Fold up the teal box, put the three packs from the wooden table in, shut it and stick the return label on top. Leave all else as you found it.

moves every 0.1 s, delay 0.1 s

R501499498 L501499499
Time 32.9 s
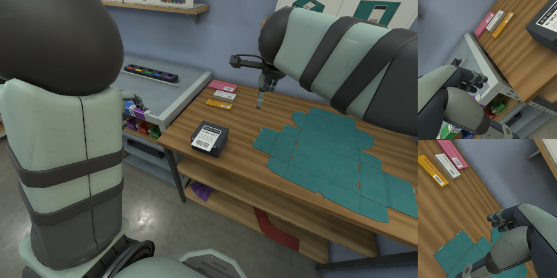C548 R542569350500600499538501593081t513490603i518589604m503590605r489590602e549519258 L443585345500600499462499407081t513510603i518411604m503411605r489410602e473512284 E522548

R501497498 L500497499
R501492499e500494502 L500492499e500493501
R500485499e500486502 L500485498e500485502
R500478498e500480502 L501478498e501479501
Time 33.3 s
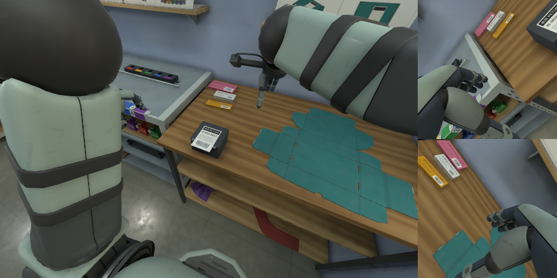C548 R542568350500600499538501593081t513490603i518589604m503590605r489590602e549519258 L442585345500600499462499407081t513510603i518411604m503411605r489410602e473512283 E522548

R500474498e499479501 L501474498e500478499
R501472498e498479501 L501472499e500478499
R501476498e499480501 L500475499e500479500
R501479499e499481501 L500478499e500480501
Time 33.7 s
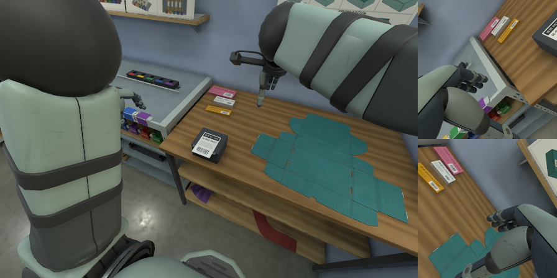C548 R542567350500600499538501593081t513490603i518589604m503590605r489590602e548519258 L443583346500600499462499407081t513510603i518411604m503411605r489410602e473512283 E522548

R501480499e500481502 L501479499e500480501
R500479499e500480502 L501479498e500480501
R500478498e500480502 L501478498e500479501
R501478498e500480501 L500478498e500479502
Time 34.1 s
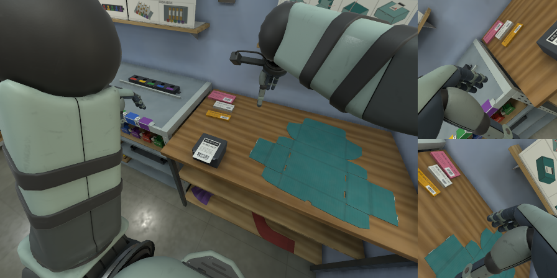C548 R542567350500600499538501593081t513490603i518589604m503590605r489590602e548520258 L443583345500600499462499407081t513510603i518411604m503411605r489410602e473513283 E522548

R501479498e500480501 L500479498e500480502
R501479498e500480501 L500479499e500480502
R500481499e501480502 L501481499e500480503
R500487499e502483503 L501487499e500483504
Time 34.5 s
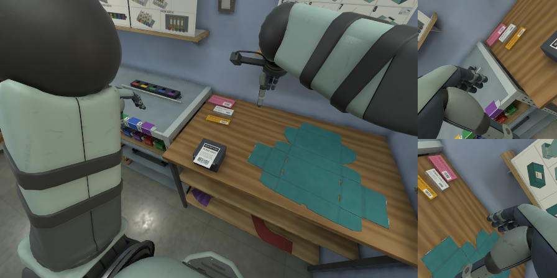C548 R542567350500600499538501593081t513490603i518589604m503590605r489590602e549519258 L443584346500600499462499407081t513510603i518411604m503411605r489410602e473512283 E522548

Le500492503
hold
hold
R501498498
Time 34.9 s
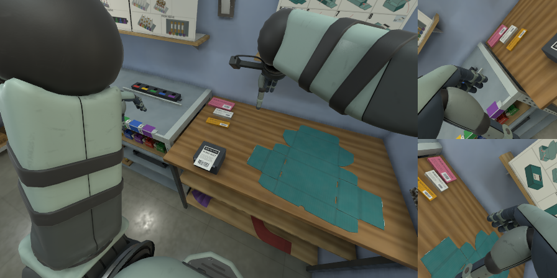C548 R542569350500600499538501593081t513490603i518589604m503590605r489590602e549519258 L443585346500600499463499407081t513510603i518411604m503411605r489410602e473512284 E522548

hold
E497501
E479509
E451521
E425532
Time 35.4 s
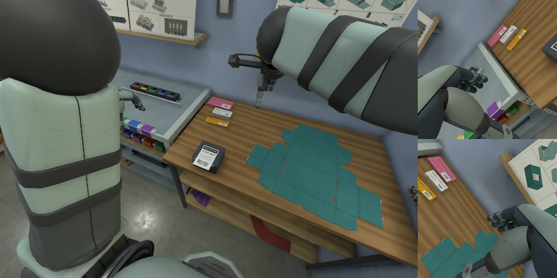C549 R537568352500600499534501594081t513490603i518589604m503590605r489590602e548519260 L438585343500600499466499406081t513510603i518411604m503411605r489410602e471512282 E520549

E418535
L501498498 E434528
hold
hold
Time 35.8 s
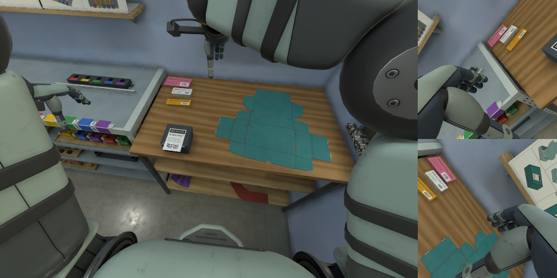C556 R501566358500600499506501600081t513490603i518589604m503590605r489590602e537516273 L409582321501600499494499400081t513510603i518411604m503411605r489410602e457509272 E504556

hold
hold
hold
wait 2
B503500495
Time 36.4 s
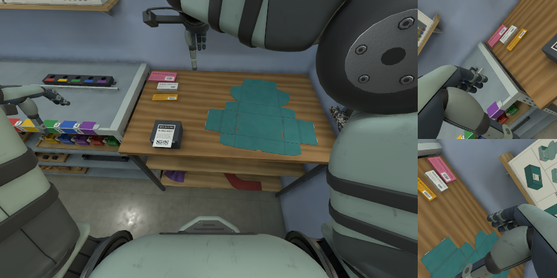C558 R493565358501600499500501600081t513490603i518589604m503590605r489590602e535516275 L403581316501600499500499400081t513510603i518411604m503411605r489410602e455509270 E500557

B510501482
B520503464
B528504448
B531504442
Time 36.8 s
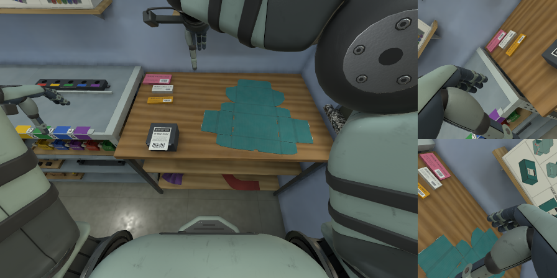C557 R494565359501600500500500600081t513490603i518589604m503590605r489590602e536516278 L403581317501600500500500400081t513510603i518411604m503411605r489410602e456509275 E500557

B530503444
B525503454
B516502471
hold
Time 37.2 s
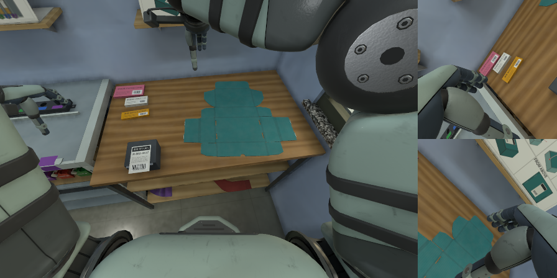C558 R494566357500600498500502600081t513490603i518589604m503590605r489590602e535515273 L403582315501600499500499400081t513510603i518411604m503411605r489410602e455509268 E500557

hold
hold
hold
hold
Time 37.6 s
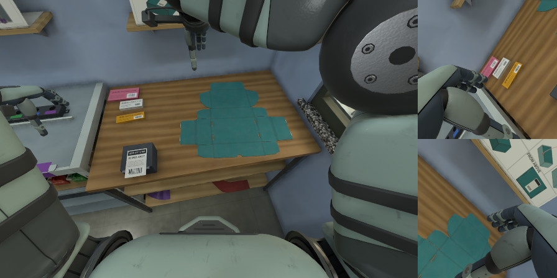C557 R493565357501600499500501600081t513490603i518589604m503590605r489590602e535515275 L403581316501600500500500400081t513510603i518411604m503411605r489410602e455509270 E500557

hold
hold
hold
R501499497
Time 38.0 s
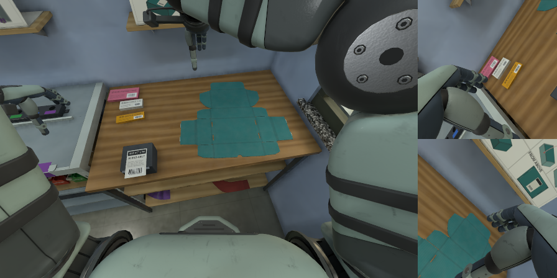C558 R493565358501600499500501600081t513490603i518589604m503590605r489590602e535516274 L403581316501600499500499400081t513510603i518411604m503411605r489410602e455509269 E500557

L501500499
L501503503499500501500
L501507506498501501500e499503506
L502511509497502502500e497503506
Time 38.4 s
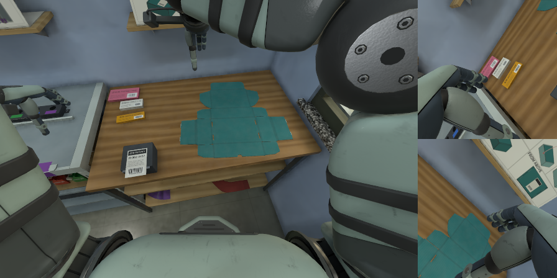C558 R494565358500600499500501600081t513490603i518589604m503590605r489590602e535516275 L403582317500600498500498400081t513510603i518411604m503411605r489410602e455510271 E500557

L502516512496502503500e497505509
L502520515495503504500e497507512
L504525519494503504500e497509514
L507528523494504505500e497510515
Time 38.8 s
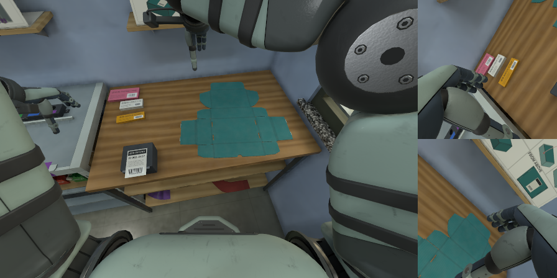C558 R493566358501600499500501600081t513490603i518589604m503590605r489590602e535516275 L403590323495600492496491400081t513510603i518411604m503411605r489410602e454512275 E500557

L509532526494505505500e497511517
L513535528495505506500e496513518
L517538530496506506500e497515519
L522538532497506506500e497516520
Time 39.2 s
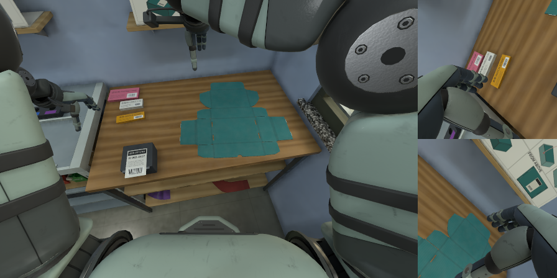C558 R494566358501600499500501600081t513490603i518589604m503590605r489590602e535516275 L406603332489598484491483402081t513510603i518411604m503411605r489410602e452516280 E500557

L527539532498506505500e497518520
L533540533499507505500e497519520
L539540532500506504500e497520519
L544537531502505503500e498521518
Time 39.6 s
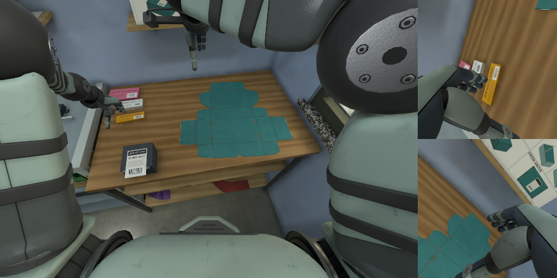C558 R494566358501600499500501600081t513490603i518589604m503590605r489590602e535516275 L419622348478596481482477404081t513510603i518411604m503411605r489410602e451525290 E500557

L548534528503505502500e498522518
L551530526504504501500e498522517
L554526523504502500500e498522516
L554521520504501499500e499522514
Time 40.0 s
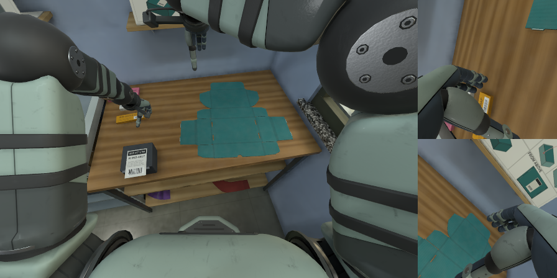C558 R493566358501600499500501600081t513490603i518589604m503590605r489590602e535516275 L439637360475596486477481405081t513510603i518411604m503411605r489410602e450533297 E500557

L552515517505499498500e499522513
L549510513505498497500e498520511
L545506510504496496500e498520510
L540502508503495496500e498519509
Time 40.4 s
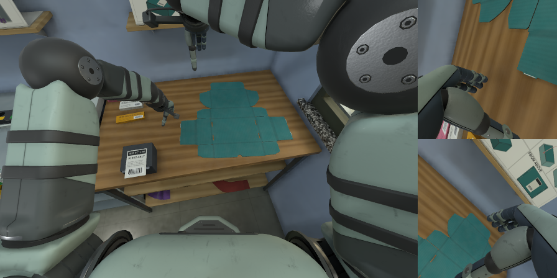C558 R493566358500600499500501600081t513490603i518589604m503590605r489590602e535516274 L461643368479597492478487403081t513510603i518411604m503411605r489410602e449542301 E500557

L536500505503495496500e499519509
L531497503502494497500e499517507
L525496502501493497500e499516506
L520495501501494497500e499514505
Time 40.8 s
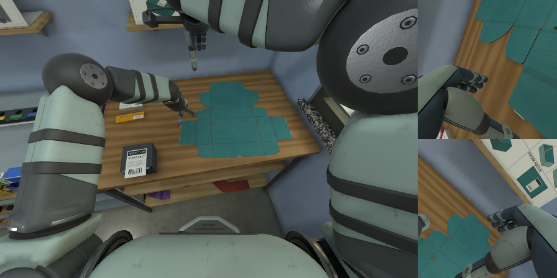C558 R493565358500600499500501600081t513490603i518589604m503590605r489590602e535516274 L474643370484599493485491402081t513510603i518411604m503411605r489410602e449546304 E500557

L516495499500494497500e499512504
L512495499500495497500e499511504
L509496498500496498500e500508503
L507497498500497499500e501508503
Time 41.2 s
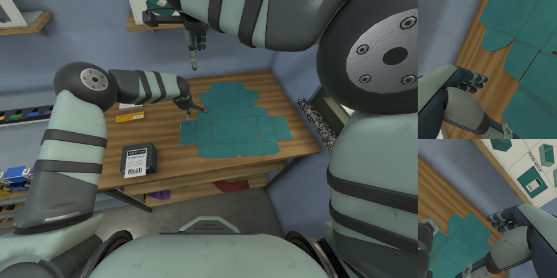C558 R493565358500600499500501600081t513490603i518589604m503590605r489590602e535516274 L481641371489599493493492401081t513510603i518411604m503411605r489410602e448551305 E500557

L505498498499497499500e501505501
L502498499e501504501
hold
hold
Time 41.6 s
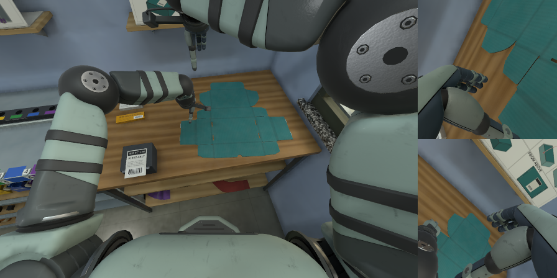C558 R493565358500600499500501600081t513490603i518589604m503590605r489590602e535516274 L483640370491599491497491400081t513510603i518411604m503411605r489410602e448553306 E500557

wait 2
L501499498
hold
L501498498
hold
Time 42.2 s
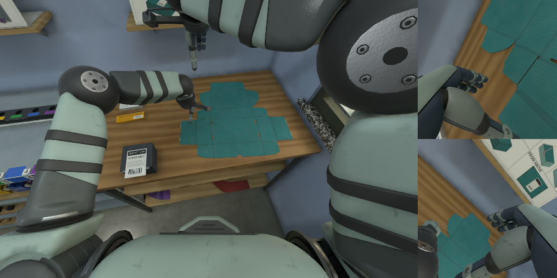C558 R493565358500600499500501600081t513490603i518589604m503590605r489590602e535516274 L483640370491599491497491400081t513510603i518411604m503411605r489410602e448553306 E500557

hold
R504502499 L500500499
R522516503500499499500 L500502499
R543531507499498499500 L501504499
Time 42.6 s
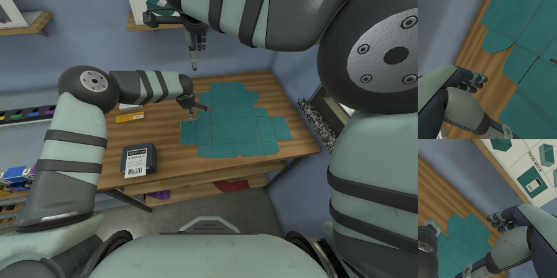C558 R495566358501600499500501600081t513490603i518589604m503590605r489590602e538515275 L483640370491599491497491400081t513510603i518411604m503411605r489410602e448553306 E500557

R554540509499498499500 L502506499
R555541509499498499500 L502506499
R554541509499498499500 L500506499
R552540508499498498500 L499505499
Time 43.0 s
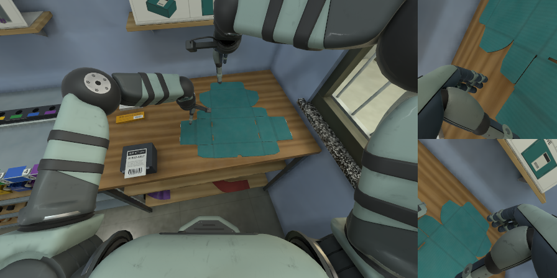C558 R514581361502600498497502600081t513490603i518589604m503590605r489590602e551515279 L483643370491599491497491400081t513510603i518411604m503411605r489410602e448554306 E500557

R552541508499498498500 L499505498
R552540509499497499500 L500505498
R553540509499497499500 L501506499
R553540509499498498500 L501506499
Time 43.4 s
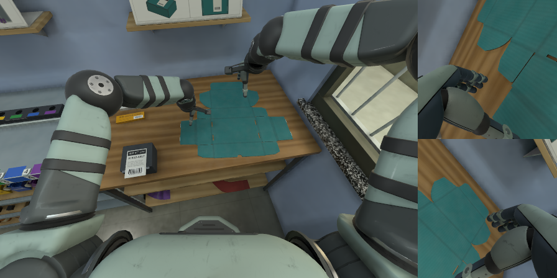C558 R539601366504600496493504600081t513490603i518589604m503590605r489590602e569522286 L483645370491599491497491400081t513510603i518411604m503411605r489410602e448556307 E500557

R553541509499498498500 L500506499
R552540509499498498500 L499505499
R552540508499498499500 L499505499
R551539508499498499500 L499505499
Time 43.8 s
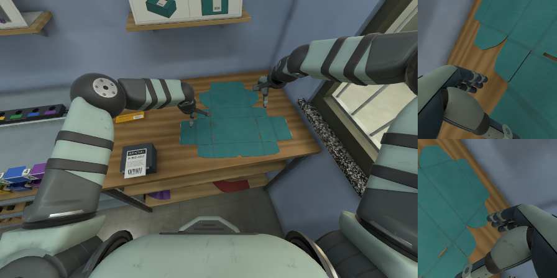C558 R558617370507600494490506599081t513490603i518589604m503590605r489590602e577529290 L483648370491599491497491400081t513510603i518411604m503411605r489410602e448557307 E500557

R551539508499498498500e523535512 L499505499
R549540508500498498500 L499506499
R541541507500498499500 L499506499
R529540505 L499505499
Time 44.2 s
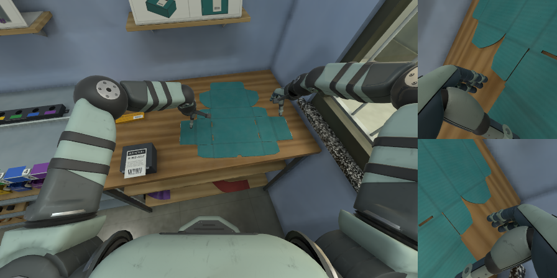C558 R582636374509599493487508599081t513490603i518589604m503590605r489590602e589546295 L483651370491599491497491400081t513510603i518411604m503411605r489410602e449560307 E500557

R516540502 L499505498
R505537500 L499505498
R499522499 L499503499
hold
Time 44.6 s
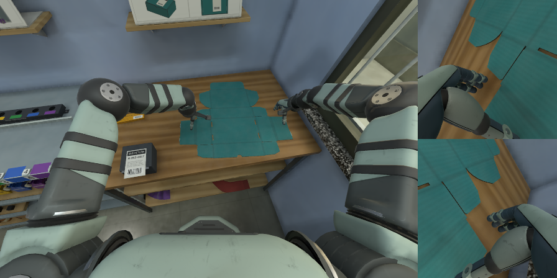C558 R589653375509599492486509599081t513490603i518589604m503590605r489590602e589558299 L483653370491599491497491400081t513510603i518411604m503411605r489410602e449561308 E500557

hold
R499498498500500499500 L499499498
hold
hold
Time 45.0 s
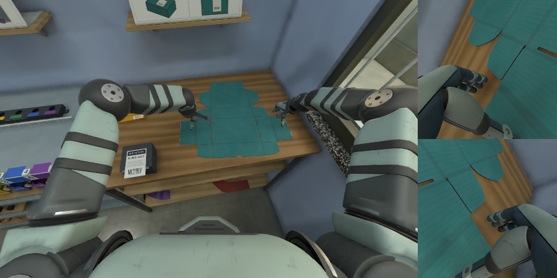C558 R589653375510599493486508599081t513490603i518589604m503590605r489590602e589557299 L483653370491599491497491400081t513510603i518411604m503411605r489410602e449561308 E500557

hold
R498498499 L498499499
R498497498
hold
hold
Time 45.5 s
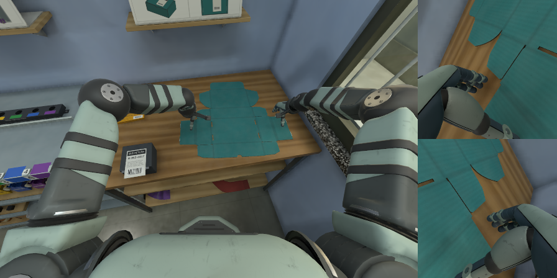C558 R588653375510599493486509599081t513490603i518589604m503590605r489590602e589557299 L483653370491599491497491400081t513510603i518411604m503411605r489410602e449561308 E500557

hold
R498505499 L497505500
R495516500 L495516501
R495518500 L494519500
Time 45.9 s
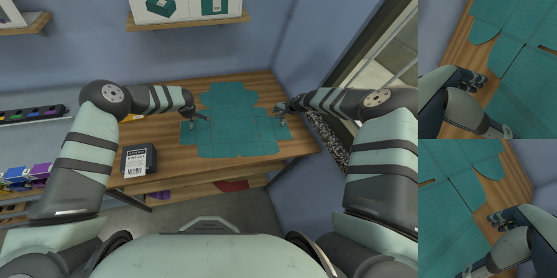C558 R588655375510599493486509599081t513490603i518589604m503590605r489590602e589558299 L482655370491599491497491400081t513510603i518411604m503411605r489410602e449562308 E500557

R497510499 L497512499
R498500499 L498505498
R499498499 L498503498
R499499500
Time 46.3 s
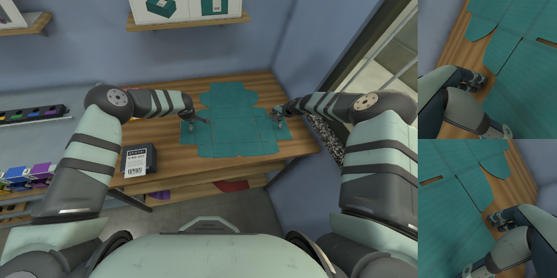C558 R587658376510599493486508599081t513490603i518589604m503590605r489590602e588561301 L481658371491599493497492400081t513510603i518411604m504411605r489410602e449565309 E500557

R499500500 L498502498
R499501499 L498502498499500500500
Lm499499501
hold
Lm499498501
R499500499
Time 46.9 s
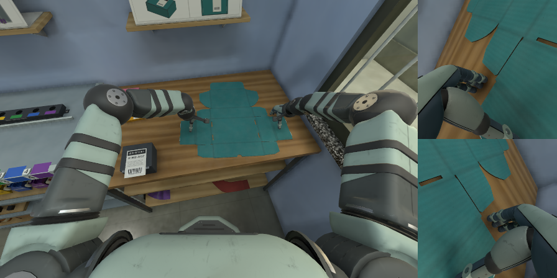C558 R587658376510599493486508599081t513490603i518589604m503590605r489590602e588561301 L481658371491599493497493400081t513510603i518411604m504411605r489410602e449565309 E500557

R497500497 L497502494
R492500494499499500500 L496502486497499499500
R488501490 L493501477m499500500
R487501486499498500500 L492500471498498500500
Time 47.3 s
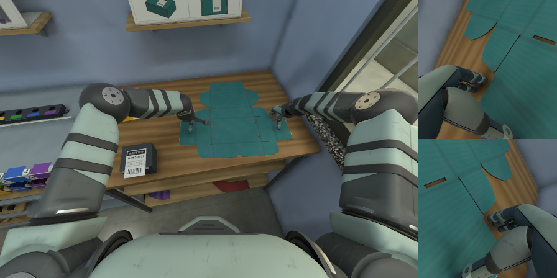C558 R585658374510599493485508599081t513490603i518589604m502591605r489590602e588560300 L480658366492599492497492400081t513510603i518411604m503405605r489410602e446562308 E500557

R489500482499498500500m502498501 L492500468498497500500m500506501
R491500480499497500500m502497501 L493499468498497500500
R491500479499497500500 L492499469499497500500m500505501
R490501479499497500500m501496501 L492499469499497500500m500504500
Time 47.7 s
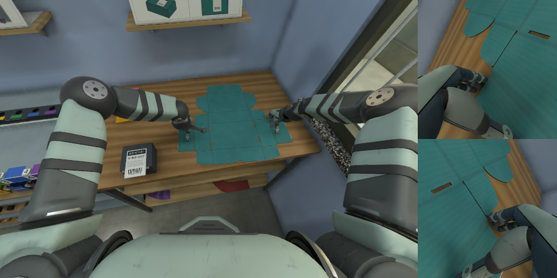C558 R581658367510599493482508598081t513490603i517590604m503591605r489590602e590555298 L477658354492599491501491400081t513510603i518410604m503410605r489410602e441558307 E500557

R490500478499497500500 L492498469499497500500m500503500
R491500478499497500500 L493498469499497500500
R491501479499497500500 L493499470500497500500m500499500
R491501479499497500500m500497501 L492500470500497500500
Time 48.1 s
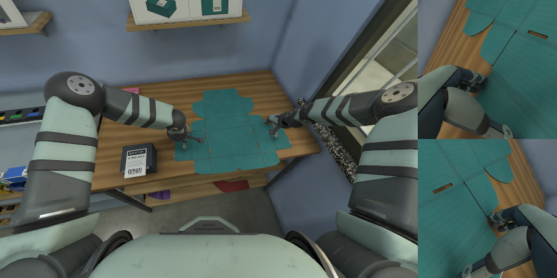C558 R577658358510599494478508597081t513490603i517590604m504590605r489590602e592552296 L474657341492599490506491401081t513510603i518411604m503412605r489410602e438555306 E500557

R492501479499497500500i501499501 L493501471499497500500m501499500
R494501479499497500500 L495501472
R496501480499497500500 L498501473500498501500m501500500
R497501481499497500500 L500501475500498501500
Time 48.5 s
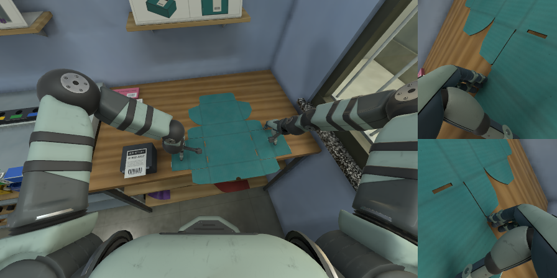C558 R575658352510599494474508596081t513490603i517588605m503589606r489590602e593549295 L472657331493599490508490401081t513511603i518410604m503410605r489410602e438554305 E500557

R499501481499497500500 L503500477499498500500
R500500482m501498500 L503499478499498500500
R500500486499498500500 L503499482499498500500m500502501
R500500492
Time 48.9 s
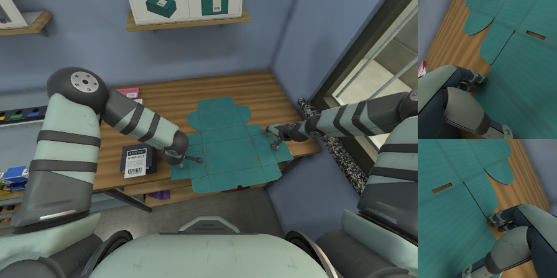C558 R575658344510599495471508595081t513490603i518588605m504588606r489590602e596547292 L473657321492599489512490401081t513511603i518411604m504409605r489410602e443553306 E500557

Ri501502499m500499500 L500500498
hold
Rm499500500
Ri501503499 L499500497
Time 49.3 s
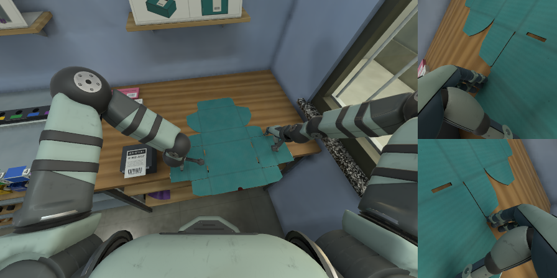C558 R575658344510599495471508595081t513489603i518587605m504588605r489590602e596547291 L474657321492599489512490401081t513511603i518411604m503410606r489410602e444553306 E500557

R499501498499499500500 L500501493500499500500
R499501497499498500500i501504499m500501500 L501501491500498500500
R500501497500498500500m500501500 L501500490500498499500m501502500
R499501498500498500500 L501500492m501502500
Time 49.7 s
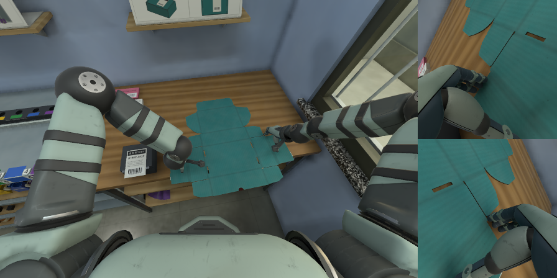C558 R575658343510599495469508595081t513489603i518590604m503590605r489590602e597547291 L474657318493599489514490402081t513511603i518411604m503410605r489410602e446553306 E500557

R499500498 L500500496500499500500
hold
Ri500499500m502499500
hold
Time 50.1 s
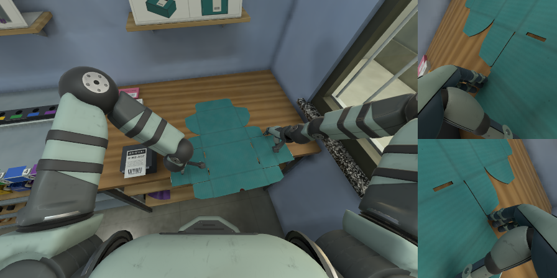C558 R575658343510599495468508594081t513489603i518591603m502590605r489590602e597547291 L474657318493599489515490402081t513511603i518411604m504411605r489410602e447553306 E500557

R498491499i500498501 L499491499m500501500
R499475499m501499501 L499475499
R499470500 L499471498m499500500
R499482499i499499500m499500500 L499483498m499499500
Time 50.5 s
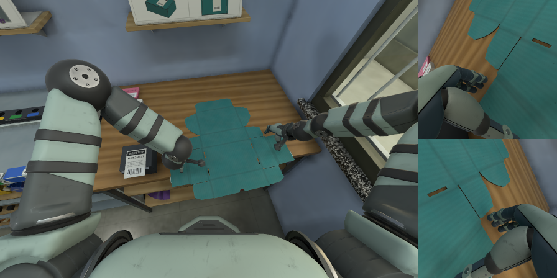C558 R574652343510599495468508594081t513490603i518590604m504589605r489590602e597544288 L474651317493599489515491402081t513511603i518411604m504411605r489410602e446549304 E500557

L500496499
Lm500499500
hold
hold
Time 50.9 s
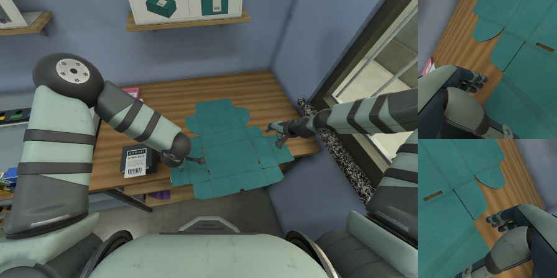C558 R574650343510599494468509594081t513490603i517586605m503589605r489590602e597541287 L474648317493599489515490402081t513511603i518411604m503410605r489410602e445546303 E500557

hold
L499499498
hold
L500500499
R499499499
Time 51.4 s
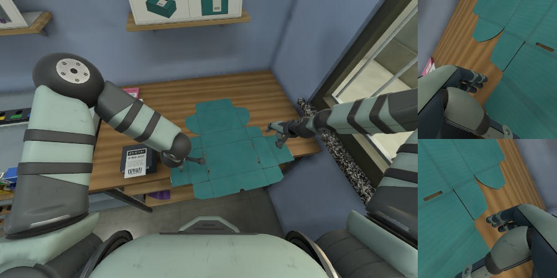C558 R575650343510599494468509594081t513490603i517586605m503589605r489590602e597541287 L474648317493599489515490402081t513511603i518411604m503410605r489410602e445545303 E500557

hold
B499500501
B491497510
B477491527
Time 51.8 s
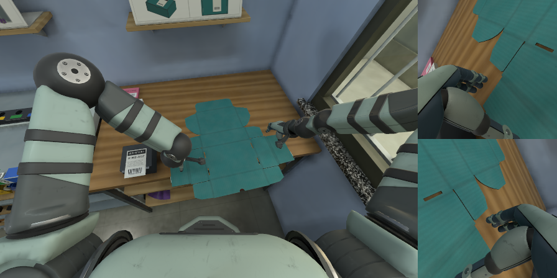C558 R574650343510599494468509594081t513490603i517586605m503589605r489590602e597541287 L474648317493599489515490402081t513511603i518411604m503410605r489410602e445546302 E500557

B463485543
B456482550
B458483548
B468488537
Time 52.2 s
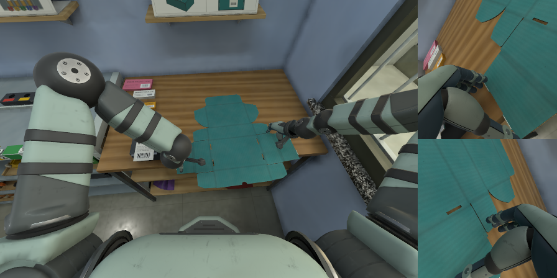C558 R575649342510599494468509594081t513490603i517586605m503589605r489590602e598540286 L474648316493599489515490402081t513511603i518411604m503410605r489410602e446545303 E500557

B485494518
hold
hold
hold
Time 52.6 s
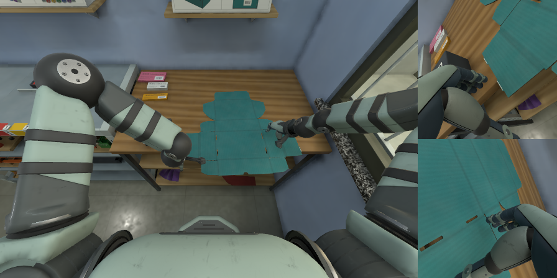C557 R574650344510599495468508594081t513490603i517586605m503589605r489590602e596541289 L474648318493599489515491402081t513511603i518411604m503410605r489410602e445546305 E500557

hold
hold
hold
hold
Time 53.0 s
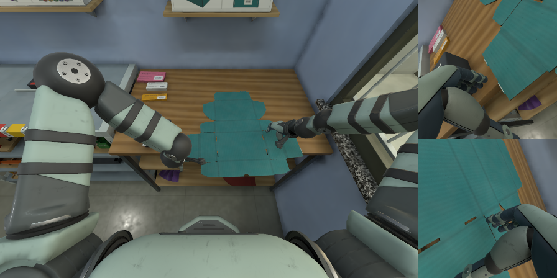C558 R574649343510599495468508594081t513490603i517586605m503589605r489590602e597541287 L474648317493599489515491402081t513511603i518411604m503410605r489410602e445546304 E500557

hold
hold
L499499498
R495495496500500501500 L500493503500500498500
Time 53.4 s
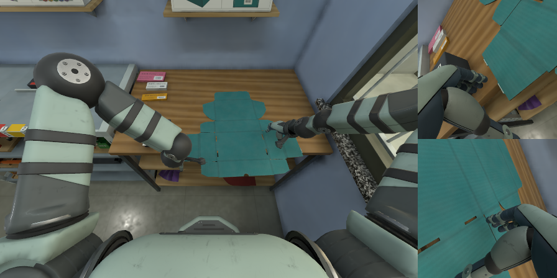C558 R574650343510599494468509594081t513490603i517586605m503589605r489590602e597541287 L474649317493599489515490402081t513511603i518411604m503410605r489410602e445546303 E500557

R484485489501501504500 L503479516498498493500
R472483482502501507500 L505472531496496487500
R460496475502501510500 L507478544495495481500
R455511472502501512500 L509488553494494477500
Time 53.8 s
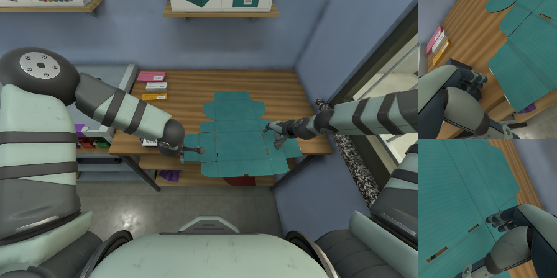C558 R568646339505600496468506595081t513490603i517586605m503589605r489590602e597538284 L476642324503599486517486402081t513511603i518411604m503410605r489410602e435542300 E500557

R457518473502501512500 L508494557493494475500
R465520478502501510500 L507497557493493474500e473533502
R479522486501501506500 L503499554493492471500e477538503
R491521494 L497502549492491468500
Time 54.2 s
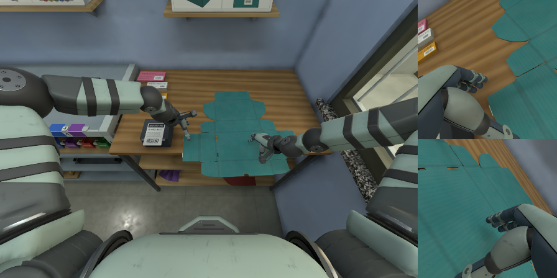C558 R551652328489599498469498595081t513489603i517586605m503589605r489590602e599545288 L481638348538590478518470407081t513511603i518411604m503410605r489410602e420551299 E500557

R498518497 L492505544491491467500
R500512499 L491508540491491467500
R501507498 L491509537492491467500
R501506498 L491509530493492472500
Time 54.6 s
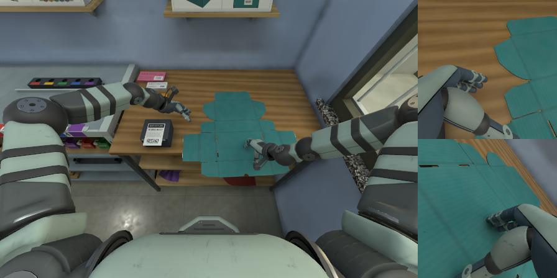C558 R548659328486599500470496595081t513489603i517586605m503589604r489590602e599553292 L480639370581554476509449415081t513511603i518411604m503410605r489410602e415573301 E500557

Rm500500501 L495506516495496485500
hold
Rm501501502
R501505498t501502501
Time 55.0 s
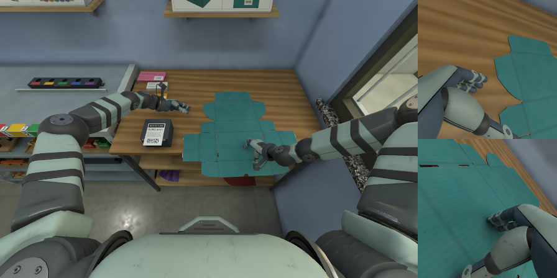C558 R548659328486599501470495595081t512488603i517586605m503589604r489590602e599553292 L479640376591536478503443418081t513511603i518411604m503410605r489410602e417580302 E500557

hold
L500501500
L501501501
hold
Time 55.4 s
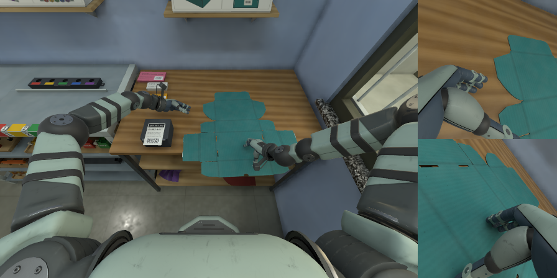C557 R548659328486599501470495595081t513489603i517586605m503589605r489590602e599553292 L479640376591536478503443418081t513511603i518411604m503410605r489410602e417580302 E500557

Rm500502501
Rt500502501
hold
R501506498498499500500 L500500500
R501507498502499500500m501502501 L504502502500499499500
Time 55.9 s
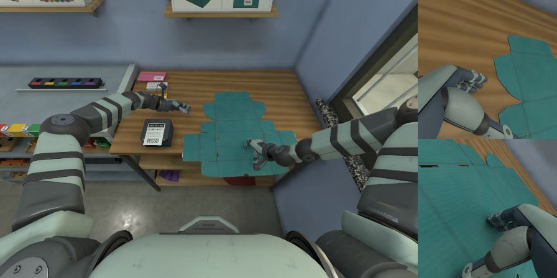C557 R548659328486599501470495595081t513489603i517586605m503589605r489590602e599553292 L479640377591536478503443418081t513511603i518411604m503410605r489410602e417580302 E500557

R500508497507499500500 L509504503
R500509496512499500500m501503500 L512506504500499499500
R501509495516500501500t501503501 L512506504500499498500
R501510495517500501500t501504501e518549494 L511506504
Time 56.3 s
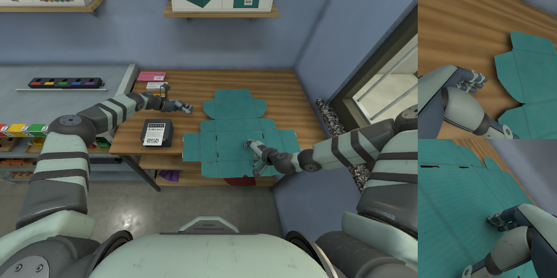C558 R548659327485598516470481593081t512488603i517586605m503591606r489590602e603559291 L482642378592534480504442418081t513511603i518411604m503410605r489410602e420582303 E500557

R501510496516500500500e511551495 L512505504501499499500
R502509498512500499500m500498501 L512506504501499499500
R501508499508500500500t502503501m500497501 L512506504500499498500
Rm499495501 L518505503500497495500
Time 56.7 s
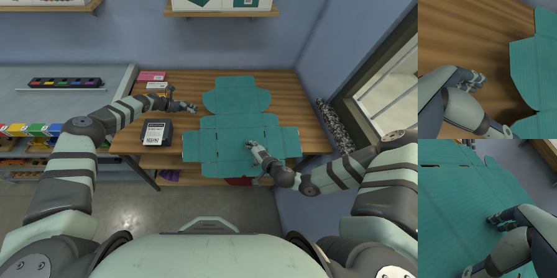C557 R548660327484592537471460587081t512490603i517586605m505594605r489590602e609578288 L488644381593532481503443418081t513511603i518411604m503410605r489410602e425586305 E500557

R501506501 L528504501500495492500
R501506501500499499500m498494501 L533502500500493491500
Rt502503501m498493501 L534502500500493491500
L534503500501493490500
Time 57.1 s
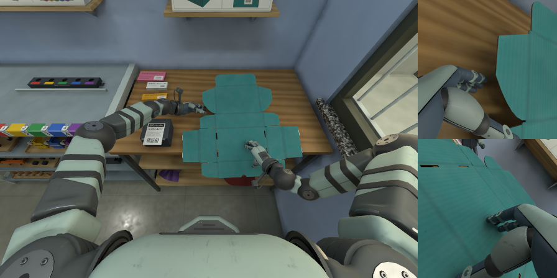C557 R548660327484591539470458586081t513489603i517586605m505593604r489590602e609579288 L499645381597522488503442418081t513511603i518411604m503410605r489410602e428590305 E500557

Rm497492502 L533502500501493490500
Rm497491502 L523501500500495493500
Rm497490502
Rt501504501
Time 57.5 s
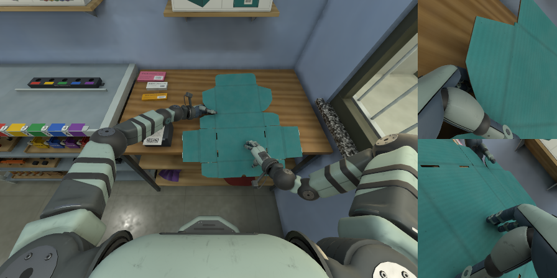C557 R548660327484591539470458586081t513489603i517586605m504593604r489590602e609579288 L511645382599511496503443418081t513511603i518411604m503410605r489410602e433597304 E500557

Rt501505501m497489502
Rm497489503 L500500499
R501505500497500500500t502506502m497488503
R500504501491500500500t502506502m497487503
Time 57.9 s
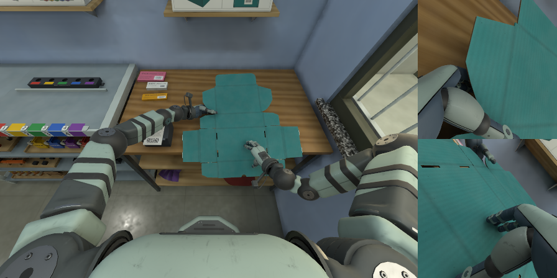C557 R548660327484591538470459586081t512489603i517586605m504593604r489590602e609579288 L511645381599511496503443418081t513511603i518411604m503410605r489410602e433597305 E500557

R500503502486501499500t502507501
R501503502484501499500t503508502m499487502
R502502502483500499500t503507501m499487502 L500495498501500500500
R502503502483500499500t502505501 L501481491503500500500
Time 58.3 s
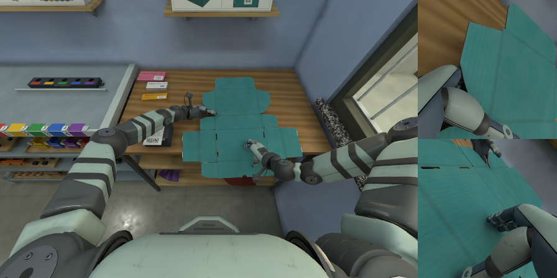C557 R547659328484596522470474592081t513490603i517587605m502591605r489590602e607567290 L511645381599511496503443418081t513511603i518411604m503410605r489410602e433597304 E500557

R502504501483501498500t501504500m500487502 L500469482505500500500
R503505500482501498500t500502500 L500467474507500501500
R503506499483501498500t500502500 L501471469509500501500e469488490
R504507497488500498500t499499501m500490503 L502477464512500501500e471495487
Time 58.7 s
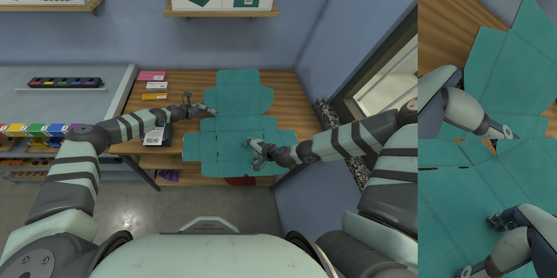C558 R548658328485599502470494595081t514494603i517587605m503588605r489590602e600554292 L511634373599512497504449414081t513511603i517410604m503410605r489410602e423591302 E500557

Rt499498501 L503484461515500501500e475502486
Rt499497500m500491503 L504492462517501501500i501502501
R503509495t499497499m499492502 L504498464518501501500
L503503467519501500500
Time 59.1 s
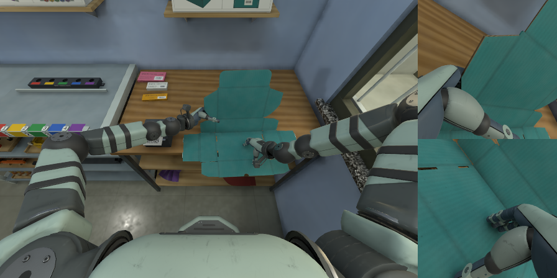C558 R548658329486599498470498595081t513491604i517587605m503588605r489590602e598551293 L512629358599513500505470405081t513511603i518410604m503410605r489410602e412591297 E500557

Rm499492502 L503506469519501500500
L503510472519501501500
L503513475519500501500i499502501m500501500
Rm499493502 L503515477520500501500
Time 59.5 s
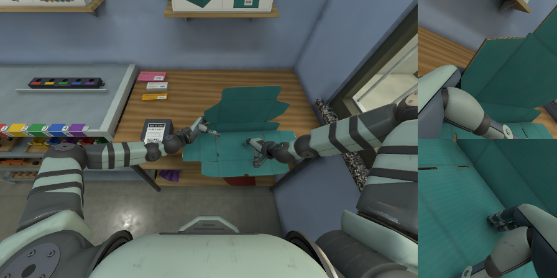C557 R548658329486599498470498595081t513489603i517587605m503588605r489590602e598551293 L512631346599514504504498400081t513511603i519411604m503410605r490410602e409598292 E500557

R503509495495500499500 L503517478520501501500
Rm499494502 L503517480519501501500i499500500
L503518481519501501500
L503519483519501501500e513527490
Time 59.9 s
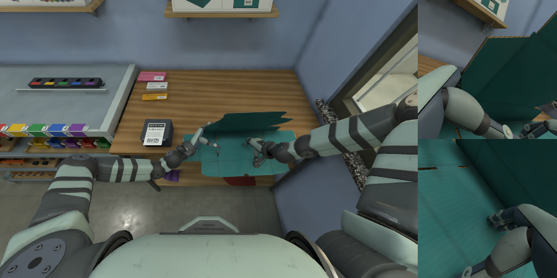C557 R548658329486599498470498595081t513489603i517588605m503589605r489590602e598551293 L512638337599513509504530405081t513511603i517411604m503410605r490410602e412610289 E500557

Re499504502 L503521485520501501500
Rm499494502 L502521486520500501500
L502519487517500501500
L502512492509501500500
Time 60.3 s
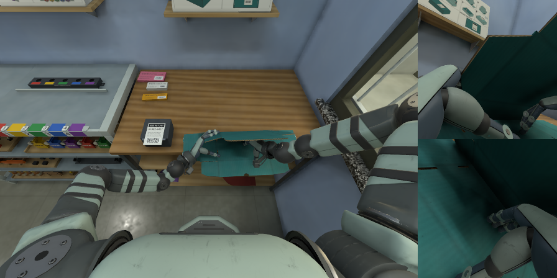C557 R548658329486599498470498595081t513489603i517588605m503589605r489590602e599552293 L513644332599512512504553415081t513511603i517411604m503410605r490410602e417618286 E500557

Rm499494503 Li501500500
Rm499495503
hold
Li500501500
Rm499495502 L501494505491500500500
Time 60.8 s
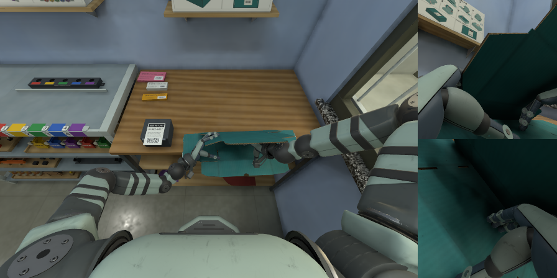C557 R548658329486599498470498595081t513489603i517588605m503589606r489590602e599552293 L513646331599511513504558418081t513511603i518411604m503410605r490410602e419621285 E500557

L501481517476500499500
L500471526466500498500
L499470531464500498500i500497499
L499474533465500499500i500495498
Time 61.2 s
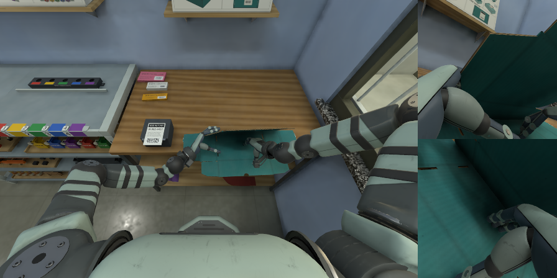C557 R548658329486599498470497595081t513489603i517588605m503589606r489590602e599552293 L513637339599513508504525403081t513511603i518415605m503411605r490410602e411607290 E500557

Rm499495501 L499478536467501499500
Rm499496501 L499485534471500499500i500495498
L499491530477500500500e504479510
L498496526483500500500
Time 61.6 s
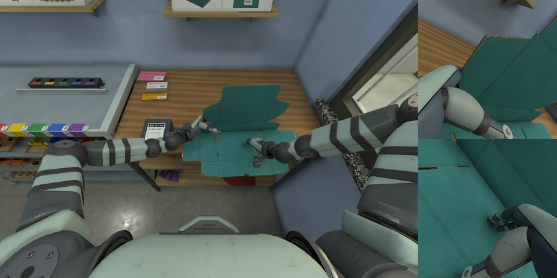C557 R548658329486599498470498595081t513489603i517588605m504589605r489590602e599552293 L512629353599513501504480402081t513511603i518412605m503411605r490410602e410593295 E500557

L495500523488500500500i500497499
L488503521492499501500i500499500
L478505516497497504500
R501501501496494499500 L465507507502495509500
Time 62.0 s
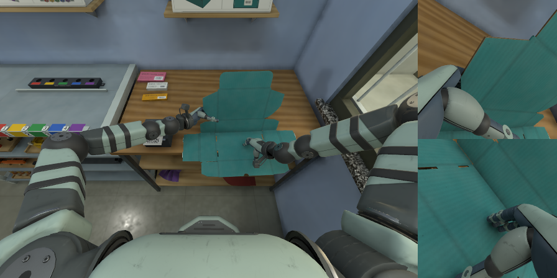C557 R548658329485599498470498595081t513489603i517588605m504589605r489590602e599552293 L510629361599513499504465406081t513511603i518410604m503411605r490410602e411591297 E500557

R497488508496484499500 L454506494508492514500
R492482516497474500500m499497502 L458508473512490515500
R489484522500468500500m500502500 L473511450514491513500
R489491524501465500500m501504499 L490515436514493510500e478520472
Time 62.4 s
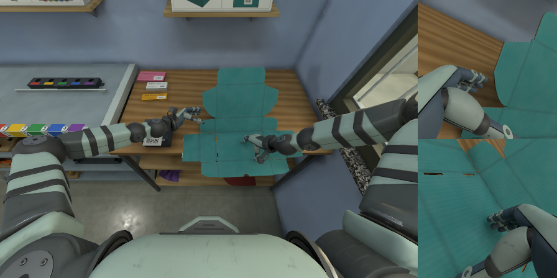C558 R546654331487599493451500587081t513489603i517588605m502585607r489590602e597548291 L493633359595529512519476405081t513511603i518411604m503411605r490410602e400587289 E500557

R489495525501464501500 L503516433513495507500e490533477
R489498525501464501500m501502499 L514517435511497503500e503542484
R489502524501465501500 L524517441509501498500e515548490
R491509518501473501500 L532518443507503495500
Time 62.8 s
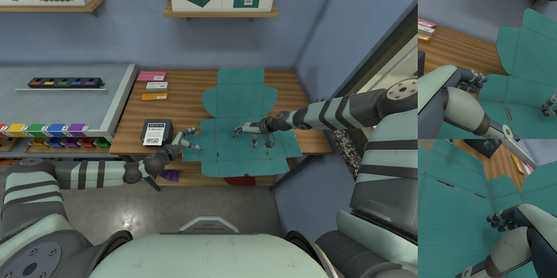C558 R542652343491599489414498551081t513489603i517588605m503589606r489590602e590551298 L492639333590536525529496404081t513511603i518411604m503411605r490410602e395598279 E500557

R495516509501486500500 L536517443507504494500
R499519502 L538516443507505493500
R501518499500499500500 L538516443507505493500
R501512498 L537517446506505494500e534544474
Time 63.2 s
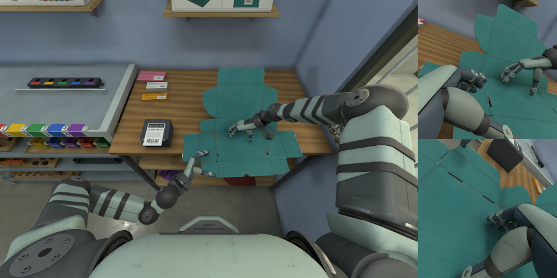C558 R539658348494599488404497527081t513489603i517588605m503589606r489590602e583560303 L507646308594526523523503403081t513511603i518411604m503411605r490410602e407620274 E500557

R501511497 L538519448506505494500e532542464
L535525461505504494500e532533470
Rt500501501m499501501 L533534479504504495500e535524482
Rt500502501m499502501 L530539497504503496500e534516491
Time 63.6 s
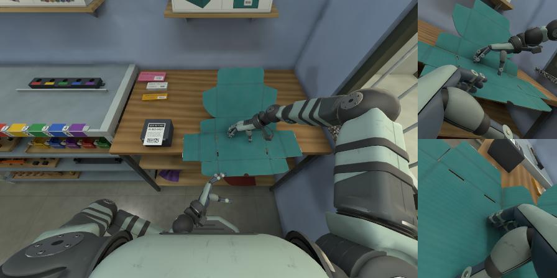C557 R539659349492599489404496526081t513488602i517588605m504588605r489590602e583562305 L524656288597515519517511402081t513511603i518411604m503411605r490410602e425639262 E500557

L528540506503503497500e535513493
L520531516502502498500
Rm499503501 L508516530
Rt500502500 L500504530500500500500
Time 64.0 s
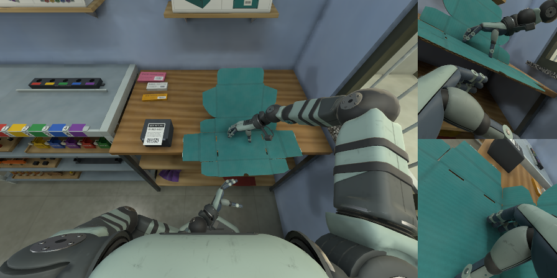C557 R539659349492599489404495526081t513489603i517588605m504589605r489590602e583563305 L534670290598510516515514402081t513511603i518411604m503411605r490410602e435643261 E500557

L498500517
Rm498503501
Rt499503501m498504501
Rt499504501
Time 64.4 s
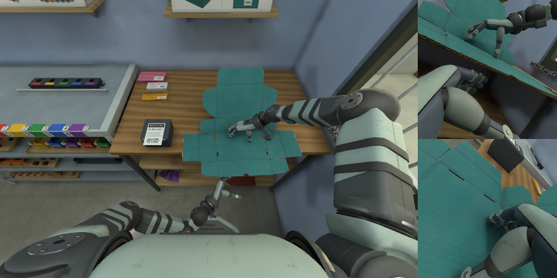C557 R539659349492599489404495526081t513488602i517588605m504589605r489590602e583562305 L534671298598510516515514402081t513511603i518411604m503411605r490410602e436642264 E500557

hold
Rt499504501m498504501 L500493500
Rt499505501 L500480499
L500470500
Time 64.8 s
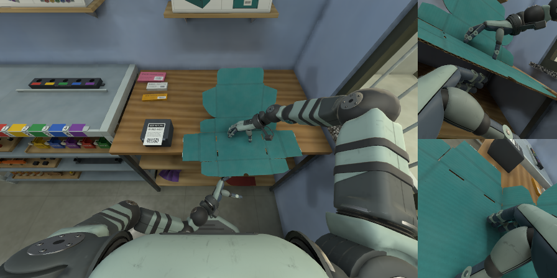C557 R539659349492599489404495526081t513489603i517588605m504589606r489590602e583562305 L534669298598510516515514402081t513511603i518411604m503411605r490410602e436642265 E500557

Rt499505501m497504500 L500467503
L499467509498500501500
Rt499504500 L499469515495499503500i502500500
R501512497 L499473518491499503500i503498500
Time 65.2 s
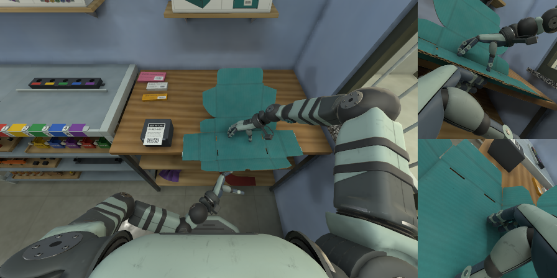C557 R539658350494599489404497526081t513489603i517588605m502592606r489590602e583562305 L534656300598512516514511402081t513511603i514414605m503411605r490410602e431638270 E500557

Rm499501500 L500478518486500501500i503495499
Rt499506501m500500499 L501482518483500500500i504494498m501499500
Rt499505501m501499500 L500483518482500500500
Rm501498501 L500485517482501499500i505494498
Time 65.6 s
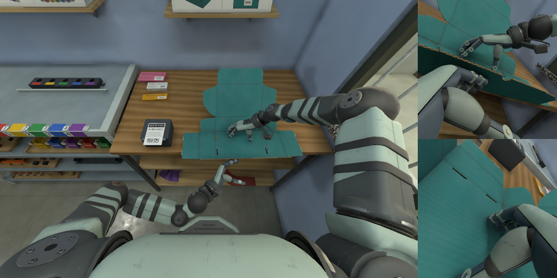C557 R539659350494599489404498526081t513489602i517588605m501593604r489590602e582562305 L533647306598518512515486402081t513511603i516414605m502412606r490410602e426630280 E500557

Rm502497501 L500488517482501499500i505494498m502497499
Rm502496502 L499491517481501499500i504494498m502496499
Rm503495502 L498492517481501499500
Rm503494502 L498493517481500499500e489474517
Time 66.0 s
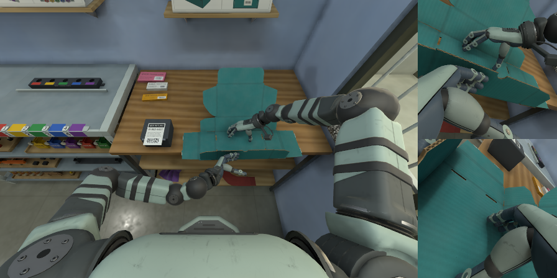C557 R539659350494599489404497527081t513490602i517588605m501593604r489590602e583562305 L534643311598518506512463408081t513511603i520411604m503412605r490410602e422622286 E500557

Rm504494502 L498493517481500500500i501496498m502496499e493476515
Rm504493502 L498495517481500500500i500496498e496476515
Rm504492502 L497497517482500499500
L497499516483500499500i499499500
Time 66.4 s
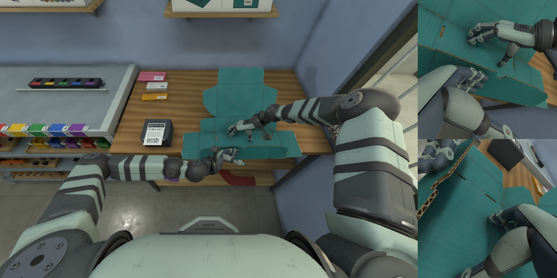C557 R539659350493599489404497527081t513489602i517588605m503593605r489590602e583562304 L533640317599517499510437423081t513511603i520410603m504411605r490410602e419609294 E500557

Rm503491502 L497499516483500499500i499502501m501496499
Rt498505501 L497500516483500499500i498503501
Rm503490502 L497501516484499498500m500495499
L497502514486499498500i499500500
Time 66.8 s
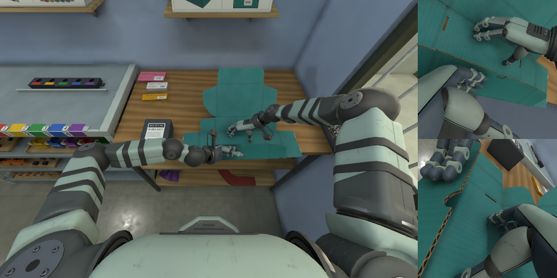C557 R539659350493599490404496527081t513489602i517588605m503593605r489590602e583562304 L533639321599514495508421439081t513511603i518412604m504412606r490410602e420605297 E500557

Rm503489502 L497503513487500499500
Rm502489502 L498504513487500499500m501494499
Rm502489502 L498504512487499499500m501493498
Rt498505501 L498505512488499499500m501492498
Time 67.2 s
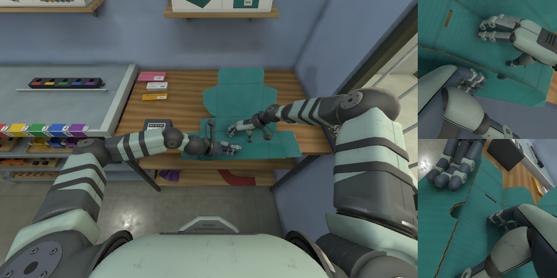C557 R539659350493599490404496527081t513489602i517588605m504591605r489590602e583562304 L532639326599510492506411455081t513511603i518412604m503413606r490410602e421602299 E500557

Rm501489502 L498506513488499499500i500499500
Rm501489502 L498507512490500499500m501491498
L498507509495500499500i501498499m502490497
Rm501489503 Li501497499
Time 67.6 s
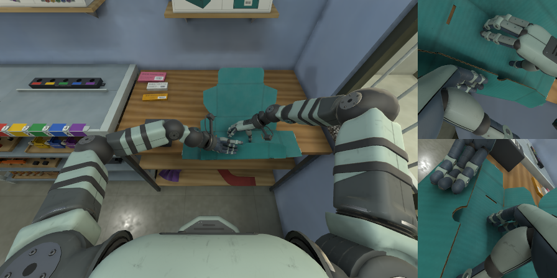C557 R539659350493599490404496527081t512489602i517588605m504591605r489590602e583563305 L532639329599508491504405469081t513511603i517413605m502413607r490410602e423600301 E500557

hold
Rm501488503 Li501496498m503489496
Rt500505501m501488502 Li502495498
L498507505501500500500t500499500i501501500m502494497r500502500
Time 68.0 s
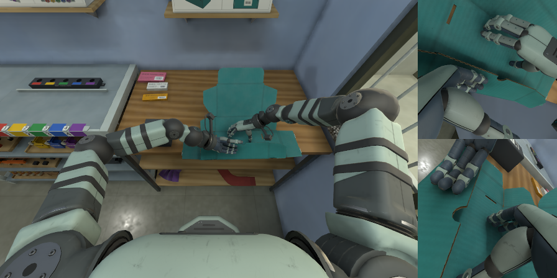C557 R539659350493599490404496527081t512489602i517588605m504590605r489590602e583563305 L532639329599507491504405469081t513511603i517413605m502413606r490410602e424600301 E500557

L496506498512500501500t500495501i501505501m501501498r500505500e492508493
L493504491526501503500i500507501m501502499r500505500e485511489
Rt500505501 L491503485532501504500t500493501m501503499r500505500e482513486
L492503481532500504500i500502500m501499499r500505500e484516484
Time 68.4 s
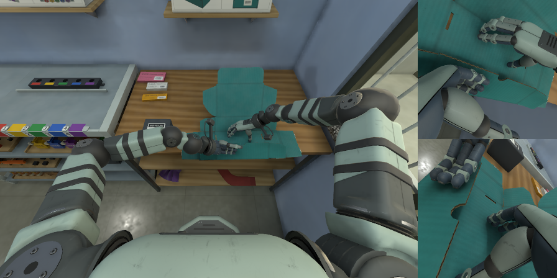C557 R538658350493599490404496526081t513489602i517588605m505590605r489590602e583562305 L531639325599513492507415448076t513506604i518418605m502417606r490415602e421601299 E500557

L494504478531500503500t500491502i500503501m501502500r500505500e486523480
Rm499488502 L494506478530500502500t500482501i500509501m500504500
L491509479529499501500t501477500i500513501m500506500
L486510481528498501500t501483499i500510500
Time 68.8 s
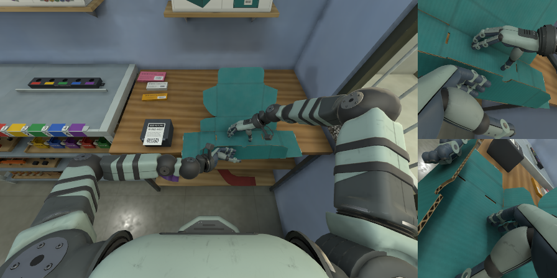C557 R539658349493599490404496526081t513489602i517588605m505590605r489590602e583562304 L529640316598518499509446416058t513493606i517425606m503421606r490420602e415610291 E500557

Rm499488501 L477500483521497502500t500512499i500493499m500498500
L468484488510497503500t499518499m500495500
Rm499488501 L463473492502498502500
L461469496498498502500m501496499e462467487
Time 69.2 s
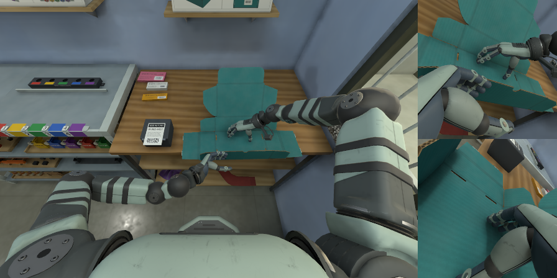C557 R539658349493599489404496526081t512488602i517588605m504590605r489590602e583562304 L518637310598521507513468406062t513497605i517422606m503421606r490420602e408617280 E500557

L464478503497497504500m501498500
L466488513497496505500m500501500
L468496521498495506500
L469500526499495507500
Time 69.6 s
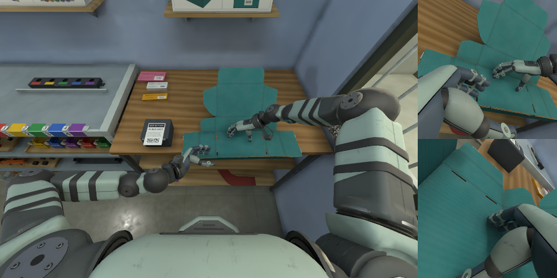C557 R539659349493599489404496526081t512488602i517588605m503590605r489590602e583562304 L501629314595528512521466408068t512501604i517421605m503420605r490420602e392598275 E500557

Rm499488502 L473506533501495508500
L480512540503495508500
L490519546505495507500
L498523549507496507500e518515517
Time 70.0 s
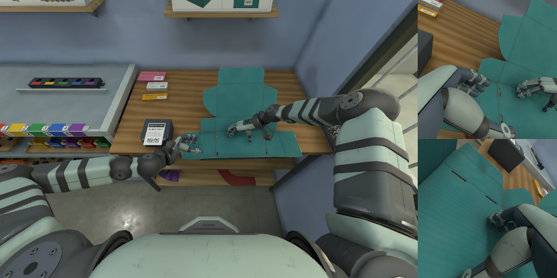C557 R539659349493599489404496526081t512488602i517588605m503590605r489590602e583562304 L492633328591537519530471409068t512501604i517420605m503420605r490420602e390593275 E500557

Rm500488503 L503526550509496507500e522519519
L504525550509495507500e525517521
L504526550509495507500e528517521
Rt500505501 L504526549509496507500e530517520
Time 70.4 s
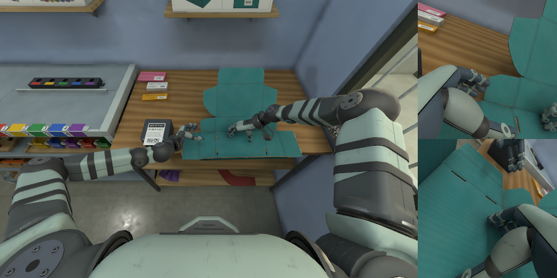C557 R539659349492599490404495526081t512489602i517588605m503590605r489590602e583562304 L492644350586542529538485409068t512501604i517420605m503420605r490420602e399599283 E500557

L513520537507497505500e531516518
L526512519505498503500
Rt500505501 L527501498503500501500
Rm499489502 L519492480502503499500
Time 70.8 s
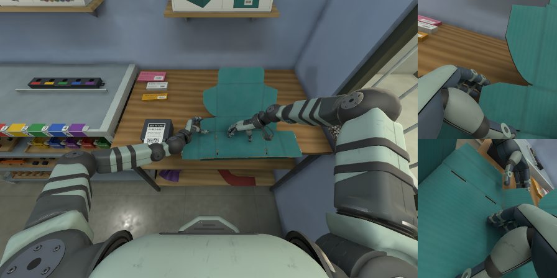C557 R539658349492599490404495526081t513489602i517588605m504589606r489590602e583562304 L499651362582545535541496409068t512501604i517420605m503420605r490420602e411605291 E500557

L510486471501511497500
L509486468501520497500
L515487471501524498500i500503500
L525488478500524500500
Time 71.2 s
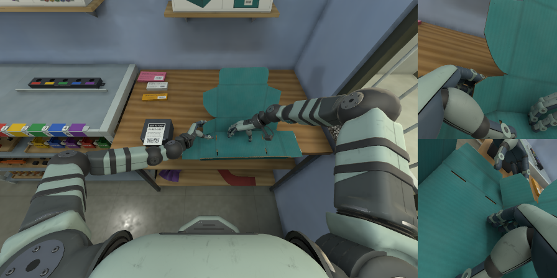C557 R539658349492599490404495526081t512489602i517588605m504589606r489590602e584562304 L504646350589541520523497403069t512501604i517418605m503420605r490420602e408603290 E500557

Rm499489501 L533493489499517501500i501503501e512494512
L536500500500509501500i501503501e524504515
L535508511i501503501e531509515
Rt501505501 L530513519e533510514
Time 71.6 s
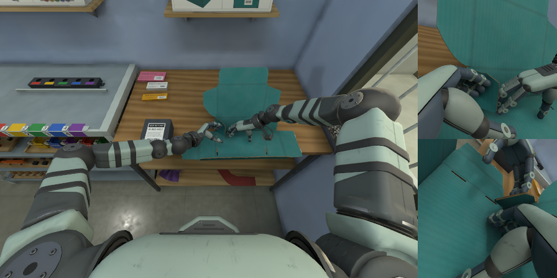C557 R539659349493599489404496526081t512489602i517588605m503589605r489590602e583562304 L519644348591542501502497400067t512501604i518422606m503420605r490420602e416602296 E500557

L511506509i500500499e513504505
L490496490i500499499e487496495
Rm501492501 L474492485499500500500i500498500m500498500r499495500e473493488
Rm501493502 L466492488499498499500
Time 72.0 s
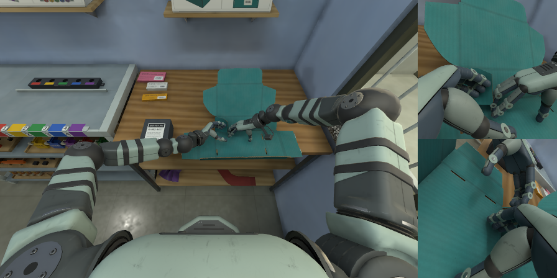C557 R539658349492599490404495527081t514489602i517588605m502587605r489590602e583562304 L519644347591542501502497400067t512501604i518422605m503421605r490421602e416602296 E500557

Rm502494502 L462493493500494498500r500499500
Rt499504501 L459495498501488498500
Rm502495502 L458500494503484499500r500501500
Rm502495502 L461507485508484499500
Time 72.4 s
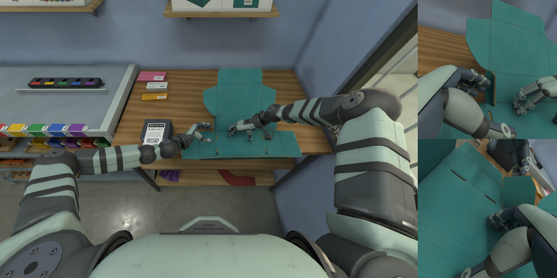C557 R539658349492599490404495527081t514489602i517588605m502587605r489590602e583562304 L500642345590540516518499402068t512501604i518420606m503420605r490419602e401600286 E500557

Rm503496502 L462511477511485499500e485524468
L462513474512485500500e490528467
Rm503497502 L470515469511487500500
Rt498504500 L483516464509491500500
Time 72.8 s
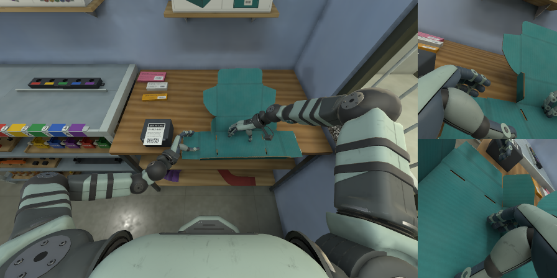C557 R539658350492599490404495527081t514490603i517588605m502587606r489590602e584562304 L485647335584535540538513408068t512501604i518421606m503420605r489420602e397610273 E500557

Rm503498501 L499513464505495500500
L512512468
Rt498504501m504498501 L522507485
Rm504499501 L525500508
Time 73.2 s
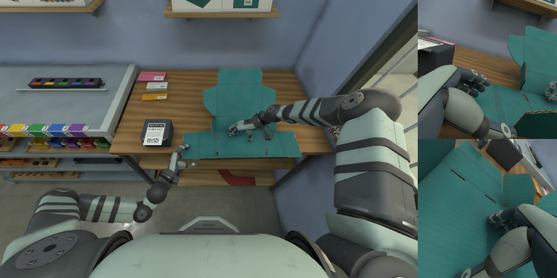C557 R539658350493599490404496527081t513490602i517588605m502588605r489590602e584562304 L486652323583534545542517411068t512501604i518421606m503420605r489420602e399618268 E500557

L521495525
L515493533e511497518
Rm503500501 L515494534e512497517
Rt497504500m503500501 L521496531
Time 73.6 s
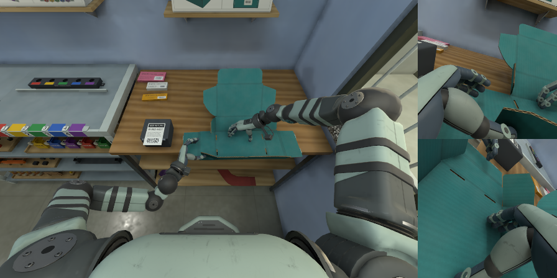C557 R539658350493599490404496527081t514490603i517588605m503588605r489590602e583562304 L494650333583533545542517411069t512502604i518421606m503420605r489420602e406620274 E500557

Rm503501501 L529499523500501500500
L534502515500503500500
L535505506500508500500
Rm503501501 L534506499500513500500
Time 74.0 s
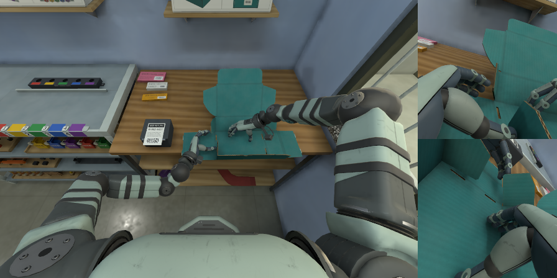C557 R539658350493599490404496528081t514491602i517588605m504589605r489590602e583562304 L509650342585533540537517409068t512501604i518420606m503420605r489420602e417621283 E500557

Rt496503501 L530507491500516501500
L526508486500517501500t501500501
L508503493499506499500e500501499
L483496506498489497500
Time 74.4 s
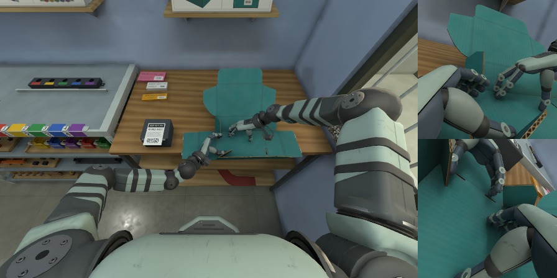C557 R539658350493599490404496528081t513490603i517588605m504589605r489590602e583562304 L519652338591533524519517403067t513500605i518420606m503420605r489420602e419620286 E500557

Rm503502501 L468492510498482496500t500502500i500499500
L465492507499483497500t500498500i500501500m500501500
Rt496504500 L462492501500487499500t500491500i499505500m500503500
Rm502502500 L460491496500491500500t500485500i499509501m500505500
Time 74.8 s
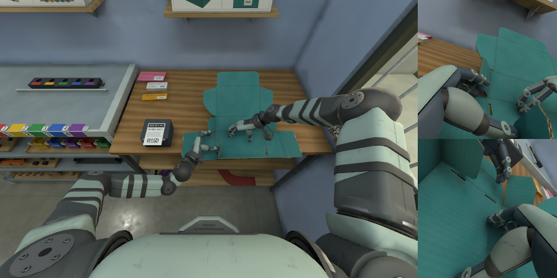C557 R539658350493599490404496527081t513491603i517588605m504589606r489590602e583562304 L506649341585530542540514409067t513500605i518420606m503421605r489420602e416621282 E500557

L467493498497498507500t499503499i500499500m500499500e471483492
L482496502494504515500
Rm501500501 L493498503496504512500
Rm501500501
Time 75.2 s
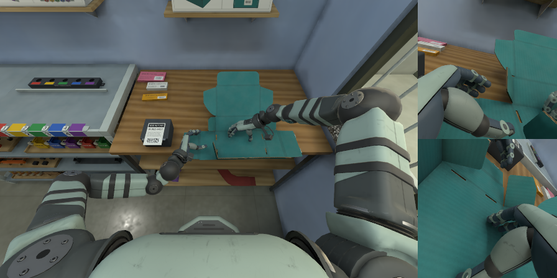C557 R539658350493599489404496527081t512491602i517588605m504591605r489590602e583562304 L495647341580543542539515409064t512498605i518422606m503421605r489420602e406615280 E500557

hold
Rt497503501
R500500500500500500500m500499501
hold
Rt499502500
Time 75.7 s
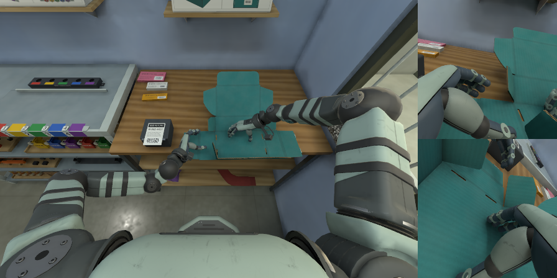C558 R539658349493599490404496528081t511492603i517588605m505590606r489590602e583561303 L495647341580544541539515409068t512501604i518421606m503420605r489420602e404613280 E500557

Rt501500501m499500500
Rt501499500
Rt502500500m499499499
R501504498t502500499 L499500499499501502500
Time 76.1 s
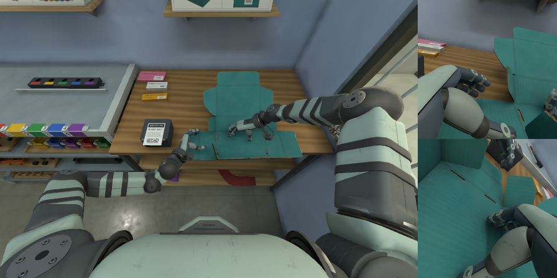C558 R539658349493599490404496527081t511492604i517588605m504590606r489590602e583561303 L495647340580544541539515409068t512501604i518421606m503420605r489420602e404613279 E500557

R501507498t503500500 L500500500498502506500
R501507498t503502501 L505500503496505513500
Rt503504501 L510501508493508520500e502465526
Rt503505502 L513501511491509524500e508452535
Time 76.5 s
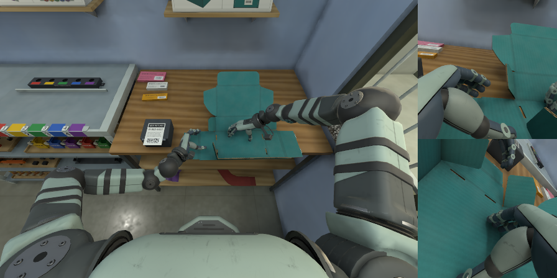C557 R539658350494599490404496527081t511490603i517588605m504589605r489590602e583562304 L496647341577553537534516407068t512501604i518421606m503420605r489420602e404609282 E500557

Rm499501501 L512502512491509525500e518452536
Rt503505502 L512504510491508525500e528457535
Rt503503501 L510506509492507523500e536462532
R502507497t503503500 L506514507494505517500e532476523
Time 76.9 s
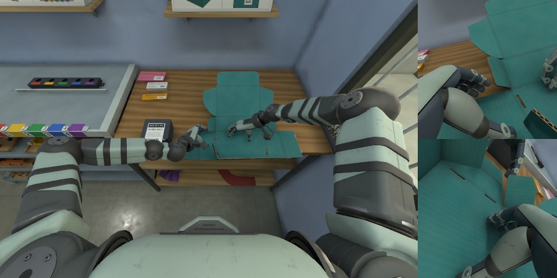C558 R539658350494599490404496526081t512491603i517588605m504589605r489590602e583562304 L500650345557580520516513402068t512501604i518421606m503420605r489420602e411591296 E500557

L502522504496503510500e522493512
L501524501e513505505
Rm498501500 L500519499e505508501
Rt503502500 L500514497t500499500e502507500
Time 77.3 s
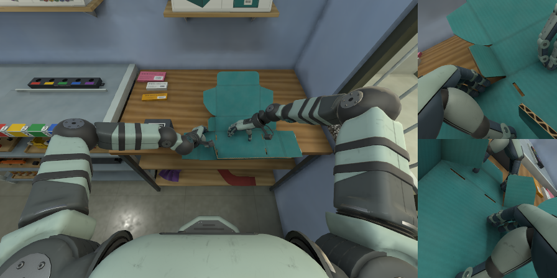C557 R539658350494599490404496526081t512491603i517588605m504590605r489590602e583562304 L501657348544589513510510401069t513502604i518421606m503420605r489420602e420585303 E500557

Le503508500
Rt505502501
Lt497499501
Rm499500501 Lt496498501r498501501
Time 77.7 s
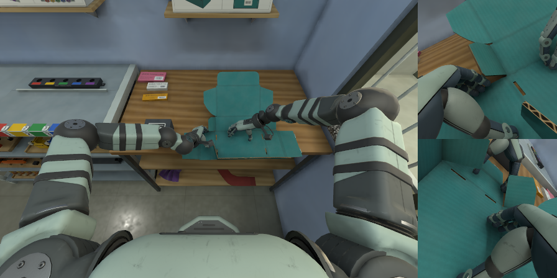C557 R539659350494599490404496526081t511491602i517588605m503590605r489590602e583562305 L501657348545589512509509401069t515502604i518421606m503420605r491420602e420586303 E500557

Rt506503501
Rt505505502i500499500m499500501 Lt495498500
R502493494t502511503i500496501m500496500r500496500 Lr497500501
R502471487t501514502i500493501m500492500r500493500 Lt495497500
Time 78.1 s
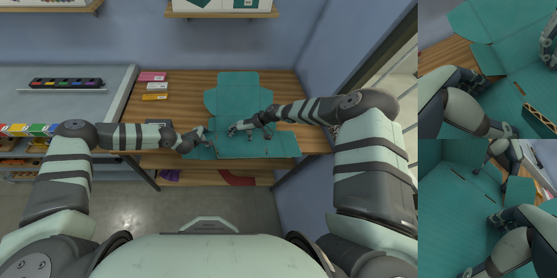C557 R539658351493599491404496526081t512491603i517587605m503589605r489590602e583562305 L501657349545589512509509401069t515502605i518421606m503420605r491420602e420586303 E500557

R510453484497506504500t499514501i501493500m501489500r500490500
R524447482493513510500t499510500i501495499m501489500r500489500 L501513496t494496500
R539453482489520515500t499508499m500489500r500489500 Lt494496500
R549460483486525519500t500509500i500496499m500489500r500489500 Lr497500500
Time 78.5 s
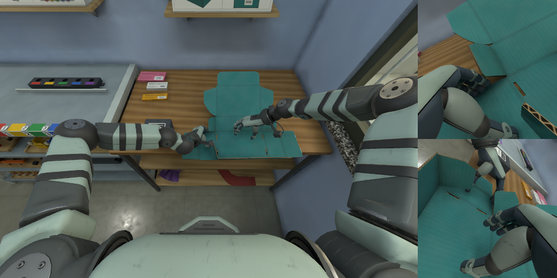C557 R544642344486598486407492535059t513506605i518576607m503579606r490580602e592549296 L502657348545589513509510401069t514502605i518421606m503420605r490420602e421585303 E500557

R554474487484527521500t500510500i500493500m500489500r500489500 Lt494496500
R558487493483528523500t500505500i500490500m500488500r500489500 Lt494496500
R561499499484529522500i500490500m500495500r500495500
R561508502484529521500t500503500i500490500m500495500r500495500 Lt494495500
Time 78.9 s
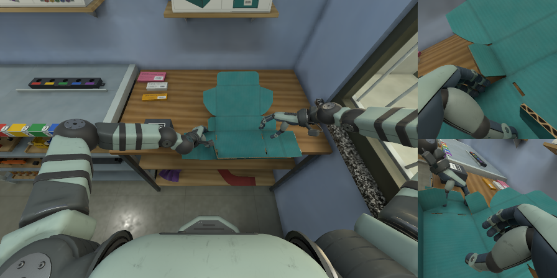C557 R567629338446582479437479575037t513516605i518568606m503564606r490565602e618557273 L501657348544589512509509401069t513502604i518421606m503420605r489420602e420585303 E500557

R554513509483528521500t500507499i500498499m500497499r500496500
R544516519481528519500t501520495i499493498m500493498 Lt494495500r498501501
R527518533478527517500t500501500i500498500m500498500
R511520548475526515500t500504499i500494499m500498500
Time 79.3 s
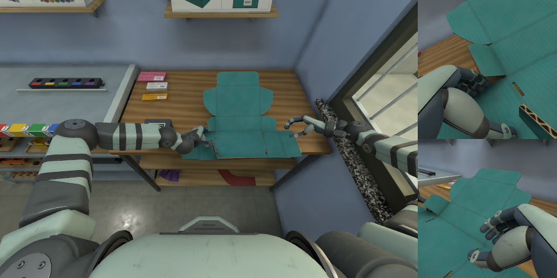C557 R586633343421560487474487596025t513523604i518562605m503560605r490561602e623570267 L501657348544589512509509401069t513502604i518421606m503420605r489419602e419585303 E500557

R500522558473525515500t499490502i500500501m500502501 Lt494495501
R495522561473524514500t500494501i500501500
R493522558474524514500 Lt494494501r499501501
R491519555476522513500
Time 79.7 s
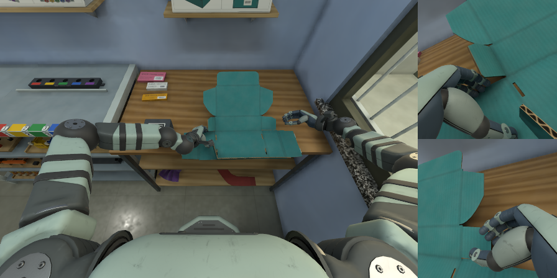C557 R589641365408539499509524597025t512521604i517559605m503559605r490560602e615584280 L501657348544589513510509401069t513502604i518421606m503420605r489420602e420585303 E500557

R484516545480518511500
R469511527489510509500 L500514497500501501500t493493500
R457506513496503507500
R453503504500499505500
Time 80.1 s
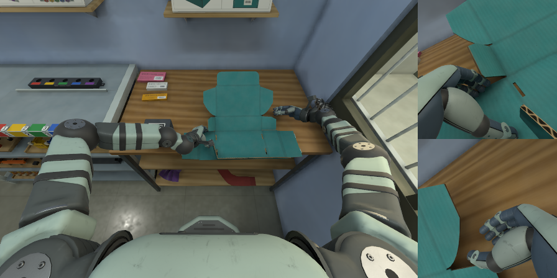C557 R583648383404524514525552582028t513519604i518560605m503560605r490560602e601594292 L501657348544589513509509401069t513502605i518421606m503420605r489420602e420585303 E500557

R458498500501497504500
R470491494501493504500
R485484490501490504500
R495480486500488503500 Lt492493499
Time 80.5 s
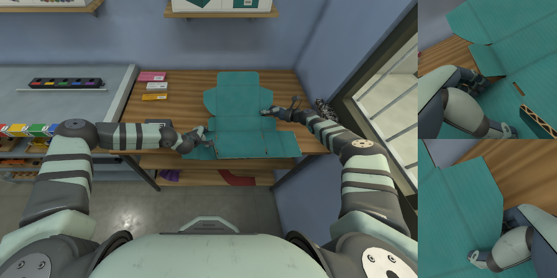C557 R565646382402517507515553583028t513519604i518560605m503560605r490560602e601592293 L501657348544589513509509401069t513502605i518421606m503420605r489420602e420585303 E500557

R500478485502488501500 Lt492492499
R502475485505489500500
R503471486509492499500 Lt492492500
R503466490514495499500 Lr499502500
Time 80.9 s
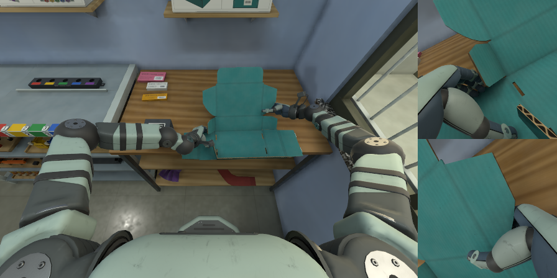C557 R566635375401515492500549587028t513519604i518560605m503560605r490560602e607585290 L501657348544589513509510401068t513501604i518421606m503420605r489419602e420585303 E500557

R503461495516498499500e517483484
R502457500512499498500
R498455502509498496500 Lr500503501
R493457499509497493500
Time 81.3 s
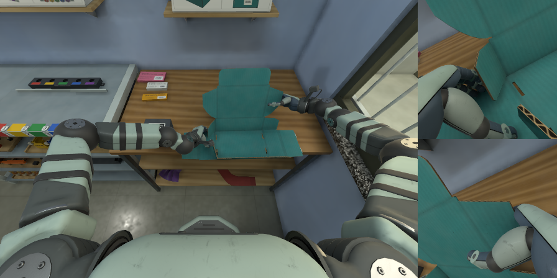C557 R567618373402519492499531595028t513519604i518560605m503560605r490560602e612575285 L501657348544589512509509401069t513502604i518421606m503420605r489419602e420585303 E500557

R487461494509498491500 Lt491492501
R483465492508499493500 Lt491491501
R480470492509499497500
R477476493514499499500 Lt491491500
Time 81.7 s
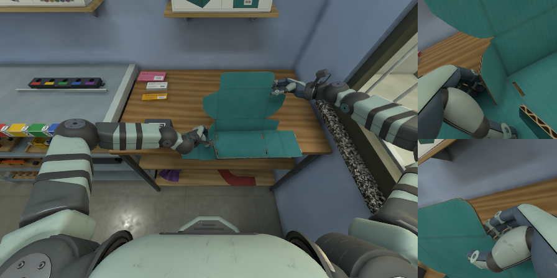C557 R561602371405530493499519598028t513519604i518560605m503560605r490560602e616564280 L501657348544589512509509401069t513502605i518421606m503420605r490420602e420585303 E500557

R479483496515500500500
R488491498509500500500
hold
Lt490490500r499503501
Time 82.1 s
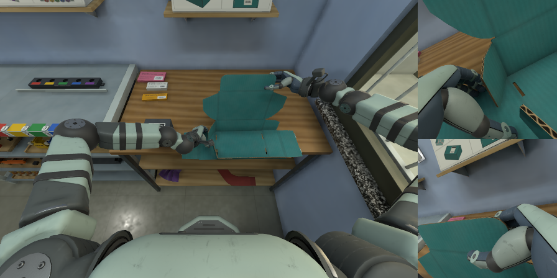C557 R555596369405531498498503600028t513519604i518560605m503560605r490560602e617563278 L501657348544589512509509401069t513502605i518421606m503420605r490420602e420585303 E500557

hold
Lt490490499
hold
R499502502
R499503502
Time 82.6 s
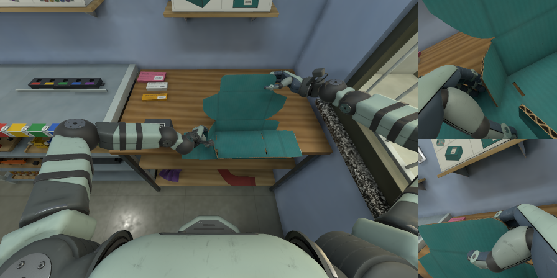C557 R555597369405531497498503600028t513519604i518560605m503560605r490560602e617563278 L501657348544589513510509401069t513502604i518421606m503420605r489419602e420585303 E500557

Lr500504501
hold
R500500501 Lt490489500
hold
Rt500504500i500497500m500496500r500496500
Rt500505500i500496500m500495500r500495500 Lr500505501
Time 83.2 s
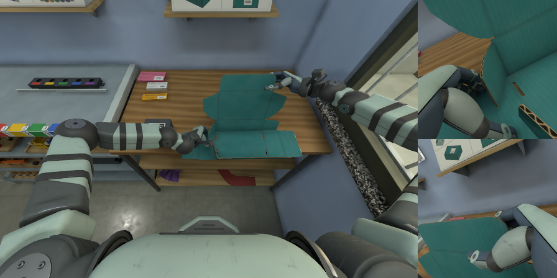C557 R555597369405531497498503600028t513519604i518560605m503560605r490560602e616564279 L501657348544589513510509401069t513502604i518421606m503420605r489419602e420585303 E500557

Rt500505500i500496500m500495500r500495500
Rt500504500i500495500m500495500r500495500
Rt500504500i500495500m500495500r500495500
Rt500504500i500495500m500495500r500495500
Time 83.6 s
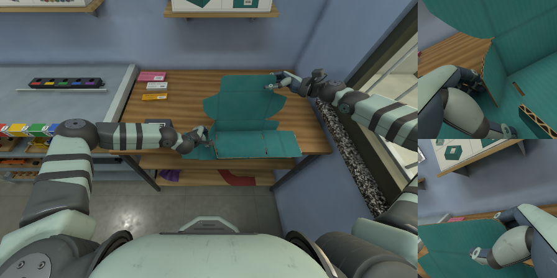C557 R555597369405531497498503600017t513525604i518555605m503554606r490554602e616564279 L501657348544589513510509401069t513502604i518421606m503420605r489419602e420585303 E500557

Rt500504500i500495500m500494500r500495500 Lt489488500
Rt500504500i500495500m500494500r500495500
Rt500504500i500495500m500494500r500495500
Rt500504500i500495500m500494499r500494500 Lt489488500r500506501
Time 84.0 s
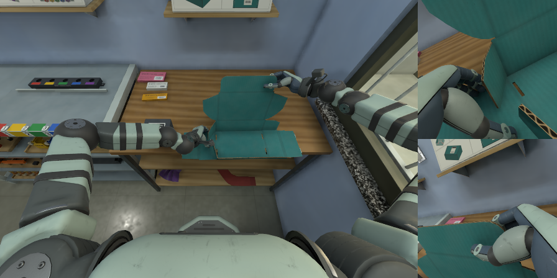C557 R555597369405531497498503600007t513529605i518549605m503547606r490548602e616564279 L501657348544589512510509401068t513501604i518421606m503420605r489419602e420585303 E500557

Rt500505500i500495500m500495499
Rt500505500i500494500m500498500
Rt500506498i500497499m500498499r500496500 Lr500506500
Rt501517493i499491496m501495497
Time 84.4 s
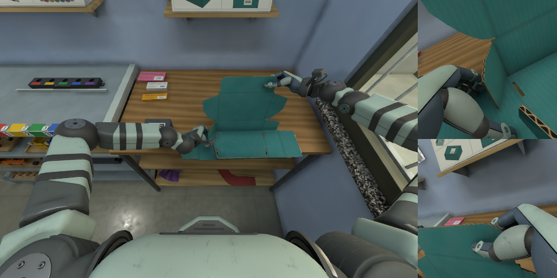C557 R555597369405531497498503600000t513532605i518545606m503544606r489543603e616564278 L501657348544589512510509401069t513502604i518421606m503420605r489419602e420585303 E500557

Rt503527486i499486492m501491495r501495498
Rt504529484i499484492m501491495r501493497
Rt503529484i499483492m500490495 Lt490487500
Rr501494497
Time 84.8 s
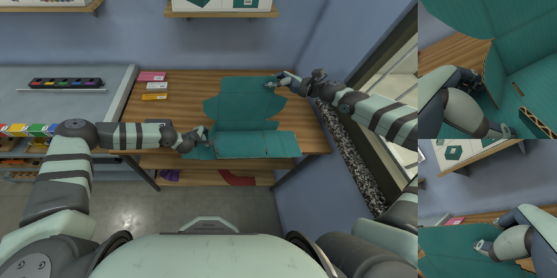C557 R555597369405531497498503600000t513534604i515544605m504543605r489542603e616564278 L501657348544589512509508401069t512502604i518421606m503420605r490421602e420585303 E500557

Rr502493497 Lr499504501
R499501500 L499513497t490490500i500497500m500497500r499501501
R499503500 L499511497t490494500i500494500m500494500r499500501
R499505500 L499509497t490499499i500493499m500491500r499492502
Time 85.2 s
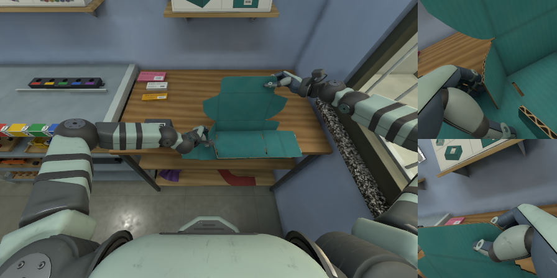C557 R555597369405531498498503600000t514534604i519544605m501542605r490541603e616564278 L501657348544589512509508401070t512501605i518419606m503419605r490420602e420585303 E500557

R499506501 L499506497t490502498i500493498r499491501
R499507500 L498500496501500499500t490503498r499490500
L493488488502499494500t491504498i500496499m500498500r500495499
L488479479503497488500t494503498e469499484
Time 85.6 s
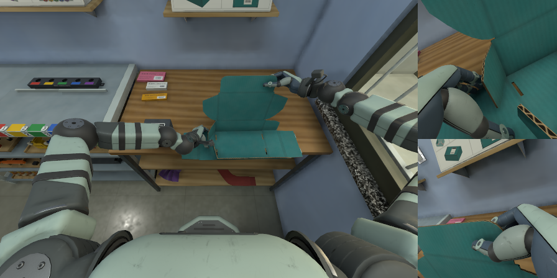C558 R555598369405530498498502600000t515534604i519544605m501542605r490540603e616564278 L501656346545588512510508401077t506502604i518414605m503411605r489411603e419585302 E500557

L486483472504496483500t504506500e460516473
L484495468504495480500t508507501r500500499e460531465
R499506498t499528484i497483491m503491495r501495497 L482501467504494479500t508506500e465539460
L480502465504494478500e472544455
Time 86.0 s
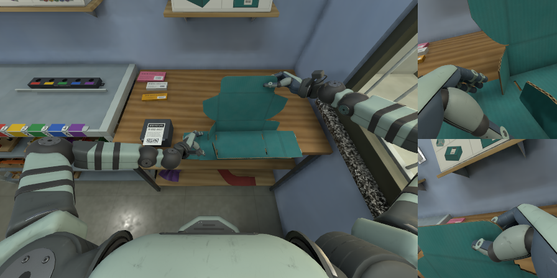C558 R555598369405531498498502600000t515534604i519544605m501542605r490540603e617564278 L496650335564574519519509402081t509509603i518411604m503410605r489410602e405591292 E500557

L478503463505493476500t503501500e479544453
Rt499528485m500492496 L476503460506492473500e485539454
L475504455507491471500t501500500
L475509454506491471500
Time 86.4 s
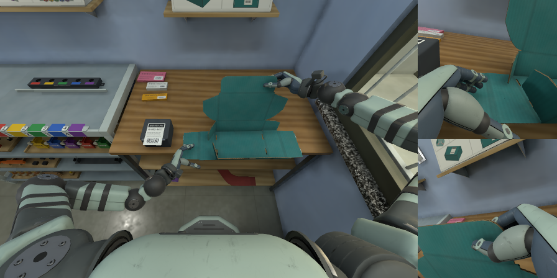C558 R555598369405531498498502600000t515534604i518544605m505542605r490540602e617564278 L488650319584546531531506405081t513511603i518411604m503410605r489410602e395607274 E500557

L478520460506492475500e504532465
L485531472504495481500e510531470
L493537488502497490500e514526482
R499506499 L498533503501499497500
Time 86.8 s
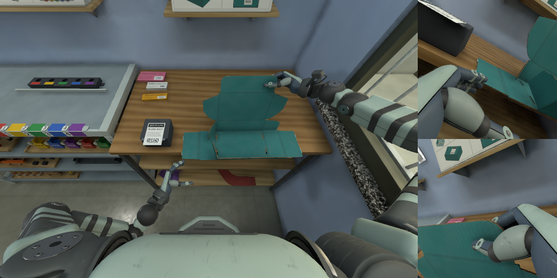C557 R555598369405531498498502600000t515534604i518544605m505542605r490540602e617564278 L480661306590515542542500409081t513511603i518411604m503410605r489410602e397622258 E500557

R499506501498500500500 L500520517
R499506502497500500500 L500505523
R499506504496500499500 L500493522499500500500
R499506505495500499500t498528485 L500485516498501500500
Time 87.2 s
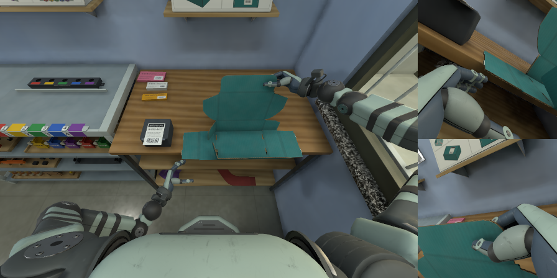C558 R555598371405530497498504600000t515534604i518544605m505542605r490540602e615564279 L480665314590514542542500409081t513511603i518411604m503410605r489410602e400623261 E500557

R499507507494500499500 L501478508497501500500
R499507508494500500500 L504472503497501501500
R499507506495500500500 L507467502496502501500
R499506502 L513466502499500503500
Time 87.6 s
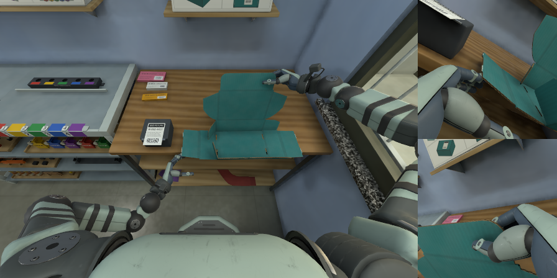C558 R555598374405530495498510599000t515534604i518544605m505542605r490540602e613564283 L481653316591517539540495409081t513511603i518411604m503410605r489410602e395616263 E500557

L522469503507496510500e512511506
R499505497 L530475503514492515500e531532504
R499504494500500499500 L535481503517489517500e547547497
R499504491502500499500 L536487503517486516500e558552487
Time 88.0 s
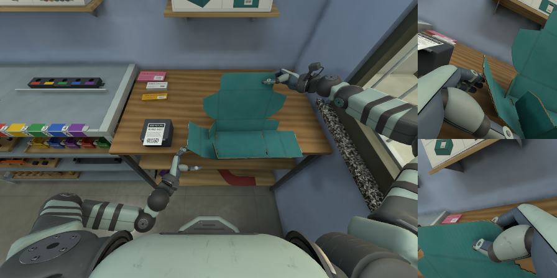C558 R555599374405530495498510599000t515534604i518544605m505542605r490541602e613564283 L490644318584524549547513413081t513511603i517410604m503410605r489410602e401621265 E500557

R499504488503500500500t497528485 L534492502517484515500i501502501e565550478
R499504488503500500500 L530496504517484515500e562539476
R499504488503499499500 L525497511517489517500e546524483
R499505490502499499500 L521497516516496519500i500503501e527511491
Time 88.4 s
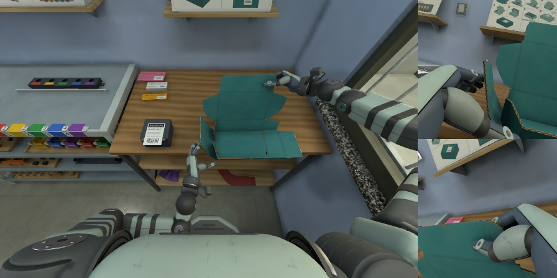C557 R555598371405530497499504600000t515534604i518544605m505542605r490541602e615564280 L503640321565527571557545431081t513511603i518410604m503410605r489410602e425641258 E500557

L515497515514503519500e506502499
L511496511511507519500i501502501e492495508
L509496507508509520500e485491516
L509496505505510520500e483488519
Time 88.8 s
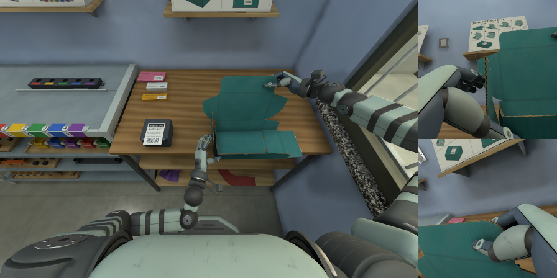C557 R555598369405531497498502600000t515534604i518544605m505542605r490541602e616564278 L509639327560532573533574441081t513512603i518412605m503410605r489410602e429642259 E500557

L510497503503510520500t499498501i501500500e483487518
L509498502500509521500i500499500
L509500503496509521500
L509502504492508520500i500498499
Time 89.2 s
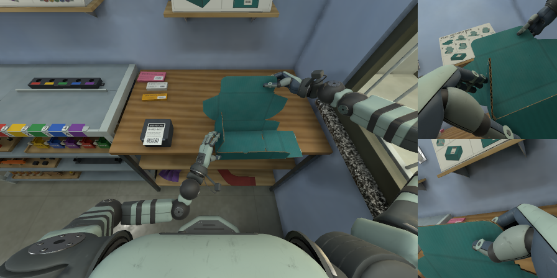C557 R555598369405531497498502600000t515534604i518544605m505542605r490541602e616564278 L513638328558547567506579439081t514511603i518413605m503410605r489410602e424638264 E500557

L509503506489507519500t498498500
L509504506486506518500
L509505507485505518500i501500500
L508506506484503517500t498497501e502484523
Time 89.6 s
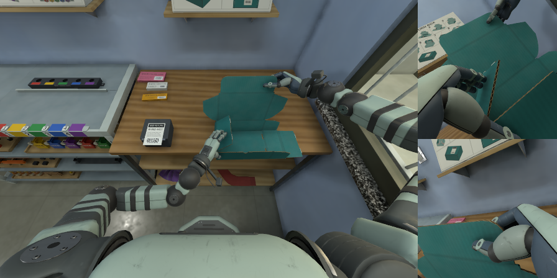C557 R555598369405531497498502600000t515534604i518544605m505542605r490541602e616564279 L517641330546574549475563427081t513511603i517410604m503410605r489410602e420629277 E500557

L506507506484501516500t498497501e506488519
L505508506484498516500e513497512
Rt496528485i498484492r501494497 L504509506484495517500t499496501
L502510505486494515500m500501500
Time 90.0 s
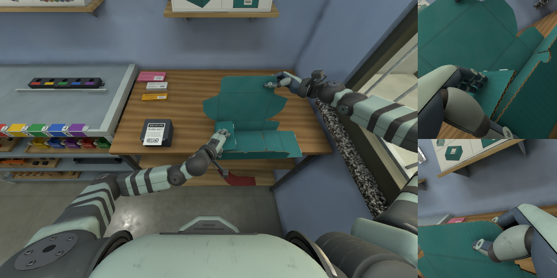C557 R555598369405531497498502600000t515534604i518544605m505542605r490541602e616564278 L519643331528590533465542416081t512511603i518411604m503409605r489410602e423626282 E500557

L500507503491496509500t500495500
L499504501496498503500t500496500
Lt500496501m500502501
Lt500495502m499503501r500501501
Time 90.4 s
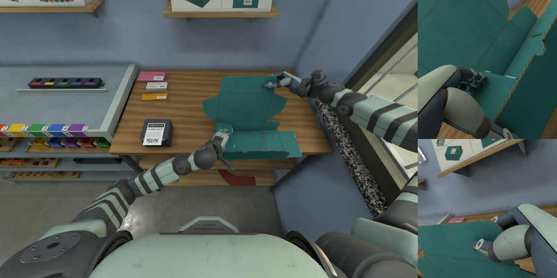C557 R555598369405530497498502600000t515534604i519544605m505542605r490540602e616564279 L518645332516595525465530411081t512509603i518411604m504409605r489409602e433632279 E500557

L499503500t500494502
hold
L498503500499500499500t500492502i499506501m499503500r500502500
L493503497501507500500t500495501i499509501m500506500r500506500
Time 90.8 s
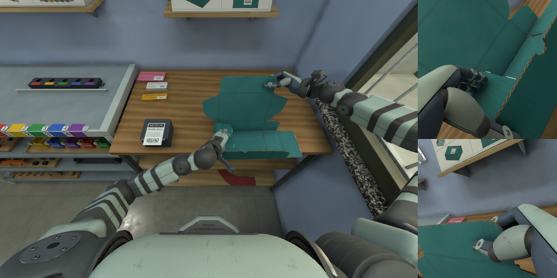C557 R555598369405531497498502600000t515534604i519544605m505542605r490540602e616564279 L518645332517595525464530411081t513508604i518412604m503409605r489410602e432633279 E500557

L487503495502515501500t499496501i500509501
L486505496504523503500i500507500m500506500r500506500e500518471
L487507498505527504500t497499500i500506500m500507500r500506500e486497497
L489508502505531504500i500506500m500507500r500506500e468475523
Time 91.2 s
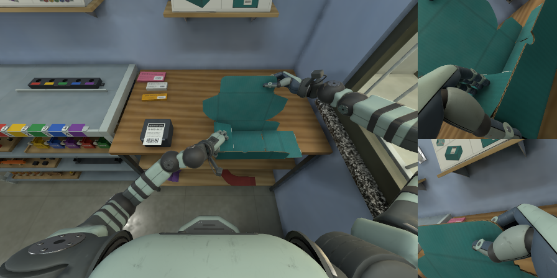C557 R555598369405530497498502600000t515534604i519544605m505542605r490540602e616564279 L514646331520594527439534429076t514506604i518421605m503414604r489415602e429637271 E500557

L491509508505536505500i500507501m500507501r500506500e462458537
L492509513506539506500t500495501i500505501m500502501r500502501e469451540
L494509517506539505500t500491502i500506501m500501501r500502501e484452539
L497508518505535505500r500502500e502462534
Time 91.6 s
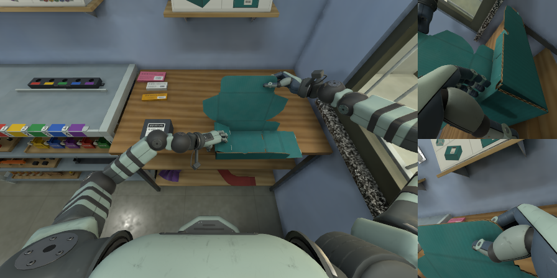C557 R555598369405531497498502600000t515534604i519544605m505542605r490540602e616564278 L512649336527593524409532475068t513502605i518424605m503419605r489420602e418618286 E500557

L499507517505529505500t500495501r500501500
L502507513503520506500t500497500m500501500
L504508508501509508500r500501500
L504507504500501510500r500501500
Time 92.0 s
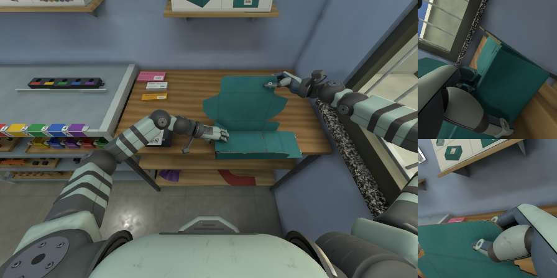C558 R555598369405531497498502600000t515534604i519544605m505542605r490540602e616564278 L512651341526594520403526505062t513496606i518425605m503419605r489421602e422610294 E500557

L503506502500497512500i500504500m500501500
L504505500500496514500i500504500r500501500
L505504499500497514500t500499500i500504500m500501500
L504504497500497515500m500501500e523490511
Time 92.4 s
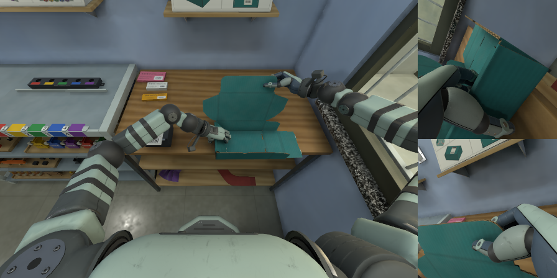C558 R555598369405531497498502600000t515534604i519544605m505542605r490540602e616564278 L514653341508597521400508502059t513495606i518427605m503420605r489422602e428606299 E500557

L501506494500496517500i500503500m500501500r500501500e525491510
L499507493500496518500t500499500i500503500m500501500
L499506495500497517500m500501500
L499505497500497514500t501498500r500501500e522483509
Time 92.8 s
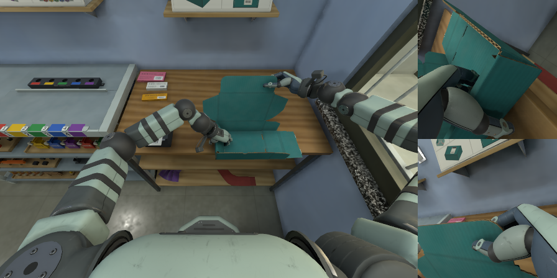C558 R555598369405531497498502600000t515534604i519544605m505542605r490540602e616564278 L513655340484596521401484497058t512495606i517429605m503421605r489423602e438601304 E500557

Rt495528485r501494496 L498504498500498508500e511488505
L496505499500500501500i500502500e499497501
L495505499500501496500t501497500i500504500m500501500r500501500
L493505499500502492500
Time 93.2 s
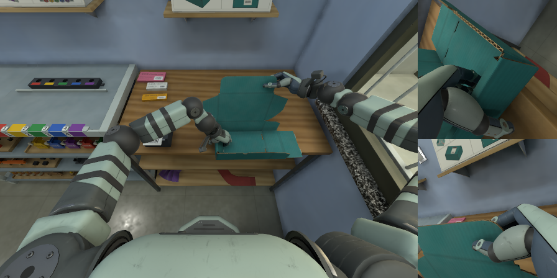C557 R554598369405530497498502600000t514534604i519544605m505542605r490540602e616564278 L512655340478595521402479496057t513494606i517428605m503422605r489424602e440597306 E500557

L493503499500503489500
L493502499500503488500t500498499i501504500m500502499r500501500
L494500499500502488500i501505500
L495498499500502490500t500498499m500503500r500501500
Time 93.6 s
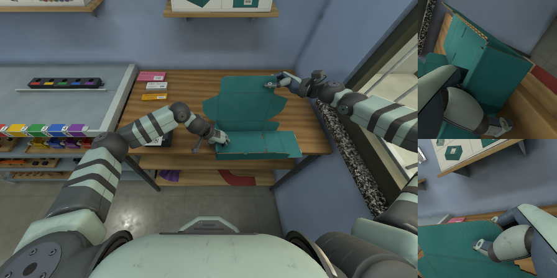C558 R555598369405530497498502600000t514534604i519544605m505542605r490540602e616564278 L511656339493597521400493499053t513492605i517429605m503423605r489425602e433600303 E500557

Lt500496500i500508500m500504501r500501500
Lt500494500i500509500m500505501r500501500
L499499499500500499500t500493500i500510500m500505500r500501500
Lt500492499i500511499m500505499r500502500
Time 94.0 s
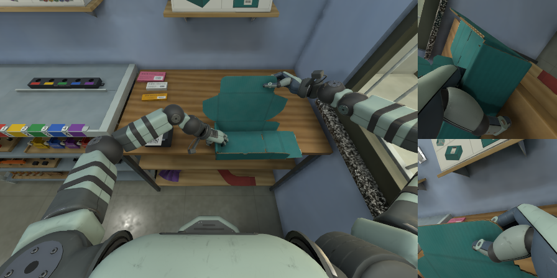C558 R555598369405530497498502600000t514534604i519544605m505542605r490540602e616564278 L510656339499598521400499500045t513487605i518431606m503428606r490426602e428602301 E500557

R499499499500500500500 L499499499500500500500t500492498i500513498m500505499
Lt500491498i500514498m500506499r500502500
Lt500491498i500513498m500506499r500502500
Ri497483491r501496498 Lt500492499i500510499m500506500r500502500
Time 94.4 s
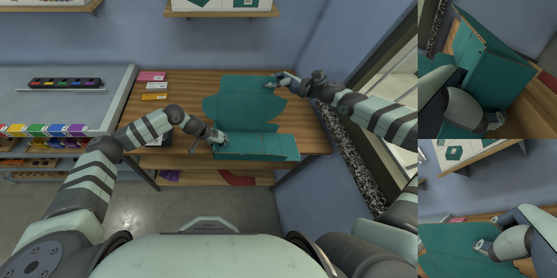C558 R554598369405530497498502600000t514534604i519544605m505542605r490539601e616564277 L511656339499598521400499500028t513478603i517440605m504435604r490428602e428602301 E500557

Lt500491498i500511498m500505500r500502500
L499500499t501489498i500513498m500504500r500503500
R499501499 Lt501487497i500515497m500504500
R499504499 L498500500500500499500t501485496i500516496m500504499r500503500
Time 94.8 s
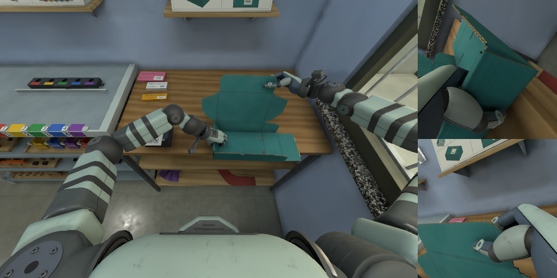C558 R554598369405530497498502600000t514534604i518544605m504542605r490540601e616564277 L511656339499598521400499500024t513477604i518441606m504440604r490430602e428602301 E500557

Lt501483495i499517495m500505499r500503500
R500504499 L498500499t501482494i499518495m500505499r500503500
Lt501481494i499518495r500503500
Lt502480493i500518495m500505499r500504500
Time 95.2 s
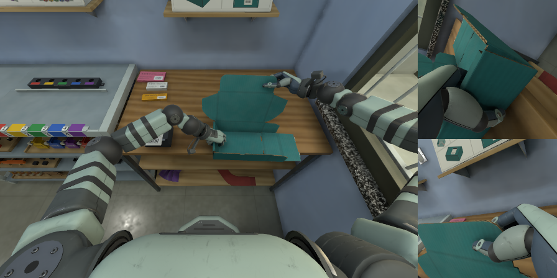C558 R554598369405530497498502600000t514534604i518544605m505542605r490540601e616564278 L510656339500598521400500500020t513476603i517444605m503443604r490434602e428602300 E500557

Lt502482494m500503499
Lt502479492i499517494m500503499r500504499
Lt502479491m500503499r500504499
Lt502476490i499519493m500505499r500504499
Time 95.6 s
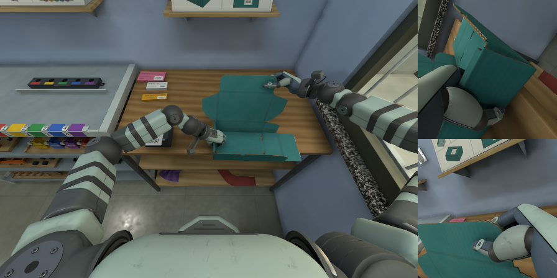C558 R555598369405530497498502600000t514534604i518544605m505542605r490540601e616564278 L510656339500598521400500500015t514473603i518447605m503445604r490438602e428602300 E500557

L501498499t502480492i499517494
Lt502478491i499518494r500502500
Lt501480491i498514494m500503499r500502500
Lt502478490i499516493m500504499r500502500
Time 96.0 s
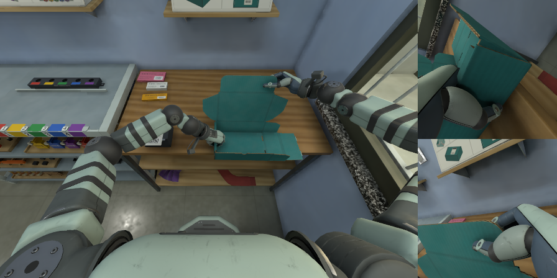C558 R555598369405530498498502600000t514534604i518544605m505542605r490540602e616564278 L510656339500598521400500500005t514469602i517452605m504450603r490441601e428602300 E500557

Li500517493r500502500
Lr500502500
Lt504477489i503517493r500502500
Lr500502500
hold
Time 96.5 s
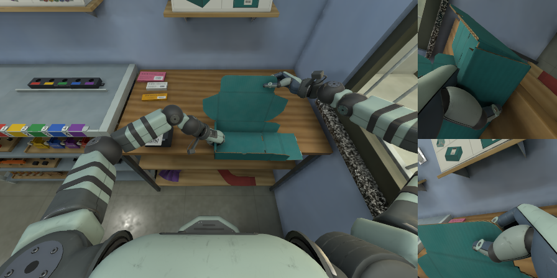C558 R555598369405530498498501600000t514534604i518544605m505542605r490540602e616564278 L510656339500598521400500500004t512469603i514453605m503451603r490444601e428602301 E500557

hold
Lr500502500
L500499500500501499500t502478490
L499499500500502493500t501484493i500513494m500501500r500501500
Rr500497498 L498499499500503484500t501489496i500511496m500499501
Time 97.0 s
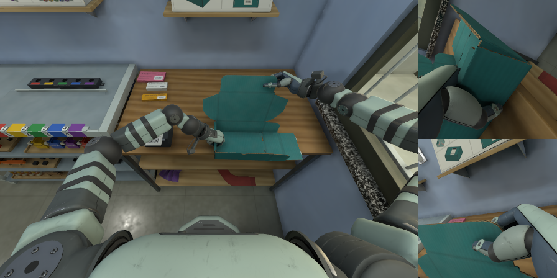C558 R555598369405530498498501600000t514534604i518544605m505542605r490540602e616564278 L510656339501598521400501501004t513469603i517453605m503451603r490447601e426603300 E500557

L496499500500504479500t500492497i500509497
L495501500500505478500t499495499i499506498m500498501r500499501
L495503500501504481500t499496499i499505498e489518484
L497506500501503486500t499496499
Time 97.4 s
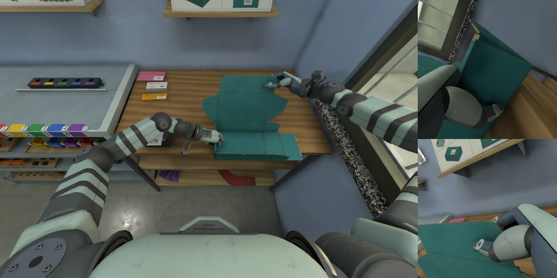C558 R555598369405530497498502600000t514534604i518544605m505542605r490540601e616564278 L510656339526594520404526506007t514471603i518453605m503450604r490446601e419608294 E500557

L499508500500502491500t500493498i499503499r500501500
L499510500m500499500
L499511500499501499500t501491498i500501500
L499512500499500502500
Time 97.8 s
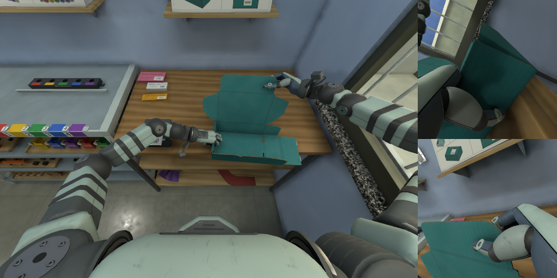C557 R555598370405530498498502600000t514534604i518545605m504542605r490539601e616565279 L510657340538590520407537508012t512476604i517455604m503449604r490446602e418612292 E500557

L499512499499500504500i500502499
L499511499499499506500
L499511499499499506500
L500511499499500504500
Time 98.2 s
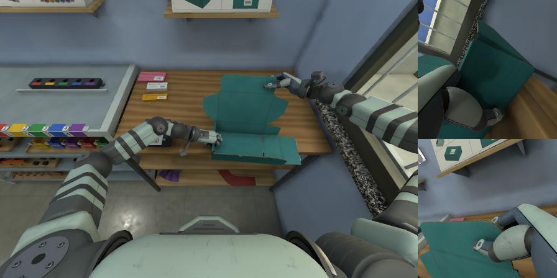C557 R555599370405530498498502600000t514534604i518545605m504542605r490539601e616565279 L509657340532593520405531507010t512474604i518455604m503448604r490447602e419610294 E500557

L500511499499500503500
hold
L500510499500500501500
hold
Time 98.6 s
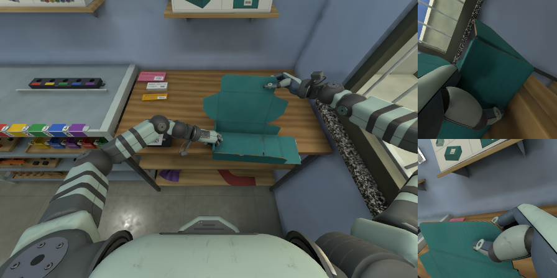C557 R555599370405530498498502600000t514534604i518544605m504542605r490539601e616565279 L509657340529594520404528506010t512473604i518455604m503448604r490447602e420609294 E500557

R497502499t499525487i498484492r501499500 Lt501495499i500502500
R497500493500502499500t497512495i499492497m500496498r500499500 L500508499t500498500i500501500
R496498486501505499500t499500500i499500500m500501500r500500499 L500505499t499500500i500500499
R496496482502506499500t499500500i499501500r500500499 L497500497500502502500t500501500i500499500m500499500r500499500
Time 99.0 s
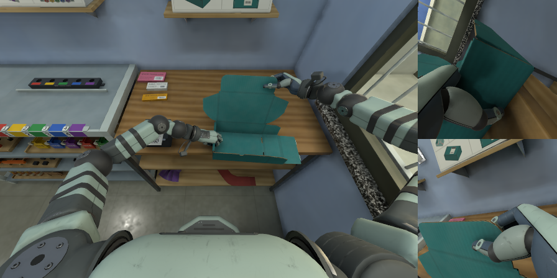C557 R555598369405531499499502600000t515534604i519544605m505542605r490540601e617564277 L509657340529594520404528507010t512474604i518455605m503448604r490447602e419609294 E500557

R497496483501505499500t499500500i500501500m500501500r500501499 L493492494500506503500
R506493488501504500500t499500500i500501500m500501500 L494480493500505506500t500501500i500499500m500498500r500498500e500486508
R519490492t499499500i500502500m500502500r500501500 L499469495501501510500t500502500i500498500m500497500r500497500e505480513
R528488494t499495499i500506500m500507500r499507501 L503459497501498511500t500506500i500492500m500494500r500494500e509474516
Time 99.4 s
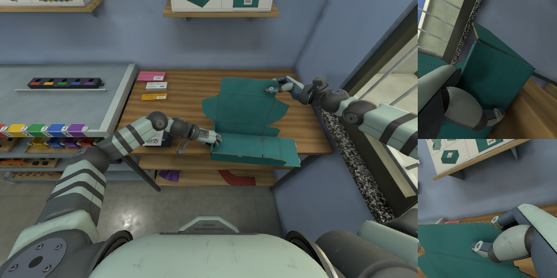C558 R557596362405531507508500600002t514531605i518546606m505544606r489541601e623563266 L508651337524595518403522512013t512475604i518453605m503446604r490445602e419603296 E500557

R531489495t499491499i500509500m500510500r500511500 L504453499500498509500t500509500i500485500m500490500r500491500e510470516
R533498492499502498500t499489500i500511500m499511500r500513500 L518460503495492507500t500512501i500483501m500488501r500490500e526473520
R537512487498505496500t499488500i500512500m499512500r501514501 L538475508487484506500t500513501i500484501m500487501r500489500e547479522
R539526481497508494500t500489500i500512500m499512500r500515501 L549497511484479505500t501513500i500487500m500488500r500488500e559487519
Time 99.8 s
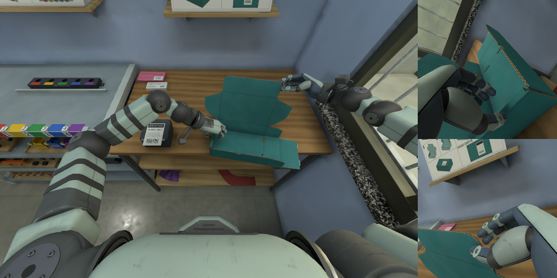C558 R569594360406532508509500600017t513524604i518554605m504553605r489551601e625564262 L511636338512598518401511506032t512483604i518440605m503437605r490437602e424594302 E500557

R538536477496511493500t500488500i500512500m500513500r500514501 L548517511485479504500t501513500i500488500m500488500r500488500e558497511
R533542476496511492500t500488500i500511500m500512500r500513500 L532535507489485503500t500512500i500488500m500488500r500488500e542510502
R527544479496510493500t500488500i500511500m500512500r500512500 L511547502t500512499i500490500m500488500r500488500e520521496
R516545488498506497500t500488500i500511500m500512500r500512500 L498546500t500511498i500490499m500489500r500491500
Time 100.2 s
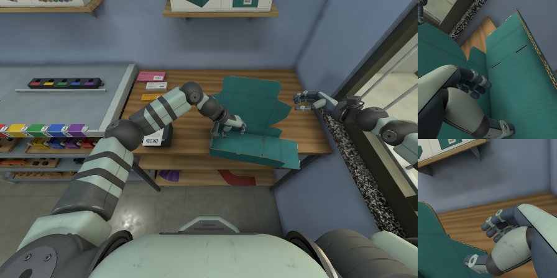C558 R586611351412542521525504597048t512509605i518570606m504569605r489570602e628573246 L529644342503600497403502476067t512501605i518422606m503421605r490421602e446595306 E500557

R505546498500502500500t500492500 L497536500t500508498i500493499m500492500r500492500
R499547505501500503500 L499526500i500494499m500495500r500494500
R495547507502498505500 L500521499i500496499
R492546507503497505500 L500513499
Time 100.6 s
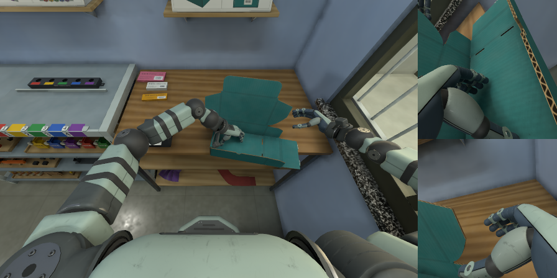C558 R589628351413542524529505596067t512499605i518579606m504579606r489579602e628573253 L529657342503600497403502476081t512509603i518413605m503411605r489411602e448600305 E500557

R491545508503497505500
R493534506502498505500 Lm500497501
R496516503
Lt500498501m500496501
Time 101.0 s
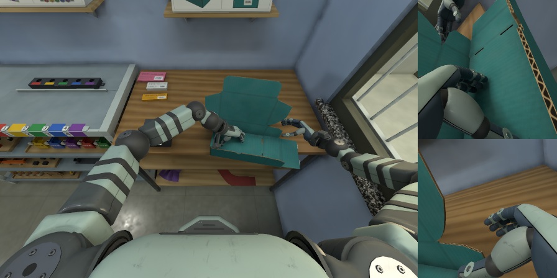C557 R586646354409535521524504597068t512499604i518579606m504580606r489580602e621583270 L530658343505600499403504476081t513512603i518411604m503413605r489410602e448600305 E500557

Lm500495501
Lm500494501
hold
Lt500497500m500493500
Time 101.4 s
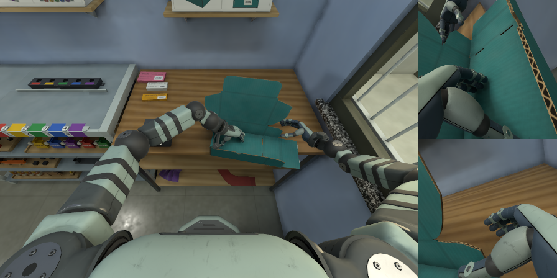C557 R586646355409534522524503597068t512499604i518579606m504580606r489580602e621584271 L530658343505600499403505476081t513512603i518411604m504413605r489410602e448601306 E500557

R500499500 L497512498m500493500
hold
Lm500493500
R500500500 Lt501495502
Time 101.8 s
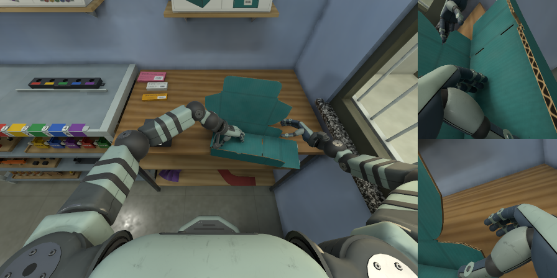C557 R587646355409534522524503597068t512499604i518579606m504580606r489580602e621584271 L530658344505600499403504476081t513512602i518411604m504411605r489410602e448601306 E500557

Lt501494502m499493500
Lt501493502
Lm499493500
Lt500492501
Lt500492502
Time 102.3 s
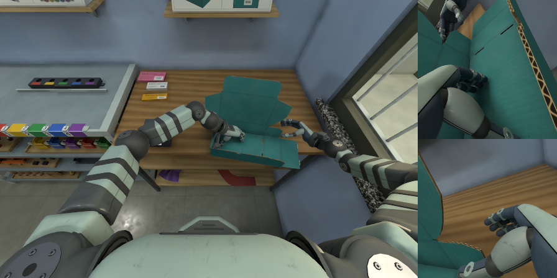C557 R587646355409534522524503597068t512499604i518579606m504580606r489580602e621584271 L530658344504600499403504476081t513511603i518411604m503408605r489410602e448600306 E500557

Lt500493501m499497500
Lt500495501m499499500
hold
Lt500496500m499500500
Lm500501500
hold
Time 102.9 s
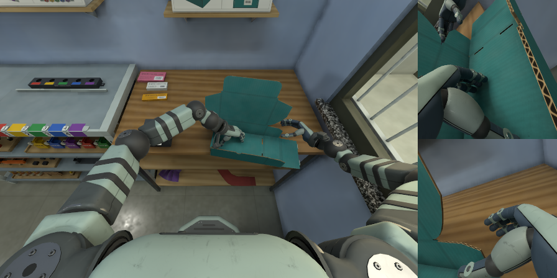C557 R587646355409534522524503597068t512499604i518579606m504580606r489580602e621584271 L530658343504600498403503476081t513511602i518411604m503407605r489410602e448600306 E500557

Lt500495501m500502501
Lm500503501
hold
Lm500504501
Lm500504502
L497511497m500505502
Lt499494501
Lm500506502
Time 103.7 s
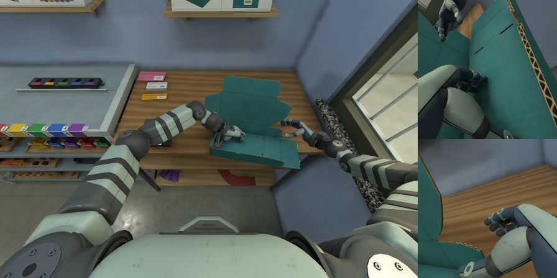C557 R587646355409534522524503597068t512499604i518579606m504580606r489580602e621584271 L530658343504600499403503476081t513512602i518411604m503408604r489410602e448600306 E500557

hold
Lm500507502
hold
Lm501508503
Lm501509503
hold
Lm501510502
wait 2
Lm501511502
hold
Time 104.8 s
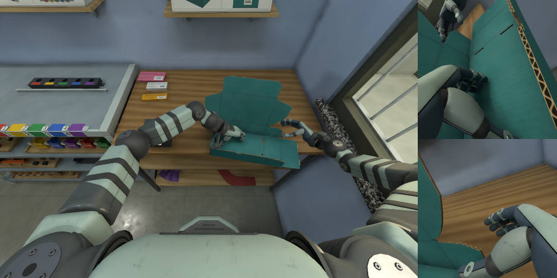C557 R587646354409534522524503597068t512499604i518579606m504580606r489580602e621584271 L530658343504600499403504476081t513512602i518411604m503408605r489410602e448600305 E500557

Lm501511502
Lm501512502
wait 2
R486501492500506500500 Lm501513502
R474503483500510500500
R474503475500509500500
R480503472500505499500 Lm501513502
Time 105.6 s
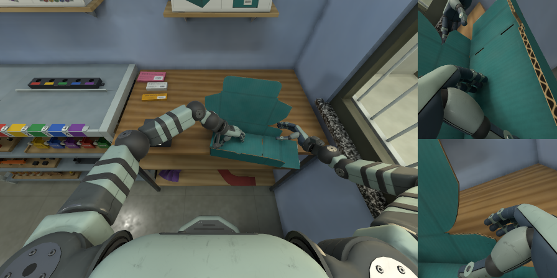C557 R580647350411534530533503594068t512499604i518579606m504580606r489580602e623582268 L530658343504600499403504476081t513512602i518411604m503409605r489410602e448600305 E500557

R483504470499499498500
R484504471499492498500
R483503476499486497500 Lm501514502
R481503482499484496500e501497498
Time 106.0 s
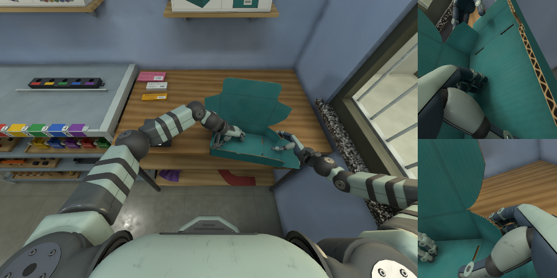C557 R573648338411537526529503596070t512499604i518582605m504580605r489580602e625581261 L530658343504600499403504476081t513512602i518411604m503409605r489410602e448600306 E500557

R476502488498484496500i499497500e499498503
R472501495498485496500i499496500e496496512
R469499506500490497500 Lm501515502
R470500515
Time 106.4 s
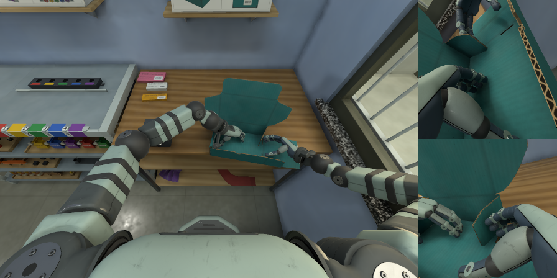C557 R563649334409542505508503600068t512499604i517579605m504580606r489580602e625580263 L530658344504600499403504476081t513512602i518411604m503409605r489410602e448601306 E500557

R474500522
R482500524i501500501
R498500505i501501501
R515499482i501501500 Lm501515502
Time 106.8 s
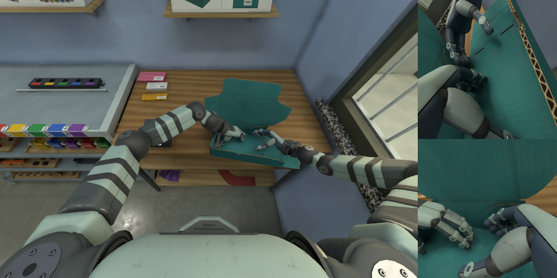C558 R555650340410543504506503600067t512499605i518579606m504579606r489580602e620580272 L530658343505600499403504476081t513512602i518411604m503410605r489410602e448600305 E500557

R526499475500501501500 Lm501515502
R530498479500503501500 Lt499493501
R534498485500508502500i500501500
R536496489501513503500
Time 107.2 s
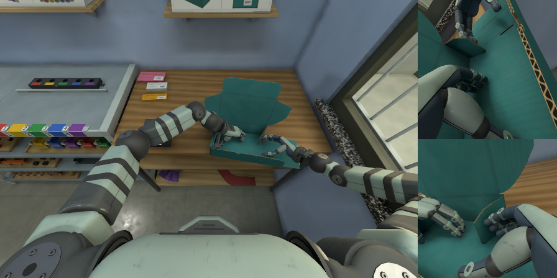C557 R565649333409542508510503599068t512499605i518579605m504580606r489580602e625579264 L530658343505600499403504476081t513512602i518411604m503410605r489410602e448601305 E500557

R534497490503516503500
R531499491506517501500
R528501490508517499500
R525502490509517498500
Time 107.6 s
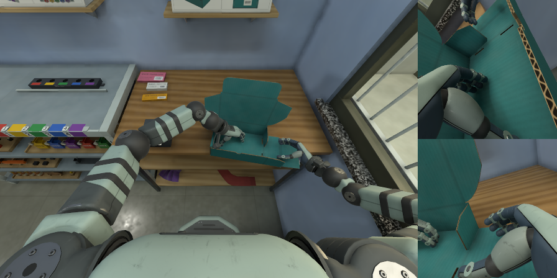C557 R580648330413538531533497594068t512499604i518580605m504580606r489580602e628580252 L530658344504600499403504476081t512511602i518411604m503410605r489410602e448600306 E500557

R524503490509517498500
R522503488509515498500 Lm501515502
R510502479507511498500
R496501471504507499500
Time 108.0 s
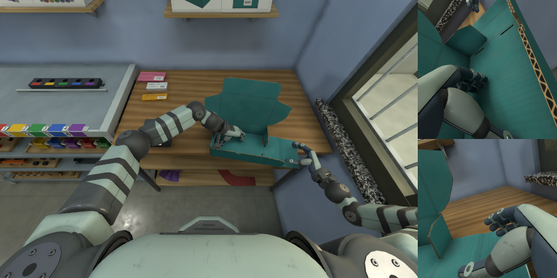C557 R590649325424535555553485583068t512499604i518580605m504580606r489580602e628583250 L530658343505600499403504476081t513511602i518411604m503411605r489410602e448600306 E500557

R484501472502504500500
R477502481
R477502502
R481502521 Lm501514502
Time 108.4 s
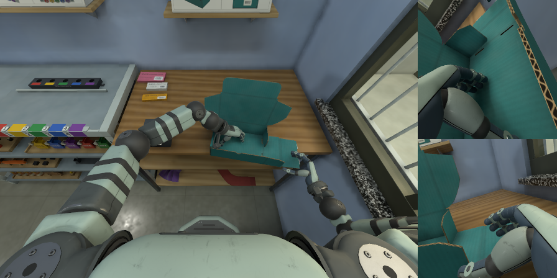C557 R583650317427534560558482580068t512499604i518580605m504580606r489580602e627588253 L530658344505600499403504476081t512511602i518411604m503411605r489410602e448600306 E500557

R487502533
R492503536
R488504535
R481505531 Lm501513502
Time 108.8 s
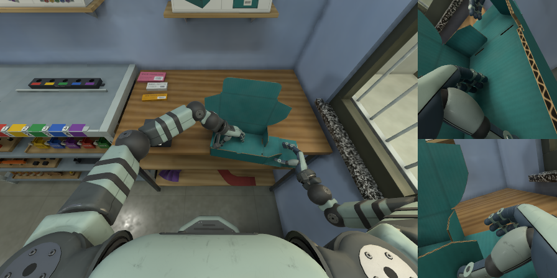C557 R578651331427533559557482580069t513498604i518580605m504580606r489580602e623590263 L530658344505600499403504476081t512511602i518411604m503411605r489410602e448600306 E500557

R472506524500498499500
R467505516500495499500t500502500
R466504507500491500500e491507514
R468504501500487500500
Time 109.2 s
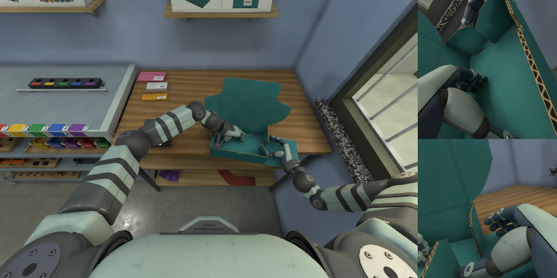C557 R567653338424534555553482583068t512499604i518580605m504580606r489580602e619593271 L530658343505600499403504476081t513511602i518411604m504411605r489410602e448600305 E500557

R469503494500483500500
R473502489500483500500 Lm501512502
R483501491499489500500
Rt501498500
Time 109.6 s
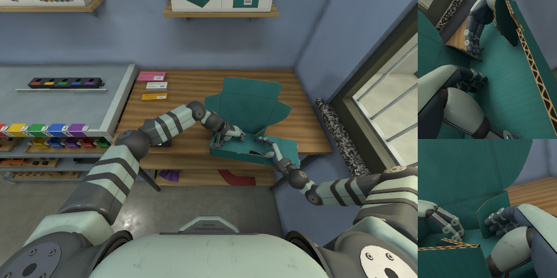C557 R554654334413534536532482593067t512501604i518580605m504580606r489580602e617593275 L530658343505600499403504476081t513511602i518411604m504411605r489410602e448600305 E500557

R498499500500499500500
R499500500
Rt501498500
hold
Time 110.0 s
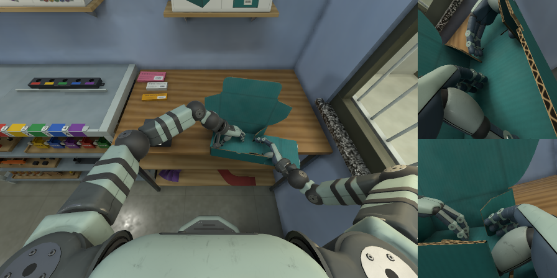C557 R554654334413534535531482593068t513500605i518580605m504580606r489580602e617592275 L530658343505600499403504476081t513511602i518411604m504411605r489410602e448600305 E500557

R500500500t500497500i500501500m500501500r500501500 Lt500494501m500511502
R511499504499507501500t500494500i500504500m500504500r500505500 Lt500494502m500511503
R525498509499515503500t500490498i500506500m500508500r500507500
R533496509499518504500t501488497i500506500m500509500r500507500
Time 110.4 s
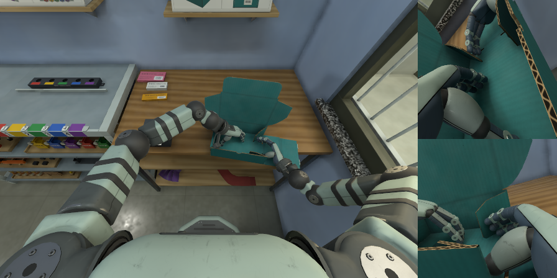C557 R557654335415533541537484591074t513496605i518582606m504582606r489582602e617593274 L530658343505600499403504476081t513511602i518411604m503411606r489410602e448600305 E500557

R535496506499516503500t501490496i500506498r500506500
R536493501500513501500t501493497i500503499 Lm501510501
R537492496500510500500t500499500 Lt500494501m501509501
R535491487500505501500t499503502
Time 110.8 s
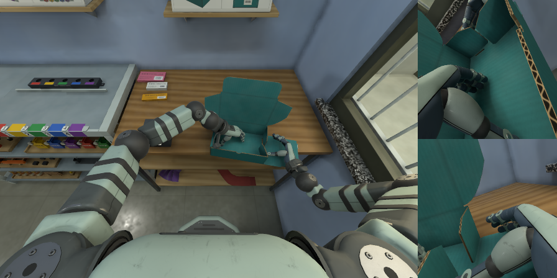C557 R573652338425531558557486581081t514485601i518587605m504589606r489590602e620592269 L530658343505600499403505476081t512511602i518411604m503412606r489410602e448600305 E500557

R530492476500501503500 Lt500495501
R518495463500499505500 Lm501509501
R503500451500499507500t500502501e508501474
R494503445499498509500e505507475
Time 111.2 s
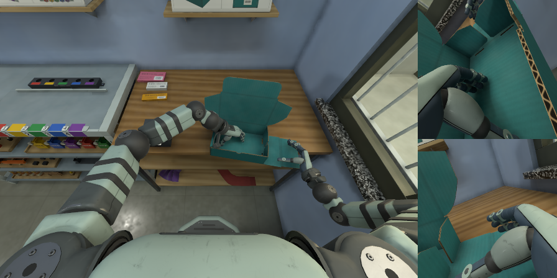C557 R583649323424526559559490580081t513489603i518589604m504590606r489590602e626588256 L530658343505600499403504476081t512511602i518411604m503411605r489410602e448600306 E500557

R492504444499498509500e503510476 Lm501508502
R493506454500498508500e500514483
R495509466500498506500e499514486
R495511474500498505500e498516484
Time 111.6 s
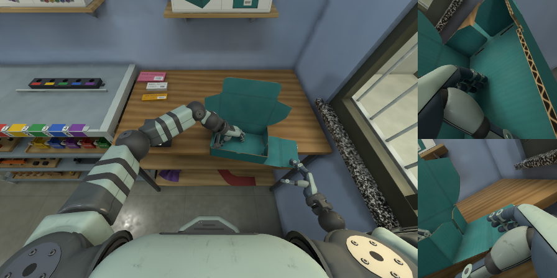C557 R581651305420518558558497581081t513489603i518589604m504590606r489590602e627592249 L530658344505600499403504476081t512510602i518411604m503411605r489410602e448600306 E500557

R497515478500499504500e497517482
R498528484e492527485 Lm500508501
R500536495e489532491 Lt501496501
R501529509e490525496
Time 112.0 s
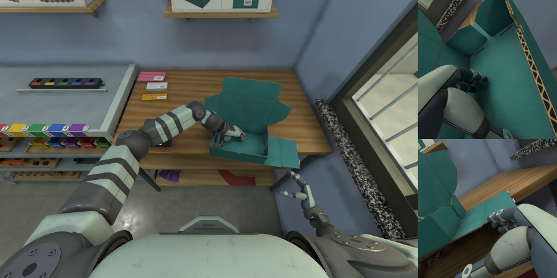C557 R580660297419514556557499582081t513489603i518589604m504590606r489590602e625600242 L530658344504600499403504476081t512510602i518411604m503411605r489410602e448600306 E500557

R503516520e495512500
R504506525e498503502 Lm501507502
R504501524
R503499515
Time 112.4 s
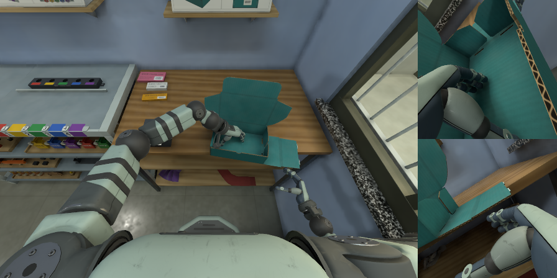C557 R581666305419514556557499582081t513489603i518589604m504590606r489590602e622607242 L530658344504600499403504476081t513511602i518411604m503411605r489410602e448600306 E500557

hold
hold
Lm501506502
hold
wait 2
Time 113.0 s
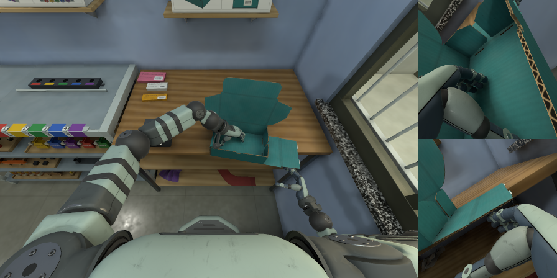C557 R582666307419514557557500582081t513489603i518589604m504590606r489590602e623607243 L530658344504600499403504476081t513510603i518411604m504411605r489410602e448600306 E500557

R499500499
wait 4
Lm500506501
R499496501 Lm500505501
R499485502498499501500
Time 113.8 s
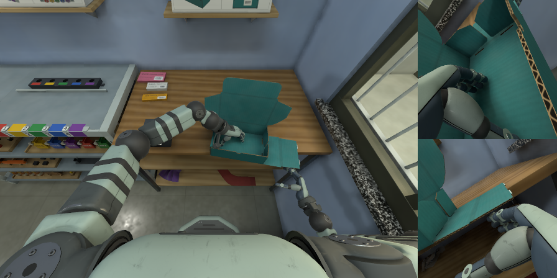C557 R581666307419514557557500582081t513489603i518589604m504590606r489590602e623606243 L530658344504600499403504476081t513510603i518411604m503411605r489410602e448600306 E500557

R496474502496499500500
R491467503496499499500
R486468504498500495500
R482473506503504489500
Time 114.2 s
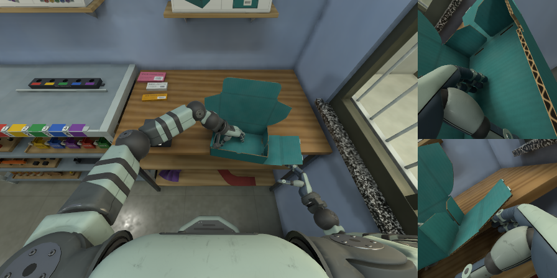C557 R578654308419519555557502582081t513489603i517589604m504590606r489590602e627594241 L530658344504600499403504476081t512510603i518411604m503411605r489410602e448600306 E500557

R478479509508507483500
R475483512510509481500 Lt502496501
R475485516511508481500
R477488521510504481500
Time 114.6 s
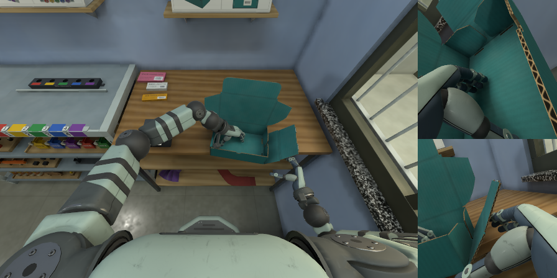C557 R571647313431529566563480575081t513489603i517589604m504590606r489590602e626596243 L530658344504600499403504476081t512510603i518411604m503411605r489410602e448600306 E500557

R480491524509499481500e493516509 Lm501504502
R486492523506494482500
R491493517506493483500
R495492509509497485500i501500500
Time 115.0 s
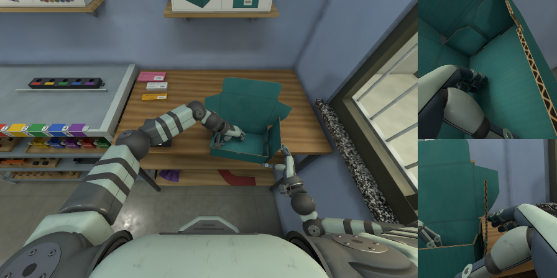C557 R564643322439540568550453572081t513489603i517589604m504590606r489590602e624602247 L530658344504600499403504476081t513510603i518411604m504411605r489410602e448600306 E500557

R496493501512501487500 L496512497
R496493497514504488500
R496494496514504488500e491520495
R495494497512502486500i502501500e494514491
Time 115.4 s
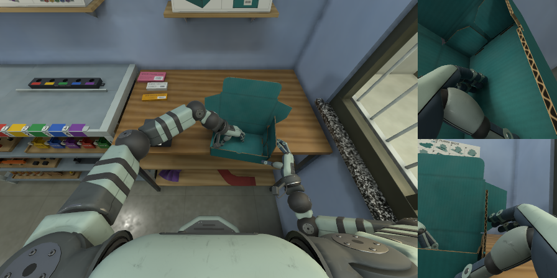C557 R563640323447537577543434561081t513489603i517588605m504590606r489590602e622606248 L530658344504600499403504476081t513510603i518411604m504411605r489410602e448600306 E500557

R494495498508499485500e499504493
R492496500503495484500 Lm500504501
R492498502498493483500i501501500
R492499504494492482500
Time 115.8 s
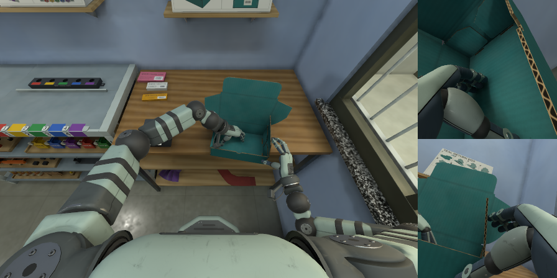C557 R561639322453541579525421556081t513489603i518589604m504590606r489590602e621608246 L530658344504600499403504476081t513510603i518411604m504411605r489410602e448600306 E500557

R491500504491492483500
R492501505489493485500i500501500
R492502507487494487500
R493503507486495487500
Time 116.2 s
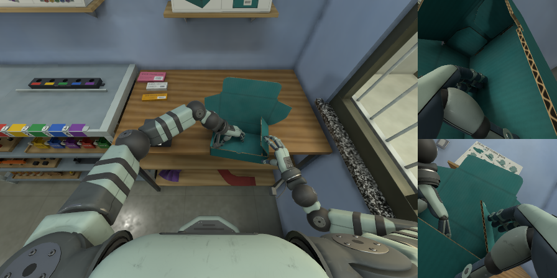C557 R558639324457561567500426567081t513489603i518590604m504590606r489590602e626598246 L530658344504600499403504476081t513510603i518411604m503411605r489410602e448600306 E500557

R493504507485496487500
R494505506484497487500 Lm500503501
R495506506483499488500i500498501
R496507506483501488500
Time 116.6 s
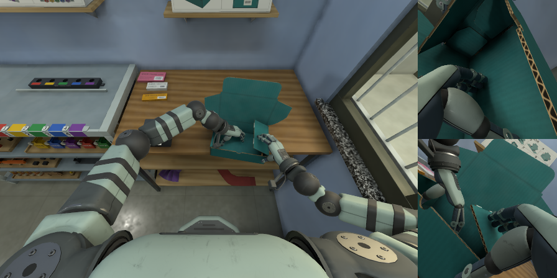C557 R555642326467580550484444581081t513489603i518591604m504590605r489590602e628590247 L530658344504600499403504476081t513510603i518411604m503411605r489410602e448600306 E500557

R497507506484503488500i500498501
R497508505484504488500
R498507504487505490500m499499500
R500505502493503494500
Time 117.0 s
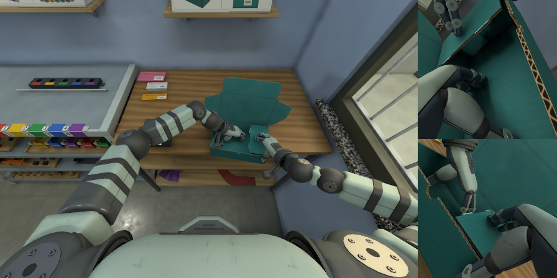C557 R555645328486594530481468593081t513489603i518589604m504591605r489590602e627588254 L530658344504600499403504476081t513510603i518411604m503410605r489410602e448600306 E500557

R500503501497501498500i500501500
Rm499499500
Rt500502501m499498500
Lm501503502
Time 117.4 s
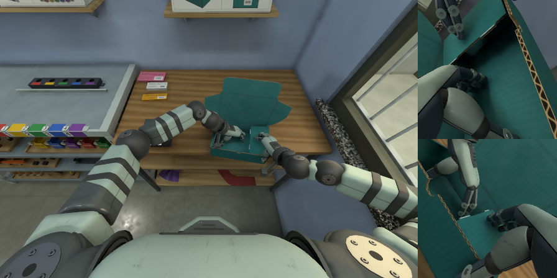C557 R555645328488595528482470594081t513488603i518588604m503590605r489590602e627588255 L530658344504600499403504476081t513510603i518411604m503410605r489410602e448600306 E500557

hold
hold
R505503493500492499500i500497501m500495501r500497500
R510504487502483497500i500495501m500494501r500495500
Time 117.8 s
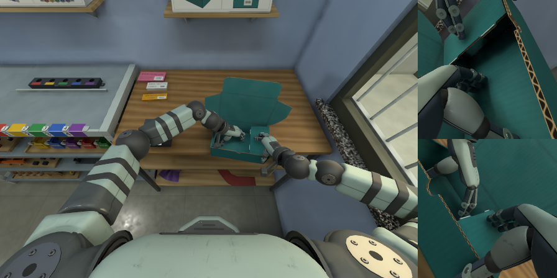C557 R556645327487595528478470593081t513489603i518588605m503590605r489590602e627587253 L530658344504600499403504476081t513510603i518411604m504410606r489410602e448600306 E500557

R512506488504473495500
R511507494505465494500i500497500r500495500 Lm500503501
R510508502505461493500t500499500i500499499m500494500r500495500
R509509509506459492500i500500499r500495500
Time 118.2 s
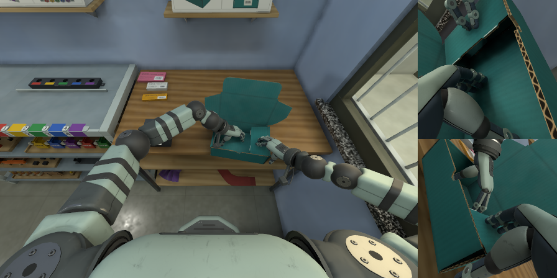C557 R560647325483594529443467575081t513490604i518583606m503587605r489585602e629582247 L530658344504600499403504476081t513510603i518411604m504410606r489410602e448600306 E500557

R506509514506460493500t500509502i500501499m501499500r500499500
R504509516505462493500t500512503i500501500m501500501r500498500
R501509517504468493500i500501500e489515533
R499508515503475493500t500507501i500499500m500499500e487515534 Lm500503501
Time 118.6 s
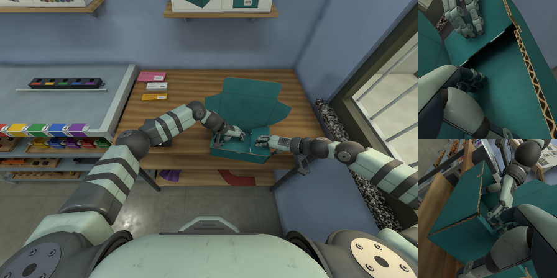C557 R562649331477594527410470530074t513498606i517584606m504585605r489582602e627584255 L530658344504600499403504476081t513510603i518411604m504410605r489410602e448600306 E500557

R497508510500486492500r500498500e489509525
R495507506499496491500r500499500e493502516
R495506503498501489500t500501500m500499500r500498500
R495505502497503487500i500498501m500499500
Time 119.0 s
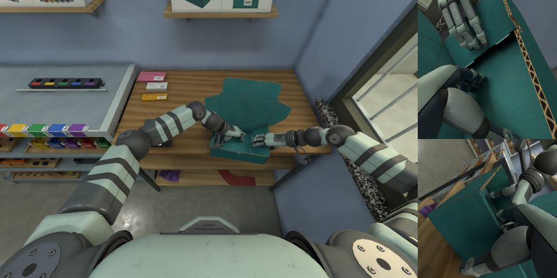C557 R562653334486596524403482515068t513503606i517584606m504583605r489580602e623588266 L530658343504600499403504476081t513510603i518411604m503410605r489410602e448600306 E500557

R494504501497503486500t500501500i500497501 Lt502496500m500503501
R494504500497503486500m500499500
R496505496497504484500
R497507493497504482500t500501499
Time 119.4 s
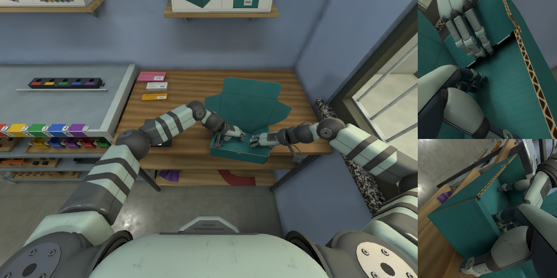C557 R561655334508598520402504520067t513504606i517583606m504583605r489579602e620587271 L530658343504600499403503477081t513510602i518411604m504410605r489410602e448600306 E500557

R498507494496503483500t500502500
R499507496496503485500t502502500i500499500
R500506497498502490500
R501505497t501502500i500498500
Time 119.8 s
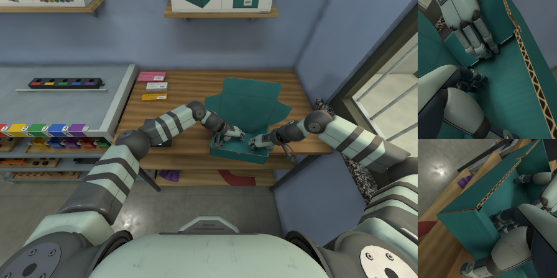C557 R561655333527595516405523523068t512502605i517583606m504582605r489579602e617586277 L530658343504600499403503477081t513510602i518411604m504410605r489410602e448600306 E500557

R502506497500500501500 Lm500504502
R503506497501499505500
R505505497501498509500
R507503497502497512500t501503500i501496500m500497500r501498501 Lm499505502
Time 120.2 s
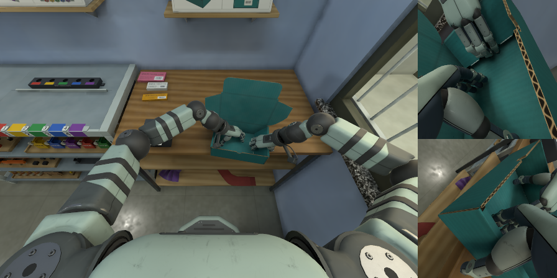C557 R562656333522596517404518522066t512504605i517582606m503582605r489580602e618586276 L530658343504600499403504477081t513509602i518411604m504409605r489410602e449600306 E500557

R507501498503497512500e510505480
R506499499503498511500t501504500i500495500
R504499499502499507500t500505500i500494501m500495500r500499500 Lm499506501
Rt500506500i500492501m500495500
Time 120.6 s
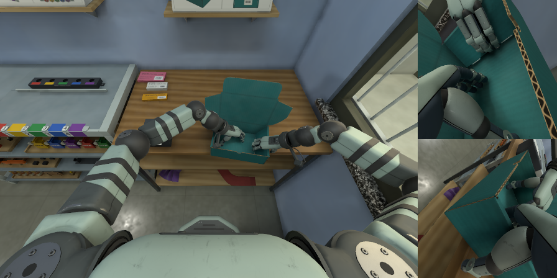C557 R564656332506598520402502520061t513507605i517581605m503581605r490578603e622587268 L530658343504600499403504477081t513509602i518411604m503409605r489410602e448600306 E500557

Rt500502500i500494500
Rt500501500i500494500m500496500
R500500500t500501500i500495500m500497500 L500500500500500500500
Rt500502499i500495500m500497500
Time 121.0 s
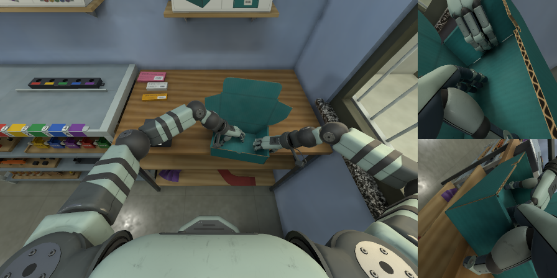C557 R564656332505598521402501519053t513511605i518577606m504576605r489578602e622587267 L530658343504600499403503477081t514508602i518411604m503410605r489410602e448600305 E500557

Ri500495500m500497500 Lt500499501
Rt500503499i500495500m500496500 Lt499503501m500500501
Rt500503500i500494500m500496500 L497501498m500499500
Rt500504500i500494500m500496500 Lt499503499
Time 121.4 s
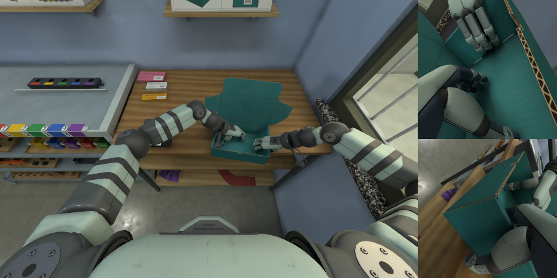C558 R564656331505598521402501519048t513513604i518574606m504573605r489578602e622587266 L530658343504600499403504477081t514508604i518411604m503414606r489410602e448600305 E500557

R499500499i500494500m500496500 L498503499t499501499m501499500
Rt500503500i500494500m500496500 L498506499m501499500
R499500500t500503499i500494499m500496499 L498507498t500501500m500498500
R499500500t500503499i500494499m500496499 L497508498t499498500
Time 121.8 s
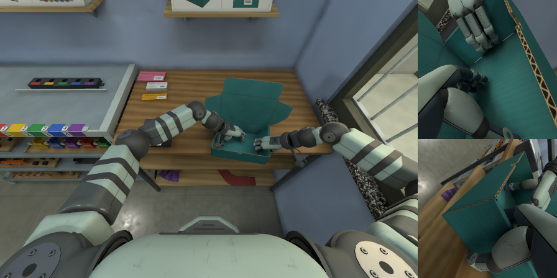C558 R564656332505598521402501519040t513517604i518570606m504570606r489578602e622587267 L531658343505600499403504477081t513510603i518411604m503413606r489410602e448600305 E500557

Rt500503499i500494499m500496499 Lm501497499
Rt500503500i500495500m500496500 Lt499497500m501496499
Ri500495500 Lt499497501m501496500
Rm500497500 Lt499496501m500497500
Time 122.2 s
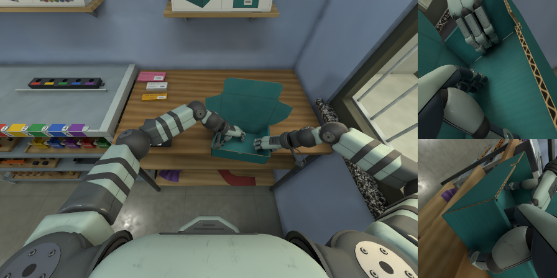C557 R563656332505598521402501519033t513521604i518566605m504566605r489578602e622587267 L531658343504600499403503477081t513510603i518411604m504411605r489410602e449600305 E500557

Rt500503500i500494500m500496500 Lt499495501
Rt500505499i500494499r500499500 Lt499494501m500497500
Rt500506499i500493500m500496500
Rt500507498i500493499m500495499 Lt499495501
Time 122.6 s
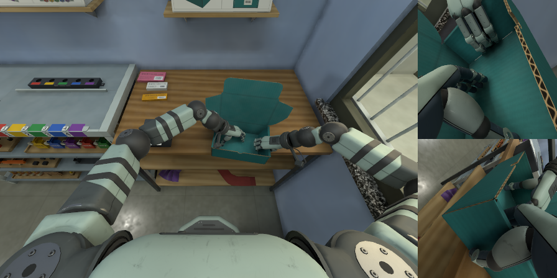C557 R563656332505598521402501519027t513524603i518563605m504563605r489577602e622587267 L531658343504600499403503477081t513509603i518411604m504410605r489410602e449600306 E500557

Rt501508498i500492499r500499500 Lt499496500
Rt501509498i500491499m500495499 Lt499497500
Rt501510498m500495499r500498500
Rt501511497i499490498m500494499
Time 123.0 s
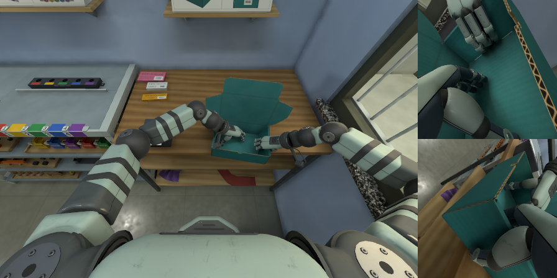C557 R564656332505598521402501519025t513524603i518562605m504562605r489577602e622587267 L530658343504600499403503477081t513509602i518411604m504410605r489410602e449600306 E500557

Rt501513496i499490498m500494499r500498500
Rt501515495i499489497m500494498r500498500
Rt501516495i500488497m500493498r500498500
Rt502517494r500497500 Lt498497501m499499501
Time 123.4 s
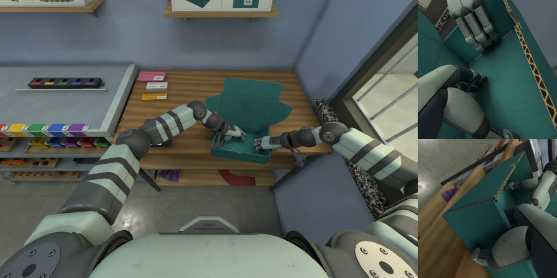C557 R564656332505598521402500519024t513525603i517561605m503561605r490574602e622587267 L530658343504600499403503477081t513509602i518411604m504410605r489410602e449600306 E500557

hold
Rt502519493i499487497m500493498r500497500
R500500500500499502500t502520493i499486497r500497500
R500500500501498508500 L497509499
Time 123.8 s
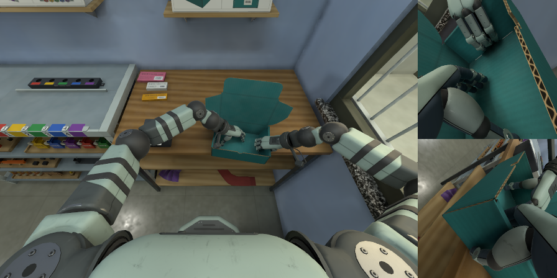C557 R563656332504598521402500519023t513525603i517561605m503561605r490571602e622587267 L531658343504600499403504477081t513510603i518411604m503411606r489410602e448600306 E500557

R501499500502497514500t502521492i500485496m500492498r500496500 L497511499
R502499499503496517500t503523491i500484496m500491498r500496499
R501499500504496517500t503524490i500484495r500496499
R500499500503498511500t503524490i500484495m501491497r500496499 L497511499
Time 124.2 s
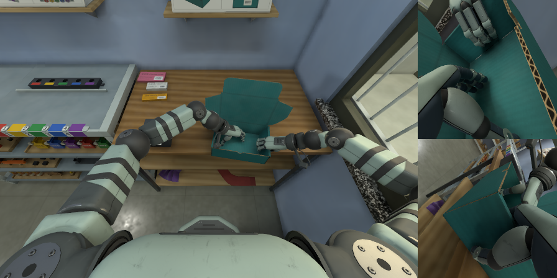C557 R564656332481595524404477514018t513528603i518558605m503558605r490566602e624588263 L531658344504600499403504477081t513510603i518411604m503411606r489410602e448600306 E500557

Lm499497499
Rt503523490r500496500
R496498500500499501500
R495498500r500497500
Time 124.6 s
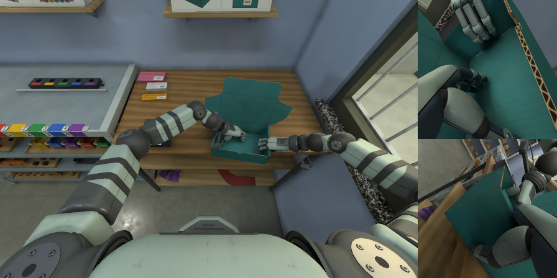C557 R564656332478594525404474513012t513530602i518554604m504555604r490563601e624589262 L530658344504600499403504477081t513511602i518411604m503410605r489410602e448600306 E500557

Rr500497500 Lt498495500m500498500
Ri499489496r500497500
Rr500497500
Rr500497500 Lt497495501m500498501
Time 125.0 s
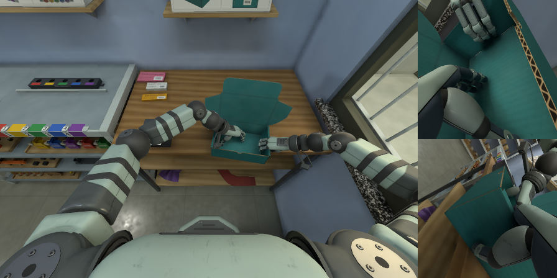C557 R564656332478594525404474513011t513531602i518554604m504554604r490559601e624589262 L530658344504600499403503477081t513510602i518411604m503410604r489410602e448600306 E500557

Rr500497500
Lm500499501
Rr500497500 Lt497495501
hold
Rr500498500 Lm500498501
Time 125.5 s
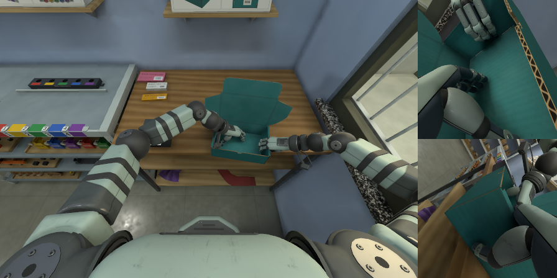C557 R564656332478594525404474513011t513531602i518553604m504554604r490556601e624589262 L530658344504600499403504476081t513511602i518411604m503410605r489410602e448600306 E500557

Rr500497500
hold
Rm500497499
Rr500497499
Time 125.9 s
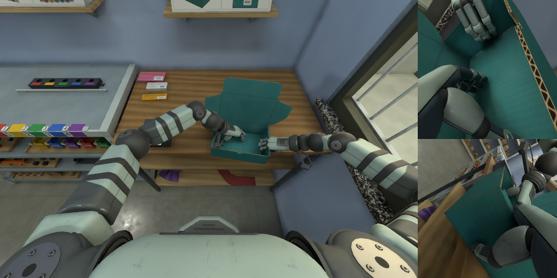C557 R564656332478594525404474513010t513531602i518553604m504554604r490554602e624589262 L530658344504600499403504476081t513510602i518411604m503410606r489410602e448600306 E500557

Lm500499500
hold
hold
Ri499491497 Lt496495500
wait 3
Ri500492497
Lt496495501m500500501
Rr500497499
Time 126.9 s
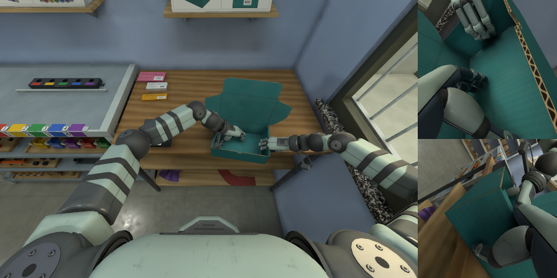C557 R564656332478594525404474513009t513531602i517552604m504553604r489553601e624589262 L530658344504600499403504476081t513511602i518411604m503410605r489410602e448600306 E500557

Rm500498499
hold
hold
Rr501497499
Rt502521490
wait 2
R497498501501498503500
R500498501501498505500
R501498501502498507500
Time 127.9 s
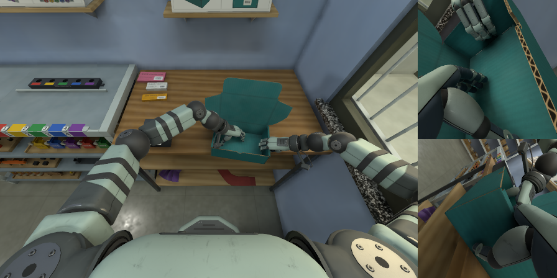C557 R564656332476594525405473512009t513531602i517552604m504553604r490553601e624589262 L530658344504600499403504476081t513510602i518411604m503410605r489410602e448600306 E500557

R503498500502498508500 Lm500501500
R504498500502498509500m500499500 Lm500501500
R504498500502498508500i500493498 Lt495496500
hold
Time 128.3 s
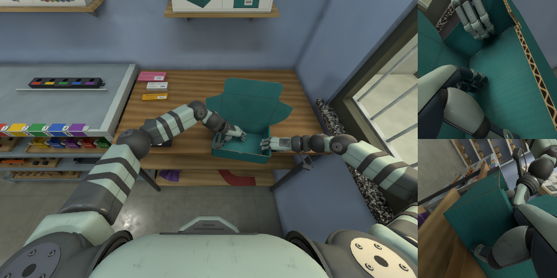C557 R565656332469592526407466510011t513529603i517551603m504552603r490552601e625589262 L531658344504600499403503476081t513509602i518411604m503409605r489410602e450600306 E500557

Lm500503500
Lm500504501
hold
hold
Lm500505501
hold
Rt503524489i500494498m499500500 Lt494497500
Lm500506501
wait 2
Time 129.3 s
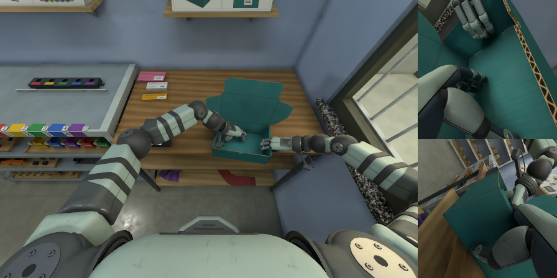C557 R566656332468591526407465510012t513528603i517552603m503553604r490553601e624589261 L531658343503600499403503476081t513509602i518411604m503409605r489410602e450599306 E500557

Lm500506501
Lm501506502
Lm501507502
Lt493496500
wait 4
Lm500508501
Ri500494499m501500500r500497498
hold
hold
Lm501507502
hold
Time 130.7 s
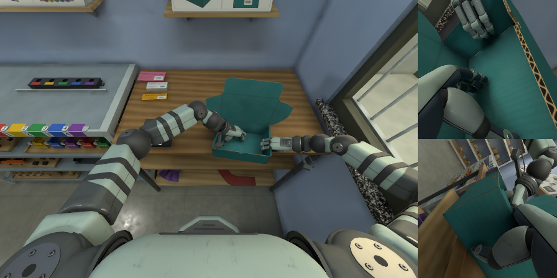C557 R566656332468591526407465510012t513528603i517553604m504553604r490553601e624589261 L531658343504600499403503476081t513509602i518411604m503410605r489410602e449600306 E500557

Lt492496500
hold
R501499500500499499500 L496513499
R499500501498500492500 L496516499
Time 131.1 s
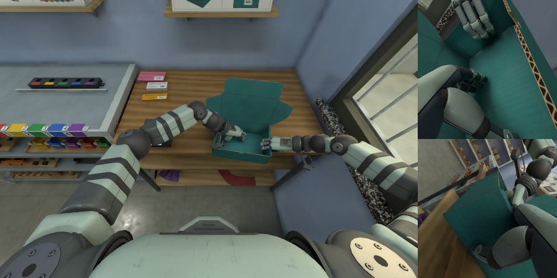C557 R566656332469592526407466510012t513529603i517553604m504553604r490553601e624589261 L531658343504600499403504476081t513509602i518411604m503411606r489410602e449600306 E500557

R498501501498501488500m500497498r500498499
R496502502497502486500t502524489i500489497m500492497r500497499
R496503502497504483500 Lm501505501
R496503501497504482500e495501511 Lm501504501
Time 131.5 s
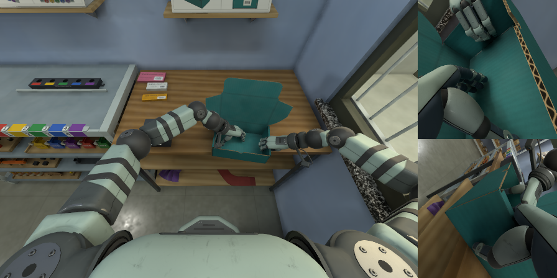C557 R565656333489597523402486514009t513531602i517552604m504553603r490553600e623587265 L531658344505600499403504476081t513510602i518411604m503412605r489410602e449600306 E500557

R497504501496504482500
R497505501496504482500t502525488i500491498m500495499
R498504501497504483500i500492498 Lm501503501
R499504501497503486500
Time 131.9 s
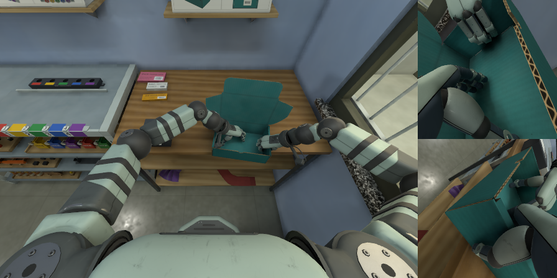C557 R566656333518597519403514520006t513532603i518549604m503550603r490551600e620587273 L531658344504600499403504476081t513510602i518411604m503412605r489410602e449600307 E500557

R499503501498501495500r500501501
R500502501500499505500t503524488i499491497m500494499r500500501 L494516499
R501502500502498512500 Lm501502501
R502502500503497513500 Lm501502502
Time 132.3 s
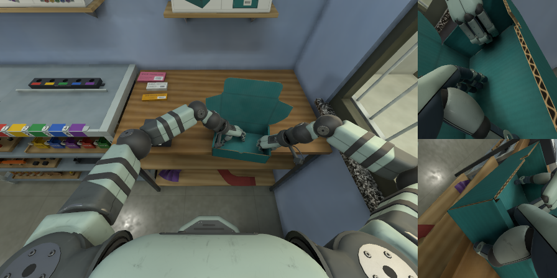C557 R566657333516597518403513520004t513533603i518550604m503550604r490552601e620586273 L531658344504600499403504476081t513510602i518411604m503412605r489410602e449600306 E500557

R502502501502497513500
R501502501502497513500i499490496m501493497r500498500 Lm501502502
R501501501502497513500
R501501501502497512500 Lm501501501
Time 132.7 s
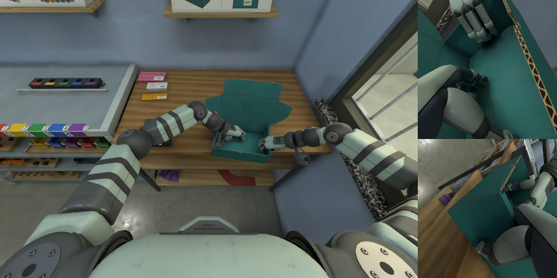C557 R566657333496597522401493515004t513534602i517551605m503551605r490552602e622587267 L531658344504600499403504476081t513510602i518411604m503411606r489410602e449600307 E500557

R500501501502498508500t503522489i500489496m500492496r500496499
hold
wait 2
Rr501495498 Lm501500501
hold
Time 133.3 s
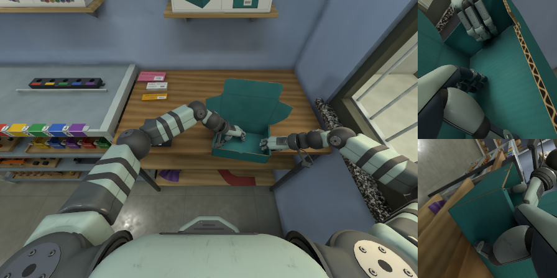C557 R566657333487596524402484513004t513535602i518551605m503551605r490552602e623587265 L531658344504600499403504476081t513510602i518411604m503411606r489410602e449600306 E500557

hold
R499501501501499507500t502518492i499491497m501493497
R499502501502498513500t501513495i500494498m501494497r500496499
R500504500502497514500t501510497i500497499m501495498r500497499
R501507500502497513500t501509497i500499500m500497499 Lm501500500
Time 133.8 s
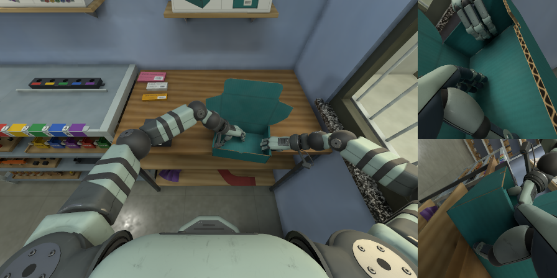C557 R566656333475593525405472510006t512531604i518550604m504549604r490550601e624589264 L531658344504600499403504476081t513509602i518411604m503411606r489410602e449600307 E500557

R502510500t501509497i500501500m500500499 Lm501500500
R503512500t501510497i500498500r500501500 L496517499
R504512500500499502500t501510497m500502500r500501501
R504513500499500499500i499495499m500502501
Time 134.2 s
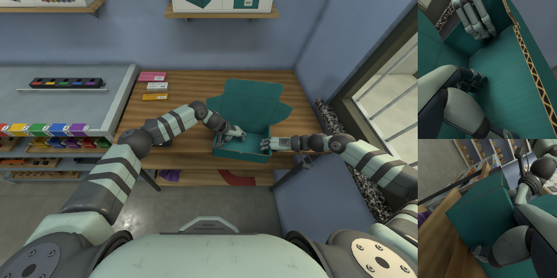C557 R566657334472592526406468509011t512528604i518553605m504549603r490550601e624589264 L532658345504600499403503476081t512508602i518411604m503410605r489410602e451600307 E500557

R503513500498500497500t501509498r500501501
R503512500498500497500
R502512500499500499500t501507499r500499500
Rt501506499i500499500 Lm502501501
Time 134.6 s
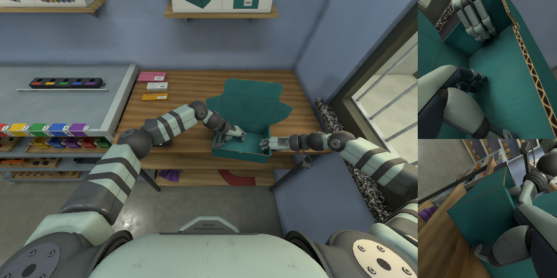C557 R566657334478594525404474511008t512530604i517550604m504551604r490551602e624588265 L531658345504600499403503476081t512508602i518411604m503410605r489410602e450600307 E500557

hold
hold
Lm502501501
Lt494497500
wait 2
R500505499500500500500e500504497 L496493499t498488503i500507501m501503500r500503500
R499499499e501502496 L494469499500502500500t500486502i500511501m500507500r500507500
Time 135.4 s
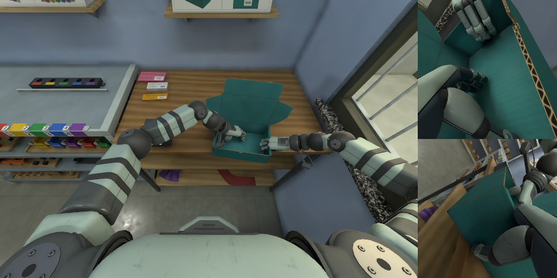C557 R566657334477594525404474511008t512530604i517550605m504551604r490550602e624589265 L531658345504600499403503476081t512509602i518411604m503410605r489410602e450600307 E500557

R499498499 L488451500504507499500t503486502i500513501m500510500r500510500
R498498498501500500500 L475450497507514500500t502489500i500511500m499511500r500510500e476476505
Rt501504499r500497499 L462457495511520501500t501491500i500511500m500511500r500511500e469478502
L455469495513523502500t500493500i500511500m500511500r500511500e465481498
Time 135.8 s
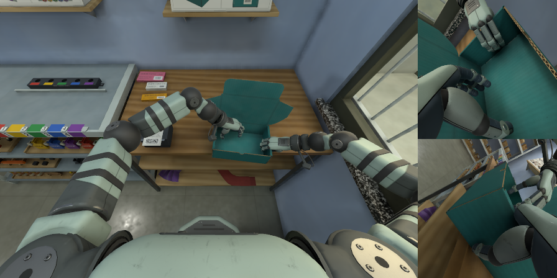C558 R565656331478594525404474511007t512531604i517550605m504551604r490551603e623588261 L525642343503600504401503486059t512493605i518425605m504419605r490419602e441591307 E500557

Rt501505498m500498500 L461489496511520502500t500493500i500511500m500511500r500511500e470490495
Rm500499500 L471507497508515502500t500494500i500505500m500511500r500511500e480501495
L485521498504508501500t500499500i500505500m500507500r500505500
Ri500498499 L495525499t500498500m500505500r500505500
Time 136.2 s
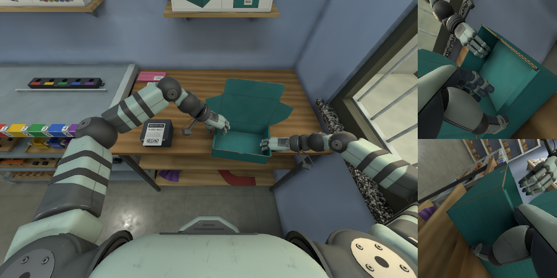C558 R565656332478594525404474511008t513530604i517550605m504550604r489550602e624589261 L509637342503598520401500516036t512484605i518437605m503434605r490434602e428589305 E500557

L499526499t501496499i500503500m500501500r500504500
Ri500499500 L499524499t501483496i500509498m500505499
L498515499t500499500i499500500m500502500
Lt500494499i500504499m500503499
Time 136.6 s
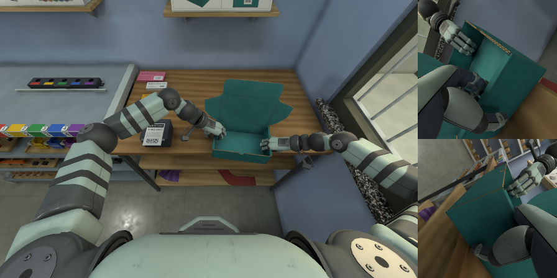C558 R565656331478594525404474511007t513530604i517549604m504550604r489550602e624588261 L508647342504598520401500517027t513479604i518441605m503437605r490438602e428592304 E500557

Lt500508501i500496501m500500501
Lt500505501
hold
hold
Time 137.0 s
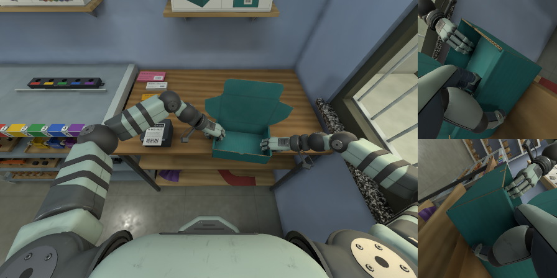C558 R565656331478594525404474511008t513530604i517550605m504550604r489550602e624588261 L508648342503598520401500517027t513479604i518441605m503439606r490439602e428593304 E500557

Li500499500m500500499
L498500499
R499499498
hold
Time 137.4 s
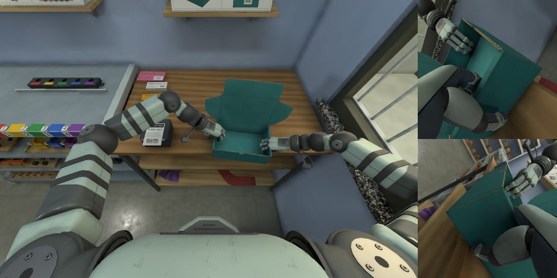C558 R565656331478594525404474511008t513530604i517550605m504550604r489550602e624588261 L508648342503598520401500517030t512482605i518440605m503439605r490439602e428593304 E500557

hold
hold
Rt500510497i500497499m500498500r500497499 Lt500496500i500503500m500503500r500504500
Rt501515495i500494498m500497499r501496499 Lt500494500i500505500m500504500r500505500
Lr500506500
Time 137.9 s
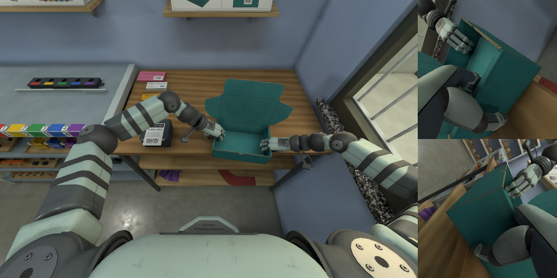C558 R565656331478594525404474511007t512531604i517549605m504550605r489550602e624588261 L508648342503598520401500517027t513480605i518441605m503441605r490441602e428593304 E500557

Ri500494498m500497499r501496498 Lt500495500i500505500m500504500r500506500
Rt501514495i500493498m500496499r500496498 Lt500496500i500505500m500504500r500506500
L499499499t500496500i500505500m500504500r500500499
Lt500495500i500499500m500504500r500499499
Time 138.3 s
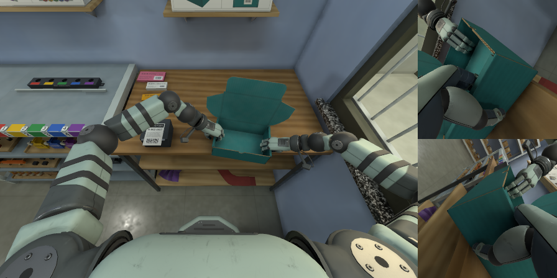C558 R565656331478594525404474511005t512532604i517549605m503550605r490550602e624588261 L508648342504598520401500517018t513475605i518445605m503445605r490445603e428593304 E500557

Lt500495500i500499500m500499500
Lt500495500m500499500
Lt500495500
Lt500495500
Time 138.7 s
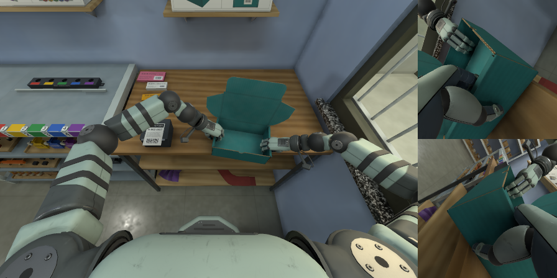C558 R565656331478594525404474511005t512531604i518549605m503549605r489550602e624588261 L508648342504598520401500517013t513470605i518445606m503445605r489444602e428593304 E500557

Lt500495500
Lt500498499i500504499m500501499
Lt501493497i500507498m500503499
Lt501488494i499510497m500505498r500502500
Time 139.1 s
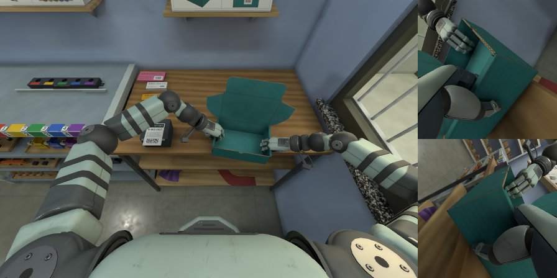C558 R565656331478594525404474511005t512531604i518549605m503549605r489550602e624588261 L508648342503598520401500517008t513465605i518445606m503444605r489444602e428593304 E500557

Lt501486493i499511497m500506498
hold
Lr500502499
Lr500503499
Lt502487495
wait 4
R487499507500498500500 L485499502500498500500
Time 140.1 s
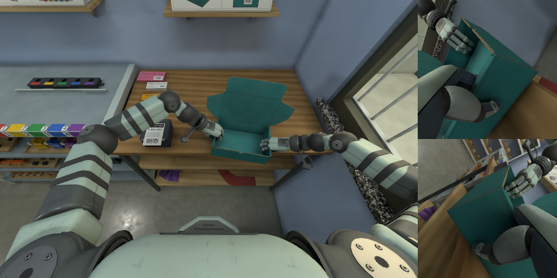C558 R565656331478594525404474511005t512532604i518549605m503549605r489550602e624588261 L508648342504598520401500517005t513464604i517447605m503446605r489445602e428593304 E500557

R474499514500496500500 L472499505500496500500e482502493
R467499517500495500500 L465500507500494500500
R467499517500495500500 L465500506500494500500
R468499516501495500500 L467499505501495500500
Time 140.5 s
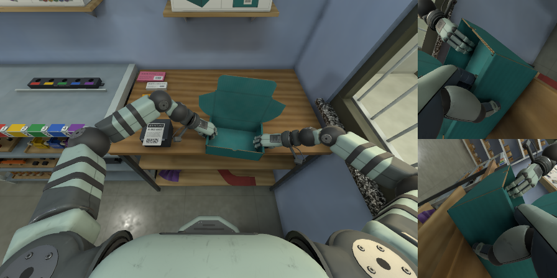C558 R557656336477594524404474506005t512532604i518549605m503549605r489550602e620591269 L499648344502598520401500512005t513464604i517447605m503446605r489446602e421593301 E500557

R469499516501495500500 L468499505501495500500
R470499516500495500500 L468499505500495500500e483500490
R468499517500494500500 L467499506500495500500e484500490
R468499517500495500500 L466500506500494500500e484500490
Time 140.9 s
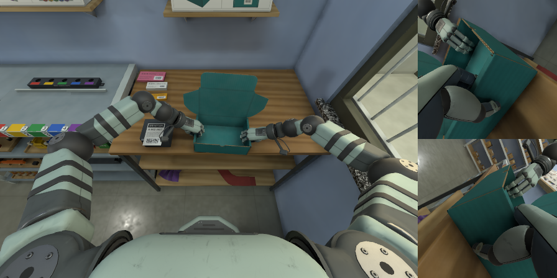C558 R544657344475594522403475499005t512532604i518549605m503549605r489550602e612593281 L485648347501598521400500504005t513464604i517447605m503446605r489446602e412593297 E500557

R470499515500496501500 L469499505500495500500
R481498509501497500500 L481499502500497500500
R494498502501499500500 L494499500
hold
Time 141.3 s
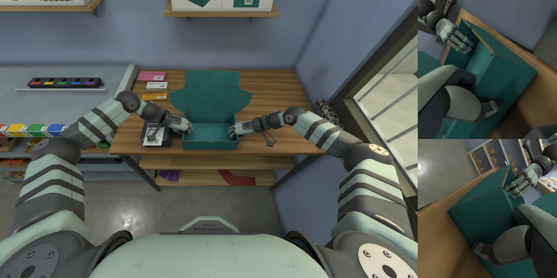C558 R532656349474594520404475492005t512532604i518549605m503549605r489550602e603594290 L474648349500598521400500498005t513464604i517447605m503446605r489446602e407592292 E500557

Ri499493497m500496498 L501499499
hold
Lt501488495m500504499
B501503497
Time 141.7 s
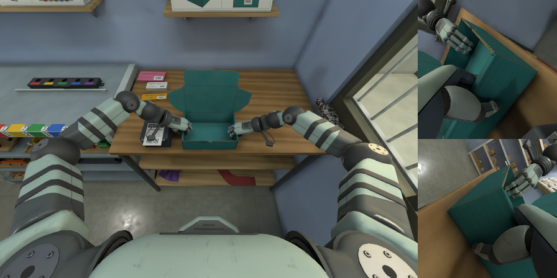C558 R532656350473594521404475492005t512531604i517549605m503549605r489550602e602594290 L474648349499598521400500498005t513464604i517447605m503446605r489446602e406592293 E500557

B506510488
B513520475
B520530462
B526538451
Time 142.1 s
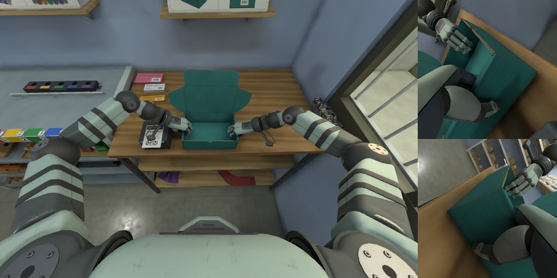C557 R531656350473594521404474492005t512531604i517549604m503549605r489550602e601594291 L473648350499598521400500498005t513464604i517447605m503446605r489446602e405592294 E500557

B531545443
R500499499 B535550436
B537552432
B538553430
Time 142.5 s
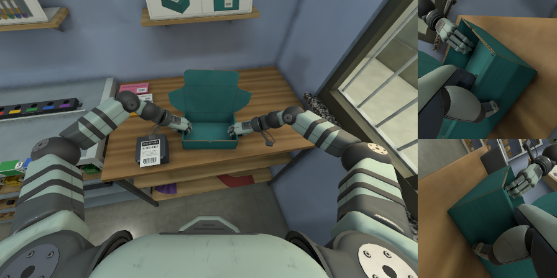C558 R532656350474594521404475492005t512531604i517549604m503549605r489550602e602594290 L474648349499598521400500498005t513464604i517447605m503446605r489446602e407592293 E500557

B537552433
B534549437
B529542446
B524536454
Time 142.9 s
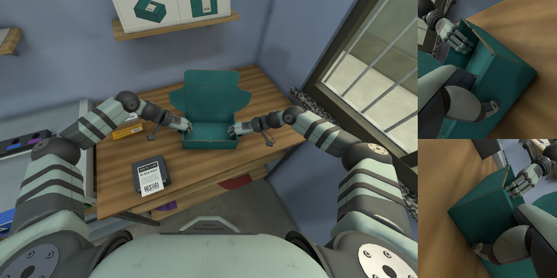C558 R532656350474594521404475492005t512531604i517549604m503549605r489550602e603594290 L474648349500598521400500498005t513464604i517447605m503446605r489446602e408592292 E500557

B518527466
B511517479
hold
hold
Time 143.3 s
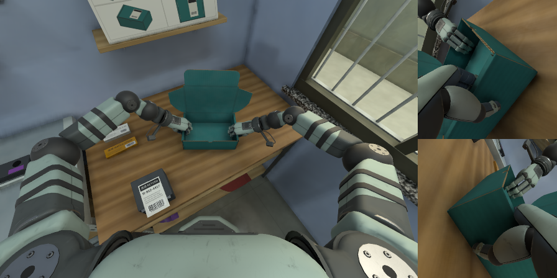C558 R533656349474594521404475492005t512531604i517549604m503549605r489550602e604594289 L474648349500598521400500498005t513464604i517447605m503446605r489446602e408592292 E500557

Rt500513496i500494498m501496498r501497499 Lt501489496i500509497 B500500500
Rt500506498i500497499m500498499r500499499 Lt500495498i500504499m500502499r500501500
Rt501500500i500501500m499500500r499500500 Lt500500499i499500500m500499500r500499500
Rt500499500m500501500r500501500 Lt500501500i500499500
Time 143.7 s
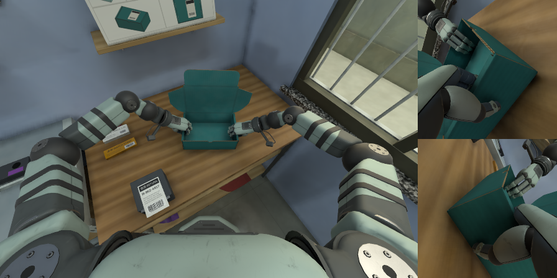C558 R532656350473594521404474492005t512531604i517549605m503550605r490550602e602594290 L474648349499598521400500498005t513464604i518447605m503446605r489446602e406592293 E500557

Rm500501500 Li500499500m500499500r500499500
Rt500499500i500501500m500501500r500501500 Lt500501500i500499500m500499500r500499500
Rt500499500i500502500m500502500r500502500 Lt500501500i500499500m500498500r500498500
Rt500494500i500506500m500505500r500506500 Lt500506500i500495500m500495500r500495500
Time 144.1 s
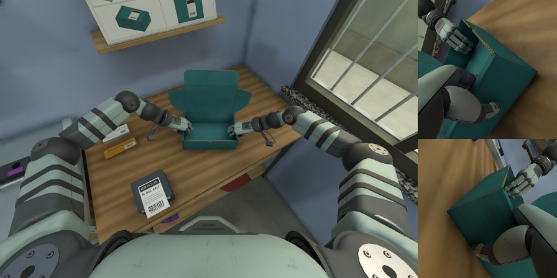C558 R532656350473594521404475492009t512529604i517551605m503551605r489551602e602594290 L474648349499598521400500498009t512466604i517445606m503444605r489444602e406592292 E500557

Rt500489500i500511500m500509500r500508500 Lt500514501i500491499m500492500r500492500
Rt500487500i500516500m500511500r500509500 Lt500517501i500489499m500490500r500490500
Rt500487500i501515500m500512500r500510500 Lt500517501i500489500m500489500r500489500
Ri501507500r500509500 Li500494500
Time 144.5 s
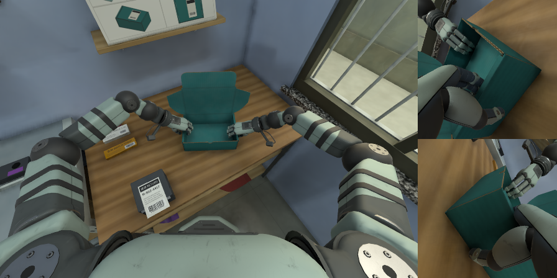C558 R532656350473594521404474492027t512520604i517561605m503559605r489559602e602594290 L474648349499598521400500498028t512477605i517437605m503437605r489437602e407592292 E500557

Ri501501500 Lt500507500i500498500m500497500r500496500
Li500502500r501500500
Lm500502500r500502500
Lm500503500
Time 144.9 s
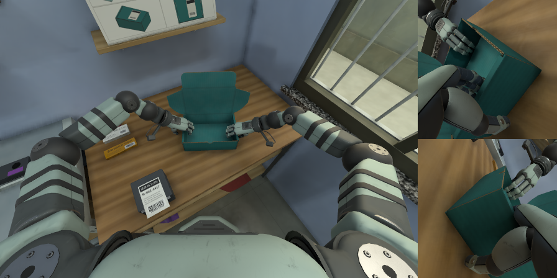C558 R532656350473594521404474492043t512512604i518568605m503567605r489568602e602594290 L474648349499598521400500498045t512488605i517432605m503430605r489430602e407592293 E500557

Lr500502500
R500487499500500498500 L500489499
R500469499500501495500 L500472500
R500455500500503493500 L499460500r500501500
R500452499500503492500 L499457499500499500500
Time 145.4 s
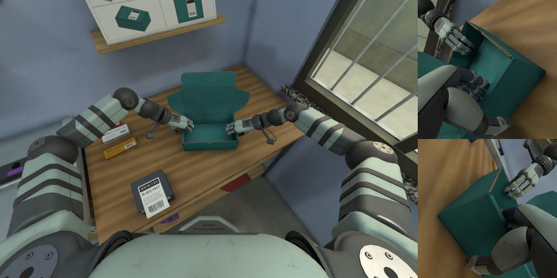C558 R532648350478595521403479493043t512512604i518568605m503567605r489568602e604587290 L474641349499598521400500497043t512488605i517433605m503433605r489432602e406587293 E500557

R504456498497505495500e501479503 L491467499498490498500e493490497
R509461498492510499500e504486499 L481481498495477496500e485501487
R517472498486518506500 L473493497493468495500e478505480
R523484497481524513500 L471496496494466495500e478506478
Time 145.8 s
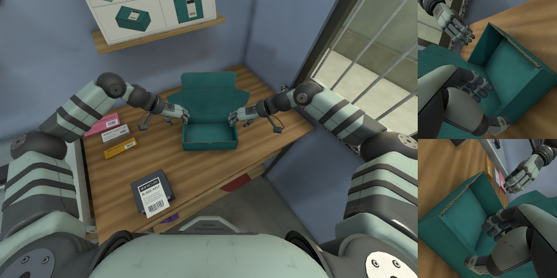C558 R534632350485597518401484502043t512512604i518568605m503567605r489568602e606581290 L470630349499598517402502481043t512489605i517433605m503433605r489432602e402584291 E500557

R528493496479527516500 L472497496494466495500
R530495495478528517500 L473497497493466494500
R530496495478529518500 L473497497493466494500
R530496495478529518500 L472497496493466495500
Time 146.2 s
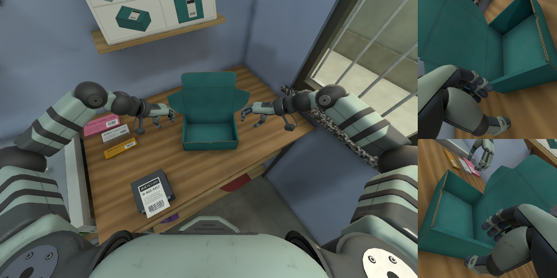C558 R546627348464593495419472551043t512512604i518568605m503567605r489568602e616585278 L456628348501600506428505431043t512489605i517433605m503433605r489432602e392585280 E500557

R530496495478529518500 L471497496493466495500
R529496494478528517500 L472497496494466495500
R529496494478529517500 L478498497495474496500
R529496494479529518500 L490498499498488498500
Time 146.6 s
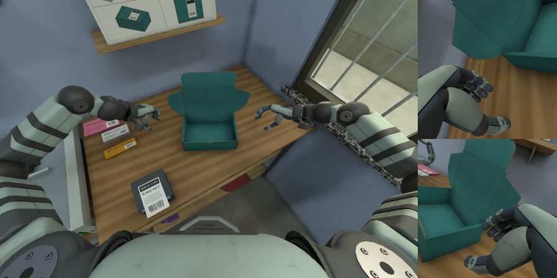C558 R557625346441580487450476583043t512512604i518568605m503567605r489568602e622586267 L446628346507600499464502407043t512489605i517433605m503433605r489432602e389583276 E500557

R522497495484522514500 L498499499
R509498497
R501499499498502501500
hold
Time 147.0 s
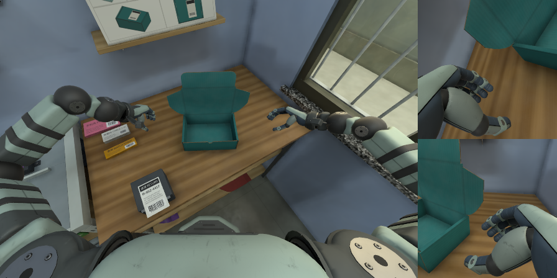C558 R565624345425565491481491598043t512512604i518568605m503567605r489568602e626585258 L443627346508600498475500403043t512489605i517433605m503433605r489432602e388583276 E500557

hold
Lt500502500i500497500m500499500
Lt500513500i501485498m500491499r500496500
Lt500527496i500471493m500476496r500487499
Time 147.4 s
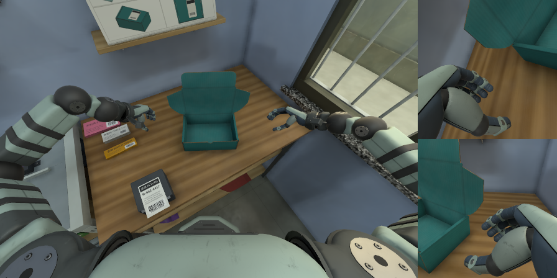C558 R565624345425565491481491598043t512512604i518568605m503567605r489568602e626585258 L443627346508600498475500403044t512489605i517432605m503433605r489432602e388583275 E500557

Lt500534490i500463487m500468492r500470493
Lt500531485i500473488m501470489r500466489
Lt499519488i500483490m501477489r500471487
Lt501509492r500483490
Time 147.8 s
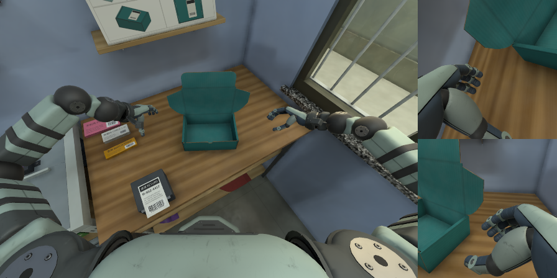C558 R565624345425565491481491598043t512512604i518568605m503567605r489568602e626585258 L443627346508600498474500403081t512526595i518395594m503399597r489401595e388583275 E500557

Lt501503496i500497497m500493496
Li500501501m499500500r500499500
L485502503500496501500t500497503i500506505m500505504r500504504
L463507509500489501500t500493506i500509507m500509507r500508507
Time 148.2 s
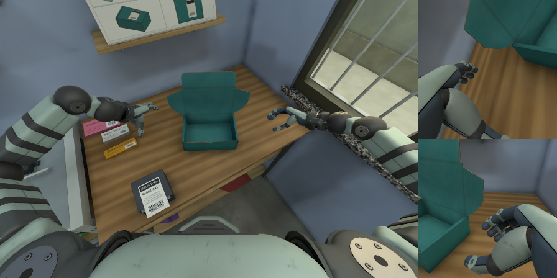C558 R565624345425565491481491598043t512512604i518568605m503567605r489568602e626585258 L443627347508600498475500403081t513531589i518391591m503390592r489390589e388583275 E500557

L447510512500485502500t500490508i500509507m500511508r500510508
L442511513501484502500t500490507i500507505m500506504r500505504
L443510513501484502500i500506503m500505503r500505503
L444511513501483502500t500498501i500505502m500502500r500503502
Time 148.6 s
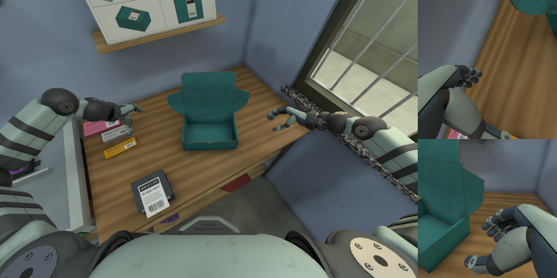C558 R565624345425566491481491598043t512512604i518568605m503567605r489568602e626585258 L424631351506600500493500400081t513522597i518400598m503400600r489399596e385582270 E500557

L444510514501484503500t500506495i500502501m500502501r500502501
L444510513500484503500t500504497m500501501r500501501e501505501
Re499504502 L444510513500484502500t500499501
L444511513501484502500t499498502
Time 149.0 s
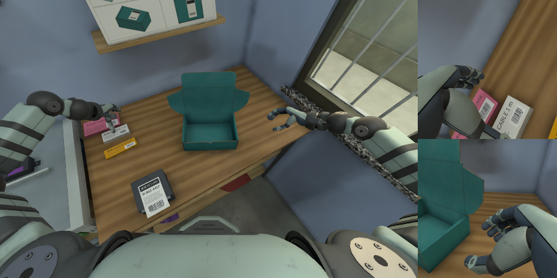C558 R565624345425566491481491598043t512512604i518568605m503567605r489568602e626585258 L397636358503600501520500402081t513523596i518403600m503402601r489402598e384583269 E500557

L444510513501484503500t500496502r500501500
L445510513501483503500t500494502i500504502m500503501
L459507510501488502500t500486505i500509503m500505501
L482502504501495501500t500499500i500501500m500501500
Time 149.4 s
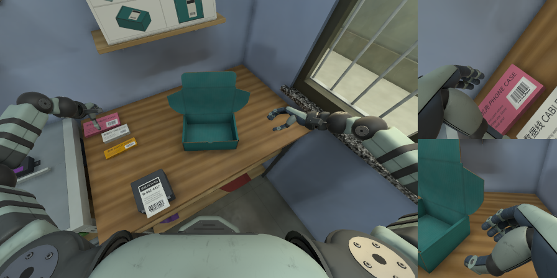C558 R565624345425566491481491598043t512512604i518568605m503567605r489568602e626586258 L376640364500600502540502409081t513518599i518404600m503403601r489403598e386583272 E500557

Lt500503499i500496498m500498499
Li500494498
hold
L501500499m500499500
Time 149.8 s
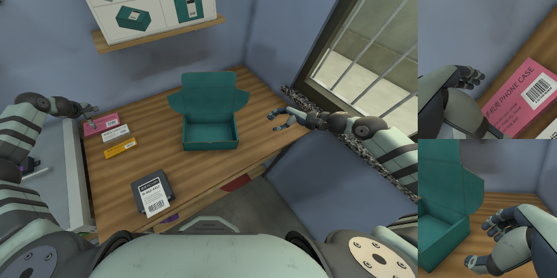C558 R565624345425566491481491598043t512512604i518568605m503567605r489568602e626586258 L371641365499600502544503410081t513517600i518404600m503404601r489403598e387583274 E500557

hold
L502500500
hold
hold
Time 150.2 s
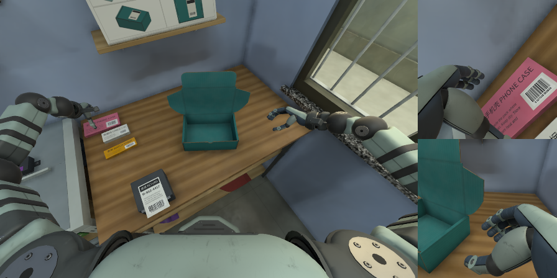C558 R565624345425566491481491598043t512512604i518568605m503567605r489568602e626586258 L371641365499600502544503410081t513518599i518404600m503403601r489403598e387583274 E500557

L500501499
L499510504
L498520509500499500500
L497525512
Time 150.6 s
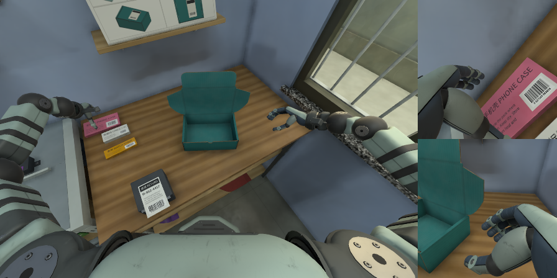C558 R565624345425566491481491598043t512512604i518568605m503567605r489568602e626586258 L371644367499600502544503410081t513518599i518404600m503403601r489403598e389585277 E500557

L497526511
L498523506
L499518501
L500513499
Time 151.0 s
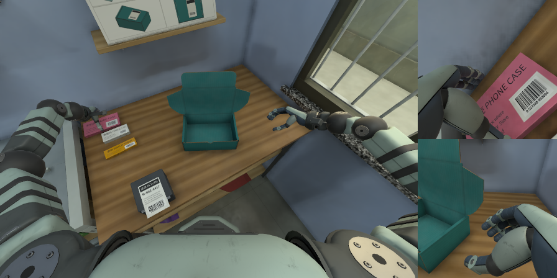C558 R565624344425566491481491598043t512512604i518568605m503567605r489568602e626586258 L370654370499600502545502411081t513518599i518404600m503403601r489403598e393588281 E500557

L500510499
L501505499
hold
hold
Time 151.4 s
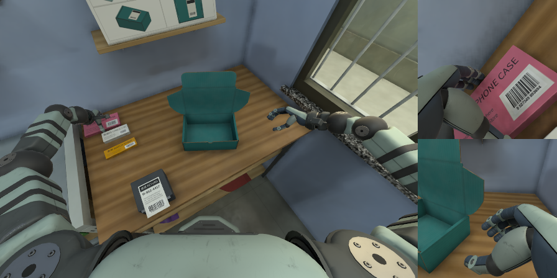C558 R565624345425566491481491598043t512512604i518568605m503567605r489568602e626586258 L370659371499600502545502411081t513518599i518404600m503403601r489403598e395590282 E500557

hold
hold
L500498499
L500498498
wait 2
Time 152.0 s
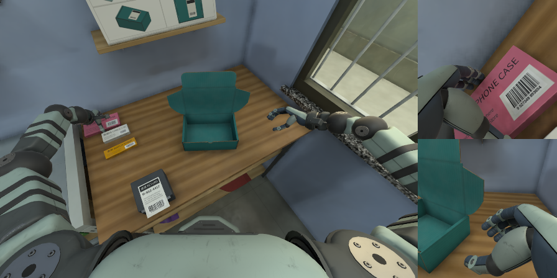C558 R565624345425566491481491598043t512512604i518568605m503567605r489568602e626586258 L370659371499600502545502411081t513518599i518404600m503403601r489403598e394590282 E500557

hold
Lt500496502i500504502m500503502r500502502
Lt500495503i500506503m500505503r500504503
Lm500505503
Li500504503m500505503r500506503
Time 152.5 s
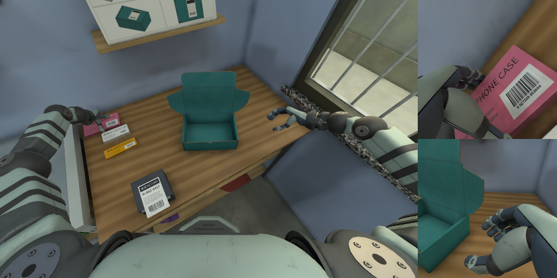C558 R565624345425566491481491598043t512512604i518568605m503567605r489568602e626586258 L370659370499600502545502411081t513515601i517408602m503406603r489405600e394590282 E500557

Lt500495502i500504502m500505502r500506502
Lt500494502m500506501r500506501
L500499499t500499500i500502500m500506500r500505500
Li500499500m500505500r500505500
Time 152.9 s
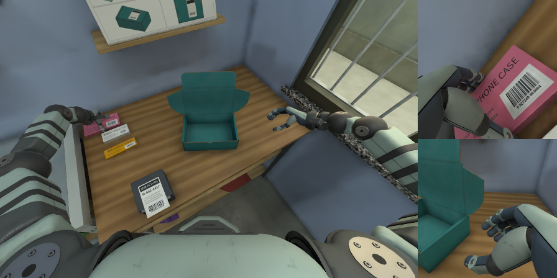C558 R565624345425566491481491598043t512512604i518568605m503567605r489568602e626586258 L370659370499600502545502411081t513512603i517410604m503411605r490411602e394590282 E500557

Lt500496501i500501500m500501500r500501500
Lt500487504i500505502m500501501r500502501
Lt500478505i500510503m500503501r500503501
Lt500478504i500510503m500506501
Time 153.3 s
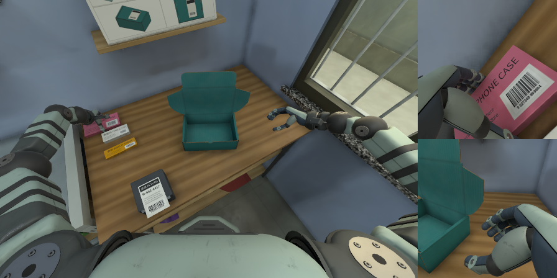C558 R565624345425566491481491598043t512512604i518568605m503567605r489568602e626586258 L370659370499600502545502411081t513512603i517411604m503413605r489413602e394590282 E500557

Li500511503
Lm500507500
Lt499481503
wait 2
L500485499e498497498
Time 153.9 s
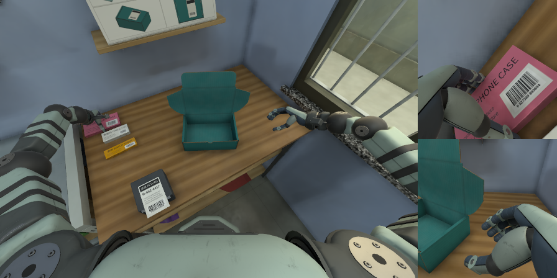C558 R565624345425566491481491598043t512512604i518568605m503567605r489568602e626586258 L370658370499600502545502411081t513509603i518411604m503413605r489413602e394590282 E500557

L501467499e495491498
L502450498
L506442497t499477503i500514503m501511500r501504501
L523449492500503500500
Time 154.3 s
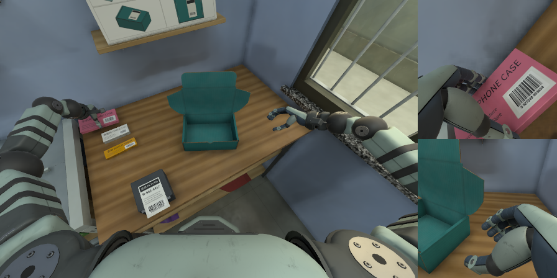C558 R565624344425566491481491598043t512512604i518568605m503567605r489568602e626586258 L371644370499600503545503411081t513509604i518413605m503413605r489414602e391583279 E500557

L543465487499506500500
L555484484499508500500
L560495483500509500500e496504493
L563501481500509500500e499507497
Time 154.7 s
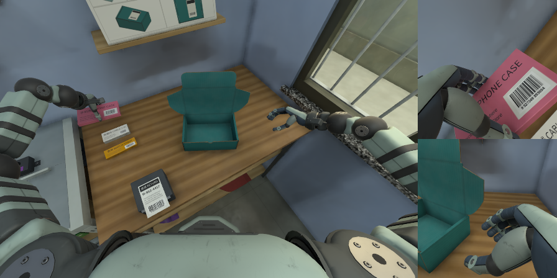C558 R565624345425566491481491598043t512512604i518568605m503567605r489568602e626586258 L386631366499600503538503408081t513509604i518414605m504414605r490414602e388580275 E500557

L562500481500509499500e501505501
L564499481499509499500e505504508
L564499481499509499500i499511503r500503501e510499514
L563500482500509500500e509491516
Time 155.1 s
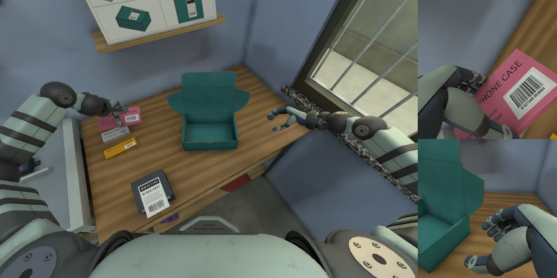C558 R565624345425566491481491598043t512512604i518568605m503567605r489568602e626586258 L416631358499600503524503403081t512509604i518414605m504415605r490414602e389582276 E500557

L562499482500509500500e512483520
L562499482499509500500e519478525
Re499503500 L563499483499509500500e525474529
L563500487500507499500e533471533
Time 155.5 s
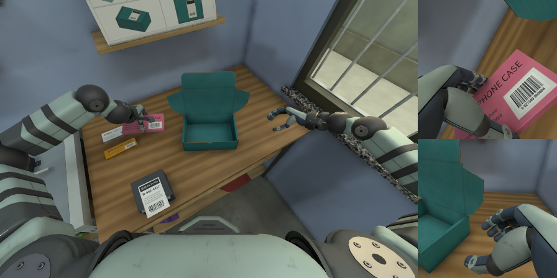C558 R565624345425565491481491598043t512512604i518568605m503567605r489568602e626586258 L439632351499600503513503401081t512509604i518414605m504415605r490414603e393577283 E500557

L564500491500505499500e544466535
L564498498500503500500t501476504r500502500e555463535
L564498503e564467532
L563499506e567475525
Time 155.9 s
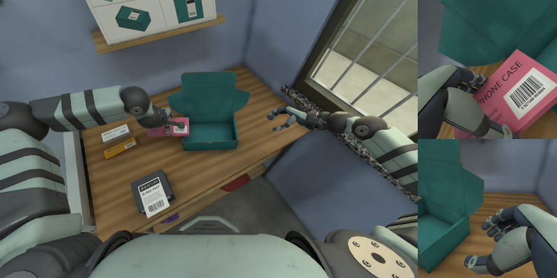C558 R565624345425565491481491598043t512512604i518568605m503567605r489568602e626586258 L469632348499600503504503400081t513509604i518414605m504415605r490414602e418559300 E500557

L563499506e566487519
L563499506t500477504m500510501r500503501e567489512
L560501506e564495507
L543514504
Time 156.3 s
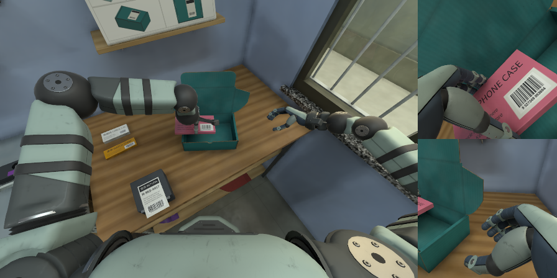C558 R565624344425565491481491598043t512512604i518568605m503567605r489568602e626586258 L493632350499600502505502400081t513509604i518414605m504415605r490414602e439554306 E500557

L523531501
L507541501
L500541500
L499536499
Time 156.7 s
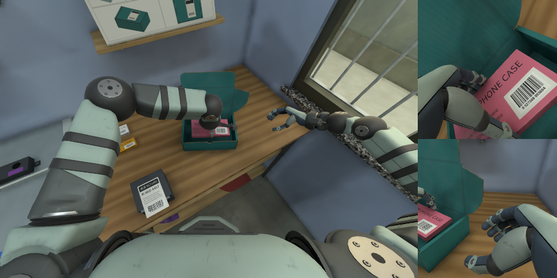C558 R564624345425565491481491598043t512512604i518568605m503567605r489568602e625586258 L505643352499600502505502400081t513510603i518414605m503415606r490415603e453561308 E500557

L499528499501501500500
L499519499
L499514498
L499507499
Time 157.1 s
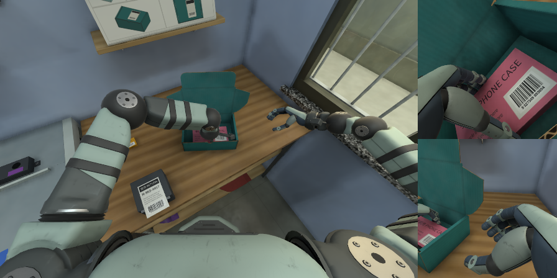C558 R565624344425565491481491598043t512512604i518568605m503567605r489568602e625586258 L505656352499600503504503400081t513510603i517414605m503415606r490415603e455568309 E500557

hold
hold
L499500500500500500500t499476504i500510502m500509500r500501500
hold
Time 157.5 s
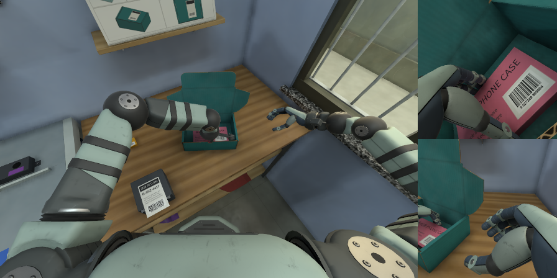C558 R565624345425565491481491598043t512512604i518568605m503567605r489568602e625586258 L506657353500600502504502400081t513510603i517414605m503415606r490415603e456569309 E500557

hold
hold
L499500499
L499499499500500500500
hold
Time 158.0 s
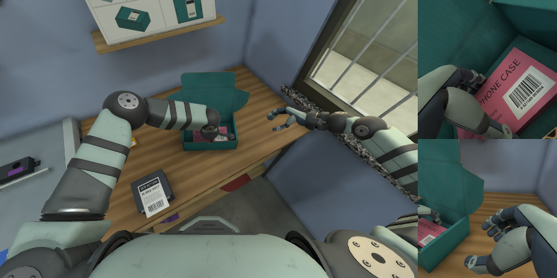C558 R565624345425565491481491598043t512512604i518568605m503567605r489568602e625586258 L506656353500600501504501400081t512510603i517414605m503415606r490415603e456569309 E500557

hold
hold
L499499499
L499499499500500500500
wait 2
Lt500480504i499508502m501508500r500502500
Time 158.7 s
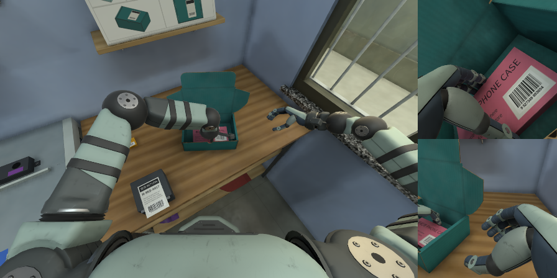C558 R565624344425565491481491598043t512512604i518568605m503567605r489568602e625586258 L506656353500600501504501400081t513510603i517414605m503415606r489414602e455569309 E500557

Lt500492502i500503501m500503500r500501500
Lt500501500i500499500m500499500r500499500
hold
Lr500499500
Lt499500500i501500500m500499500r500499500
Lt500501499i500498499m500498500r500497500
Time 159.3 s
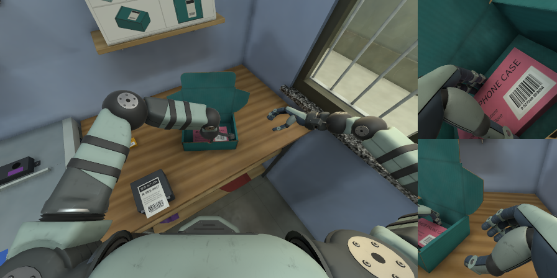C558 R565624344425565491481491598043t512512604i518568605m503567605r489568602e625586258 L505656353500600501504501400081t513512603i518412605m503413606r489413602e455569309 E500557

Lt500506497i500493497m500493498r500493498
Lt500506497i500492496
Lt500503498i500493496m500495498
Lt500499500i500497498r500498499
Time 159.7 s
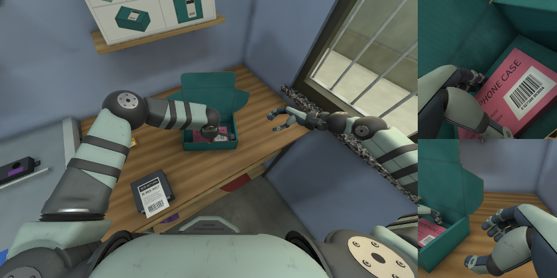C558 R565624344425565491481491598043t512512604i518568605m503567605r489568602e625586258 L506656353500600501504501400081t512518600i518408603m503407604r489407601e455569309 E500557

Lt500498501
Li500498499
Lt500499500
hold
L499496498501500500500
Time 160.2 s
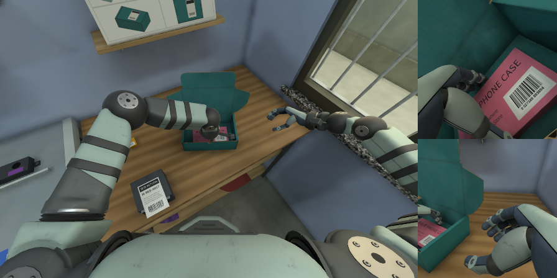C558 R565624344425565491481491598043t512512604i518568605m503567605r489568602e625586258 L506656353500600501504501400081t512515601i517409603m503406603r489406600e455569309 E500557

L499490497502500500500
L499475498
L498460499
L494451498500499500500
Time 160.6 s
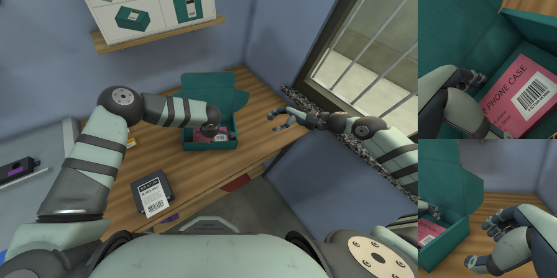C558 R565624344425565491481491598043t512512604i518568605m503567605r489568602e625586258 L506649352500600503504503400081t513514601i517409603m503406603r489406600e455565308 E500557

L487452497500498500500
L469466495499496500500e473480495
L450482493499493500500e458489495
R498499499500500500500 L438494492499492500500
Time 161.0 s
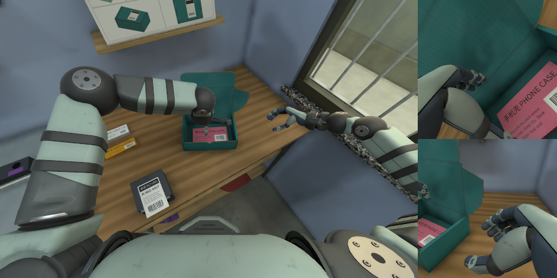C558 R564624345425565491481491598043t512512604i518568605m503567605r489568602e625586258 L496632351500600502508502400081t513515601i517409603m503406603r489406600e447553306 E500557

L436498492500492500500
L437499491500492500500
L436500492499491500500e449501482
L436502494499491500500e449506479
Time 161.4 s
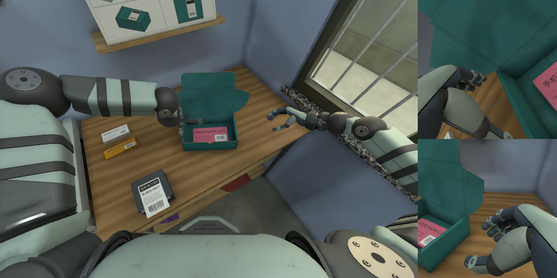C558 R565624344425565491481491598043t512512604i518568605m503567605r489568602e626586258 L470632348500600502520502402081t513515601i517408603m503406603r489406600e427550301 E500557

L435503496499492500500e452508476
L435505499499492500500e455510474
L437508502500492500500
L435509504500492500500
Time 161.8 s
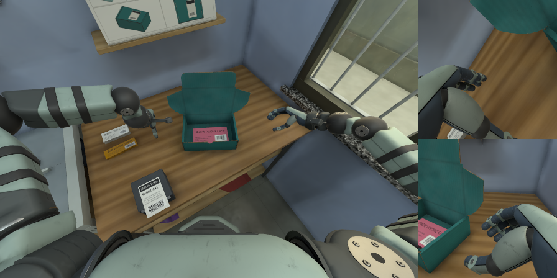C558 R565624344425565491481491598043t512512604i518568605m503567605r489568602e626586258 L439634348500600501534501406081t513515601i517408603m503406603r489406600e402555288 E500557

L437509504500493500500
L437509504500493500500
L437509504500493500500e478515476
L437509504500492500500e482514478
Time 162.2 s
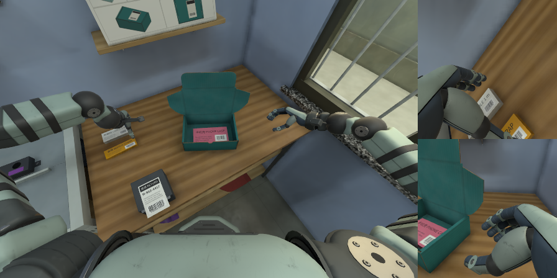C558 R565624344425565491481491598043t512512604i518568605m503567605r489568602e626586258 L416638349500600500542500409081t513515601i517408603m503406603r489406600e392559279 E500557

L438508504500492500500e487512484
L458505502e493506491
L482502500e497505497
Li500498499e500502501
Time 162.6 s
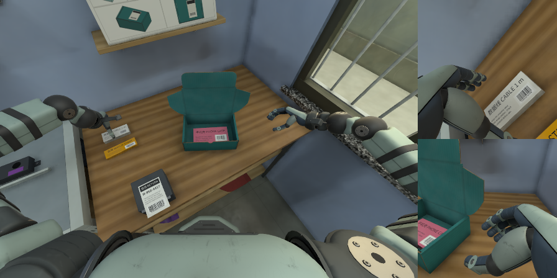C558 R565624345425565491481491598043t512512604i518568605m503567605r489568602e626586258 L396641351500600500550500413081t513515601i517408603m503406603r489406600e386563271 E500557

hold
hold
Li500498499
hold
L500501500t500497502i500505502m500504502r500504502
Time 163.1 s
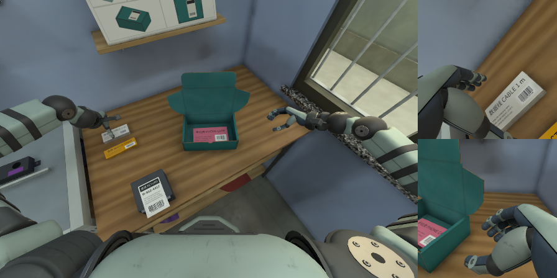C558 R565624345425565491481491598043t512512604i518568605m503567605r489568602e626586258 L395641351500600500550500413081t513515601i517408603m503406603r489406600e386564271 E500557

L499505502500499500500t500494503i500507502m500507502r500507502
L498509503t500491503m500510502r500510502
L497510504t500489502i500505501m500511501r500510501
L497510503t500497501i500505500m500505500r500505500
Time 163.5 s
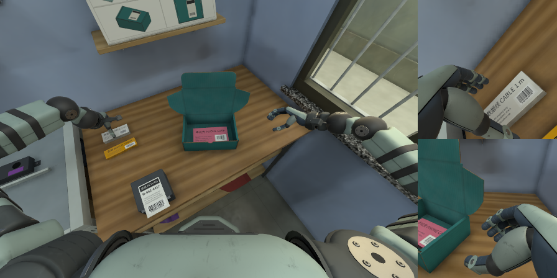C558 R565624345425565491481491598043t512512604i518568605m503567605r489568602e626586258 L395643352500600500551500414081t513508604i517415605m503414605r489414602e386564272 E500557

L497509503t500497500m500504500r500504500
R500499499 L497510503t500497500i501500500m500499500
L497510504t500490501i500501501m500501500
L497510504t500499500i501500500m500501500
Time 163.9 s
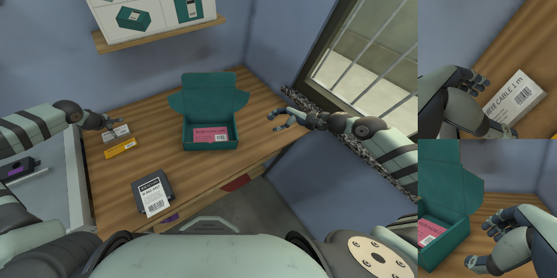C558 R565624345425565491481491598043t512512604i518568605m503567605r489568602e626586258 L393648354500600500551500414072t513502605i518419605m503418605r489419602e387566274 E500557

L497510504t500498500i500502500
L498511503t500492501i500505500m500503500
L498514501t500502500i500500499m500501500
L499515500
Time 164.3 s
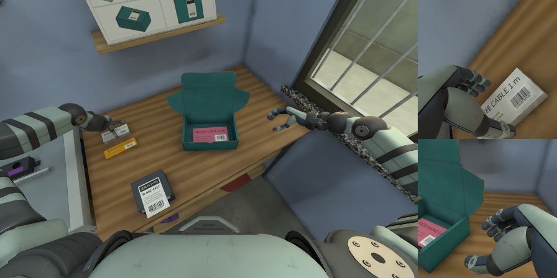C558 R565624345425565491481491598043t512512604i518568605m503567605r489568602e626586258 L392654356500600500551500414062t513496606i518423606m503421605r489419602e389568277 E500557

L500513499t500506499m500499500
L500508499i500498500
hold
L500500499
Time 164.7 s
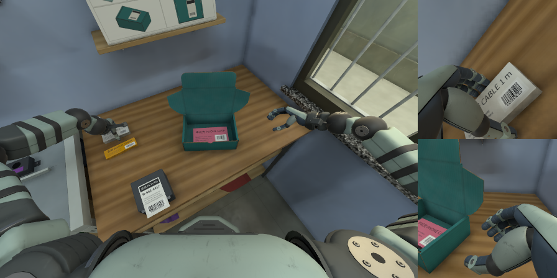C558 R565624345425565491481491598043t512512604i518568605m503567605r489568602e626586258 L392658356500600500551500414069t513502605i518420605m503420605r489419602e390570278 E500557

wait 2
Lt500498500i500504500m500502500r500502500
Lt500496500i500506500m500505500r500505500
Lt500496500
Lt500496500i500506500m500505500r500505500
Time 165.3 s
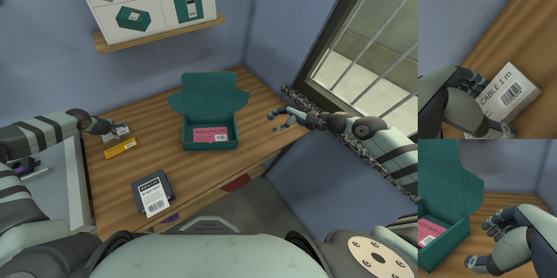C558 R565624345425565491481491598043t512512604i518568605m503567605r489568602e626586258 L392658356500600500551500414062t513499605i518424605m503424605r489423602e390570279 E500557

Lt500496500i500506500m500505500r500505500
Lt500496500i500506500m500505500r500505500
Lt500496500i500506500m500505500r500505500
Lt500496500i500501500m500505500r500505500
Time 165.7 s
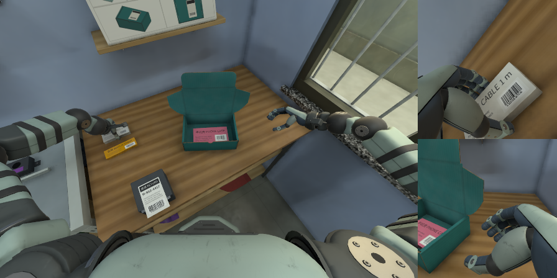C558 R565624345425565491481491598043t512512604i518568605m503567605r489568602e626586258 L392658356500600500551500414053t513495605i518430605m503429605r490429602e390570279 E500557

Lt500501500m500505500r500505500
Lt500498500i500502500m500501500r500506500
Lt500489500i500506500m500502499r500501500
Lt500480498i500510499m500503499r500501500
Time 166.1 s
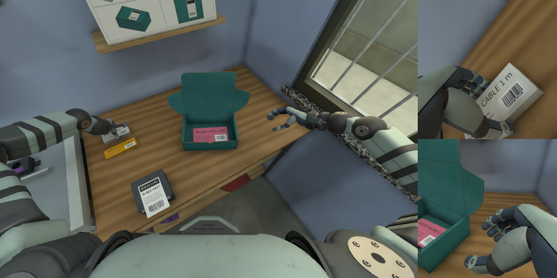C558 R565624345425565491481491598043t512512604i518568605m503567605r489568602e626586258 L392658356500600500551500414053t513497605i518431605m503431606r489432602e390570278 E500557

Lt501477498i499511499m500504499r500502500
Lt501478497i499512498m500506499
Li499513498m500507499
Lt500479497
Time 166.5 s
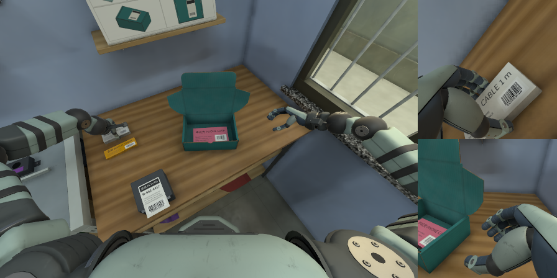C558 R565624345425565491481491598043t512512604i518568605m503567605r489568602e626586258 L392658356500600500551500414050t513493605i517432605m503431605r489431603e390570278 E500557

hold
L500494499
L500480499
L501464499
L502449498
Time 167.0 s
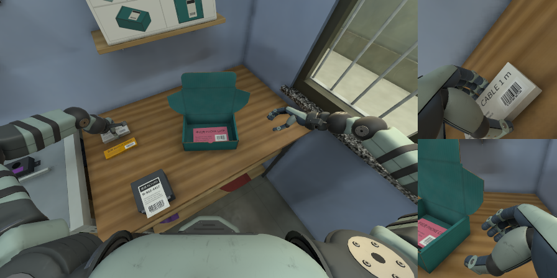C558 R565624344425565491481491598043t512512604i518568605m503567605r489568602e626586258 L392655356500600500551500414049t513494604i517432605m503432605r489432603e389568277 E500557

L511445497500502500500e497482491
L530456494500506500500
L547471492500511500500
L557487491499513501500
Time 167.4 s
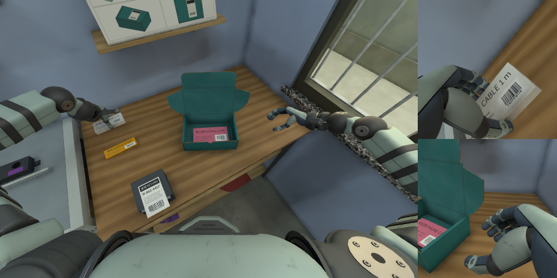C558 R565624345425565491481491598043t512512604i518568605m503567605r489568602e626586258 L398635355500600501547501412049t513494604i517432605m503432605r489432603e388561273 E500557

L562496490499514500500
L564499489500514500500
L563499489500514500500t499478498r501503499e517494520
L562500489500514500500e521494523
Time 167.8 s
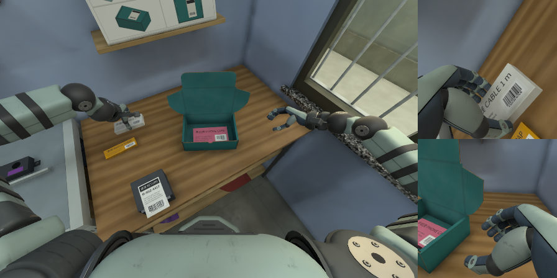C558 R565624345425565491481491598043t512512604i518568605m503567605r489568602e626586258 L423631351500600500529501404049t513494604i517432605m503432605r489433603e392556278 E500557

L562500490500513499500e525494525
L564499492500512499500e532493528
L563499495500509500500e540493531
L563500500500506500500
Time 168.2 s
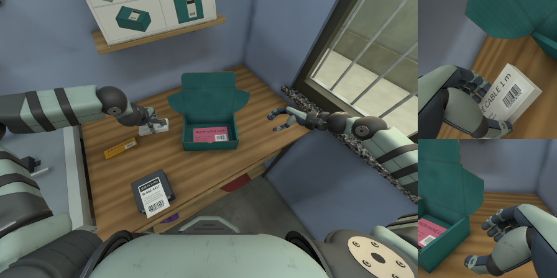C558 R565624345425565491481491598043t512512604i518568605m503567605r489568602e626586258 L450631348500600501510501400049t511494605i517432605m503431605r490434602e403553288 E500557

L562499504
L562499505t502478497i501513499r499501500
L562499506e559500521
L562499506e559504516
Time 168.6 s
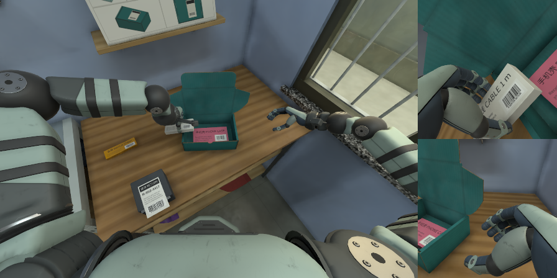C558 R565624344425565491481491598043t512512604i518568605m503567605r489568602e626586258 L477632349500600500504500400049t511494605i517432605m503431605r490434602e425550301 E500557

L558503506e557509512
L549510505
L535521503
L516533502
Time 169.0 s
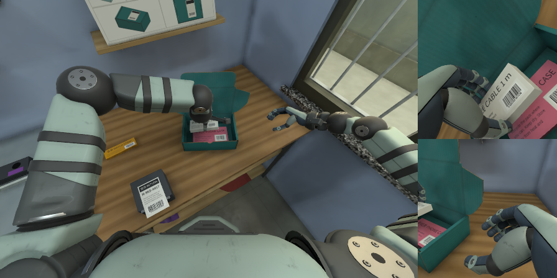C558 R565624344425565491481491598043t512512604i518568605m503567605r489568602e625586258 L501634352500600500505500400049t512493605i518432606m503431606r489434602e448554306 E500557

L503537500
L498532499
L498524499
L499517499
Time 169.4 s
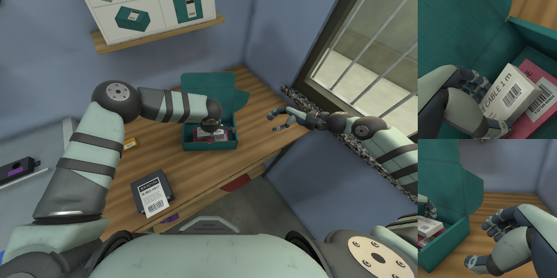C558 R565624344425565491481491598043t512512604i518568605m503567605r489568602e626586258 L506649352500600500505500400049t512493605i518432606m503431606r489434602e455564308 E500557

L499512499
Lt503479498i499513498
hold
hold
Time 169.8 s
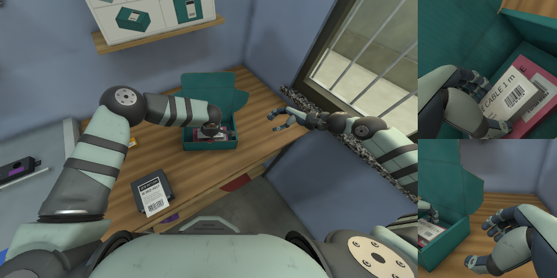C557 R565624345425565491481491598043t512512604i518568605m503567605r489568602e625586259 L506652354499600502505502400049t512494605i518432606m503432605r489435600e456565309 E500557

L498507498
L499500500500500500500
hold
Lt502477497r500499502
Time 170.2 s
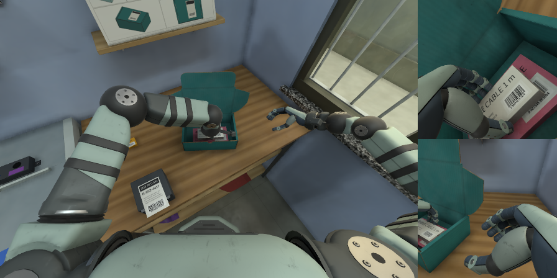C558 R565624345425565491481491598043t512512604i518568605m503567605r489568602e625586258 L506652353498600503504503400049t513494605i518433606m503432605r489436601e457565309 E500557

hold
hold
L499499499500500500500
hold
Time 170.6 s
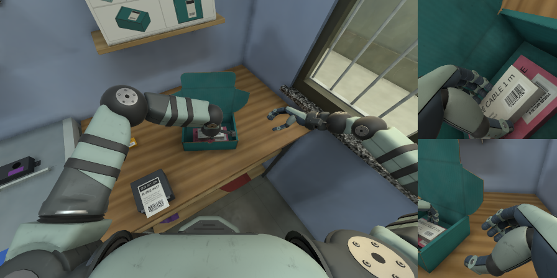C558 R565624345425565491481491598043t512512604i518568605m503567605r489568602e625586258 L506651353498600503504503400049t513494605i518432606m503432605r489435601e457565309 E500557

hold
hold
L499499499500500500500
hold
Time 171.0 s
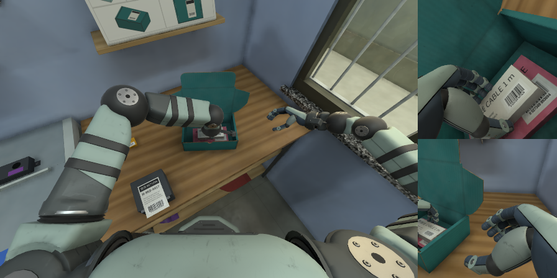C558 R565624345425565491481491598043t512512604i518568605m503567605r489568602e625586258 L506651353497600503504503400049t514494605i518432606m503432605r489435602e457565308 E500557

Lt500478497i499513498r501500501
hold
Lt500484499i499509499m500504499
Lt500495500i500503500m500501500r500500499
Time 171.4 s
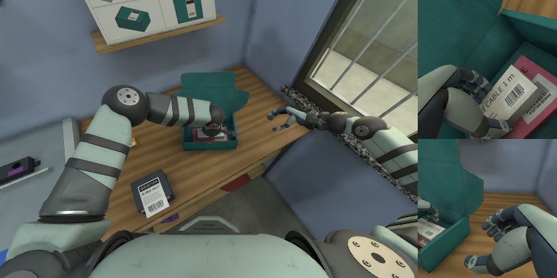C558 R565624345425565491481491598043t512512604i518568605m503567605r489568602e625586258 L506651353497600503504503400049t513494605i518432606m503432605r490435602e458565308 E500557

Lt500501500i501500500m500499500r499500499
Li501499500r499499500
Lt500501500m500499500r500498500
Li500499500m500499500
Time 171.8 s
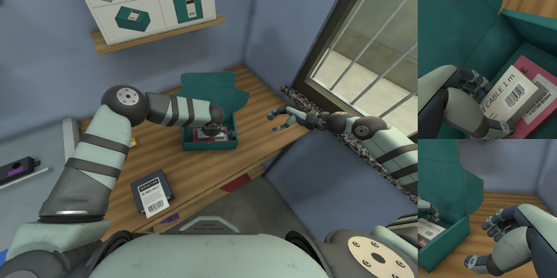C558 R565624345425565491481491598043t512512604i518568605m503567605r489568602e625586258 L506651353497600503504503400053t513496605i518430606m503430605r489435602e457565308 E500557

Lt500503500i500497500m500496500r500495500
Lt500506500i500492500m500492500r500491500
Lt500505500m500493500r500489500
Lt500502500i499496500
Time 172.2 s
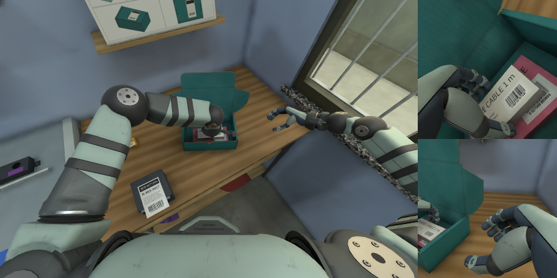C558 R565624344425565491481491598043t512512604i518568605m503567605r489568602e625586258 L506651353497600503504503400065t513501605i518424606m503424606r489427602e457565308 E500557

L499499499500500499500t499498500r500496500
L498496497498500498500
L497489496497500498500
L498472497t500499500
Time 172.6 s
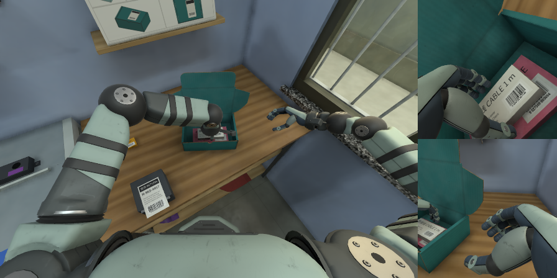C558 R565624344425565491481491598043t512512604i518568605m503567605r489568602e625586258 L506650353499600501504501400064t513500605i517423606m503423605r489423602e456564308 E500557

L495459498
L483457497500497500500
L467465494500495500500
L451480493500493499500e459486494
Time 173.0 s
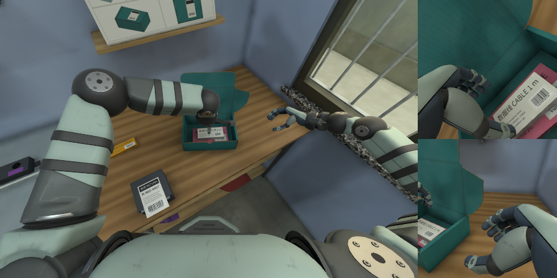C558 R565624344425565491481491598043t512512604i518568605m503567605r489568602e625586258 L498633351499600500508500400064t513499605i517423606m503423605r489423602e448552306 E500557

L440493492500491500500e454495494
L436500492500490500500e453498491
L437500491500490500500e454499488
L439500490500490500500e458496484
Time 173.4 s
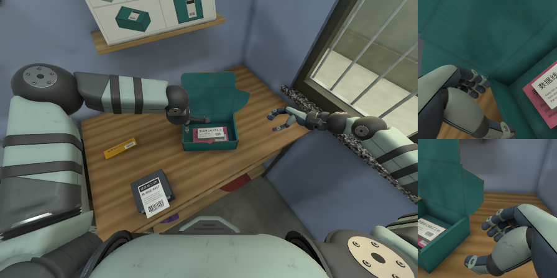C558 R565624344425565491481491598043t512512604i518568605m503567605r489568602e626586258 L473632348500600501522501402064t513499605i517423606m503423605r489423602e428550301 E500557

L438501489500490500500e461492480
L437504487500490500500e459497478
L438506485500490500500e457505476
L440509483499491500500
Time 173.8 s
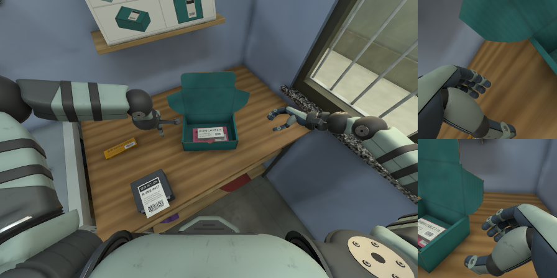C558 R565624345425565491481491598043t512512604i518568605m503567605r489568602e626586258 L447633343500600501536501407064t513499605i517423606m503423605r489423602e409549292 E500557

L440511482499491500500
L439511481500491500500
L439511481500491501500
L440511481500491501500e464521459
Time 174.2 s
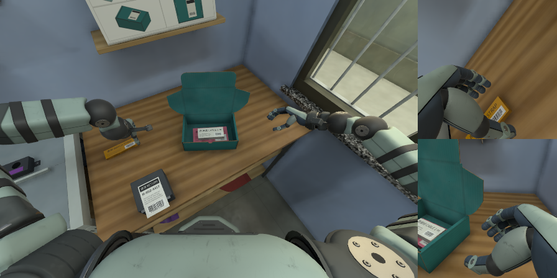C558 R565624345425565491481491598043t512512604i518568605m503567605r489568602e626586258 L425637337500600500546500411064t513499605i517423606m503423605r489423602e396552281 E500557

L446510483500491500500e470523461
L467507488
hold
hold
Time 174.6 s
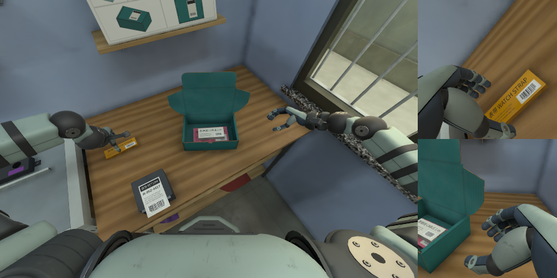C558 R565624345425565491481491598043t512512604i518568605m503567605r489568602e626586258 L408641332500600500554500416064t513499605i517423606m503423605r489423602e384561266 E500557

hold
L500499499
Li500499500r500501500
L497506502r500502500
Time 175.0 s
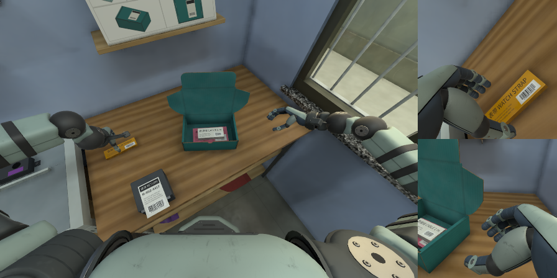C558 R565624345425565491481491598043t512512604i518568605m503567605r489568602e626586258 L407641332500600500554500416064t513499605i517423606m503423605r489423602e384561265 E500557

L494517507t500494500i500502500m500502500
L493525510t500499500i500501500
L492526510t500499500i501500500m500501500
L494524507t500492500i500504500m500503500
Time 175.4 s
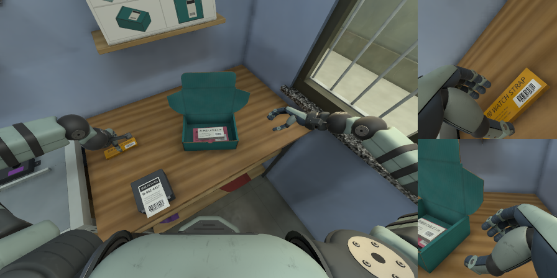C558 R565624345425565491481491598043t512512604i518568605m503567605r489568602e626586258 L405650335500600500554500416060t513497605i518423606m503424605r489424602e385563269 E500557

L497520502t500500499i500500499m500501500
L499516500t500498500i500501500
L500511499t500504500i500499500m500499500
L500507499
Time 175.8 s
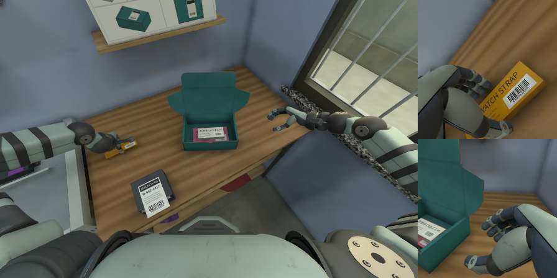C558 R565624345425565491481491598043t512512604i518568605m503567605r489568602e626586258 L404657336500600500554500416057t513494604i518424605m503425605r489424602e386566271 E500557

hold
hold
Lr500501500
Lt500497500i500503500m500504500r500505500
Lt500496500i500504500m500505500r500506500
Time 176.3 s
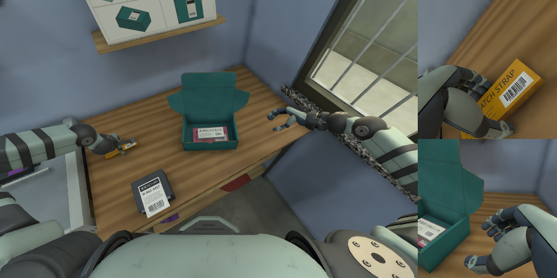C558 R565624345425565491481491598043t512512604i518568605m503567605r489568602e626586258 L404658336500600500554500416059t513496605i518425605m503425605r489425602e386566272 E500557

Lt500496500i500504500m500505500
Lt500496500i500504500m500505500r500505500
Lt500496500i500504500m500505500r500505500
Lt500496500i500504500m500505500r500505500
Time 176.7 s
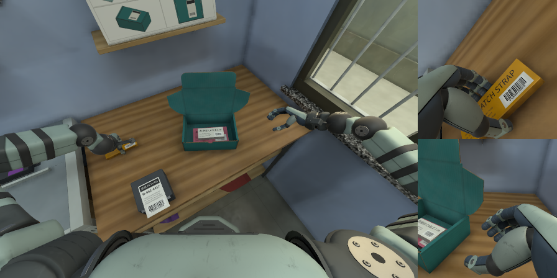C558 R565624345425565491481491598043t512512604i518568605m503567605r489568602e626586258 L404658336500600500554500416048t513491605i518430605m503432606r489432602e386566272 E500557

Lt500496500i500505500m500505500r500505500
Lt500496500i500505500m500506500r500505500
Lt500501500i500505500m500501500r500499500
Li500505500
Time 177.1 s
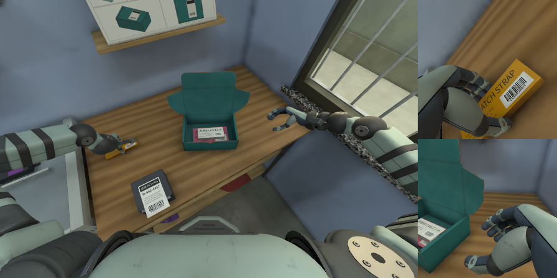C558 R565624345425565491481491598043t512512604i518568605m503567605r489568602e626586258 L404658336500600500554500416042t513491605i518435606m503436606r489436602e386566272 E500557

Lt500496499i500502499m500502499r501500500
Lt500486499i500505499m500505499r500501500
Lt501478496i500509498m500507498r500502500
Lt501478496i500511498r500503500
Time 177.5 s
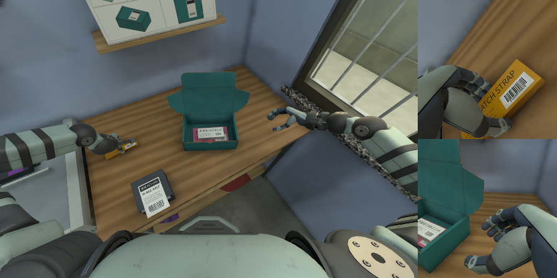C558 R565624345425565491481491598043t512512604i518568605m503567605r489568602e626586258 L404658336500600500555500416041t513489604i518436605m503436605r490435602e386566272 E500557

Lt501479496i500512498m501508498
Lm501509498
hold
Li499512498r500503499
L500499499
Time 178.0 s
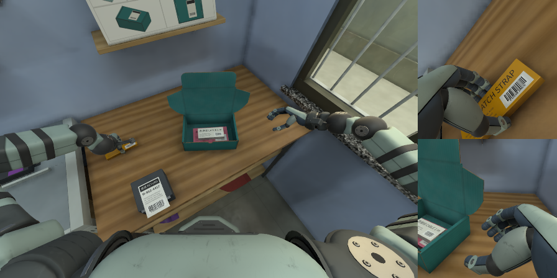C558 R565624345425565491481491598043t512512604i518568605m503567605r489568602e626586258 L404658336500600500554500416039t513488604i518437605m504437605r490436602e386566272 E500557

L500489499
L500473499
L502456499500501500500
L505442499500502500500
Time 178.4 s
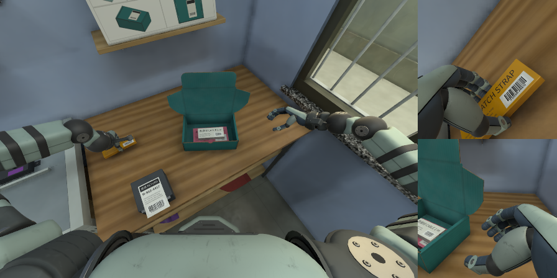C558 R565624345425565491481491598043t512512604i518568605m503567605r489568602e626586258 L404651336500600500554500416039t513489604i517437605m504437605r489437602e385564270 E500557

L520447503500506500500e503481498
L541464507500511500500e513481515
L557481511500516501500e521481528
L564492513500519501500e526483533
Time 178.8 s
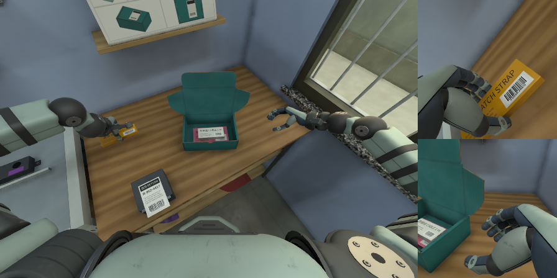C557 R565624345425565491481491598043t512512604i518568605m503567605r489568602e626586258 L416632339500600501544501410039t513489604i517437605m504437605r489437602e387556269 E500557

L567498512499520500500e529489535
L566499511500520500500e532491534
L565499511500517500500e537492534
L566499511500514499500
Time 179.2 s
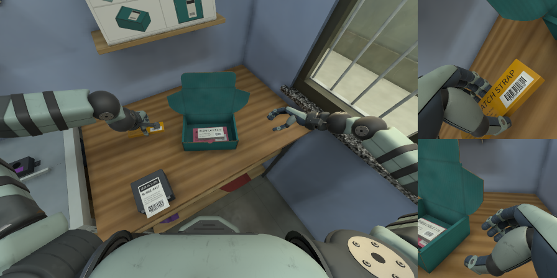C558 R565624345425565491481491598043t512512604i518568605m503567605r489568602e626586258 L443632344499600500516501401039t513489604i517437605m504437605r489437602e398551283 E500557

L566500510500510499500
L566499508
L565498507501502500500
L566499507e561503523
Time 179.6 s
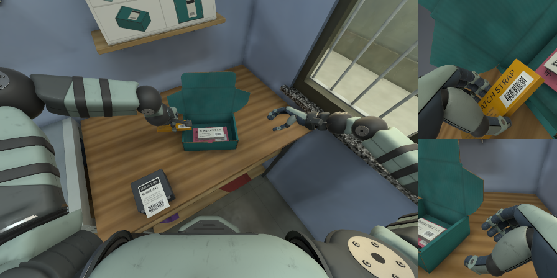C558 R565624345425565491481491598043t512512604i518568605m503567605r489568602e626586258 L472632348500600500505500400039t513489604i517437605m504437605r489437602e419547297 E500557

L566499508e562507518
L564500507e562509512
L551509505
L533525503
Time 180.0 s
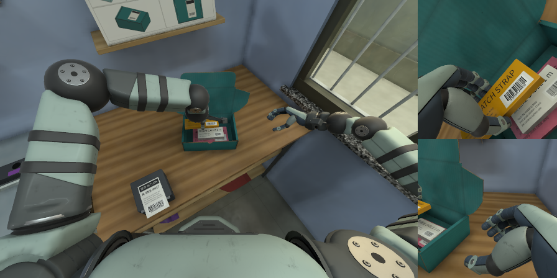C558 R565624344425565491481491598043t512512604i518568605m503567605r489568602e625586258 L499632352499600500504500400039t513489604i517437605m504437605r489437602e445549305 E500557

L514533502
L503531500
L498524499
L498518499t499479496m500508498
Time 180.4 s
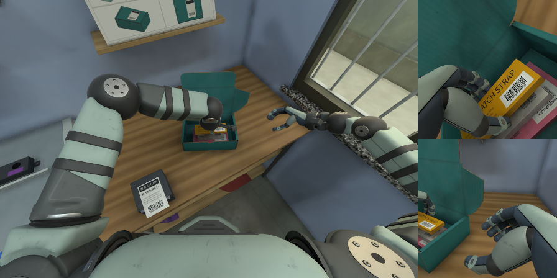C558 R565624344425565491481491598043t512512604i518568605m503567605r489568602e626586258 L505646352499600500504500400039t513489604i517437605m504437605r489437602e456559307 E500557

L499510499
hold
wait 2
L499499499
hold
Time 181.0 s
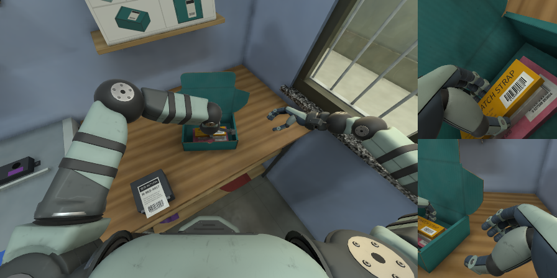C558 R565624344425565491481491598043t512512604i518568605m503567605r489568602e625586258 L505649352500600500504500400039t513489604i517437605m503437605r489437602e457561308 E500557

hold
L498500500
hold
L498499499
hold
Lt500480496i500511498r500502500
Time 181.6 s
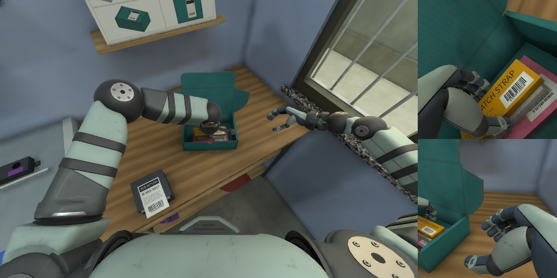C558 R565624344425565491481491598043t512512604i518568605m503567605r489568602e625586258 L505649353500600500504500400039t513489604i517437605m503437605r489437602e456561308 E500557

R495501510499503506500t500496500i500503500m500503500r500503500 Lt500490499i500505499m500504499r500501500
R490503528497508515500t500493500i500506500m500507500r500507500 Lt500501500i500499500m500500501r500499500
R486506540496511521500t500490500i500509500m500510500r500510500 L499497500m500499500
R484507543495513523500 L499494500i500499500m500499500r500499500
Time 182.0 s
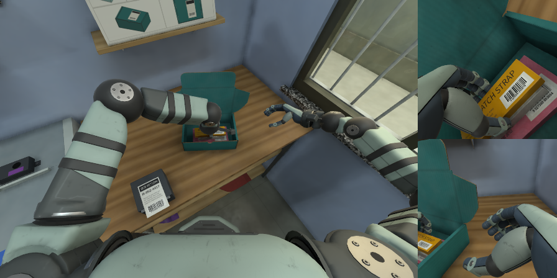C558 R562624353416554495489492599051t512508604i518571605m503572605r489572602e624589261 L505649353500600500504500400042t513490605i517436605m503436606r489436602e456561308 E500557

R484506543495513523500 L499489499t500499500i500499500m500499499r500499500
R484505541496513522500 L499485498t500501500i500498500m500498500r500498500
R488503530497510517500 L499488498501510501500t500505500i500494500m500494500r500494500
R494501513 L498493498503526503500t500508500i500491500m500491500r500491500
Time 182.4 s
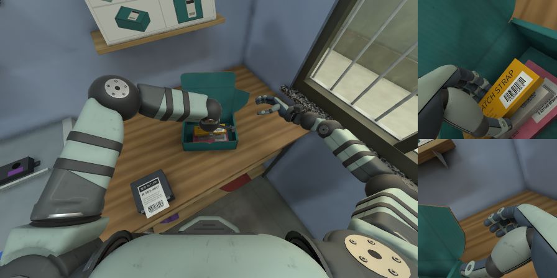C558 R555627371403524508508499600063t512502604i518577605m503578605r489578602e614601272 L505645352500600500503501400045t513491605i517434605m503434606r489434602e456558307 E500557

L497497498504536504500t500509500i500490500m500489500r500489500e466494499
R498498499 L496498498504539504500t500505500i500493500
L496499498504539504500r500495500
L496499498504539504500
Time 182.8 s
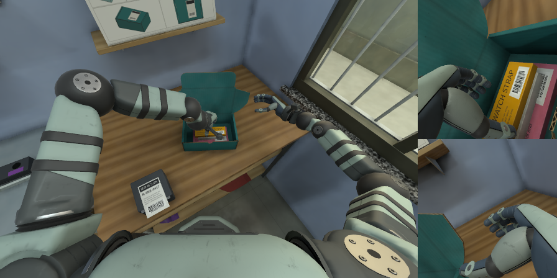C558 R554627373403521510510500599063t512502604i518577605m503578605r489578602e612604274 L504644352496600507453504412064t513500605i518423605m503423606r489423602e444555306 E500557

L496499499504539504500t500499500
L496499499504540504500e482505498
L496499498504540504500
L495499498504539504500
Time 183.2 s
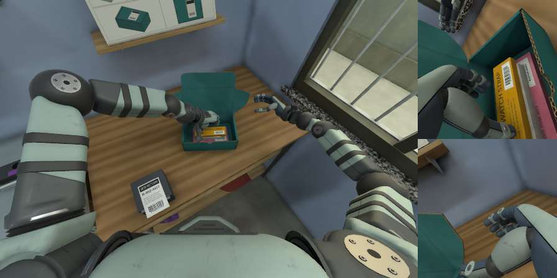C558 R554627373403521510510500599063t512502604i518577605m503578605r489578602e612604274 L503643352497599516409504458064t513499605i518423605m503422606r489422602e434554305 E500557

L496502499504533503500
L498507499503522502500
L499513499501511501500
L499514499
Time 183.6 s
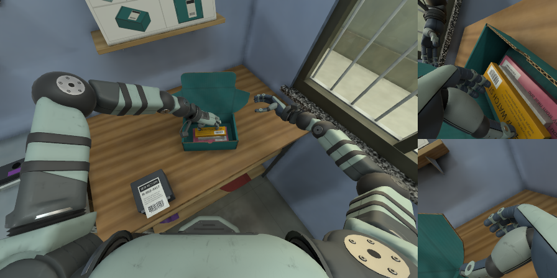C558 R554626373403521510510500599063t512502604i518577605m503578605r489578602e612604274 L503646352500598521400502492064t513499605i518423605m503422606r489422602e435556305 E500557

L498511499
L497511498
Li501499500
hold
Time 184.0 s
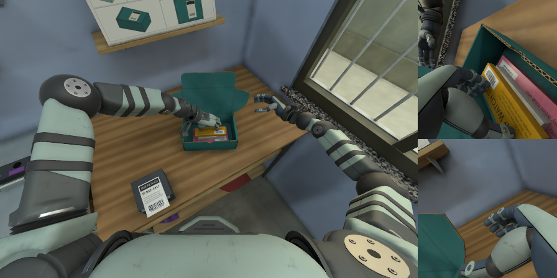C557 R554626373403521510510500599063t512502604i518577605m503578605r489578602e612604275 L503647353501598522400502493065t511500604i517423605m503422606r489422602e435557307 E500557

Lt502498500
Li502499500
Lt502497501
R500499501 Li502499500
Lt502497501
Li502498500
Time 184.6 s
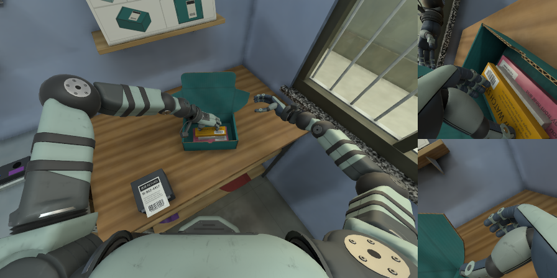C557 R555626374403521510510500599063t512502604i518577605m503578605r489578602e612604275 L503647354500598522400502493065t512500604i517423605m503422606r489422602e436557307 E500557

Lt503496500
hold
R496500500
R486499497 Lt503496501
R476499494
R472500493
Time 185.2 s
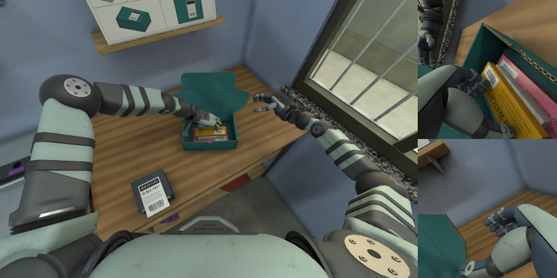C557 R552626373403521510510500599063t512502604i518577605m503578605r489578602e611605275 L503647354500598522400502493065t512500604i518422605m503422606r489422602e435557307 E500557

R473500491
R482500484
R491500477
R496500473e513494484 Lt503496501
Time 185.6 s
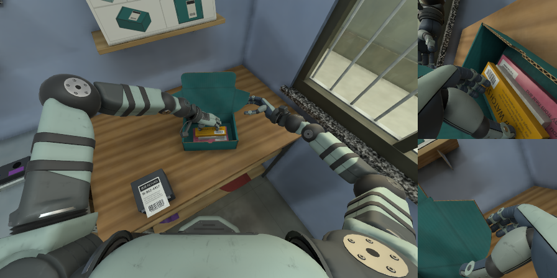C557 R542626368403521510510500599063t512502604i518577605m503578605r489578602e612606273 L503647354500598522400502493065t512499604i518422605m503422606r489422602e436557306 E500557

R493501473
R485501476m501498501
R478501480500500500500i500499501
R472500486500503500500m501497501 Lt503495500
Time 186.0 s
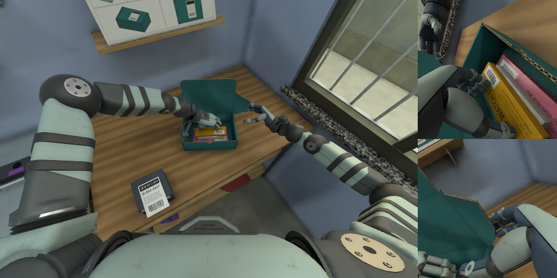C557 R538627357403521511511500599065t512502604i518579605m503579605r489578602e616604266 L503647354500598522400502493065t512500605i518423605m503422606r489422602e435557307 E500557

R469499493500508500500i500498501m501497500
R467499500500511500500i500497501 Lt501496501i500502501m500501500
R468499506500513500500m500499500 Lt501492501i500505501m500503500
R470500511500514500500i499497500m499501500 L497511498499500500500t501494501i500504501m500502500
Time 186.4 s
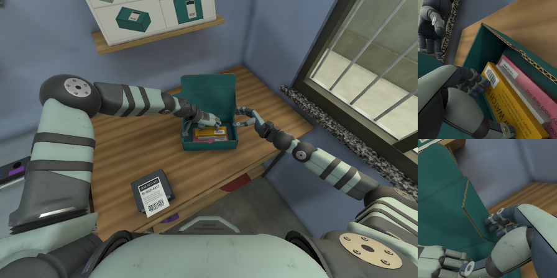C557 R529626355405521521522500598063t512501604i518578606m504576605r489578602e614608267 L503647354500598522400502493064t512499604i518422605m503422606r489422602e435557307 E500557

R473500515500513500500e473525515 L497511498
R477501520500511500500 Lt501492500i500504500
R483501522500508500500
R490500515500505500500
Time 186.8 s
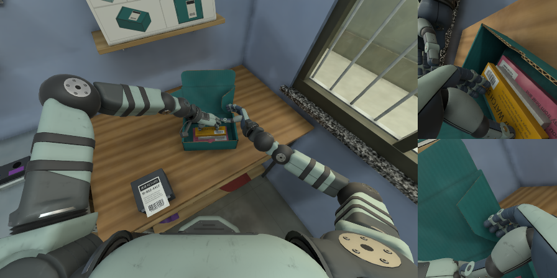C557 R518626362411520540541500591062t512501604i517575606m503577605r489578602e602618275 L503647354500598522400502493063t511499604i517423605m503424606r489422602e436557307 E500557

R496500506i501501500 Lt502493501
Ri501502500 Lt502495501i501503501
R499500501 Lt502496501m500499500
R501500498500498500500m501502500 Lt502497500i501502500
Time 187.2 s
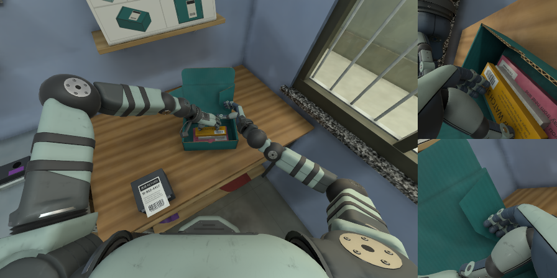C557 R517626365412520543544500590062t512501604i517575606m503576605r489578602e601619276 L503647354500598522400502493063t511499604i517422605m503424606r489422602e436557307 E500557

R511500486500492500500i500502500 Lt502498500i501501500
R523499475500486500500 Lt502497501i501502500
R531500477500482500500i500502499 Lt502497501
R534501487500481500500m499500500 Li501501500
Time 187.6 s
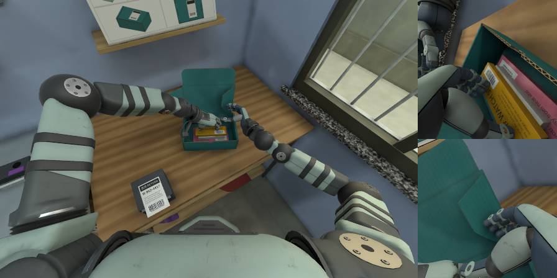C557 R521625359408520534534499594063t512501604i518577606m504578605r489578602e608614271 L503647353501598522400502493064t511500604i517422605m503424606r489422602e436557307 E500557

R538501499499484500500e518479490 Lt502498500
R537500504501486497500e512483494 L496504499t502497500
R523497495510485487500i500500501 L494481498498499499500
R506494484520484478500 L488458497496496495500
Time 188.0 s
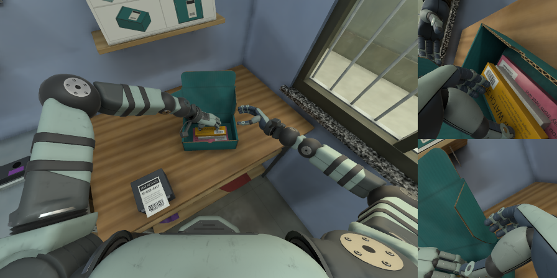C558 R538626356403524509508497600064t512501604i518578605m503578605r489578602e618602266 L502646353500598521400501493063t512498604i517422605m503424606r489422602e434555305 E500557

R497492476524483474500 L472454494491488487500t500501500i500499500m500499499
R496492475524482473500i500499500 L455468489485481480500i500499500m500499500e436506477
R494494478524482473500 L446481489481478476500
R491496483524481473500 L444487491480477474500t500501500
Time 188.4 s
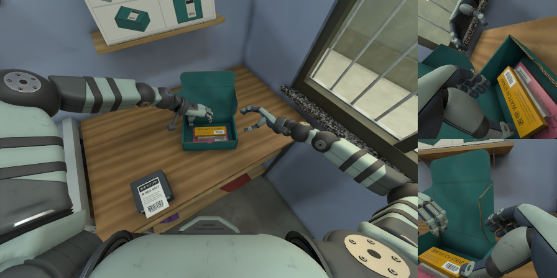C558 R538625347415552500481469593064t512501604i518578606m503578605r489578602e620596265 L492631350514599510404516476063t512498604i518422605m503423605r489422602e418551298 E500557

R484499490522479473500 L446490491480476474500
R478502497520477474500e485495531 L448491491480477475500
R469504505518475474500e475495543 L452494494480477475500
R463506511517475474500e465491552 L458497500481477476500
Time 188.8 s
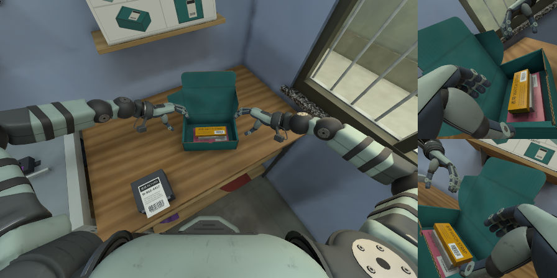C558 R533625343441581501440456567064t512501604i518577605m503578605r489578602e619591271 L471626346550587493429535439064t512499604i518422605m503423606r489422602e394562282 E500557

R460507514517474474500e457483555 L465501508481477476500
R460508514517474473500e451479551 L470504513481477475500
R461511514517474473500 L474505514481477475500
R465515512515477476500 L476505515481477475500
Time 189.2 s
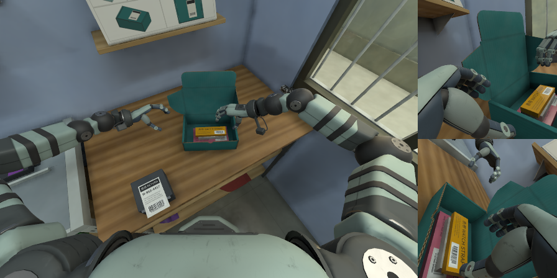C558 R516630349479597509405477523064t512501604i518577605m503578605r489578602e597582297 L455625350582557495474530408064t512499604i518422605m503423606r489422602e385576270 E500557

R475523507511483483500 L479505517481477475500
R486530503507490490500 L486505521482478477500
R496531501 L507502533487484483500
R501527500e494516501 L523499539492490489500
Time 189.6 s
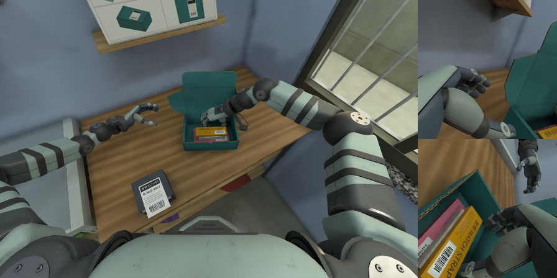C558 R508641353498598521400498499064t512501604i518577605m503578605r489578602e585581304 L448627360596526513512506401064t512499604i518422605m503423606r489422602e388583273 E500557

R502522500e496515500 L520498526
R500517499500500500500e496512499
R501512497t501501500e497507500 L500499499
hold
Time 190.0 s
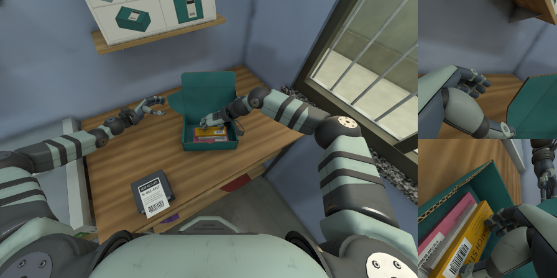C557 R507647354497598522400497499065t511499604i517577605m503578605r489578602e583585304 L453626369596521518518501402064t512499604i518422605m503423606r489422602e390584279 E500557

Rt502503501
Rt503503501i502501500
hold
Rt504504501i502501500
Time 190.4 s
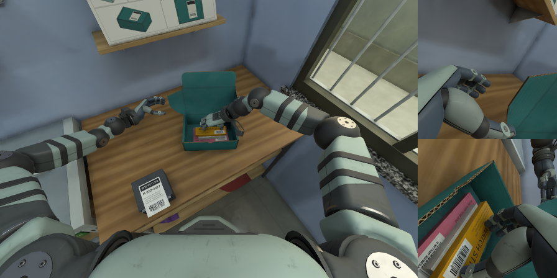C557 R507647354497598522400497499065t511500604i516577605m503578605r489578602e583585305 L454626370596521518518501402064t512499604i518422605m503423606r489422602e391584279 E500557

Ri503501500
L502500501
Rt504505501
Ri502501500
Rt504505501
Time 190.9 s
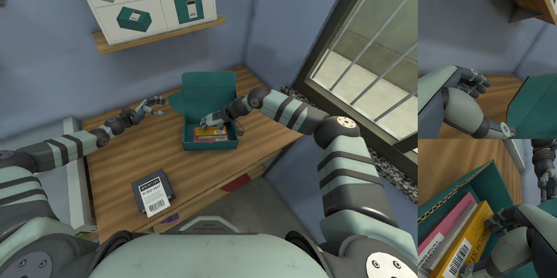C557 R507647354498598522400498500065t512500604i517577605m503578605r489578602e583584305 L454626370596521518518501402064t512499604i518422605m503423606r489422602e391584280 E500557

Rt504505501i502501501
Rt504506501 L508500499
L520499497
Rt503504500i501500500 L528499495
Rt501506501i500497500m500498500 L529500495
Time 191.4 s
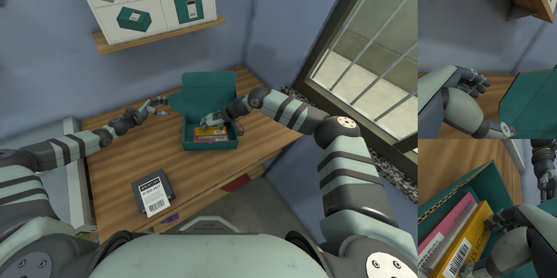C557 R507647354497598522400498499064t512500605i518577606m503578605r489578602e583584305 L459626369596521517518501402064t512499604i518422605m503423606r489422602e392584280 E500557

Rt501511501i500494500m500497500 L522500489
R502512498t501514501i500492501m500496500 L512500480
Rt502512501i501494501 L506500475
Rt502511501m500499500 L507501474
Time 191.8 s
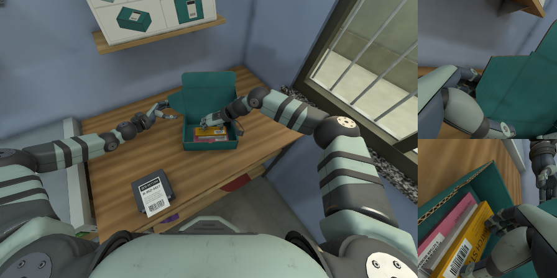C557 R507647354498598522400498499063t511501605i517577606m503575605r489578602e583584305 L467626363596521518518501402064t512499604i518422605m503422606r489422602e392584281 E500557

Rt502509500i501495500 L513502476e494503491
Rt502508500i501496500 L520502479499500500500i500501500e498506496
R503512498 L527500485499498499500
Rt502507500i501497500m500501500 L532499492500494499500i500503501m501502500
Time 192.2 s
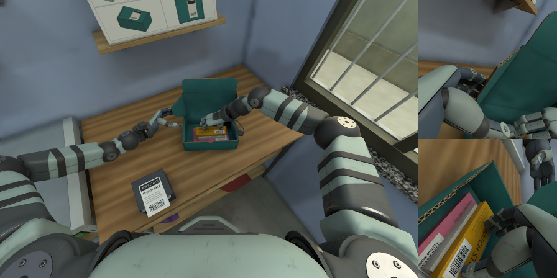C557 R507646354497598522400497499062t510501604i517576605m503574605r489578602e583584305 L472626353596521519519500402066t512499604i517420605m503421605r489422602e389584277 E500557

Rt503506501i501498500m500502500 L533499500500490500500m501502500
Rt503504501i501499500 L532499505500488500500
L531499510500487500500i501505501
Rt503503501i501500501 L528499515500486500500
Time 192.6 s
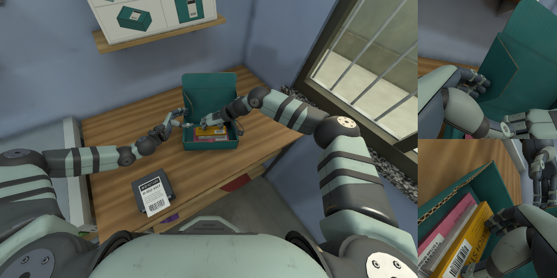C557 R507646354497598522400498499063t510501604i516576605m503576605r489578602e583584305 L484626354592521534535500406064t512499604i517421606m504423605r489422602e394588283 E500557

Rm500501500 L523499521500487500500i501503500
Rt503502500i501500500 L517500524500490500500
Ri501500500 L511500520500494500500
Rt503505500i501498500 L505500510i500498500m500499500
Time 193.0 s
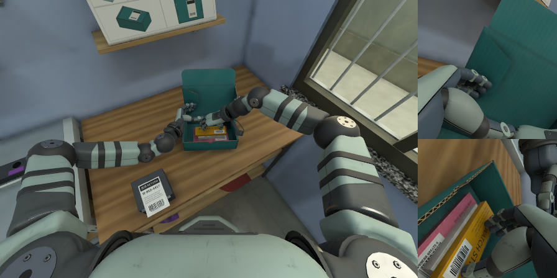C557 R506646354497598522400497499063t510501604i516576605m503577605r489578602e583584305 L492625363585521549550500414062t512499604i518425606m504424605r489422602e406593293 E500557

Rt503504501 Li500497500m499498500
Ri501499501
Rt503502501i501499500
Ri501500500 L498500498500502500500t500498500i499501500m500502500r500503500
L489500485500508500500t500494500i499504500m500506500r500506500
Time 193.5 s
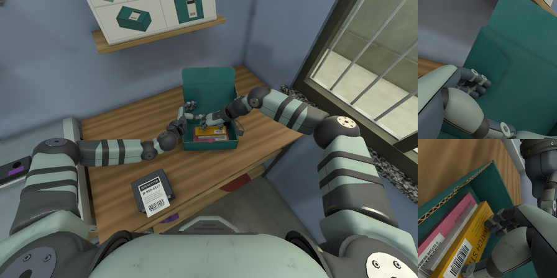C557 R506646354497598522400497499063t510501604i516576605m503577605r489578602e583584305 L492625364584521549550500414063t512499604i518423606m503424605r489422602e406592293 E500557

L479500474500514500500t500491500i500507500m500509500r500509500
Rt503501500 L472501475500517500500t500489500i500509500m500511500r500511500
L468501483500518500500t500488500i500510500m500511500r500511500
L463501495500516500500t500489500i500510500m500510500r500511500e475489472
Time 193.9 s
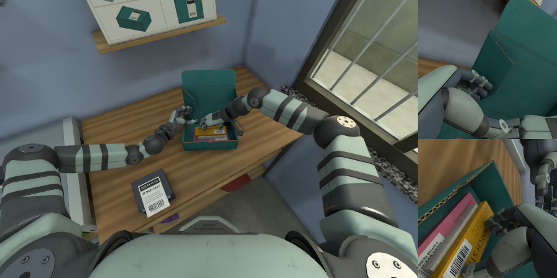C557 R507646354498598522400498499063t510501604i516576605m503577605r489578602e583584305 L484625355592521532533501405044t512489604i518431606m503434605r489432602e394587283 E500557

L458496503499513502500t500491500i500506500m500505500r500505500e479485475
L457480503498509510500t500497500i500506500m500504500r500505500e479473473
L463462504497506518500i500502500m500501500
L479451512497505524500t501496499i500506499m500503499
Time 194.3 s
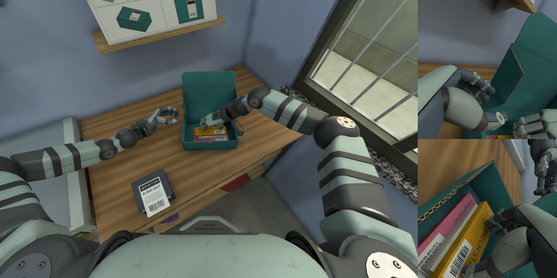C557 R507647354497598522400497499063t510501604i516576605m503577605r489578602e583584305 L468623354595527517517501402028t512480605i518439606m503441605r489440602e387581274 E500557

L494447522497505527500t500499500i500502500m500501500
L509448531497504528500t500497499i500503499
L518450535497504527500t500501500i500499500
L524454534497504526500
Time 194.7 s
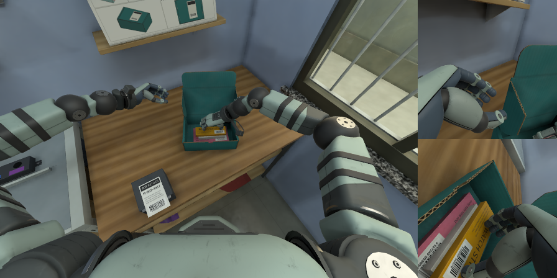C557 R507647354497598522400497499063t510501604i516576605m503577605r489578602e583585305 L463603362580559509510502401023t513479604i518443605m503443605r489442602e389563275 E500557

L527461529497503522500t500501501
L532476518498502514500
L535492509499501507500
L528507504
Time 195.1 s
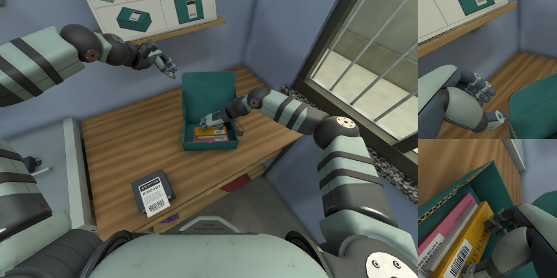C557 R506647354497598522400497499063t510501604i516577605m503577605r489578602e583585305 L473587373559581503504500400024t513479605i518443605m503442605r489442602e407544288 E500557

L520514502
L514517501e506511509
L512517500
L512518500
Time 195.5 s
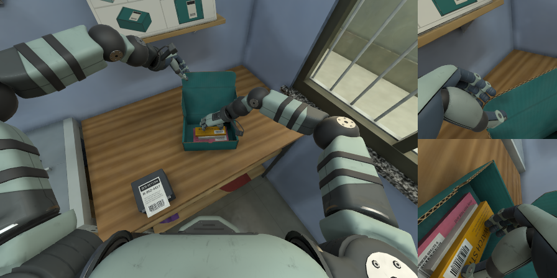C557 R506647354497598522400497499063t510501604i516577605m503577605r489578602e583584305 L483592374557582502504500400024t513479605i518443605m503442605r489442602e414544293 E500557

L512516501
L507510501
hold
hold
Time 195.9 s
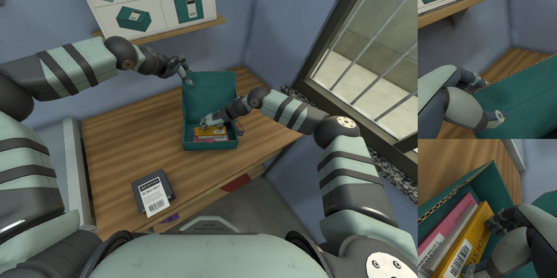C557 R506647354497598522400497499063t510501604i516577605m503577605r489578602e583584305 L487598374557582502504500400024t513479605i518443605m503442605r489442602e416547295 E500557

hold
hold
L500501500
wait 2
L500500500t500498500m500501500
Lt500495500i500504500m500504500r500504500
Lt500494500i500505500m500505500r500505500
Lt500494500i500505500m500505500
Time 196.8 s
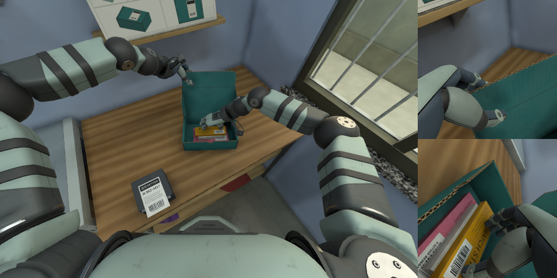C557 R506647354497598522400497499063t510501604i516577605m503577605r489578602e583584305 L487598374557582503504500400018t513476605i518445605m503445605r489445602e416547296 E500557

Lt500494500i500505500m500506500r500505500
Lt500494500i500505500m500505500r500505500
Lt500494500i500505500m500506500r500505500
Lt500494500i500506500m500506500r500505500
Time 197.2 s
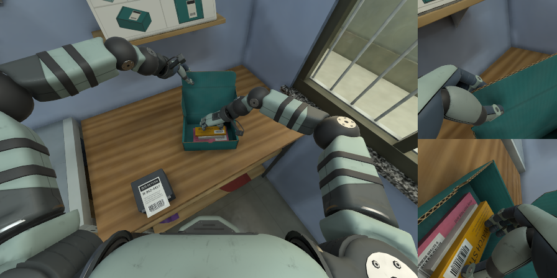C557 R506647354497598522400497499063t510501604i516577605m503577605r489578602e583584305 L487598374557582503504500400007t513470605i518450606m503451606r489450602e416547296 E500557

Lt500494500i500506500m500506500r500505500
L500501498506500500500t500497500i500506500m500503500r500505500
L500501495514500499500t501491496i500504498m501503498r500506500
L500502493519501499500t502479490i499510495m501505496
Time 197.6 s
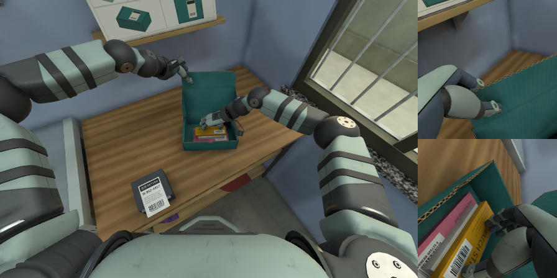C557 R506647354497598522400497499063t510501604i516577605m503577605r489578602e583584305 L487598374558581510504510401000t513467606i518455606m503455606r489456602e412548294 E500557

L500502492521501499500t504469483i499515492m501508495r501504498
L500502492522500499500t503470483i498517491r501505497
L500502492522501498500i500518491m500509495r501506497
L500503493521501498500t503472485r501504498
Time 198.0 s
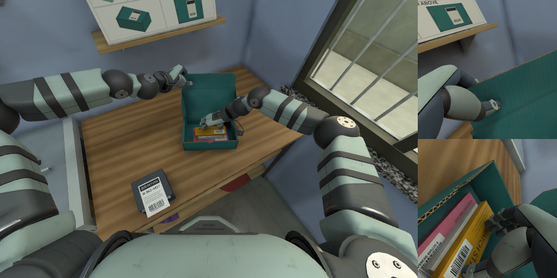C557 R506647354497598522400497499063t510501604i516577605m503577605r489578602e583584305 L487598371559574532503537407000t514464604i516454605m504456605r489458602e406552292 E500557

L501503493521501499500i499519491
L501504492521501499500t502472484m502507496r501503499
L500505492522501499500e496532503
L500505493522501499500e499533506
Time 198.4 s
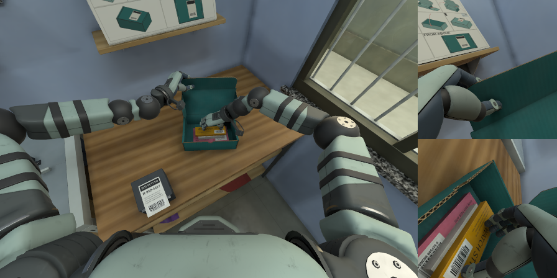C557 R507647354497598522400497499063t510501604i516577605m503577605r489578602e583584305 L487598369561561551502563422000t514464604i517454605m503457604r490459602e402561291 E500557

L500506494522501499500e505534508
L500507495523502499500
L500507495523502499500
L500508496523502499500
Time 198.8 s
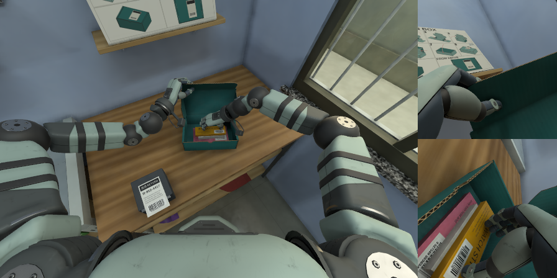C557 R506646354497597522400497499063t509501604i516577605m503577605r489578602e583584305 L487599366562543565501583445000t514464604i517454606m504456605r490459602e402574293 E500557

L500509496523502499500
L500510495523503499500e516537505
L501511495523503499500e514542500
L500515499520503499500t500472485i499519490e515542498
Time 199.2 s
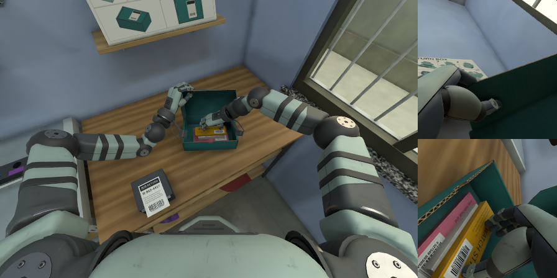C557 R506647354497597522400497499063t509501604i516577605m503577605r489578602e583584305 L487602364565517574500598478000t514464604i517453606m504456605r490459602e409591296 E500557

L500519504516502500500e518539498
L500519506509502500500e515528498
L501515504503501501500t500476487i499522489m500511495r501507497e509515499
Le503507499
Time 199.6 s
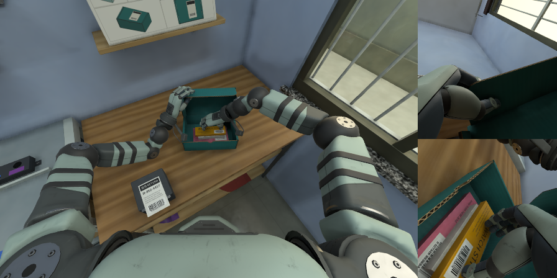C557 R506647355497597522400497499063t509502604i516577605m503577605r489578602e582585305 L487605366566504575501600495000t514462604i517452606m504453606r489454604e414601296 E500557

Lr502510495
hold
hold
R503500496
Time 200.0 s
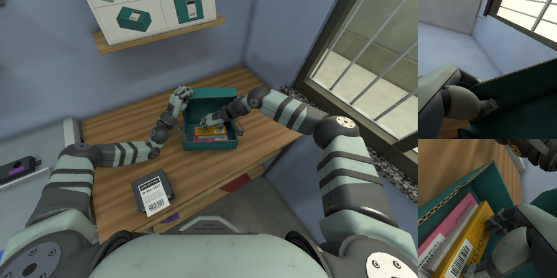C557 R506647355497597522400497499063t509502604i516577605m503577605r489578602e582585305 L487605366566503575500600495000t513462604i517452606m503453606r488454603e414602296 E500557

R503483492
R511467488498504501500
R524458485497510503500t501499500i501500500m500501500
R539461483495516505500t500499500e543489477
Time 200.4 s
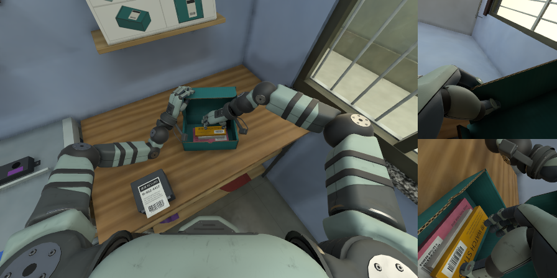C558 R510638350498598520400497504062t513502604i517577605m503577605r489578602e587580303 L487605365566503575500600495000t513462604i517453606m503453606r488454603e414601294 E500557

R547465483494519506500e546493470 L501507499
R548466485493523506500e543491468
R543463489491526507500e535489470
R530460495490529508500e522488478
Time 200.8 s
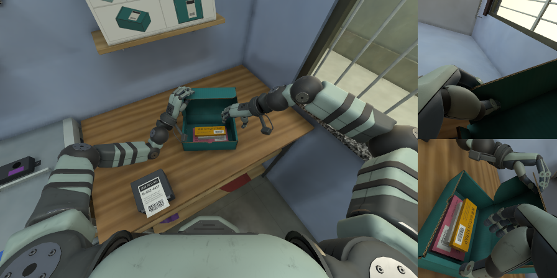C557 R529622343494599512407490534063t513501604i518577605m503577605r489578602e605576291 L486605365566503575500600495000t513463604i517453606m503453606r488454603e413601295 E500557

R514457503489532508500e508484492
R500458509489534509500e495483504
R491459514489534509500e486481513 Lt501476487i499520491r502511495
R481464522489534509500
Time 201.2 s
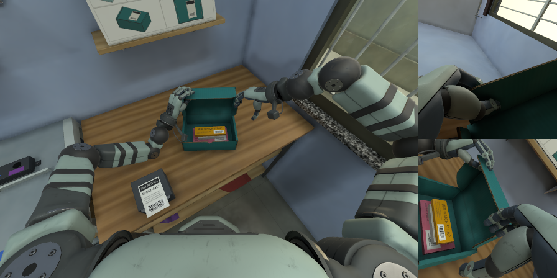C557 R534602346483599500440489579063t513501604i518577605m503577605r489578602e609568288 L487605366566504575500600495000t513463604i517453606m503453606r488454603e413602295 E500557

R469471530490531508500e462472528
R460483536492525506500e452474530
R456492540494520505500
R455501541496516504500
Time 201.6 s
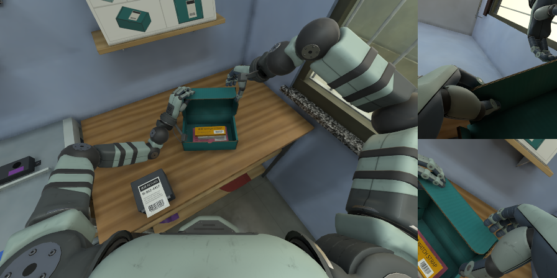C557 R521594358474596497472496596063t513501604i518577605m503577605r489578602e596559297 L487605365566503575500600495000t513463604i518454606m503454606r488454603e414602295 E500557

R457506538497513503500 Li498519490r503512494
R467514528498509502500
R484524514499505501500
R496526504
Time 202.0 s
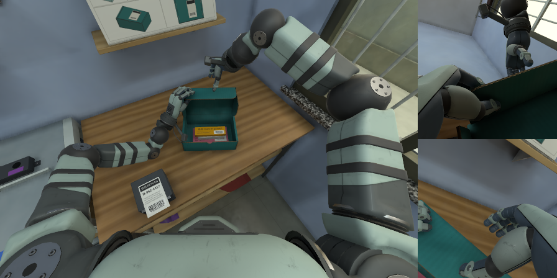C558 R505599372470595496489500599063t513501604i518577605m503577605r489578602e573557306 L487605365566503575501600495000t513463604i518454605m503454606r488454603e414601294 E500557

R500521501
R500513500
R500508499 Lt502473486i499515493m501509496
hold
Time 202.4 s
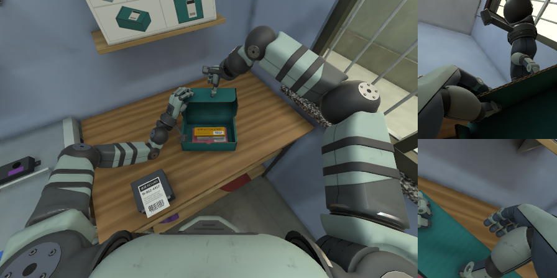C558 R505604372469595497489500599064t513500604i518577605m503577605r489578602e573560306 L487606365566504575500600495000t511466605i517457604m503455605r488454603e414602294 E500557

Rt499502500
Ri500499500 Lm501508496r502508496
R500504499499500500500t500505500i500495500m500496500r500497500 L501503500t501486494i500506497m501504498r501506497
R500504498497500500500t500507500i500494500m500495500r500493500 L501502500t500501500i501500500m500501500r500501500
R500503497495499499500i500494500r500495500 L501501500m500499500r499500500e498503497
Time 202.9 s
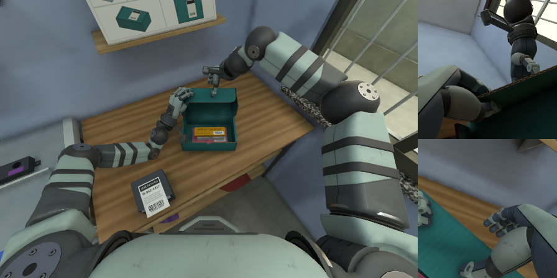C558 R505605372469595495489502599061t513501604i518574605m503576605r489577602e573560306 L487606365566504575500600494000t511466605i516456605m503454605r488453603e414602294 E500557

R500503496495499499500t500507500i500495500m500495500r500495500 Li500499500r500499500e498506496
R500503496494500499500t500506500m500495500r500496500 L501500499t500500499m500499500
R500502496493500499500t500510500i500495500m500497500r500496500 Lt500501500i499498500m500498500r501499499e499504497
R500503497493500499500t501520498i499490499m500495499 L494499492t500505500i500495500m500495500r500496499e491505491
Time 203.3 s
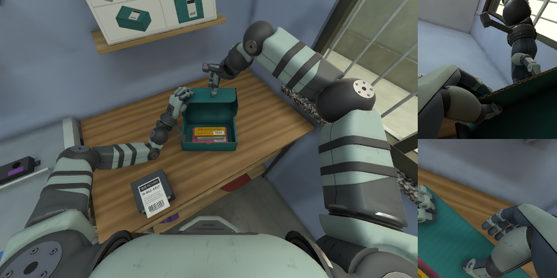C558 R505605371470595487489511599049t513507604i518568605m503570605r489570602e571559306 L487606365566505575500600494002t511469605i516455605m503453606r488451603e413603293 E500557

R500503498494500499500t501525496i499487498m500493499 L483499480t501509499i501491500m500491499r501493499e478504482
R500504498493500499500t500500501i500503500m500499500 L470499474498503499500t501510499i501488500m500490499r501490499e469499476
R500505499493500499500t499493501i500507501 L458500476496506498500t502508499i501491501m500493500r501493500e466492473
R500508500493500499500t499489501i501509501 L448502484493509497500i501496501e467486473
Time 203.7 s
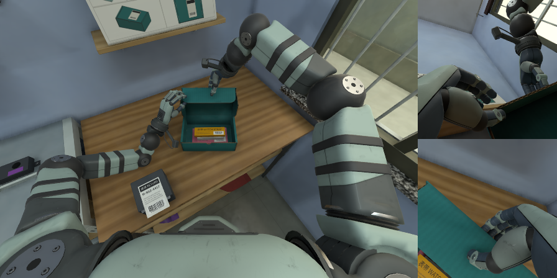C558 R505606370471593477490521597034t514517604i517563605m503565605r489569602e565557307 L478606357568506573501600491022t512478604i517445605m503444605r489443602e404603286 E500557

R501509500494499500500t499493500i500503500 L439507492490513497500t501503500m500500501r500499500e472486475
R501509500494499500500t498497500 L436508498489515497500t500501500e480491479
R502508501495500499500t498501500e481498500 L436508499489516497500t500499500e487498483
R501508501496500499500t497504500e483498499 L452506498491512497500
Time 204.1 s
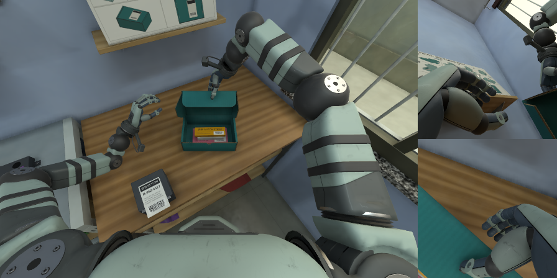C558 R505609370472590467489531595052t514503604i518568605m503567605r489569602e558557308 L452609354581512558502597477026t513481604i518443606m503442606r489441602e392598275 E500557

R501507501t497507500e488500500 L478503498
R502507500499500500500t497509500e494501500 Lt499499501
Rt498510500e496503501
Rt498511500
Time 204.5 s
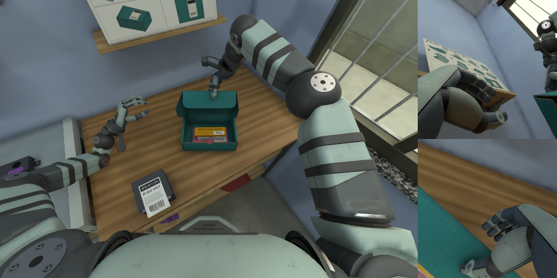C558 R505611371473589464490534593050t513505604i517568605m503567605r489569602e553556307 L443611353585513551502596472025t513480605i518443606m503443606r489441602e390598272 E500557

Rt497511500 Lt500499500
Rt497510500
Rt497510499
hold
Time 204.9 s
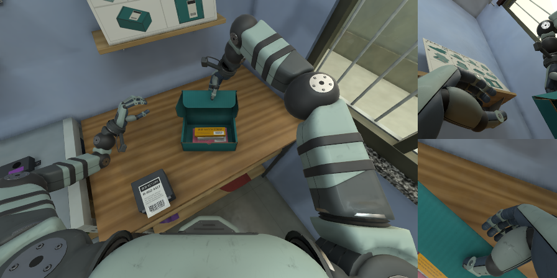C558 R505611371473589464490534593046t513510605i517568605m503567605r489569602e553556307 L443611353585513551502596472024t513479605i518443606m503443606r489441602e391599272 E500557

L503498499
hold
Rt497504500
hold
Rt497503500
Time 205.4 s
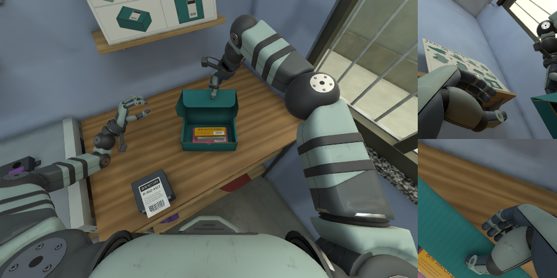C558 R505611371473589465490534593042t513513604i517568605m503567605r489569602e553556307 L444611353585513551502596472024t513479605i518443606m503443606r489441602e390598272 E500557

Rt498503500 L504500502497501499500t500497500i500503500m500503500r500502500
Rt498502500 L515503509484505496500t500494500i500506500m500506500r500506500
L526507516471509492500i500506500r500509500
R502502499 L531509520465510491500t500494500i500507500m500506500r500505500
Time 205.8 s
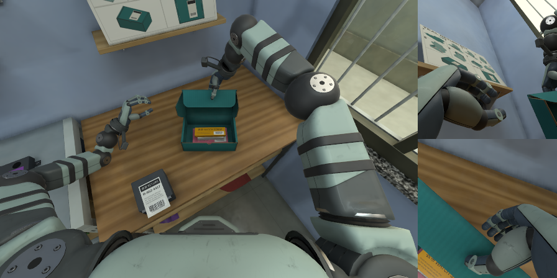C558 R505611371473589465490534594043t512512604i517568605m503567605r489569602e553556307 L449612357589518541505587451015t513475605i518447606m503447606r489446602e391596273 E500557

Rt498502500 L532510521464510491500t500494500m500505500r500505500
L532510520465510491500t501491497i500506498m501504498r500503500
Rt498501500 L533509517467509491500t500498499i500502499m500502499r500502500
L533506509478506494500m500501500r500502500
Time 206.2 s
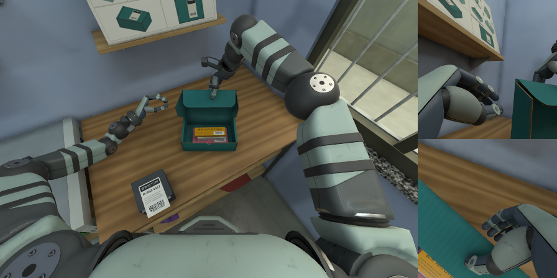C558 R505611371473589465490534593043t513512604i517568605m503567605r489569602e553556307 L461617364596520519505556417002t513467604i518453605m503452605r489451602e393593278 E500557

R502503497500500500500 L531503499490503498500t499502501
R502505489500502500500 L525503491496501500500
R503508480501504500500e534502500 L516503486499500500500e498504497
R503509476508503501500 L510504483
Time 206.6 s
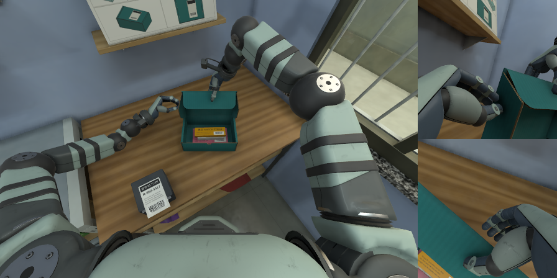C558 R506612367472590466493534594045t512510604i517568605m503567605r489569602e560557307 L473619362597519512503542409003t512468604i518453605m503452605r489452602e395593281 E500557

R502508476514501501500 L506507482
R501510475518500501500t498502501 L504510482
R501512473521500502500 L503513482i500499501
R501516472524500502500 L502516482
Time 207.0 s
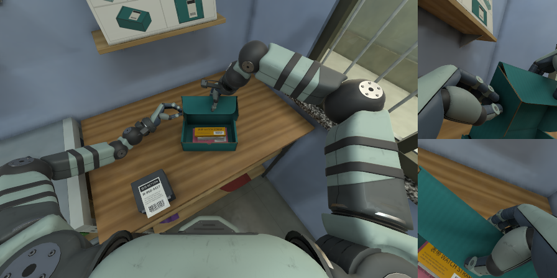C558 R506615359471594485493514599045t511510605i517568605m503568605r489569602e575559306 L474622356597519513503542410003t512469604i518454605m503452605r489452602e394594279 E500557

R501520473526500502500t500503500m501500500e528524493 L502518483
R501523474528499502500t501504499i500497500m500499500r500497500 L502520485i500498501
R501524476526499502500t502506499i500496500m500498500r500494500 L502520488i500497501
R501520482520500502500i500496500m500497500r500499500 L499515492
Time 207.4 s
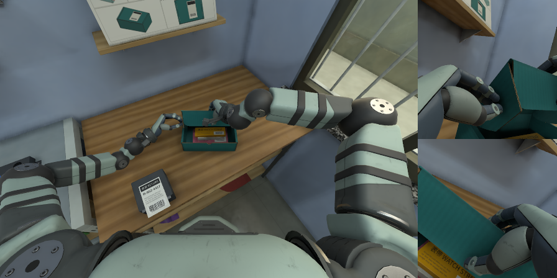C558 R506623350468592521493475597045t512510605i517568605m503569605r489568602e587568303 L474630349597519513504542409003t512469604i518454605m503452605r489452602e393597277 E500557

R500515488514500502500t501507500i500496500m500496500r500499500 L496507496
R499512491510500501500i500496500 L493503498i500498500
R499512491510500501500 L492503498i500500499
R496512491509499501500t501505499i500498500 L488500498498500503500i500501499
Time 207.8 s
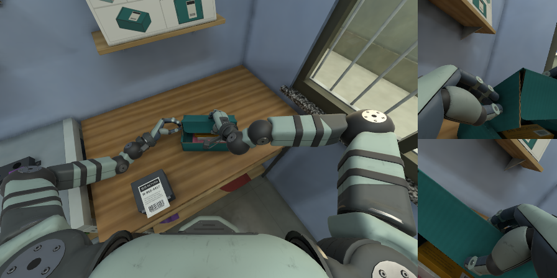C558 R505629346466585540494456589043t511511605i518566605m503567605r489568602e591575301 L472633348597519512503542409004t512469604i518451606m503452605r489452602e393599276 E500557

R498511493508500501500t501504500i500499500m500498500 L482495496493500507500i500501500
R499512493508500501500t501502500 L477491495489500510500
R502511495509500500500t500502500i500500499m500499500e422460515 L476489493488500511500
R504510497508500500500t500502500i500501500r500499500e417474508 L470487493486499514500
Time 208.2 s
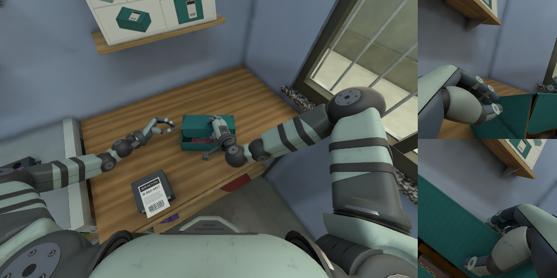C558 R504633343465579550494445583045t512509605i518566605m503568605r489568602e578563305 L464632346595530510499532405004t512469604i518452606m503452605r489452602e387592271 E500557

R504509498507500500500i500499500e424490502 L462484491482499518500
R503507499t500506499e451499497 L458482490479500521500
R502505499502501501500t500510499i500495500m500497500r500499500e479504498 L458482489478500521500e491478476
R503504500i500496500 L471487492484500515500
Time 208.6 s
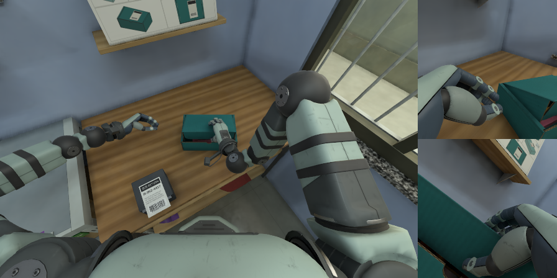C557 R506636343465575556494439579046t512508605i518566605m503568605r489568602e549555307 L448626342583555499495505400004t512469604i518452606m503452605r489452602e380578258 E500557

R503503499500500500500t499508500 L488495496492500507500
R502502500t499506500i500498500
Rt499504500i500499500
Rt500503500m500498500
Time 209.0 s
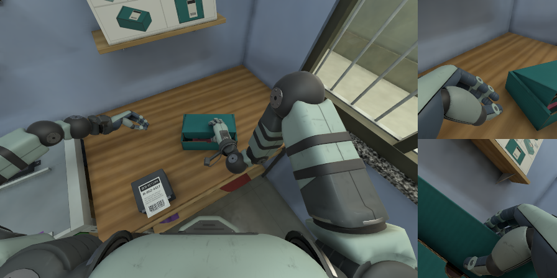C558 R506636343465575557495438578044t511510605i518566605m503568605r489568602e546555306 L442624340578563493496494400004t512469604i518452606m503452605r489452602e379574255 E500557

Rt500502500
Ri500500499
hold
Rt500504500i500499500
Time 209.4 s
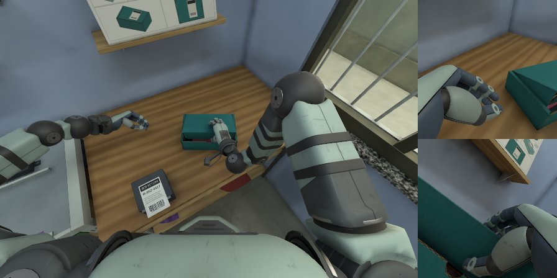C558 R506636343465575557495438578046t512508605i518566605m503568606r489568602e546555306 L442624340578563493495494400004t512469604i518452606m503452605r489452602e379574255 E500557

R502501498498499500500t500503500m500499500r501500500
R504501498493494499500t500501500i500500501r500499500
R506500498489490498500t500499500m500501500r500501500
R508498498487488498500i500501500
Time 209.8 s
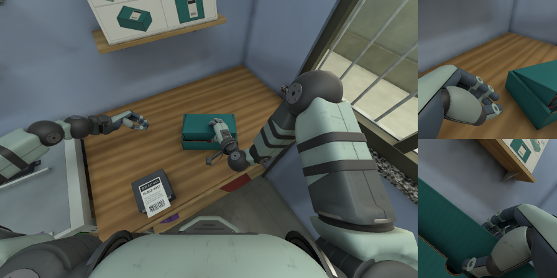C558 R507636343463580548488445582049t513506605i518567606m504569606r490569602e563555307 L442624340578563493495494400004t512469604i518452606m503452605r489452602e379574255 E500557

R507498497486489498500t499500500m500501500r500502500
R504499496485493496500i500501499
R501499496485497495500t498498500i500503500m500502500r500504500
R500499496485499494500t499497500i500504500m500502500r500504500
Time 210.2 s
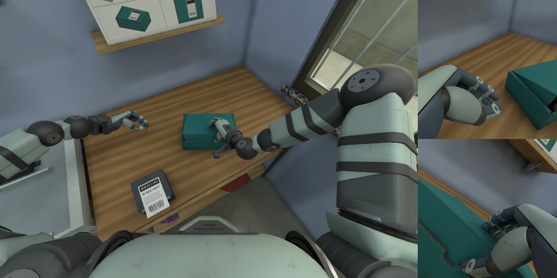C558 R507636341462588529477461589052t512505605i518568605m503572606r490571602e575550303 L442624340578563493495494400004t512469604i518452606m503452605r489452602e378574254 E500557

R500500496485500493500t500498500
R501500496486501492500t500501500r500501500 L501499499
R501500497487501492500
R500500497488501492500t500501500m500497500
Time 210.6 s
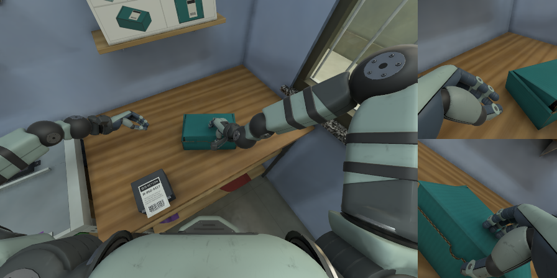C558 R508636339471595510474482595058t512504605i518572605m504577606r490575602e572541300 L442624340578563493495494400004t512469604i518452606m503452605r489452602e379574254 E500557

R499499497489501491500m500496500
R500500497489501491500m500495500
R499500497490500492500
R499503497493500492500m500495499
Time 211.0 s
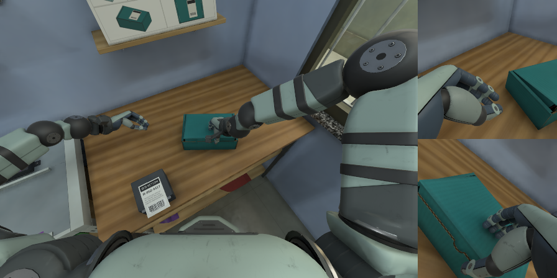C558 R508636338485599493474503597056t512504605i518572605m504575606r490575602e563535298 L442624340578563493495494400004t512469604i518452606m503452605r489452602e379574254 E500557

R500506497495500493500
R500508496497500494500
R500508497499499496500
Rm499499501
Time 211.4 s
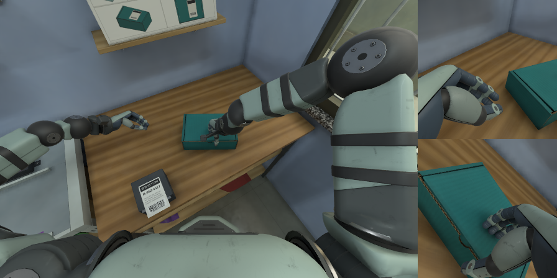C558 R508639337493599488475510596055t512504605i518572605m504572604r490575602e558534298 L442624340578563493495494400004t512469604i518452606m503452605r489452602e379574254 E500557

Rm499500501
hold
Rm500501501
R501501499m500502501
R501503499
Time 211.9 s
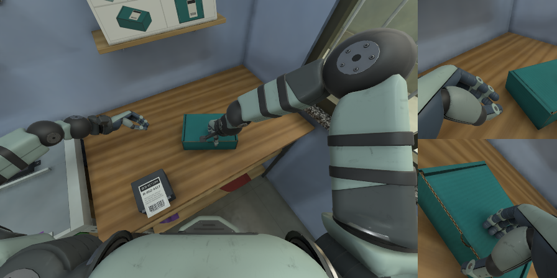C558 R508640337494599488474510596055t512504605i518572605m503571605r490575602e557535298 L442624340578563493495494400004t512469604i518452606m503452605r489452602e379574255 E500557

R501505499m500503501
R501505499
R501506498m500504501
Rm500505501
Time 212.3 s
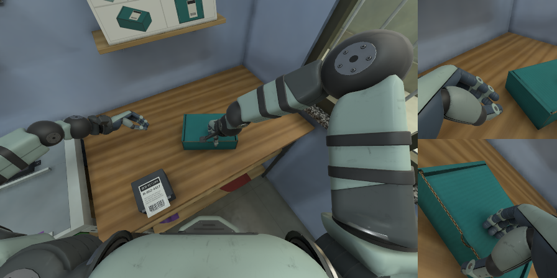C557 R507640337494599489474509596055t512504605i518572605m503571605r490575602e557536299 L442624340578563493495494400004t512469604i518452606m503452605r489452602e379574255 E500557

Rm500506501
hold
Rm500507502
R502502498m501508502
R502500498
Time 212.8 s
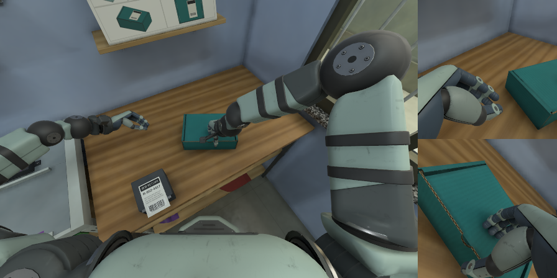C557 R507640337494599490474509596055t512504605i518572605m503571604r490575602e556536299 L442624340578563493495494400004t512469604i518452606m503452605r489452602e379574255 E500557

R501497499m500508502
R500493499m500508502
R500487500
R501479499i500502500m500499499r500501500
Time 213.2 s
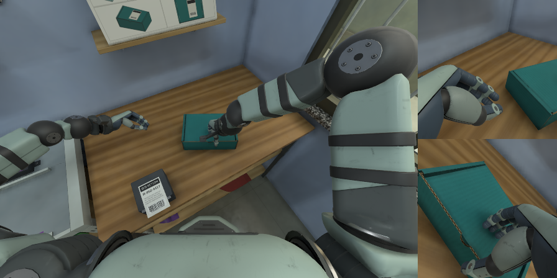C558 R508637337494599488474510596059t512504605i518572605m504579607r490575602e557533297 L442624340578563493495494400004t512469604i518452606m503452605r489452602e379574254 E500557

R501471498t501500500m500496499
R501470498i500502500
R501482499m500497499
hold
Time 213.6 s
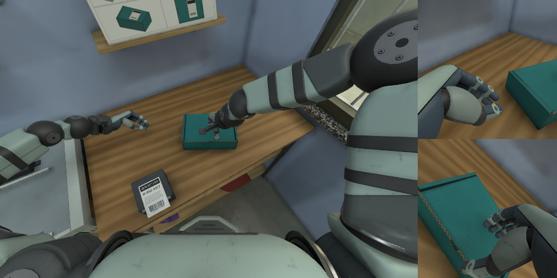C558 R508627337494599488474510596058t512504605i518574605m504576606r490575602e559527293 L442624340578563493495494400004t512469604i518452606m503452605r489452602e379574255 E500557

hold
hold
hold
hold
R502499498
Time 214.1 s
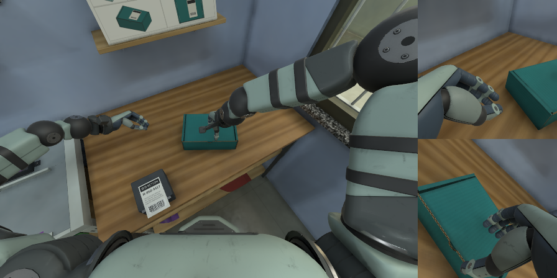C558 R508627337494599488474510596057t512504605i518574605m504574605r490575602e559527292 L442624340578563493495494400004t512469604i518452606m503452605r489452602e379574254 E500557

R503500497
hold
hold
hold
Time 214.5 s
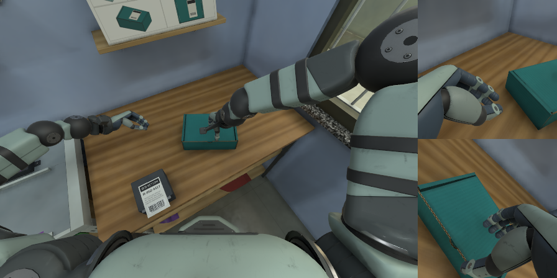C558 R508627336494599488474510596057t512504605i518574605m504574605r490575602e560527292 L442624340578563493495494400004t512469604i518452606m503452605r489452602e379574254 E500557

B500498502
B498492510
B495481523
B492469537
B489458549
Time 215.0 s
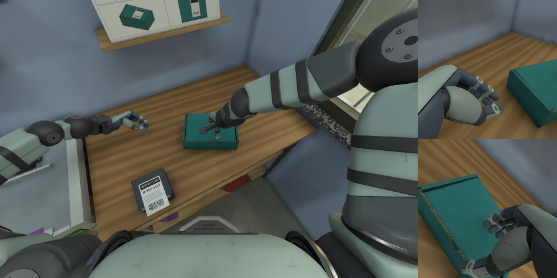C558 R509628336494599488474510596057t512504605i518574605m504574605r490575602e563527292 L443624340578562493495494400004t512469604i518452606m503452605r489452602e382574251 E500557

B487449559
B487442566
B487438572
B486435576
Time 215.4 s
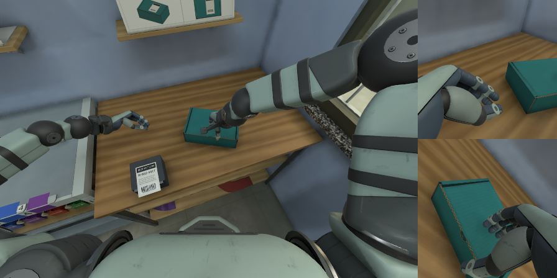C557 R509627336494599488474510596057t512504605i518574605m504574605r490575602e561527293 L442624340578563493495494400004t512469604i518452606m503452605r489452602e379574255 E500557

B486435576
R500499499 B487437573
B488443567
B488449560
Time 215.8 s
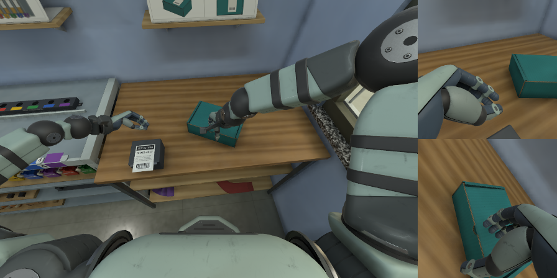C557 R508627337494599488474510596057t512504605i518574605m504574605r490575602e560527293 L442624340578563493495494400004t512469604i518452606m503452605r489452602e379574255 E500557

B490458550
B492468539
B495480524
B497491511
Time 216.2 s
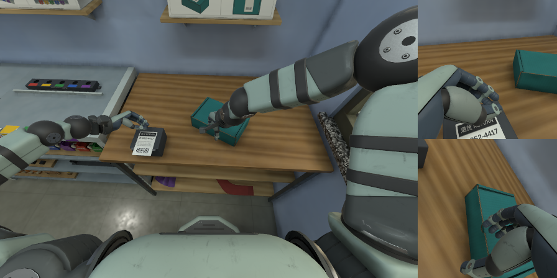C557 R507627337494599488474510596057t512504605i518574605m504574605r490575602e558527293 L441624341577563493495494400004t512469604i518452606m503452605r489452602e378574255 E500557

hold
hold
hold
hold
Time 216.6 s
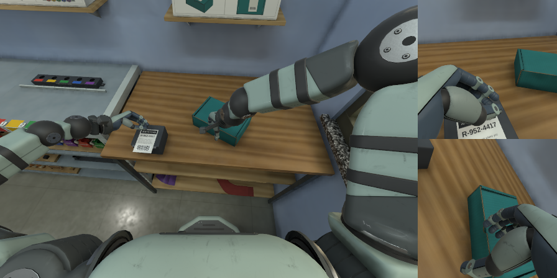C558 R508627336494599488474510596057t512504605i518574605m504574605r490575602e560527292 L442624340578563493495494400004t512469604i518452606m503452605r489452602e379574254 E500557

hold
hold
hold
hold
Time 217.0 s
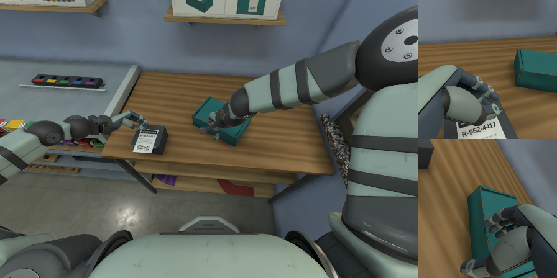C558 R508627336494599488474510596057t512504605i518574605m504574605r490575602e560527292 L442624340578563493495494400004t512469604i518452606m503452605r489452602e379574254 E500557

R528496505502497501500t500501500i500497500m500497500r500497500 L496488491489488493500t500503500i500497500m500497500r500497500
R555492511503494501500t500505500i500493500m500493500r500494500 L492478483477476486500t500507500i500494500m500493500r500493500
R569490512504493502500t500508500i500490500m500490500r500491500 L492477478473471483500t500510500i500490500m500490500r500490500
R569490512504493502500t500510500i500489500m500489500r500489500 L492484477474471482500t500511500i500489500m500489500r500490500
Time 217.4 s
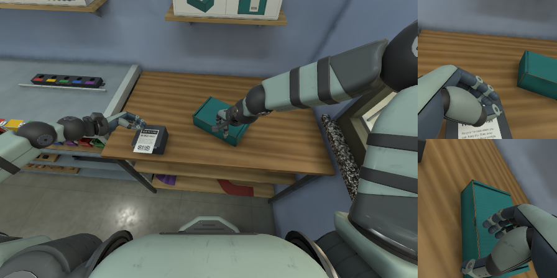C558 R519626339494599490470508595054t513505605i518571605m504572605r490573602e571526290 L440619337584554497511478403009t512471604i518450605m503450605r489450602e378574248 E500557

R566491513504494501500t500510500i500489500m500489500r500489500 L490494479475472482500r500492500
R564491515504494501500t500510500i500489500m500489500r500488500 L489502480476472481500
R564492514504493501500t500510500i500495500m500495500r500494500e546515476 L490509481477472481500
R562492512504493501500t500504500i500495500m500495500r500494500 L491514479477472480500
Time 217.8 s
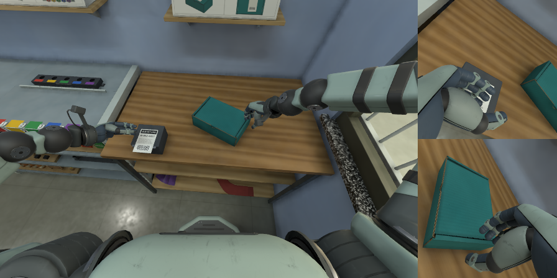C558 R546622345492600495461501592029t513517605i518558606m504558605r490560602e594529281 L435615329593532519536439429029t512481604i518440605m503439605r489439602e376576237 E500557

R539495507t500505500 L492518478478473480500
R514498502t500503499m500499500 L492522479478473479500
Rt501512497i499493498m500497499 L491527479478472478500
Rt500503500i500499500m500499500 L490531478478471477500
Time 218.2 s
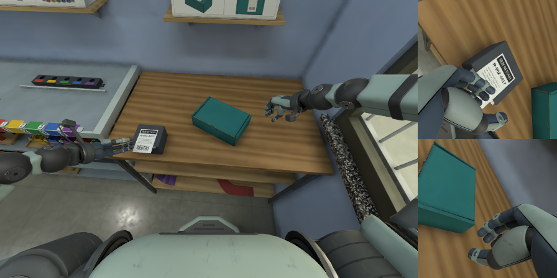C557 R563620349490600498455497589018t513523605i518553606m504554605r490554602e603533275 L431622322586517548535411470030t512482604i518439605m503439605r489438602e376580227 E500557

Rt500505499i500497499m500498500 L492533477478472477500
Rt499497501i500503501m499500501 L493532479480473478500
L496521486487483486500
Rm500501500 L499507494495494495500
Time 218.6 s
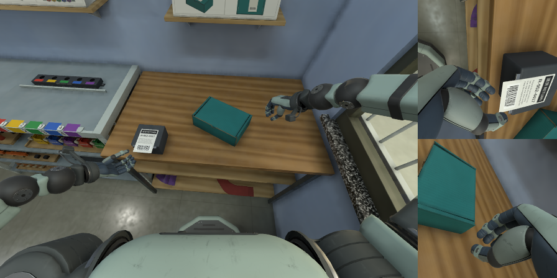C558 R563620349491600498456498590010t513529604i518550605m504553605r490554602e604533275 L427636314564511576506401509030t512482604i518439605m503439605r489438602e379582218 E500557

L500500499
Rt500499500
hold
hold
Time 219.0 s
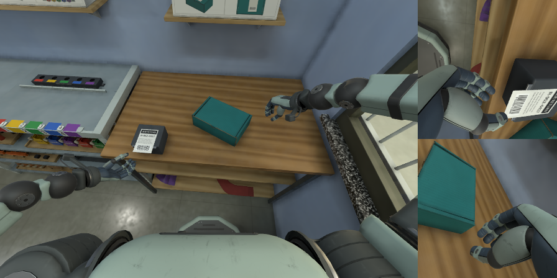C558 R563620349491600498456498590015t512526604i517553605m504553605r490554602e604533275 L427638313560512579501401514030t512482604i518439605m503439605r489438602e379582217 E500557

hold
L500499499
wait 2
L507504505t500497500i500504500m500504500r500504500
L514509511t500495500i500506500m500505500r500505500
R501500499 L514509514m500505500r500505500
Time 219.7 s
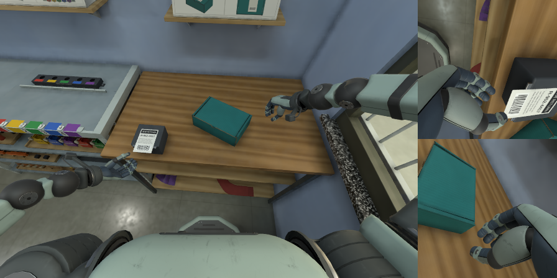C557 R563620350491600498456498590015t512526604i517553605m504553605r490554602e604533275 L428639314560512579501401514028t512481604i518441606m503441605r489440602e378582219 E500557

L512506512t501498500i500502500m500501500r500504500
L510503510t501489498i500506499m500503499
L508501508t500499500i500501500m500501500
L507501508t500495499i500504499m500503499
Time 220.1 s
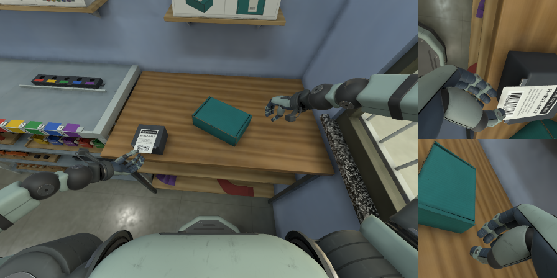C558 R563620349491600498456498590015t512526604i517553605m504553605r490554602e604533275 L433642319560512579501401514016t513474604i518447605m503445605r489445602e377580229 E500557

L507501508t500504501i500498500m500500501
L505501505
Lt500503501
hold
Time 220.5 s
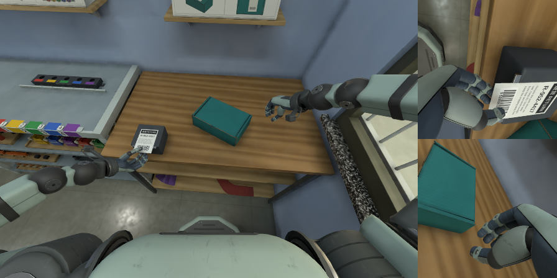C558 R563620349491600498456498590015t512526604i517553605m504553605r490554602e604533275 L435642322560512579501401514017t513475604i518446605m503445606r489445602e376579235 E500557

Lm500500499
Lt500498500i500501500m500503499r500502500
Lt500494500i500504500m500506499r500505500
Lm500505500r500505500
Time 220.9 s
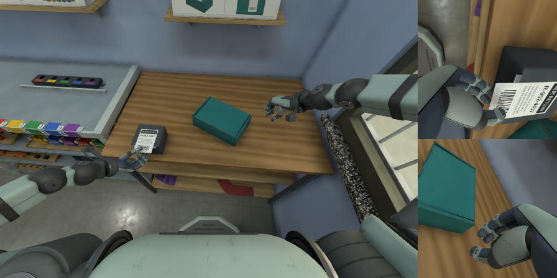C558 R563620349491600498456498590015t512526604i517553605m504553605r490554602e604533275 L435642322560512579501401514017t513475605i518446605m503446605r489446602e376579235 E500557

Lt500495500i500504500m500505500r500506500
Lt500495500i500504500m500505500r500506500
Lt500495500i500504500m500505500r500506500
Lt500495500i500505500m500505500r500506500
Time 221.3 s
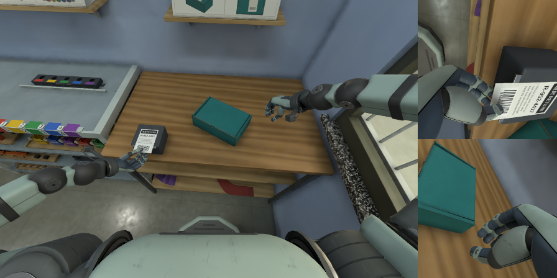C558 R563620349491600498456498590015t512526604i517553605m504553605r490554602e604533275 L435642322560512579501401514003t513468605i518451605m503454605r489454602e376579235 E500557

Lt500495500i500505500m500505500
Lt500499500i500505500
Lt500495498i500501499m500501499r500502500
Lt501488496i499503498m501502498r500502500
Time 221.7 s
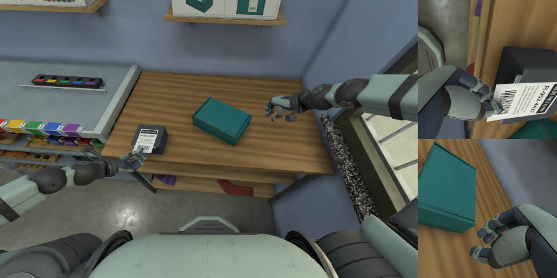C558 R563620349491600498456498590015t512526604i517553605m504553605r490554602e604533275 L435642322560512579501401514000t513468605i518456606m503456606r489458602e376579235 E500557

Lt502482492i499506496m501504497
Lt502482493i499507497m501506497
Lt502484493i500508497m500507497
Lt502485494
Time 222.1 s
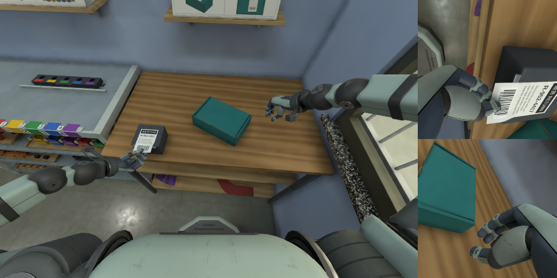C558 R563620349491600498456498590015t512526604i517553605m504553605r490554602e604533275 L435642322560512579501401514000t513464604i517456604m504455605r489460603e376579235 E500557

hold
hold
hold
hold
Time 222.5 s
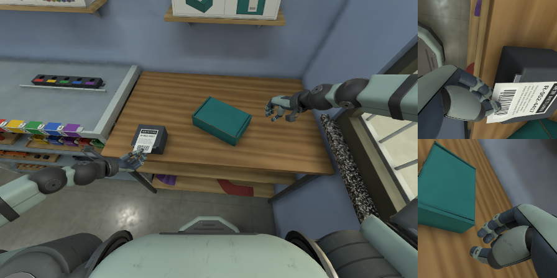C558 R563620349491600498456498590015t512526604i517553605m504553605r490554602e604533275 L435642322560512579501401514000t513464604i518457605m503455606r489460602e376579235 E500557

L500500499
hold
hold
L499495496
L499489492
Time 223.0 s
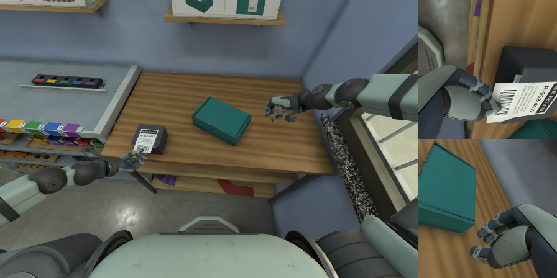C558 R563620349491600498456498590015t512526604i517553605m504553605r490554602e604533275 L435642322560512579501401514000t513465604i518457605m503455606r489460602e376579235 E500557

L499483487
L499476485
L502468485500501500500
L507464490500502500500
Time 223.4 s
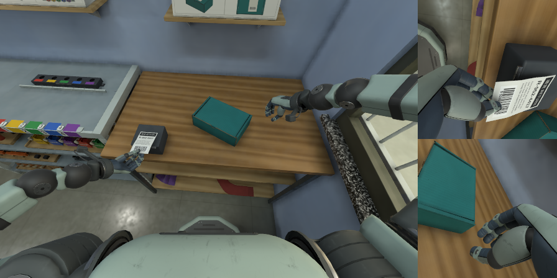C558 R563620349491600498456498590015t512526604i517553605m504553605r490554602e604533275 L435636318560512579501401514000t513464604i518456605m503456605r489460602e377581227 E500557

L524473508500505500500
L543486526500508500500
L553494537500510500500
L555497539500510500500
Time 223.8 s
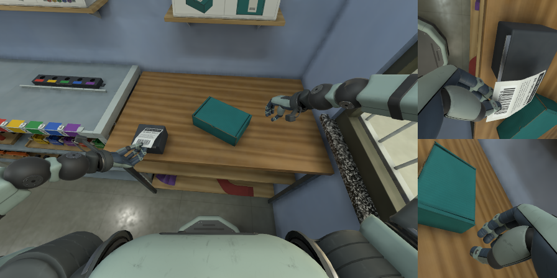C557 R563620350491600498456498590015t512526604i517553605m504553605r490554602e604533276 L445625321566512575502401514000t513464604i518456605m503456605r489460602e376578236 E500557

L554498536500510500500e522482577
L555498536501510500500e528487571
L555498537501510500500e535490566
L554497537501509500500e540491559
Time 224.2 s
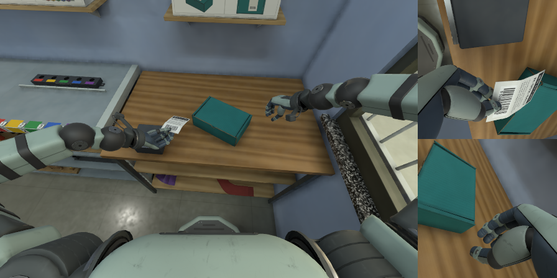C558 R563620349491600498456498590015t512526604i517553605m504553605r490554602e604533274 L468624337576512564504401513000t513464604i518456605m503456605r489460602e384569268 E500557

L554498538500510500500e544495553
L554498538500510500500
L554498537500510500500
L552498535501509500500
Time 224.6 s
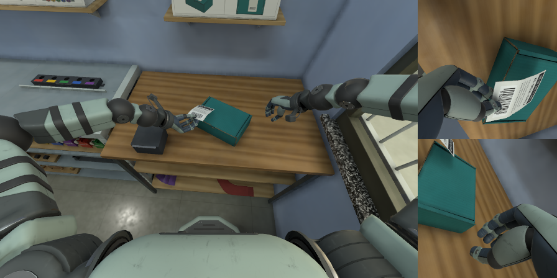C558 R563620349491600498456498590015t512526604i517553605m504553605r490554602e604533274 L494624355586512550506401513000t513464604i518456605m503456605r489460602e408566296 E500557

L544503530501508500500
L534508523500506500500
L518506513500503500500
L505502503
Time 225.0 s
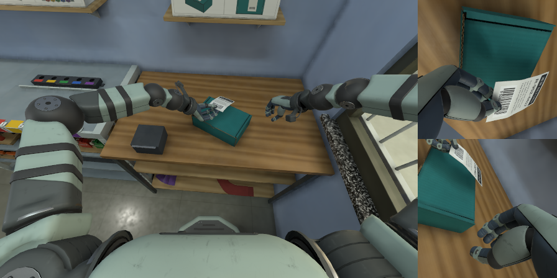C558 R563620349491600498456498590015t512526604i517553605m504553605r490554602e604533274 L511625366590512541507401512000t513464604i518456605m503456605r489460602e422568304 E500557

L499499499501500500500
hold
R496500502500499500500 L498500499500500501500
R481503516501494498500 L499504499495500503500
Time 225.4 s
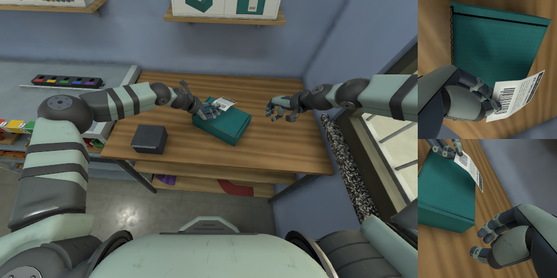C558 R563620349491600498456498590015t512526604i517553605m504553605r490554602e604533274 L513626367591512541508401511000t513464604i518456605m503456605r489460602e425568305 E500557

R463506530501490497500 L499508500491500506500
R452509537501488496500 L499510501489500507500
R451509537502488496500 L499510501489500507500t501485494i499508496m501506496
R451508537502487496500 L500508499489500507500
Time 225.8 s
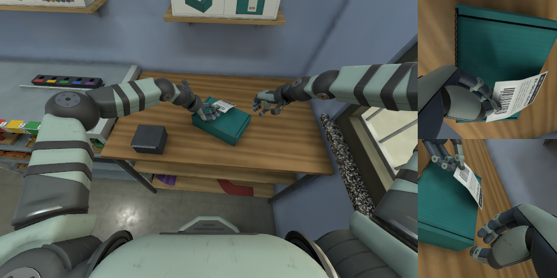C558 R548623361496600498443499582015t512526604i517553605m504553605r490554602e587536290 L512630367589524538516404524000t513464604i518456605m503456605r489460602e433567306 E500557

R454508535502488496500 L500506498490500507500
R459513530502489497500 L500503498494499505500
R468519524502491498500
R481524514 L499500499500500500500
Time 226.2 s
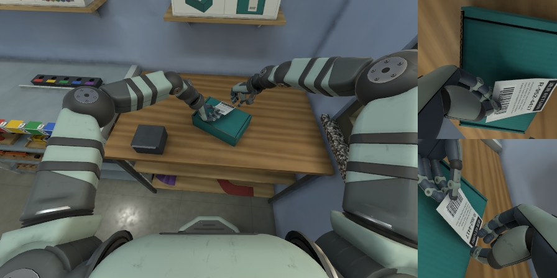C558 R531627375501600500431501572015t512526604i517553606m504553605r490554602e574544300 L512633367587536535523409535000t513464604i518456604m503457605r489460602e438565307 E500557

R493527505501499499500
R500523499 L500499498
R501517498501500500500
R500512499
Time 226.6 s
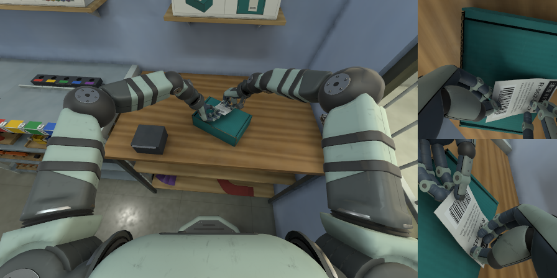C558 R526638378502600500428501569015t512526604i517553606m504553605r490554602e568553305 L512633367587536535523409535000t513464604i518456604m503457604r489460602e439565307 E500557

R500511499
R501510498
Ri500502500
hold
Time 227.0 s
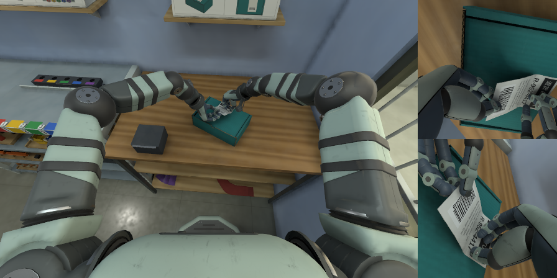C557 R526640380502600502428500569015t512525604i517551605m504553605r490554602e567555307 L513633368587536535523409535000t513464604i518456604m503456605r489460602e439566309 E500557

Ri500503500
R502511498 Lt500489495i499506497m501504498
R502512498 Lt500496498i500502499m500502499
R501514498t500505499i500498500m500499500 Lt500501500i500499500m500499500
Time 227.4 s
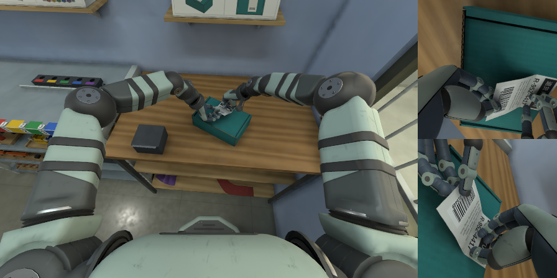C557 R526640380502600502428500569016t513525604i517553605m504553605r490554602e567555307 L513633368587536535523409535000t513465604i518456604m503456605r489460602e439566309 E500557

Rt501509498i500495499m500498499 L497500496r500499500
Rt501514496i500493498m500497499 L494501492t500501500i500499500m500499500r500498500
R502514497t501513496 L493501491t500501500i500500499m500499500
R501514497t500509498i500498500 L491500489t500503500i500499499m500498499r500496500
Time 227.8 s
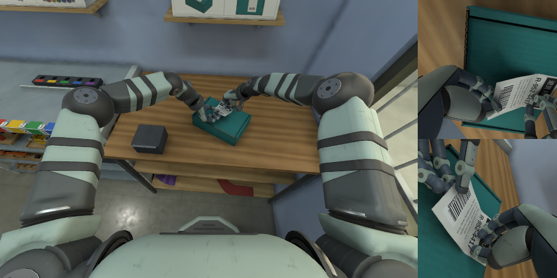C557 R526641380502600502428500569010t514528603i518549604m504551604r490554602e567556307 L512634366587536535523409535000t513466604i519453605m503454605r489459602e437566308 E500557

Rt500503500 L487497483t500508500i500494499m500494499r500491500
Rt499499501 L481493476t500509500i499493499m500491499r500488500
Rt499497502i500504502m500503502 L473489476i499494499
Rt498495502i500505502 L466486482i498499498m500497500r500494500
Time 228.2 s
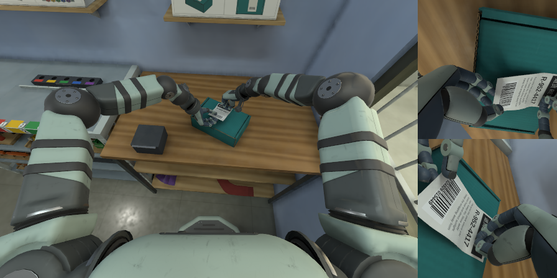C558 R525641379501600502427499569000t515536601i518545602m504548603r490554602e567556306 L508633360587535535523409534014t513472604i520442606m503448605r489451602e429564306 E500557

Rt498494502i500506502m500503501 L459483498i497502498
Rt498493502 L458479517i499503500
Rt498492503 L460480527i500503501
Ri500506503m500501501 L463481527i500504501
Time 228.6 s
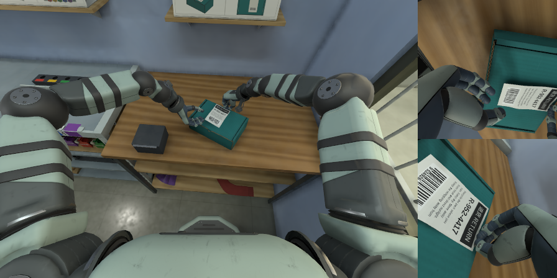C557 R526641380501600503428499569000t515536601i517546602m504551604r490554602e568556307 L493626360587535535523409534020t513476604i517442604m503445605r489445602e419560302 E500557

Rt498491503 L477488517
Ri500507503 Lm500500501
hold
hold
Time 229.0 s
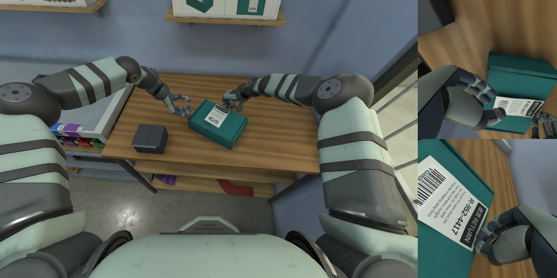C557 R526641380501600502428499569001t515536601i517545603m504552605r490554602e568556307 L482621367587535535523409535018t513476604i517445605m503445605r489445602e418557300 E500557

Rt498491503
hold
L502501502
hold
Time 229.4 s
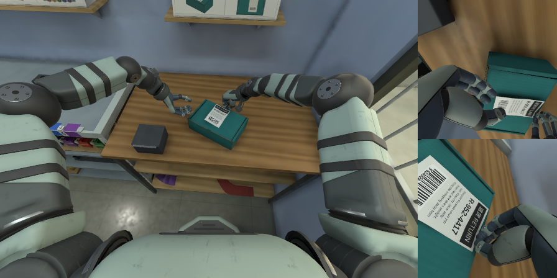C557 R526641380501600503428499569001t515536601i517545603m504552605r490554602e568556307 L482621367587535535523409535018t513476604i517446605m503445606r489445602e418557300 E500557

L502501501
hold
hold
R504499499498499499500
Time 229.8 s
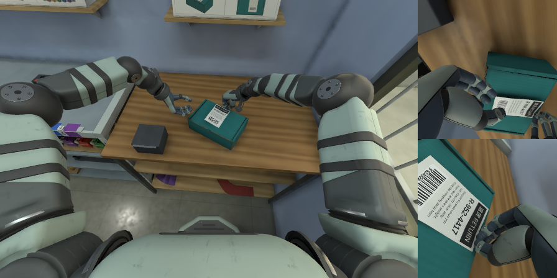C557 R526641380501600502428499569001t515536601i517545603m504552605r490554602e568556307 L482621367587535535523409535018t513476604i517446605m503445606r489445602e419557301 E500557

R502487499
R490487493
R479494484t500497501m500501500
R483507486i500501500
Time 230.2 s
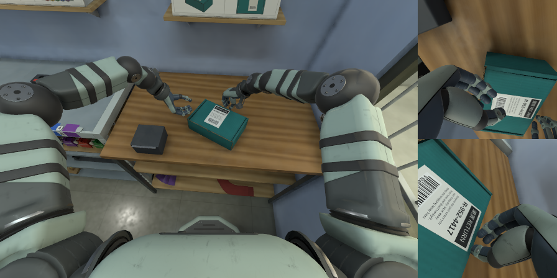C558 R524638378501600500427501568012t513527604i518552605m504552605r490554602e567553304 L482621367587536535523409535018t513476604i517446605m503445606r489445602e418557299 E500557

R493514494t500499500
R501512499
R502505499
R502497499
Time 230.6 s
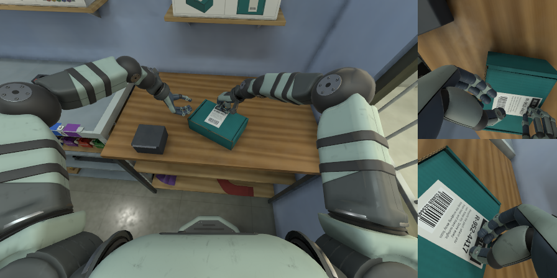C558 R520640376502600501427500568015t513525605i518553605m504553605r490554602e565553306 L482621367587535535523409535018t513476604i517446605m503445606r489445602e418557300 E500557

R500489500t499501500m499500500e501497499
R491489506e494504502
R483496509
R485508506
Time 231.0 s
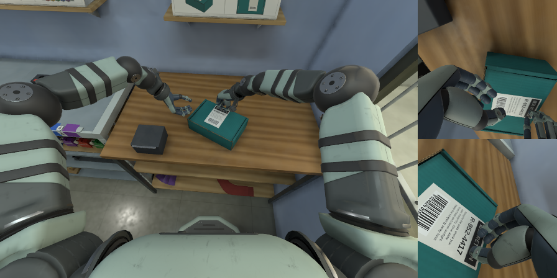C558 R518637376502600501427501568015t513526604i518553605m503553605r490554602e564552305 L482621367587536535523409535018t513476604i517446605m503445606r489445602e418557299 E500557

R494515502
R500512500 L501500499
R503505498
R502497498m501500500
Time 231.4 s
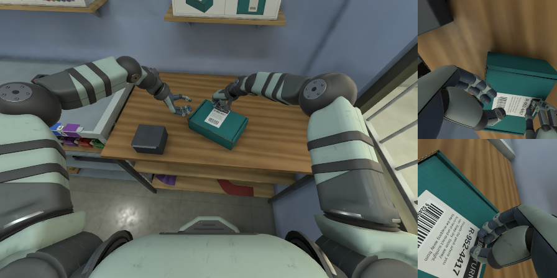C558 R514640379502600501427500568015t513526604i518553605m503553605r490554602e561557307 L482621367587535535523409535018t513476604i517446605m503445606r489445602e418557300 E500557

R500489496
R492489484t500499500
R485497472
R488508478
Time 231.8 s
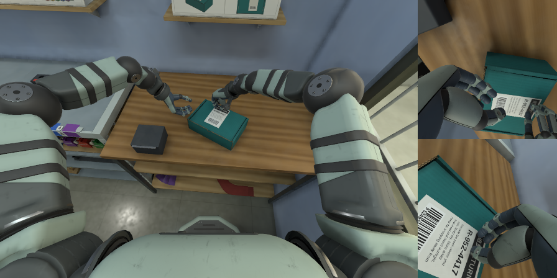C558 R512638374502600501427501568015t512526604i517553605m504553605r490554602e561551305 L482621366587536535523409535018t513476604i517446605m503445606r489445602e418557299 E500557

R495515491
R500513499
R502505500
R502497499t500501500
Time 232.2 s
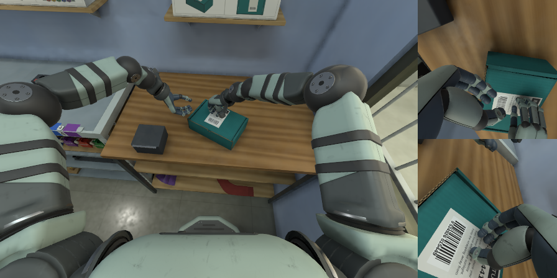C558 R510641372501600501427500568016t513524604i518553605m504553605r490554602e561552306 L482621367587535535523409535018t513476604i517446605m503445606r489445602e418557300 E500557

R504489498
R512489493t500501500
R519496487
R515507489
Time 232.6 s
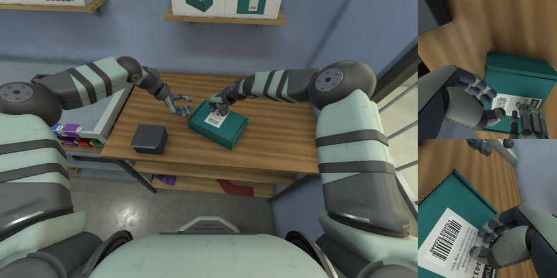C558 R513638369502600501427501568015t513525604i518553605m504553605r490554602e565548303 L483621366587536535523409535018t513476604i517446605m503445606r489445602e418557299 E500557

R506515495
R501513499
R500505499
R501497499
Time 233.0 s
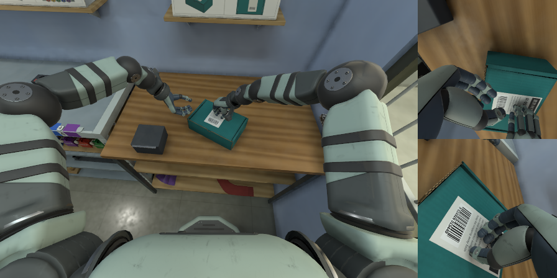C558 R515641368501600501427500568015t513525604i517553605m504553605r490554602e565549305 L482621367587536535523409535018t513476604i517446605m503445606r489445602e418557300 E500557

R499489497
R491489484
R483497470
R487508476e498501501
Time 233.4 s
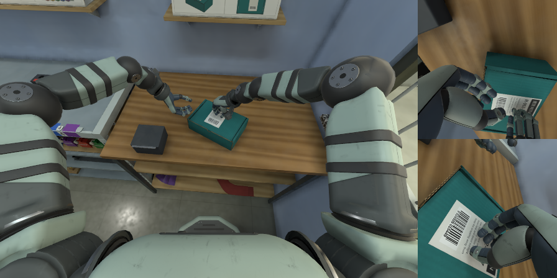C558 R514638365502600500427501568015t513526604i517553605m504553605r490554602e565546302 L482621366587536535523409535018t513476604i517446605m503445606r489445602e418557299 E500557

R495515491
R500513499
R502505500
R502497499
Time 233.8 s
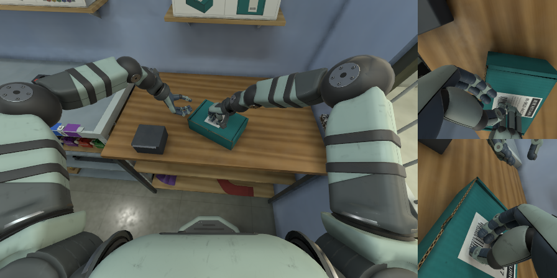C558 R510641360501600501427500568015t513525604i518553605m504553605r490554602e565546304 L482621367587536535523409535018t513476604i517446605m503445606r489445602e418557300 E500557

R500489500
R491489506
R482496509
R486508506
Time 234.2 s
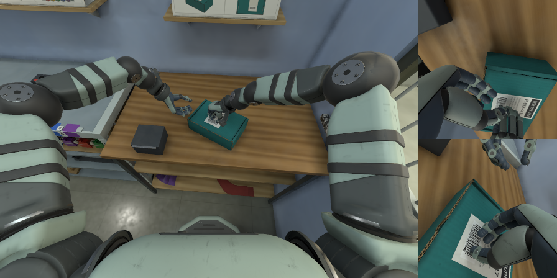C558 R508638361502600501427501568015t513526604i518553605m504553605r490554602e561546303 L482621367587536535523409535018t513476604i517446605m503445606r489445602e418557299 E500557

R494514502
R500512500
hold
hold
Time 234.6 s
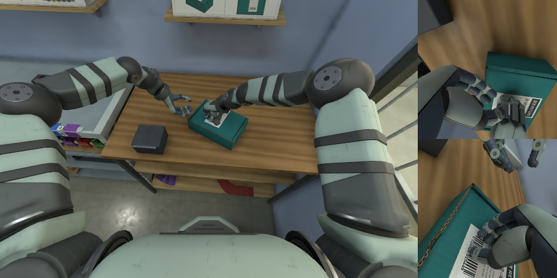C558 R505641364501600501427500568015t513525604i518553605m504553605r490554602e560549305 L482621367587536535523409535018t513476604i517446605m503445606r489445602e418557300 E500557

hold
hold
hold
R502505498t499501500m499500500 L492496508
R502503499i500501501 L485492516
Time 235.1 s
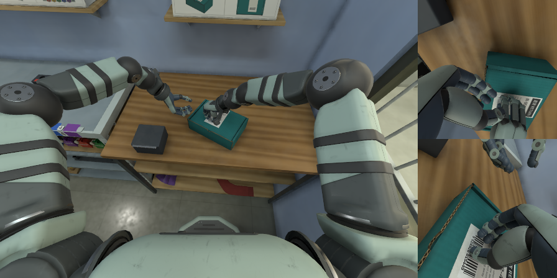C558 R505641364501600501427500568015t513525604i518552605m504553605r490554602e560549305 L482621367587536535523409535018t513476604i517446605m503445606r489445602e419557301 E500557

R502501499 L481490519
R502499498 L482490518
R502497498i500502500 L481490518
R502492498 L482490517
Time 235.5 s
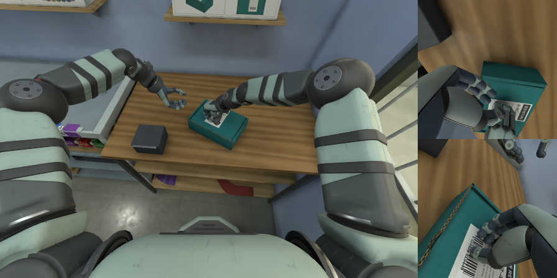C558 R505641363502600501427501568014t512526604i518553606m503553605r490554602e560548304 L474617375587536535523409535018t513476604i517446605m503445606r489445602e424556302 E500557

R506477497 L482490517
R514464494500502501500 L483490516
R533469487500506502500i500499500 L490493509
R551480481499509503500
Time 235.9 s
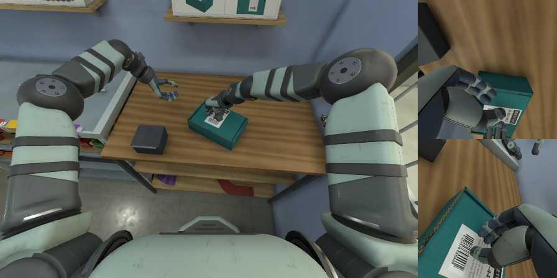C558 R508632362501600501428501569015t512526604i518554605m503553605r490554602e563541301 L467614382587536535523409535018t513476604i517446605m503445606r489445602e430557303 E500557

R560486478498511503500e551487478
R561488478498511504500e551490474
R561489478499511504500e548492470
R560488479499511503500e545494467
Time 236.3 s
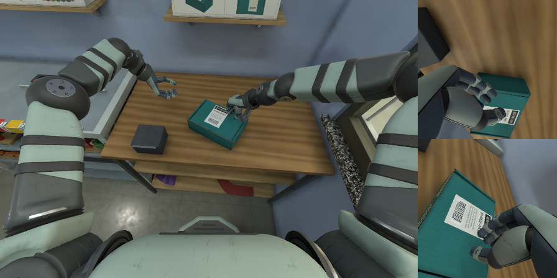C558 R531625354496600499439499579014t512526604i518553605m503553605r490554602e583534291 L466613383587536535523409535018t513476604i517446605m503445606r489445602e430557304 E500557

R560488478498511503500e544498463
R556489479498510503500
R536494486499506502500
hold
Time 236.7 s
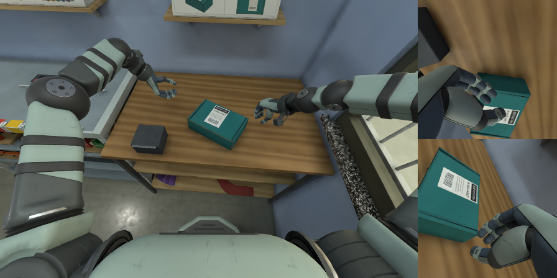C558 R555620345491600498452497588014t512526604i518553605m503553605r490554602e602532275 L466613383587536535523409535018t513476604i517446605m503445606r489445602e430557304 E500557

R500499499
hold
hold
hold
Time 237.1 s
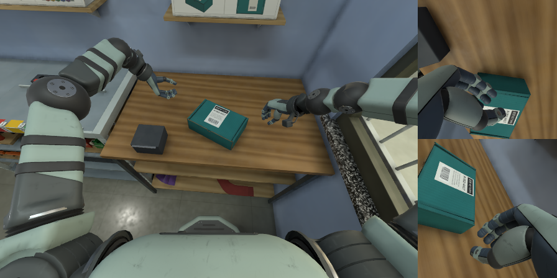C558 R558620344490600498454497589014t512526604i518553605m503553605r490554602e605532272 L466614383587536535523409535018t513476604i517446605m503445606r489445602e431557304 E500557

hold
L499498497
L498498496
R498500499 L498498496
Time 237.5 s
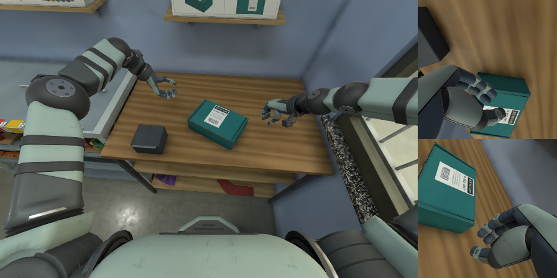C558 R558620344490600498454497589014t512526604i518553605m503553605r490554602e604532272 L466613383587536535523409535018t513476604i517446605m503445606r489445602e430557304 E500557

hold
R499499499
hold
R500499499t500499500i500501500
Rt500496500i500504500m501504500r500504500 Lt499504500i500496500m500497500r500496500
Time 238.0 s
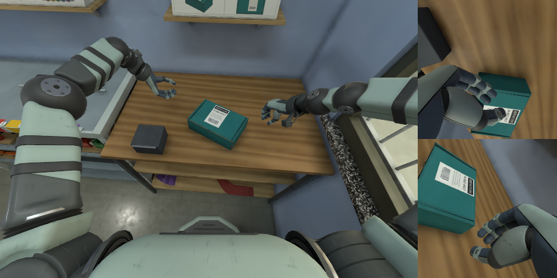C558 R558620344490600498454497589014t512526604i518553605m503553605r490554602e604532273 L466613383587536535523409535018t513476604i517446605m503445606r489445602e429556304 E500557

Rt500492500i500508500m501508500r500507500 Lt499508500i500493500m500493500r500492500
Rt501490500i500510500m500511500r500509500 Lt500511500i500490500m500490500r501491500
Rt501488500i500511500m500511500r500509500 Lt500512500i500489500m500489500r501490500
Rt500488500i500511500m500511500r500510500 Lt500512500i500488500m500488500r500489500
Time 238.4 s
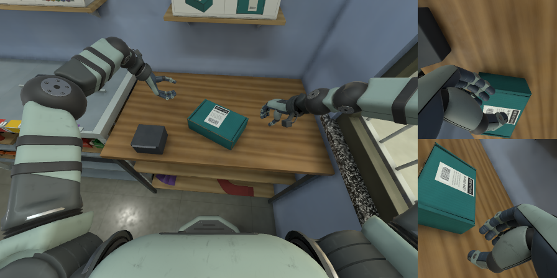C558 R558620344490600498454497589034t513516604i518563605m503563605r490562602e604532273 L466613383587536535523409535037t513486604i517436606m503436606r490436602e429556304 E500557

Rt500488500i500511500m500511500r500512500 Lt500512500i500488500m500488500r500488500
Rt500488500i500512500m500512500r500513500 Lt500512500i500488500m500488500r500487500
Rt500489500i500511500m500511500r500512500 Lt500510500i500490500m500490500r500490500
hold
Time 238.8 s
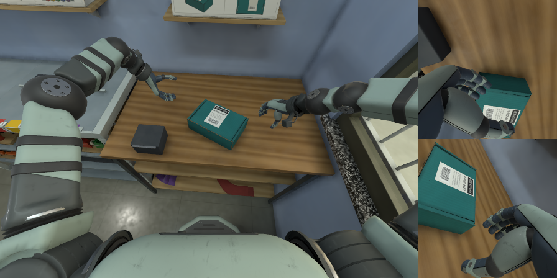C558 R558620344490600498454497589059t513504605i518575606m503575605r489575603e604532272 L466613383587536535523409535062t513498605i517423606m503423606r490423603e429556304 E500557

hold
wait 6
L499500499
hold
L500500498
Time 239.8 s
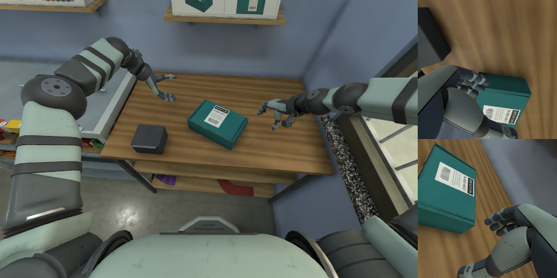C558 R558620344490600498454497589070t512498604i518580606m503580605r489581603e604532273 L465613383587536535523409535072t512503605i517419606m503419606r490419603e430557304 E500557

hold
hold
hold
hold
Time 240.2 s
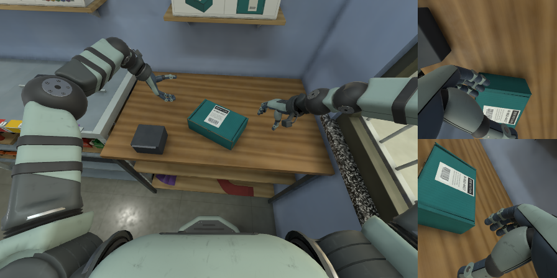C558 R558620344490600498454497589070t512498604i518580606m503580605r489581603e604532273 L466613383587536535523409535072t512503605i517419606m503419606r490419603e429557304 E500557

hold
hold
hold
hold
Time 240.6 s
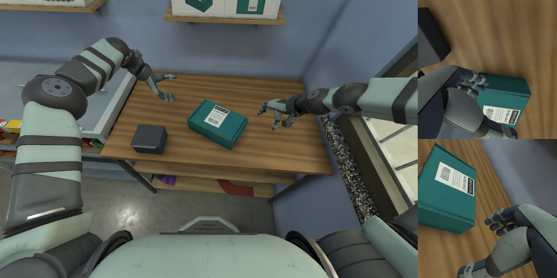C558 R558620344490600498454497589070t512498604i518580606m503580605r489581603e604532272 L466613383587536535523409535072t512503605i517419606m503419606r490419603e429556304 E500557

hold
hold
hold
hold
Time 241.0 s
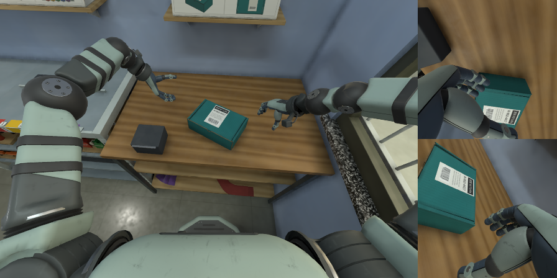C558 R558620344490600498454497589070t512498604i518580606m503580605r489581603e604532272 L466613383587536535523409535072t512503605i517419606m503419606r490419603e429557304 E500557

done
